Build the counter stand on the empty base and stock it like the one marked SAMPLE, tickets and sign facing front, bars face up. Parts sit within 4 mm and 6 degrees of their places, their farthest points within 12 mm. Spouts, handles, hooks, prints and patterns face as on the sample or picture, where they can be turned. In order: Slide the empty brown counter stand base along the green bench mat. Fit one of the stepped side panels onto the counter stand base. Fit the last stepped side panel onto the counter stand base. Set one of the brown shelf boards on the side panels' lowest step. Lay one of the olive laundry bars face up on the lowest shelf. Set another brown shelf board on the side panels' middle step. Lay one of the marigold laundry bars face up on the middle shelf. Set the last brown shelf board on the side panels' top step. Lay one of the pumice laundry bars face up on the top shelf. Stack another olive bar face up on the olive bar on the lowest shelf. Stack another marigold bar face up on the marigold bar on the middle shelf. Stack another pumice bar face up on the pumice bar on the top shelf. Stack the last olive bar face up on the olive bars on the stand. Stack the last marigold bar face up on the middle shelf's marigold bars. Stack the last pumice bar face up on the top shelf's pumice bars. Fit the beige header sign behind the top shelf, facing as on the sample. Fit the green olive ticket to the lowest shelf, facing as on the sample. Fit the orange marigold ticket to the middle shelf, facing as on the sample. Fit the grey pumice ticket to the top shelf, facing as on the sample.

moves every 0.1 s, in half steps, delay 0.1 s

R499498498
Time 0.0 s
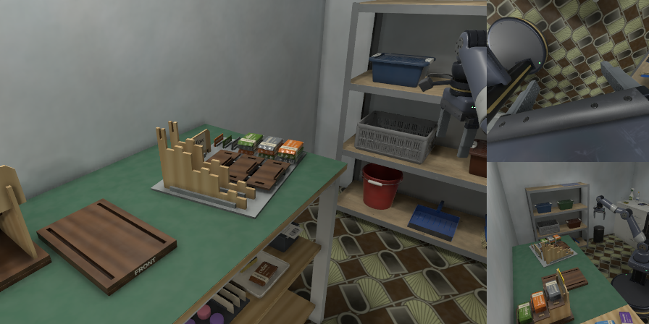C527 R625589446500600501507499600110e611559368

R499496498
R499488498e500490500
R499478498e499476498
R499468498e499466498
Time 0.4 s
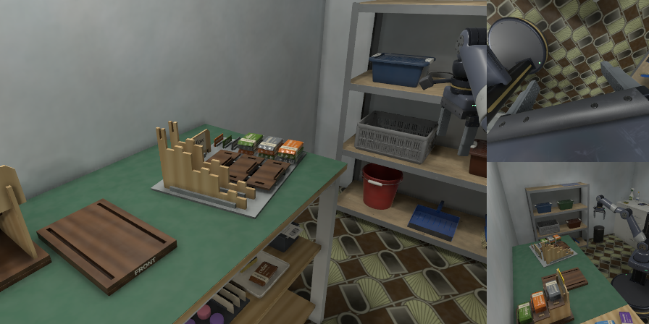C527 R625586446500600501507500600110e611557368

R497462499e500462500
R497452499e501462502
R499446498e501460502
R499450498e500456500
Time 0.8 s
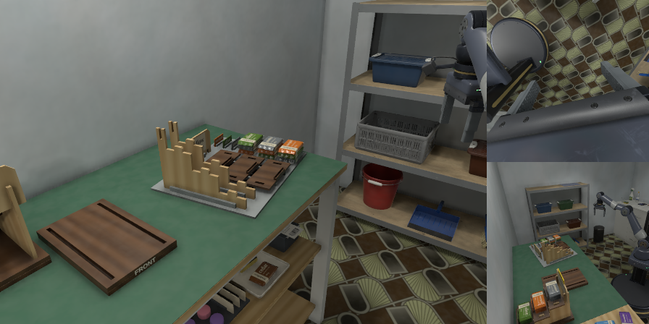C527 R625576446500600501507499600110e611549368

R499452498e499456498
R499454498e500456500
R499452498e499456498
R499452498e500456500
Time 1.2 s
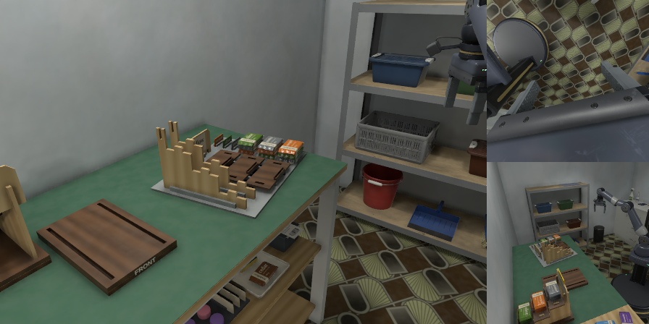C527 R626566446500600501507499600110e611539368

R497454499e500456500
R497454499e500456500
R499456498e500456500
R499452498e499456498
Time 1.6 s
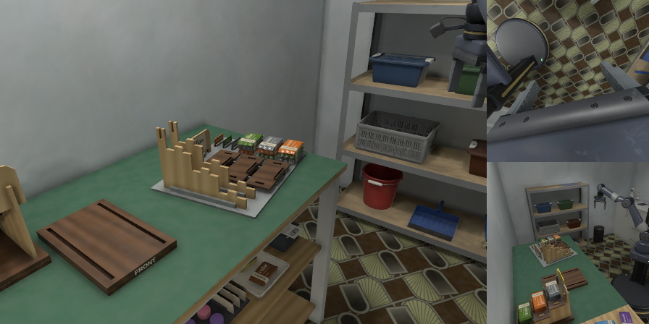C527 R625556446500600501507499600110e611529368

R499452498e500456500
R499452498e499456498
R499454498e500456500
R499454498e500456500
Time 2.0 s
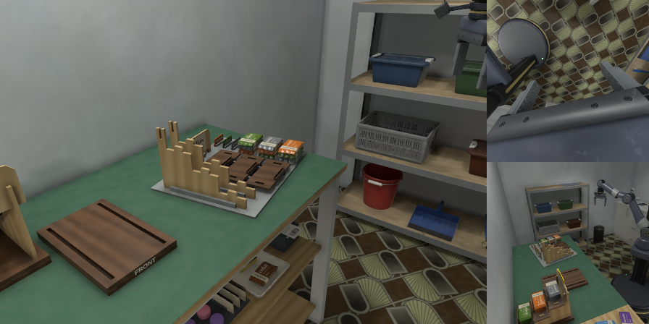C527 R625546446500600501507499600110e611519368

R497454499e500456500
R497452499e500456500
R499454498e500456500
R499462498e499456498
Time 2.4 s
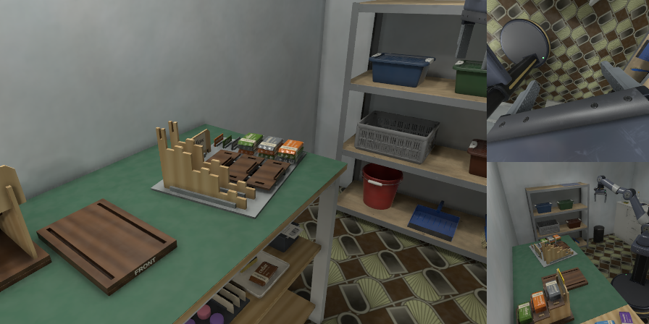C527 R625536446500600501507499600110e611509368

R499472498e499458496
R499480498e499472496
Re499490498
hold
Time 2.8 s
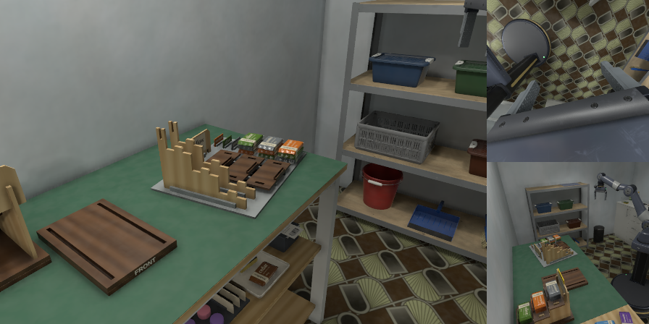C527 R626532446500600501507499600110e611503368

hold
hold
hold
B502498498
B506493493
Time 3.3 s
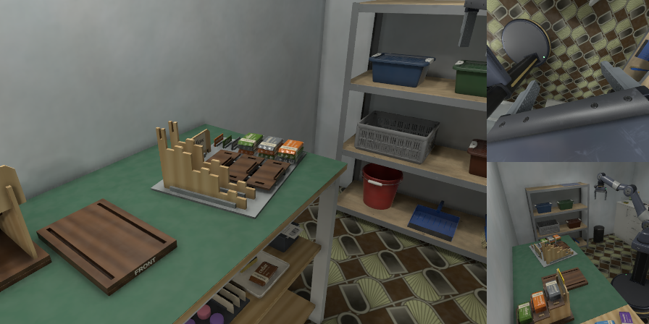C527 R626532446500600501507499600110e611503368

B512486485
B519479477
B525472469
B530465462
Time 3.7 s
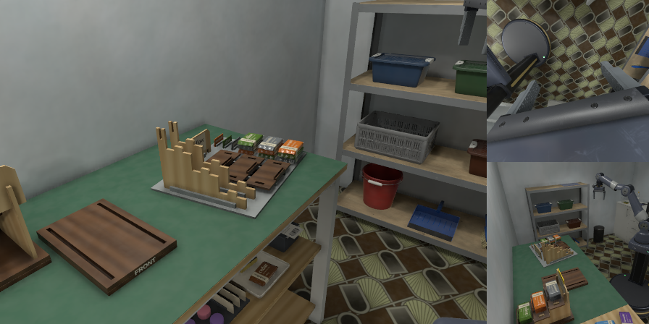C527 R628532454500600501514499599110e608503377

R496500501 B535459457
B538455453
B541451448
B542449446
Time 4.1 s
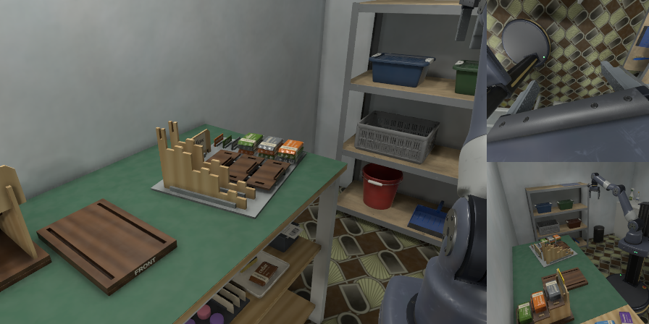C527 R633532472500600501527499596110e603503398

B544447444
B544447444
B543448445
B541451447
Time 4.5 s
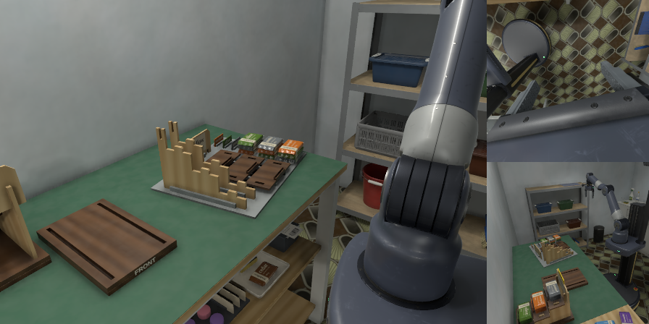C527 R644532492500600501543500590110e602503424

B538454451
B535459456
B531464461
B527469467
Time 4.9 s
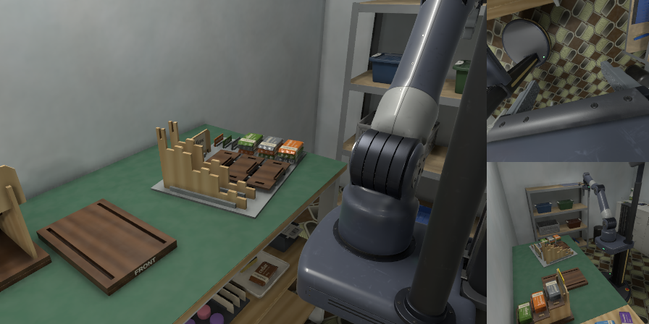C527 R655532506500600500555500583110e604503444

B521476474
B515484482
B508491490
hold
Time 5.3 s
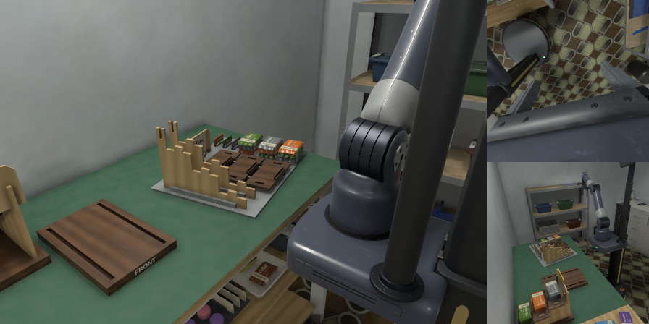C527 R660532511500600500560500580110e605503453

hold
hold
hold
hold
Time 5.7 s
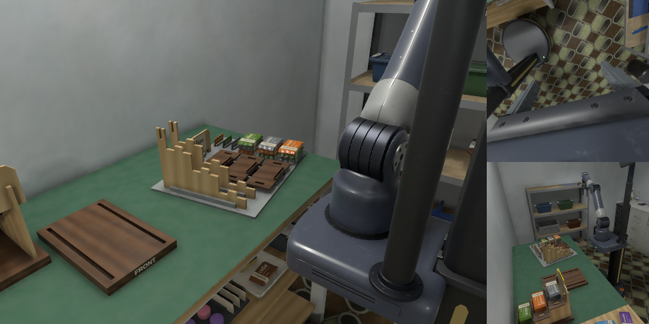C527 R660532511500600501560500580110e605503453

hold
R486494497500500500490
R470494494501500502500
R442504488503500503500
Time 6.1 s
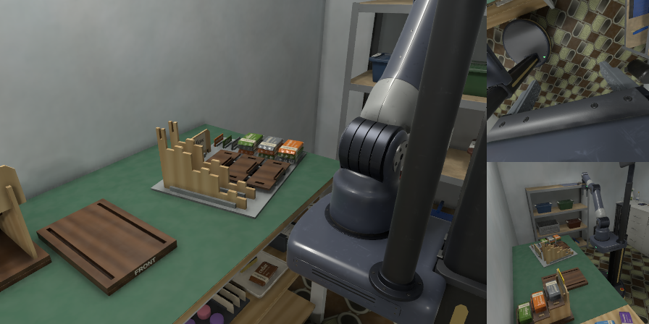C527 R657532511499600501560500580100e603501452

R417518484504500505500
R399526481504500505500
R392530481505500507500
R390530480505500507500
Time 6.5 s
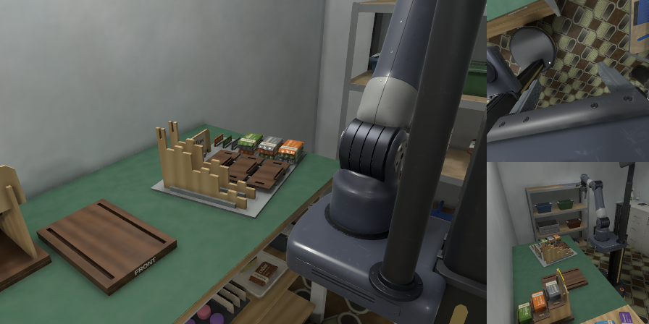C527 R637537507496600504560499580100e588490439

R392530479505500507500
R390532480505500509500
R392532481505500509500
R392530481505500507500
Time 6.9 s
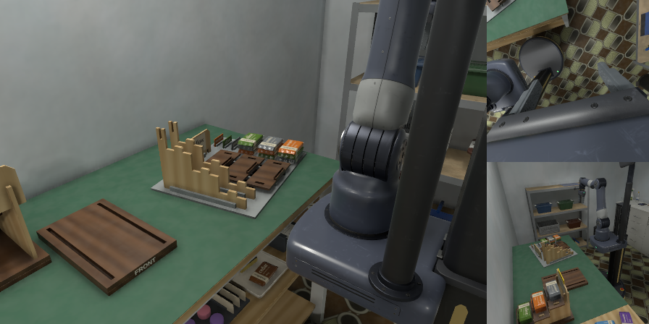C527 R614544503490599508560499580100e575484427

R392530479505500507500
R392530479505500509500
R392532481505500509500
R393532483505500507500
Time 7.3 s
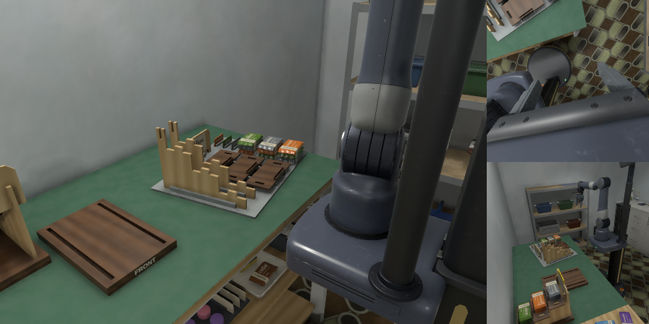C527 R591551498485598512560499580100e567483414

R393530483505500507500
R392530481505500509500
R394530480505500509500
R393530483505500507500
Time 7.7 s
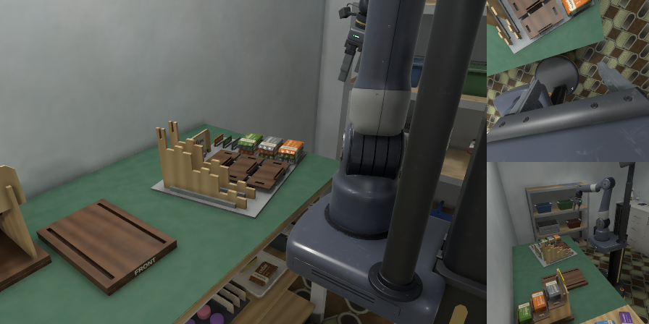C527 R567558494481597515560499580100e564483404

R393530483505498507500
R393530483505498509500
R395530482505500509500
R393532483505500509500
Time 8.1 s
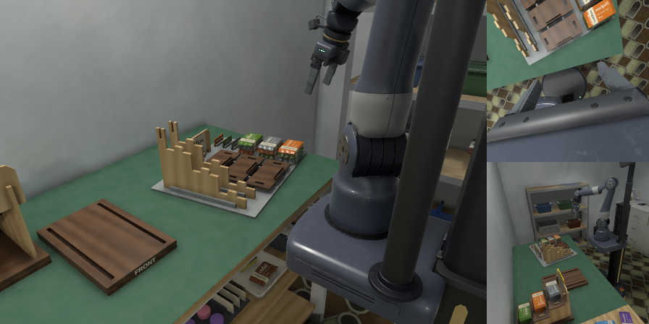C527 R544565490476595519560499580100e567484399

R394530485505500509500
R394530485505500509500
R392530485505500509500
R394530485505498507500
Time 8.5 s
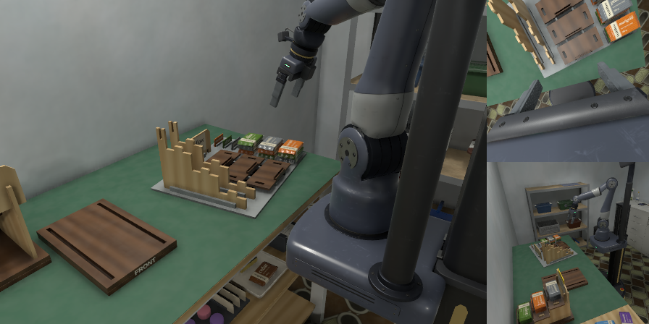C527 R521572486471593523561500580100e570483402

R391530484505498507500
R391530484505500509500
R391530484505500509500
R391530484505498509500
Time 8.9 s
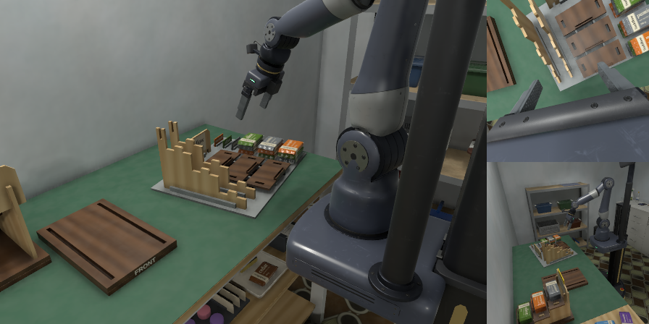C527 R498579481466591526560499580100e566483412

R392530485505498509500
R392530485505500509500
R391530484505500509500
R389530484505500509500
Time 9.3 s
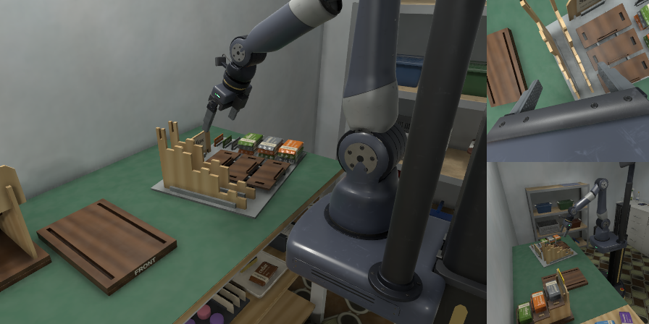C527 R475585477461587530560500580100e553484421

R389530484505500507500
R389530484505498507500
R391530484505498509500
R391532484505500509500
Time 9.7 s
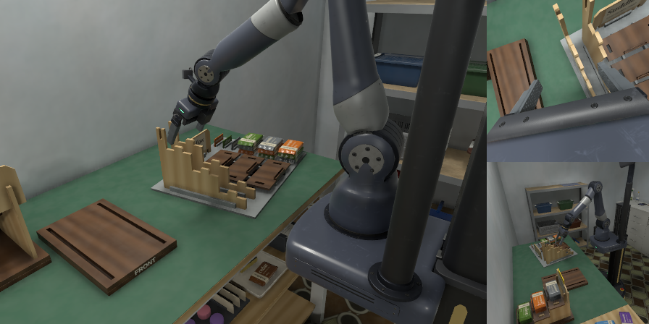C527 R451592473457584532560500580100e536489426

R392532485505500507500
R392530485505500509500
R394530485505500509500
R393530483505498509500
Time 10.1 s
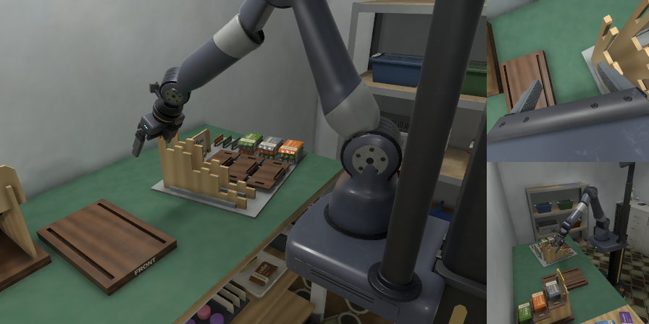C527 R428599468453581536560500580100e518498428

R394530485505498507500
R394530485505500507500
R391530484505500509500
R396530484507500508500
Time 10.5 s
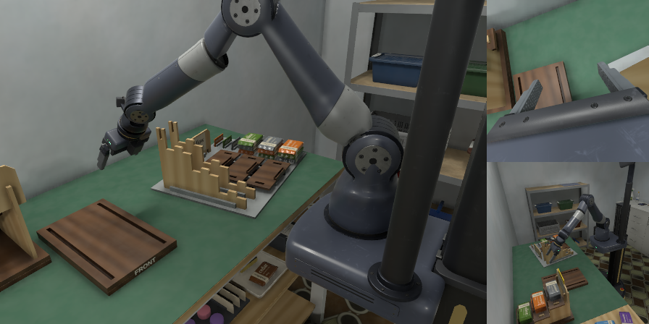C527 R404606464449577538560500580100e501511427

R396532486507500508500
R401538486505500507500
R405544487505500507500
R411550486505500507500
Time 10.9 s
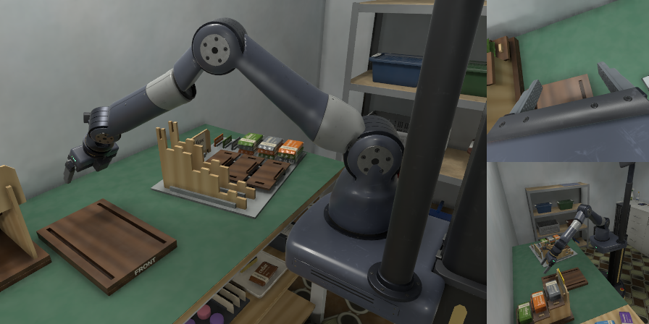C527 R382614460446573541560500580100e487529425

R421556489505500507500
R438566494505500507500
R453570494
R474560499
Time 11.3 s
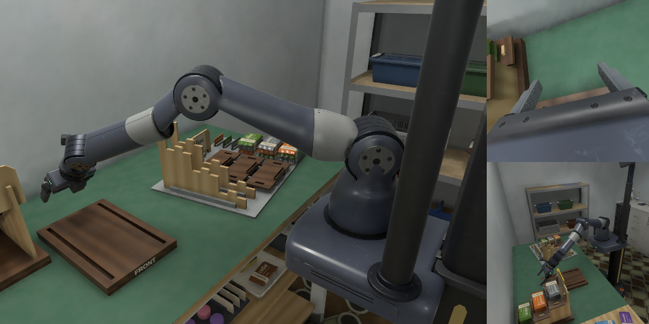C527 R368629457443570543560500580100e478552423

R490540502501498502500
R499518503
hold
hold
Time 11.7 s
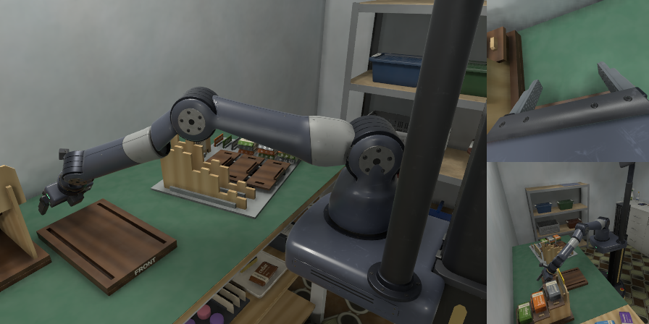C527 R366634457442570543560500580100e477558423

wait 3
R505496502
hold
R504496500
hold
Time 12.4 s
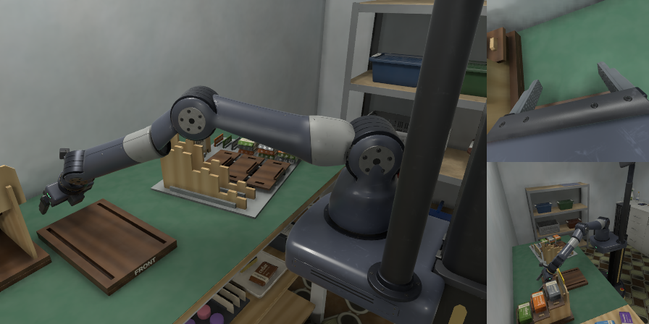C527 R366634458442570543560500580100e477557424

hold
R503506503
R506516504500502500500
R506528504
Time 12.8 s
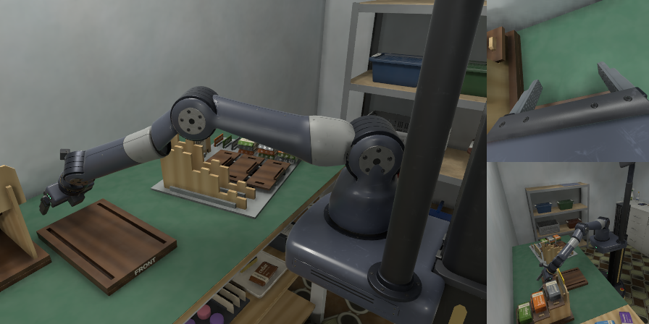C527 R367636458443570543560500580100e476558424

R503536503
R504538500
R506528498
R511512494
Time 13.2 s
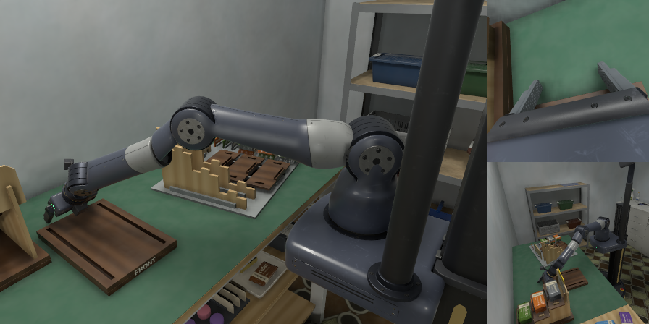C527 R367644458443570543560500580100e476564424

R519504488
R527498481
R537500473
R545502466
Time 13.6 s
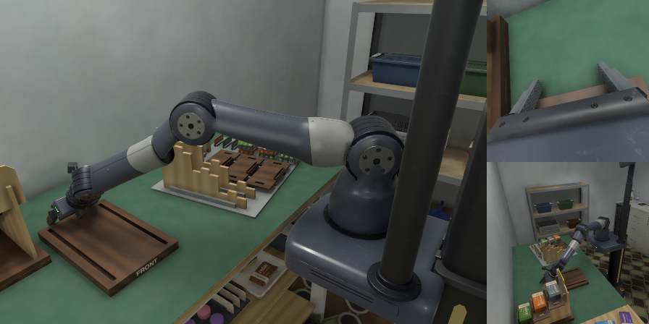C527 R372644455442569543561501580100e476557422

R550502462
R552502461
R553506460
R554506462
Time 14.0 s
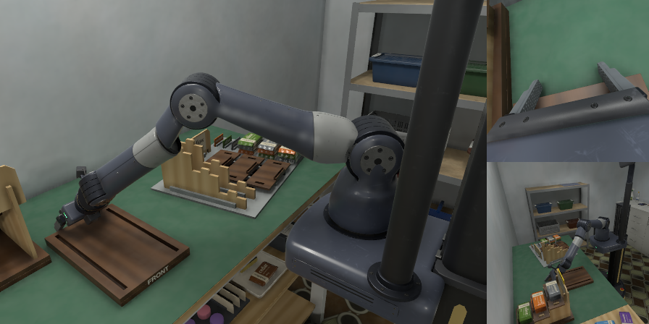C527 R381644448442569543560501580100e479547418

R554506462499500496500
R552506463
R549506464
R541506472
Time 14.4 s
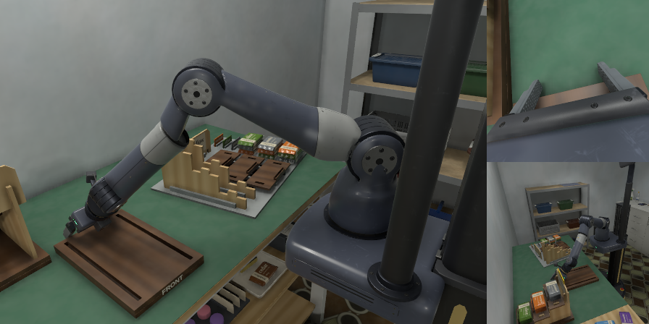C527 R390644441442570543560501580100e481540415

R529506480
R517506489
R512506493
hold
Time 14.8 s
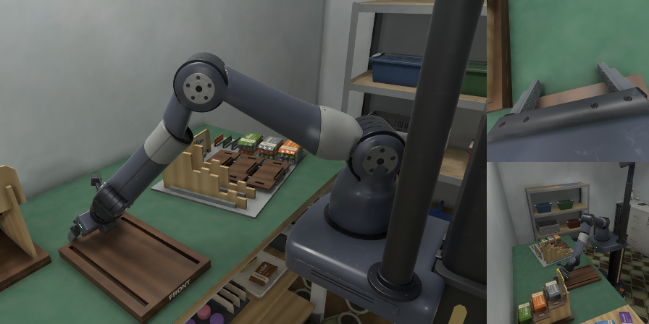C527 R392644439442569543560501580100e482538413

hold
R501502504
R493496509502502499500
R488476513
R492452507
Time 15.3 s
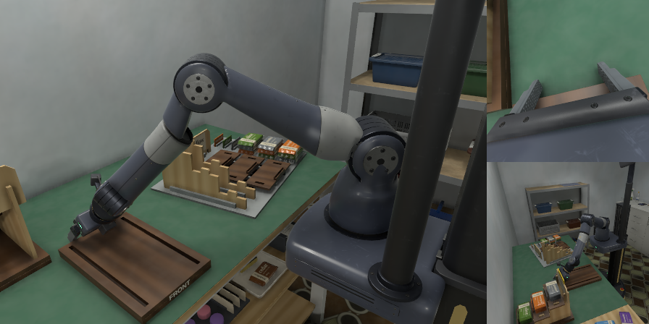C527 R391643440443570544561500579100e482538414

R505436507
R517428511497500499460
R538426522495498493460
R561432530494496489460
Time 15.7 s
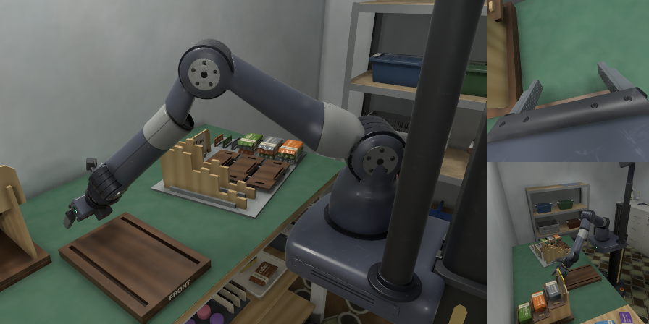C527 R393629442443570543561500579093e488526416

R576442537492496486460
R585448543492494484460
R588452546492494484460
R588454546492494484467
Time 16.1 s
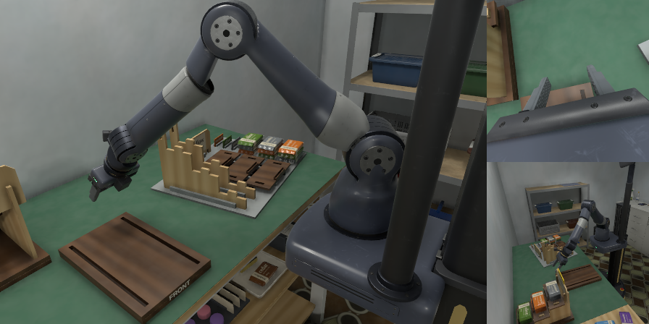C527 R409617450450578537557499582057e501511422

R591454547489494483500
R592454546489494483500
R592454544490494485500
R590454545490494485500
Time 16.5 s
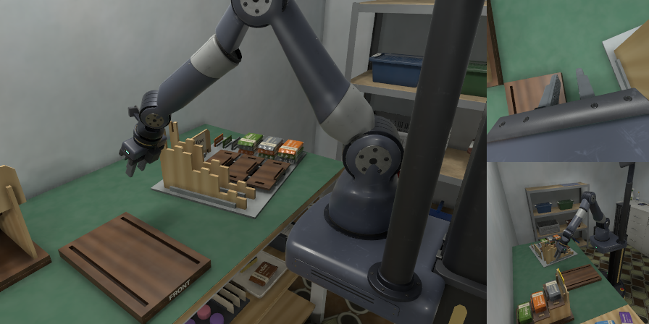C527 R428607460458586528553498585029e516499427

R591454547489494483500
R590454545489494483500
R590456545490492485500
R587462544490492485500
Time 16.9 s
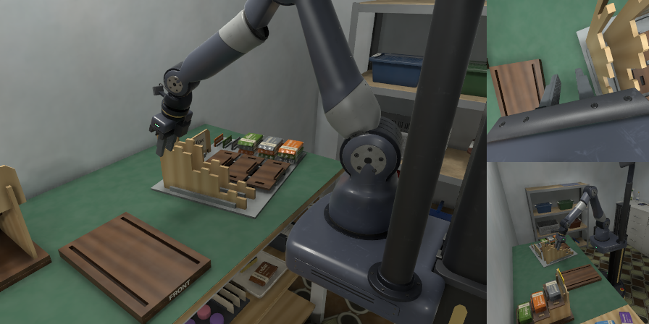C527 R447598470467592519549499587029e530492430

R582478542492494484500
R568496534493494488500
R543514522495496491500
R521524511
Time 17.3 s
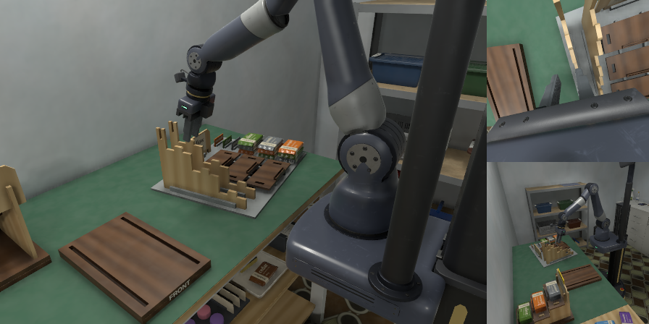C527 R463594478475596512544500590029e535490433

R508518503
hold
hold
hold
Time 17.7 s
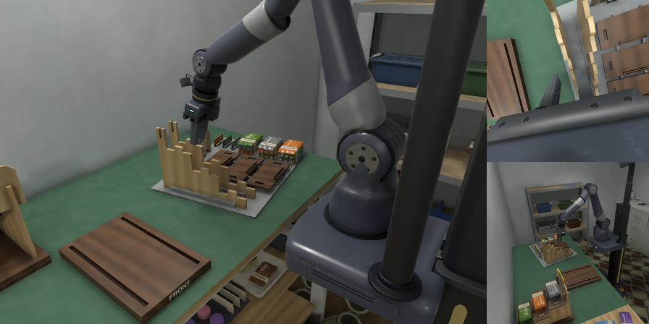C527 R464597479476596512544500590029e535491434

hold
R500500500
hold
R499500498
hold
R502500499
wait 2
R503496501
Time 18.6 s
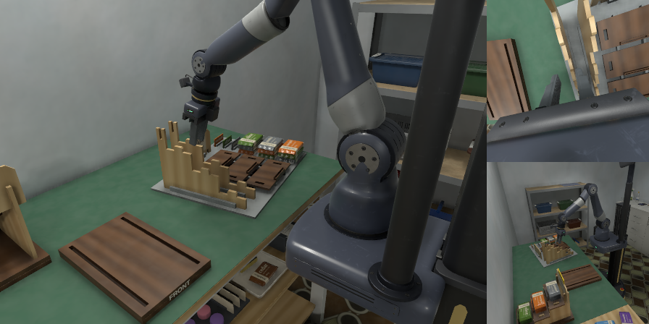C527 R464598479476596512544500590029e534491434

R501494504
R501512504
R503538501
R503564501
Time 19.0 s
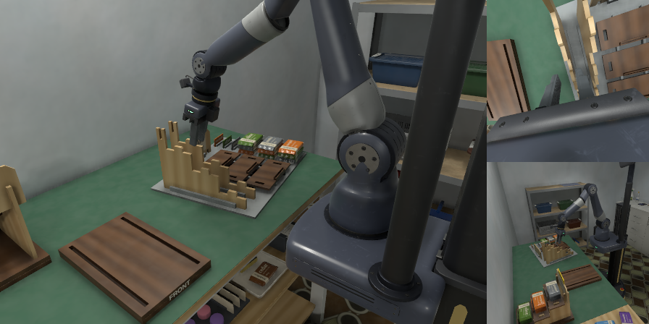C527 R464601479476597511544500590029e533492435

R501576502
R500564500
R502542499
R502520499
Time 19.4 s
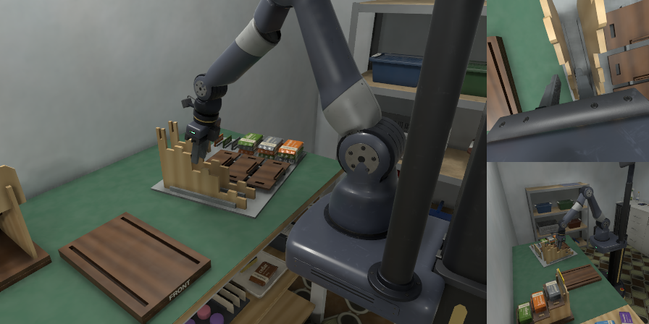C527 R464614480476597512544500590029e526497440

hold
hold
hold
R502510499
R502524499
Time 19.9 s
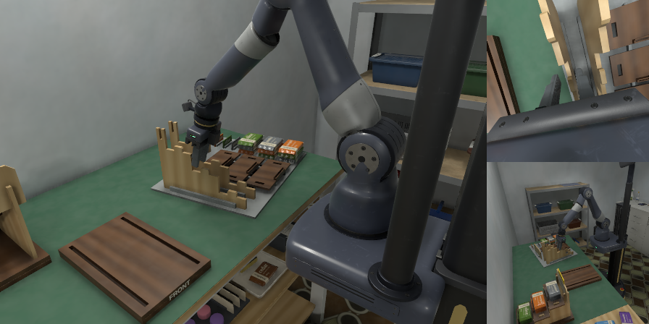C527 R464615480476596512544500590029e525497440

R503540501
R503548501
R502542499
R502528499
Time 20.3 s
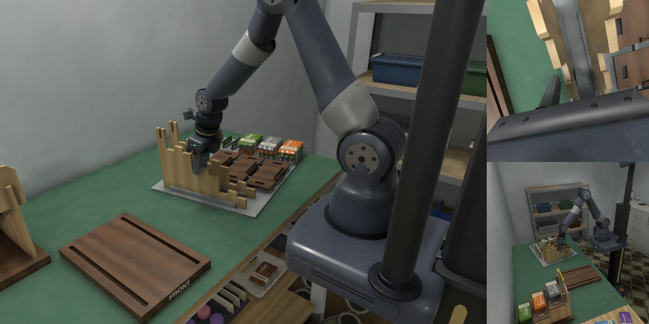C527 R464625480477597511544500590029e520501444

R502512499
hold
R502498499
R502498499500500500471
hold
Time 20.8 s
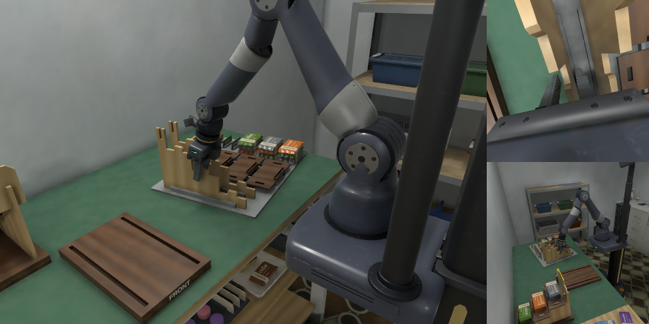C527 R464627480476596512544500590029e519502445

hold
hold
hold
hold
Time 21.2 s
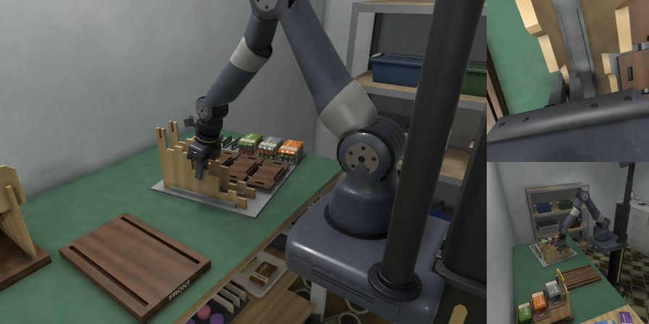C527 R464627480477597512544500590009e519502444

hold
hold
R502484499
R501468497
R496458489500502500500
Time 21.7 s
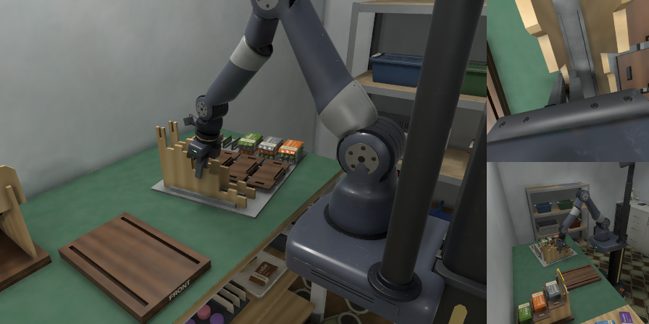C527 R464624479477597511544500590009e521501443

R487456473
R471466445501504502500
R457482420501506502500
R449492406498506501500
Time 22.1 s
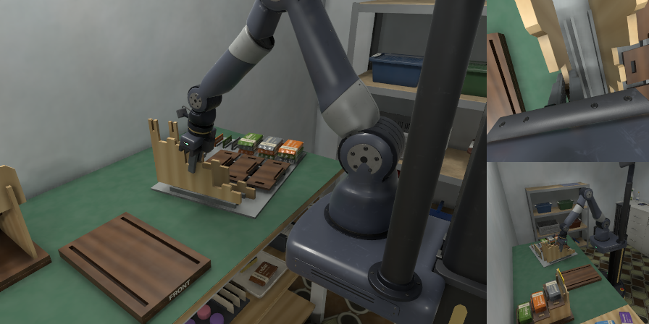C527 R458618468477597513547500588009e521498435

R449494404498506501500
R449496404500506500500
R448496402500506500500
R449496404498506501500
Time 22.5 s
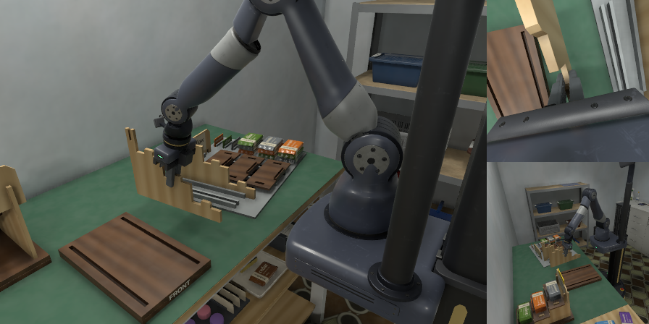C527 R446617447479597513551500586009e516499425

R449496404499506503500
R449496406499506503500
R449496404500506500500
R449494404500506500500
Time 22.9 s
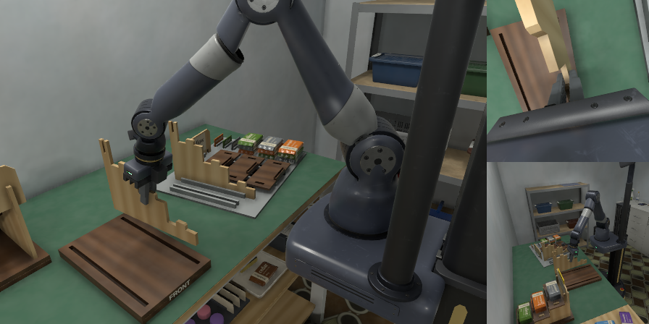C527 R435617426479597514555500583009e509502415

R449496404
R449496404499506503500
R449496406498506501500
R457498420500504500500
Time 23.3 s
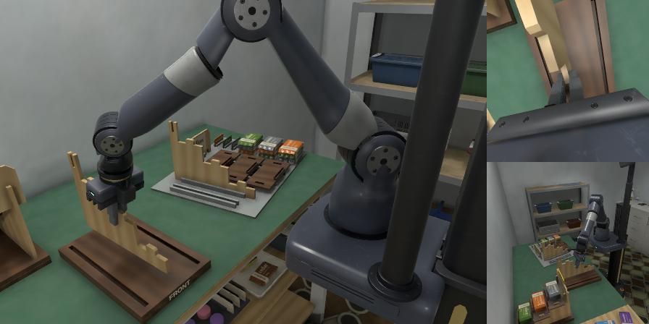C527 R423616405480597515559500581009e503508405

R465502436501504502500
R481510462
R494516485
R500512500
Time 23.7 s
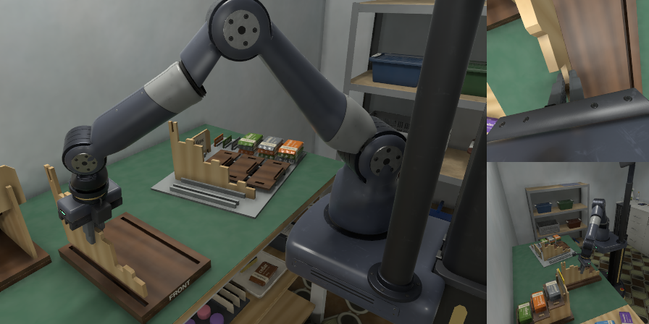C527 R418619395480597515561500580009e499513400

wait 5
R503496501
hold
hold
R503496501
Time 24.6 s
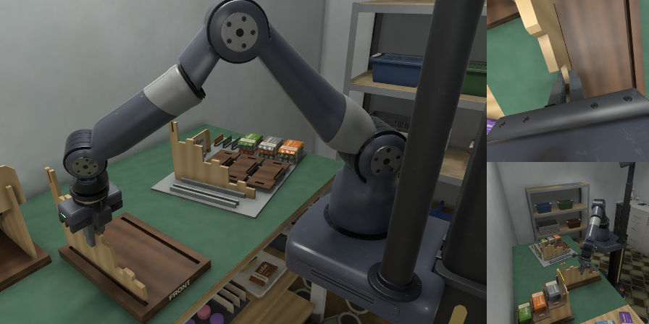C527 R418619395480597515560500580009e498513400

hold
R503498501
R503502501
R502504499
R502506499
R502508499
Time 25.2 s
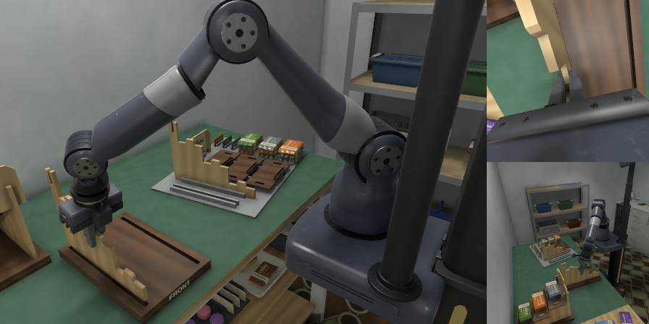C527 R418620395480597515561500580009e498514400

R503508501
R503506501
R503504501
R503506501
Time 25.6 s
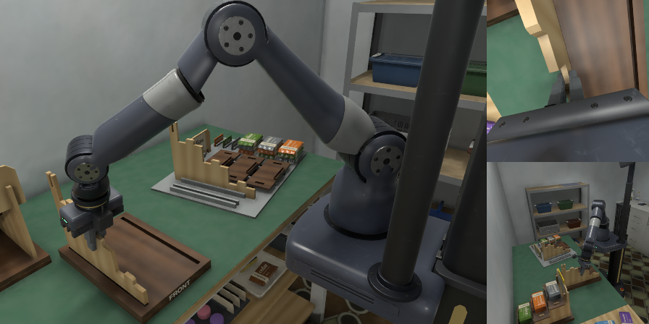C527 R418622395480597515561500580009e497515399

R503506501
R503506501
R501506502
R499508503
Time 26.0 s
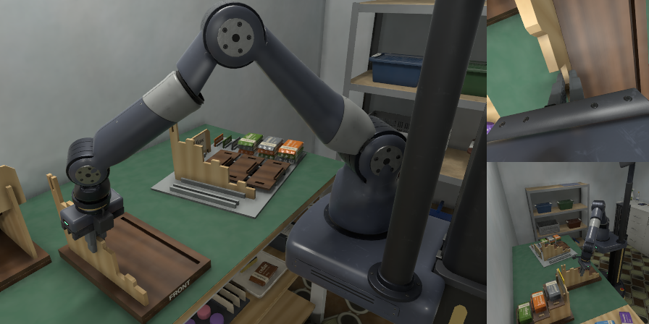C527 R418624395480597515560501580009e497516400

R498510505
R498512505
R500514504
R501516502
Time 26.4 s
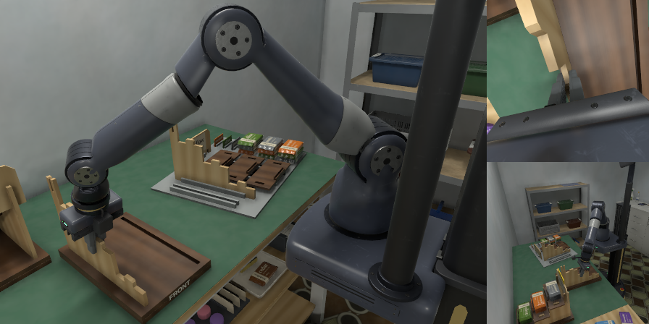C527 R418625396480597515561500580009e496517400

R503516501
R503518501
R503520501500500500500
R503522501
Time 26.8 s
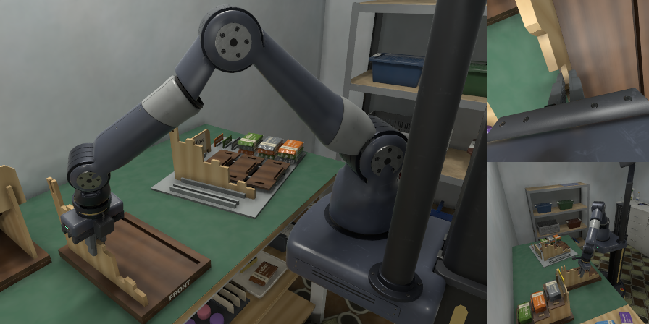C527 R418626396479596516561500580009e495517399

R499498503
R500500504
hold
hold
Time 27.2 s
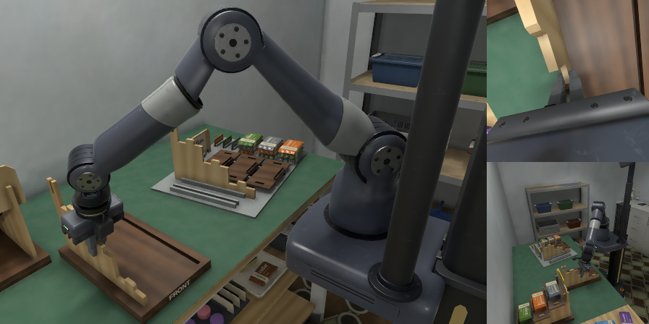C527 R418626396479596516561500580009e496517399

hold
hold
R500500504
R500500504499500498515
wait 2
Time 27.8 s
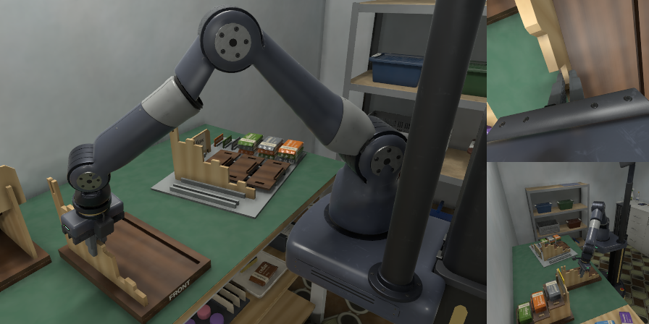C527 R418626396479597516561500580017e495517399

R503500501
hold
hold
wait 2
R503482501
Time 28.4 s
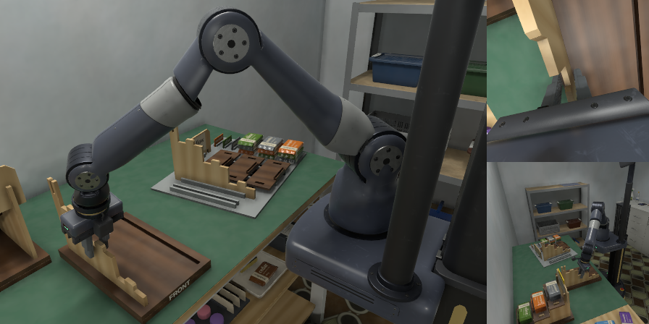C527 R417626396480597516561500580024e495517399

R503466501
R503448501
R503436501
R508426510
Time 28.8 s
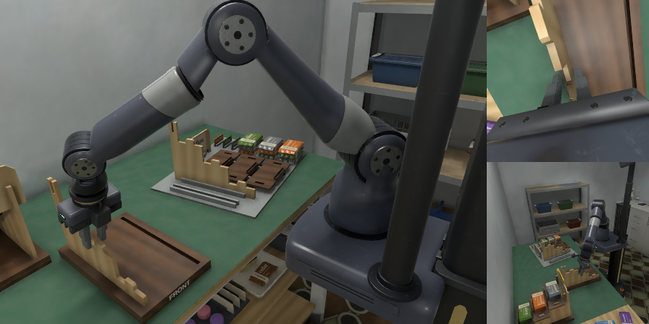C527 R418616396480597516560500580024e499513400

R515428522500500500505
R529442549500498500500
R542462572500496500500
R550482588500494500500
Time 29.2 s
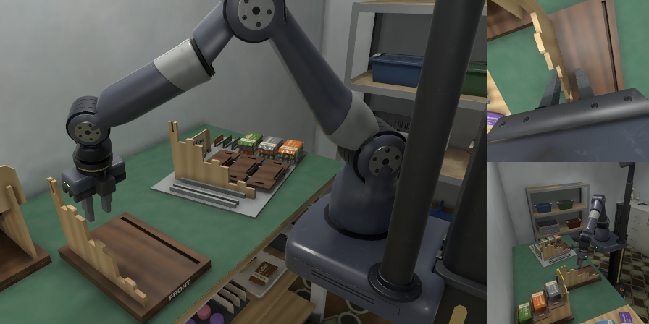C527 R423604406479597515559500581029e507504406

R554496593500494500500
R556504596500494500500
R556508596500496500500
R556512596500496500500
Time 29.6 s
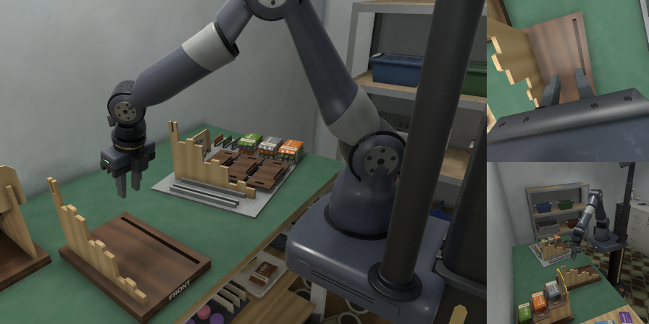C527 R434605426478597514556500583029e515498415

R557512598500494500500
R557510598500494500500
R556510596500496500500
R555510595502496499500
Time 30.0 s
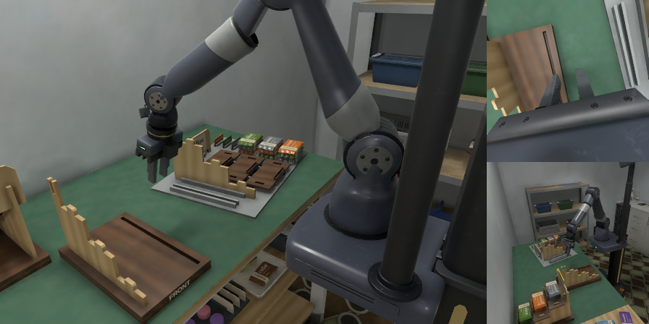C527 R446607448477597513552501585029e521495424

R556512596502494499500
R556512596500494500500
R554510597500496500500
R555510595500496500500
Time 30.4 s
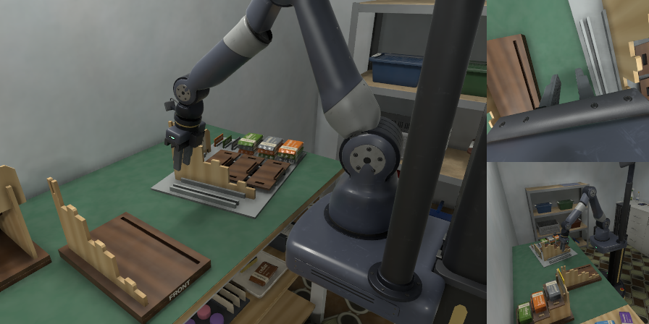C527 R457610469477597512549501587029e525495434

R555512595500494500500
R552512592502494499500
R547512585502496499500
R535514559
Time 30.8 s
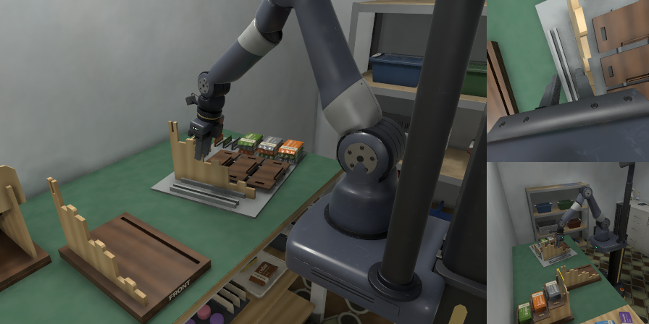C527 R468613489476597511545501589029e528497444

R522516535500498500500
R509510514
hold
hold
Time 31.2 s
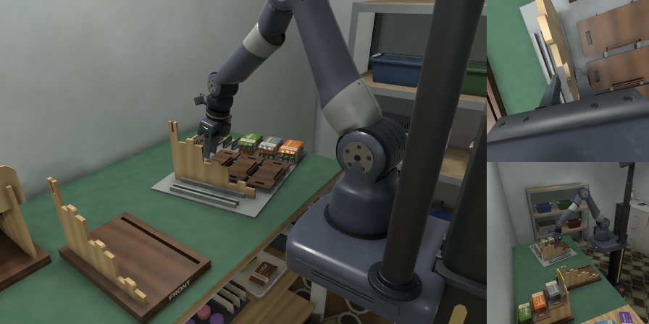C527 R470615494476597511544501590029e528498447

hold
hold
hold
R501500497
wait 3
R501510497
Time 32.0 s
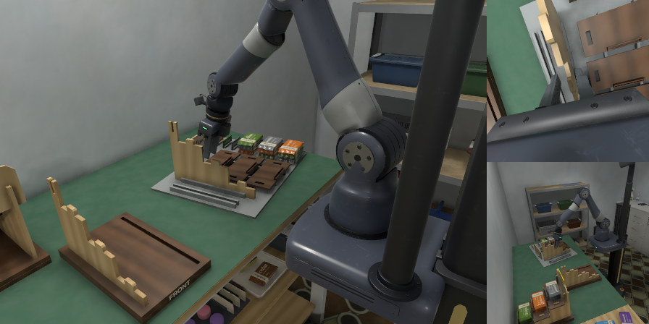C527 R470615493476597511544501590029e528498447

R501524497502500499500
R501538497
R502546499
R502542499
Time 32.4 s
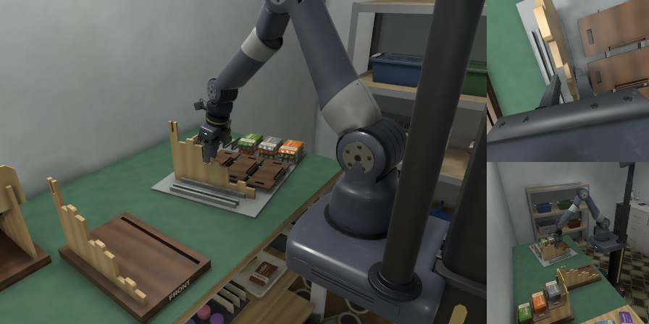C527 R470622493477597512544500590029e524502450

R502528499
R502512499
R502504499
hold
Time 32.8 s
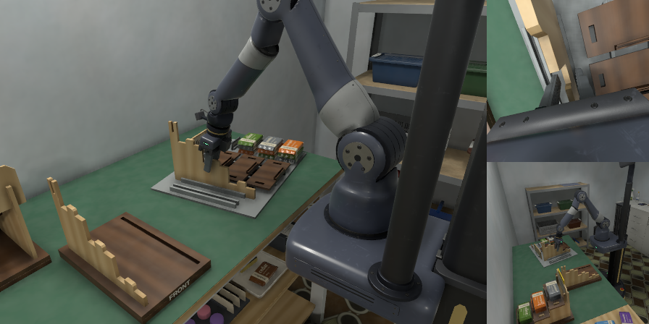C527 R470627493477597512545500590029e523504451

R502498499500500500471
hold
hold
hold
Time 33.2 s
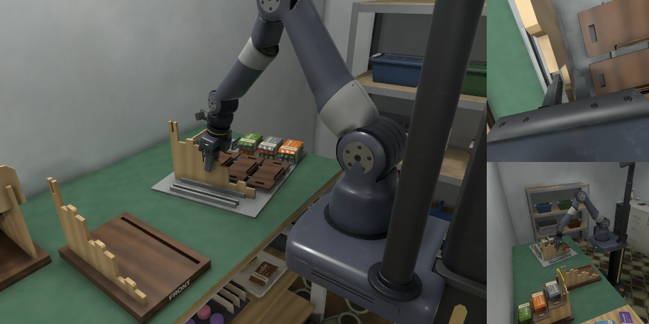C527 R470627493477597512545500590013e523504451

hold
hold
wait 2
R500486500
R500472500
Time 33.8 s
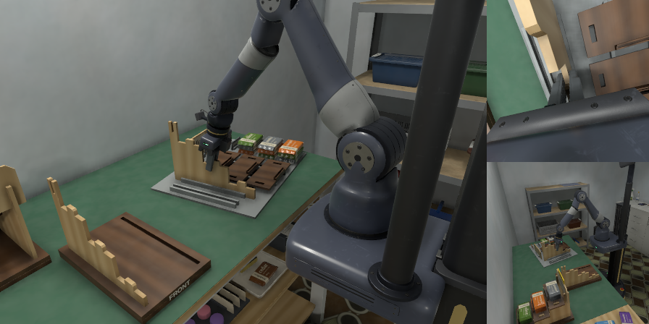C527 R470627493477597512545500590009e523503451

R497460493
R494456479501502502500
R482464453501504502500
R471478430500506500500
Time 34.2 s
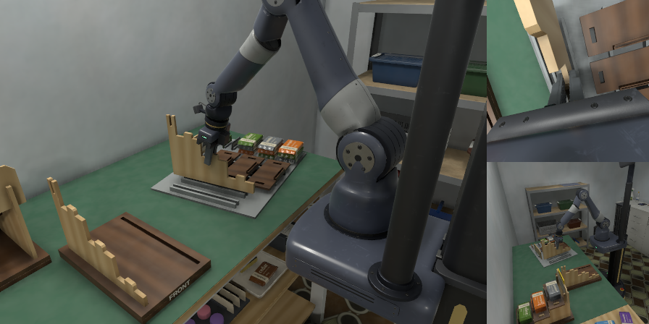C527 R469619490477596512546500589009e526499445

R463490414500506500500
R459494409498506501500
R460494406498508501500
R461494408500508500500
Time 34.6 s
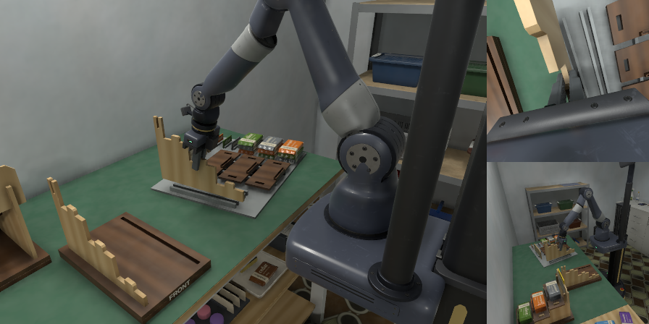C527 R460617471478597513550500587009e522497435

R461496408500506500500
R460496406498506501500
R461496408498508501500
R459496409501508502500
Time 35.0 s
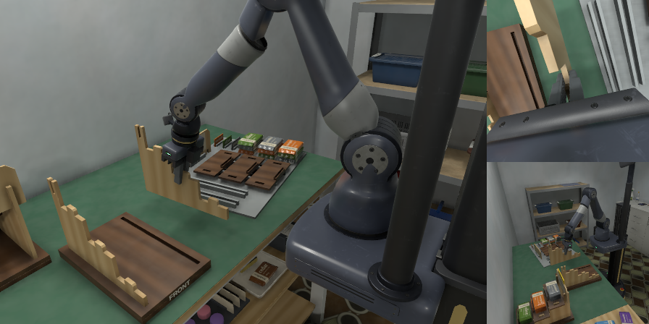C527 R452617451479597514555500584009e518497425

R462496410500508500500
R463496414498506501500
R469500428498506501500
R478504446
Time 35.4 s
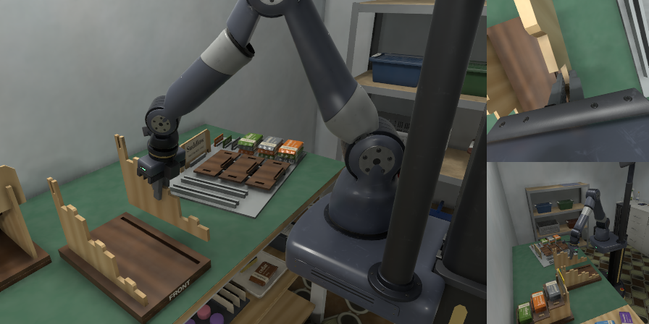C527 R443616431480597515559500581009e513499416

R489510470501502502500
R498516490
R502512499
hold
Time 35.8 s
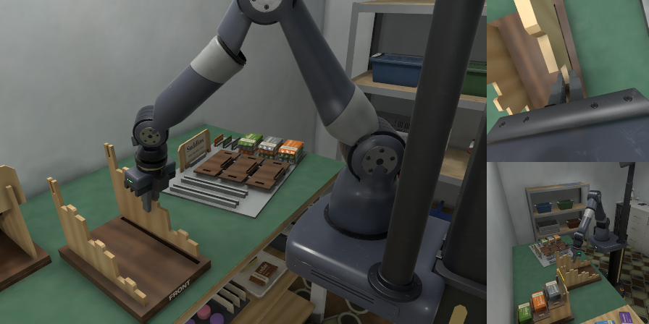C527 R441619425480597515561500580009e511501414

hold
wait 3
R503496503
hold
hold
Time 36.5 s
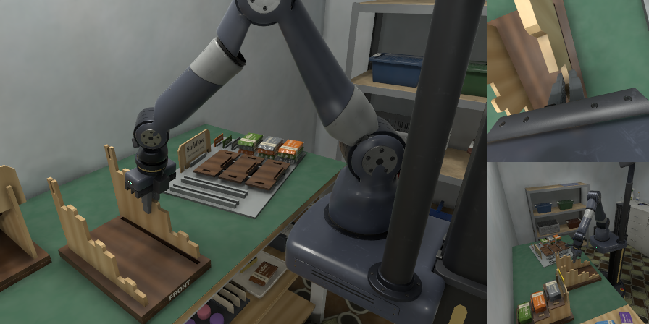C527 R441619426480597515561500580009e511501415

hold
R503500501
R503504501
R503508501
R503508501
R502508499
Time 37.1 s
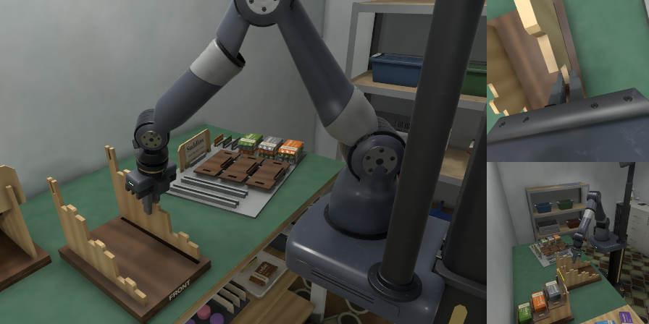C527 R441621426480597515561500580009e510502415

R502506499
R503506501
R503506501
R503506501
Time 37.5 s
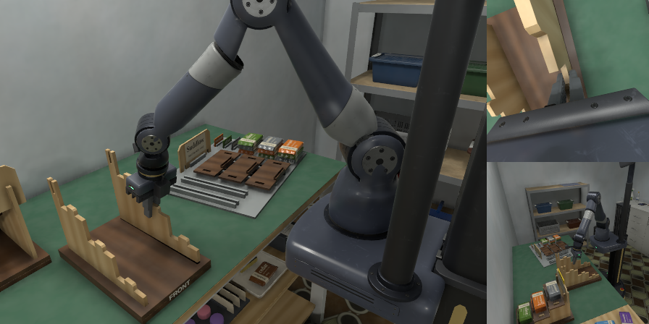C527 R441623426480597515561500580009e508503415

R501504502501500502500
R501506502
R500508504
R498508505
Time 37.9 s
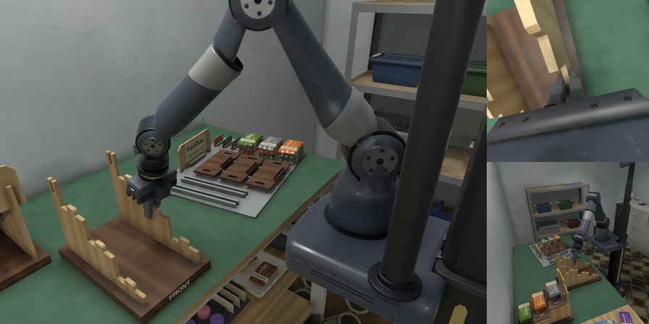C527 R440624426480597515561500580009e508503415

R498510505
R500512504
R501514502
R501516502
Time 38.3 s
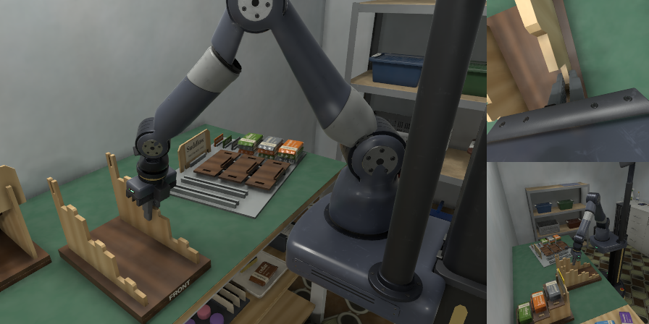C527 R440625426479597516561500580009e507504415

R501516502
R501516502
R501520502
R499500503500500500500
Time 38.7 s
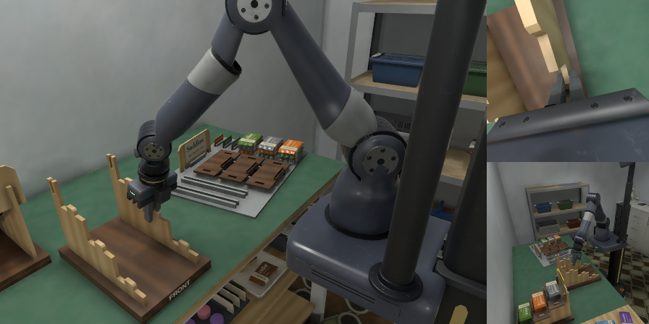C527 R440626426479596516561500580009e506505415

hold
hold
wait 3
R498500505
R498500505498500501515
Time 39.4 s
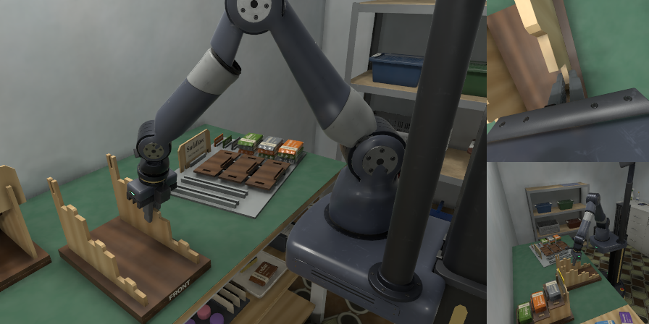C527 R440626426479596516561500580009e506504415

hold
hold
hold
hold
hold
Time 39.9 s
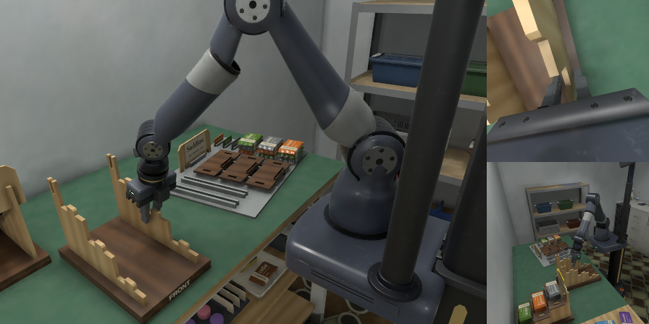C527 R440626426479597515561501580024e506505415

hold
R503484501
R503468501
R503448501
R504440500
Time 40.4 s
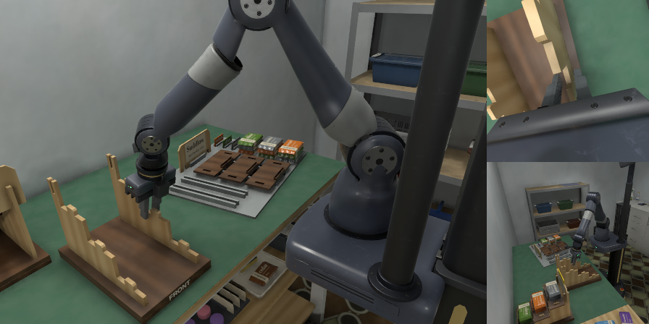C527 R440620426479597515561501580024e510502415

R508442503500502500500
R516454509499506498540
R534472523496514500540
R557492538492522501540
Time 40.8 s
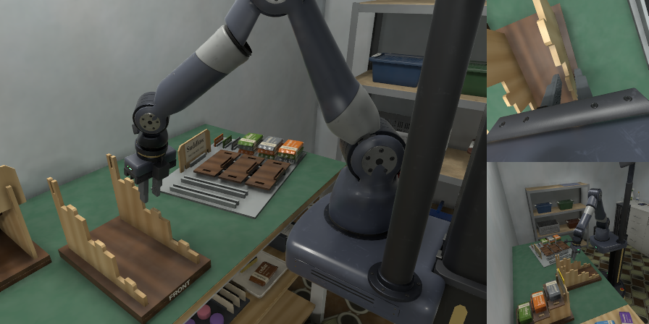C527 R443610429480597515565501576034e518496416

R576506553491530499540
R585514562489536500540
R586518568489538500538
R583520573489540500500
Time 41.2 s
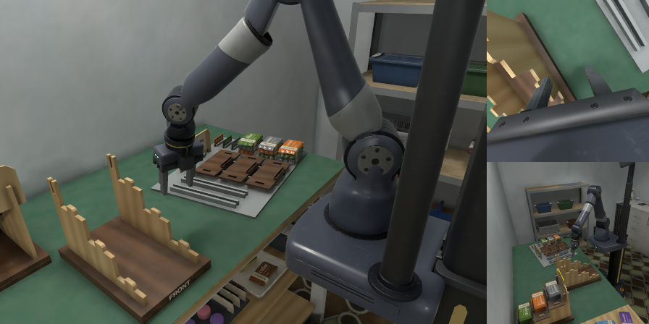C527 R460613441483598512581507558070e525493422

R579520579490540497500
R574520583490538497500
R569520585490538497500
R564520589492540497500
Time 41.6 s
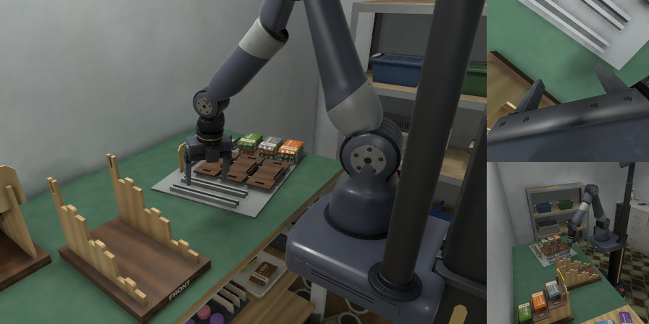C527 R476618459488599508595509531090e529493431

R556518592492540497500
R549518597492538497500
R544518599494538496500
R539518603494538496500
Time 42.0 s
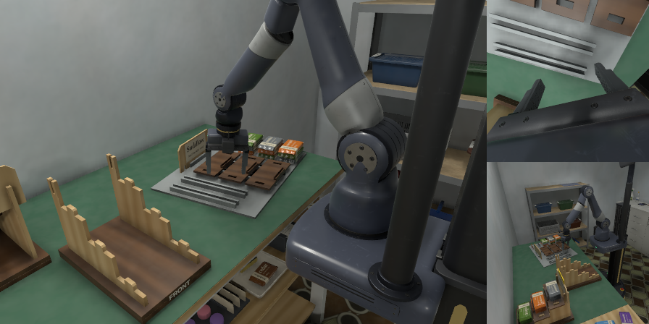C527 R487622480492600505600508501090e530496444

R533518603494538496500
R529518605494536496500
R524518604496536495500
R521518606496534495500
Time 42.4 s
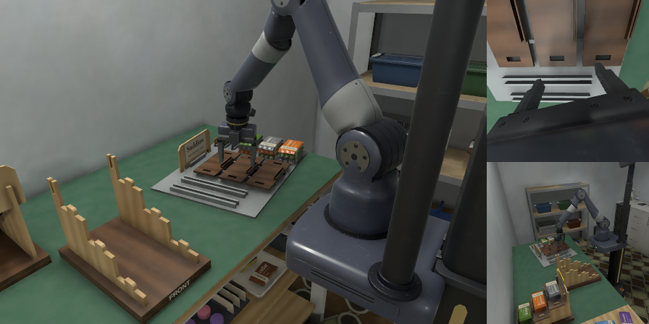C527 R493626503496600502596504473090e530504458

R515522591499530496500
R512526577499524496500
R508528548499516498500
R504526522
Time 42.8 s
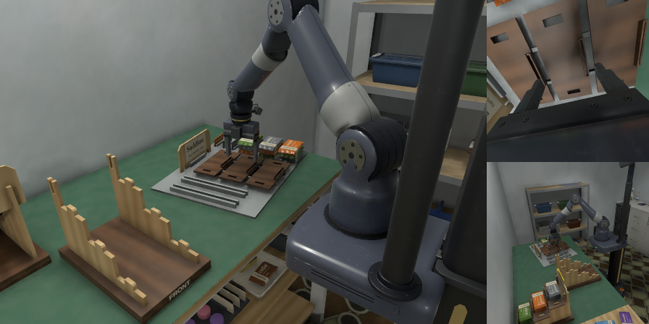C527 R495632520499600500590501456090e529513470

R500516506502502499500
hold
R501498497
hold
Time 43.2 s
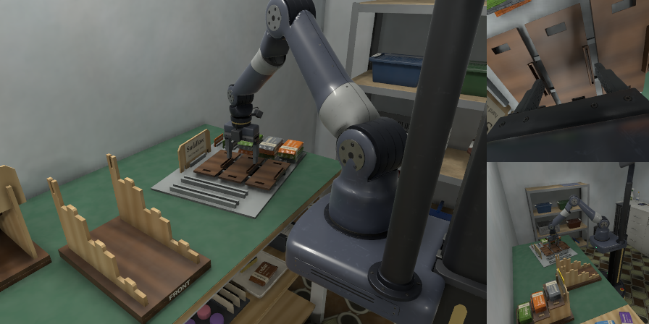C527 R495634521500600500589500455090e528515471

hold
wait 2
R499498496
hold
hold
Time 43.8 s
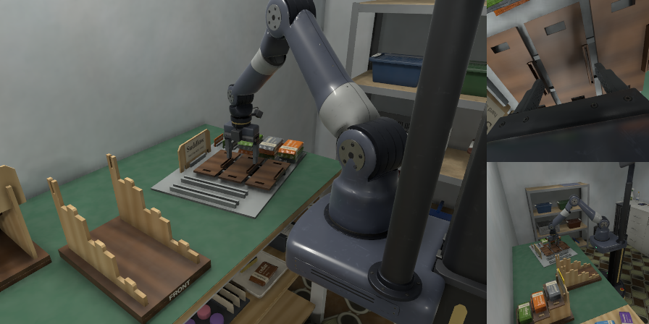C527 R495634520499600500589501455090e528515471

R502500499
hold
R502502499
R503508497
R503520497
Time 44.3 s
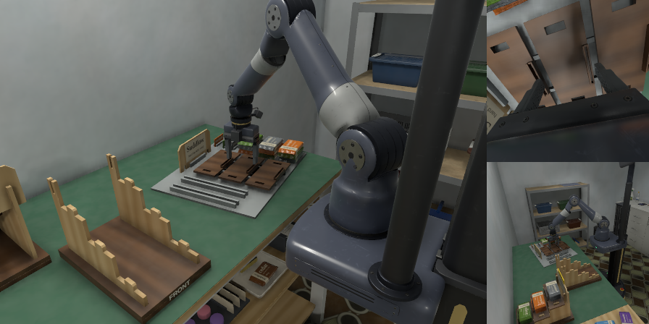C527 R495635520499600500589501455090e528515471

R503532497
R502532499
R502522499
R502512499
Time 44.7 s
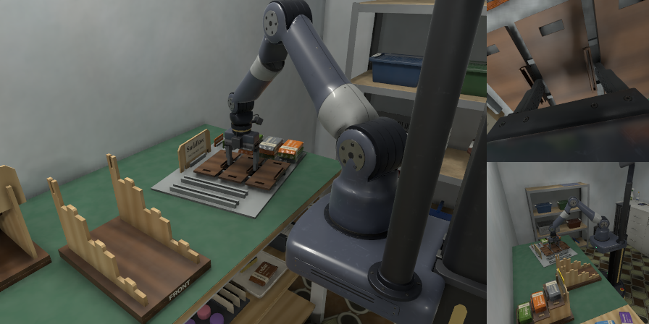C527 R495641520500600500589500455090e526519473

R501504497
hold
hold
R502498499500500500488
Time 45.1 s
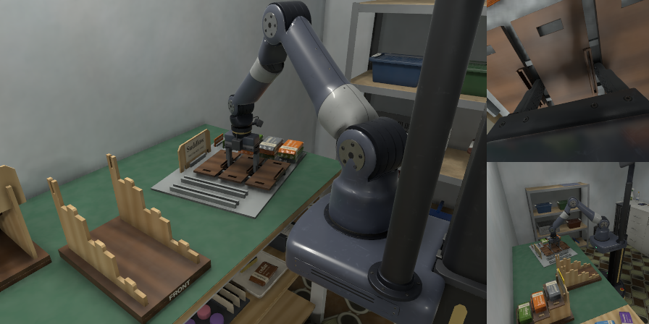C527 R495642520500600500589501455090e526519473

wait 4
R502498499500500500490
hold
hold
R500484500
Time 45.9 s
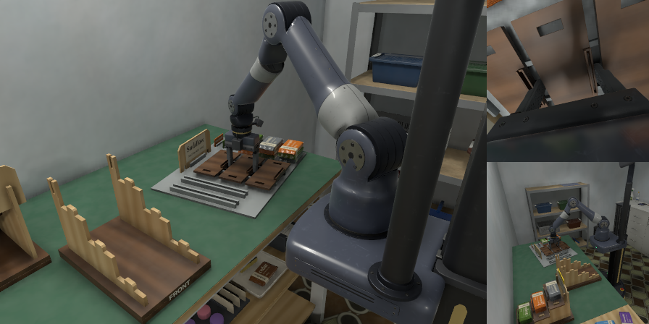C527 R495642520500600500590500455085e526519474

R499464496
R496440484
R492426467
R483428444500502500500
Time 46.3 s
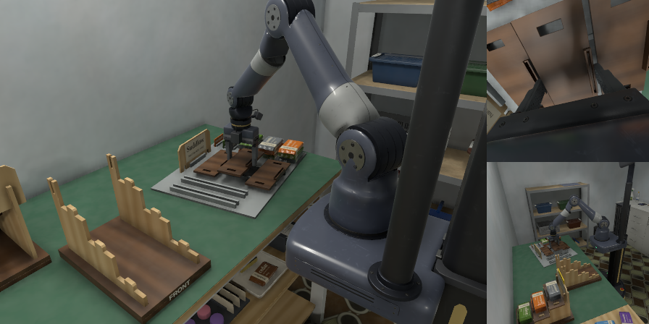C527 R494631517499600500590501455085e528512467

R478442425500504500500
R473454412498504501500
R471464406498504501500
R468472403500504500500
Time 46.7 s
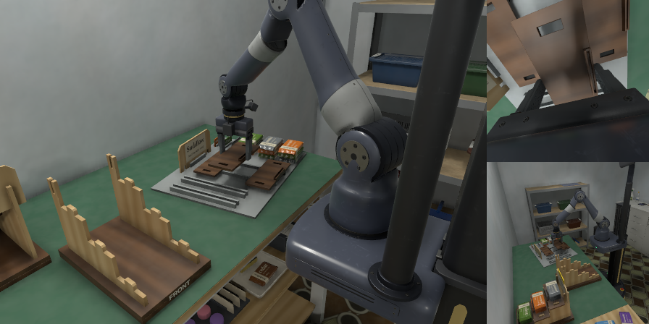C527 R488620499499600500588501453085e529502454

R465476398500504500500
R467482395498504501500
R467484395498504501500
R467486395498504501500
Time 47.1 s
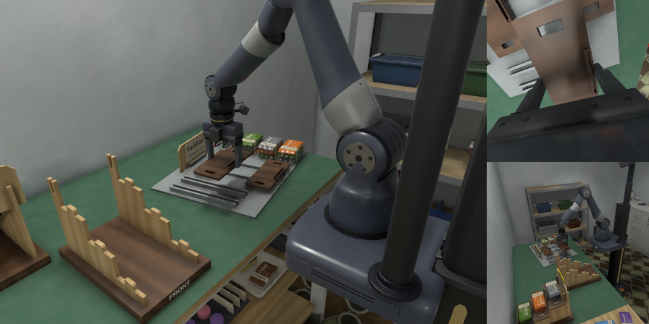C527 R481616477499600500587501450085e528496441

R464486394500504500500
R465486396500504500500
R465486396498504501500
R465486396498506501500
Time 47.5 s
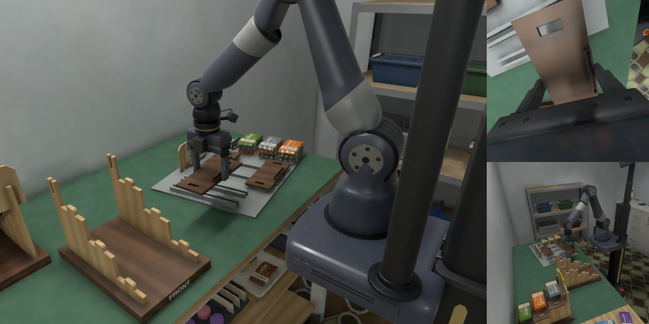C527 R473614453500600500585501447085e527493430

R467486395
R467486395498504501500
R465488396498504501500
R465494398498504501500
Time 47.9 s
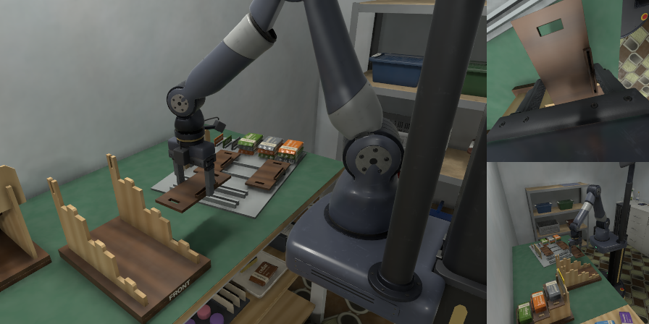C527 R466611430500600500583500444085e525492420

R466498399498504501500
R467504401500504500500
R466512404500504500500
R468526410498504501500
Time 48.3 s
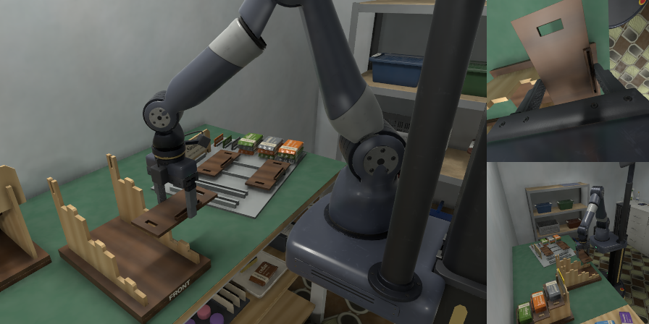C527 R458612408500600500581500442085e520495411

R471538417498504501500
R478556436
R485568454498502501500
R494560479
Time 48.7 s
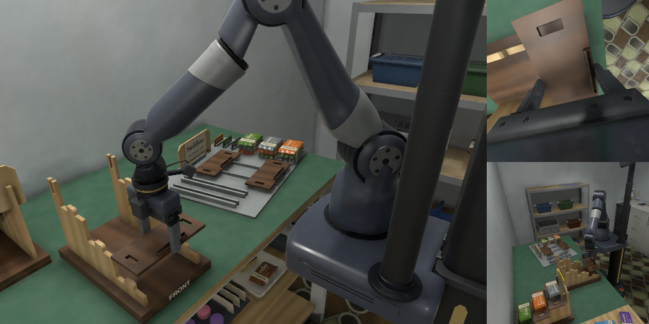C527 R453624393500600500580500440085e509503403

R500540494
R502518499
R503506501
hold
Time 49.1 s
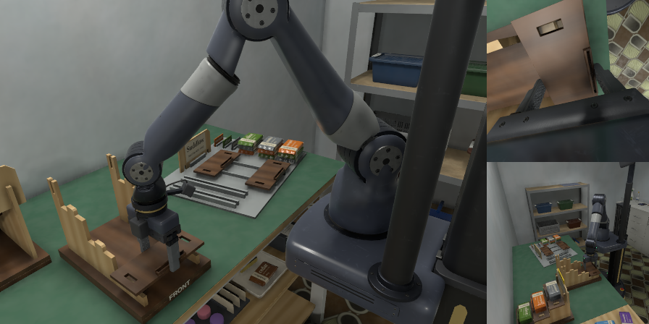C527 R453630392500600499580500440085e506506402

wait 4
R503496503
hold
hold
hold
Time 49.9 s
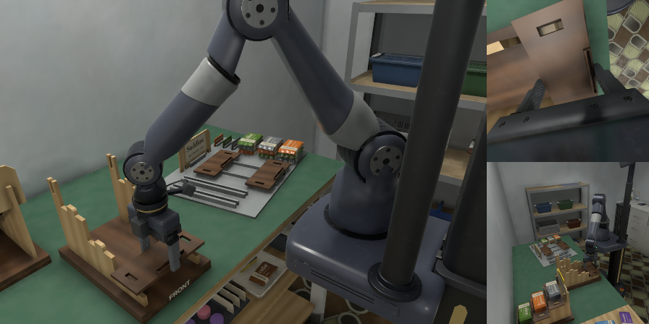C527 R453630393500600499580500440085e506505402

R497500503
R494502507502500499500
R494504507
R495502504
R499500503
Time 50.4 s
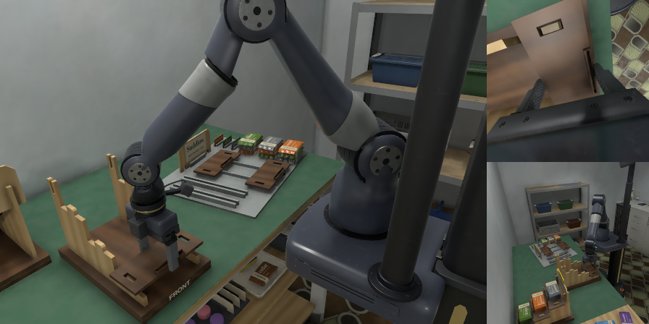C527 R452631394500600500580500440085e505507403

hold
hold
R503500501
R503502501
R503506501
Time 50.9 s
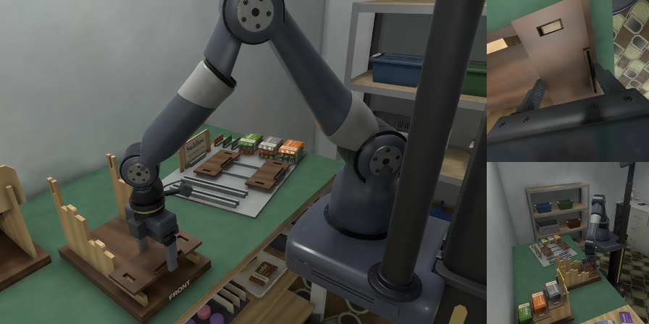C527 R451631394500600500580500440085e504507403

R503506501
R503506501
R501508502
R501508502
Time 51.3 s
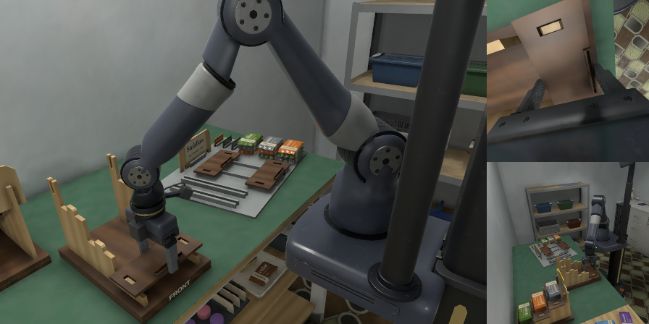C527 R451633394500600500580500440085e503508402

R503508501
R503506501
R502506499
R502506499
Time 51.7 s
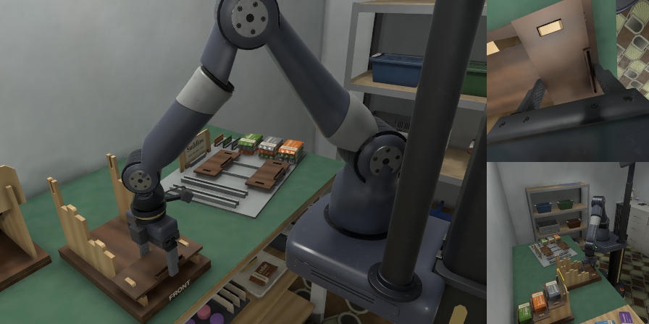C527 R451635394500600500580500440085e502509402

hold
R503500501
hold
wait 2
R503500501500500500510
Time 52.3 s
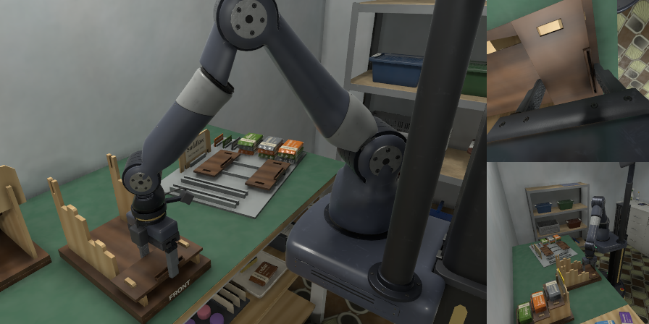C527 R451635394500600500580500440085e502509402

R503500501500500500506
hold
hold
hold
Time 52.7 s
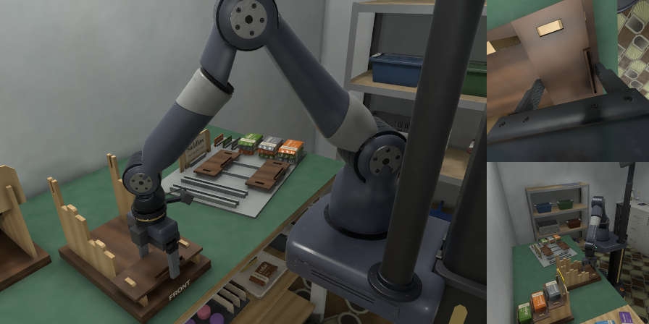C527 R451635394500600500580500440091e502509402

hold
R501486502
R501468502
R504446505
R507430512
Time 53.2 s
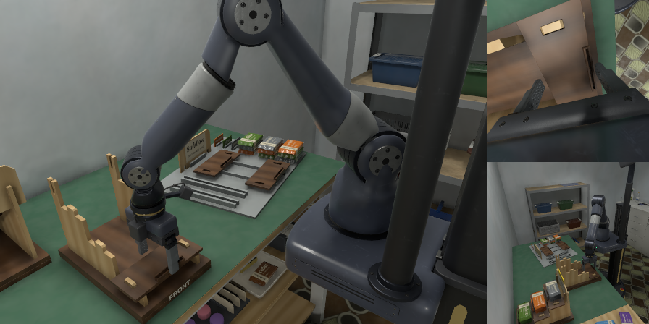C527 R451629394500600500580500440091e506506403

R513428534
R519436557500498500483
R526454576
R531468587500496500500
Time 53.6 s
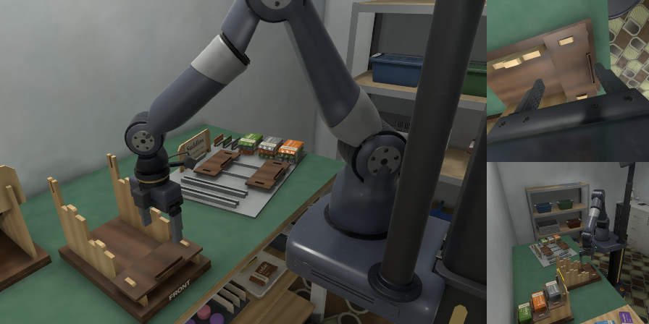C527 R455616405499600500580500441081e516498409

R532480595
R532488597500496500500
R533494599
R534498601502498499500
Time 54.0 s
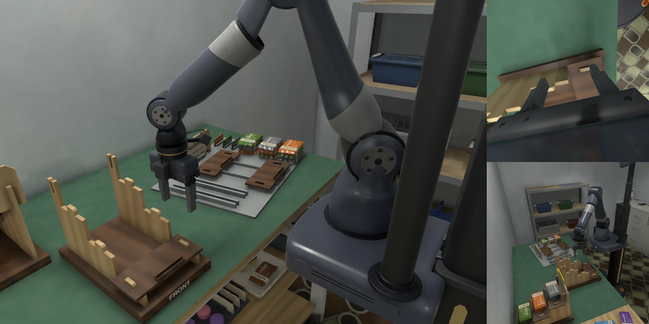C527 R461613426499600499582500443074e521494419

R534502601502496499500
R532502601500496500500
R535502602
R535502602502498499500
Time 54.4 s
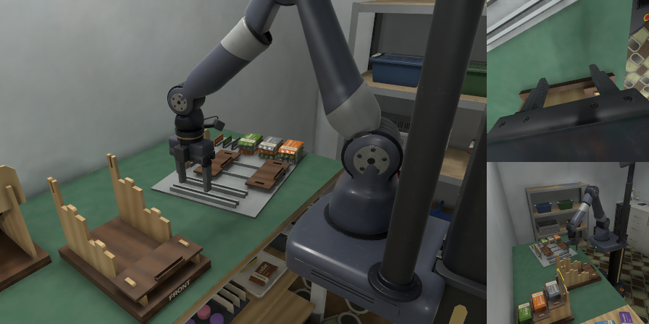C527 R468613448499600499583500445074e524494428

R535502602502496499500
R532502601500496500500
R533502603500496500500
R534502601502496499500
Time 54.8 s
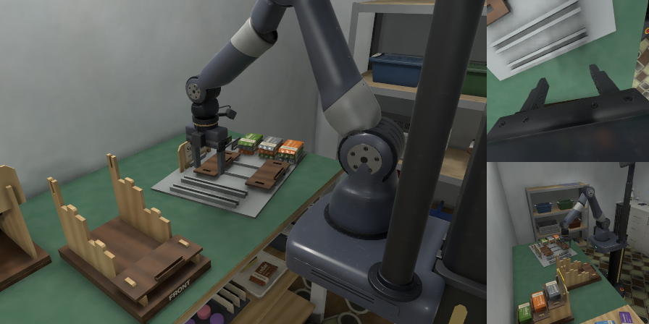C527 R475614471499600499585500447074e526496438

R535502602
R534502601502498499500
R533502603500496500500
R533502603
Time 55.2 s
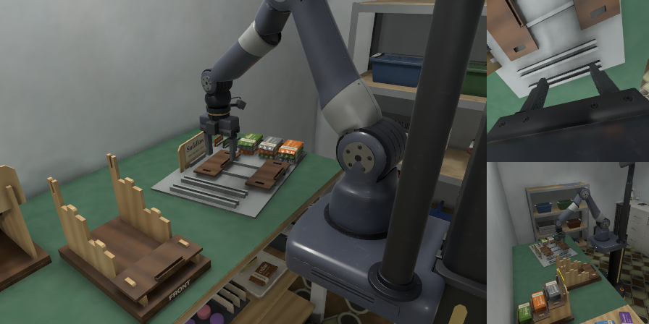C527 R482615493500600499586500449074e528500450

R534502601503498501500
R534502601503496501500
R533502599
R532504601500496500500
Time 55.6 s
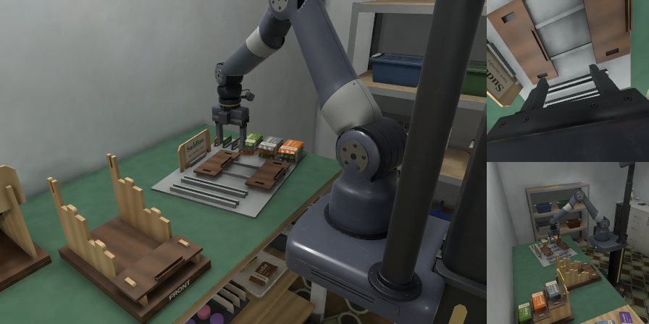C527 R489615515499600500587501451074e530506461

R532504601
R534502601502498499500
R534502601502496499500
R534502601
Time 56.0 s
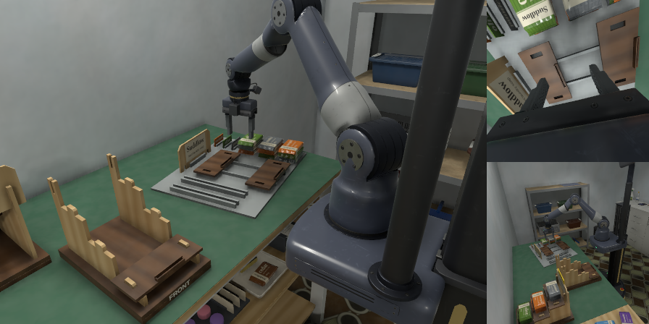C527 R496616538500600500589500454074e532516474

R531506599500498500500
R530510596502496499500
R529524587
R525534572503498501500
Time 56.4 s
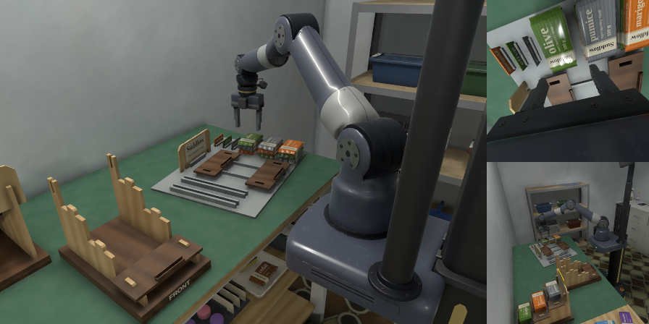C527 R502619559500600500590500456074e534531486

R514536544
R507530519
R501516504
hold
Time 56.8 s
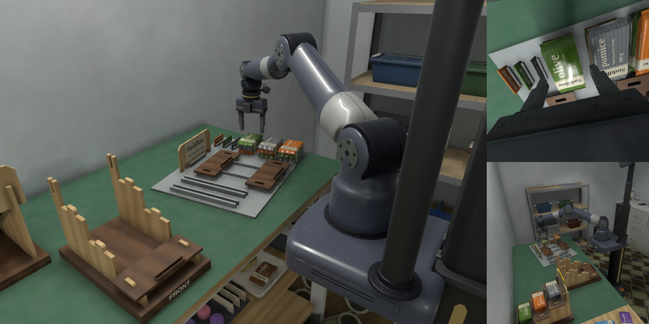C527 R504626565499600500590501456074e535539491

R500498500500500500500
hold
hold
hold
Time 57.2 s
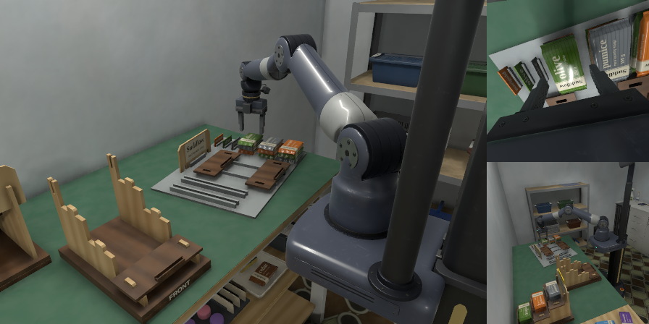C527 R504626565499600500590500456074e534540491

hold
R500498496
R500498494
hold
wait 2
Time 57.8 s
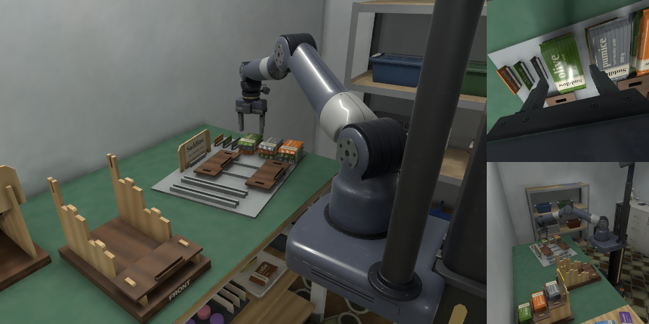C527 R504626565499600500590500456074e534539490

R500506500
R500516500
R498530501
R498536501
R499530498
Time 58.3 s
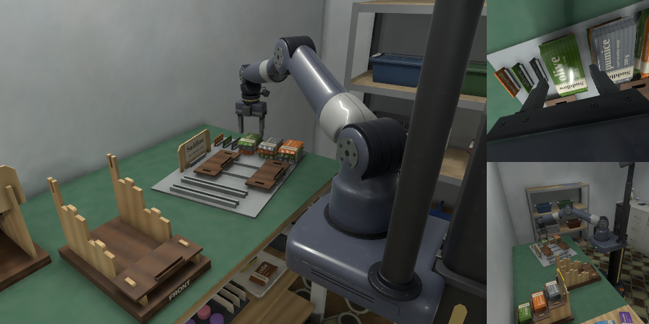C527 R503631565500600500590500456074e534543492

R501520497
R501508497
hold
hold
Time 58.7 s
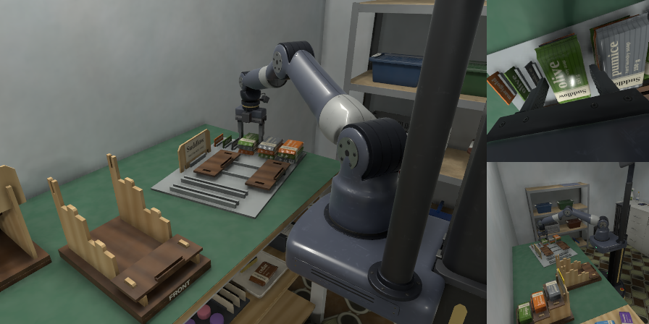C527 R503635565499600500590500456074e533545492

R502498499500500500487
hold
hold
R501498497
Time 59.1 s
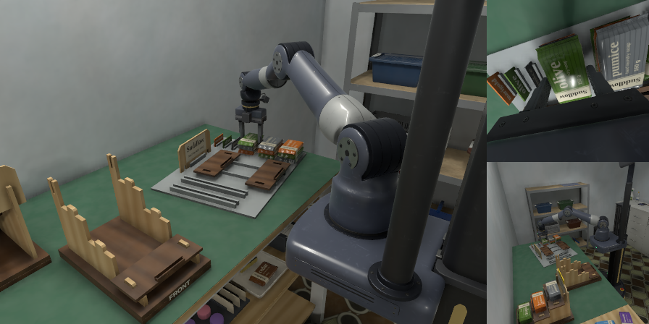C527 R503635565500600500590500456065e533545492

hold
R501498497500500500496
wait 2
R499482498
R500464496
R495442482
R490430461
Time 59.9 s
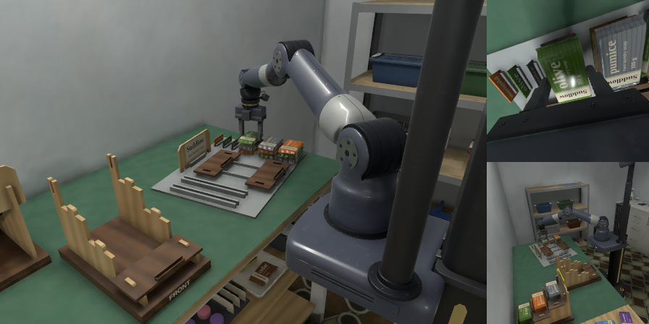C527 R503630565500600500590500456065e534540491

R480436435499502498500
R474454416
R471470402499504498500
R469480396497504499500
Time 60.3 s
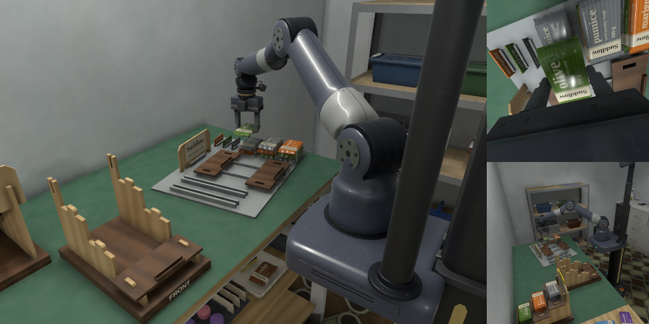C527 R498619550500600500589499455065e532522479

R467486391497504499500
R467490391497504499500
R469490390497504499500
R468490392497502497500
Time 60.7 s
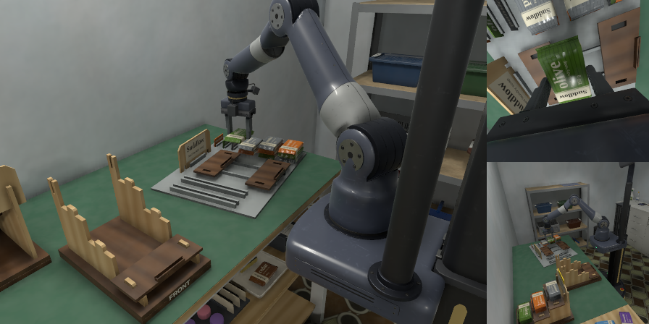C527 R491616527502600498588498452065e529510467

R468490392497502497500
R468492392499504498500
R468492392499504498500
R468490392497504499500
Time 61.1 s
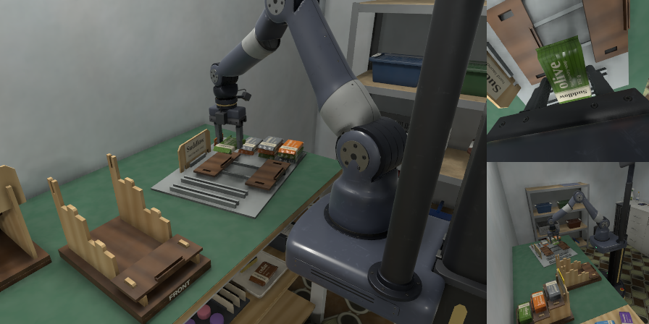C527 R484615503503600498586496450065e526503454

R468490392497504499500
R469490394497504499500
R469490394
R469492394497502499500
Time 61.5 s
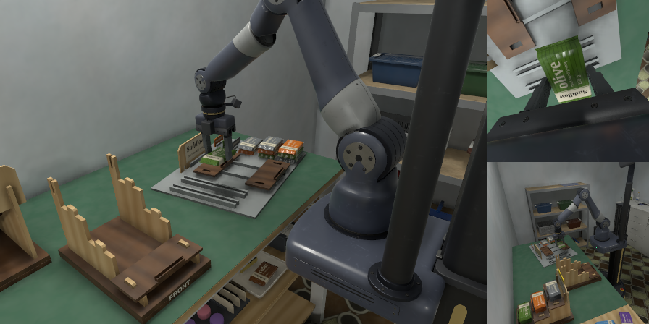C527 R477613480505600496585494448065e525498442

R468492392497504499500
R467492395497504499500
R467490395497504499500
R469490394497504497500
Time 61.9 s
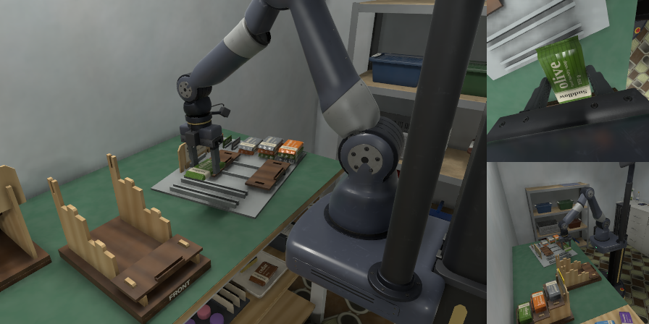C527 R469612457506600495584492446065e522496432

R468492392
R467492395497504499500
R467492397497504499500
R469494394499504498500
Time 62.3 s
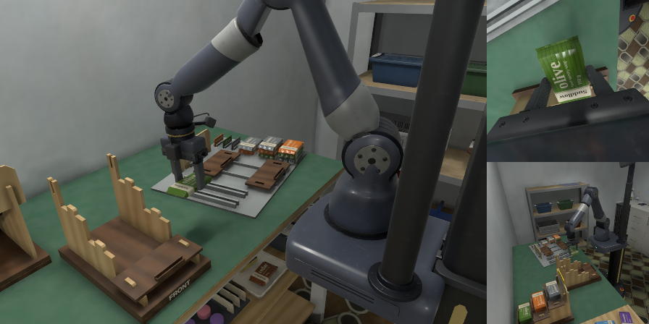C527 R462610433508600494582490443065e519496422

R467498397499504498500
R469504401497502499500
R470516404497502499500
R472528408497504499500
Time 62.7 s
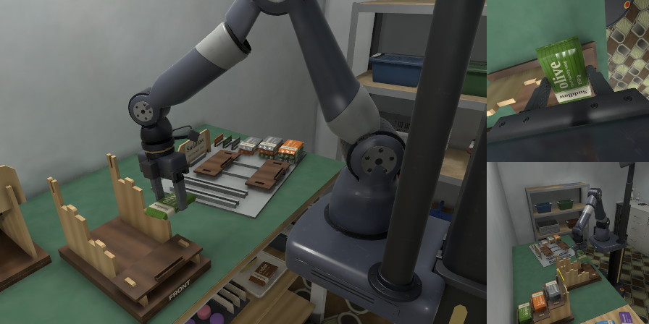C527 R455611411509599493580489442065e514499413

R477546421
R482556442498502501500
R490552467
R498536488
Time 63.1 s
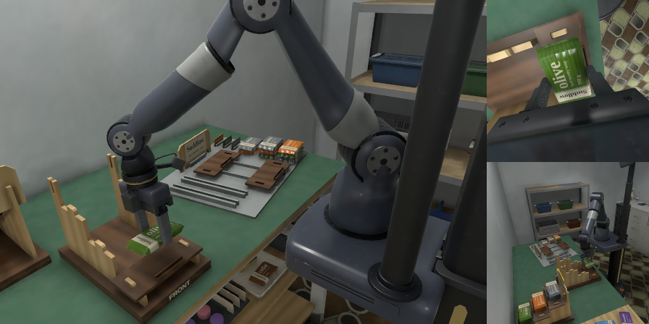C527 R450622395510599492579487440065e505506406

R502518499
R503504501
hold
R503498501
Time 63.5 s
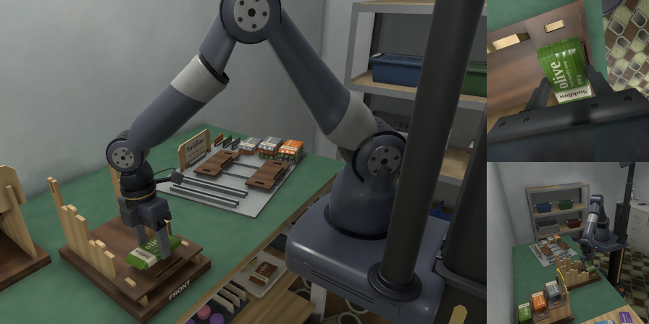C527 R450626394509599492579487440065e504507406

hold
hold
R503498503
R504498505
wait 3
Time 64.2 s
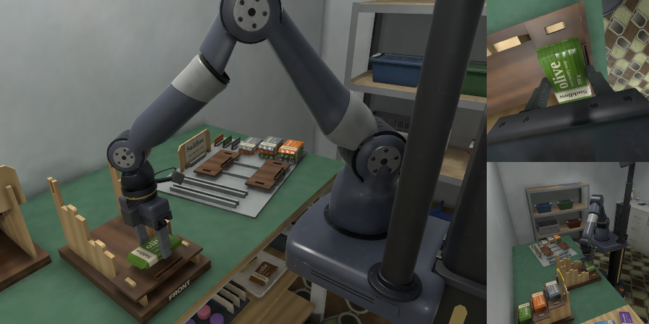C527 R450626395509599492579487440065e504507406

R503510501
R504524500501500497500
R506526500
R504518499
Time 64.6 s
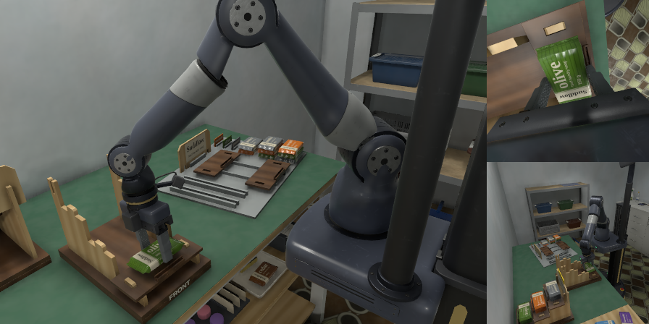C527 R451630395511599492579487440065e502509406

R504510499
R502504499501500502510
R503500501500500500504
hold
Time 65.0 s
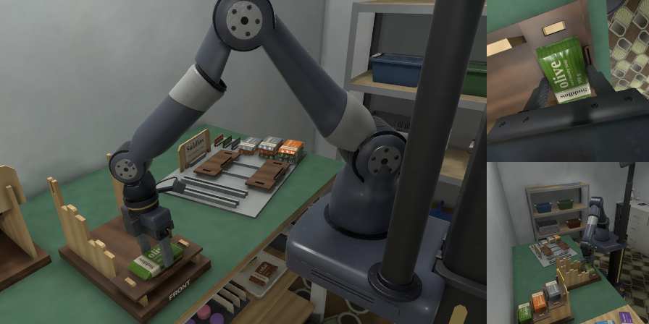C527 R451631395510599493579487440069e501510405

hold
hold
hold
R501484502
R501468504
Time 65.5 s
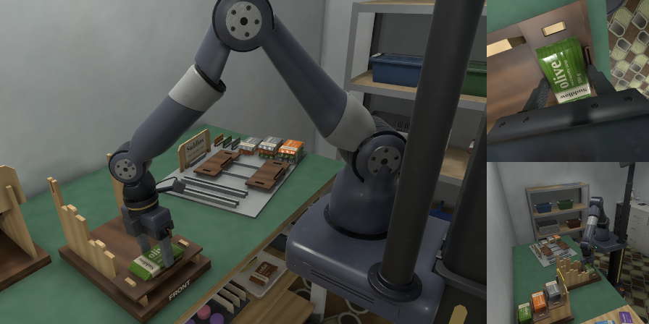C527 R451630395511599492579487440069e501509406

R504446509
R511430517
R522430536501498502500
R536442555501496502528
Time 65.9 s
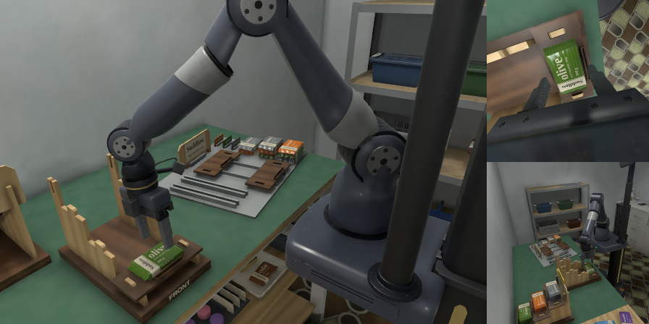C527 R453617399510599493579488440069e510502408

R546460570501496502500
R549476578501496502500
R551488583501496502500
R554496586503496503500
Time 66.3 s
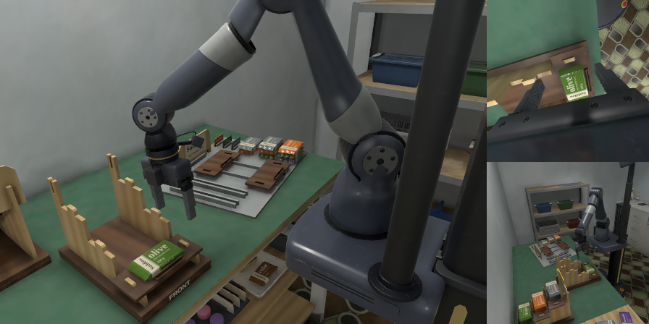C527 R463611416508599493581489443097e520495416

R554504586503496503500
R554510586501496502500
R555514588501496502500
R556516590503496503500
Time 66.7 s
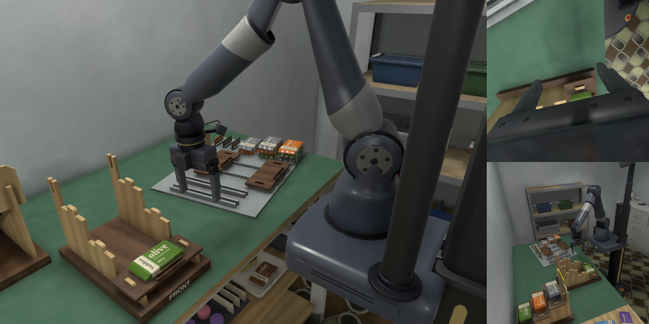C527 R474613435506600494583491445097e526493423

R556516590503496503500
R555518588503496501500
R555518588503496501500
R555518588503496501500
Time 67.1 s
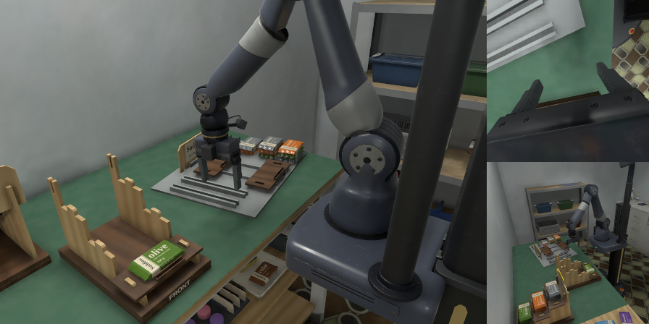C527 R486617454505600496585494448097e529493432

R555518588503496503500
R556518590503496503500
R556518590503496501500
R553518589503496501500
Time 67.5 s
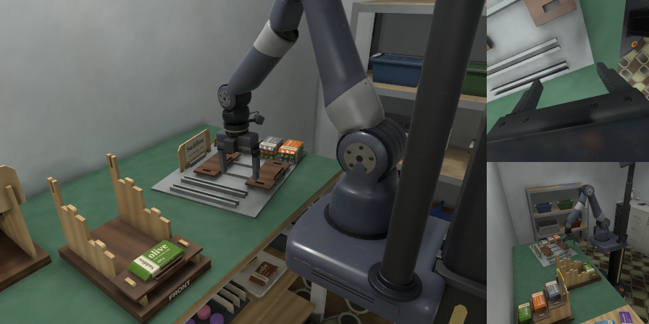C527 R497621474503600497587496450097e533494442

R553518589503496503500
R552518587503496503500
R553518589503496501500
R552520587503496501500
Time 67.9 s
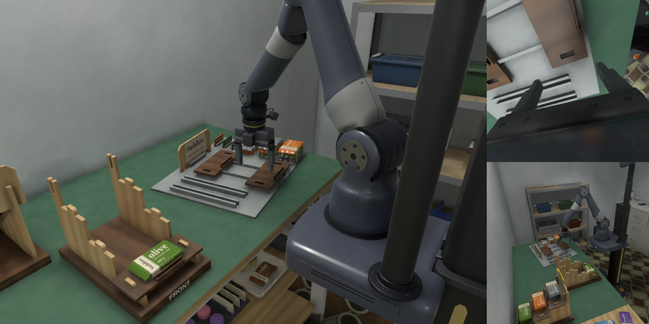C527 R509626494501600499588498453097e537498454

R550524582503496501500
R543528569503496501500
R528530545
R512528521
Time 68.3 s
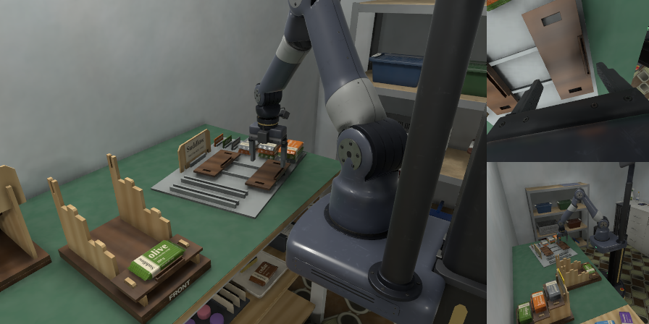C527 R518632508500600500589500455097e540504465

R505516507
R501504502
hold
hold
hold
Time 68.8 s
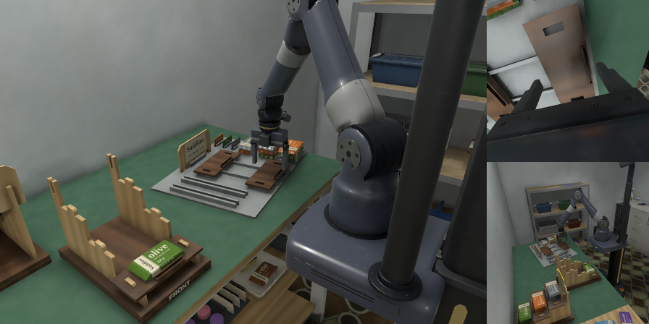C527 R518634510500600500589500455097e539506466

hold
R500498496
hold
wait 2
R499508498
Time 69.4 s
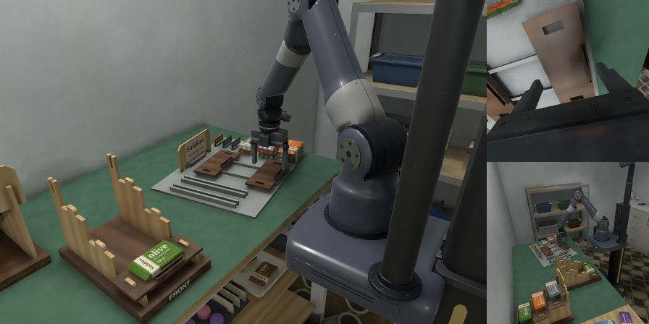C527 R518634509500600500589500455097e539505466

R499516498501500502500
R500526500
R502532499
R502528499
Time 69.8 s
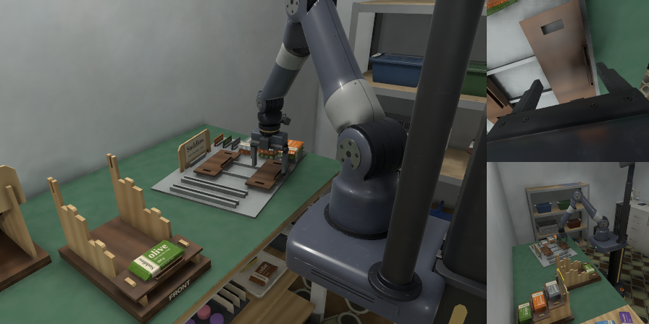C527 R518638509500600500589501455097e538508469

R500518500
R500508500
hold
hold
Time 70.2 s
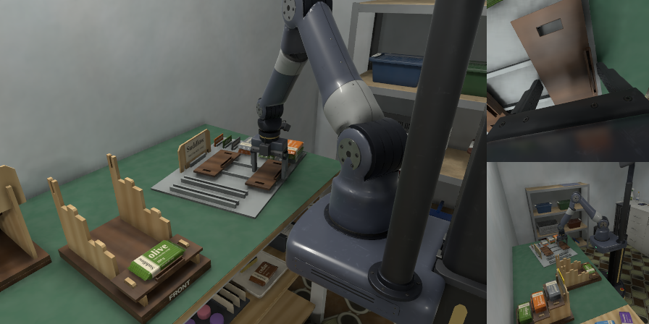C527 R518642509500600500589501455097e537510471

R502500499500500500481
hold
hold
hold
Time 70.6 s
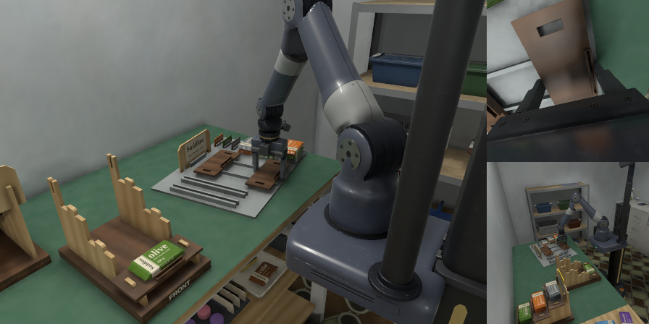C527 R518642509500600500589501455086e537510471

hold
hold
R499498498500500500490
hold
hold
R502498499
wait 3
R502484499
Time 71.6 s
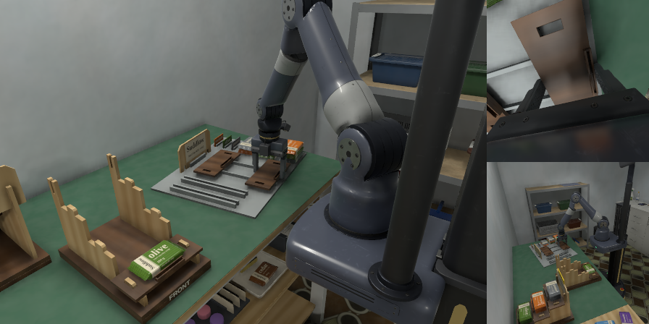C527 R518642509500600500589500455085e537510471

R500470496
R493460477
R484456453
R477460428500502500500
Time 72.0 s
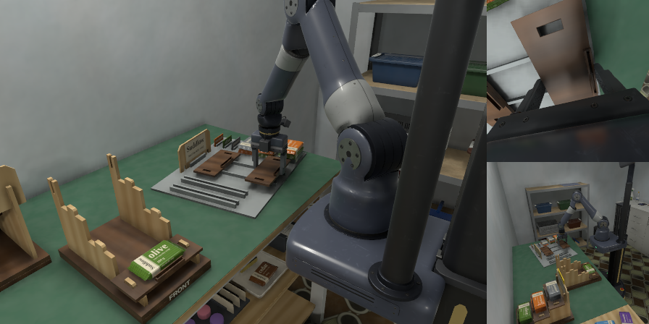C527 R517636506500600500589501455085e538504464

R472468410500504500500
R468474403500504500500
R465474402498504501500
R461474403498504501500
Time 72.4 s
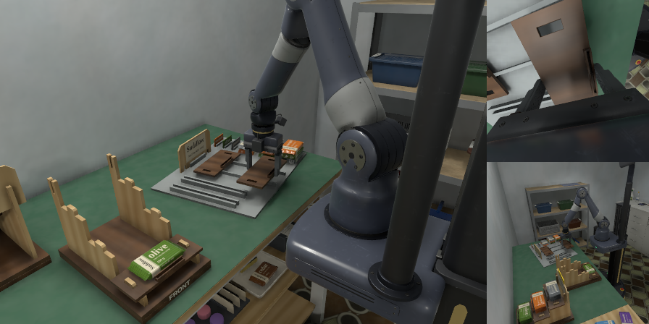C527 R510629487500600501588501453085e536497450

R458474405498504501500
R454476406498504501500
R451476410498504501500
R447474411500504500500
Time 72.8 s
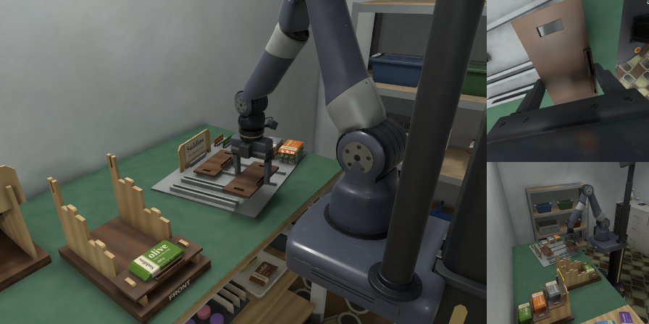C527 R501624466500600500587500450085e534492437

R445474412500504500500
R441474413498504501500
R439474418498504501500
R432472421498504501500
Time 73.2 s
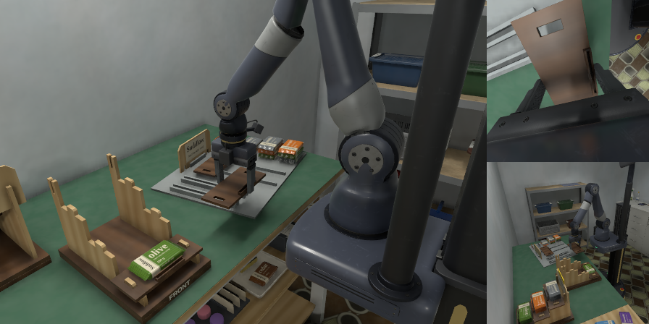C527 R489618447500600500585500448085e533490426

R429474426498504501500
R424474430498504501500
R421474434498504501500
R418474437499504503500
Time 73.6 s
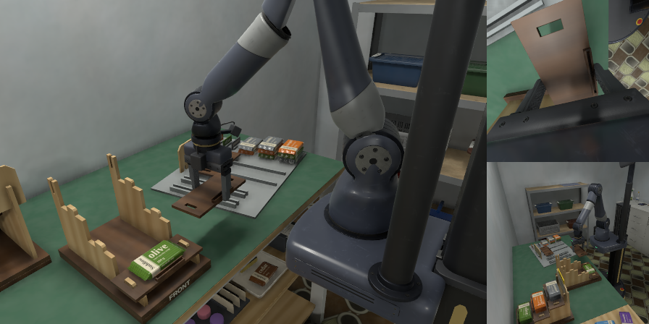C527 R473613431500600500584500445085e528491419

R415476440499506503500
R413478445
R412480448500504500500
R413488450500504500500
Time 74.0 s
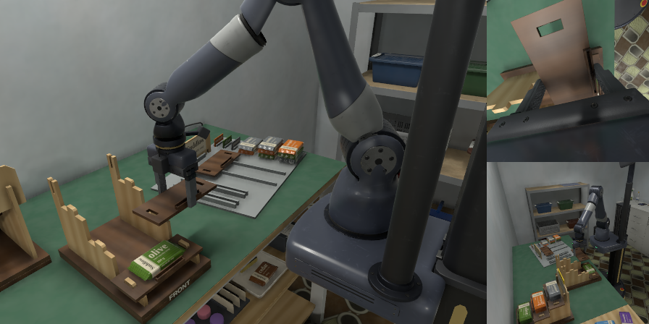C527 R454608417500600500582500442085e518496414

R418500452
R431520460498502501500
R447536469
R470540483501502502500
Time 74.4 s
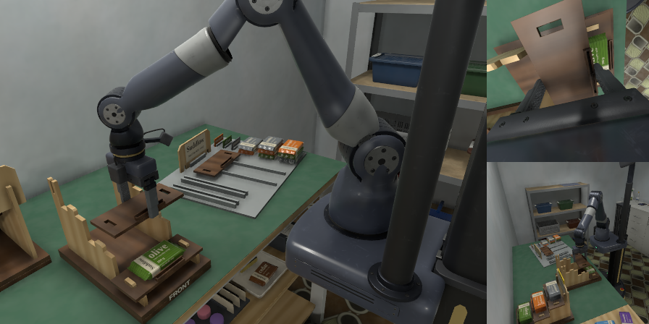C527 R438610407500600499580499440085e506505410

R492532495
R502516499
R503504501
hold
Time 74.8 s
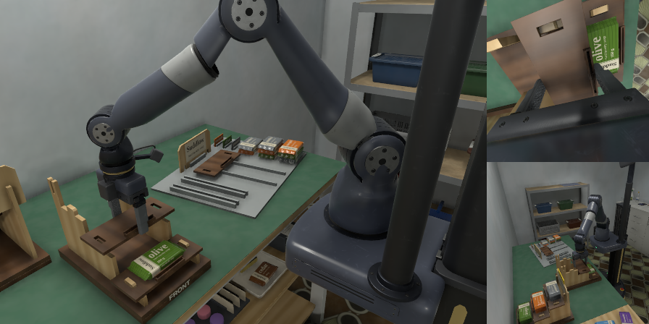C527 R435616406500600500580500440085e504507409

hold
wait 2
R505498502
hold
hold
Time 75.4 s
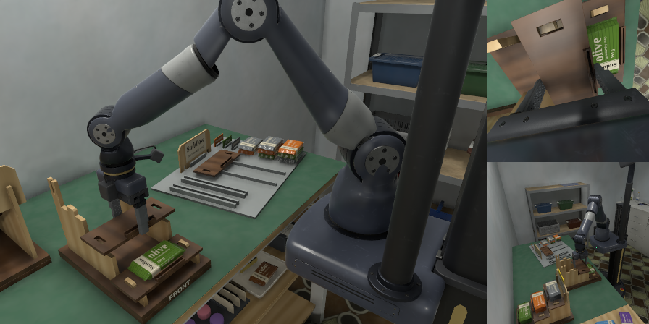C527 R435616406500600500580500440085e504507410

hold
R500498504
R495500508
R495502508
R496502506
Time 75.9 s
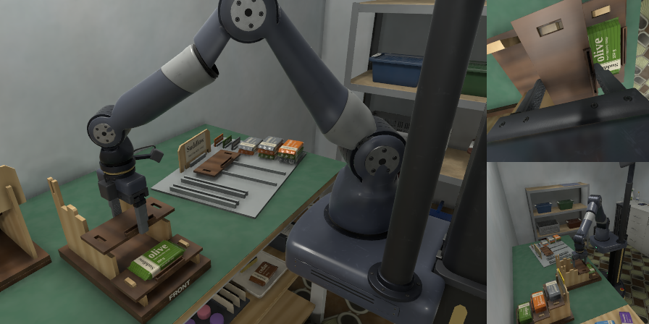C527 R434616407500600500580500440085e503508410

hold
R501498502
hold
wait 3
R503500501499500498500
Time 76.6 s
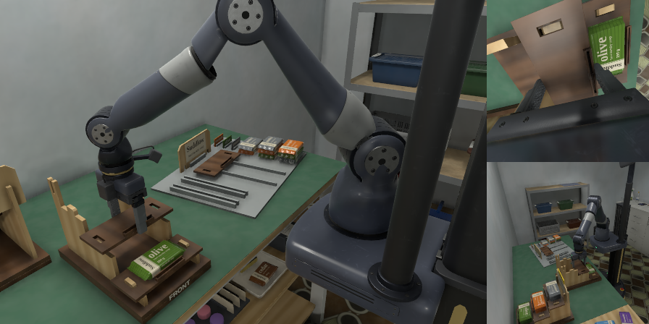C527 R434617407500600500580500440085e502508410

R503504501
R503506501
R502506499
R502506499
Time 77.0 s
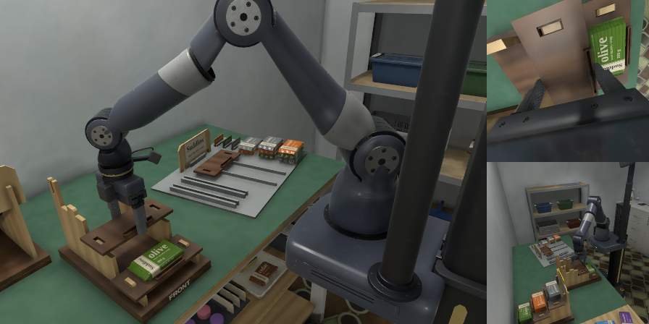C527 R433618407501600500580499440085e501509410

R503508501
R503508501
R503506501
R503506501
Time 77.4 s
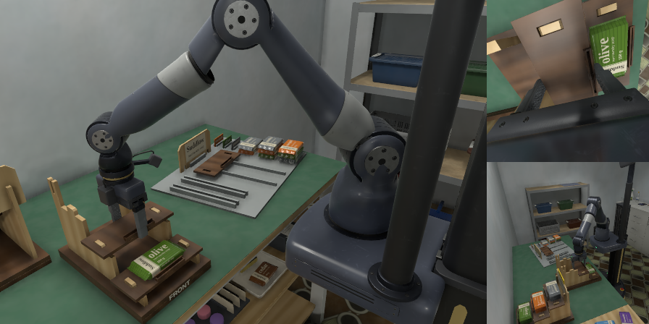C527 R433620407501600500580499440085e501510410

R503508501
hold
hold
R502500499
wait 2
R503500501
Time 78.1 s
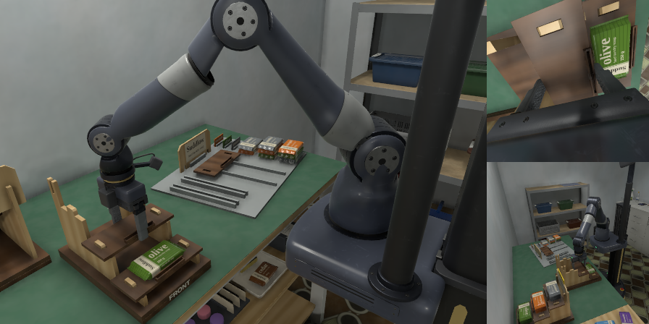C527 R433621407500600500580500440085e500510410

R503500501500500500510
R503500501500500500506
hold
hold
hold
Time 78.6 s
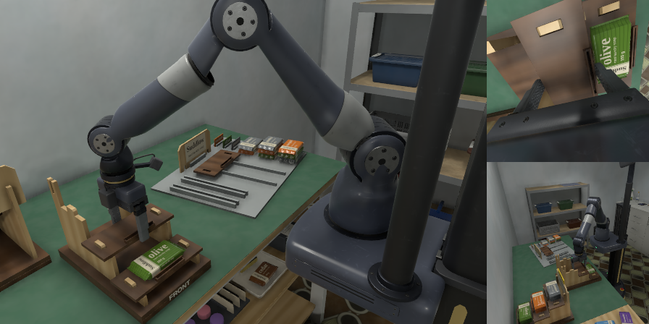C527 R433622407500600500580500440091e500510410

hold
R503484501
R503468501
R508456505
R518454513500500500483
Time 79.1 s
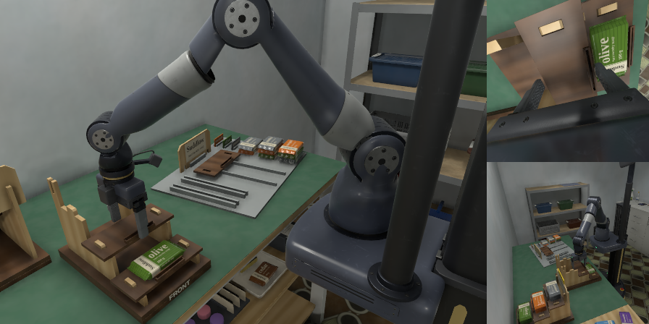C527 R434617408500600500580500440091e503508410

R543464529
R567482547500498500500
R583494561500496500500
R587502565
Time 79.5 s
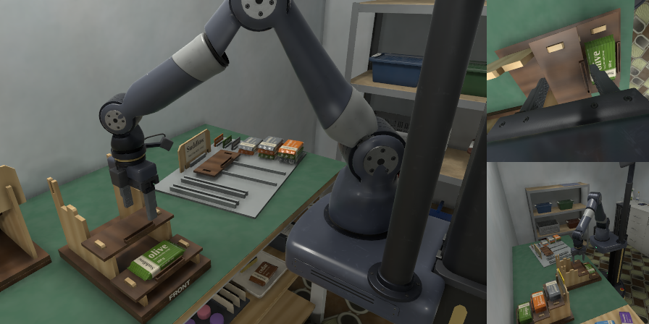C527 R444611415500600500581500441074e513500415

R588506567500498500500
R588506569500496500500
R585504571
R583504573502496499500
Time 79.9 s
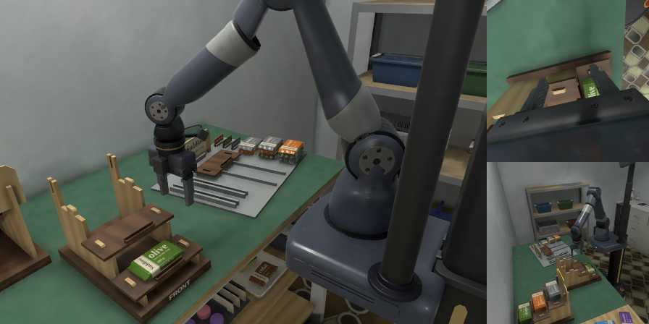C527 R462613430499600499582500443074e523494421

R581504574
R580504575499496498500
R578506577499496498500
R575506581
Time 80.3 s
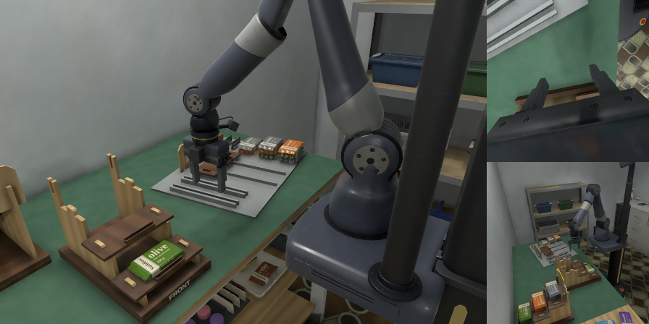C527 R479614447500600499584500445074e531491427

R576506582502498499500
R572504582502496499500
R570506583502496499500
R569506585500496500500
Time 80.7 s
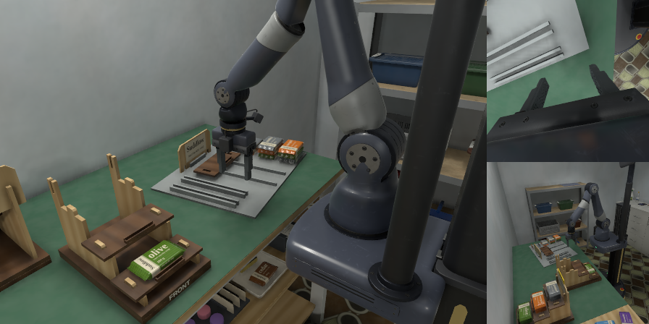C527 R495615465500600500585500447074e538490435

R567506588
R564506589502496499500
R561506592
R559506593502496499500
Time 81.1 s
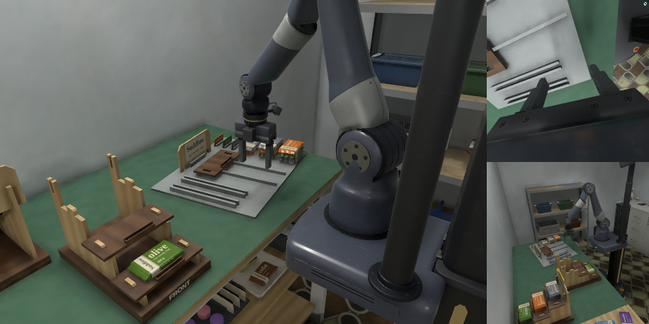C527 R509617484499600500586500449074e542492444

R558504596
R556504596501496497500
R554506597
R551506596500496500500
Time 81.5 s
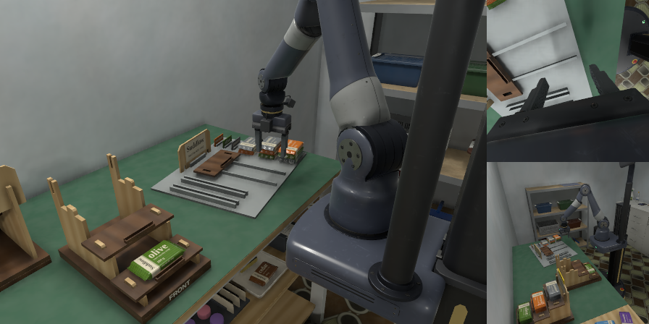C527 R522618504500600500588500452074e546496456

R550506599
R548506599502498499500
R546506598502496499500
R543506597
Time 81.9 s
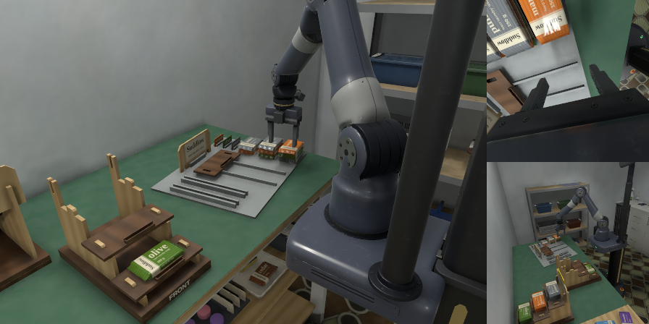C527 R532619526500600500589500454074e550504468

R539512592500498500500
R536518583502498499500
R525524555502498499500
R511526524
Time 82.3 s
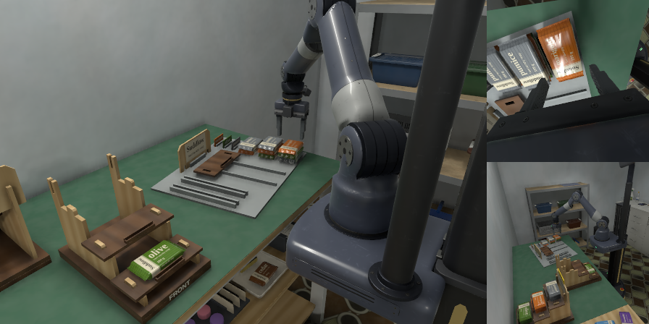C527 R540623545500600500590500455074e553514479

R503516507
hold
hold
hold
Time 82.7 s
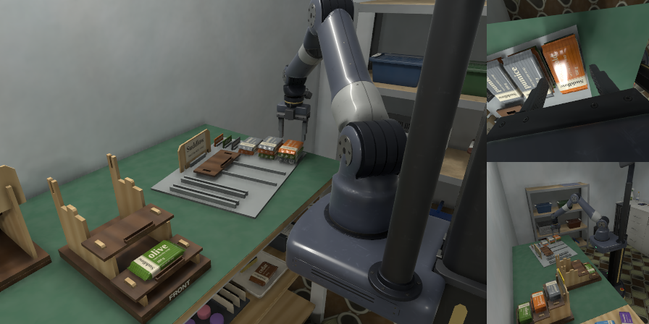C527 R541626547500600500590500456074e553515481

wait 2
R499498496
R498500494
R499500496
hold
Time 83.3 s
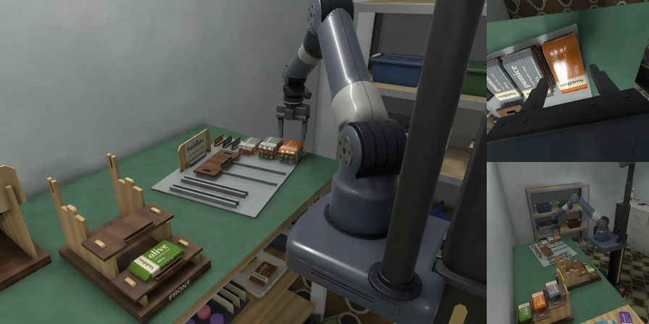C527 R541626547500600500590500456074e553515481

hold
R501506497
R501516497
R502530499
R500538500
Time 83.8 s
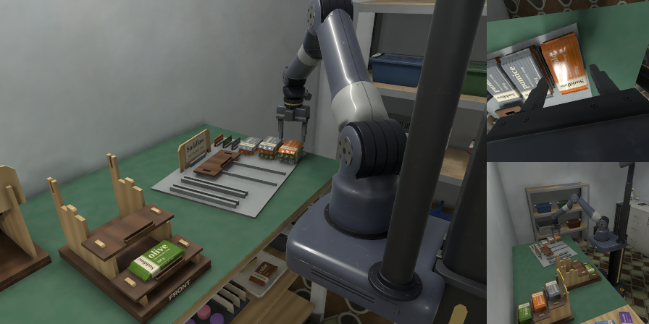C527 R541628547500600500590500456074e553517482

R499532498
R499520498
R501508497
hold
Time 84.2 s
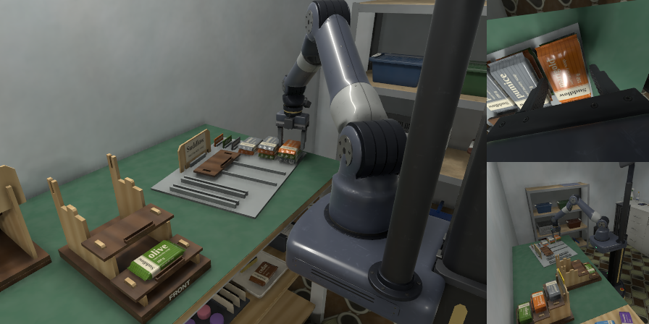C527 R541635547500600500590500456074e553520484

hold
R500498500500498500487
hold
hold
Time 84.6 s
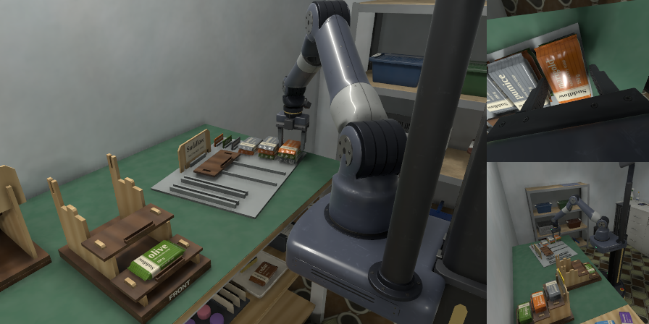C527 R541635547500600500590500456065e553520484

hold
hold
R501500497500500500496
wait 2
R501486497
R500470496
R494458483500502500500
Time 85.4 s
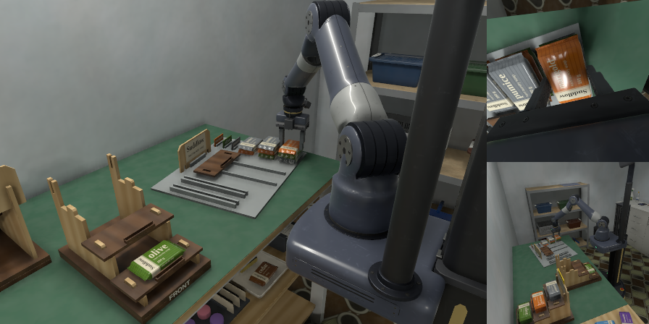C527 R541633547500600500590500456065e553518483

R485456465
R474464437500502500500
R465474413499502498500
R458482400499504498500
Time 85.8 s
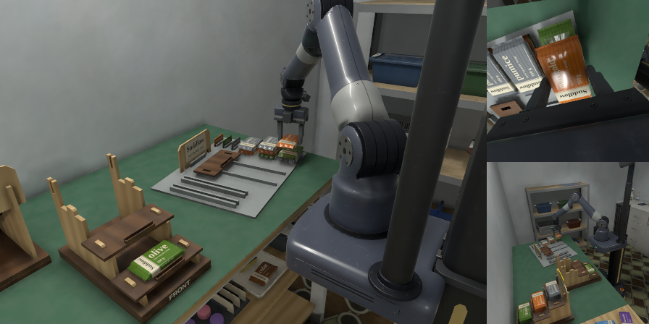C527 R537625537500600500589500455065e551509474

R456486401497504499500
R455486404
R453486404497502499500
R451486405497504499500
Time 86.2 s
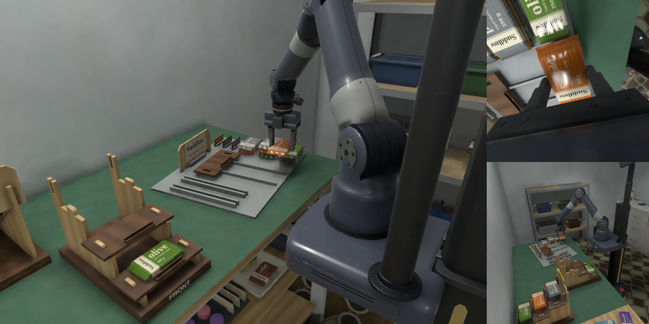C527 R527623516501600499588498453065e546500462

R449486406497504499500
R447486407497504499500
R444486410499504498500
R443486411499504498500
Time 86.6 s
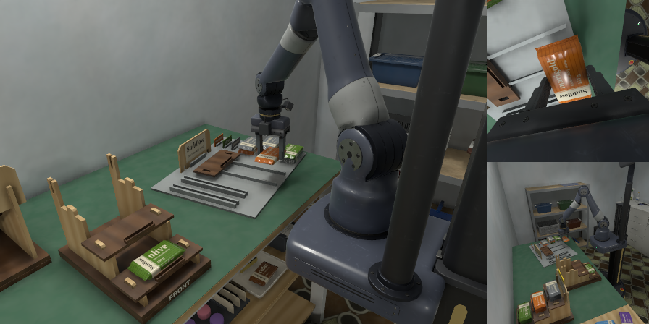C527 R516620495503600498587496450065e541495450

R441488411497502499500
R439488412497502499500
R438486415497504499500
R437486417497504499500
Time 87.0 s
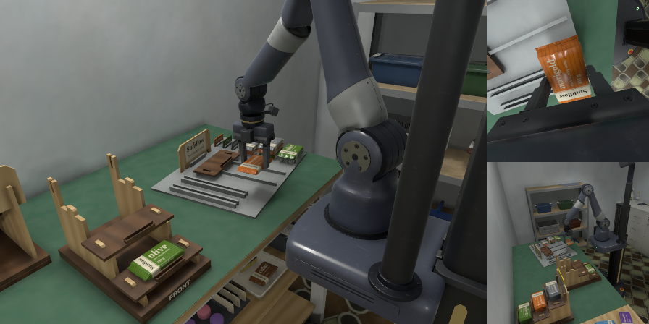C527 R503617476505600497586495449065e536492440

R435486418497504499500
R431486419497504499500
R427486421
R425488421497502499500
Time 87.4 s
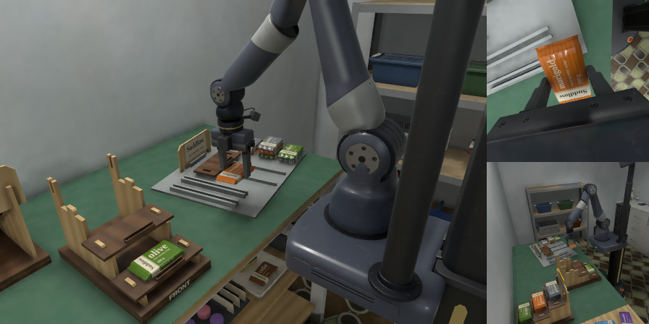C527 R488615458506600496584493446065e531492431

R426488423497504499500
R423486427497504499500
R424486428497504499500
R419486428497504499500
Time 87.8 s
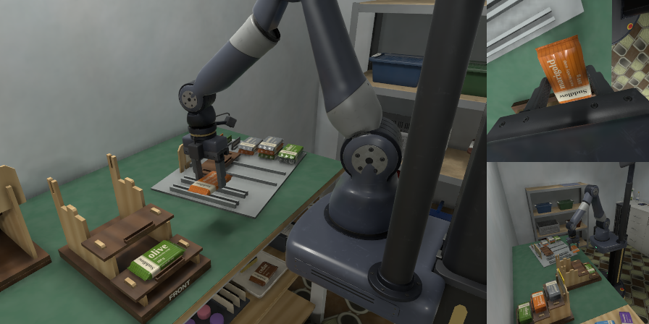C527 R472612441507600495583491444065e523494425

R420488430
R419488432497502499500
R417486433497504499500
R416486436
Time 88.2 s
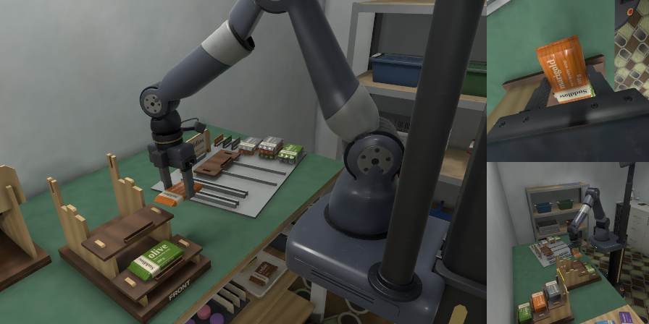C527 R455610425509599493581489443065e513499419

R418488437498504501500
R422494442497504499500
R430502450
R453514466
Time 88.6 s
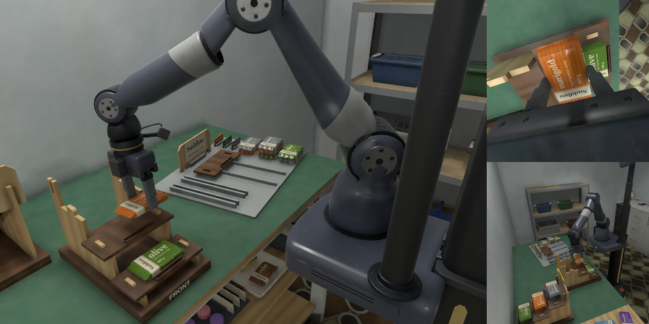C527 R437608411510599492579487441065e503508414

R479520484500502500500
R494512496
R500502500
hold
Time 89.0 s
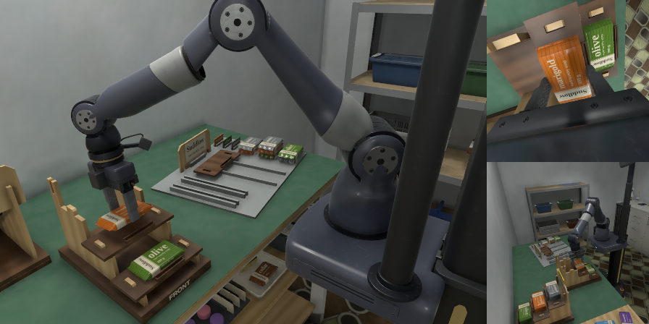C527 R432612408510599492579487440065e499511413

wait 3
R503498503
R506498504
hold
hold
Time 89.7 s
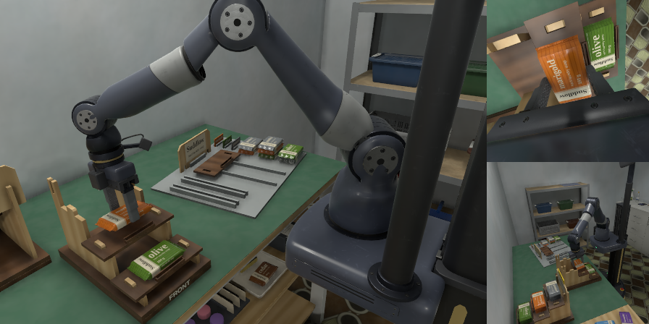C527 R432612408510599492579487440065e500511413

hold
R504510500
R506522500502498499500
R506524498
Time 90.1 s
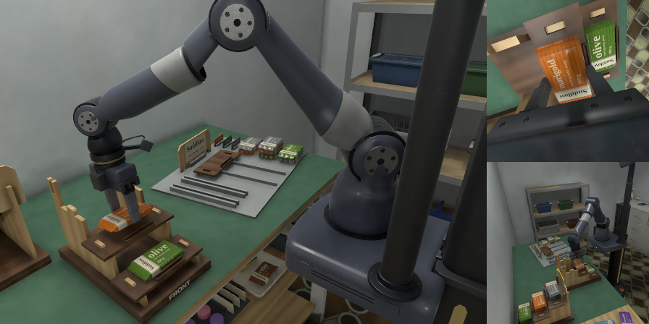C527 R433614408511599492579487440065e499512413

R506520498500500500500
R504510500
R503502501500500500510
R503500501500500500504
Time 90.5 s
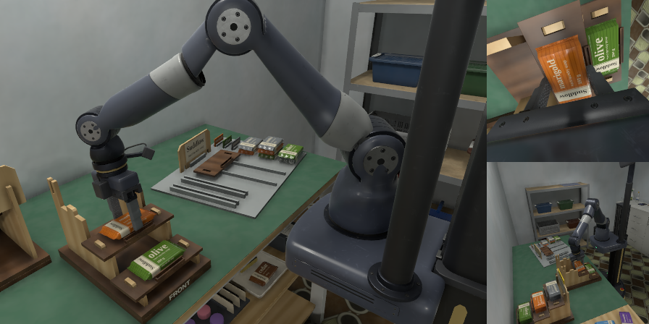C527 R433617408511599493579487440068e498513413

hold
hold
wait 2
R501482502
R500464504
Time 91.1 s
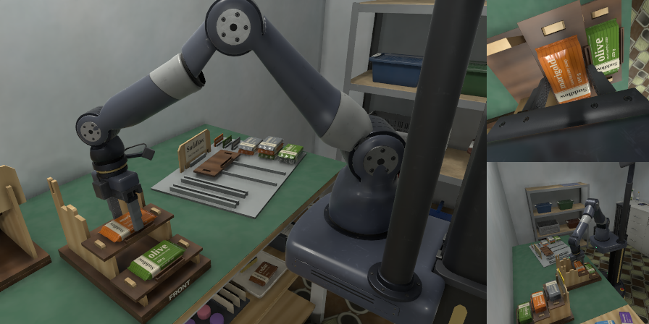C527 R433617408511599492579487440069e498512413

R502442512
R508428521
R518430542501498502500
R526444567501496502528
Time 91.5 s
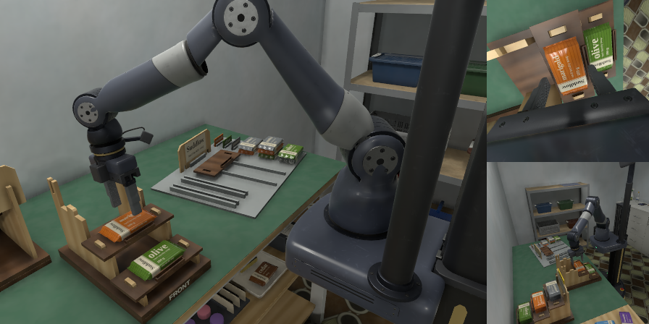C527 R434604412510599493579487440069e504506415

R532462584501496502500
R535480592501496502500
R535492598501496504500
R536502600501496504500
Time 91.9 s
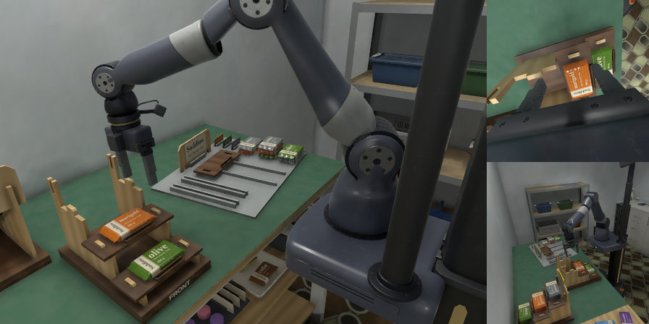C527 R440598430509599493581489443093e511502423

R538508599503496503500
R536512600503496501500
R536516602503494501500
R536518602501494504500
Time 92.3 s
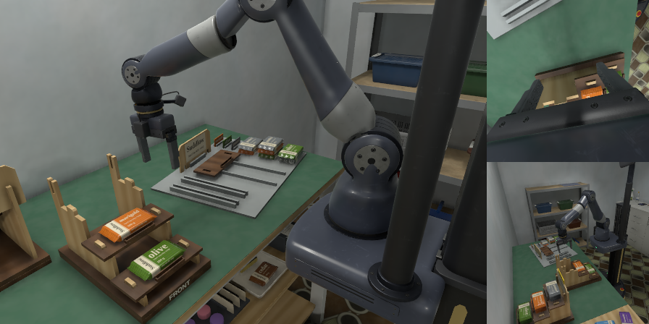C527 R447600452507600495583491445097e514501432

R537520604501496504500
R536520602503496503500
R537520604503496503500
R536520602503496503500
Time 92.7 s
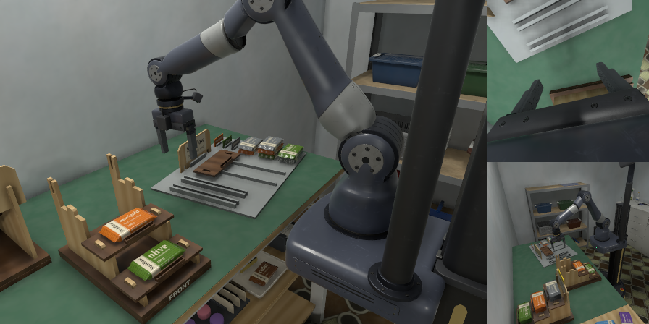C527 R454604475504600496585494448097e516504442

R536520602503496503500
R536520602503496503500
R536522600501496502500
R535524598501496502500
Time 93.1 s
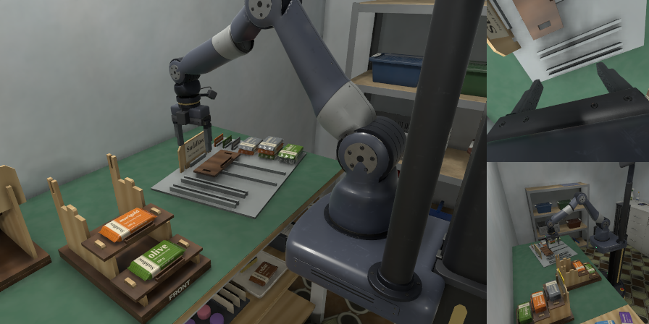C527 R462609497503600498587497451097e517509454

R534528594503496503500
R534534590503496503500
R533542586503496503500
R528550579503496503500
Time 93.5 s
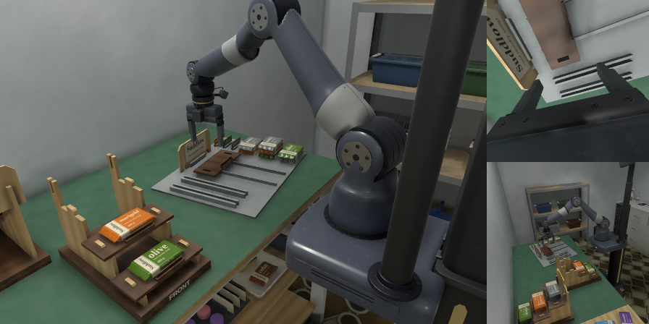C527 R469616518501600499589499454097e518517466

R522562564
R518568547503498501500
R512556525
R505538509
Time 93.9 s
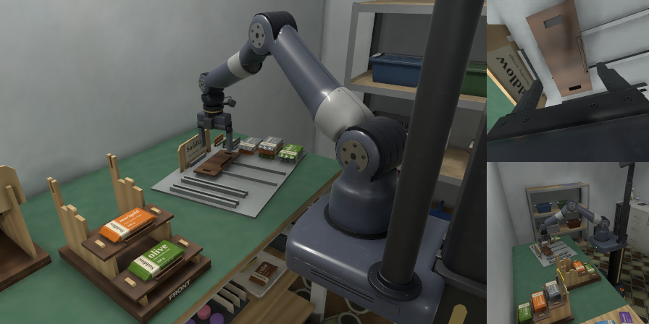C527 R473630530500600500590500455097e518527474

R501518502
R500504500500500500500
hold
hold
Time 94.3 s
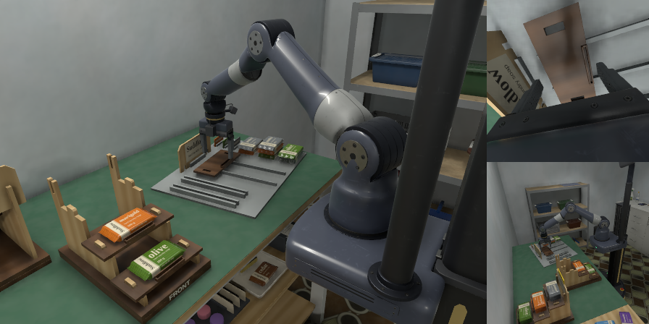C527 R473634531500600500590500456097e517529475

hold
hold
R501498497
hold
R501498497
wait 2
R501506497
R501516497
R502526499
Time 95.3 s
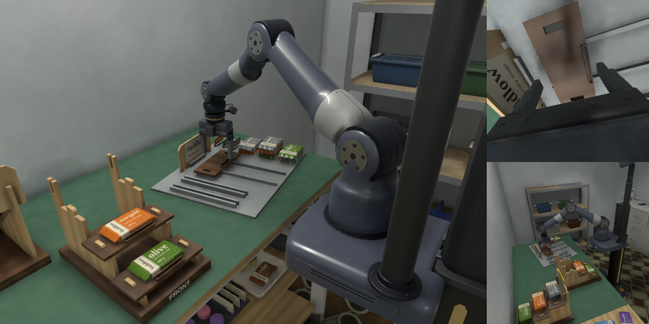C527 R473635531500600500590500456097e517530475

R502532499
R502528499
R501518497
R501508497
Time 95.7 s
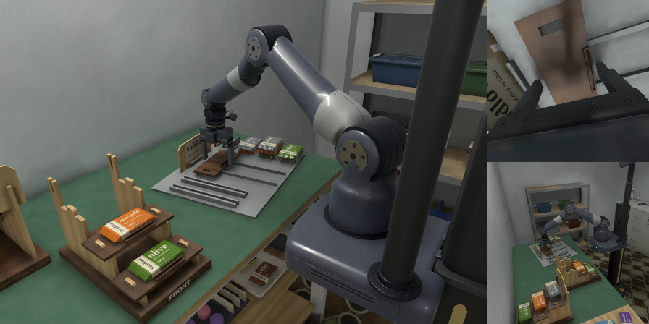C527 R473641531500600500590500456097e516533477

hold
hold
R502498499500500500481
hold
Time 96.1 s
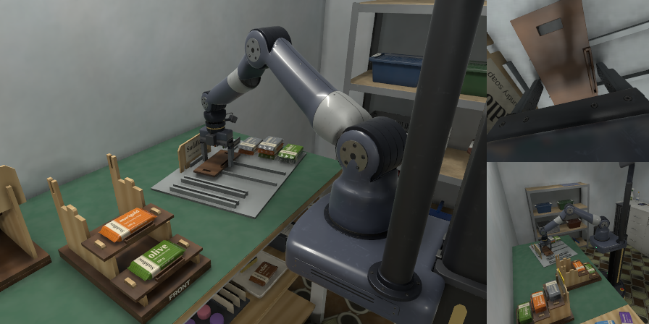C527 R473642531500600500590500456093e516533477

hold
hold
hold
hold
R502498499500500500490
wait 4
R500482500
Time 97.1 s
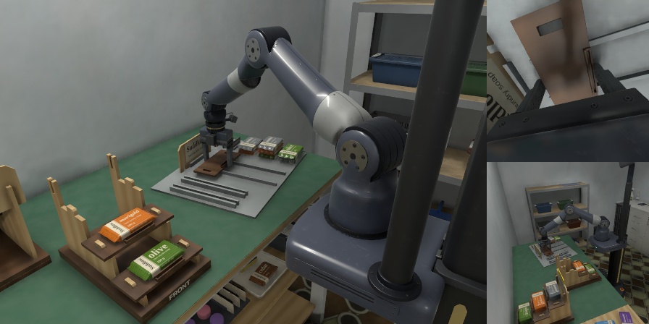C527 R473642531500600500590500456085e516533477

R500464496
R499442481
R497428463
R494426440500502500500
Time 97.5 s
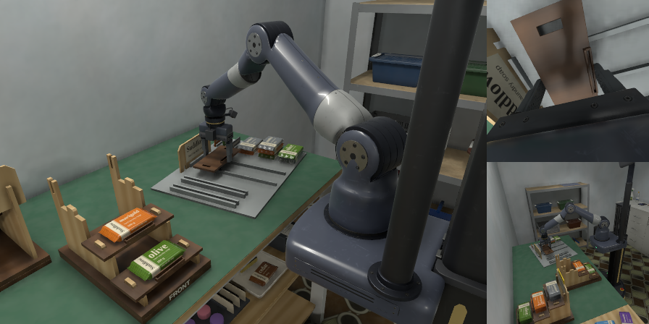C527 R473633528500600500590500455085e517525472

R492438422500504500500
R491448407500504500500
R490454399500504500500
R490460399498504501500
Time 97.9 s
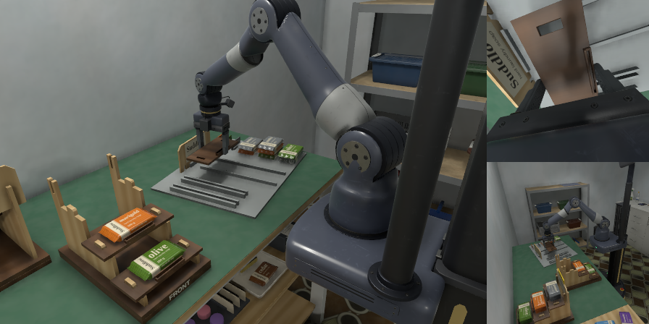C527 R470620511500600501588501453085e519511459

R487462398498504501500
R484460395
R480460396500504500500
R477462400
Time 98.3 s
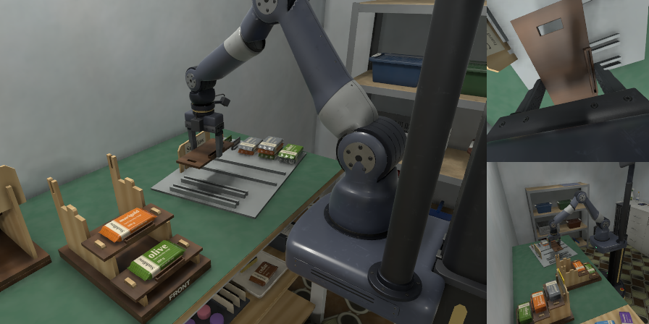C527 R467612488499600501587501451085e521501445

R473460399498504501500
R467460401498504501500
R462460405500504500500
R456458407499504498500
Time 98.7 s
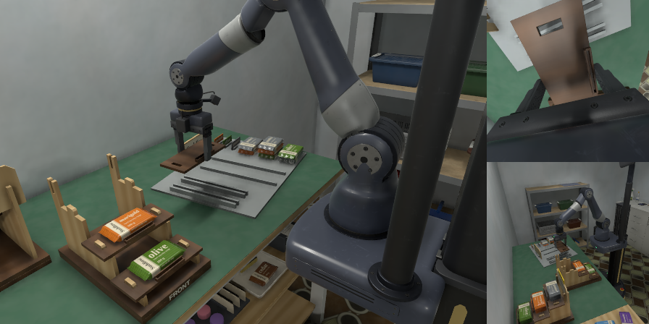C527 R460604467499600500585501448085e523496433

R451458410498506501500
R443458417498506501500
R437458423498504501500
R430460428500504500500
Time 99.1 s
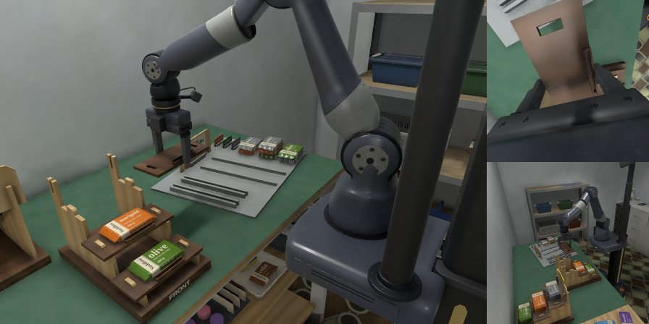C527 R449595447500600500583500445085e520496425

R424462430500504500500
R421470434498504501500
R422480435499504503500
R425496437501504502500
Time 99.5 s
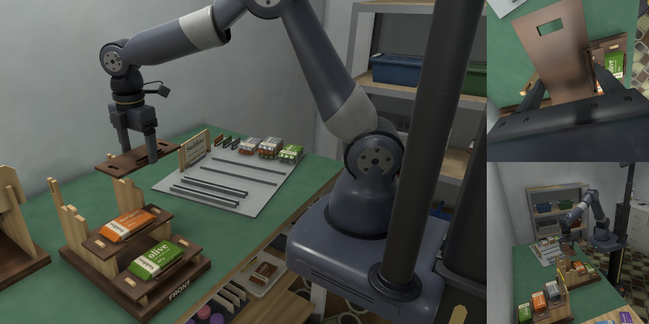C527 R432588432500600500582500442085e510502420

R431516441500504500500
R447546456
R465566470499502503500
R484560487
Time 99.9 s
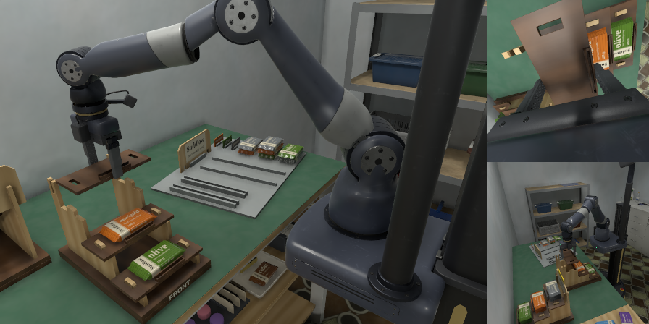C527 R418594420500600500580500440085e499512416

R499540496
R504518500
R503504501500500500500
hold
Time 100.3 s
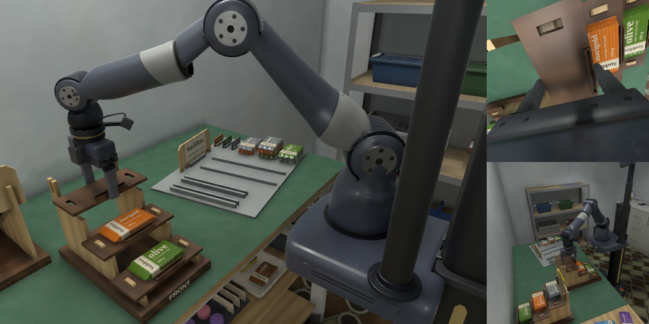C527 R417602419499600500580500440085e497514416

hold
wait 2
R504496500
hold
hold
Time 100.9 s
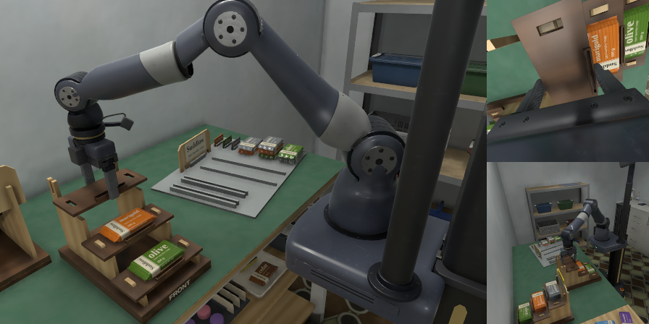C527 R417602419500600500580500440085e497514416

hold
R501498504502500499500
R498496505505500496500
R496496506
R496498506503500497500
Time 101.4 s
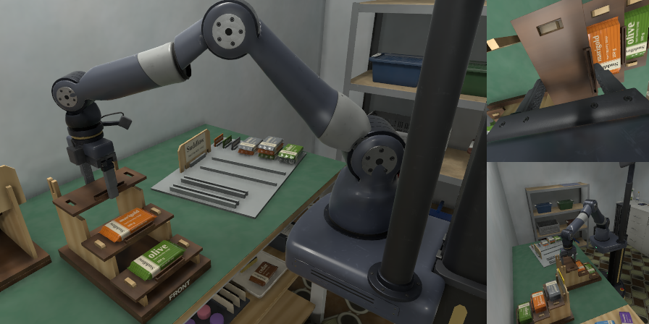C527 R416602420501600502580500440085e496515416

R498498507
hold
hold
hold
hold
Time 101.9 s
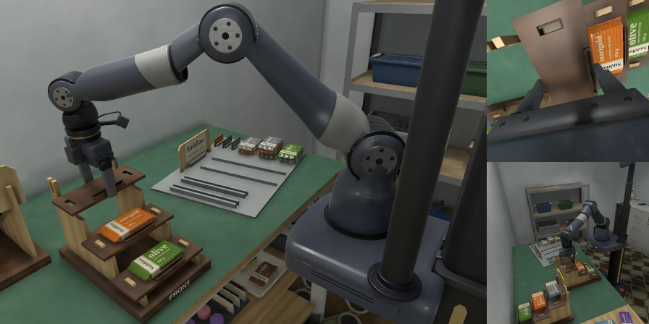C527 R415602421502600503580500440085e495516416

R502498499
hold
R502500499
R502504499
R502504499
R504502500
R504500500
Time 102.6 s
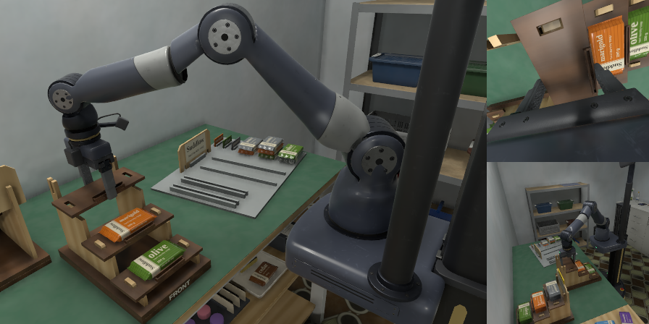C527 R415603421502600503580500440085e494517416

R503500501
R503502501
R503502501
R504504500
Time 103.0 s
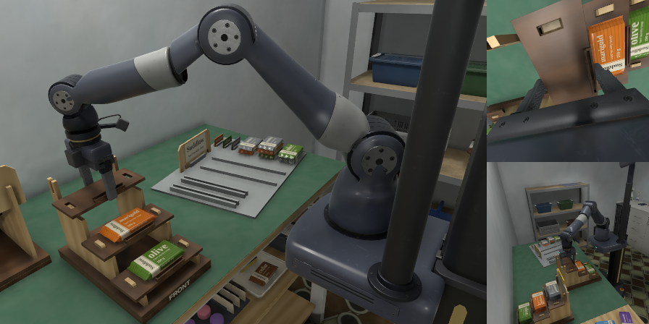C527 R415604421502600503580500440085e494517416

R504504500499498503500
R503506501497498503500
R502508499495500504500
R502512499
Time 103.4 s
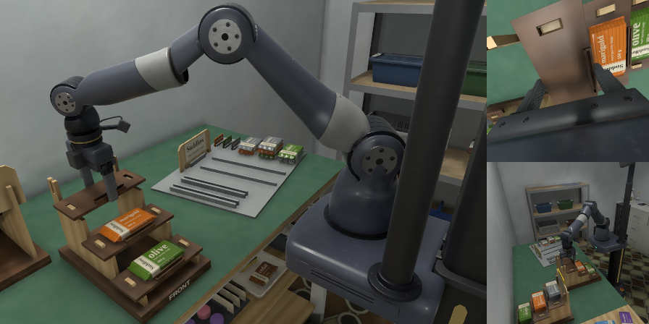C527 R416605421501600502580500440086e494517416

R503510501497500503500
R503498501500500500500
R503498501500500500500
hold
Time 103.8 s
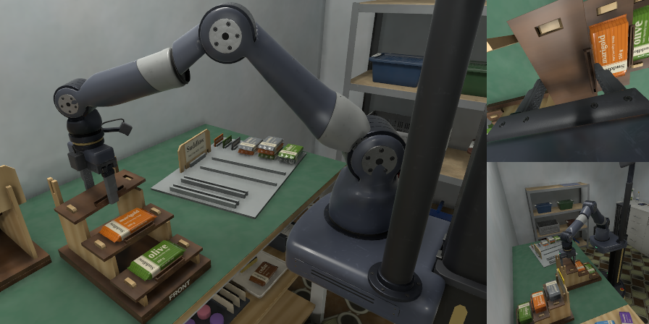C527 R415606421501600501580500440085e495517416

hold
hold
hold
R502488499498500501500
R502480499
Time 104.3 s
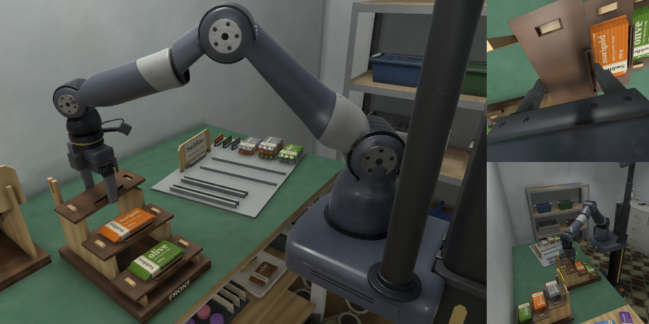C527 R415606421500600501580500440085e495517416

R503478501
R504480500
R504486500
hold
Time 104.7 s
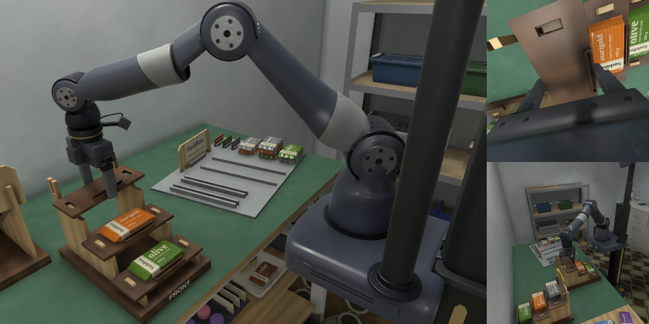C527 R416602421500600500580500440085e496515416

hold
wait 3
R503500501
hold
hold
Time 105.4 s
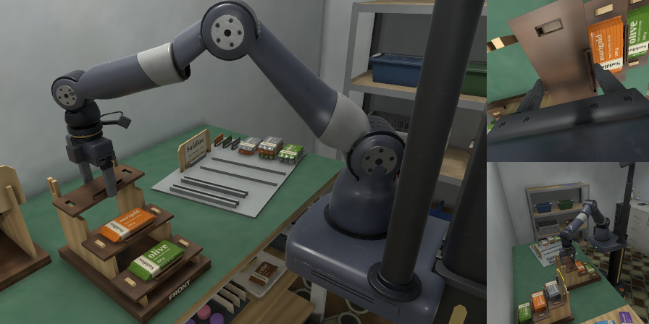C527 R415602421500600500580500440085e496515416

hold
R502500499497500503500
R502502499493500505500
R503502501491500505500
R503500501491500505500
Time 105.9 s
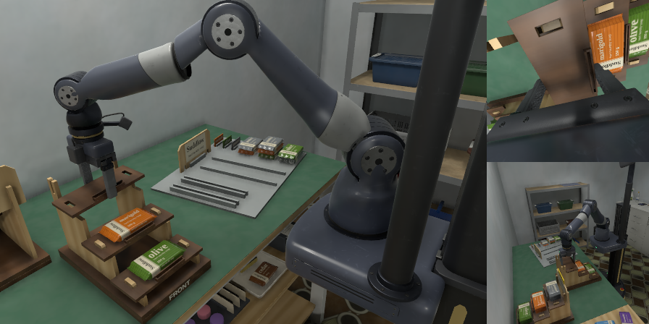C527 R415602421498600497580500440085e496515417

hold
hold
hold
hold
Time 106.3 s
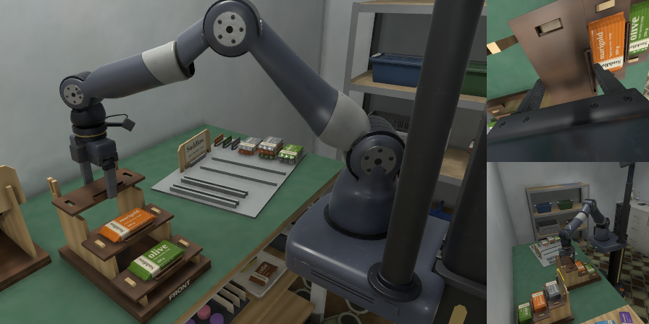C527 R415603421496600494580500440085e497514418

R503502501
R503506501
R504508500
R504506500
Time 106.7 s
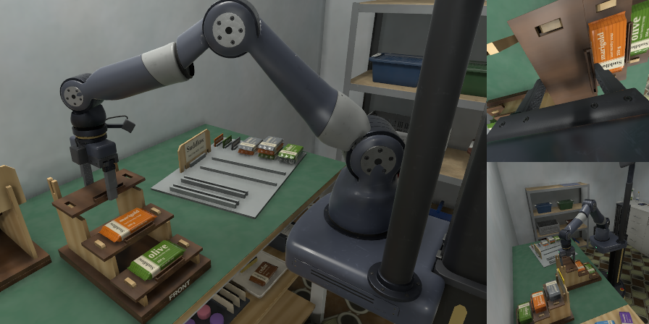C527 R415604421496600494580500440085e496515418

R504506499
R502508499
R503508501
R503506501
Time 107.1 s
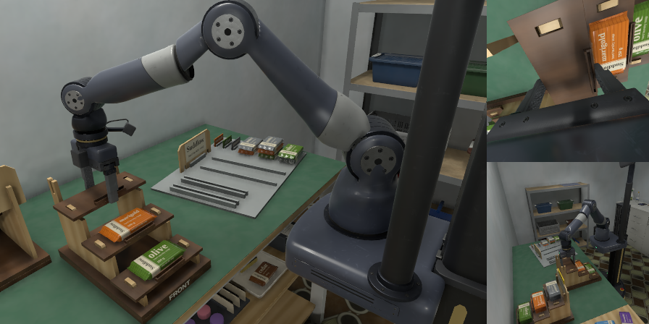C527 R415606421496600494580499440085e496515418

R503506501
R502506499
hold
R503500501
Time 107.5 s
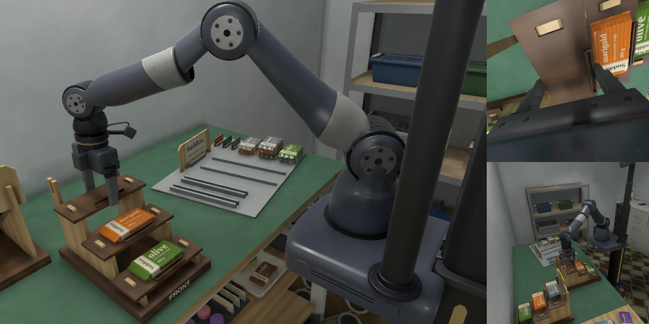C527 R415607420496600494580500440085e496516418

R503500501500500500500
hold
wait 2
R503500501500500500510
R503500501500500500506
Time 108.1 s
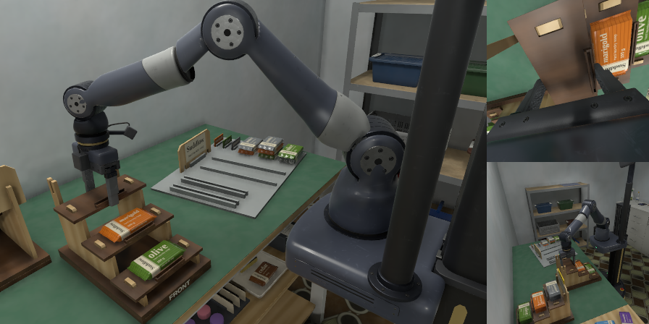C527 R415607420495600494580500440085e496515418

hold
hold
R504498500
hold
hold
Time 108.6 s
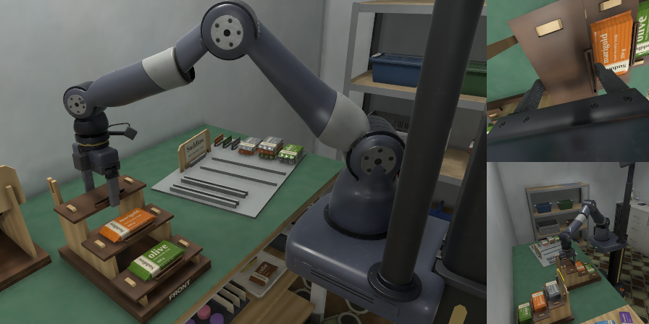C527 R415608421496600494580500440091e496515418

hold
R503484501
R503466501
R508446503
R519434510500500500483
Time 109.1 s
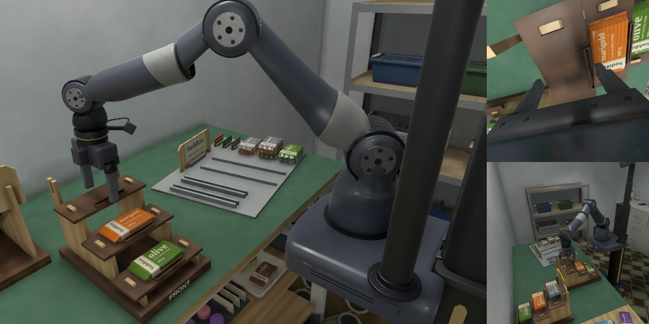C527 R416601421495600494580500440091e498513418

R542442527502498499500
R566462544
R581482557500498500500
R587498561499496498500
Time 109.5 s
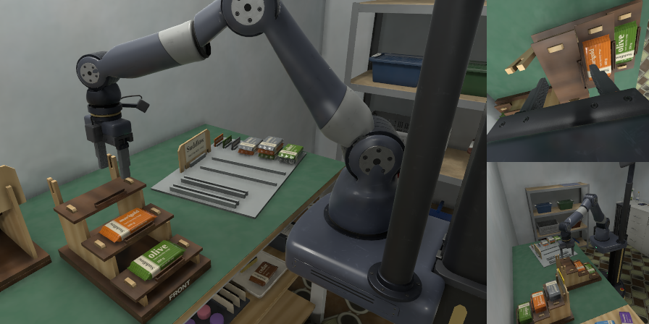C527 R428593429495600495581501441074e509503421

R589508560501496497500
R590514562502496499500
R589516565502496499500
R588518569
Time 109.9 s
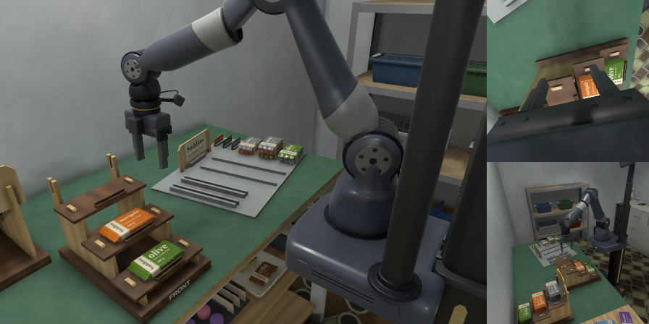C527 R446596443496600495583500444074e520496426

R585518571502496499500
R581518572502496499500
R580518575502496499500
R578518575
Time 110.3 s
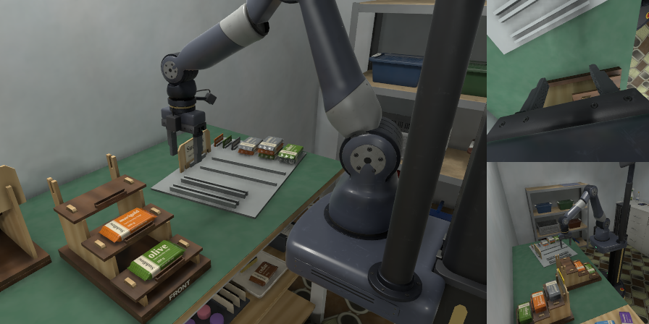C527 R464600459497600496584501446074e528493431

R577518578501498497500
R574518581501496497500
R570520583502496499500
R568520583502496499500
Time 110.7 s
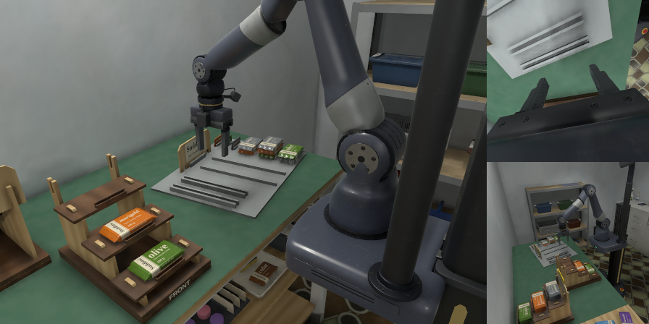C527 R479604477497600496585501448074e533493438

R567518586504496499500
R563518587
R561518588502496499500
R557518589
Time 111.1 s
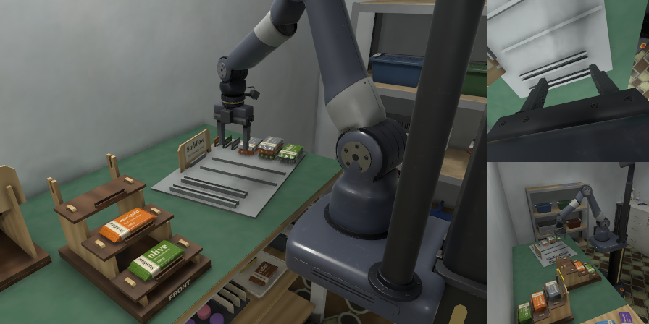C527 R493609496498600498587501450074e536495448

R558520591501496497500
R556518592
R553518595502496499500
R551518594
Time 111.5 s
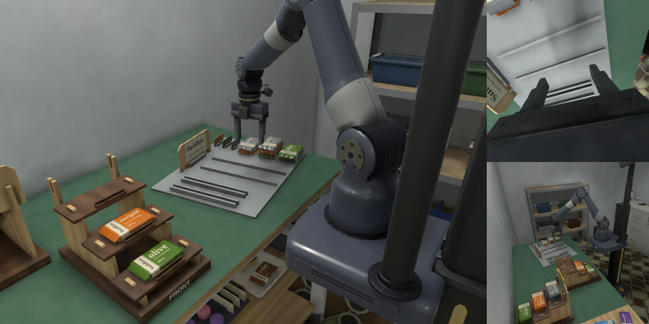C527 R505613517498600498588500453074e539501460

R549518595504498499500
R549518597504496499500
R547518596
R545520596502496499500
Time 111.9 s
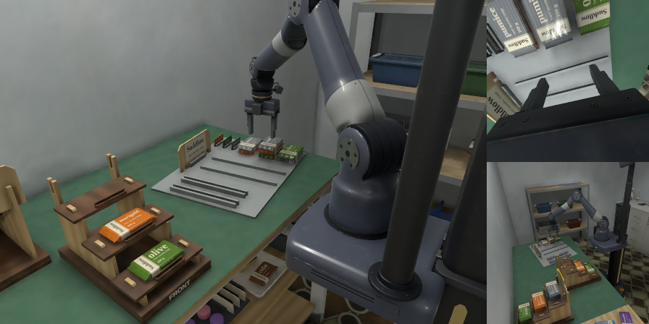C527 R515617538499600499589500455074e542511473

R539524592
R534530579502498499500
R522530552
R511528524
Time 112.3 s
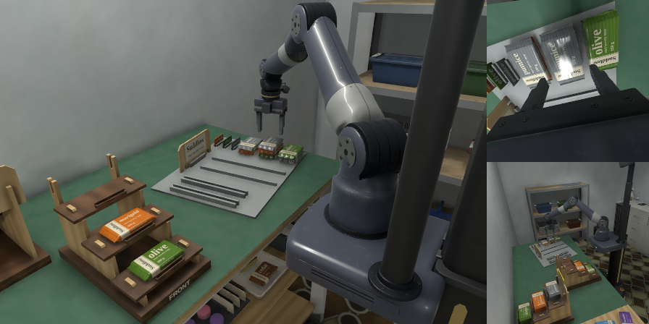C527 R522623555499600499590500456074e544523485

R502516506
hold
hold
hold
hold
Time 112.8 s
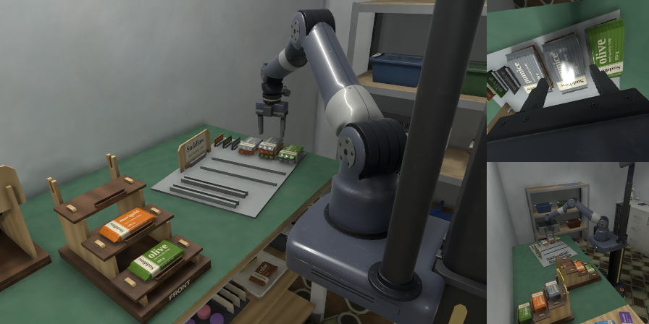C527 R522626556500600500590500456074e544525486

hold
R499498496
hold
hold
R501498497
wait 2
R501506497
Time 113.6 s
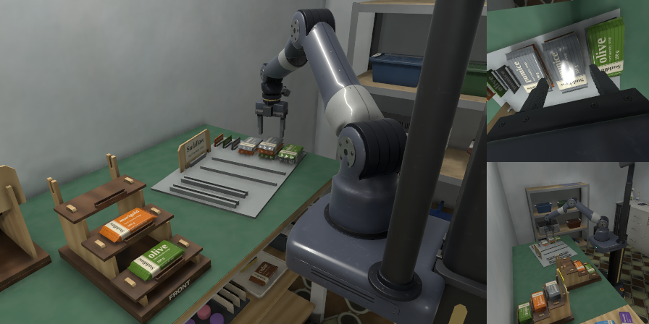C527 R522626556500600500590500456074e544524485

R501516497
R501530497
R499538498
R500532500
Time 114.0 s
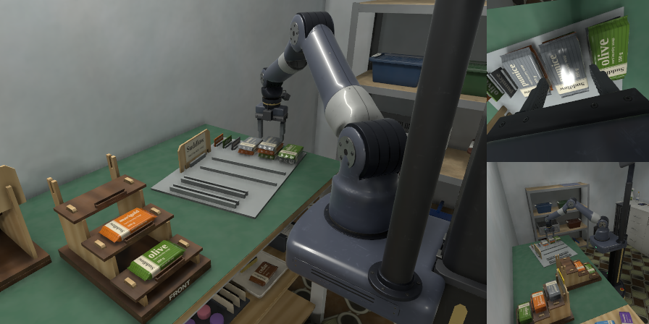C527 R522632555500600500590500456074e543527487

R502520499
R502508499
hold
hold
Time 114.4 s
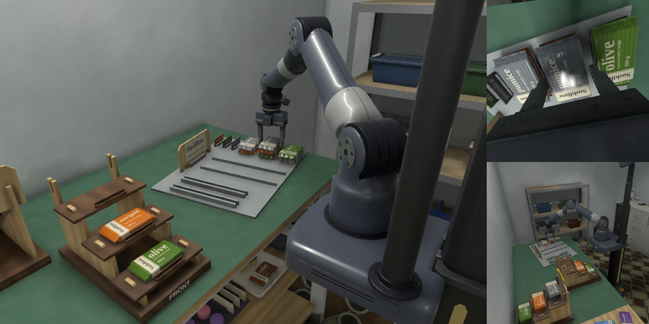C527 R522635556500600500590500456074e543529488

R501498497500498500487
hold
hold
hold
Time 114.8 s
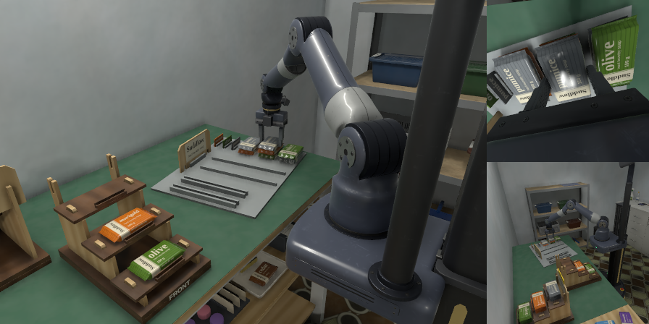C527 R522635556500600500590500457065e543529488

hold
R499498498502500499496
hold
hold
hold
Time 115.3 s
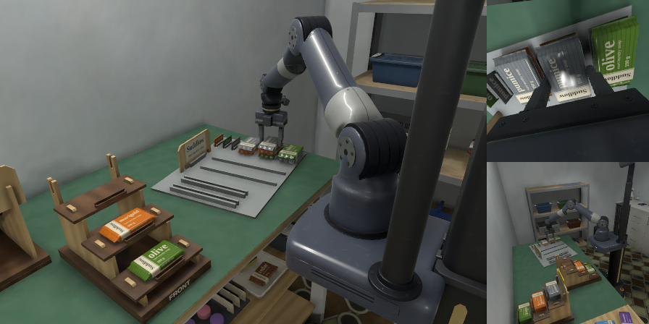C527 R522635555500600500590500457065e543529488

R501484497
R500468496
R493454481500502500500
R485450461
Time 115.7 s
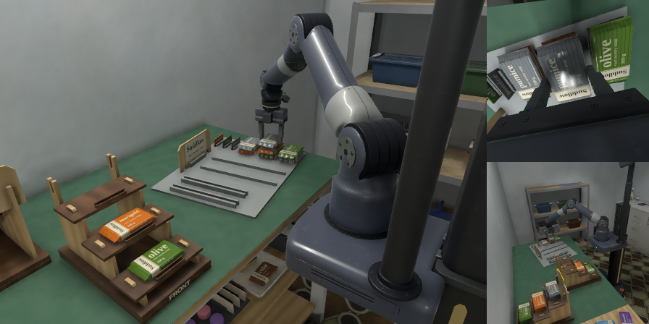C527 R521629554500600500590500457065e543525486

R473456435499502498500
R465464413497502499500
R459470402497504499500
R456472401
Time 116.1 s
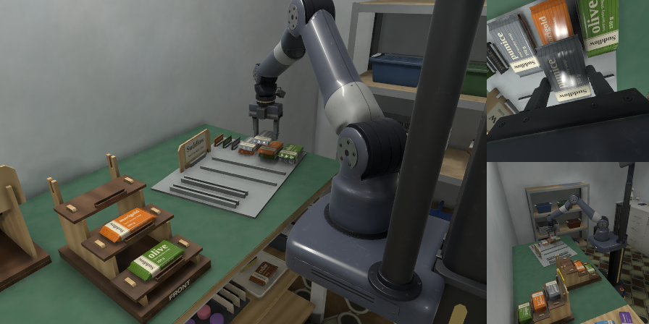C527 R514621537501600500589499455065e540512474

R455474404497504499500
R455472404497504499500
R453472404497504499500
R449472404499502498500
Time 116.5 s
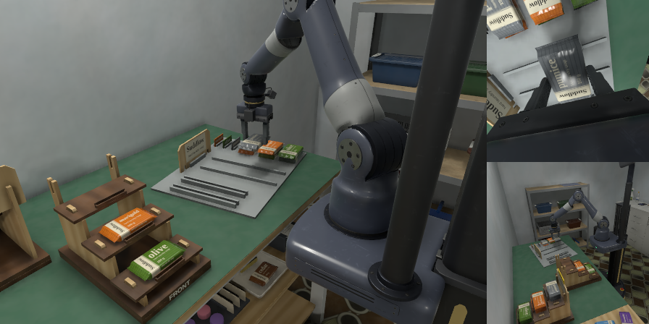C527 R504616516502600498588498452065e537503461

R448474408499502496500
R446474409497504497500
R444474410497504499500
R441472411497504499500
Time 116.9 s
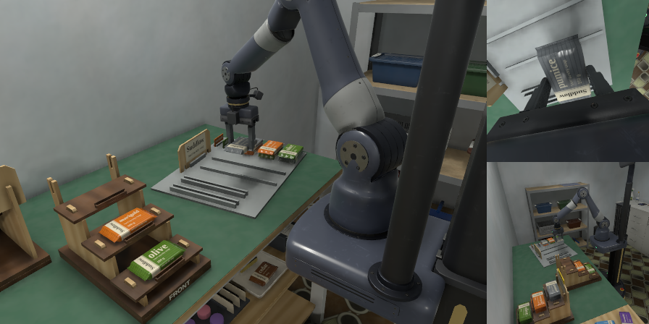C527 R492611496504600498587495450065e533497449

R440472414497504499500
R440474414497504499500
R438474415
R435474418497504499500
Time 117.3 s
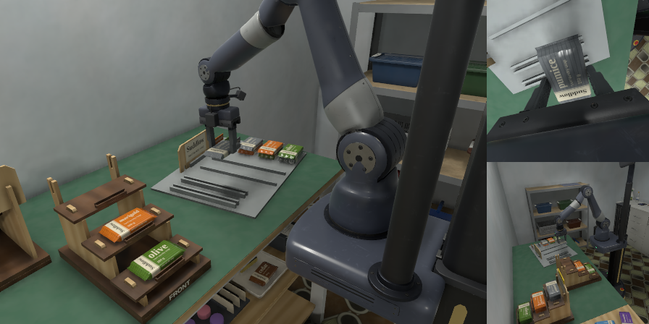C527 R479605477505600496585494448065e529495439

R432474421
R428472423497504499500
R429472424
R427474427499504498500
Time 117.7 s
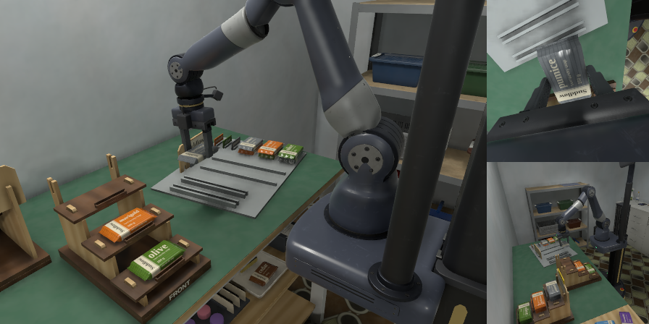C527 R463599460506600495584492446065e524495432

R424474428499504498500
R423474431497502499500
R421474434497502499500
R418474435497504499500
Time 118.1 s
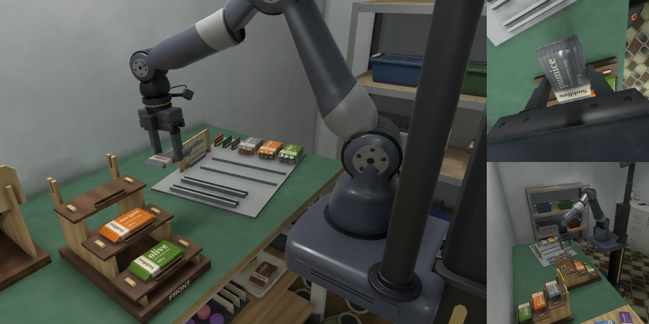C527 R446594444508599494582490444065e515499427

R416476438
R417478439499504498500
R418484441
R419494443498504501500
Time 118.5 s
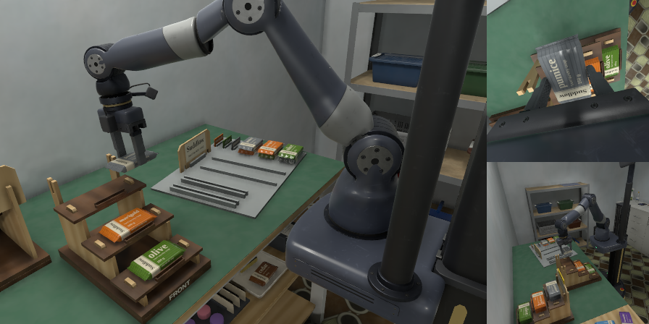C527 R428590431510599493581488442065e503509422

R428512450498504501500
R439530459
R465536475
R488530490498500501500
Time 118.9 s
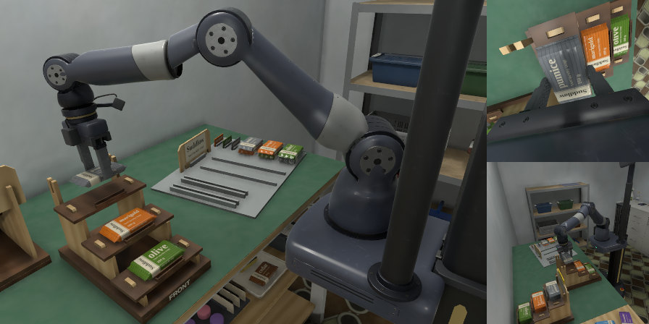C527 R414596421510599492579487441065e492521419

R499514498
hold
R503498501
hold
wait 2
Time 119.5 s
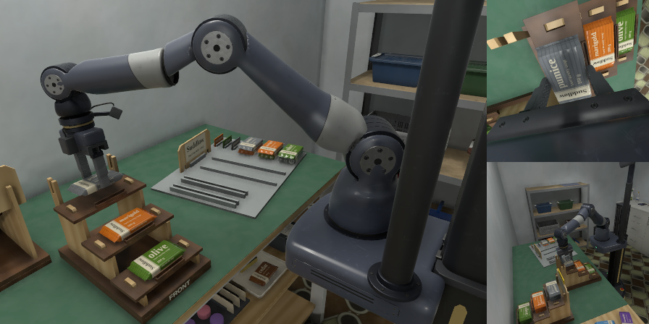C527 R414598421510599492579487441065e491522419

R505496502
R506496504
hold
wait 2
R506510500502500499500
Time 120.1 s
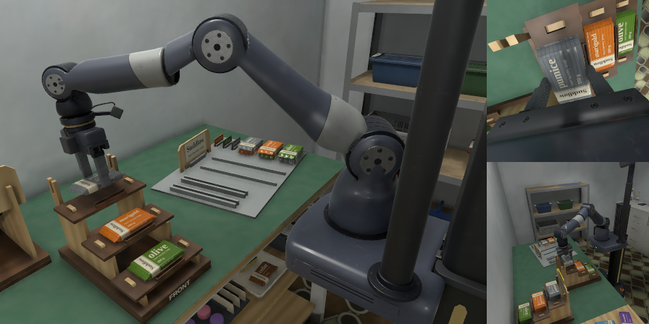C527 R414598422510599492579487441065e491521419

R506524500
R506526498
R506518498
R506510498
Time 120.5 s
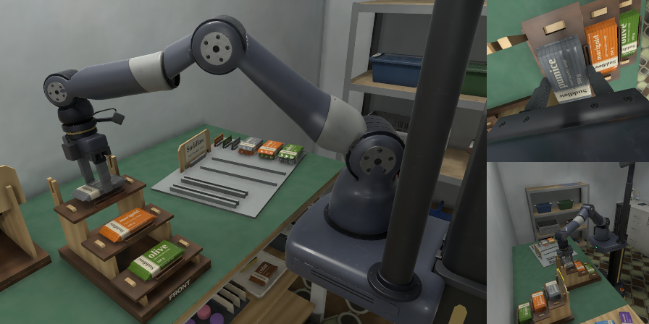C527 R415603421510599493579487441065e491522419

R504502500500500500510
R503498501499500498505
hold
hold
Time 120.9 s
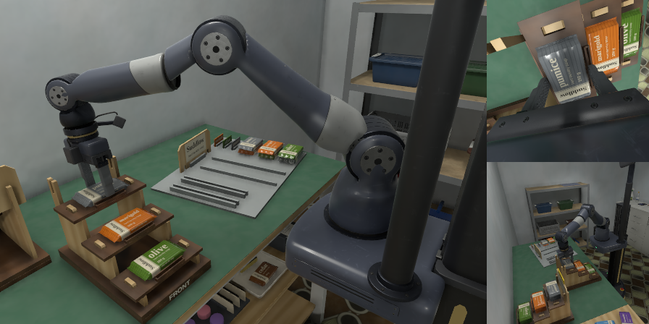C527 R415603421511599492579487441070e490523419

R504498500
hold
hold
R501484502
R501466504
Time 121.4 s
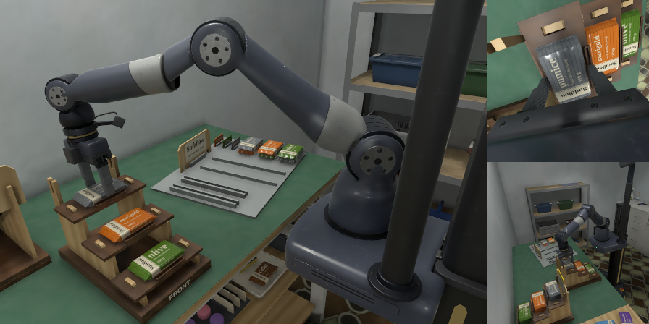C527 R415603421511599492579486441070e490523419

R514446510501500502500
R532440518501498502505
R559452531
R581476544501498502500
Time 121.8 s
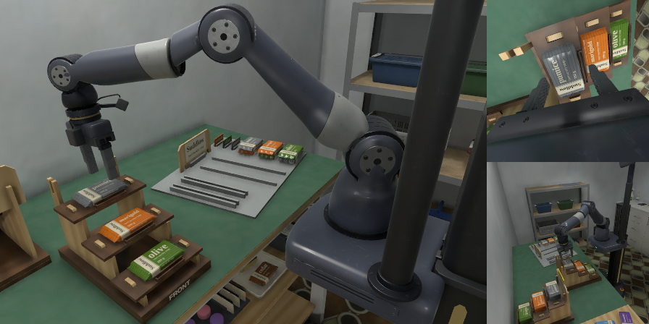C527 R421592425510599493580487441075e497514421

R592496551
R597508553501498502500
R597516553501496502500
R598518555503496501500
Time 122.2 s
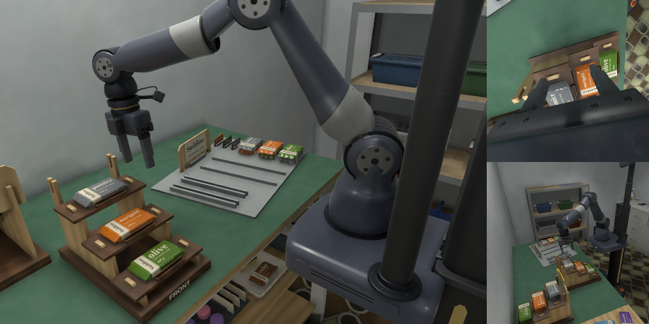C527 R441593437508599493581489443075e512501424

R597520557
R594520561501498502500
R592520563501496502500
R591520564
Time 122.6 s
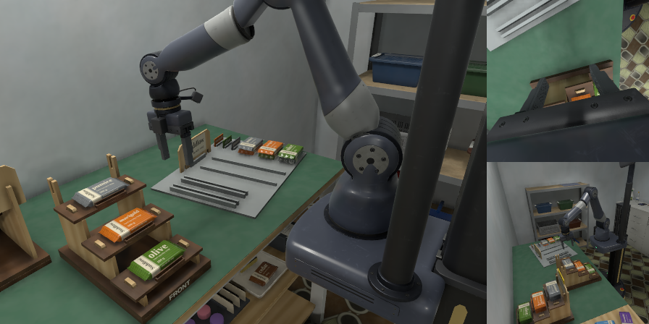C527 R461598450507600494583491444075e524494428

R587520565503498501500
R586522568503496501500
R586522570503496501500
R583522571501498502500
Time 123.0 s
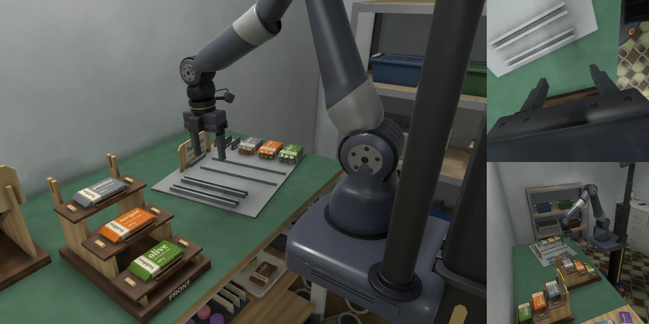C527 R479603465506600496584493446075e532492433

R580520575501498502500
R578522575503496501500
R577524578503496501500
R575522579503498501500
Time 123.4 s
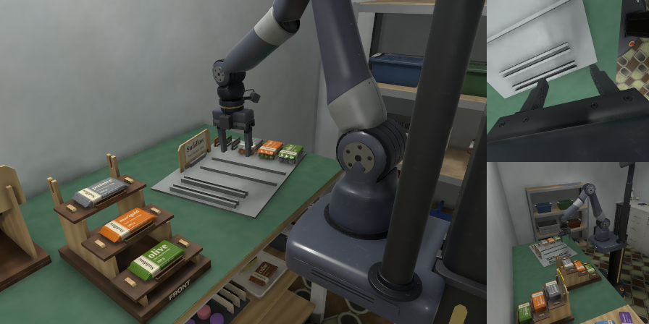C527 R496608482504600496585494448075e538492440

R571522580503498501500
R570522583503496501500
R569522585
R569522587503498501500
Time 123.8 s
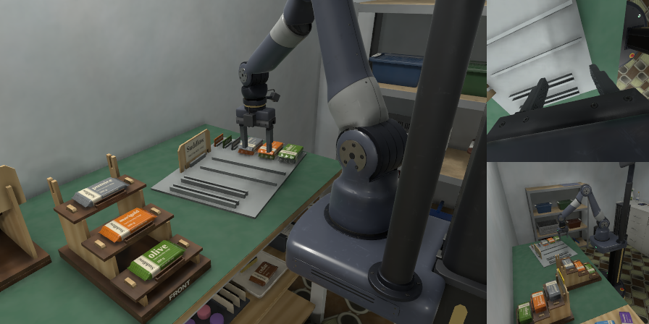C527 R511613500503600497586496450075e542495451

R565524587503496501500
R563524587503496501500
R559522589503498501500
R560522591503498503500
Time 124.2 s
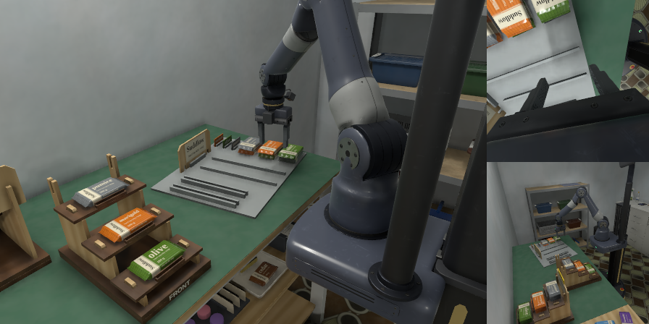C527 R525618520502600499588498452075e546501463

R559522593
R556524592503496501500
R550528588
R544532575501498502500
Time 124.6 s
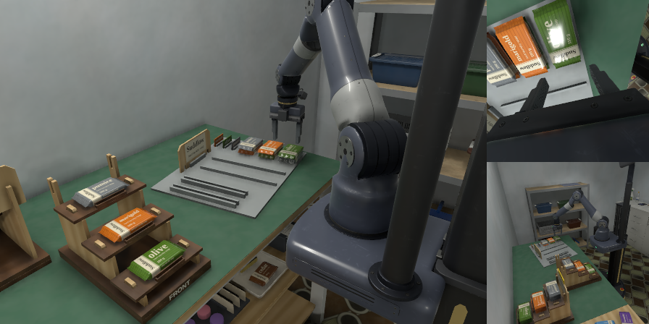C527 R537624540500600500589500454075e551511476

R530534551
R514530525
R502516506
hold
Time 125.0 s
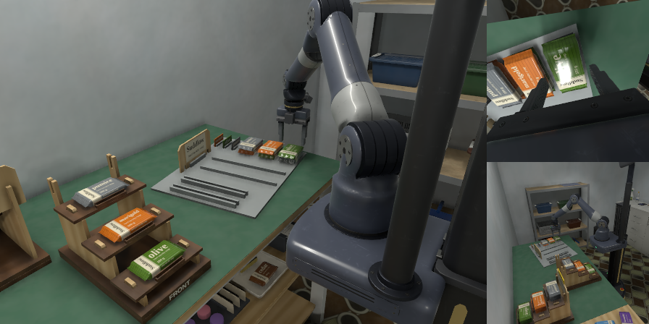C527 R541630547500600500589500454075e553518483

R501498497502500499500
hold
R499500498
R499506498
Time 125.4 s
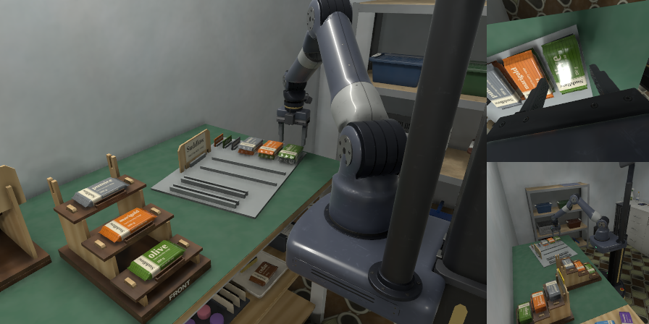C527 R541630547500600500589500454075e553517483

R499516498
R501530497
R501538497
R501532497
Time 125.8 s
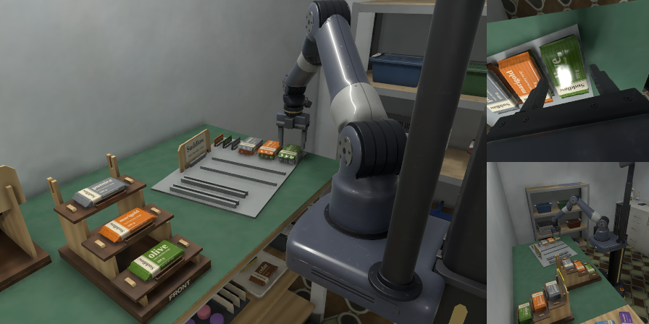C527 R541636547500600500589500454075e553521485

R500520500
R500508500
hold
hold
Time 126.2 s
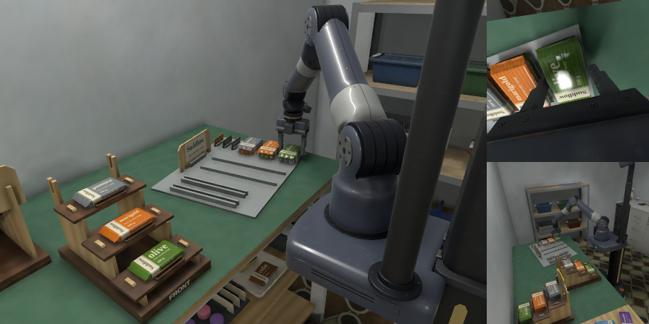C527 R541639547500600500589500454075e553522486

R501498497500500500487
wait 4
R499498498500500500496
hold
hold
hold
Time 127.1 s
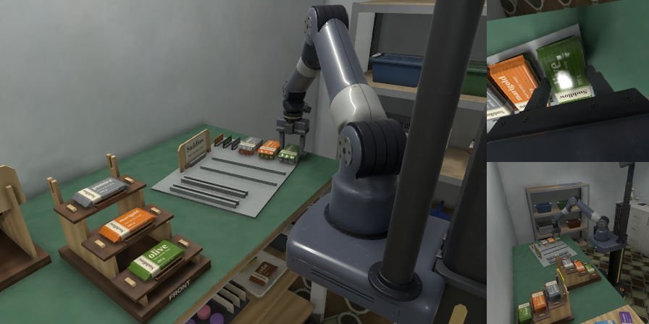C527 R541639547500600500589500454065e552522486

hold
R499498496
hold
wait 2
R501484497
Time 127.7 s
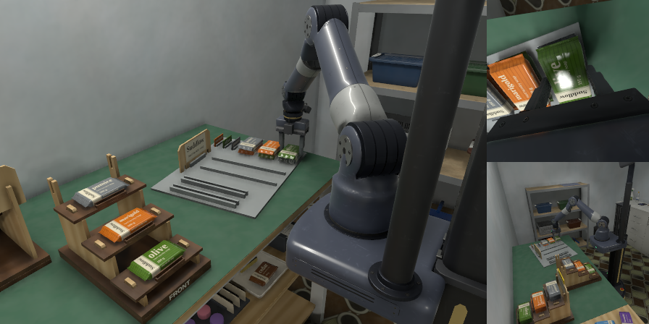C527 R541639547500600500589500454065e552522486

R499468496
R492450484
R483442466501500502500
R468448444503502501500
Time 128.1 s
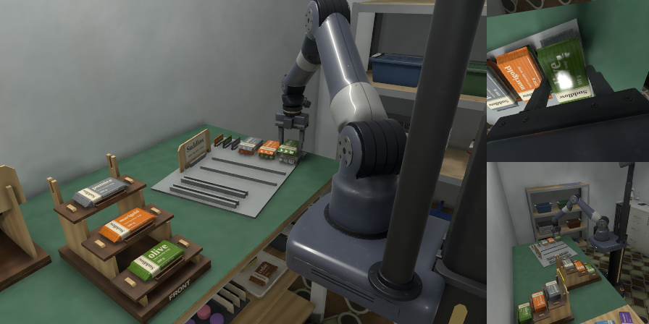C527 R539630543499600500589501454065e552515481

R456464425503502501500
R450476412501502502500
R448484408501504504500
R447486407501504504500
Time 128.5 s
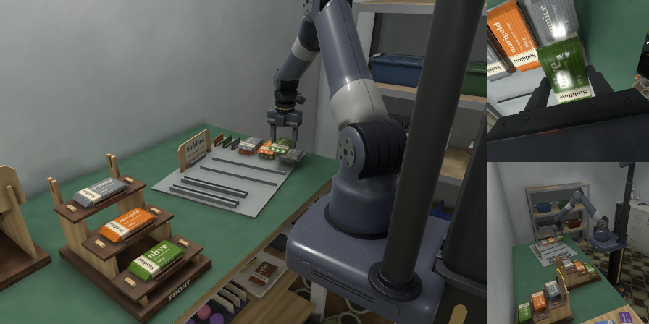C527 R528625526498600502588503452065e548505469

R447488405
R447488407501502502500
R447488407501504504500
R447488407
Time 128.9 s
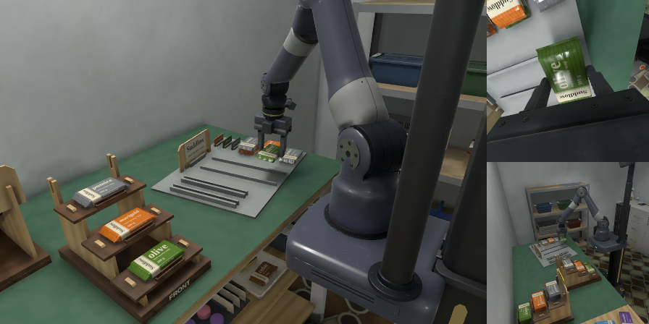C527 R517622505496600504587505450065e543497456

R448488408501502504500
R448488408501502504500
R448488408500504504500
R446488409
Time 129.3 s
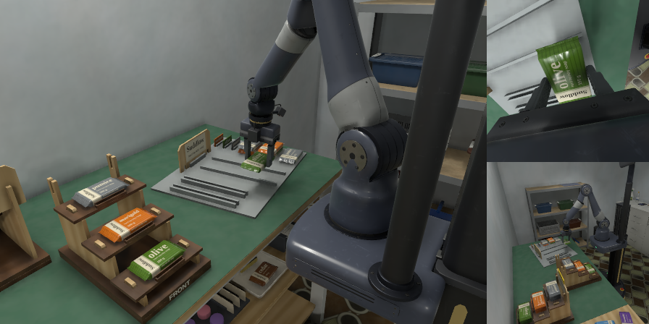C527 R505620485494600505585508448065e540493444

R446488409501502502500
R446488409501504504500
R448488408
R448488408501502504500
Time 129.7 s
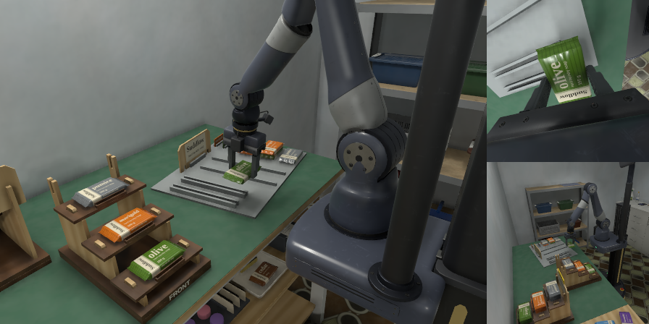C527 R494618465493600506584509447065e537490433

R446488409501502504500
R446488407500504504500
R444488410
R445488412501502502500
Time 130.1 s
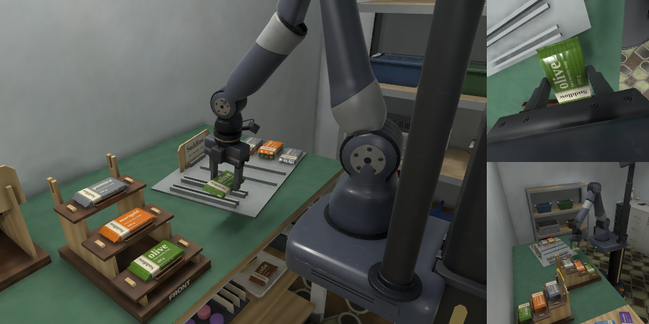C527 R482616445490599507583512445065e535489424

R446490409501502504500
R446490409501504504500
R444488410
R444488408499502503500
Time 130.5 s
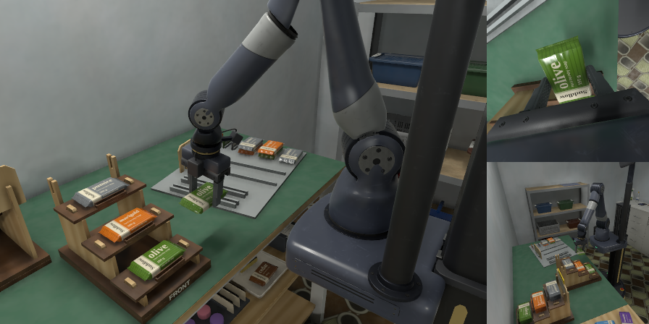C527 R471613425489599509581514443065e531490415

R444488408500502504500
R445488412501504504500
R447488411501504504500
R451496416
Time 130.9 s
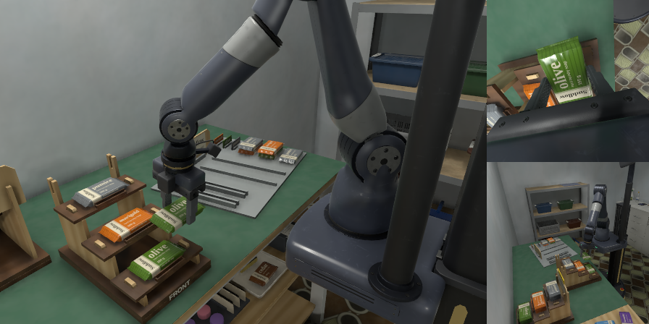C527 R459611404487599510579516441065e525492407

R455504425500502504500
R470514449
R486520475
R496514495
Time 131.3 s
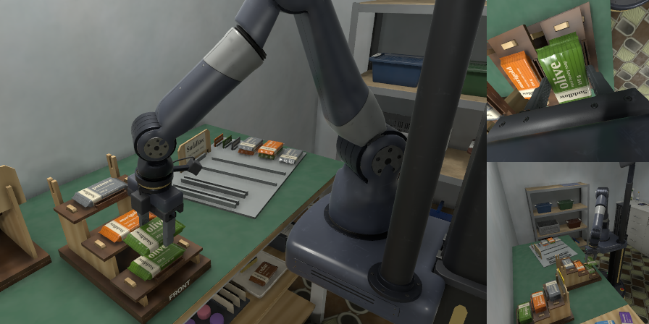C527 R452614392486598510578518440065e519496401

hold
R503498501
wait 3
R503498503
R504498505
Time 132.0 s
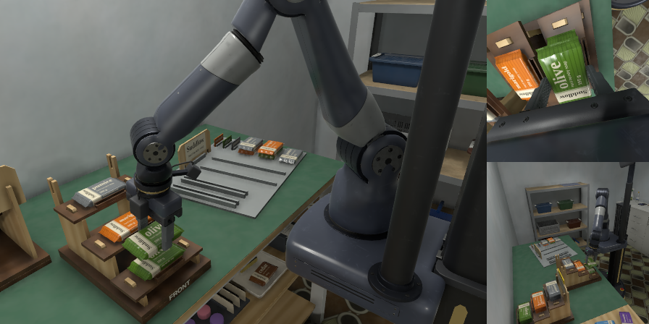C527 R452615392485598510578518440065e518497401

hold
hold
hold
R501510502504500499500
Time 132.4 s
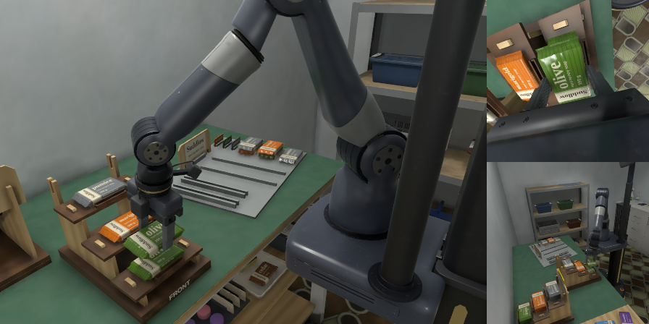C527 R452615393486598510578518440065e518497401

R500526504505500496500
R498540507
R497544508
R496536506
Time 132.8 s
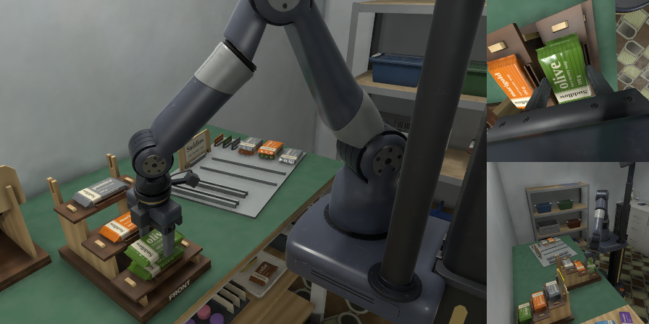C527 R451623394488598512579517441065e512501400

R497524503
hold
R501502502500502500510
R501500502500502500503
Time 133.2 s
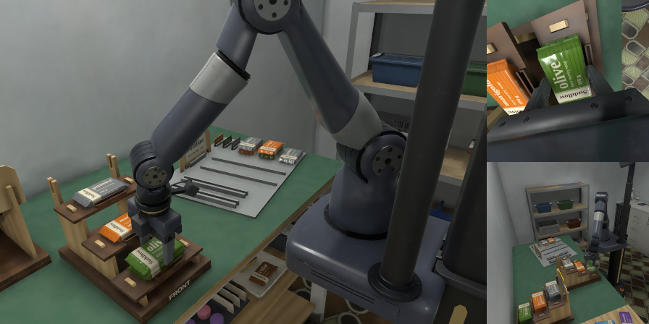C527 R451626394488598512578517440065e510503399

hold
R503498501
hold
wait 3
R504484499
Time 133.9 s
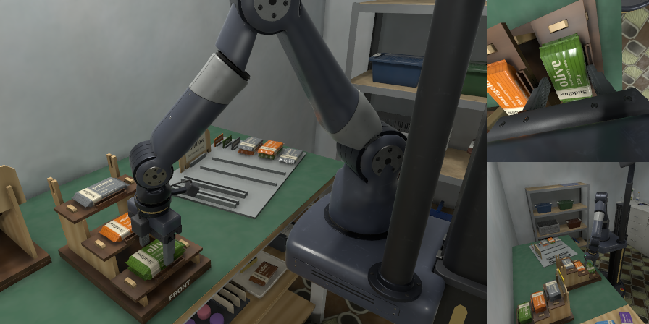C527 R451627394488598512578517440068e510503399

R506466498
R509448496
R511442500500498500507
R516450520
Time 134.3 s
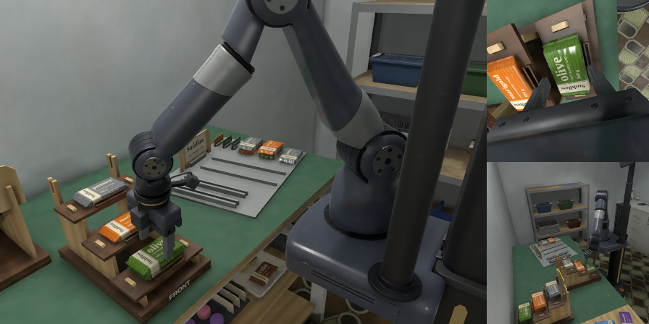C527 R452618394487598512578517440068e517498401

R524466547
R535486575499498498500
R542500593499498496500
R546506600499498496500
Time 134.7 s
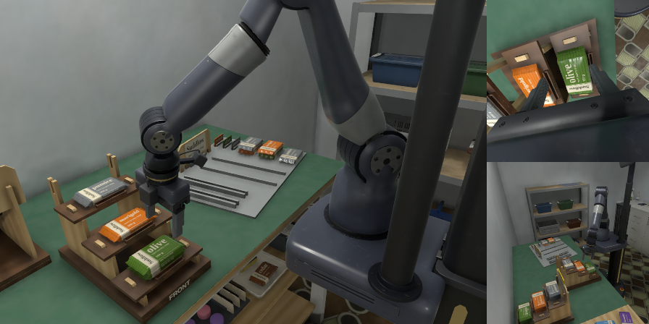C527 R457613405488599512579517441075e523493408

R547508602499496496500
R547506602
R547508602497498499500
R547508602497496499500
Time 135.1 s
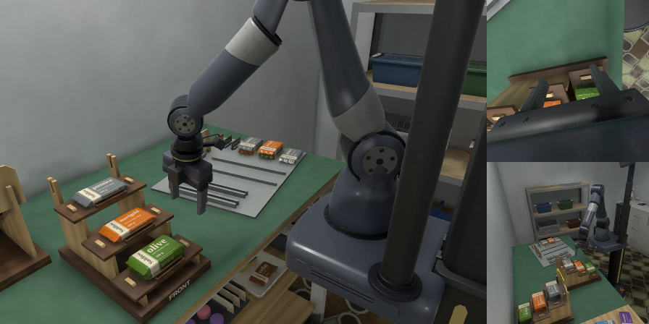C527 R467614428490599510581514443075e527491418

R548508604499496496500
R547506602
R545508603499498498500
R545508603499496496500
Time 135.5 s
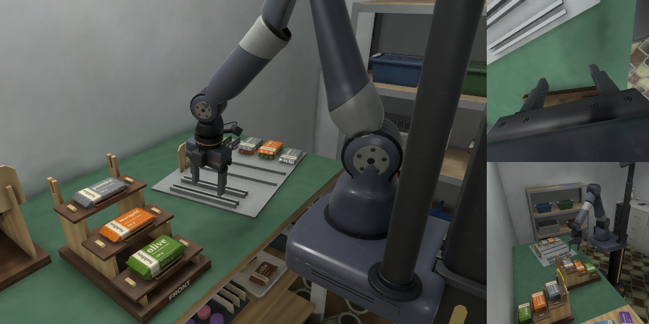C527 R477616450491599508582512445075e530491428

R547508602
R545508603499496498500
R545508601499496498500
R545508603499496496500
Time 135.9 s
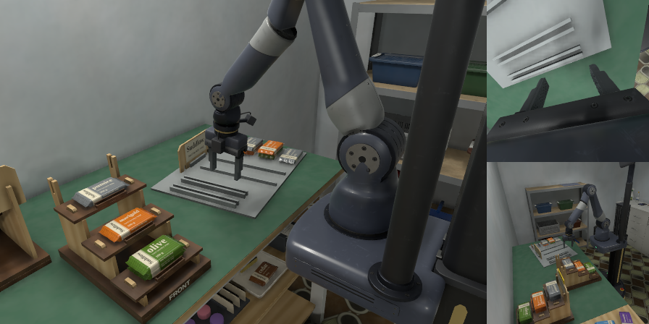C527 R486618472493600506584509447075e532493439

R545506601
R545508603499498496500
R547508602
R545508603499496498500
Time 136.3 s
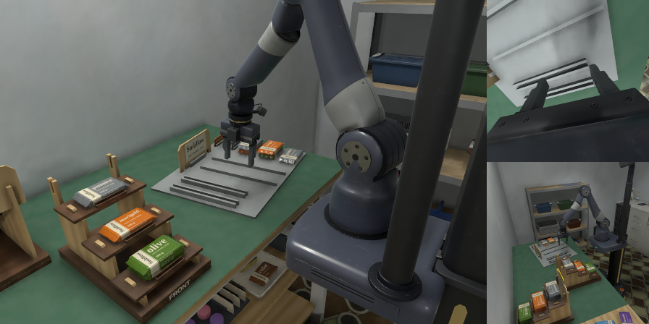C527 R496620495495600504585506448075e535498452

R545508601499496498500
R545508603499496496500
R545508603
R545508601499498498500
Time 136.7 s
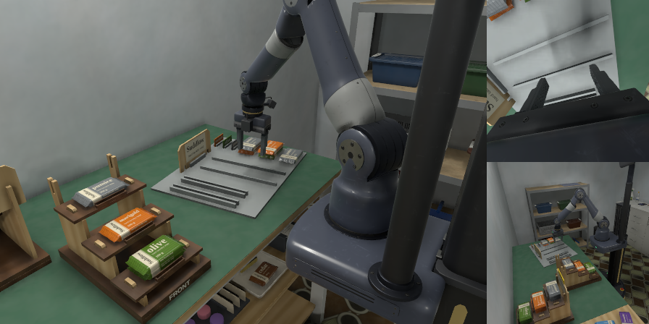C527 R506622517496600502587504451075e538505465

R547508602499498496500
R546506600499496496500
R544508599
R542514595499498498500
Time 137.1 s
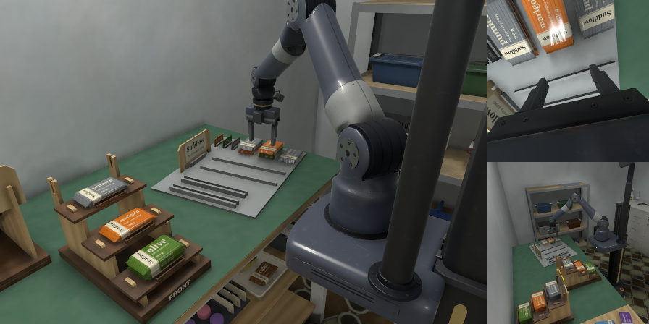C527 R515624540498600501588502453075e542516478

R538520584499498498500
R526526557501498497500
R513526527502498499500
R503516507
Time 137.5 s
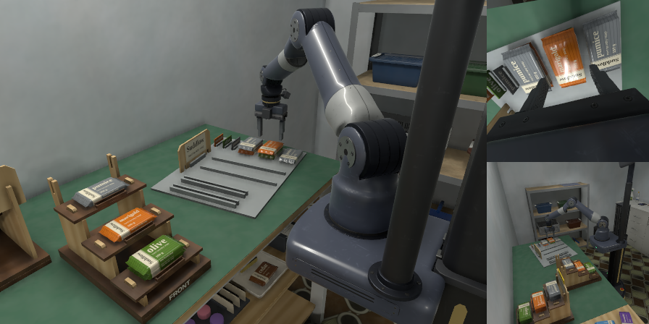C527 R522629555500600500589500454075e544526487

hold
hold
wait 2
R500498496
R500498494
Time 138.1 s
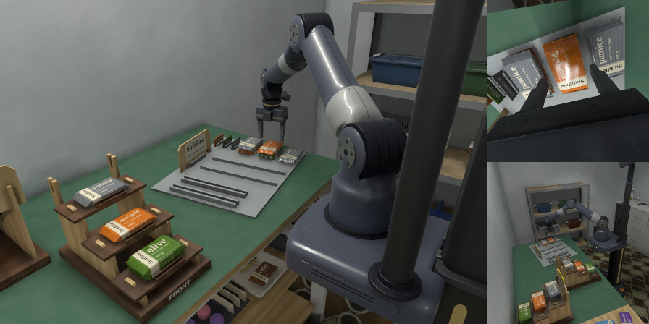C527 R522630556499600500589501454075e544527487

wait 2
R499498498
hold
R501502497
R502510499
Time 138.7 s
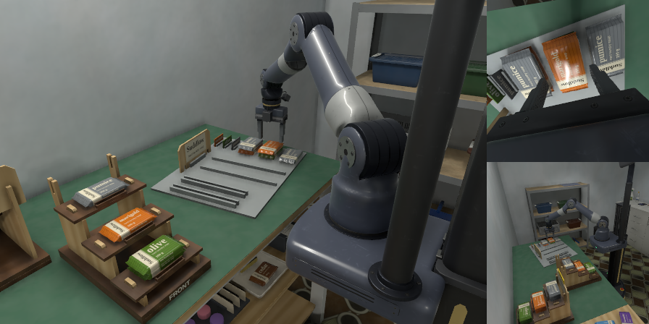C527 R522630555499600501589501454075e543526487

R502522499
R501534497
R501536497
R501528497
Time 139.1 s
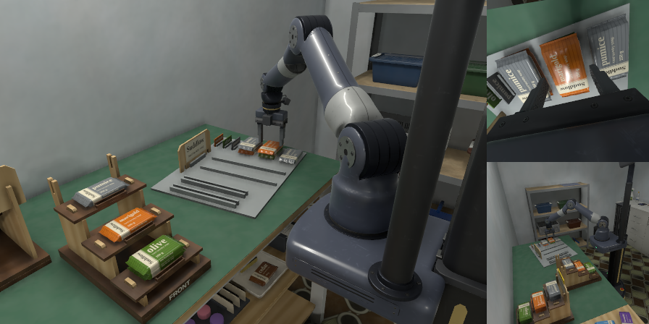C527 R522636555500600500589501454075e543530489

R500514500
R499504498
hold
R501498497500500500487
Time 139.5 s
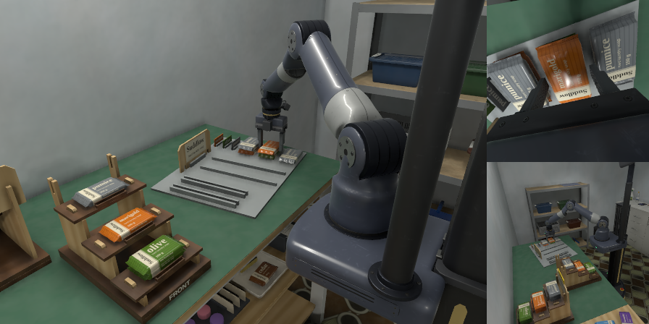C527 R522639555499600500589501454075e543531489

hold
hold
hold
hold
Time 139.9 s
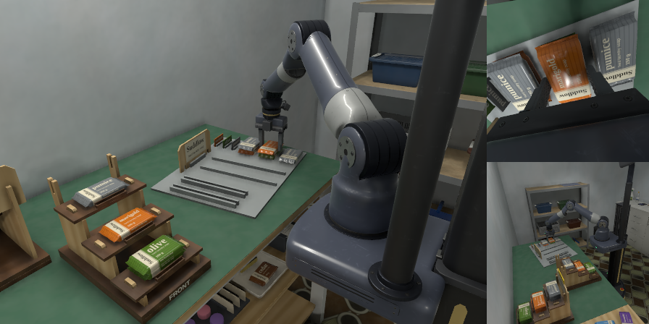C527 R522639555500600500589501454065e543531489

R501498497500500500496
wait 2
R502484499
R499466498
R492444486
R484430470
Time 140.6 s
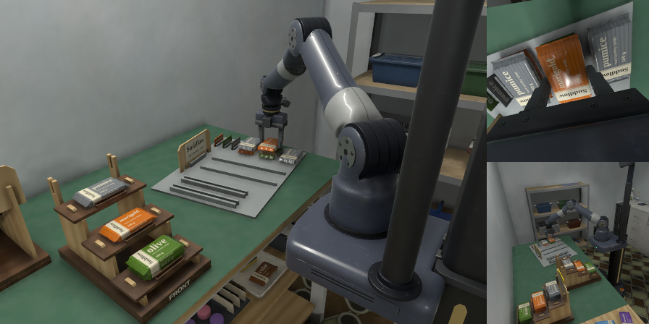C527 R521633554500600500589501454065e543527487

R472430449501502502500
R461444431501504502500
R454458419501504502500
R451468416501502502500
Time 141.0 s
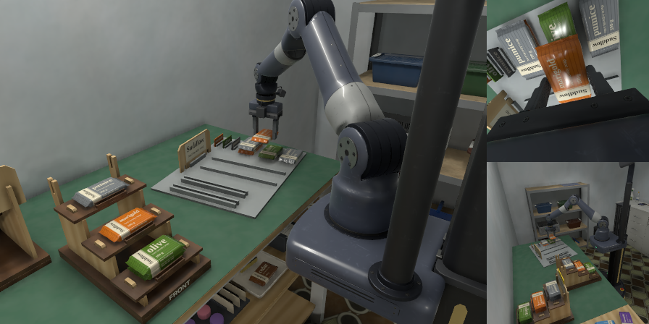C527 R513621541498600501588502452065e541514476

R448474408501502504500
R448478408
R447478407501504502500
R446478409501504504500
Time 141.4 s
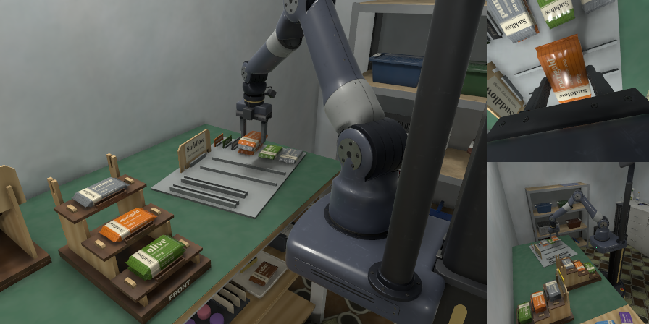C527 R502616521497600502587504451065e537504463

R446478409501502504500
R446478407501502502500
R447480407501504502500
R447480407501504504500
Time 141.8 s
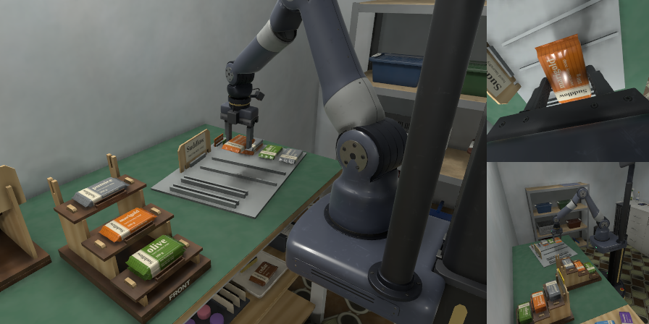C527 R490612501495600504586506449065e534497450

R449480410501502504500
R446478409501502504500
R446480409501504502500
R446480409501504504500
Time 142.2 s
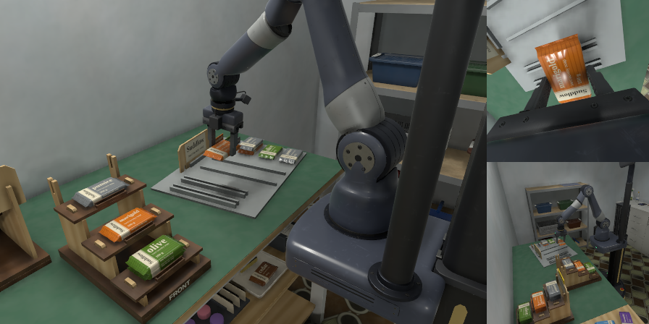C527 R478608481493600506584509447065e532493439

R448480408
R449478410501502504500
R447480411
R446480409500502504500
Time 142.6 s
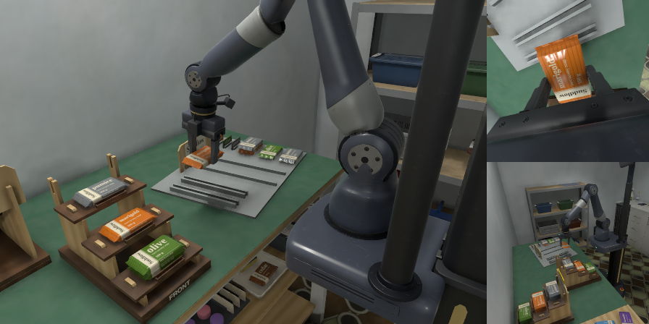C527 R467604461491599507583511445065e531491429

R446478409500504504500
R447478411501504504500
R447480411
R447480411501502502500
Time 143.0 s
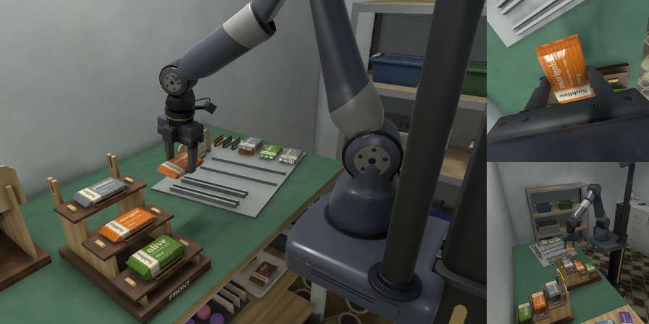C527 R455600441489599508581513444065e528491421

R447480411501504504500
R446480409
R447482411500502504500
R448486415500502504500
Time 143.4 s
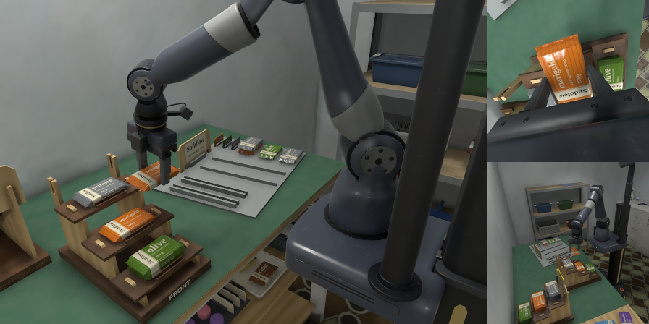C527 R443596421488599510580516442065e523493414

R452500420501502504500
R459518432501502502500
R476528458499502503500
R491526482
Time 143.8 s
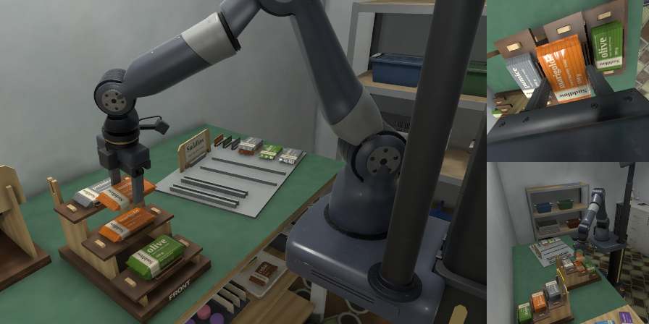C527 R434599406486599510579517441065e515498408

R501514497
hold
hold
R503498501
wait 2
R503498503
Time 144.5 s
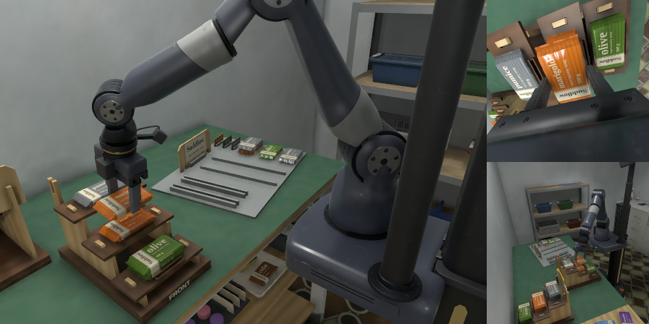C527 R434601406486598510578517440065e514499407

R504498505
hold
hold
hold
R501510502502500499500
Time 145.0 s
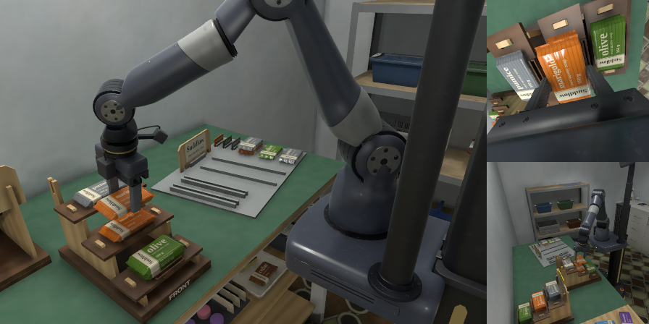C527 R434601406486598510578517441065e514499407

R500526504
R498540505
R497544508
R498534505
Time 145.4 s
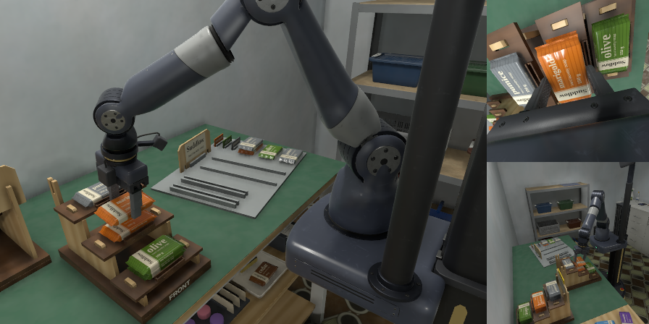C527 R433608407486598511579517441065e510502407

R499522503
R501510502
R503502501500500500510
R503500501500500500503
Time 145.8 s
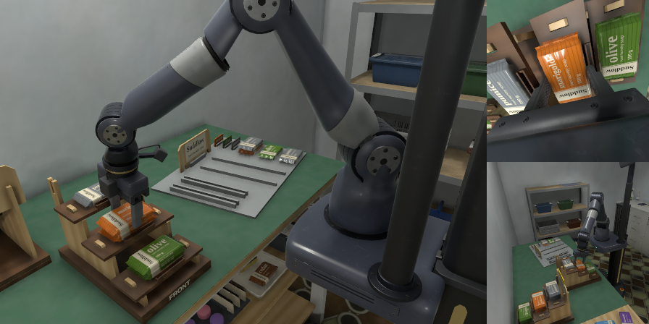C527 R433613408486598511579518441065e508503407

hold
hold
hold
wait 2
R504482499
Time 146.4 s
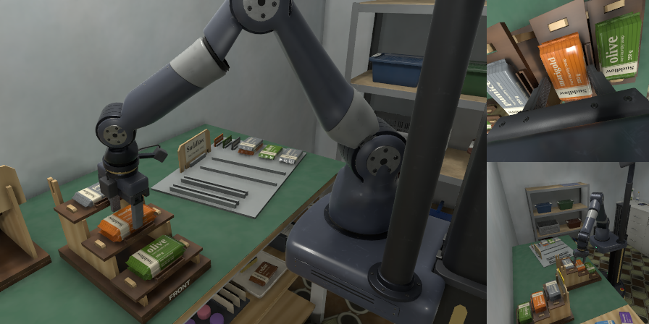C527 R433613408486598511579517441068e508503407

R507466497
R509446496
R511436500500500500507
R516440520
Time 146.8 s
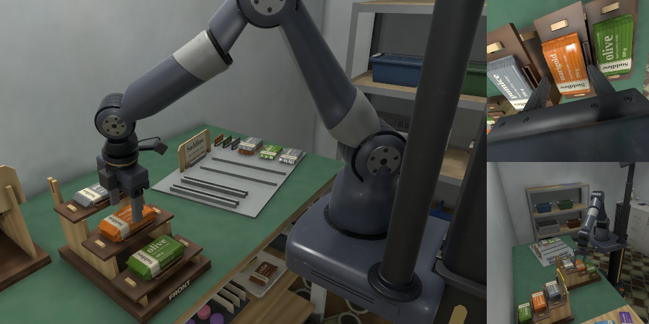C527 R434604407486598511579518441068e513499408

R523454545499500498500
R534478573499498496500
R543498591
R546510600499496498500
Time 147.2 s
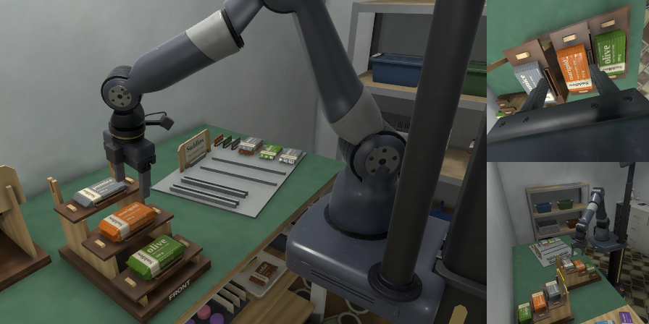C527 R439597419488599510579516441075e520495414

R546516598499496496500
R546518600499498496500
R549518601499498498500
R546518600499496498500
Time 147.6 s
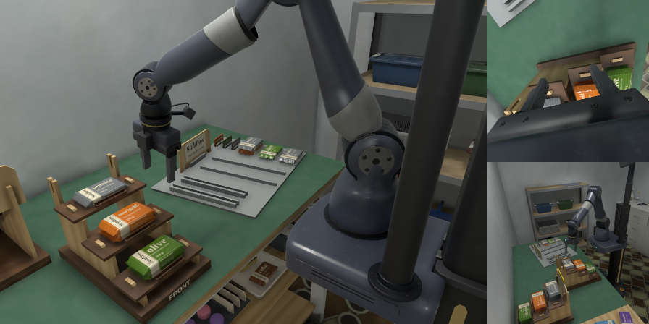C527 R449601440489599508581514443075e524494422

R546518598499496496500
R546520600
R546518600499498498500
R546518600499496496500
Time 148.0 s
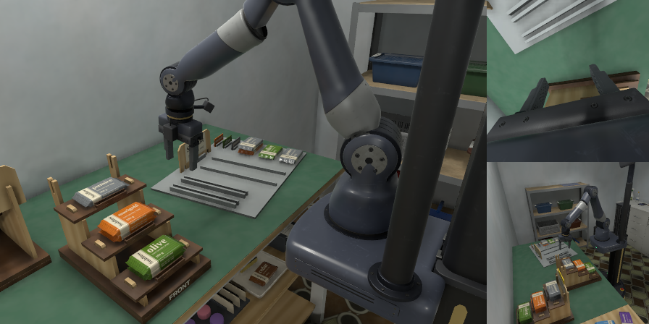C527 R458605462491599507582512445075e525495432

R546518598499496496500
R546520598
R544518599499498498500
R546518600499496496500
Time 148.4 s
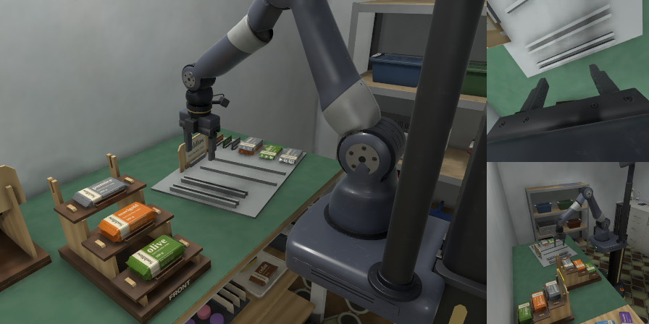C527 R468609484493600505584509447075e525498444

R546518600
R546518600499498498500
R544518599499496498500
R544518599499496498500
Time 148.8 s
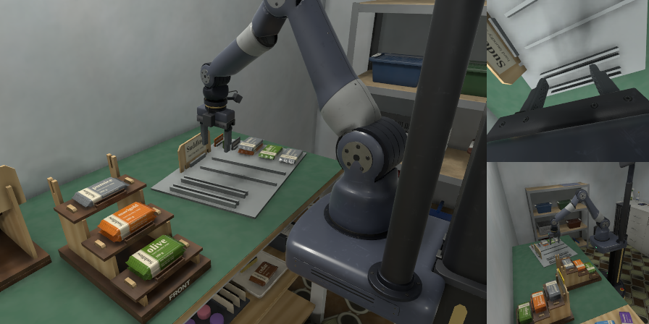C527 R477614506494600504585507449075e527504456

R546518598499498496500
R546518598499498496500
R546520600501496497500
R546520600501496497500
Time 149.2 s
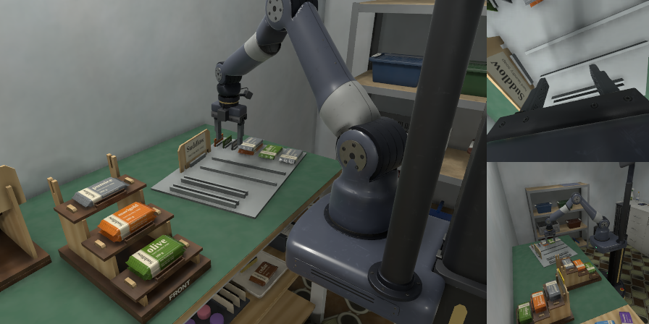C527 R487618528496600502587504451075e529514470

R546518598499498498500
R544518599499498498500
R543518597499496498500
R542524593499496496500
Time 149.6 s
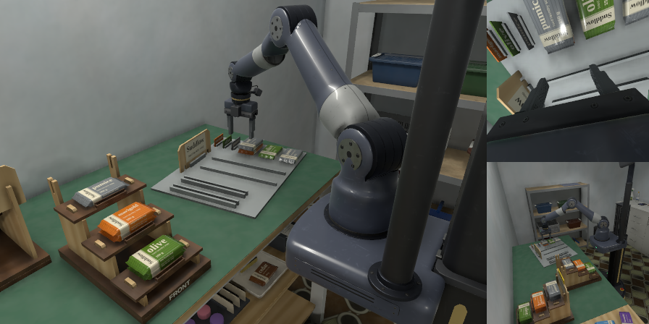C527 R496622550498600501588502453075e532528483

R538530582
R525532555
R511528524
R504514505
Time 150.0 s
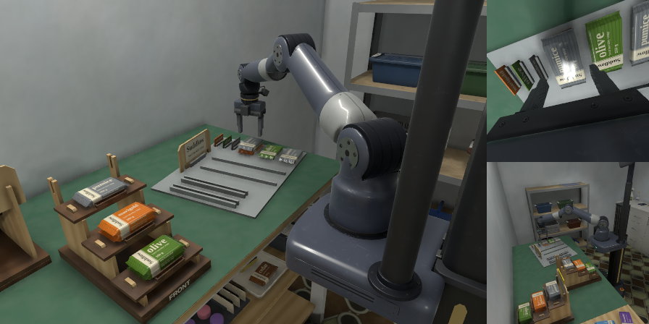C527 R503629565500600500589500454075e534542491

hold
R500498500
hold
hold
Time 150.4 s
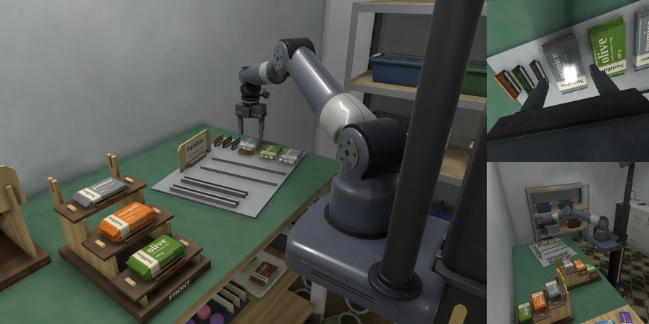C527 R503630566499600500589501454075e534543492

R501498497
hold
R501502497
R501510497
R501522497
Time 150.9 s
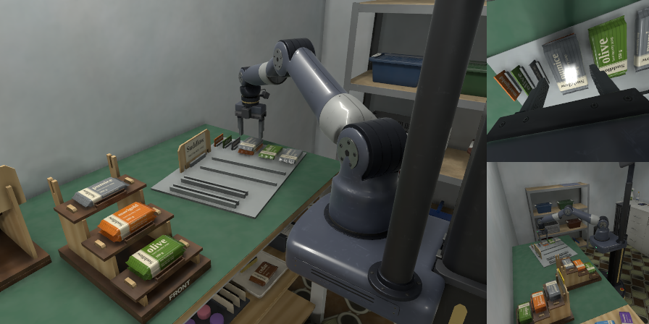C527 R503631566500600501589501454075e534543492

R501534497
R501534497
R501526497500498500500
R499514498
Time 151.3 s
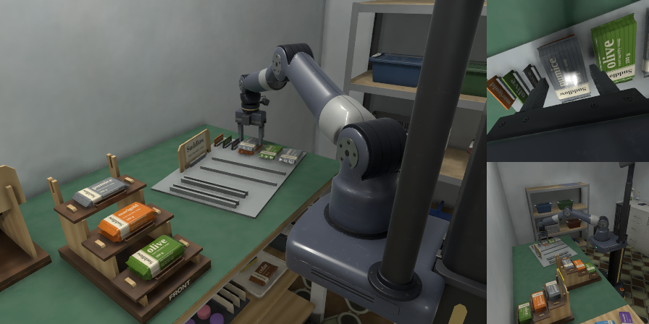C527 R503638565500600500589501454075e533547493

R499504498500500500500
hold
hold
R502498499500500500487
hold
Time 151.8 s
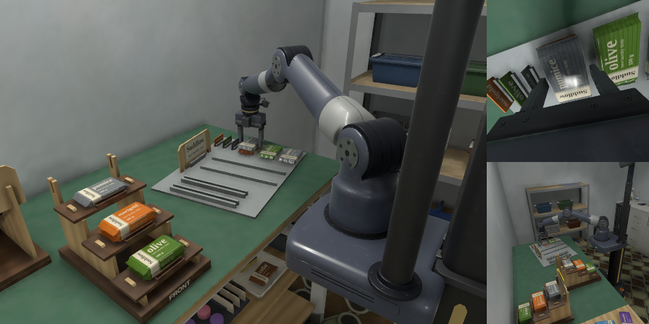C527 R503639565500600500589500454075e533548493

hold
R501498497
hold
R501498497500500500496
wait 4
R500498496
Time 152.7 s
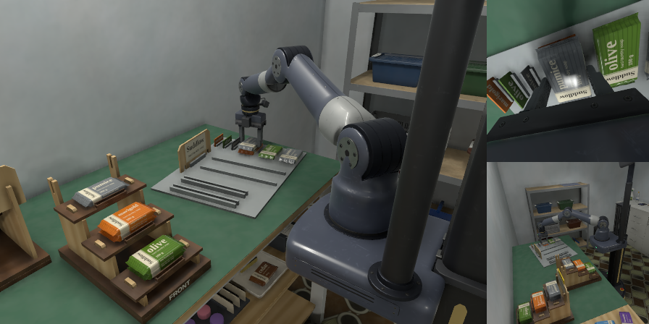C527 R503639565500600500589500454065e533548493

hold
hold
hold
R499484498
R500468496
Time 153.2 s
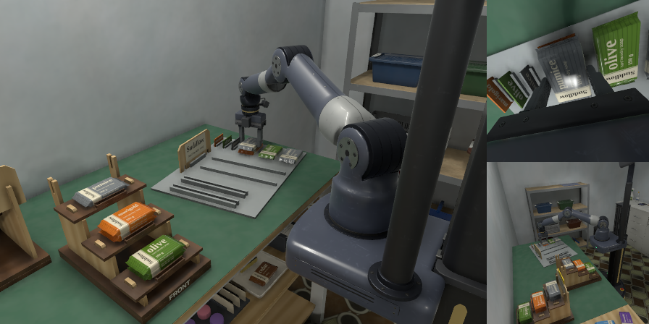C527 R503639565500600500589500454065e533547493

R497452480
R491448459
R481452432500502500500
R475460411500504500500
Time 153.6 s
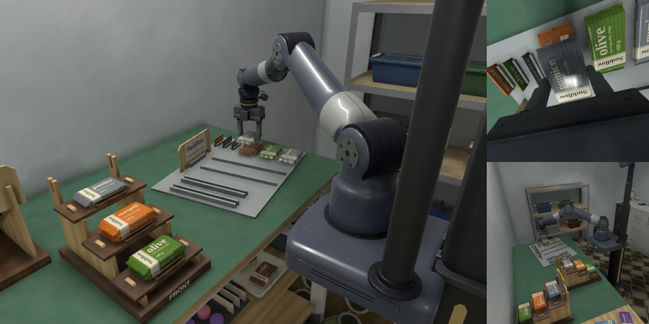C527 R500629557500600500589500454065e532534487

R471466400
R470468398500502500500
R468468399500504500500
R468468399
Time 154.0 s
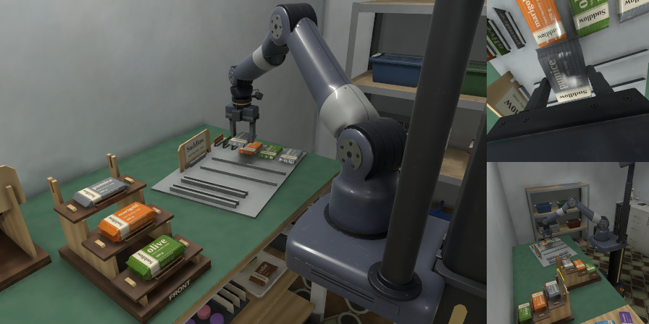C527 R494622535500600501587501452065e530517474

R466468399498502501500
R462468401498502501500
R461468402498504501500
R461468403
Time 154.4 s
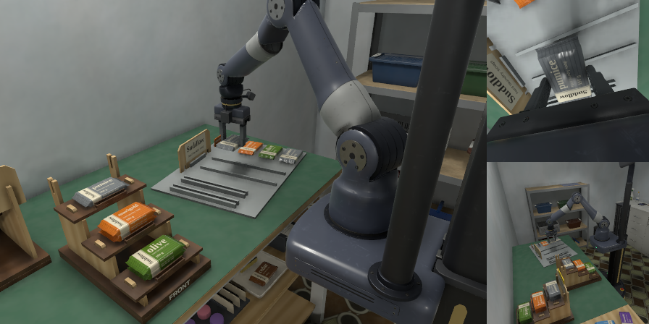C527 R486616514500600501586501450065e528506461

R459468404500504500500
R456468406
R454468406498502501500
R453468409498502501500
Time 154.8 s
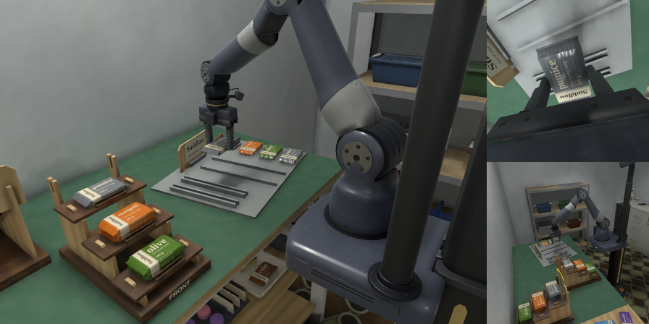C527 R476609493500600501585501448065e527500448

R451468411500504500500
R447468411
R446468414498502501500
R444468414498504501500
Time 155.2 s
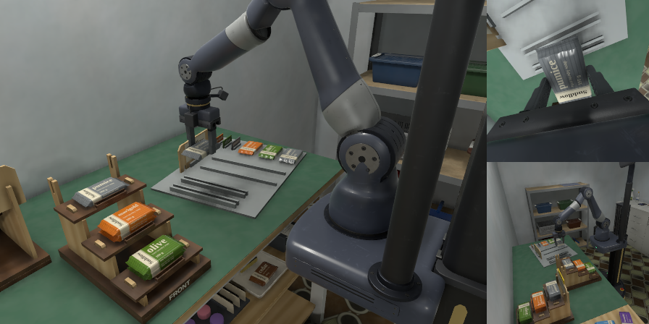C527 R465603474500600500584500446065e525496437

R440468416
R439468418500502500500
R436468422500504500500
R435468424
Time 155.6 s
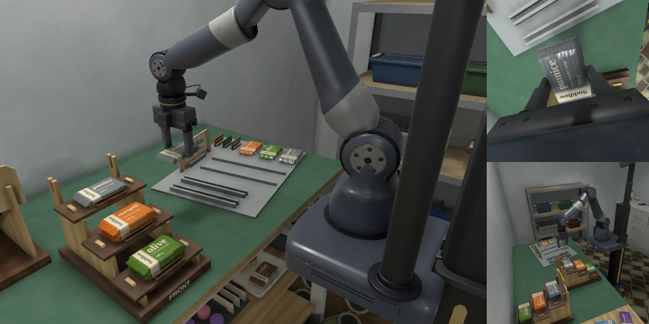C527 R451596456500600501583500444065e521496429

R431468426498502501500
R429468426498504501500
R426468428
R424472430501502502500
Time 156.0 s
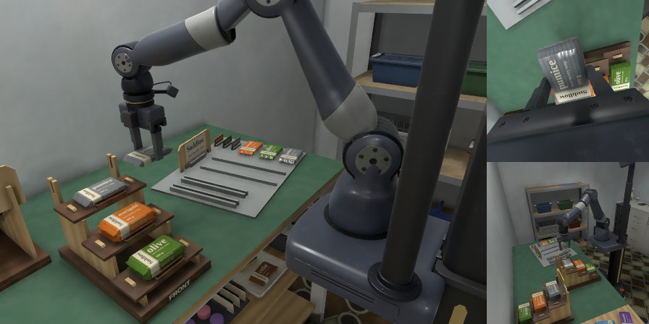C527 R435589439500600500581500442065e513500423

R426478434501502502500
R427488436498504501500
R436508443
R446526452
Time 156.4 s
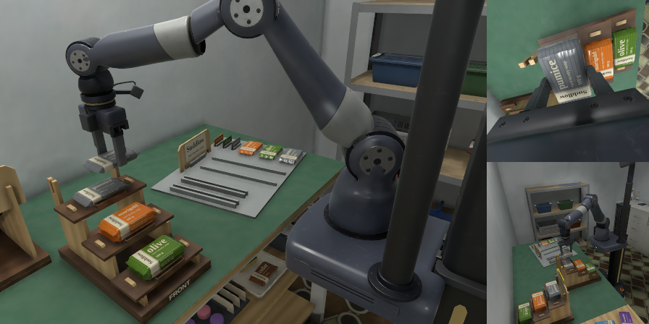C527 R419588425500600500580499440065e501509418

R468532472
R489530489501502502500
R501516497
hold
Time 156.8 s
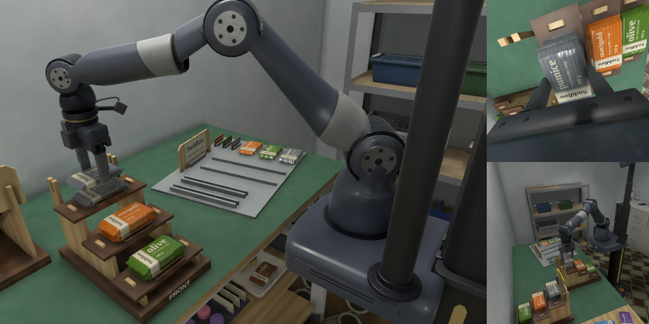C527 R415594421500600500580500439065e497514416

R503496501
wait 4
R505496502
hold
hold
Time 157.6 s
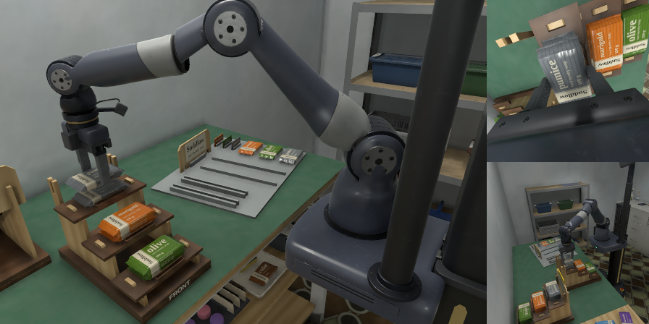C527 R415594421500600500580500439065e497514416

R503498501
hold
R503504501
R505516502502500499500
R505524502
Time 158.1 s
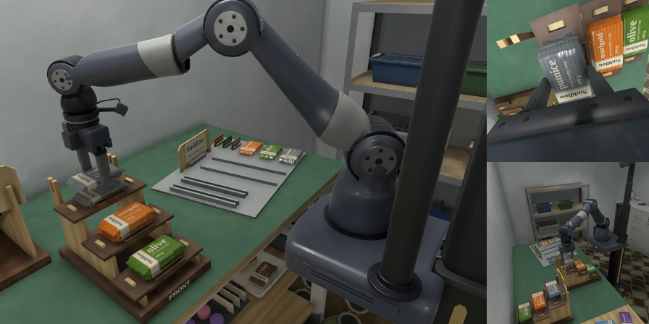C527 R415595421500600500580500439065e497514417

R504524500
R503516501
R503506501500498500500
R503500501499498498510
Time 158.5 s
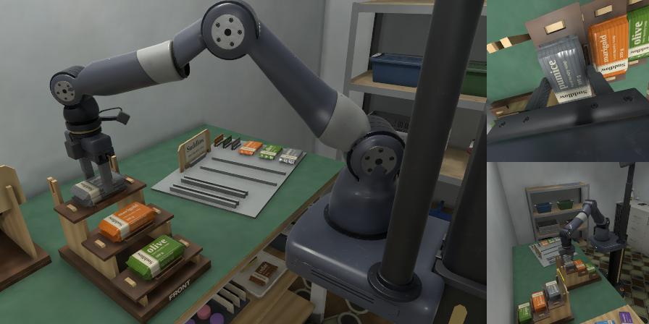C527 R415600421500600501580500440065e496515417

R504498500500500500505
hold
hold
hold
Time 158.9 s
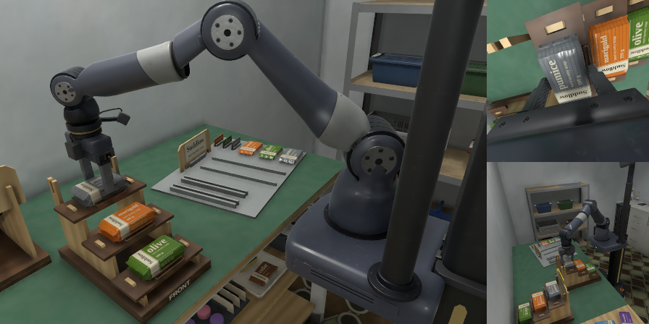C527 R415600421500600501580500440070e496515417

hold
R502484499
R503466501
R510444509500500500500
R521432522500500500505
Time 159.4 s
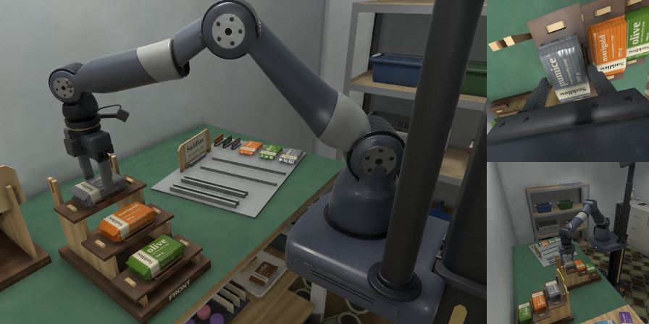C527 R415595422501600501580500440070e498513417

R539442545500498500500
R554466563500496500500
R564488574
R568502579500496500500
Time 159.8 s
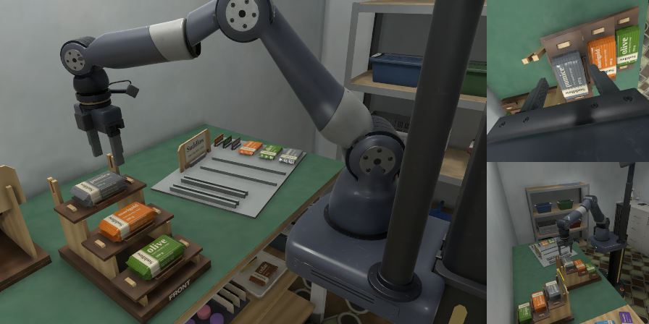C527 R424585432500600501581500441075e507505422

R569514581
R569522581500496500500
R568526579500496500500
R568528579500496500500
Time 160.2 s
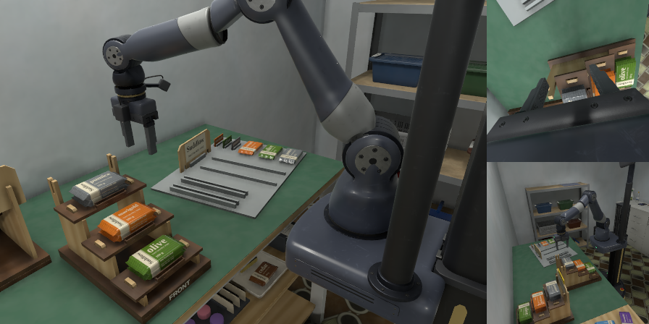C527 R438589450500600500583500444075e515500428

R569530581
R567530581500498500500
R570530583502496499500
R569530581502496499500
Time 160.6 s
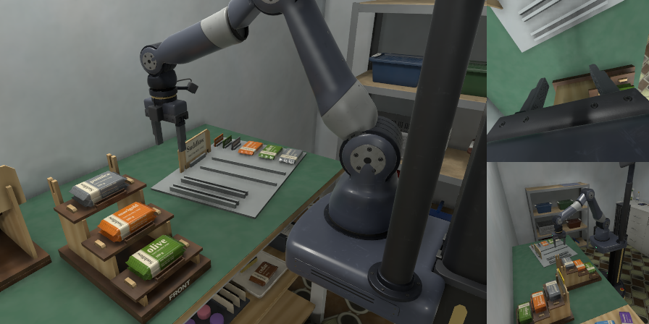C527 R452596468500600500584500445075e521498436

R569530581500496500500
R567530581500496500500
R567528580
R569530581500496500500
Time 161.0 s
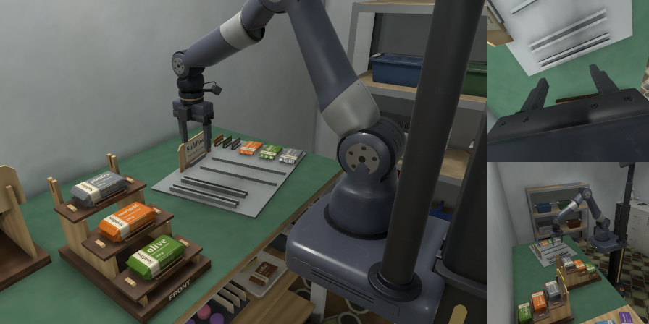C527 R466603486500600500585500448075e525499444

R567530581500496500500
R567530580
R567530581502496499500
R567528581
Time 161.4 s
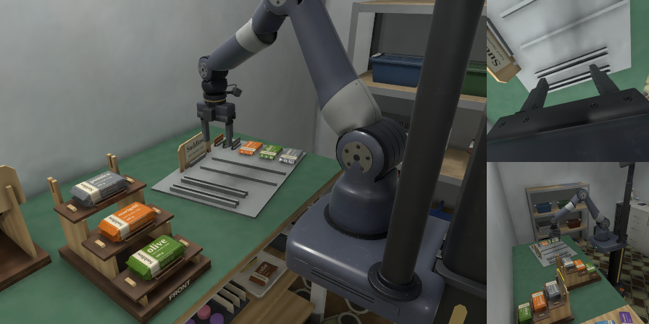C527 R481610504500600500587500450075e528502455

R568528579500496500500
R568530579500496500500
R567530580
R567530581502496499500
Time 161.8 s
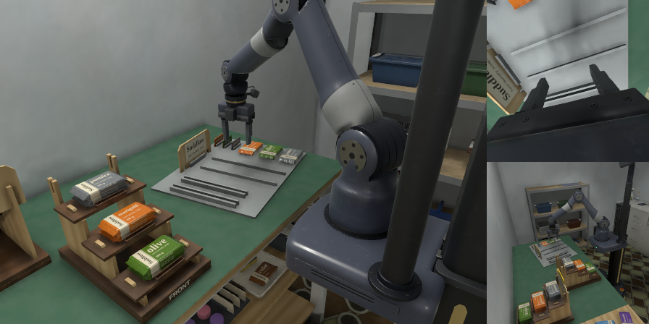C527 R495617521500600500588500453075e533508466

R567530580
R567530580500496500500
R567530580
R566530578500496500500
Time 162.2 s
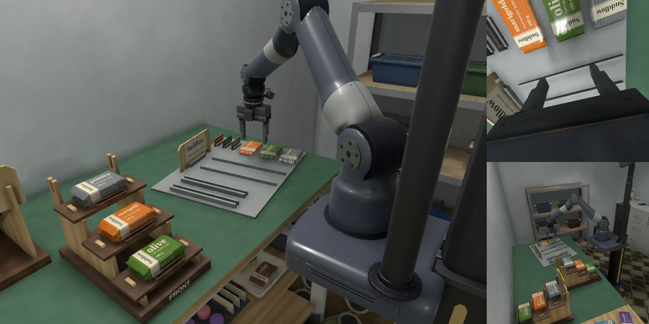C527 R509623539500600500589500455075e538517478

R562536573
R551538562502498499500
R535538540
R518530519
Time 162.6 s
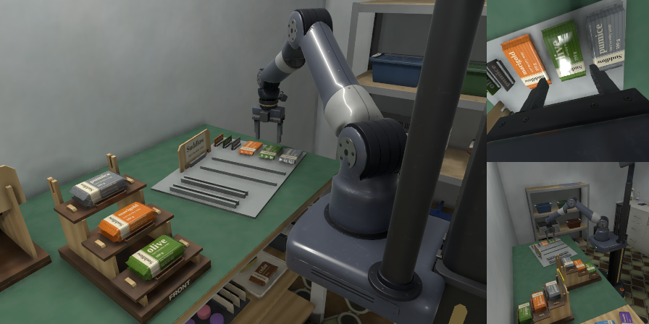C527 R521631554500600500590500457075e543527487

R506516504
hold
R499498498
hold
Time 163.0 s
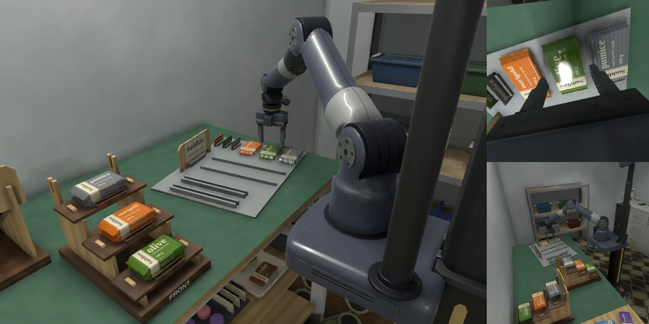C527 R522635556500600500590500457075e543529488

hold
R499506498
R499516498500498500500
R499530498
R499536498
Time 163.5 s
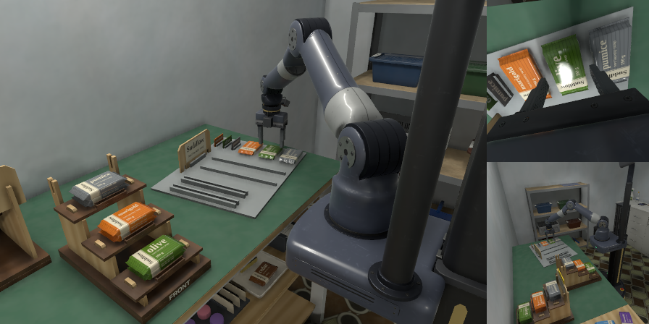C527 R522637556500600500591500458075e543531489

R499532498501500502500
R501520497
R502508499
hold
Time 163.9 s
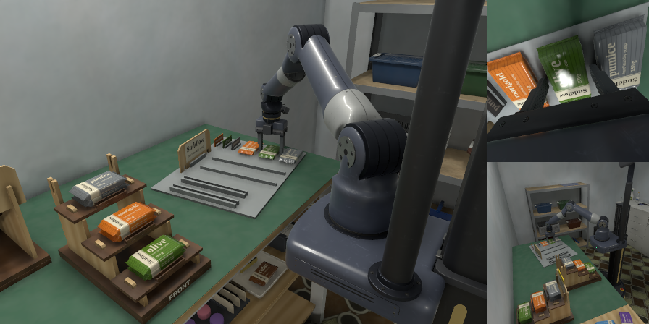C527 R522644556499600500591501458075e542534491

hold
R501500497500500500487
hold
R501498497
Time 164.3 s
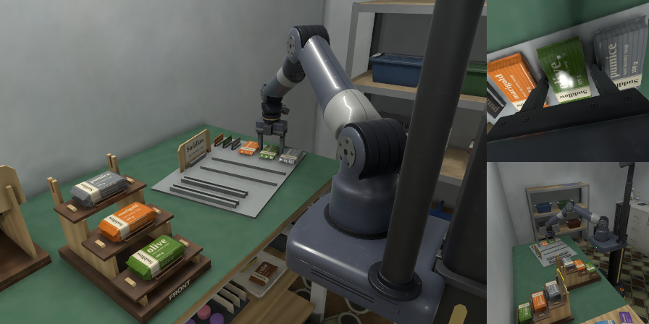C527 R522644556499600500591501458065e542534491

hold
hold
R499498498500500500496
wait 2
R502498499
R502494499
R501482497
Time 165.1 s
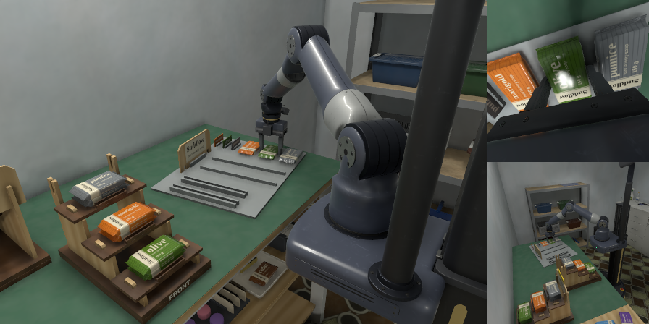C527 R522644556499600500591500458065e542534491

R500466496
R494444483
R487428466500502500500
R476432443
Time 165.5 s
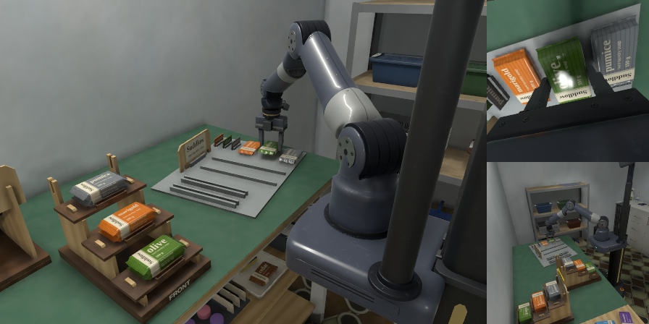C527 R521635554499600500591501458065e542526486

R466446423500502500500
R462462410500504500500
R459470404
R459478402500504500500
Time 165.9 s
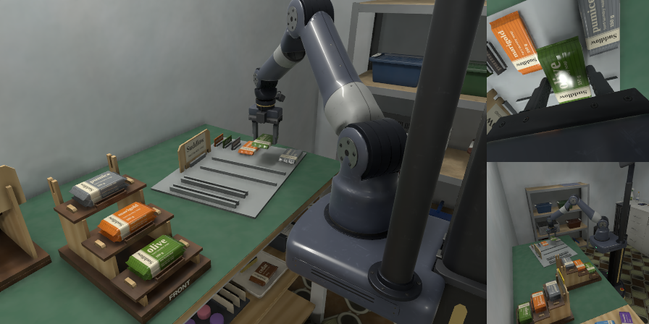C527 R514625537500600501590501455065e539512474

R458480400
R457482399499504503500
R457482399499504503500
R457482399500504500500
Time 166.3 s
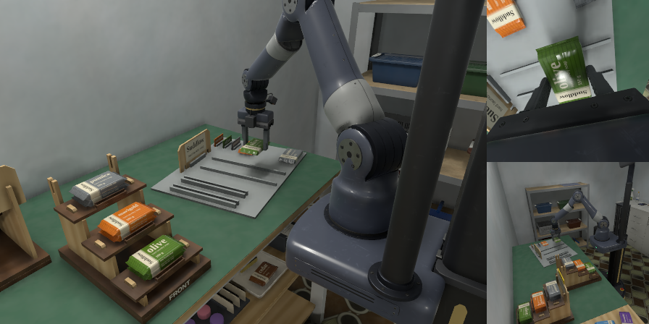C527 R504621515499600501588502453065e536503461

R457482399500504500500
R458482400
R456482401499504503500
R456482401
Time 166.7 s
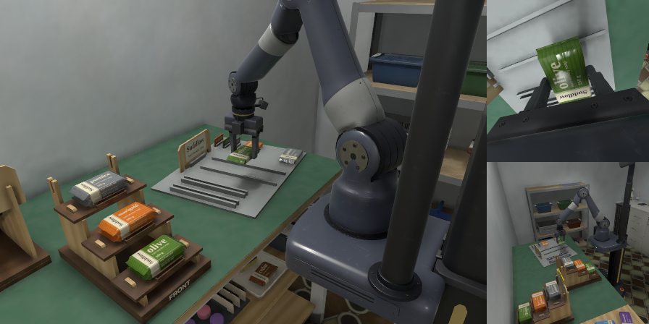C527 R495618494499600501587502451065e533496448

R457482399498504501500
R457482399500504500500
R456484401500504500500
R456484401
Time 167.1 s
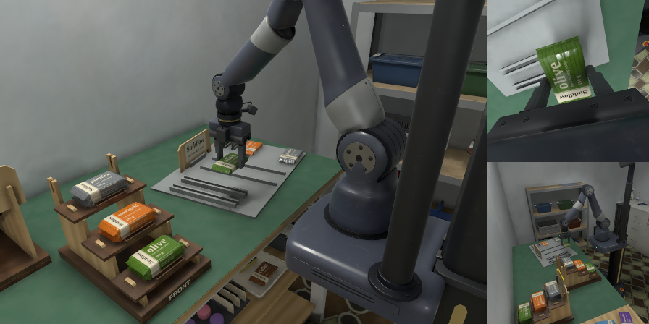C527 R485614472499600502585502448065e532492436

R456482401499504503500
R457482403499504503500
R456482401
R457484403500504500500
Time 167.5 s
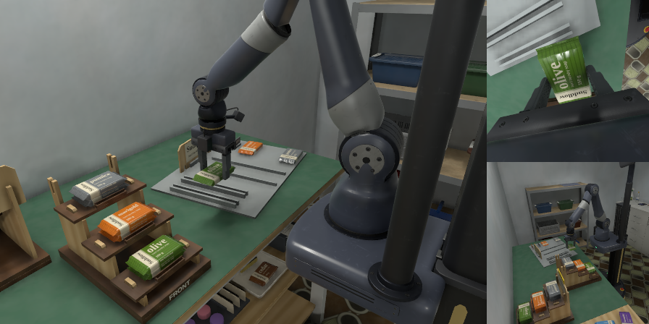C527 R476611450498600502584503446065e531491425

R457482403
R454482402499504503500
R455482404499504503500
R456484401498504501500
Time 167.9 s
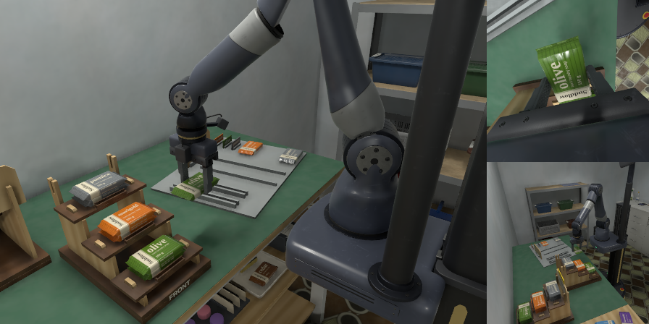C527 R466608428497600502582503443065e528491417

R456486401498504501500
R456492406
R456500407501502502500
R462520418501504502500
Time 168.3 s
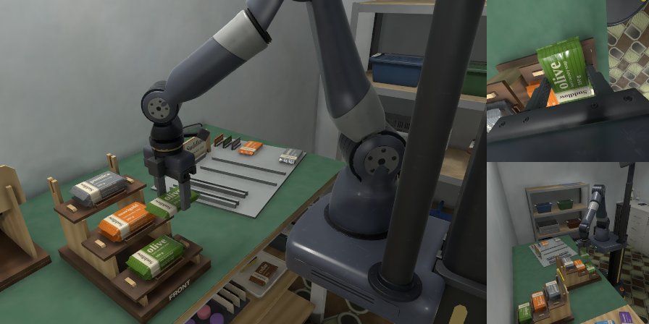C527 R457605407497600502581503441065e523493409

R470538432
R483540460
R494532485498500501500
R501518497
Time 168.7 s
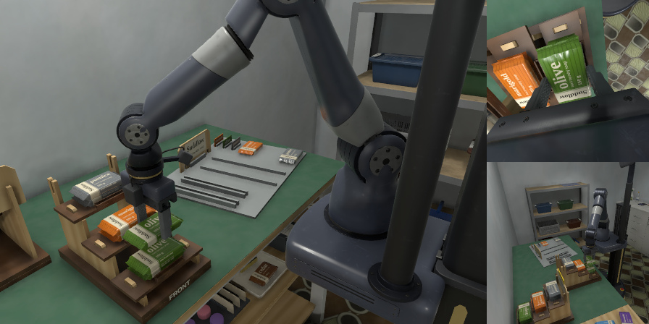C527 R451613394497600502580504440065e515498404

hold
R501498502
hold
hold
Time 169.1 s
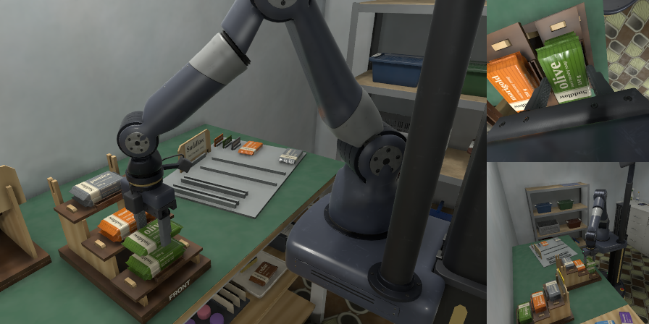C527 R451615394497600502580504440065e515499404

hold
R503506503
R504516505502500499500
R503528503
R501532502
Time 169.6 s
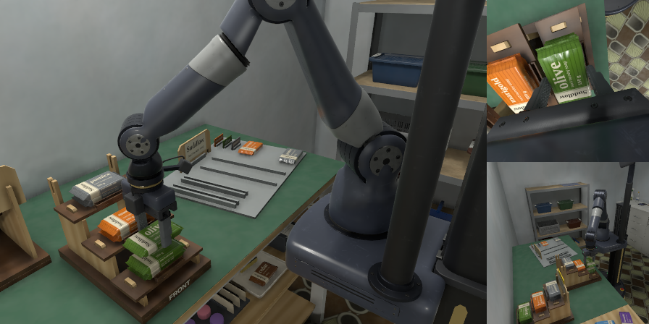C527 R451617394497600503580504440065e512500403

R501526502
R501516502
R503508501
R503502501500500500510
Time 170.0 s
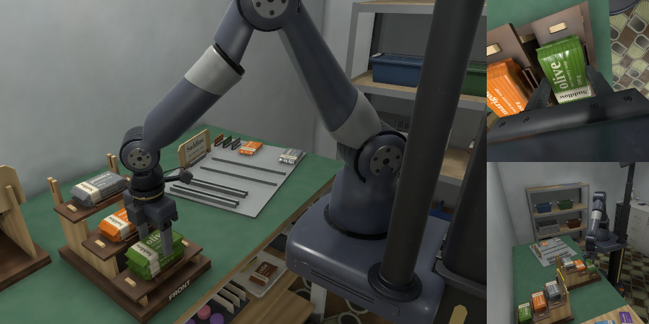C527 R451623394497600503580504440065e510502403

R503500501500500500503
hold
hold
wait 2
R503482501
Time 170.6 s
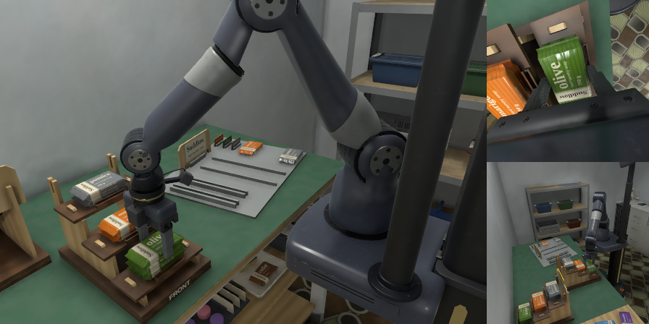C527 R451623394497600502580504440068e510502403

R503464501
R504444505
R508434516500500500507
R517438545500498500500
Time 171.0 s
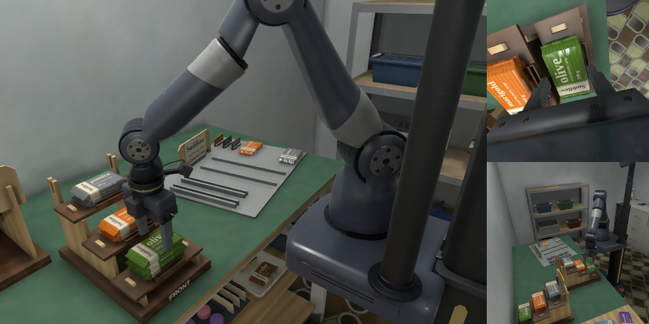C527 R452614395497600502580504440068e516497405

R525456572
R530478591500496500500
R532494601499496498500
R533504605499496498500
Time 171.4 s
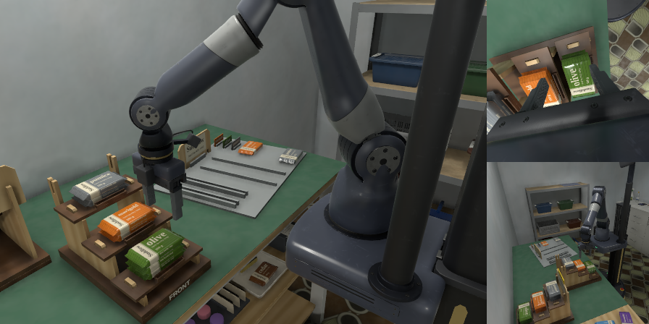C527 R457607411497600502581504442075e523493413

R534510607500496500500
R536512606
R536512606502496499500
R536512606
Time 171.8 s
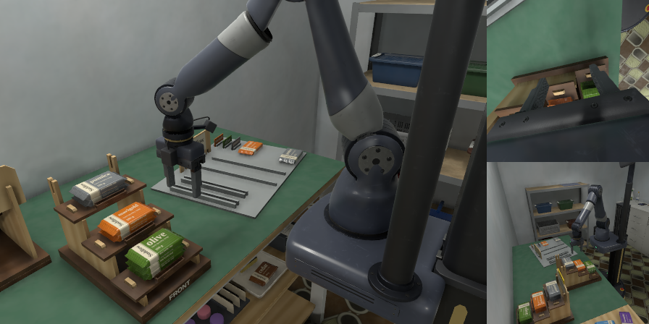C527 R463609434497600501583503444075e526492422

R537514608499496498500
R533514605
R533514605502496499500
R534512607502496499500
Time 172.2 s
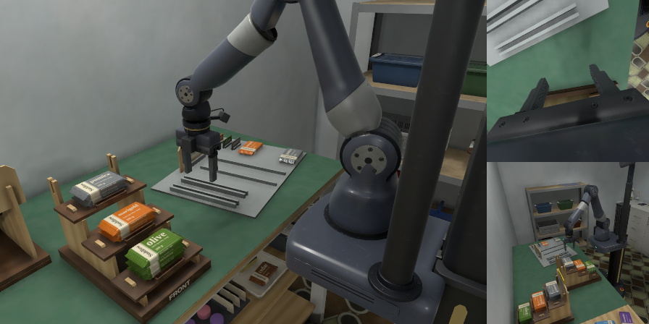C527 R471612458498600501584502446075e526494433

R534512607500496500500
R534514607
R534514607502496499500
R534512607502496499500
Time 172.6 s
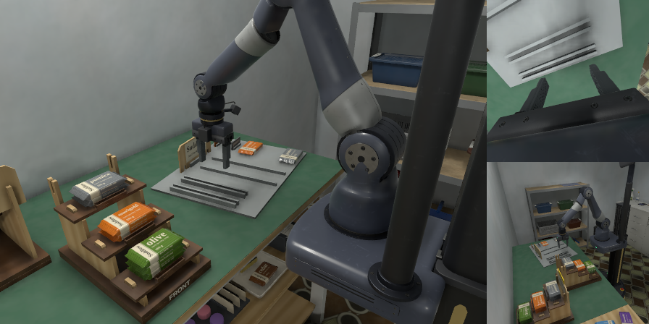C527 R478615481498600501586502449075e527498445

R533512605500496500500
R534512607
R535512604502496499500
R535512604502496499500
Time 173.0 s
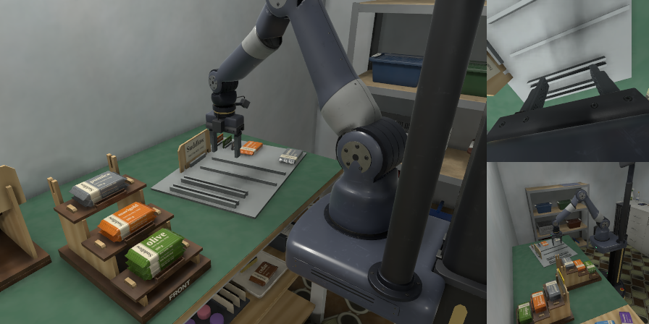C527 R485618505498600500587502451075e528505458

R533514605
R533514605500498500500
R533512605500496500500
R534512607502496499500
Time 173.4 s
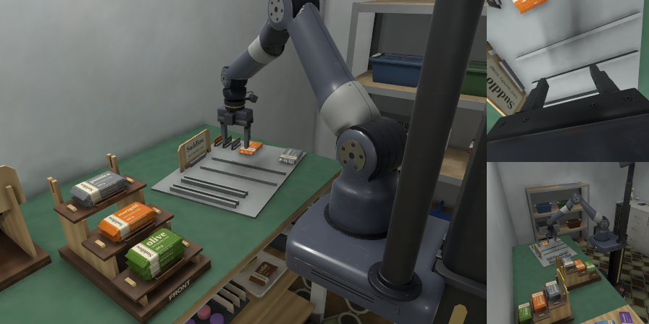C527 R492621528499600500588501453075e530515472

R533514605502496499500
R533516605502496499500
R532520601500496500500
R530530589
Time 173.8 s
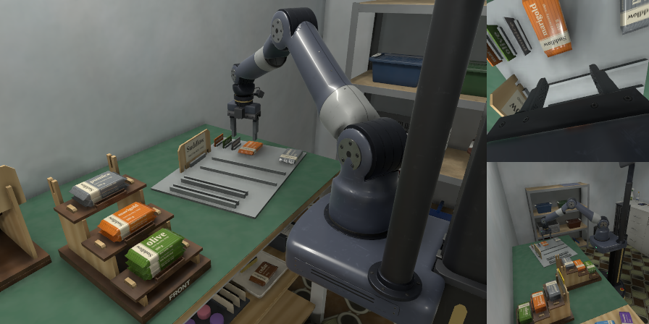C527 R499624551499600500590501456075e532530485

R525542576502498499500
R516542547502498499500
R508534521
R501516504
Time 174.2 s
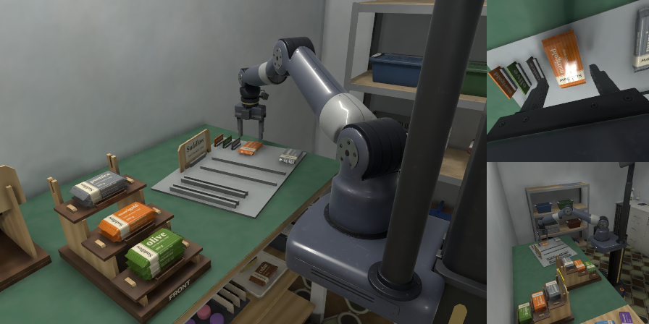C527 R503633565500600499591500457075e534545492

hold
R499498498
hold
hold
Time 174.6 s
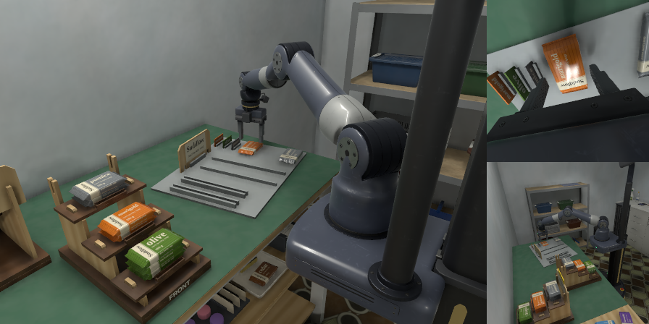C527 R503635565500600500590500457075e533545492

R501506497
R501516497
R499530498
R500536500
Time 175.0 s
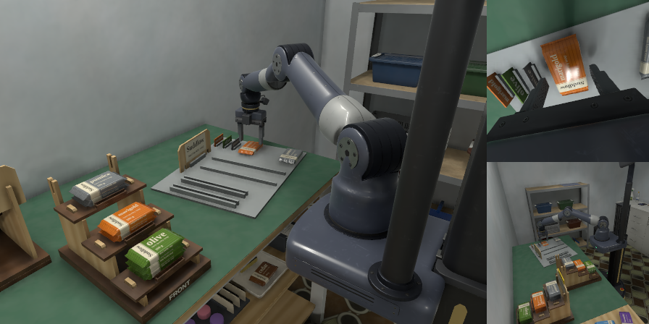C527 R503639565500600500590500457075e533547493

R502530499
R501520497
R501508497
hold
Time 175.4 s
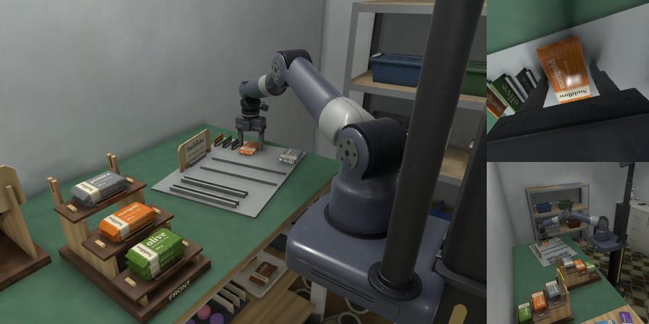C527 R503644565500600500590500457075e533550494

hold
R499498498500500500487
hold
hold
hold
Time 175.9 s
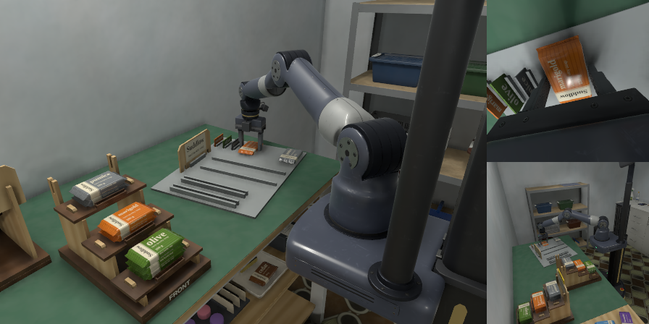C527 R503644565500600500590500457065e533551494

hold
R502498499500500500496
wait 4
R501498497
R500498496
hold
R500498496
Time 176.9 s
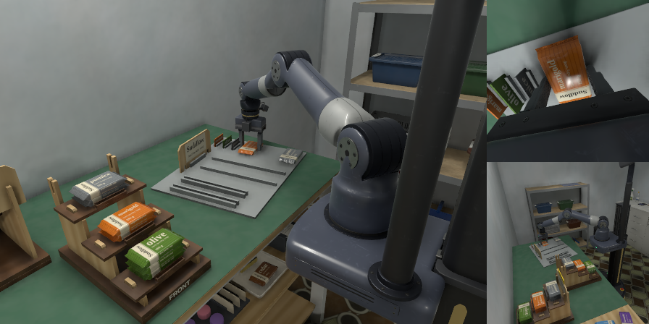C527 R503644565500600500590500457065e533550494

hold
hold
R501484497
R500466496
R498442484
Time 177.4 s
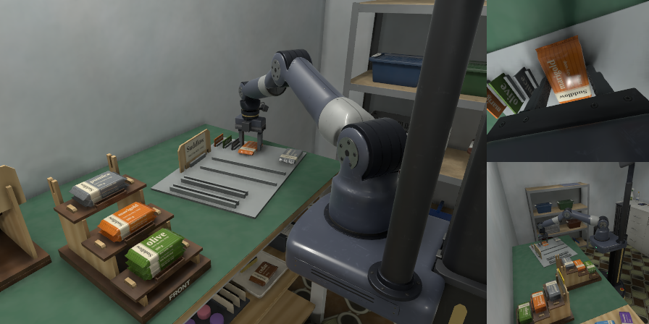C527 R503642565500600500590500457065e533548493

R495428465
R491430442500502500500
R487446421
R485458405500504500500
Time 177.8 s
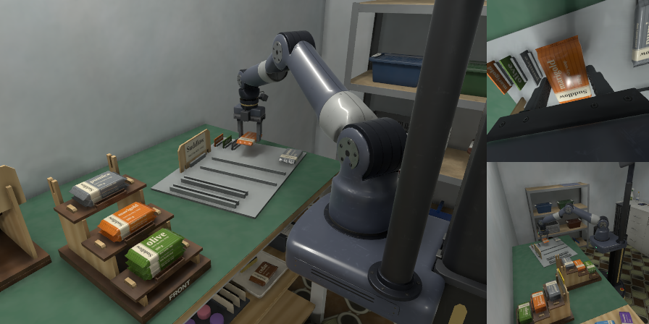C527 R501629556500600500590500457065e533530485

R485466399
R484474397500504500500
R483478393
R481480394500502500500
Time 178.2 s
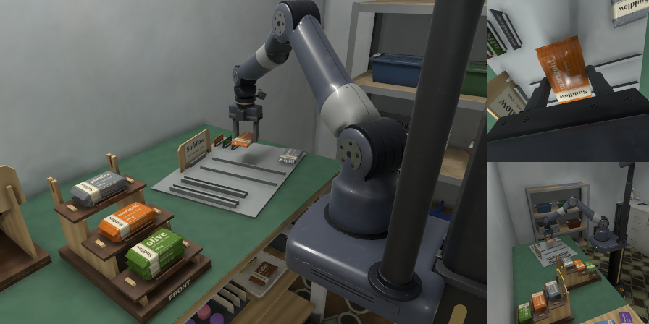C527 R498622534500600501589501454065e532514472

R477480395499504503500
R476478396499504503500
R473478395500504500500
R469478396500504500500
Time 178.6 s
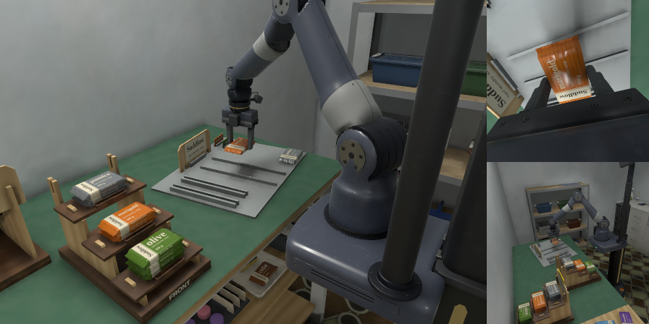C527 R492618512499600501588502452065e531503458

R467478397
R466478399498504501500
R462480401
R461480402500504500500
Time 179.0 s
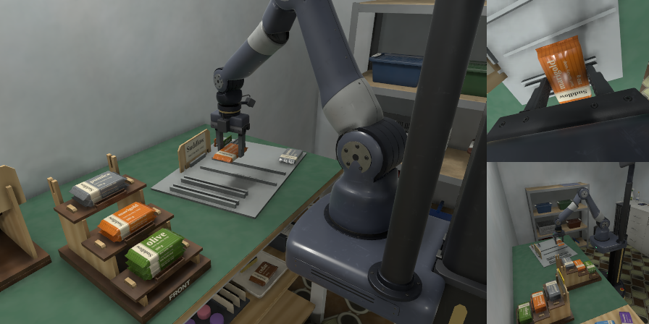C527 R485614490499600501586502450065e530497445

R459478402
R455478404499504503500
R454478406499504503500
R453478409498504501500
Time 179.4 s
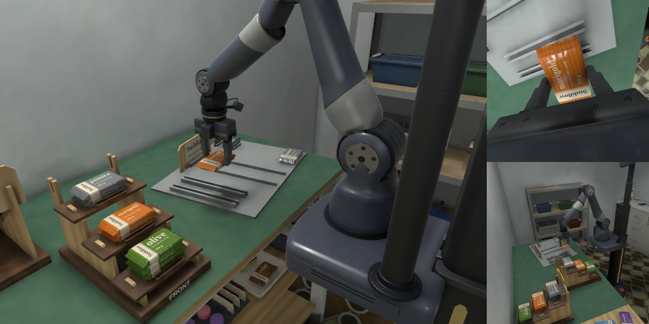C527 R475610468498600502585503447065e529493434

R448478408500504500500
R444478410
R445478412499504503500
R441478413499504503500
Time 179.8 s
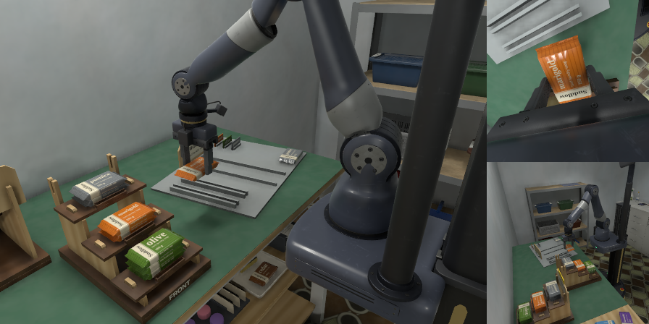C527 R464605448498600502584503445065e526492425

R442478415498504501500
R438478416500504500500
R436478415501504502500
R437478417
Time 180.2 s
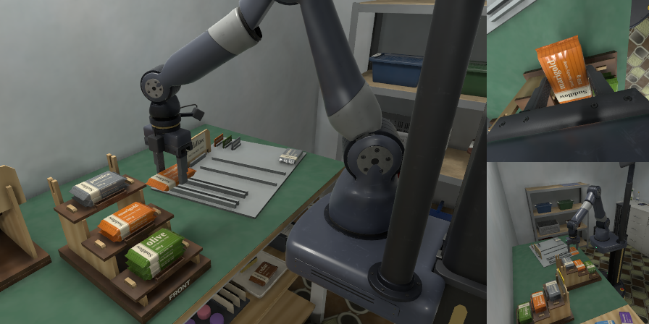C527 R451601429498600502582503442065e521495417

R435478420499504503500
R437486425
R445496433498502501500
R462510457498502501500
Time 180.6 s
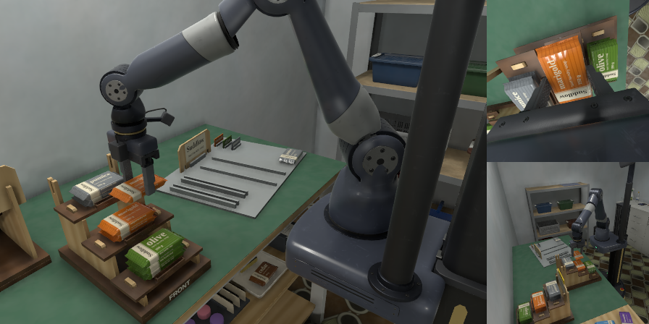C527 R437598412497600502580504441065e512500411

R481518479
R496512495
hold
hold
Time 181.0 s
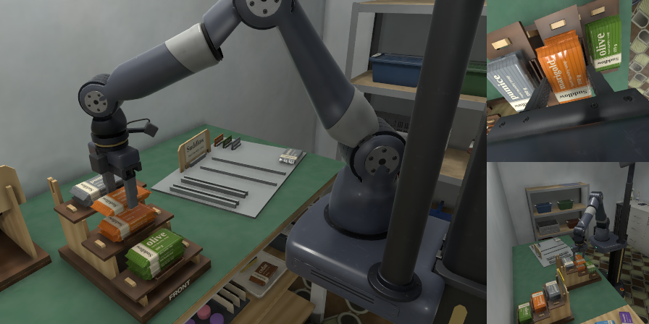C527 R433601407497600501580503440065e510502410

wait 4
R503498503
hold
hold
hold
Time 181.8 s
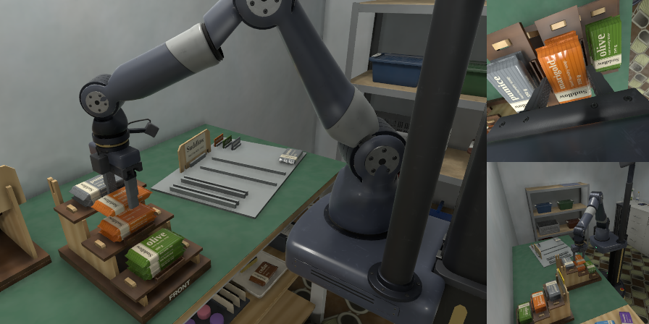C527 R433601407497600501580503440065e510502410

R503506503502500499500
R503516503
R503528503
R503532501
R503526501
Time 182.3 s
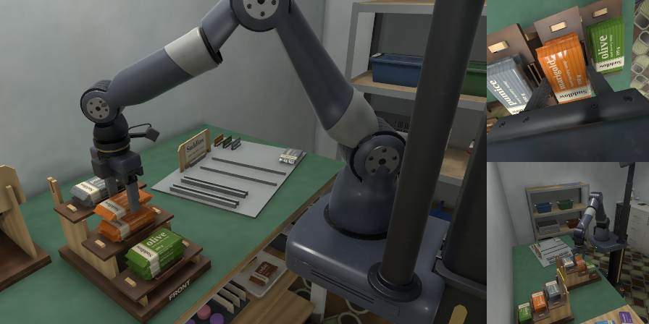C527 R433606408497600502580504440065e507504410

R503516501
R503506501
R503502501500500500510
R503500501500500500503
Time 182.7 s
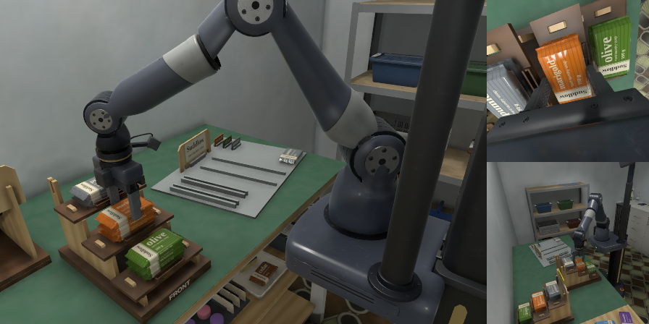C527 R433609408497600502580503440065e506505410

hold
hold
hold
hold
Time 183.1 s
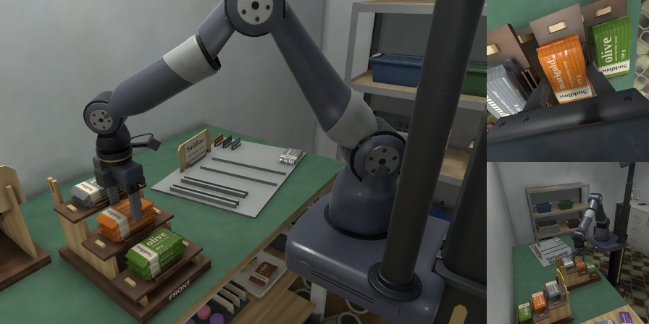C527 R433609408497600502580503440068e506505410

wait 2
R502482499
R503466501
R506450504
R513442512500500500507
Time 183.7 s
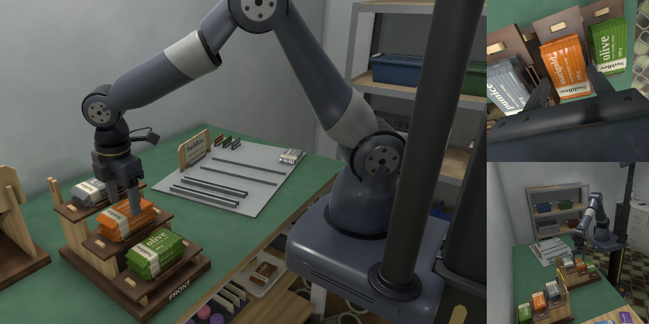C527 R433603408497600502580503440068e509502410

R531452535
R551474560500498500500
R563496575500496500500
R567510581
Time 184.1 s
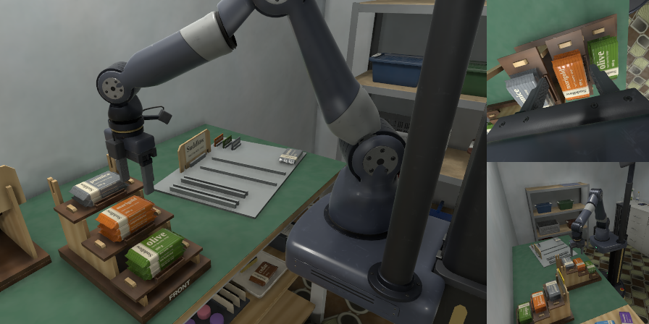C527 R442597419497600502581504441075e518496415

R569518585499496498500
R569520585
R569522585502496499500
R571522586502496499500
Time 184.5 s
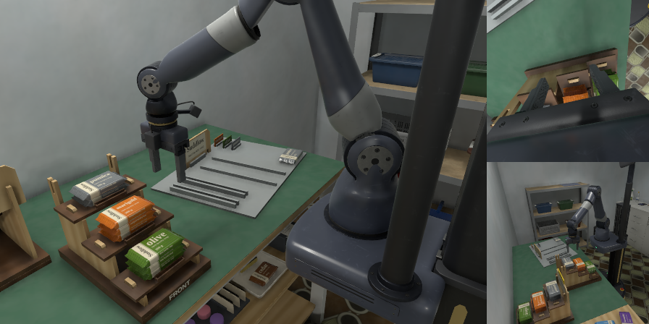C527 R457602438498600502582503443075e525493422

R571520584500496500500
R571520584499496498500
R568520583
R566520584502496499500
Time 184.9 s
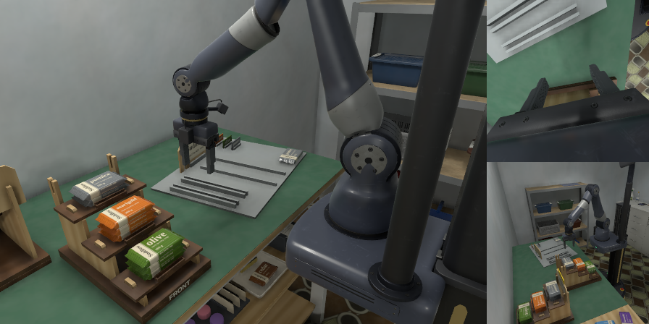C527 R471606457498600501584502445075e530492429

R569522585
R568522583500496500500
R568520583499496498500
R569520585
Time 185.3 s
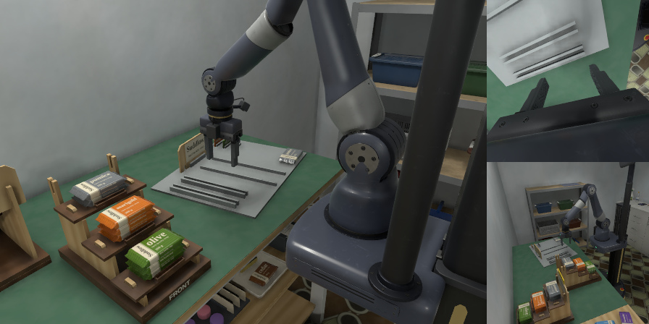C527 R486611475498600501585502448075e534492438

R569522585502498499500
R569522585500496500500
R568522583500496500500
R569522585501496497500
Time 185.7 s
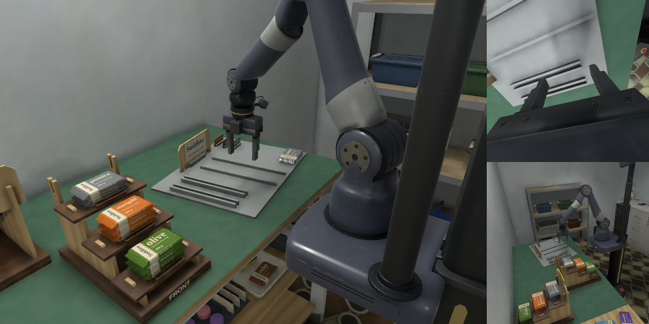C527 R500616494498600500587502450075e537495449

R566520584501496497500
R566520584
R568522583500496500500
R568522583
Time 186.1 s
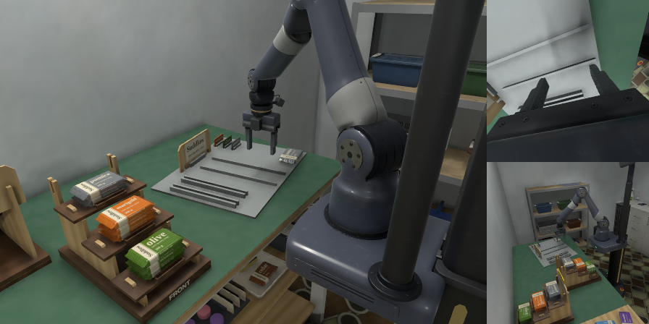C527 R515621513499600500588501453075e542501461

R566522584502496499500
R566520584502496499500
R568520583501496497500
R568522583
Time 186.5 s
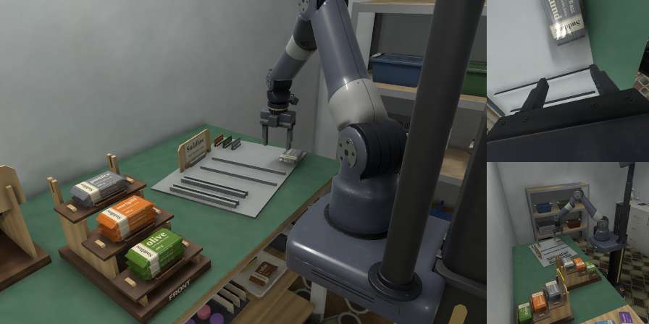C527 R529626532499600500589501455075e548508473

R561528577500496500500
R554532569
R537534546
R516530520
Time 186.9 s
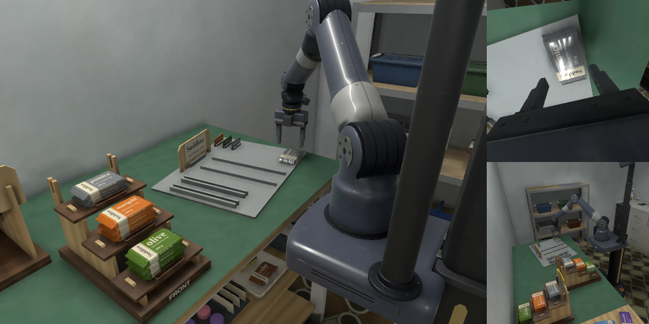C527 R540633546499600500590501457075e553518483

R504516505
hold
hold
hold
hold
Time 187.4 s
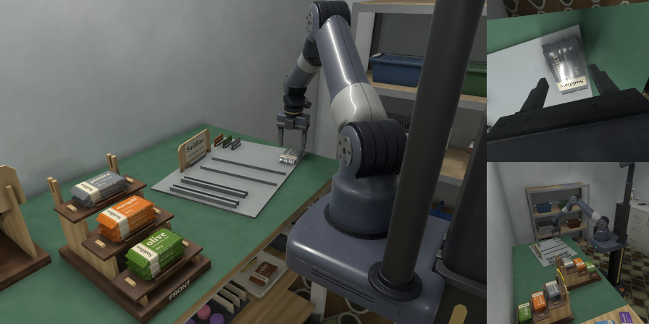C527 R541635547499600500590501457075e553520484

hold
R499498496
R498498494
hold
hold
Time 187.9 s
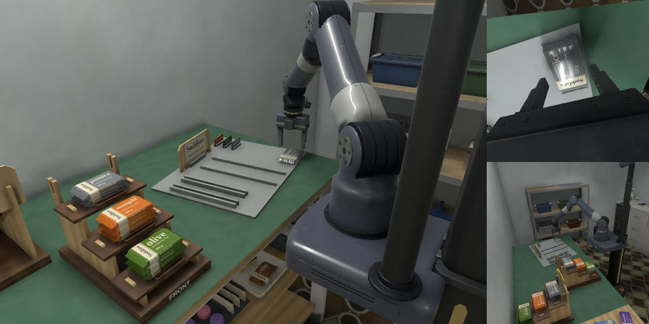C527 R541635546499600500590501457075e553520484

hold
R500508500
R500518500
R499530498
R501536497
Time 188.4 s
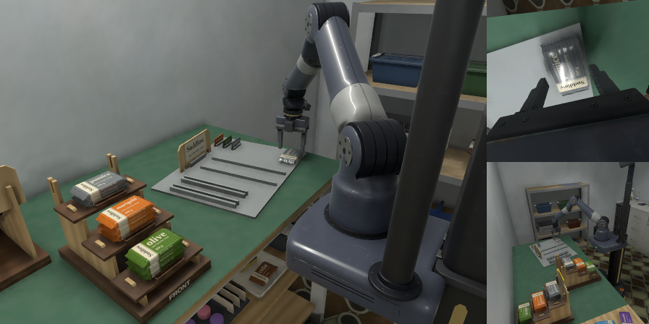C527 R540639547499600500590501457075e552522486

R501532497
R502520499
R500508500
R499502498
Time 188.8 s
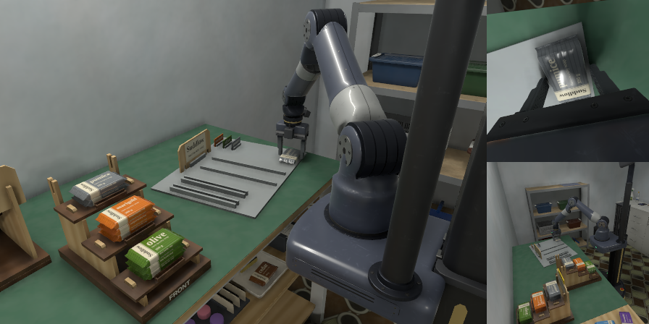C527 R541644547499600500590501457075e552525488

hold
R501498497500500500487
hold
hold
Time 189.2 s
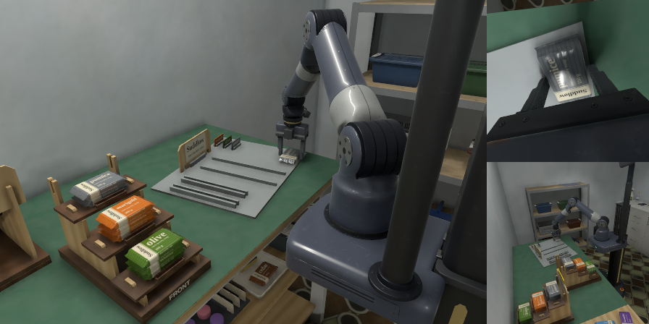C527 R541644547499600500590501457065e552525488

hold
hold
R500500500500500500496
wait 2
R501484497
R499466496
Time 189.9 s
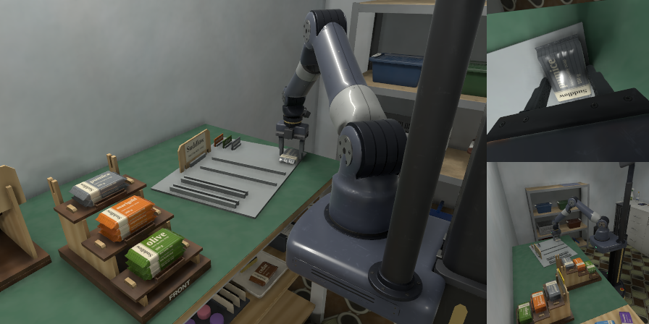C527 R541643547499600500590501457065e552524487

R489440487
R476424475
R458426458
R444440442500502500500
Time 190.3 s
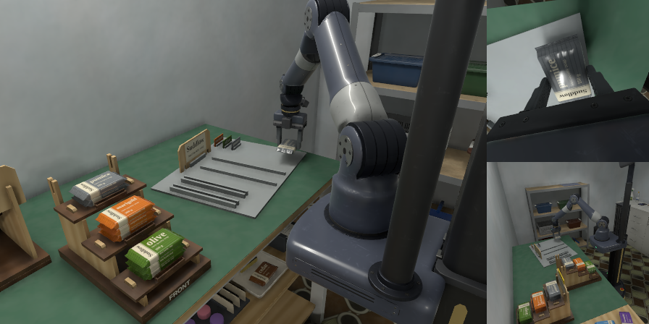C527 R535629542499600500590501457065e550514479

R433452431500504500500
R430460428500504500500
R427464425500504500500
R424468424
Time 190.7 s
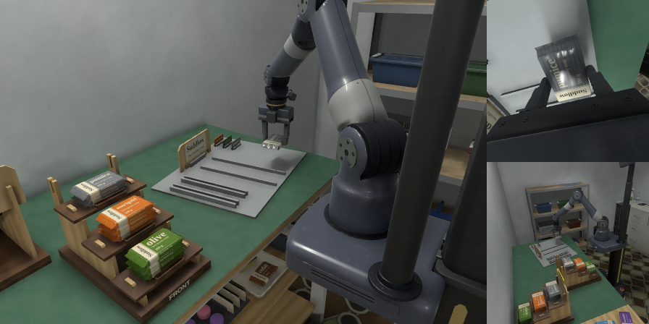C527 R520620526500600501589501454065e544505468

R422470423498504501500
R423470422498504501500
R423468422498504501500
R424468424
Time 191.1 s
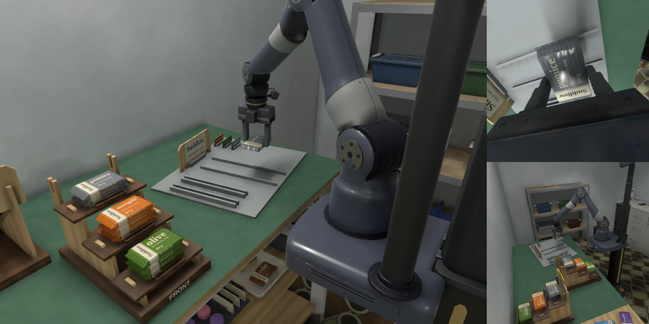C527 R503614510500600500588500452065e538499456

R424470424500504500500
R424470424
R424470424500504500500
R424470424499504503500
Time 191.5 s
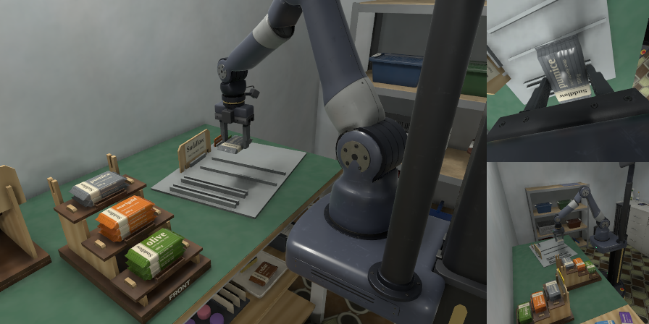C527 R487608493500600501586500449065e533496446

R424470424
R425470426498502501500
R424470424500504500500
R422470425500504500500
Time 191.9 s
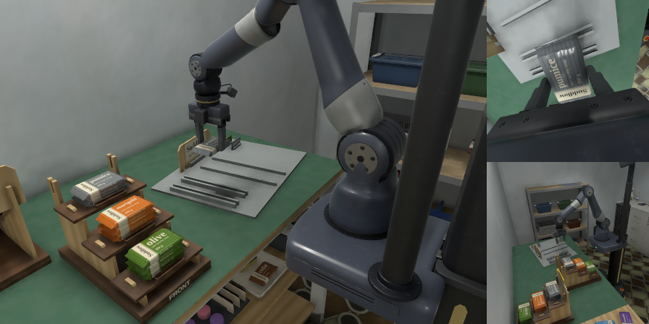C527 R470601476500600500585500447065e528495437

R423468427498504501500
R425470426498504501500
R425470426501504502500
R423470422
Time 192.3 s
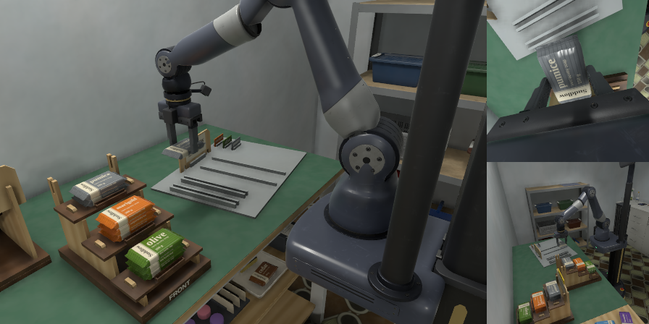C527 R453595459500600500583500445065e522496431

R424468424498504501500
R425470426498504501500
R425470426
R425470426501502502500
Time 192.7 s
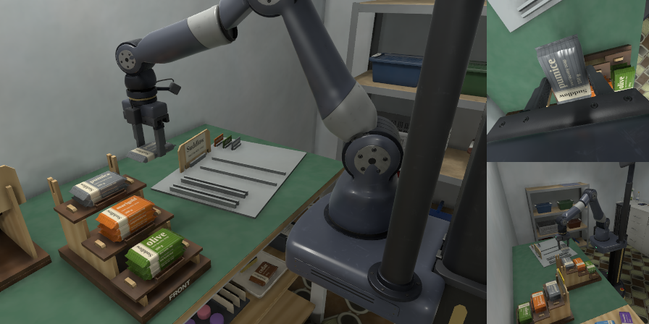C527 R436589443500600500582500443065e514500425

R424472424500504500500
R427476427498504501500
R431492432499504503500
R439506440
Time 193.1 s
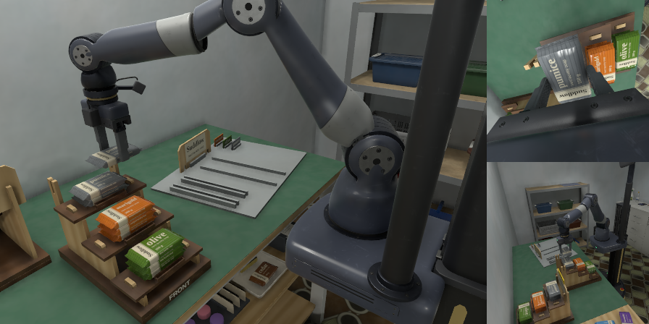C527 R420585426500600500580500441065e503508419

R462522461500502500500
R485526484
R499516498
hold
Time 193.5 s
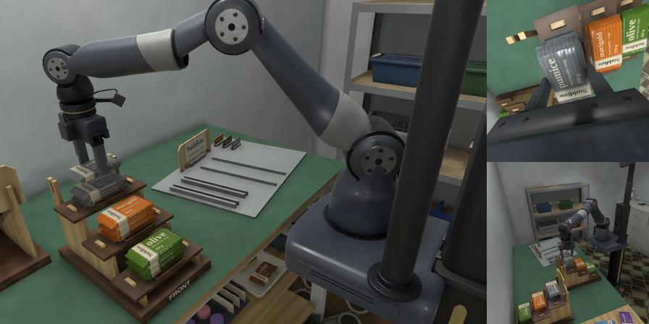C527 R414590421500600500580500440065e498513416

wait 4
R505496502
hold
R505496502
hold
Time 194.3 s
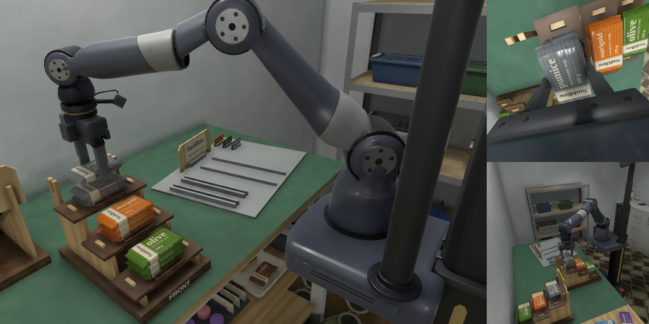C527 R415589421500600500580500440065e498513417

hold
R503504501
R504510500502500499500
R504518500
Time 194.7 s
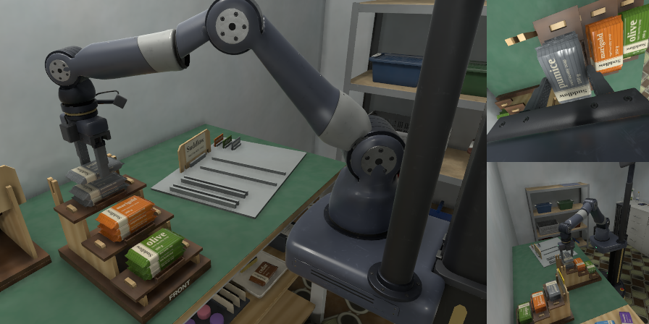C527 R415591421500600500580500440065e498513417

R504522500502500499500
R503518501
R503510501
R503504501
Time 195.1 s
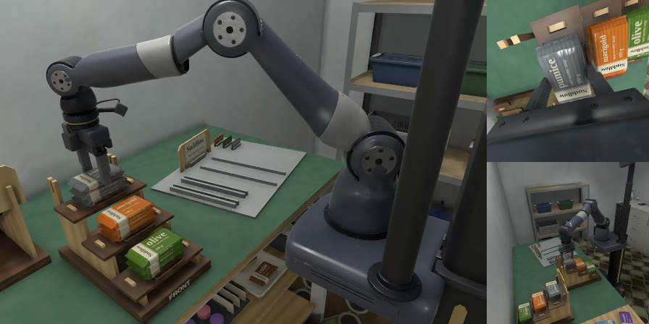C527 R415595421501600501580500440065e497514416

R503500501500500500510
R503500501500500500505
hold
hold
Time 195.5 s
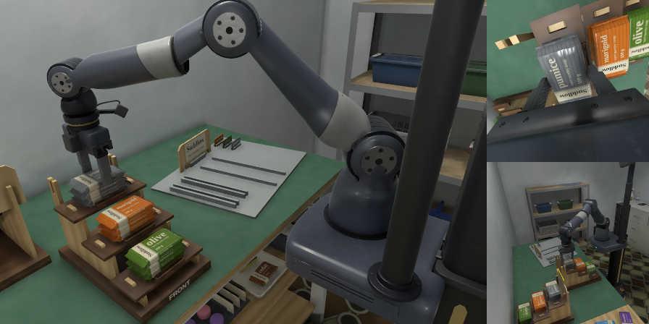C527 R415595422500600501580500440070e497514417

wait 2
R504484500
R505468502
R507454512
R511452528500500500460
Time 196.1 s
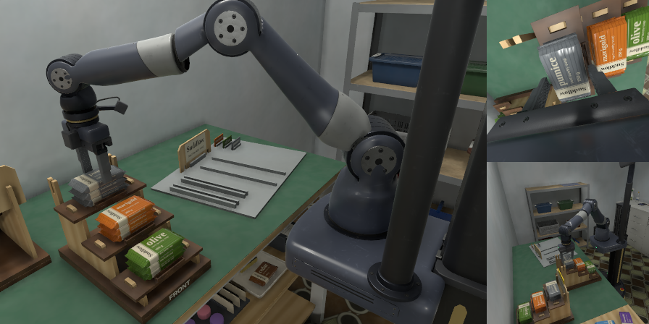C527 R415591422500600501580500440070e498513417

R521464556500498500460
R529484581500496500461
R532500597500494500500
R533510599
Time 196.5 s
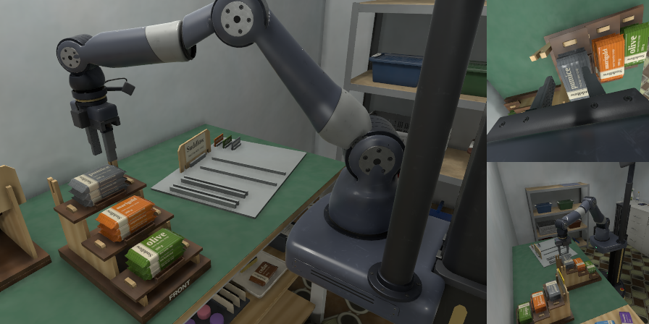C527 R419586436500600501581500441041e502510424

R533514599500496500500
R533516599500494500500
R533518599500494500500
R536518600500496500500
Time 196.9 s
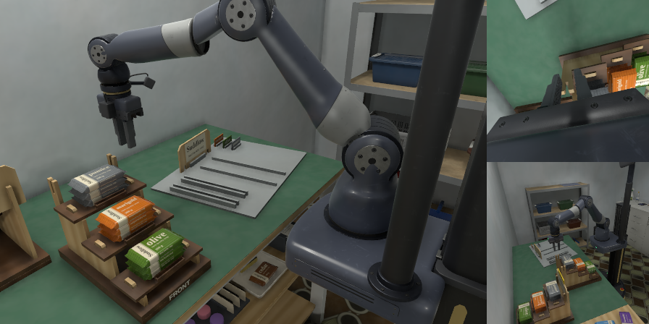C527 R426589457500600501583500445025e504510433

R536516600500496500500
R534514601500496500500
R533516599500496500500
R533518599500496500500
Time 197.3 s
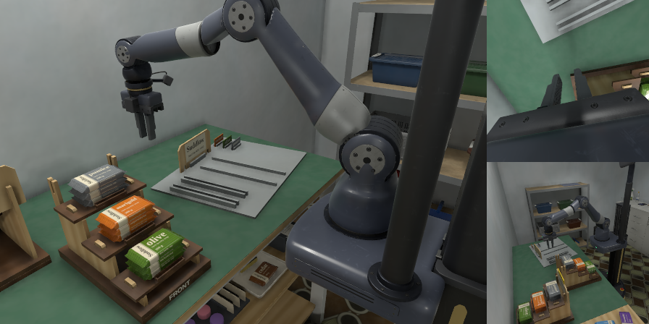C527 R432593479500600500585500447025e506513444

R533516599501494502500
R534516601501494502500
R534516601500496500500
R533516599500496500500
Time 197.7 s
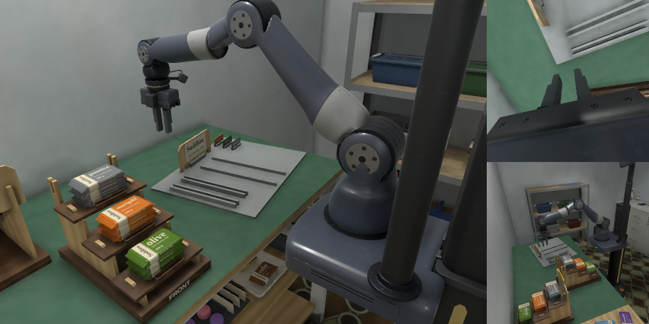C527 R439597501500600500587500451025e507519456

R532518597502494499500
R532520597
R530528591501496502500
R528536586501496502500
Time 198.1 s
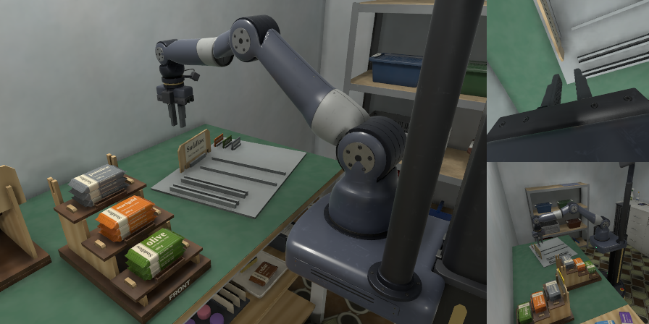C527 R445601522500600500589500454025e508531468

R523548572500496500500
R519558557
R512550532
R505534513
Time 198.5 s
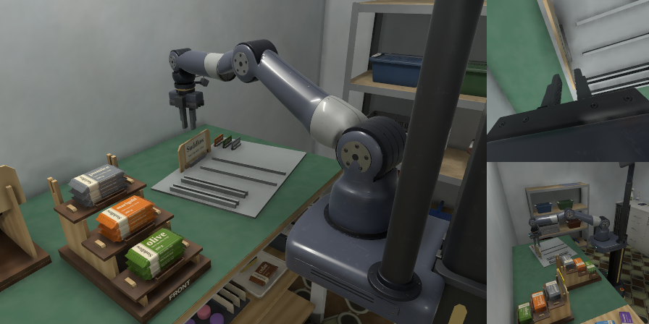C527 R450613537500600499590500456025e507545476

R501516502
hold
hold
hold
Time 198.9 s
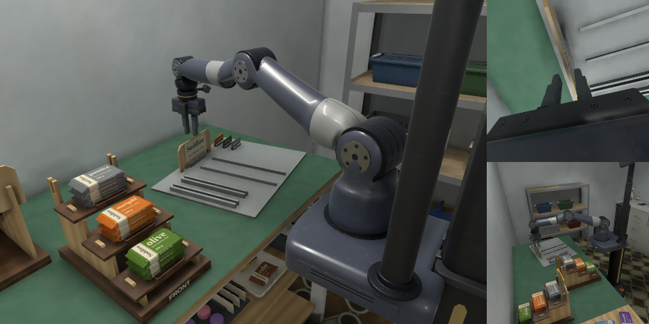C527 R450616538500600500590500456025e507546476

hold
R501498497
R500498496
hold
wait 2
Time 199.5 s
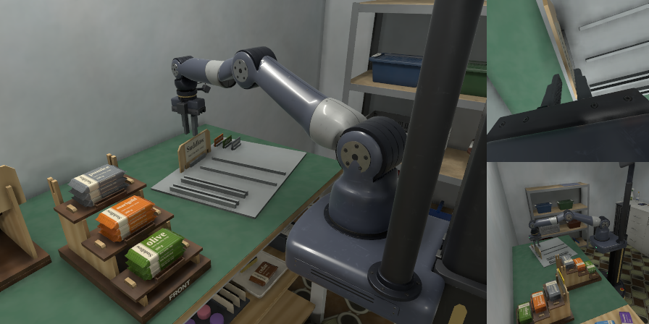C527 R450616537500600500590500456025e507545476

R502512499
R502528499
R504550499
R504564499
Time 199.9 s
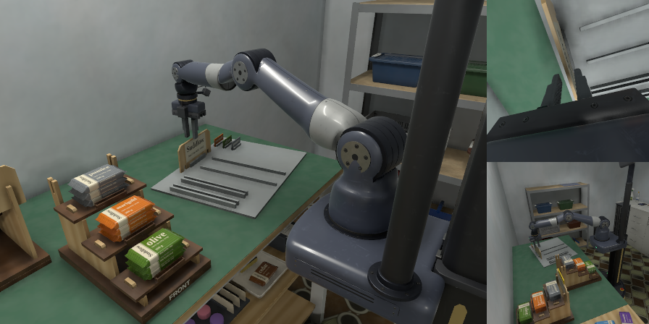C527 R450622537500600500590500456025e507548477

R502572499
R502570499
R502552499
R502532499
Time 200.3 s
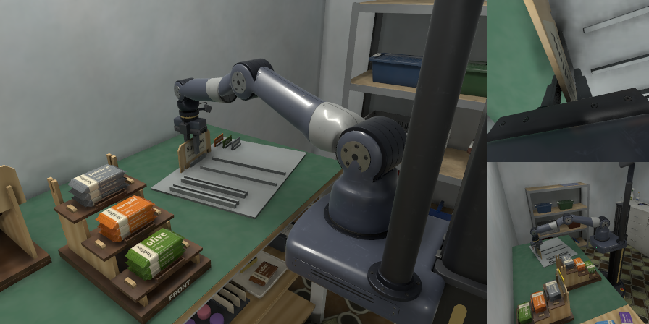C527 R450636538500600500590500456025e506554478

R502514499
hold
hold
R502498499501500502476
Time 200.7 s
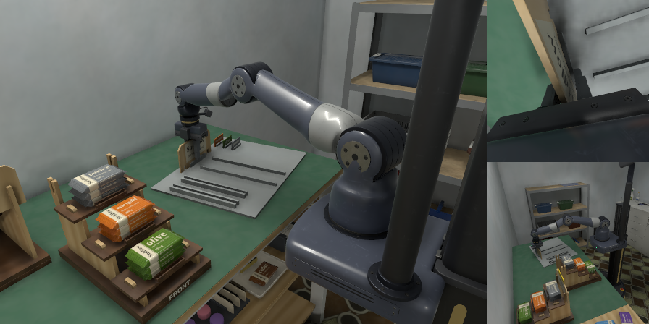C527 R450638538500600500590500456025e505556478

hold
hold
hold
hold
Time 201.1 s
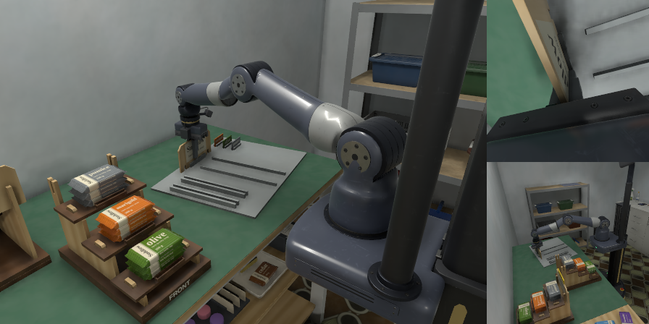C527 R450639538499600500590501456006e506555478

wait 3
R501484497
R501466497
R500440496
R502422493
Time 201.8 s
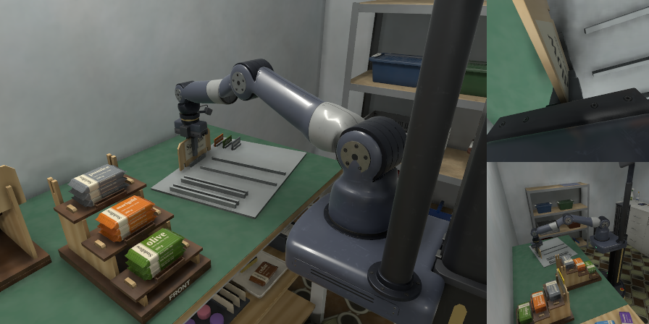C527 R450634537499600500590501456006e506551477

R499410485
R496410478
R490412467
R486416458500502500500
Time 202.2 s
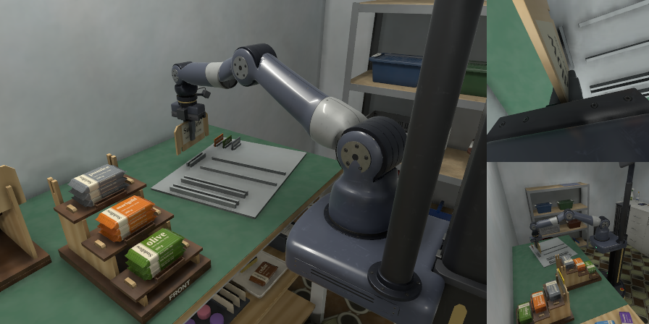C527 R449615534499600500590501456006e507539473

R480420448
R478426442500504500500
R473434433
R470440426500504500500
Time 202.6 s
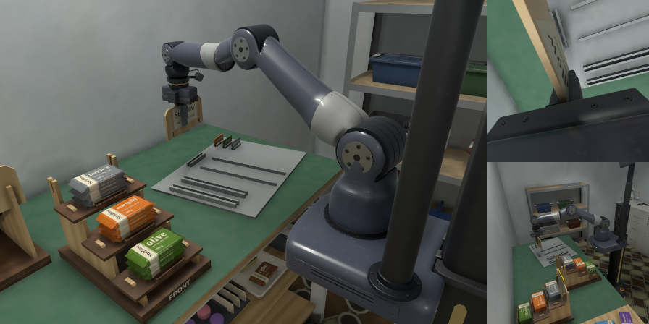C527 R444599523499600501589501454006e507528465

R468446420500504500500
R466452417500504500500
R465458413500504500500
R462462410500504500500
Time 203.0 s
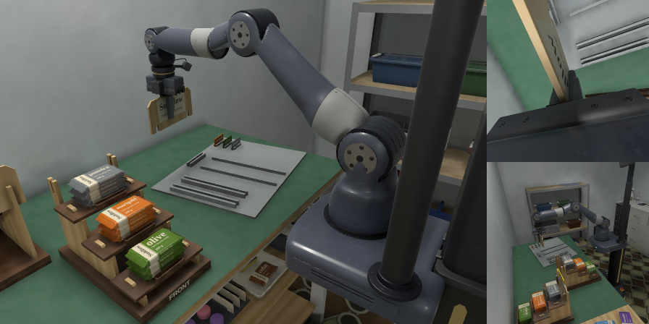C527 R437588505499600501587501451006e506519454

R461468408498504501500
R460472406499504503500
R459476404501504502500
R457476403501504502500
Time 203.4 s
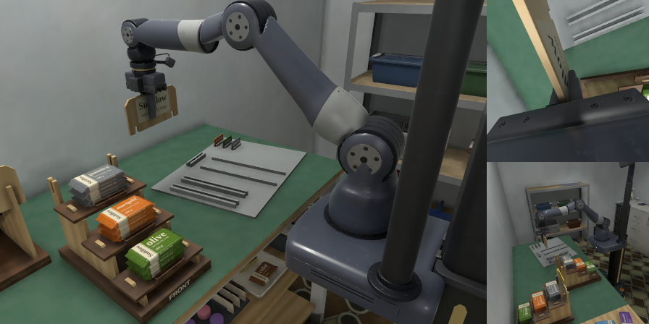C527 R428582485498600501586502448006e503515444

R458480405500504500500
R459480404500506500500
R459480404
R459478404499504503500
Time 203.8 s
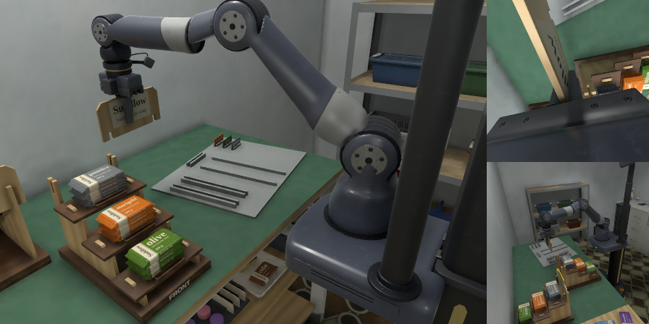C527 R418577464498600502584502445006e499516434

R459482404499506503500
R460484406
R458490405500504500500
R460502410500504500500
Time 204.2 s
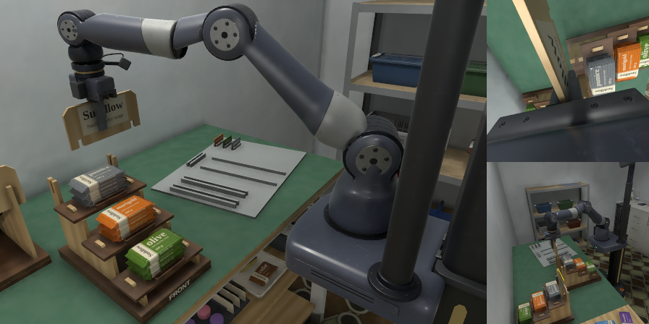C527 R409574442498600501582503443006e493521425

R467522425501504502500
R475538439501504502500
R487540466
R495534487
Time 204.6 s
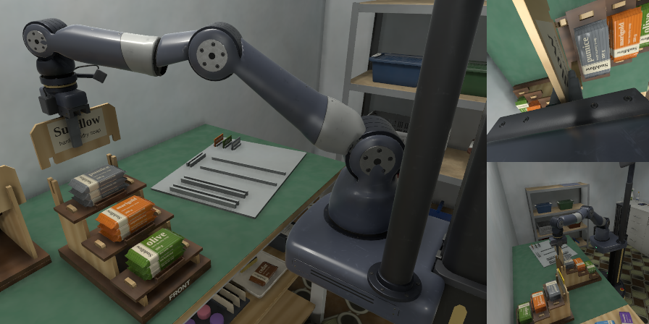C527 R402580427497600502580503440006e488527419

R502516499
R504504500
hold
hold
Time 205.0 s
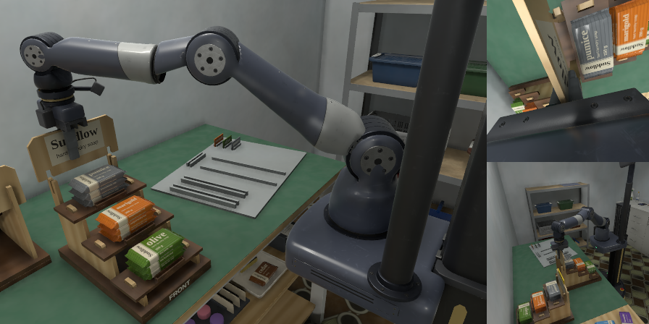C527 R401584426497600502580503440006e488527419

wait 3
R505496502
hold
R503498503
R503498501
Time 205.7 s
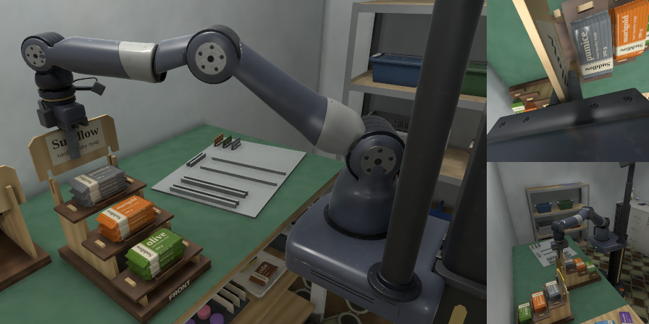C527 R402584427497600502580503440006e488526419

hold
R504500500
R503504501498500501500
R503506501
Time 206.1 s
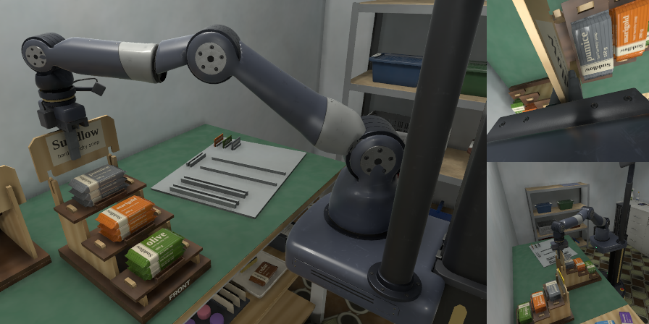C527 R402584427497600501580503440006e488526419

R503508501
R504508500
R504510500499500498500
R503508501
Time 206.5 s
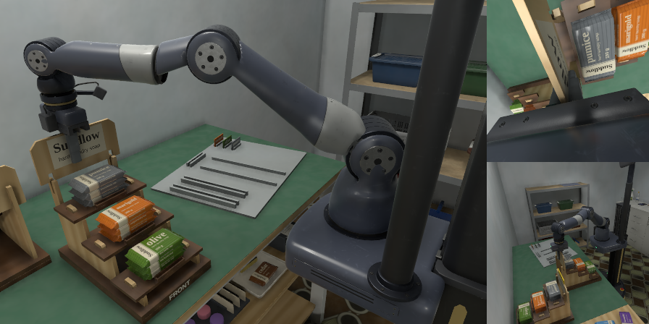C527 R402587427498600501580502440006e488527419

R503510501
R504510500
R504508500
R503508501
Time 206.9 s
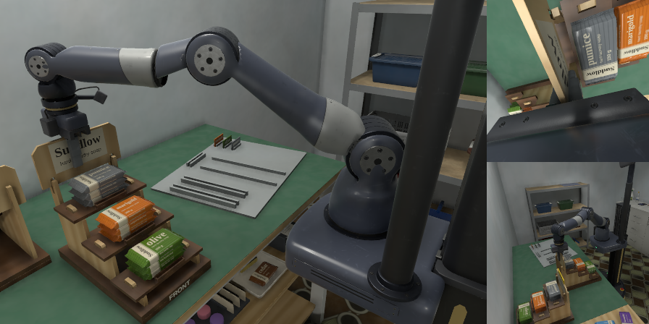C527 R402589427498600501580502440006e488527419

R503508501
R502510499
R502508499
R503510501
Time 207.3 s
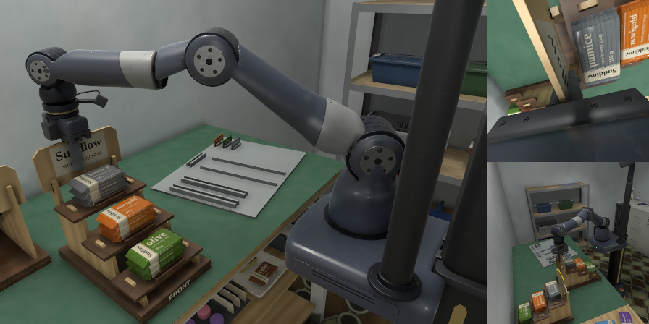C527 R402592427498600501580502440006e487528419

R503508501
R503508501
R503506501
R503504501
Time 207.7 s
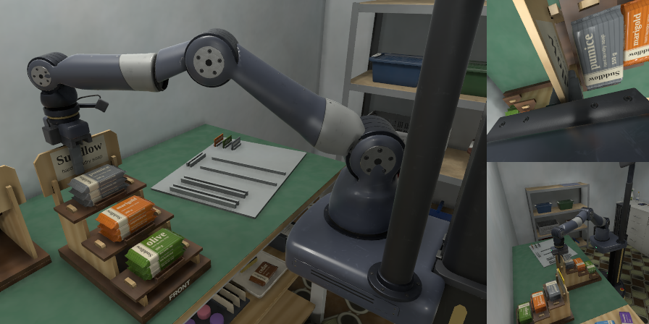C527 R402594427498600501580502440006e487528419

R503504501
R503506501
R503508501
R503508501
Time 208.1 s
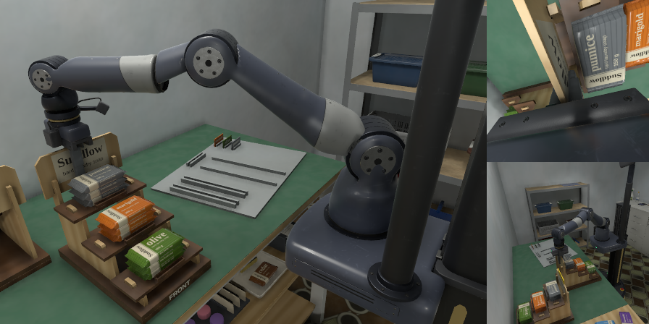C527 R402596427498600501580502440006e487528420

R503508501
R502506499
R502506499
R503506501
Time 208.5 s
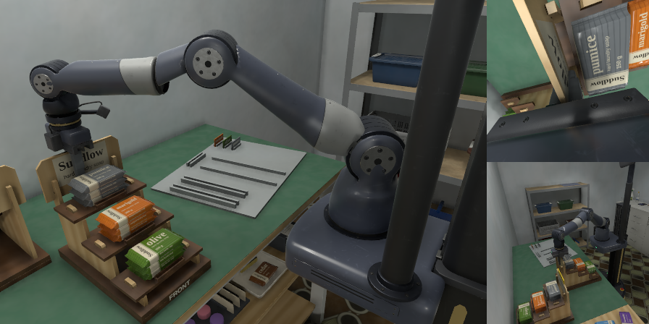C527 R401598427498600501580502440006e487529419

R503506501
R503504501
R503502501
hold
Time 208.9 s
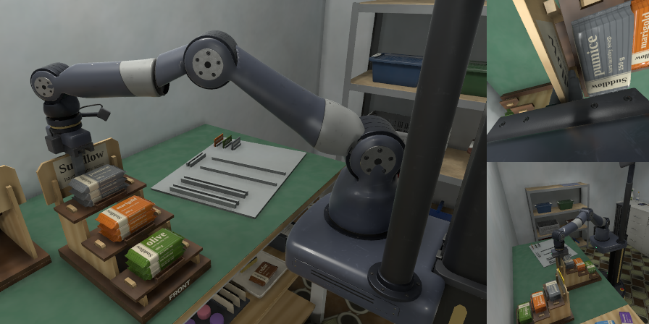C527 R401599427498600501580502440006e486529420

hold
hold
R503500501500500500510
hold
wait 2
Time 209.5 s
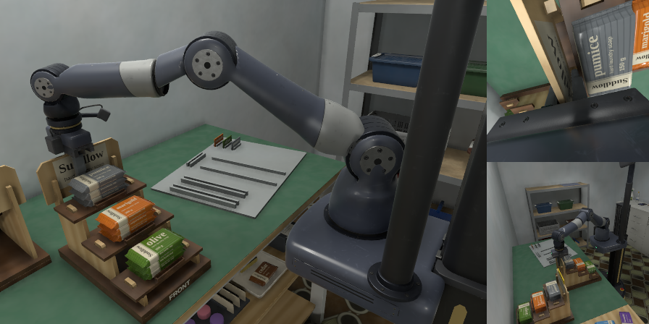C527 R401599427498600501580502440016e486529420

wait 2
R504482499
R504464500
R503446501501500502500
R503436501503500503500
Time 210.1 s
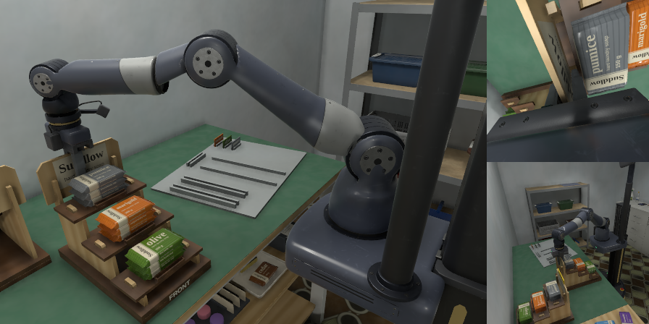C527 R402594427498600501580502440016e487528419

R504430499503500503500
R504430500
R506432504501498502500
R511440513501496502540
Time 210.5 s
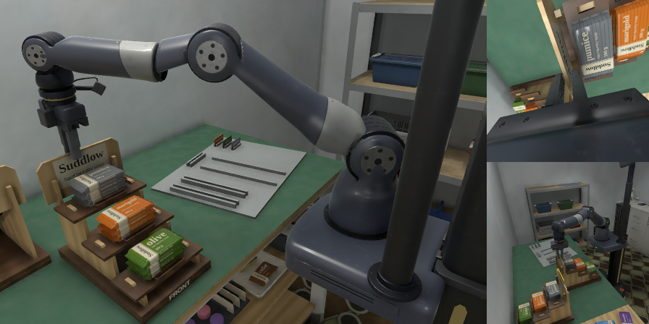C527 R402580427496600502580504440016e489525419

R524460536501488502540
R536484561503480503540
R546506581503474503540
R551522590503470503540
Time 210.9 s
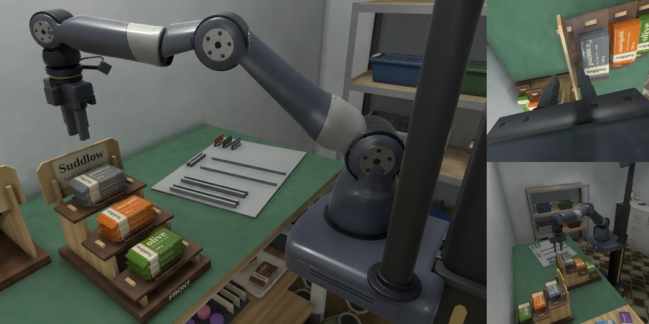C527 R407573437494600504586507449042e496516424

R553532595503468503533
R555534595505466502500
R555534595505466502500
R553534593505468502500
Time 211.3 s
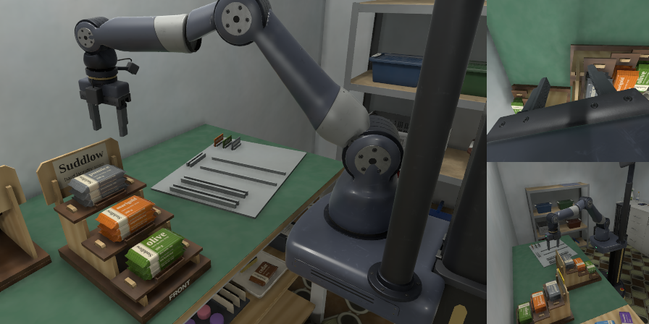C527 R418581457491599505596510472078e504509432

R553534595505468502500
R553534593505468502500
R554532593505468502500
R555534595507468502500
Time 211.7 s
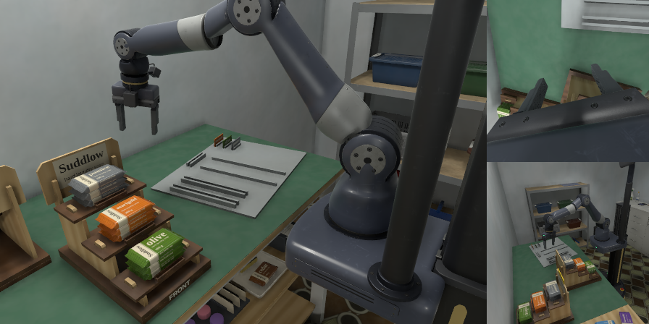C527 R428588478488599506599512496080e510507441

R553534593507470502500
R552534592507470502500
R553534593507468502500
R552534592507468502500
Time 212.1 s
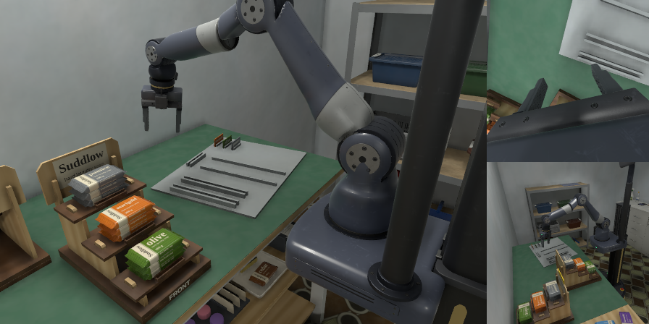C527 R439596498485599507597513520080e514509450

R552534592507468502500
R551532594510468503500
R553534593509468501500
R553534593509468501500
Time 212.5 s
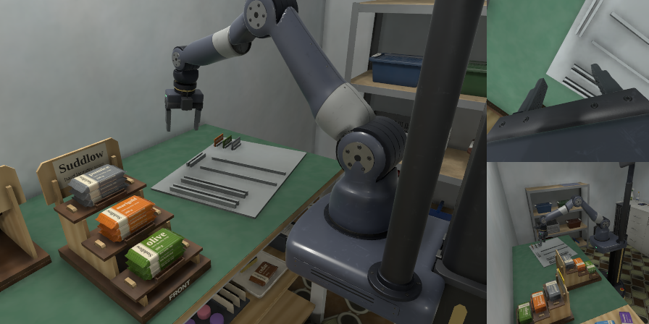C527 R450604519481598509589513543080e517514461

R553534593509470501500
R550534592509470501500
R550534592509468501500
R553534593509468501500
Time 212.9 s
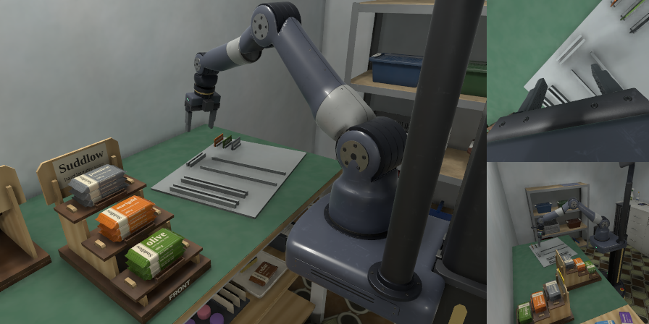C527 R460612540479597510576510564080e521523474

R552534592511470502500
R550536592511470502500
R549536590511470500500
R549542589511470500500
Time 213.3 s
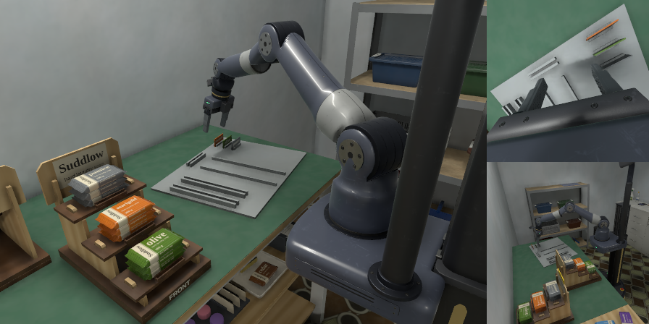C527 R471620560475596512559506580080e526537486

R541548574509476501500
R533554558506482500500
R520548535504488500500
R508536516503494501500
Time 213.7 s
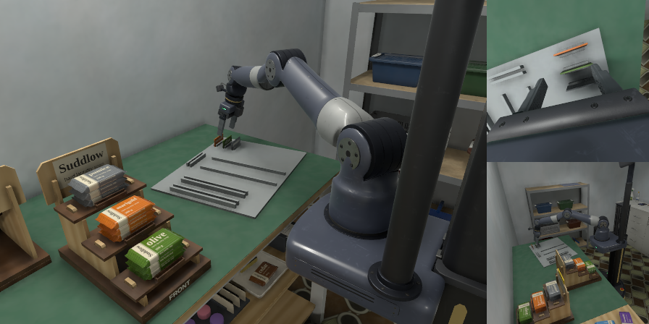C527 R479631575473596512545501589080e529556494

R501516504
R502506499502500499500
hold
hold
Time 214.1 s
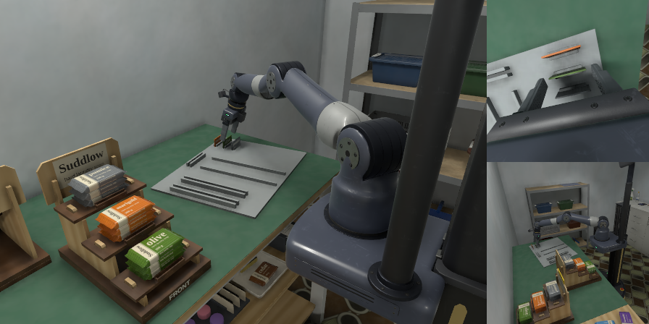C527 R480635577473595513544500590080e529558494

hold
hold
R499498496
R498498494
hold
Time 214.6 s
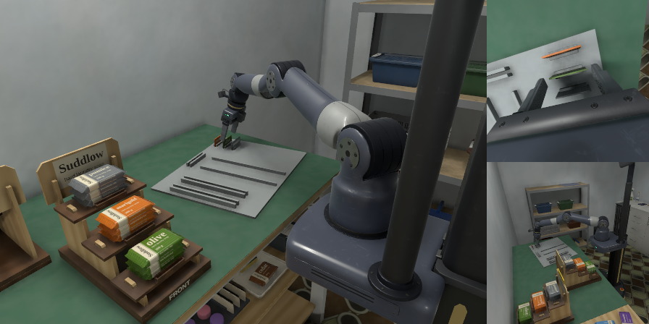C527 R479635576473595513544500590080e529557494

hold
hold
R501512497
R503528497
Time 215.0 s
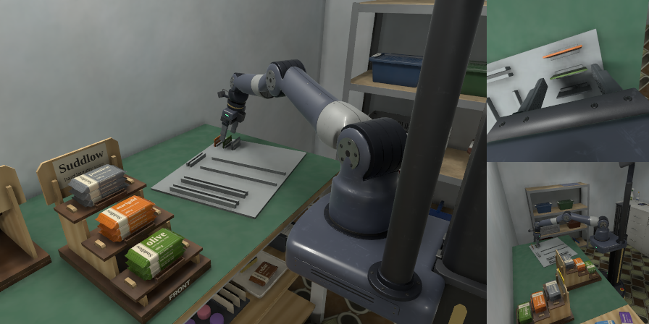C527 R479635576473595513544500590080e529558494

R501534497
R502530499
R502518499
hold
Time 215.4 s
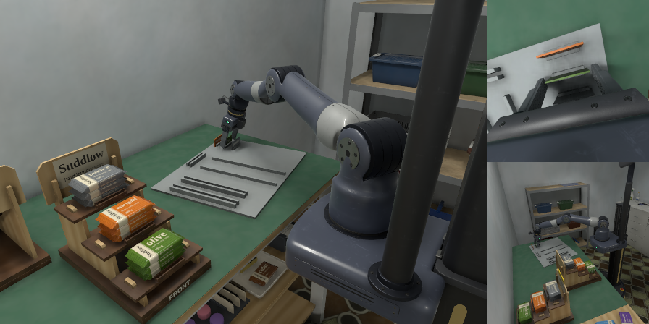C527 R479642576473595513544500590080e529562495

R501498497
R501498497500502500487
hold
R499498498500500500500
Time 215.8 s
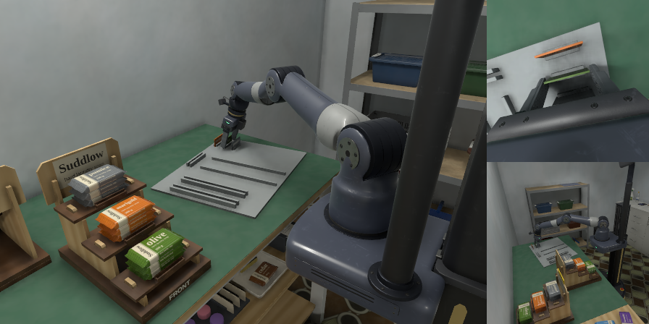C527 R479642576473595513544500590070e529561495

hold
R501498497
hold
hold
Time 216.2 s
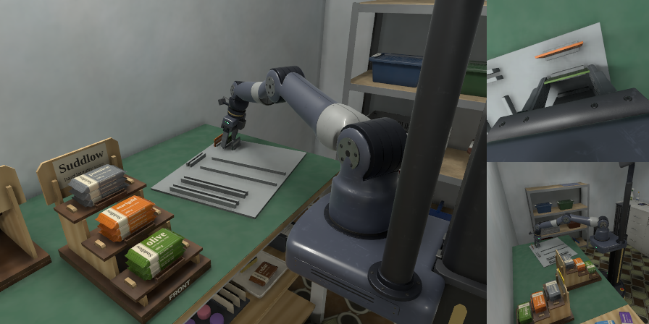C527 R479642576473595513544500590070e529562495

R502484499
R500468496
R499448481
R496440461
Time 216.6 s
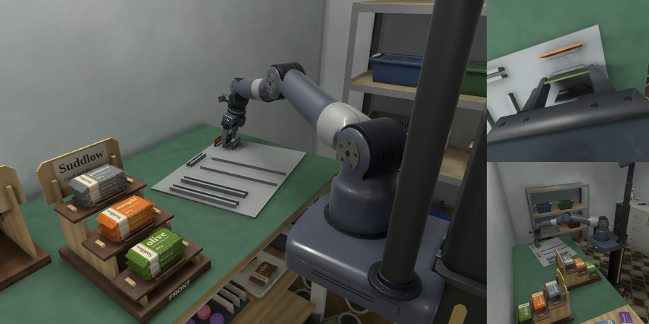C527 R479636575473595513544500590070e529555493

R494446434500502500500
R492460411
R491472397500502500500
R489482393500504500500
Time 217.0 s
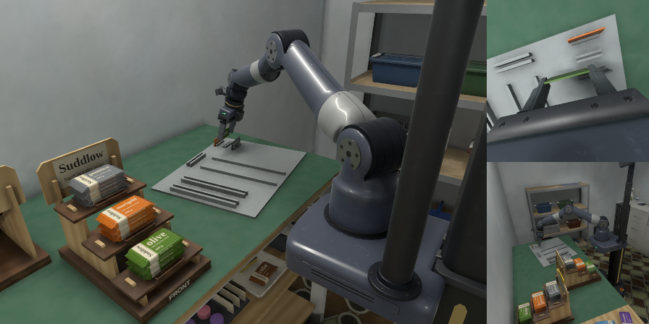C527 R477627558473595514545500589070e528531484

R490484390497504499500
R491486392497502499500
R491486392498502501500
R490484390500502500500
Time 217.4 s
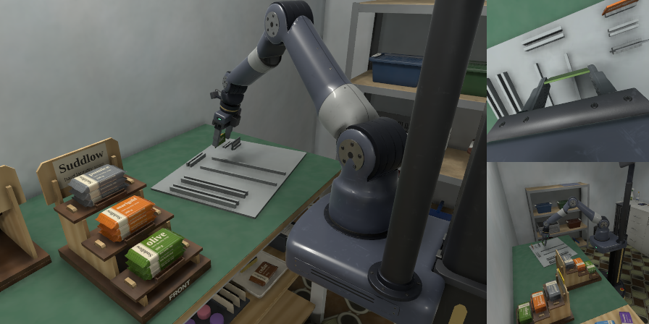C527 R475624535473595514548500588070e527516471

R490482390500504500500
R489484393
R490486395497502499500
R490486395497502499500
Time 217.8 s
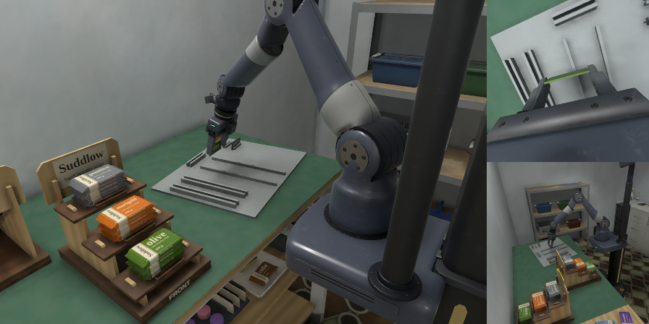C527 R472621511474595515550500587070e527505457

R490484395500502500500
R489484393500502500500
R489484393498504501500
R490484395
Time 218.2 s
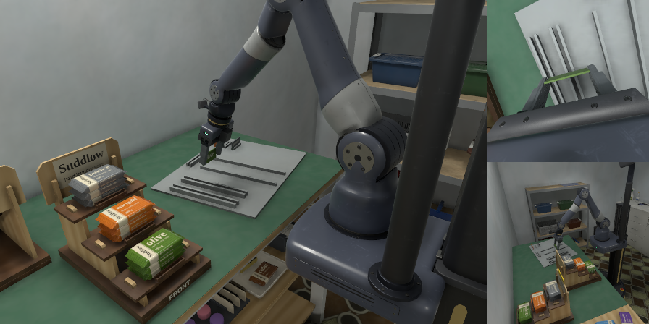C527 R470618488474595515552500585070e528497444

R491484392500502500500
R490486395500502500500
R490486395498504501500
R490486395
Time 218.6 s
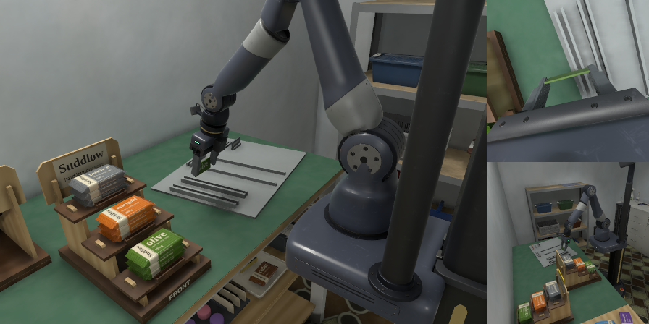C527 R468615465475595516554500584070e529492431

R490484395498502501500
R489484397498504501500
R490486395
R490486395499502498500
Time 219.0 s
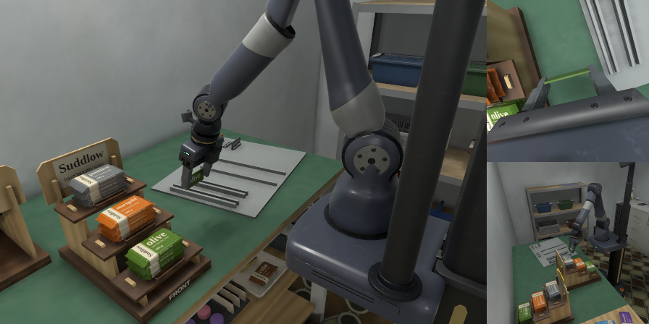C527 R465612442475595516556500583070e532489420

R488486395499504498500
R488486395498504501500
R489488397
R490492399498502501500
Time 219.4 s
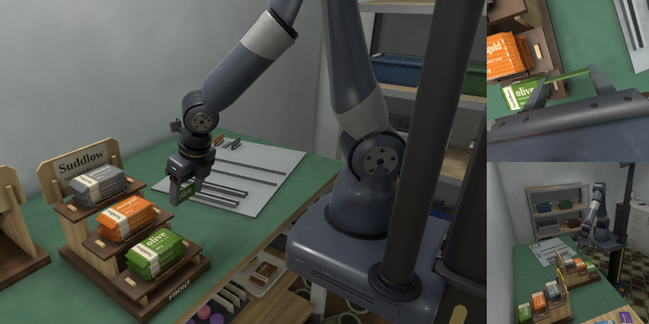C527 R463609419475595517558500582070e533489411

R490498399500504500500
R490506401
R491518407498502501500
R492534416498502501500
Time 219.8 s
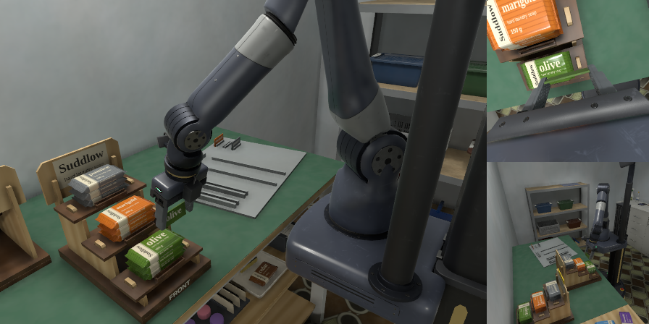C527 R461610397476595518559500580070e529491402

R494554438
R496568461
R499558485
R501538497498500501500
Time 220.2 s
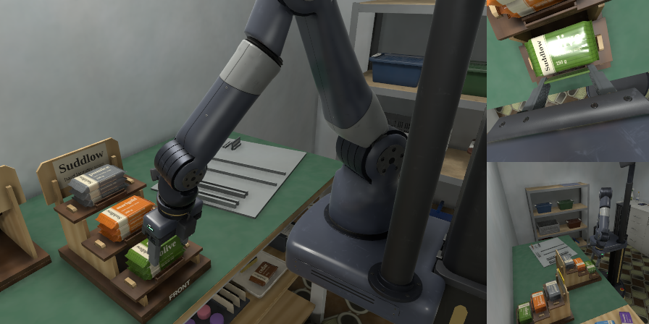C527 R459623387476595518560500580070e519497394

R503518501
hold
hold
hold
hold
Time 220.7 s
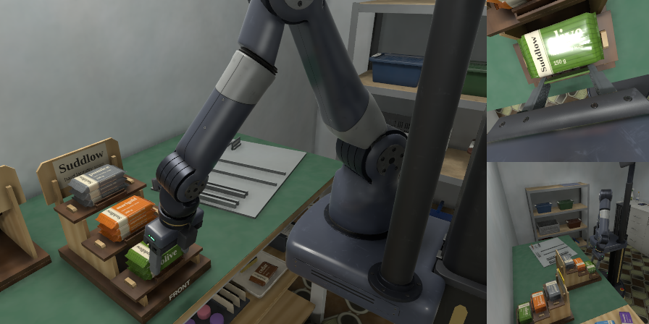C527 R460625387476595517560501580070e517499394

hold
R501500504
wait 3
R503502501
R503506501499500498500
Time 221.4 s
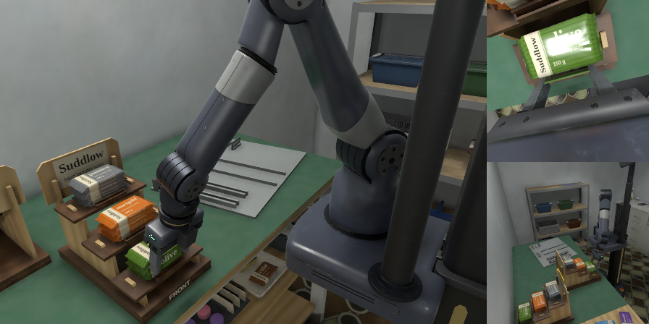C527 R460626388476595517560501580070e517499394

R503508501
R501508502
R501508502
R499506503
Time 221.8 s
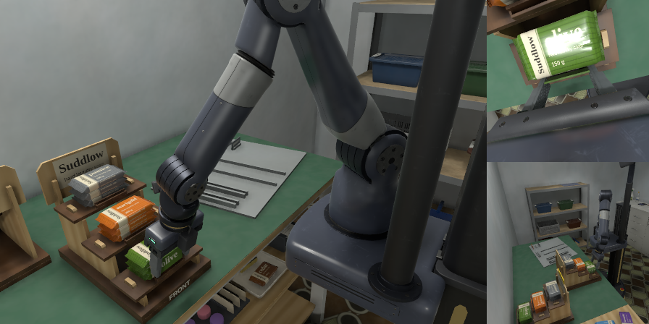C527 R460628388476596517560500580070e515500394

hold
R501502502
R501504502
R503506501
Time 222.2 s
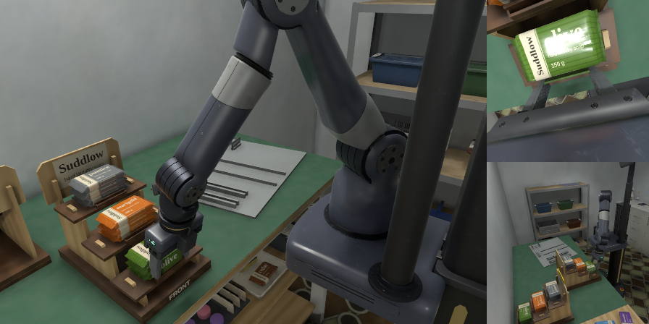C527 R459629388477596517560500580070e515500393

R503508501
R504508500
hold
R502500499
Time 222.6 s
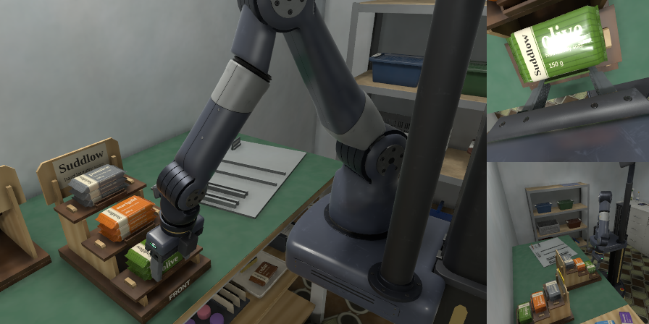C527 R460630388476596517560500580070e514501393

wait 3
R503500501
R503500501500500500507
hold
hold
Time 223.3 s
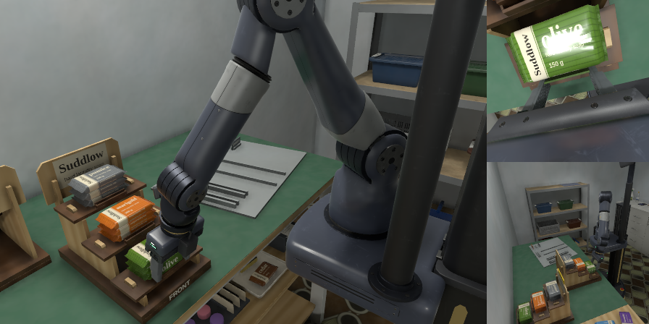C527 R460631388476596517560500580076e514501393

hold
hold
hold
hold
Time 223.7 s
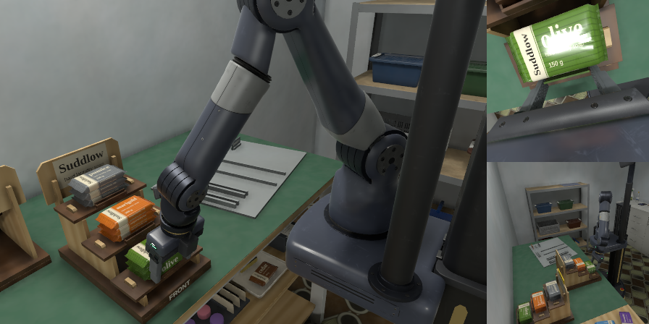C527 R460631388476596517560500580077e514501393

hold
R501484502
R501466502
R504444505
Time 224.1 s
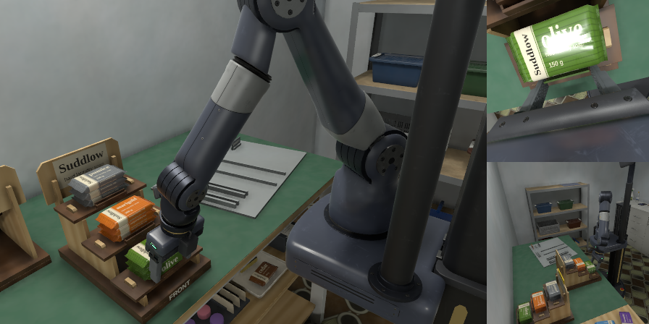C527 R460628388477596517560500580077e516500394

R507432512500500500504
R515438539501498502500
R521450567
R526468586501498502500
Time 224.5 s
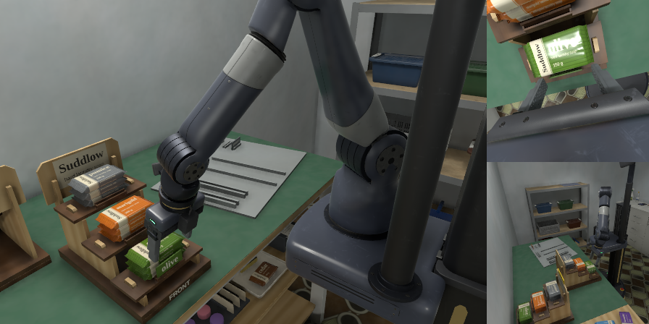C527 R462616393475595517559501580081e527492401

R530484596501496504500
R534498601501496504500
R535504604503498503500
R531504606503498503500
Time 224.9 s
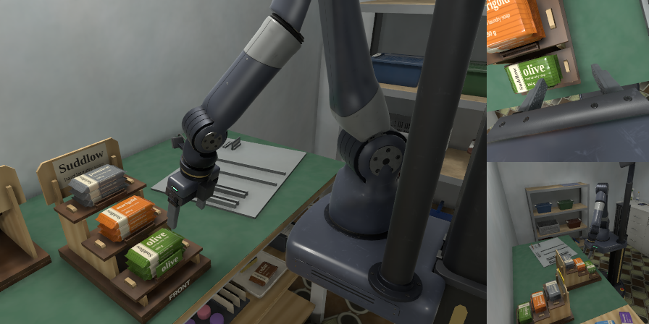C527 R468613414473595517557502582081e534488410

R530504606503496503500
R526506608501496504500
R524506609501498504500
R520506608503498503500
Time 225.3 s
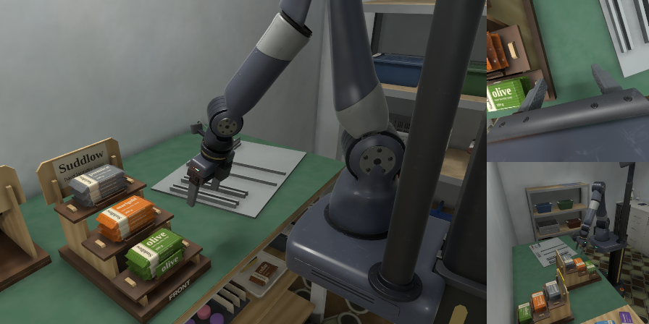C527 R473614437470594517555502583081e536488420

R518506609503498503500
R514506610503498503500
R512506611503496503500
R510506612
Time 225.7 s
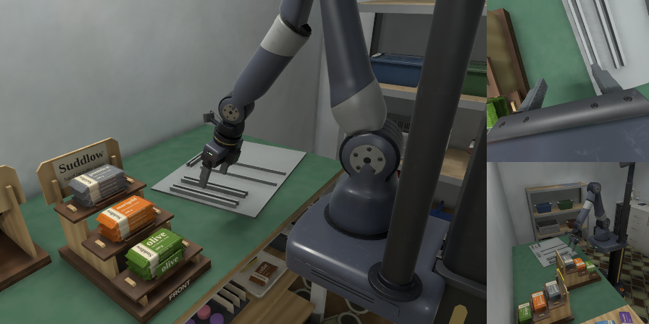C527 R477616461468593518553502585081e535490430

R506504613503498503500
R506506611503496503500
R505506609503496503500
R503506610
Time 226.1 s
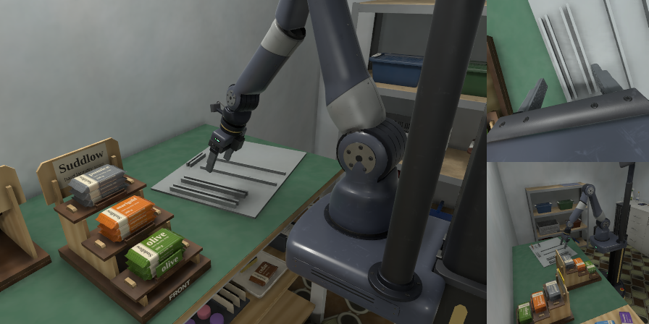C527 R478617485465592519551502586081e534494443

R501506609503498501500
R499506610503496503500
R499504610
R496504608503498503500
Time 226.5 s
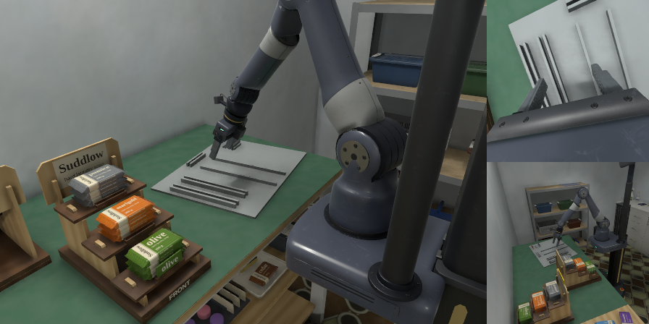C527 R478618509463591519549502587081e533501457

R494504609503498503500
R494504607503498503500
R494504607503498503500
R492504608503498503500
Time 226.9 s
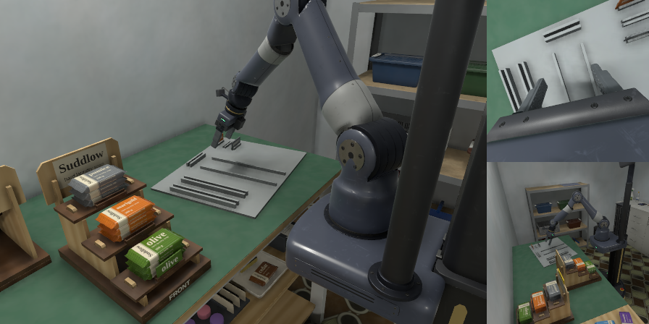C527 R476619533461590520547501588081e532512470

R490504609503498503500
R487504607503498503500
R488508609503498503500
R488514605503498503500
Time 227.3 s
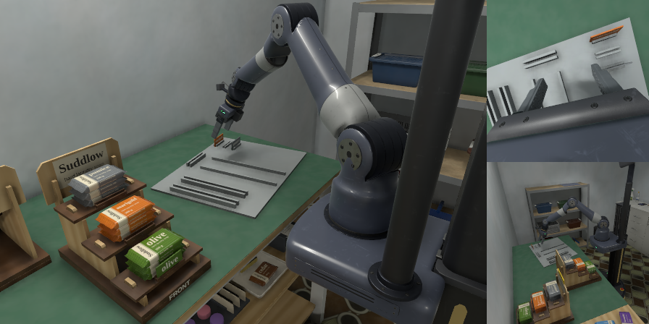C527 R473621557459589520546501589081e531527482

R488522599503498503500
R490536585
R492548569
R495544543503500503500
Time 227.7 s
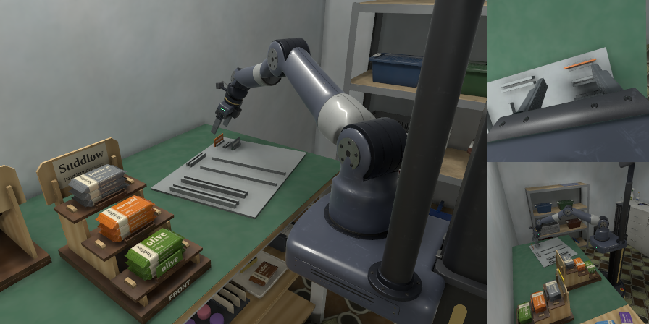C527 R471628577458588520544501590081e530552493

R496534517
R499514503
R500502500
R500498500500500500500
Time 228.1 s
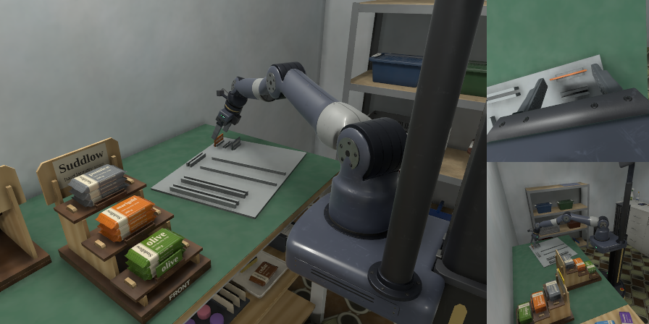C527 R470634581457588521544500590081e529559494

hold
R501498497
hold
hold
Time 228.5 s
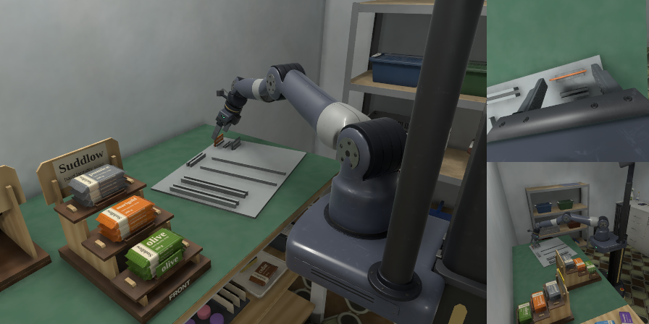C527 R470634581457588521544500590081e529559495

hold
hold
R500498496
hold
hold
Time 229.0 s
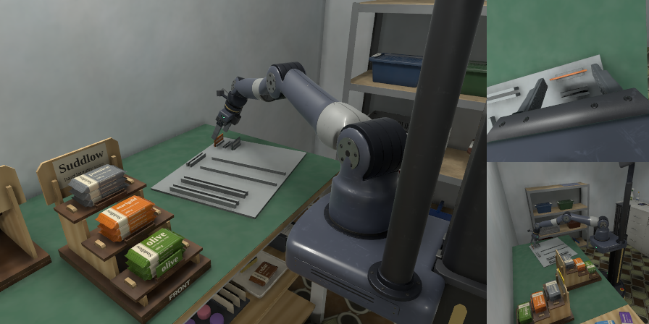C527 R470634581457588521544500590081e529559494

hold
R501512497
R501528497
R499534498
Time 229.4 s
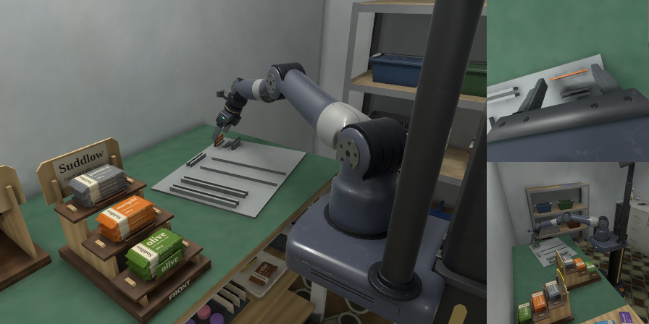C527 R470638581457588521544500590081e529561495

R500528500
R501516497
R501504497
hold
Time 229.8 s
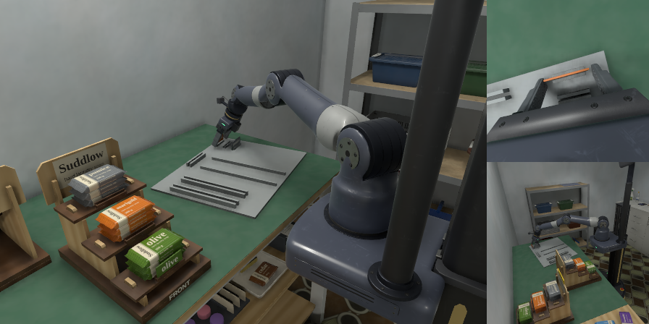C527 R470642581457588521544500590081e529564495

R502498499500500500487
hold
hold
hold
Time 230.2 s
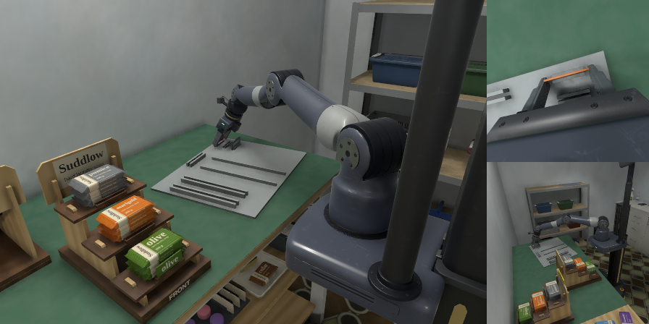C527 R470642581457588521544500590070e529564495

hold
R499498498500500500497
hold
R501498497
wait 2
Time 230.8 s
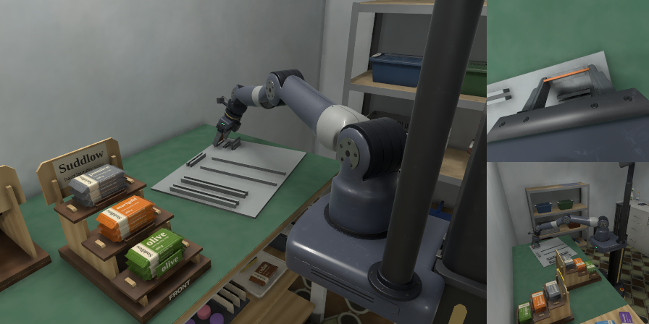C527 R470642581457588521544500590069e529564495

R501482497
R500466496
R496452478
R493450453
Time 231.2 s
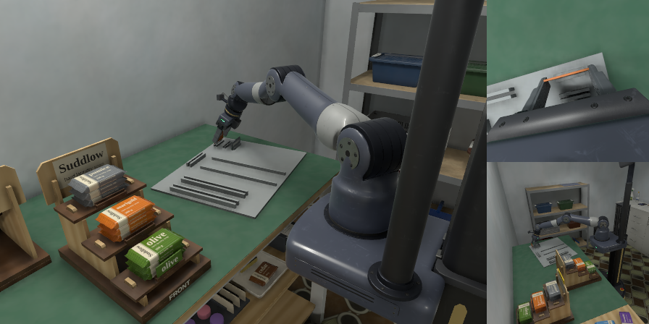C527 R470636579457588521544500590069e529557494

R489452425500502500500
R487462402500504500500
R485468392
R484472391499502498500
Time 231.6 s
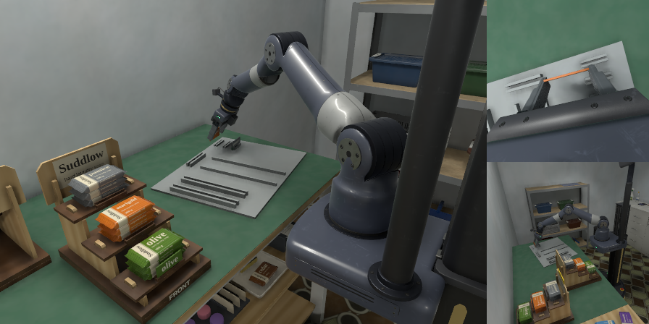C527 R467627561457587522546500589069e527532484

R484472391499504498500
R484472391
R484470391498502501500
R484470391498502501500
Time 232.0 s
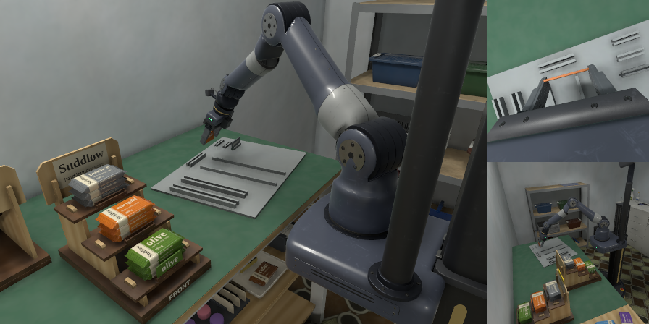C527 R463621537458587523548500588069e526516470

R485470392
R485470392499504498500
R485470392
R483472393498502501500
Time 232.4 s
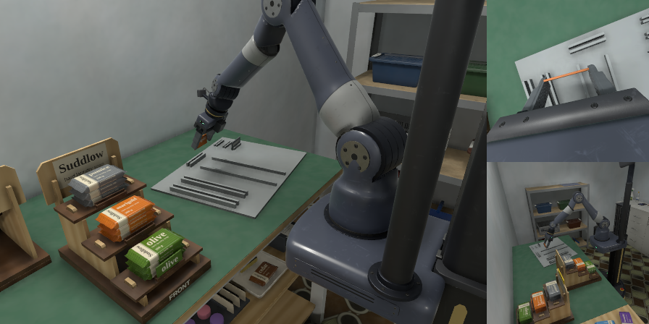C527 R460615514459588524550500586069e525504456

R483472393498502501500
R484470395500504500500
R484470395
R485470392498502501500
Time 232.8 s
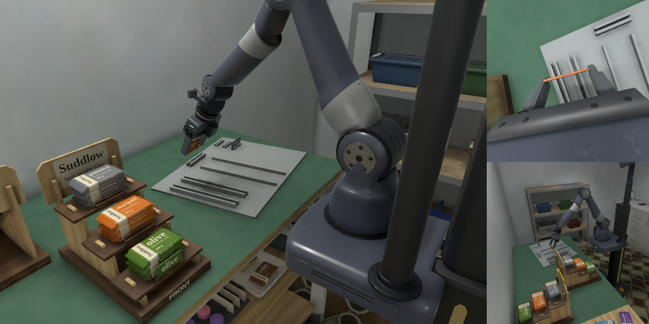C527 R456609491459588525552500585069e527496441

R483470393498504501500
R483470393
R484472395500504500500
R484472395
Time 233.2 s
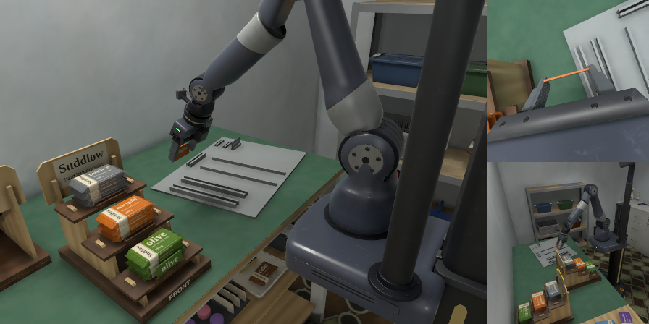C527 R452603467460588526554500584069e530491428

R483472393498504501500
R484472397
R484472395498504501500
R484474395
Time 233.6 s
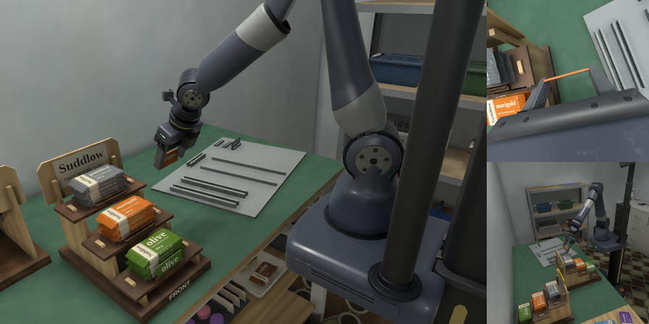C527 R449597444460588527557500582069e534489418

R484478395498502501500
R483484398500504500500
R483494399
R483502399498502501500
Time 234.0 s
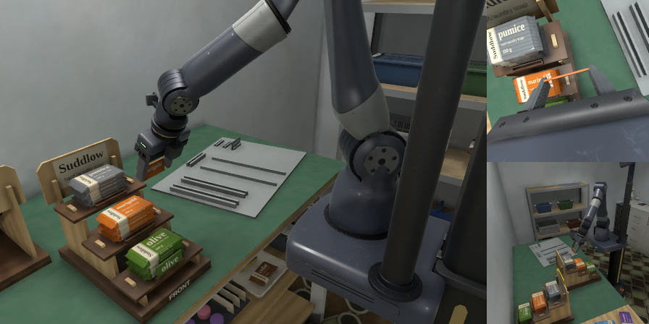C527 R445594421461588529559500581069e533489410

R486518407498502501500
R488536417
R491558437499502498500
R495570464
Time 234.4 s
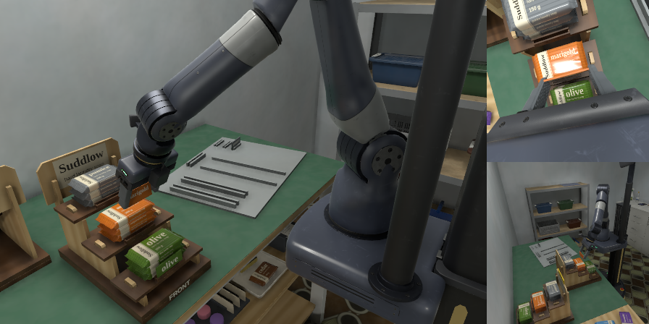C527 R442601403462588529560500580069e525493402

R499564485498500501500
R501542497
R503520501
hold
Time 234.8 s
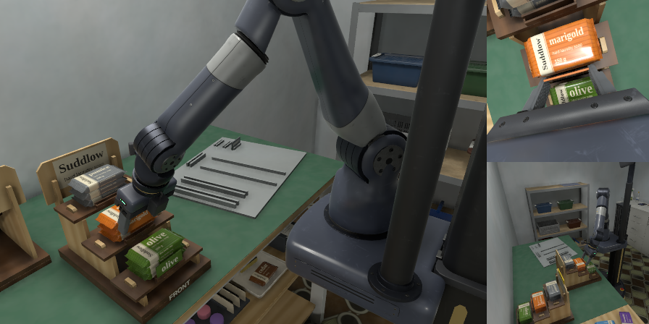C527 R441611401462588528560501580069e519497399

hold
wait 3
R501498504
hold
hold
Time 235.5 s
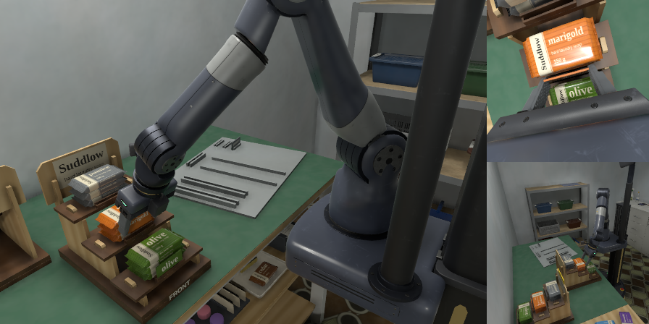C527 R441611401461588528560501580069e519497400

hold
R503502501
R503506501
R503508501499500498500
R503510501
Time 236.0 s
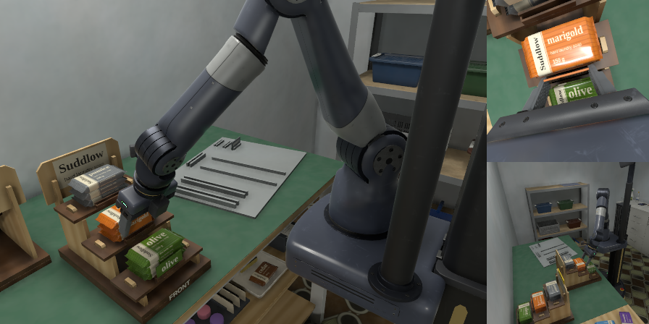C527 R442613401462588528560500580069e518497400

R503508501
R501504504
R500502504
R499502503
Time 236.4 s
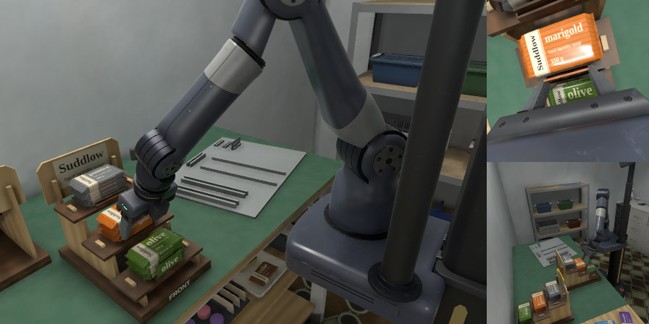C527 R441614402462588528560500580069e517498399

R500504500
R502506499
R504508500
R504506500
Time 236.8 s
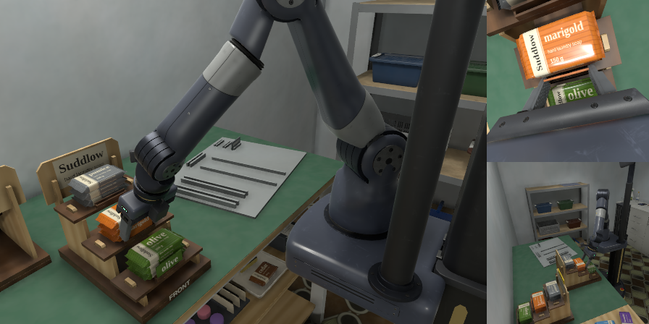C527 R441616401462588528560500580069e516498399

R503504501
hold
hold
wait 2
R502498499500500500507
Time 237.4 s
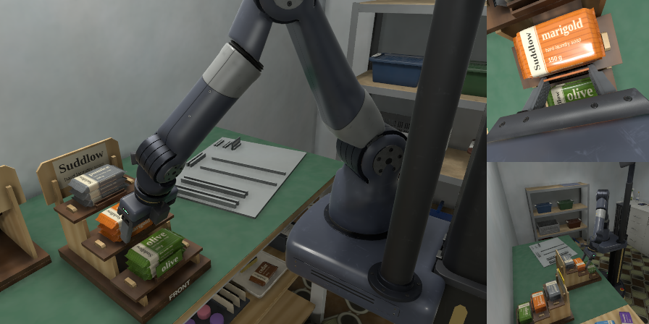C527 R442616402462588528560500580069e515499399

hold
hold
R503500501
hold
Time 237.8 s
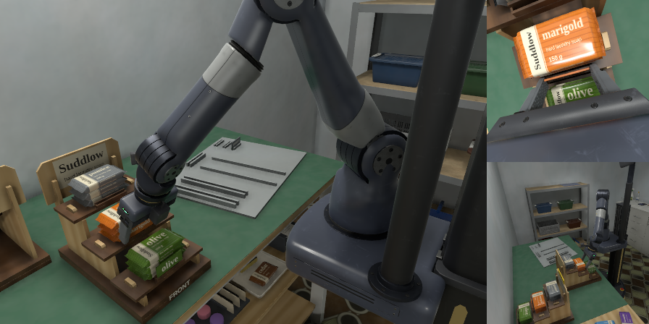C527 R442616401462588528560500580076e515499399

hold
hold
hold
R503484501
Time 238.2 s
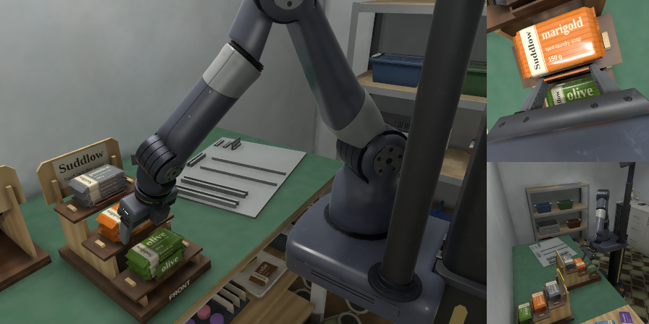C527 R442616401462588528560500580076e515499399

R503466501
R501446504
R504434511
R510432533
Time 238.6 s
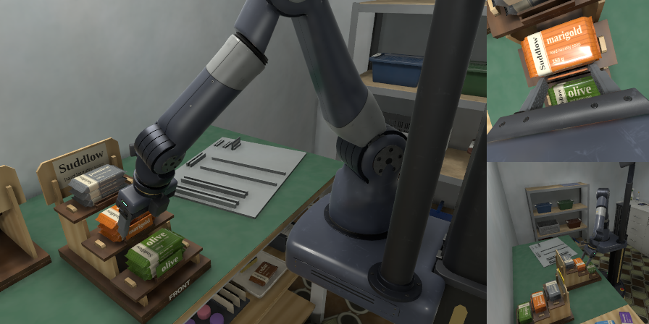C527 R442608402462588528560500580076e522494401

R518440558497498499504
R523462579
R528484590499498498500
R530498596499496496500
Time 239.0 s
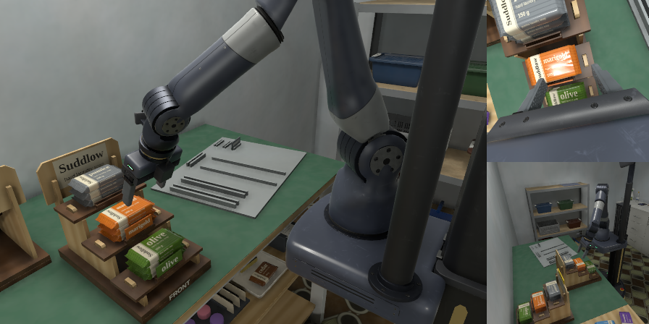C527 R445598415463589526559501581080e531489409

R531506598499496496500
R529514600
R530518602499498498500
R532520601499496496500
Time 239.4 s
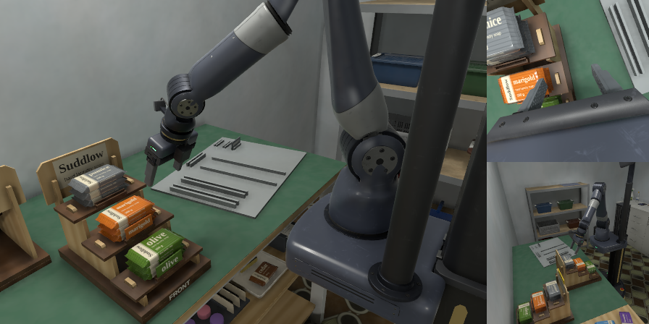C527 R451600436464590525557501582080e534489417

R529520600
R529520600499498496500
R530522602499498496500
R529520600501496497500
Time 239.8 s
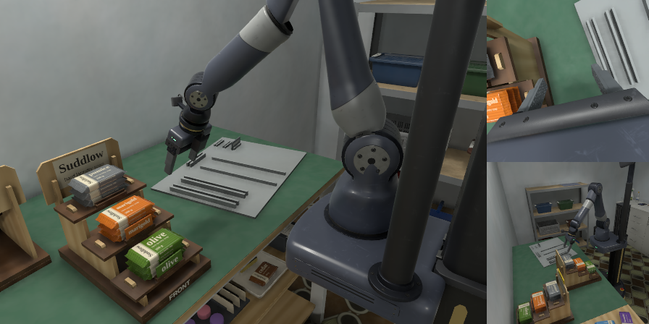C527 R457604458466591522555501583080e532490426

R530522602501496497500
R530520602499496496500
R529520600
R531522599499498498500
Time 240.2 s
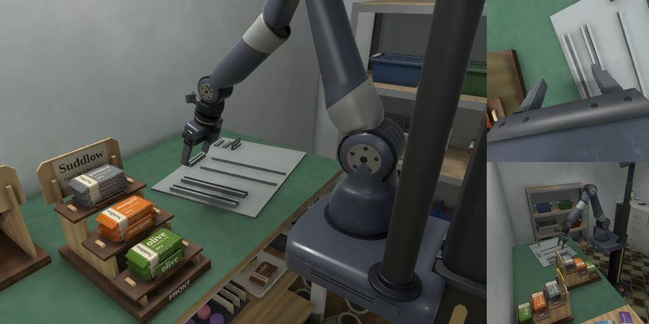C527 R463609480467592520553500585080e530494438

R531522599499496498500
R529520600500496496500
R529520600500496496500
R529522600
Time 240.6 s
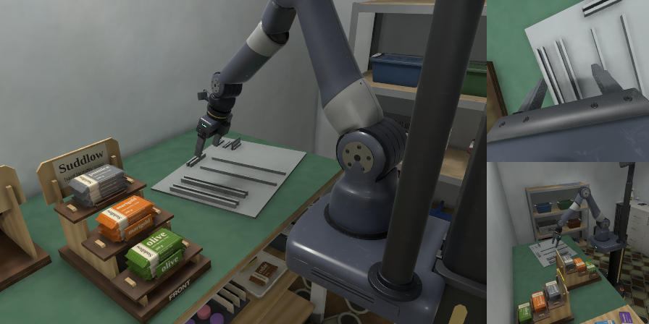C527 R469614503469593519551500586080e529500451

R529522600499498498500
R531520599499498496500
R529520600499496496500
R529520598
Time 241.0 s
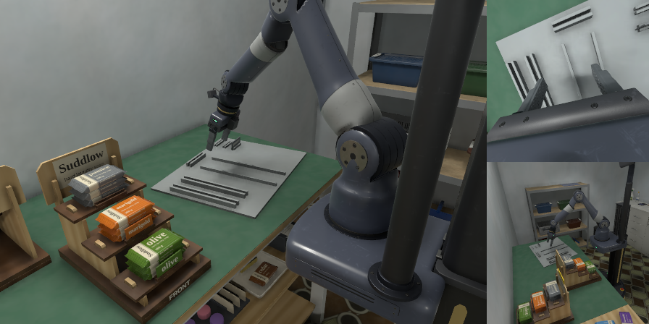C527 R475619524470594517549500587080e530509465

R529522598499498498500
R529522600499496498500
R529520600499496498500
R529520598499498498500
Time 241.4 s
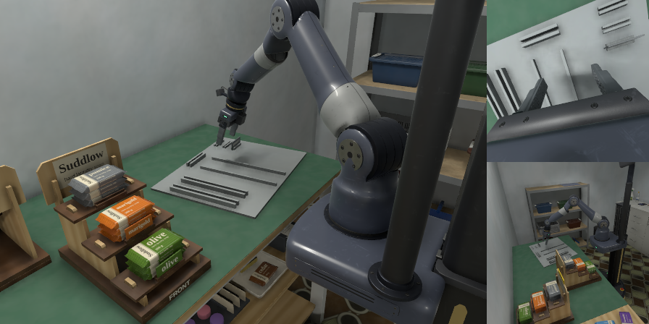C527 R481624547471595515546500589080e532521479

R528522596499498498500
R528528592499498498500
R524530581499498498500
R515530550
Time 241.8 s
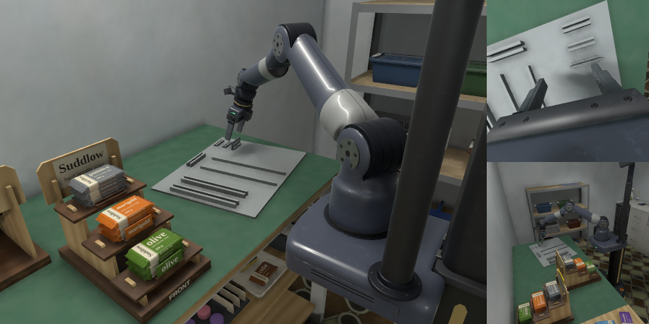C527 R487630567473595512544501590080e534540490

R507526523
R503514507
R501502502502500499500
hold
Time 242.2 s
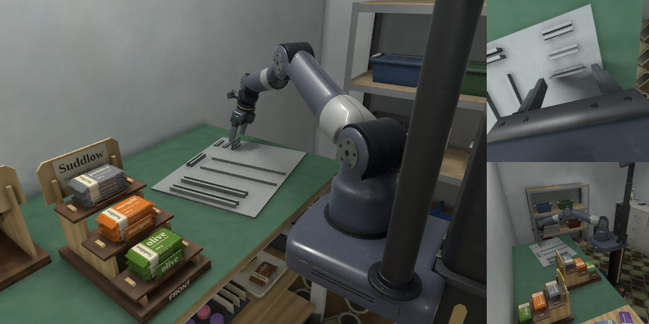C527 R489635572473595512544501590080e534545493

hold
hold
hold
R500498496
hold
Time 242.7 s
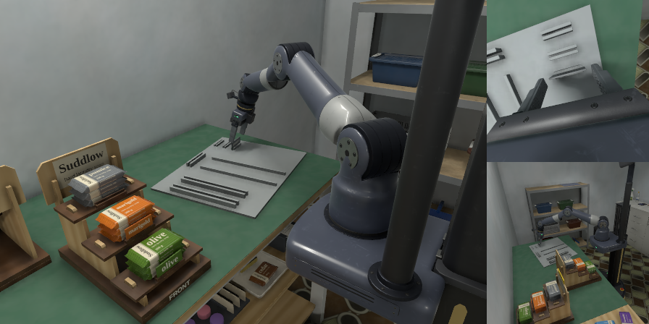C527 R488635572473595513544500590080e534545493

R500498496
hold
hold
hold
R501512497
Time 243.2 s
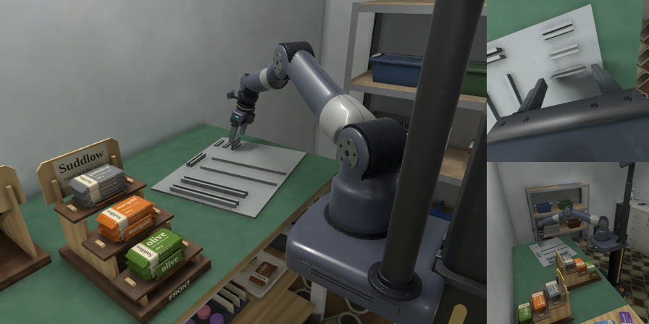C527 R488635572473595513544500590080e534545492

R501528497
R501534497
R502528499
R502516499
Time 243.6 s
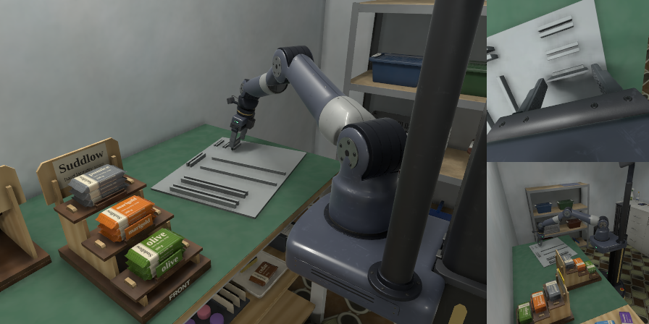C527 R488641572473595513544500590080e533549494

hold
hold
R501498497500500500487
hold
hold
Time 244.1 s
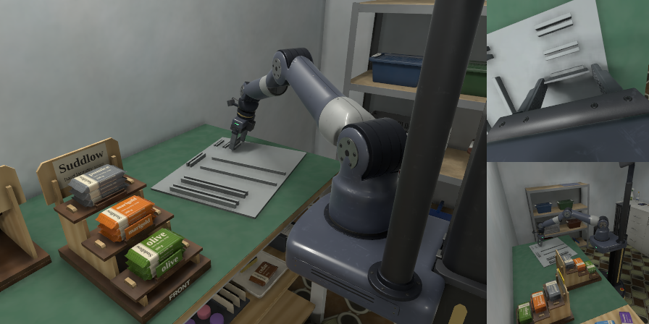C527 R488642572473595513544500590074e533549494

hold
hold
R501498497500500500497
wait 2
R502482499
R500464496
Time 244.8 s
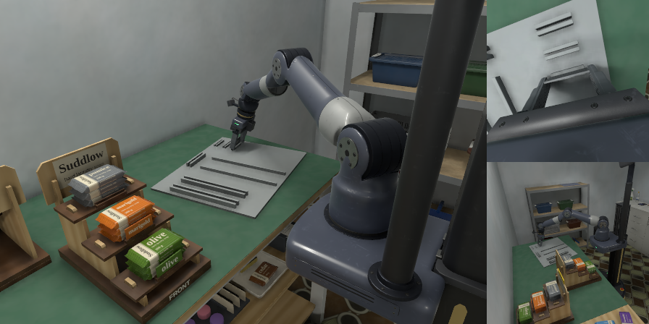C527 R488641572473596513544501590069e533549493

R493444481
R485434461500502500500
R473434435
R466446417500502500500
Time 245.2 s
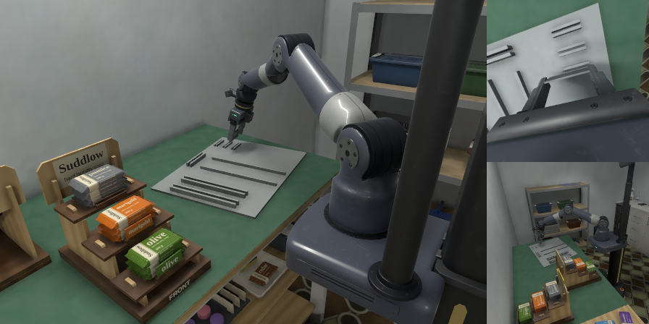C527 R485628564473595513545500589069e532534487

R462458405500504500500
R460462400
R462464399500502500500
R462464399500504500500
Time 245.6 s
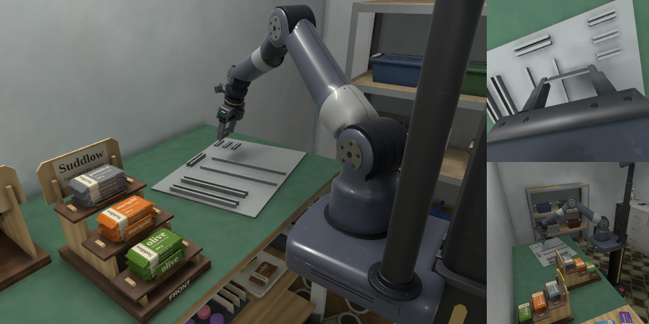C527 R477620543474595514547500588069e529518474

R460464400
R461466402498502501500
R461466402498504501500
R461464402
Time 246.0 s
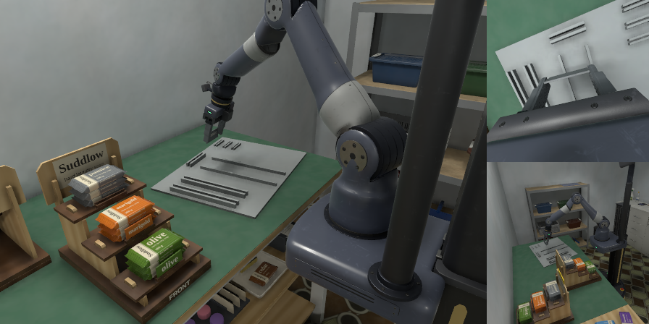C527 R468613522474595515550500587069e527507460

R460464400499502498500
R461466402499504498500
R461466402
R461466402498502501500
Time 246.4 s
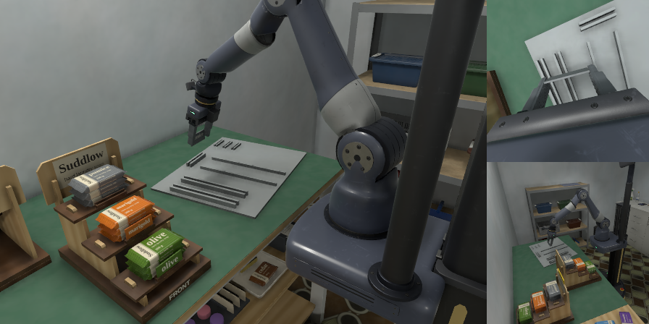C527 R459605500475596515552500586069e526499447

R460466400498504501500
R461466402
R461466402500502500500
R461464402500504500500
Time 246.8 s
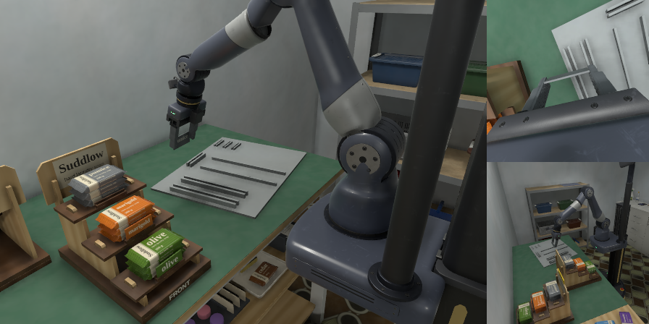C527 R450598478475596516554500584069e526495435

R461466402
R461466402498502501500
R459466404498504501500
R459466404
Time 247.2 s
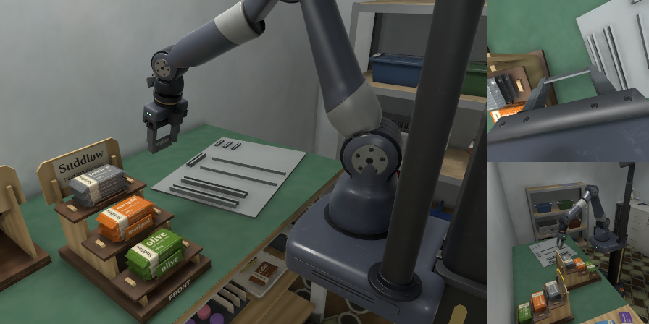C527 R441591457476596516556500583069e526493425

R461466402500502500500
R461468402500504500500
R461476403
R459484404498502501500
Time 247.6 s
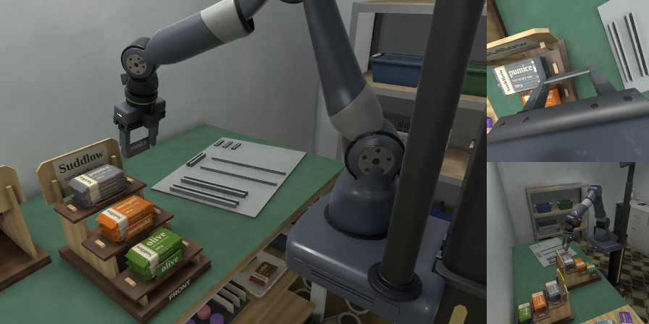C527 R432585435476596517558500581069e523493417

R461498408498502501500
R465514413498504501500
R475540435
R484560459
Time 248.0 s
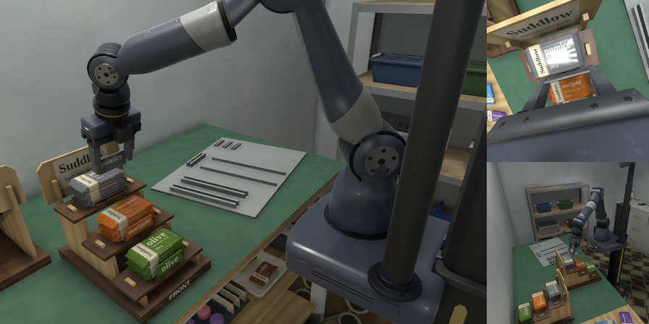C527 R425588417477596517560500580069e516497410

R493558481501500502500
R500542494
R503520501
hold
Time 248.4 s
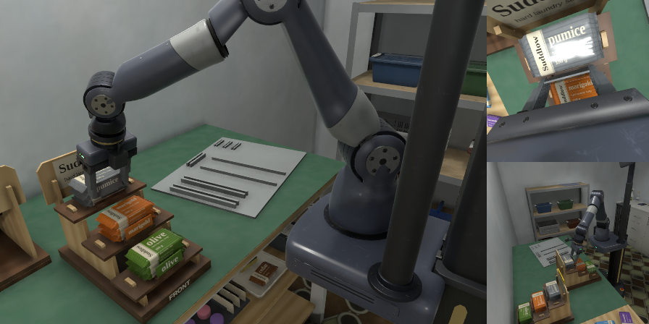C527 R424598414476596518560500580069e512500409

hold
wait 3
R503498503
R504498505
hold
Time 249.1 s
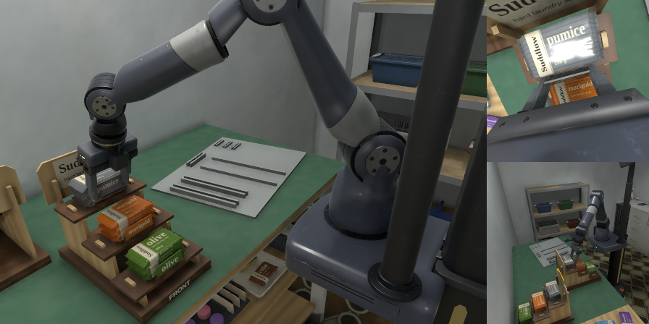C527 R424598415476596518560500580069e512500409

hold
hold
R502488499
R502478499
R503474501501500504500
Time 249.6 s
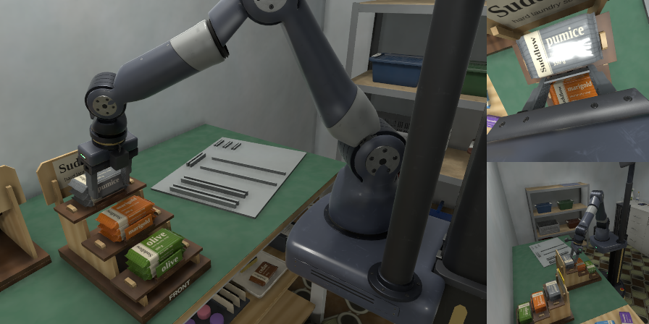C527 R424596415476595518560500580069e513500409

R503478501505500507500
R503496501505500507500
R503514501504500505500
R503524501
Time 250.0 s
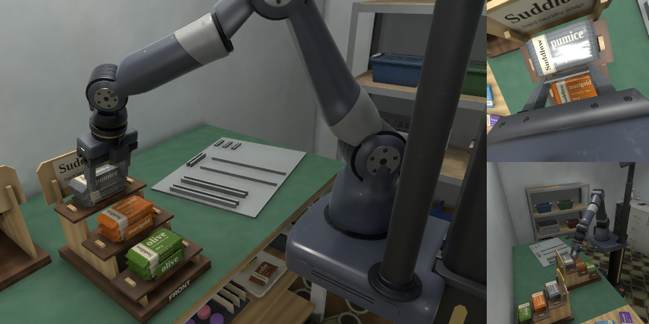C527 R424594415472594520560501580069e514499409

R503520501
R503512501
hold
hold
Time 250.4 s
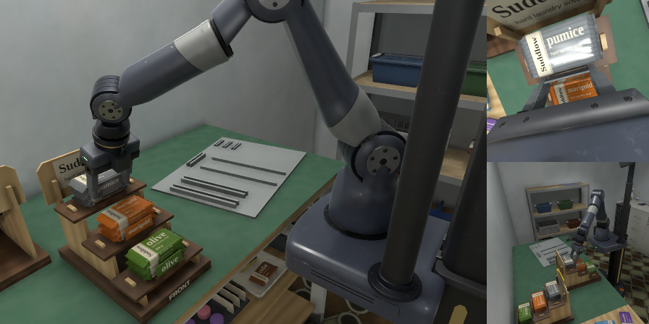C527 R424598415472594521560500580069e513499408

hold
R503500501
R503506501
R503508501
R503508501
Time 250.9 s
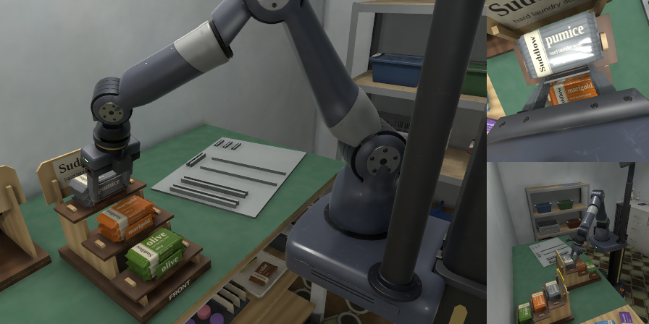C527 R424599415472594521560500580069e512500408

R503506501
R501504502
R499502503
R499504503
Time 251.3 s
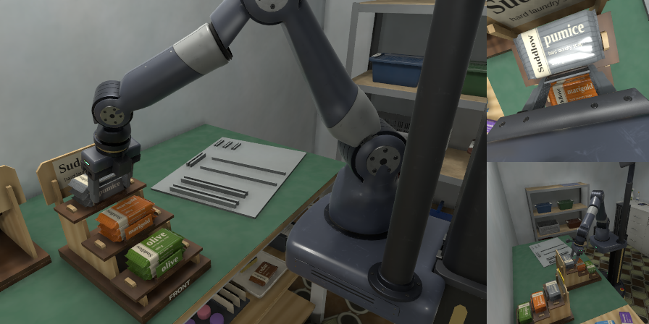C527 R424600415472594521560501580070e512500408

R501506502
R501510502
R501500502
hold
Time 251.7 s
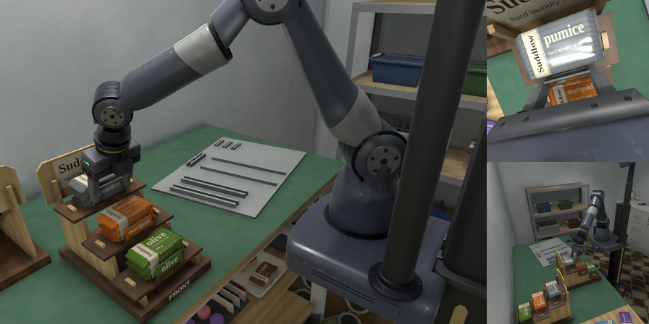C527 R424600415472594521560500580070e512500408

hold
hold
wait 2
R500488504
R500476504
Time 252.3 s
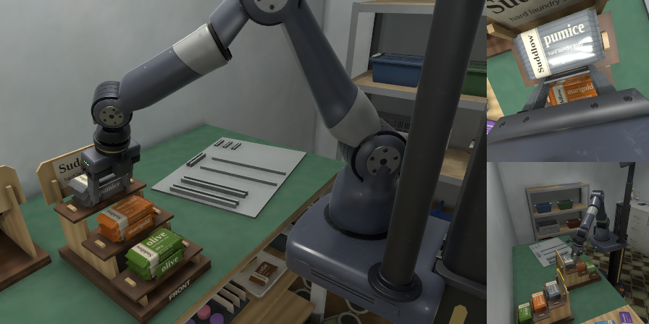C527 R423600415472594521560500580069e512500408

R503476501
R504482500
R504498500500502500500
R503510501
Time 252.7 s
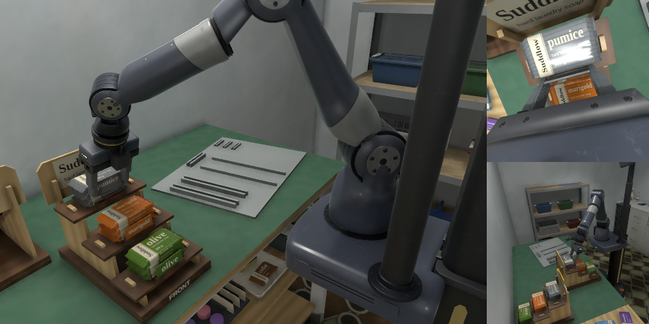C527 R423596415472594521560501580069e513499409

hold
R503502501
hold
hold
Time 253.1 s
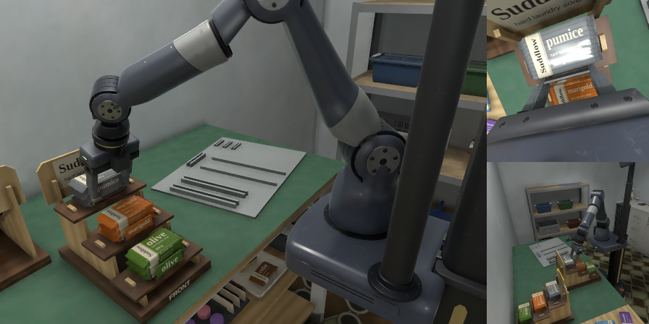C527 R423598415472594521561500579069e513500409

hold
R504504499497498499500
R505508496496498495500
R506510498496500495500
R504508499
R501504502
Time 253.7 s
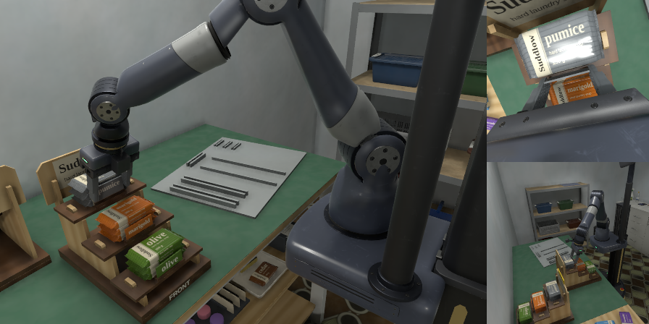C527 R424600415475595519560501580069e511500409

R500502504
R501502504
R503502501
R502504499
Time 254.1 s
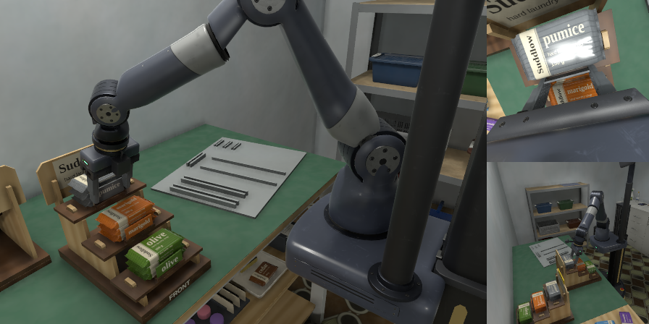C527 R424601415474595518560501580069e511501409

R502506499
R504508500
R504506500
hold
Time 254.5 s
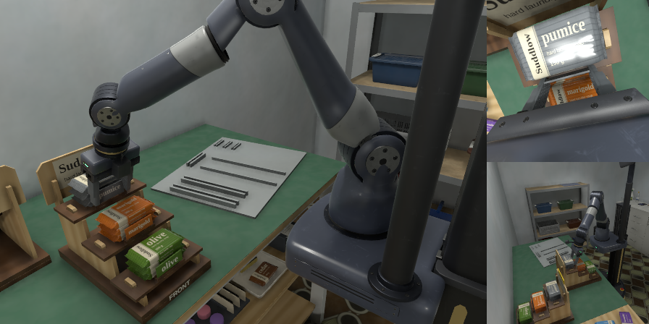C527 R424602415474595519560501580069e510501409

R504500499
hold
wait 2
R504500500500500500507
hold
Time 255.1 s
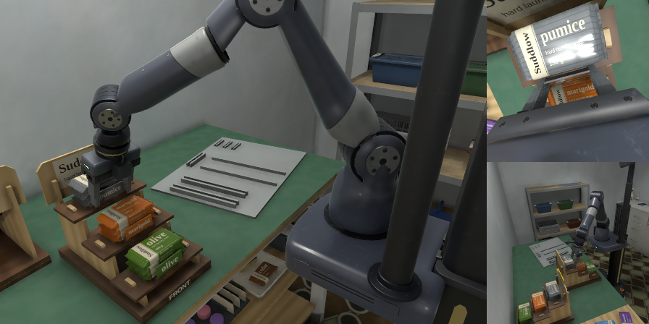C527 R424603415474595519560501580069e510501409

hold
hold
hold
hold
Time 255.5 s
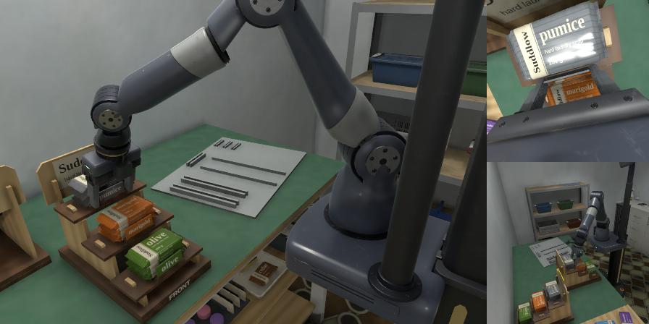C527 R424603415474595519560501580076e510501409

R501486502
R501474502
R503460501
R506450500
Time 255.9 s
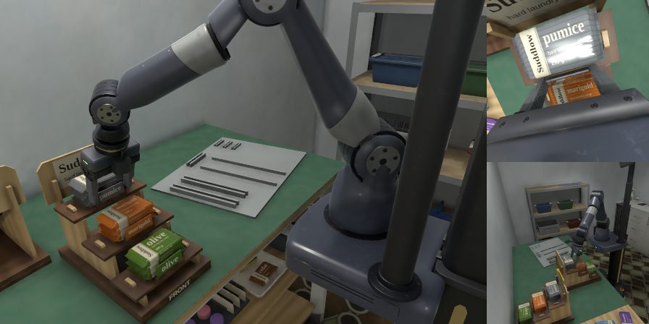C527 R424598415474595519560501580076e512500409

R523448498497500497500
R544452496493500492500
R567458496491500488500
R584462496490500485500
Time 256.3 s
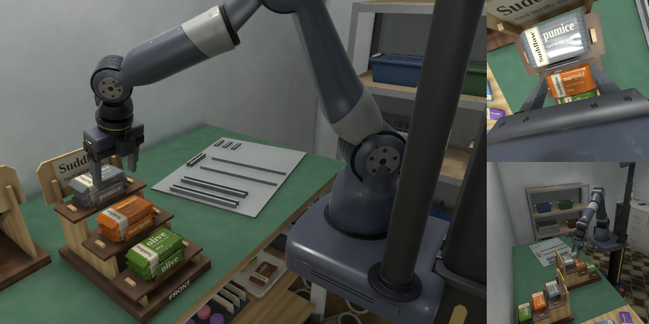C527 R432588414479597515560501580076e521494410

R582468497490500485500
R569474495491500486500
R550482496492500490500
R532488499
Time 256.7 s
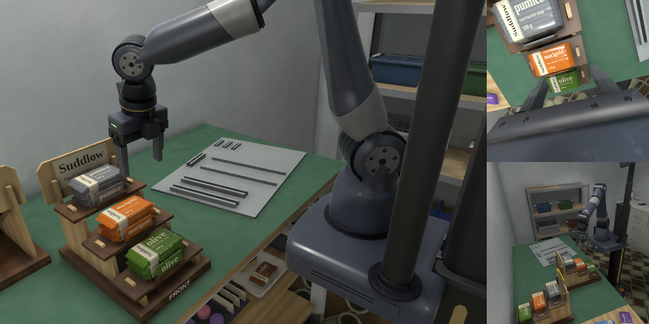C527 R447582413488599508560501580076e531489411

R515494501
R506498500499500498500
hold
R501500502
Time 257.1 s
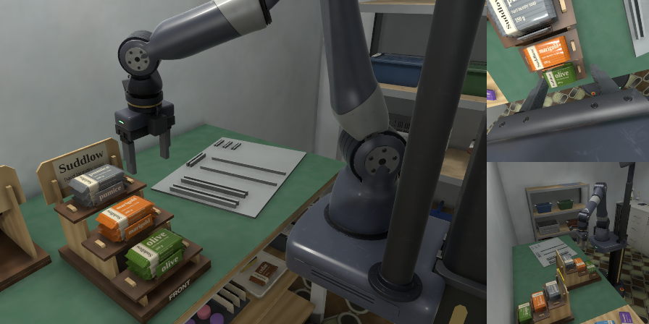C527 R448582413489599507560501580076e532489411

hold
hold
hold
hold
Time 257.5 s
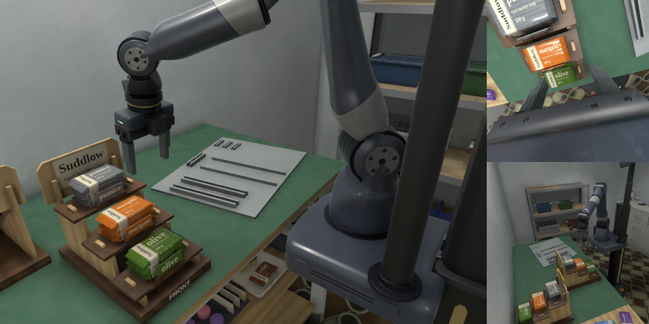C527 R448582413489599507560501580076e532489411

hold
hold
hold
hold
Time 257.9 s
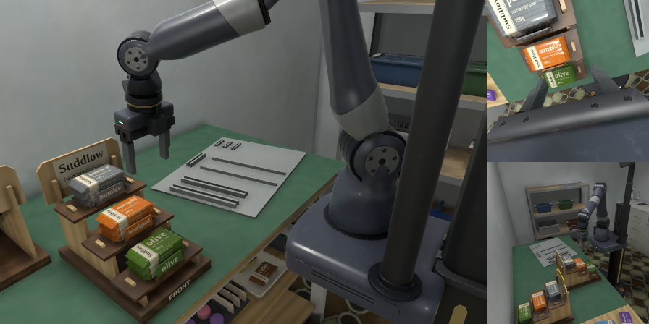C527 R448582413489599507560501580076e532489411

done
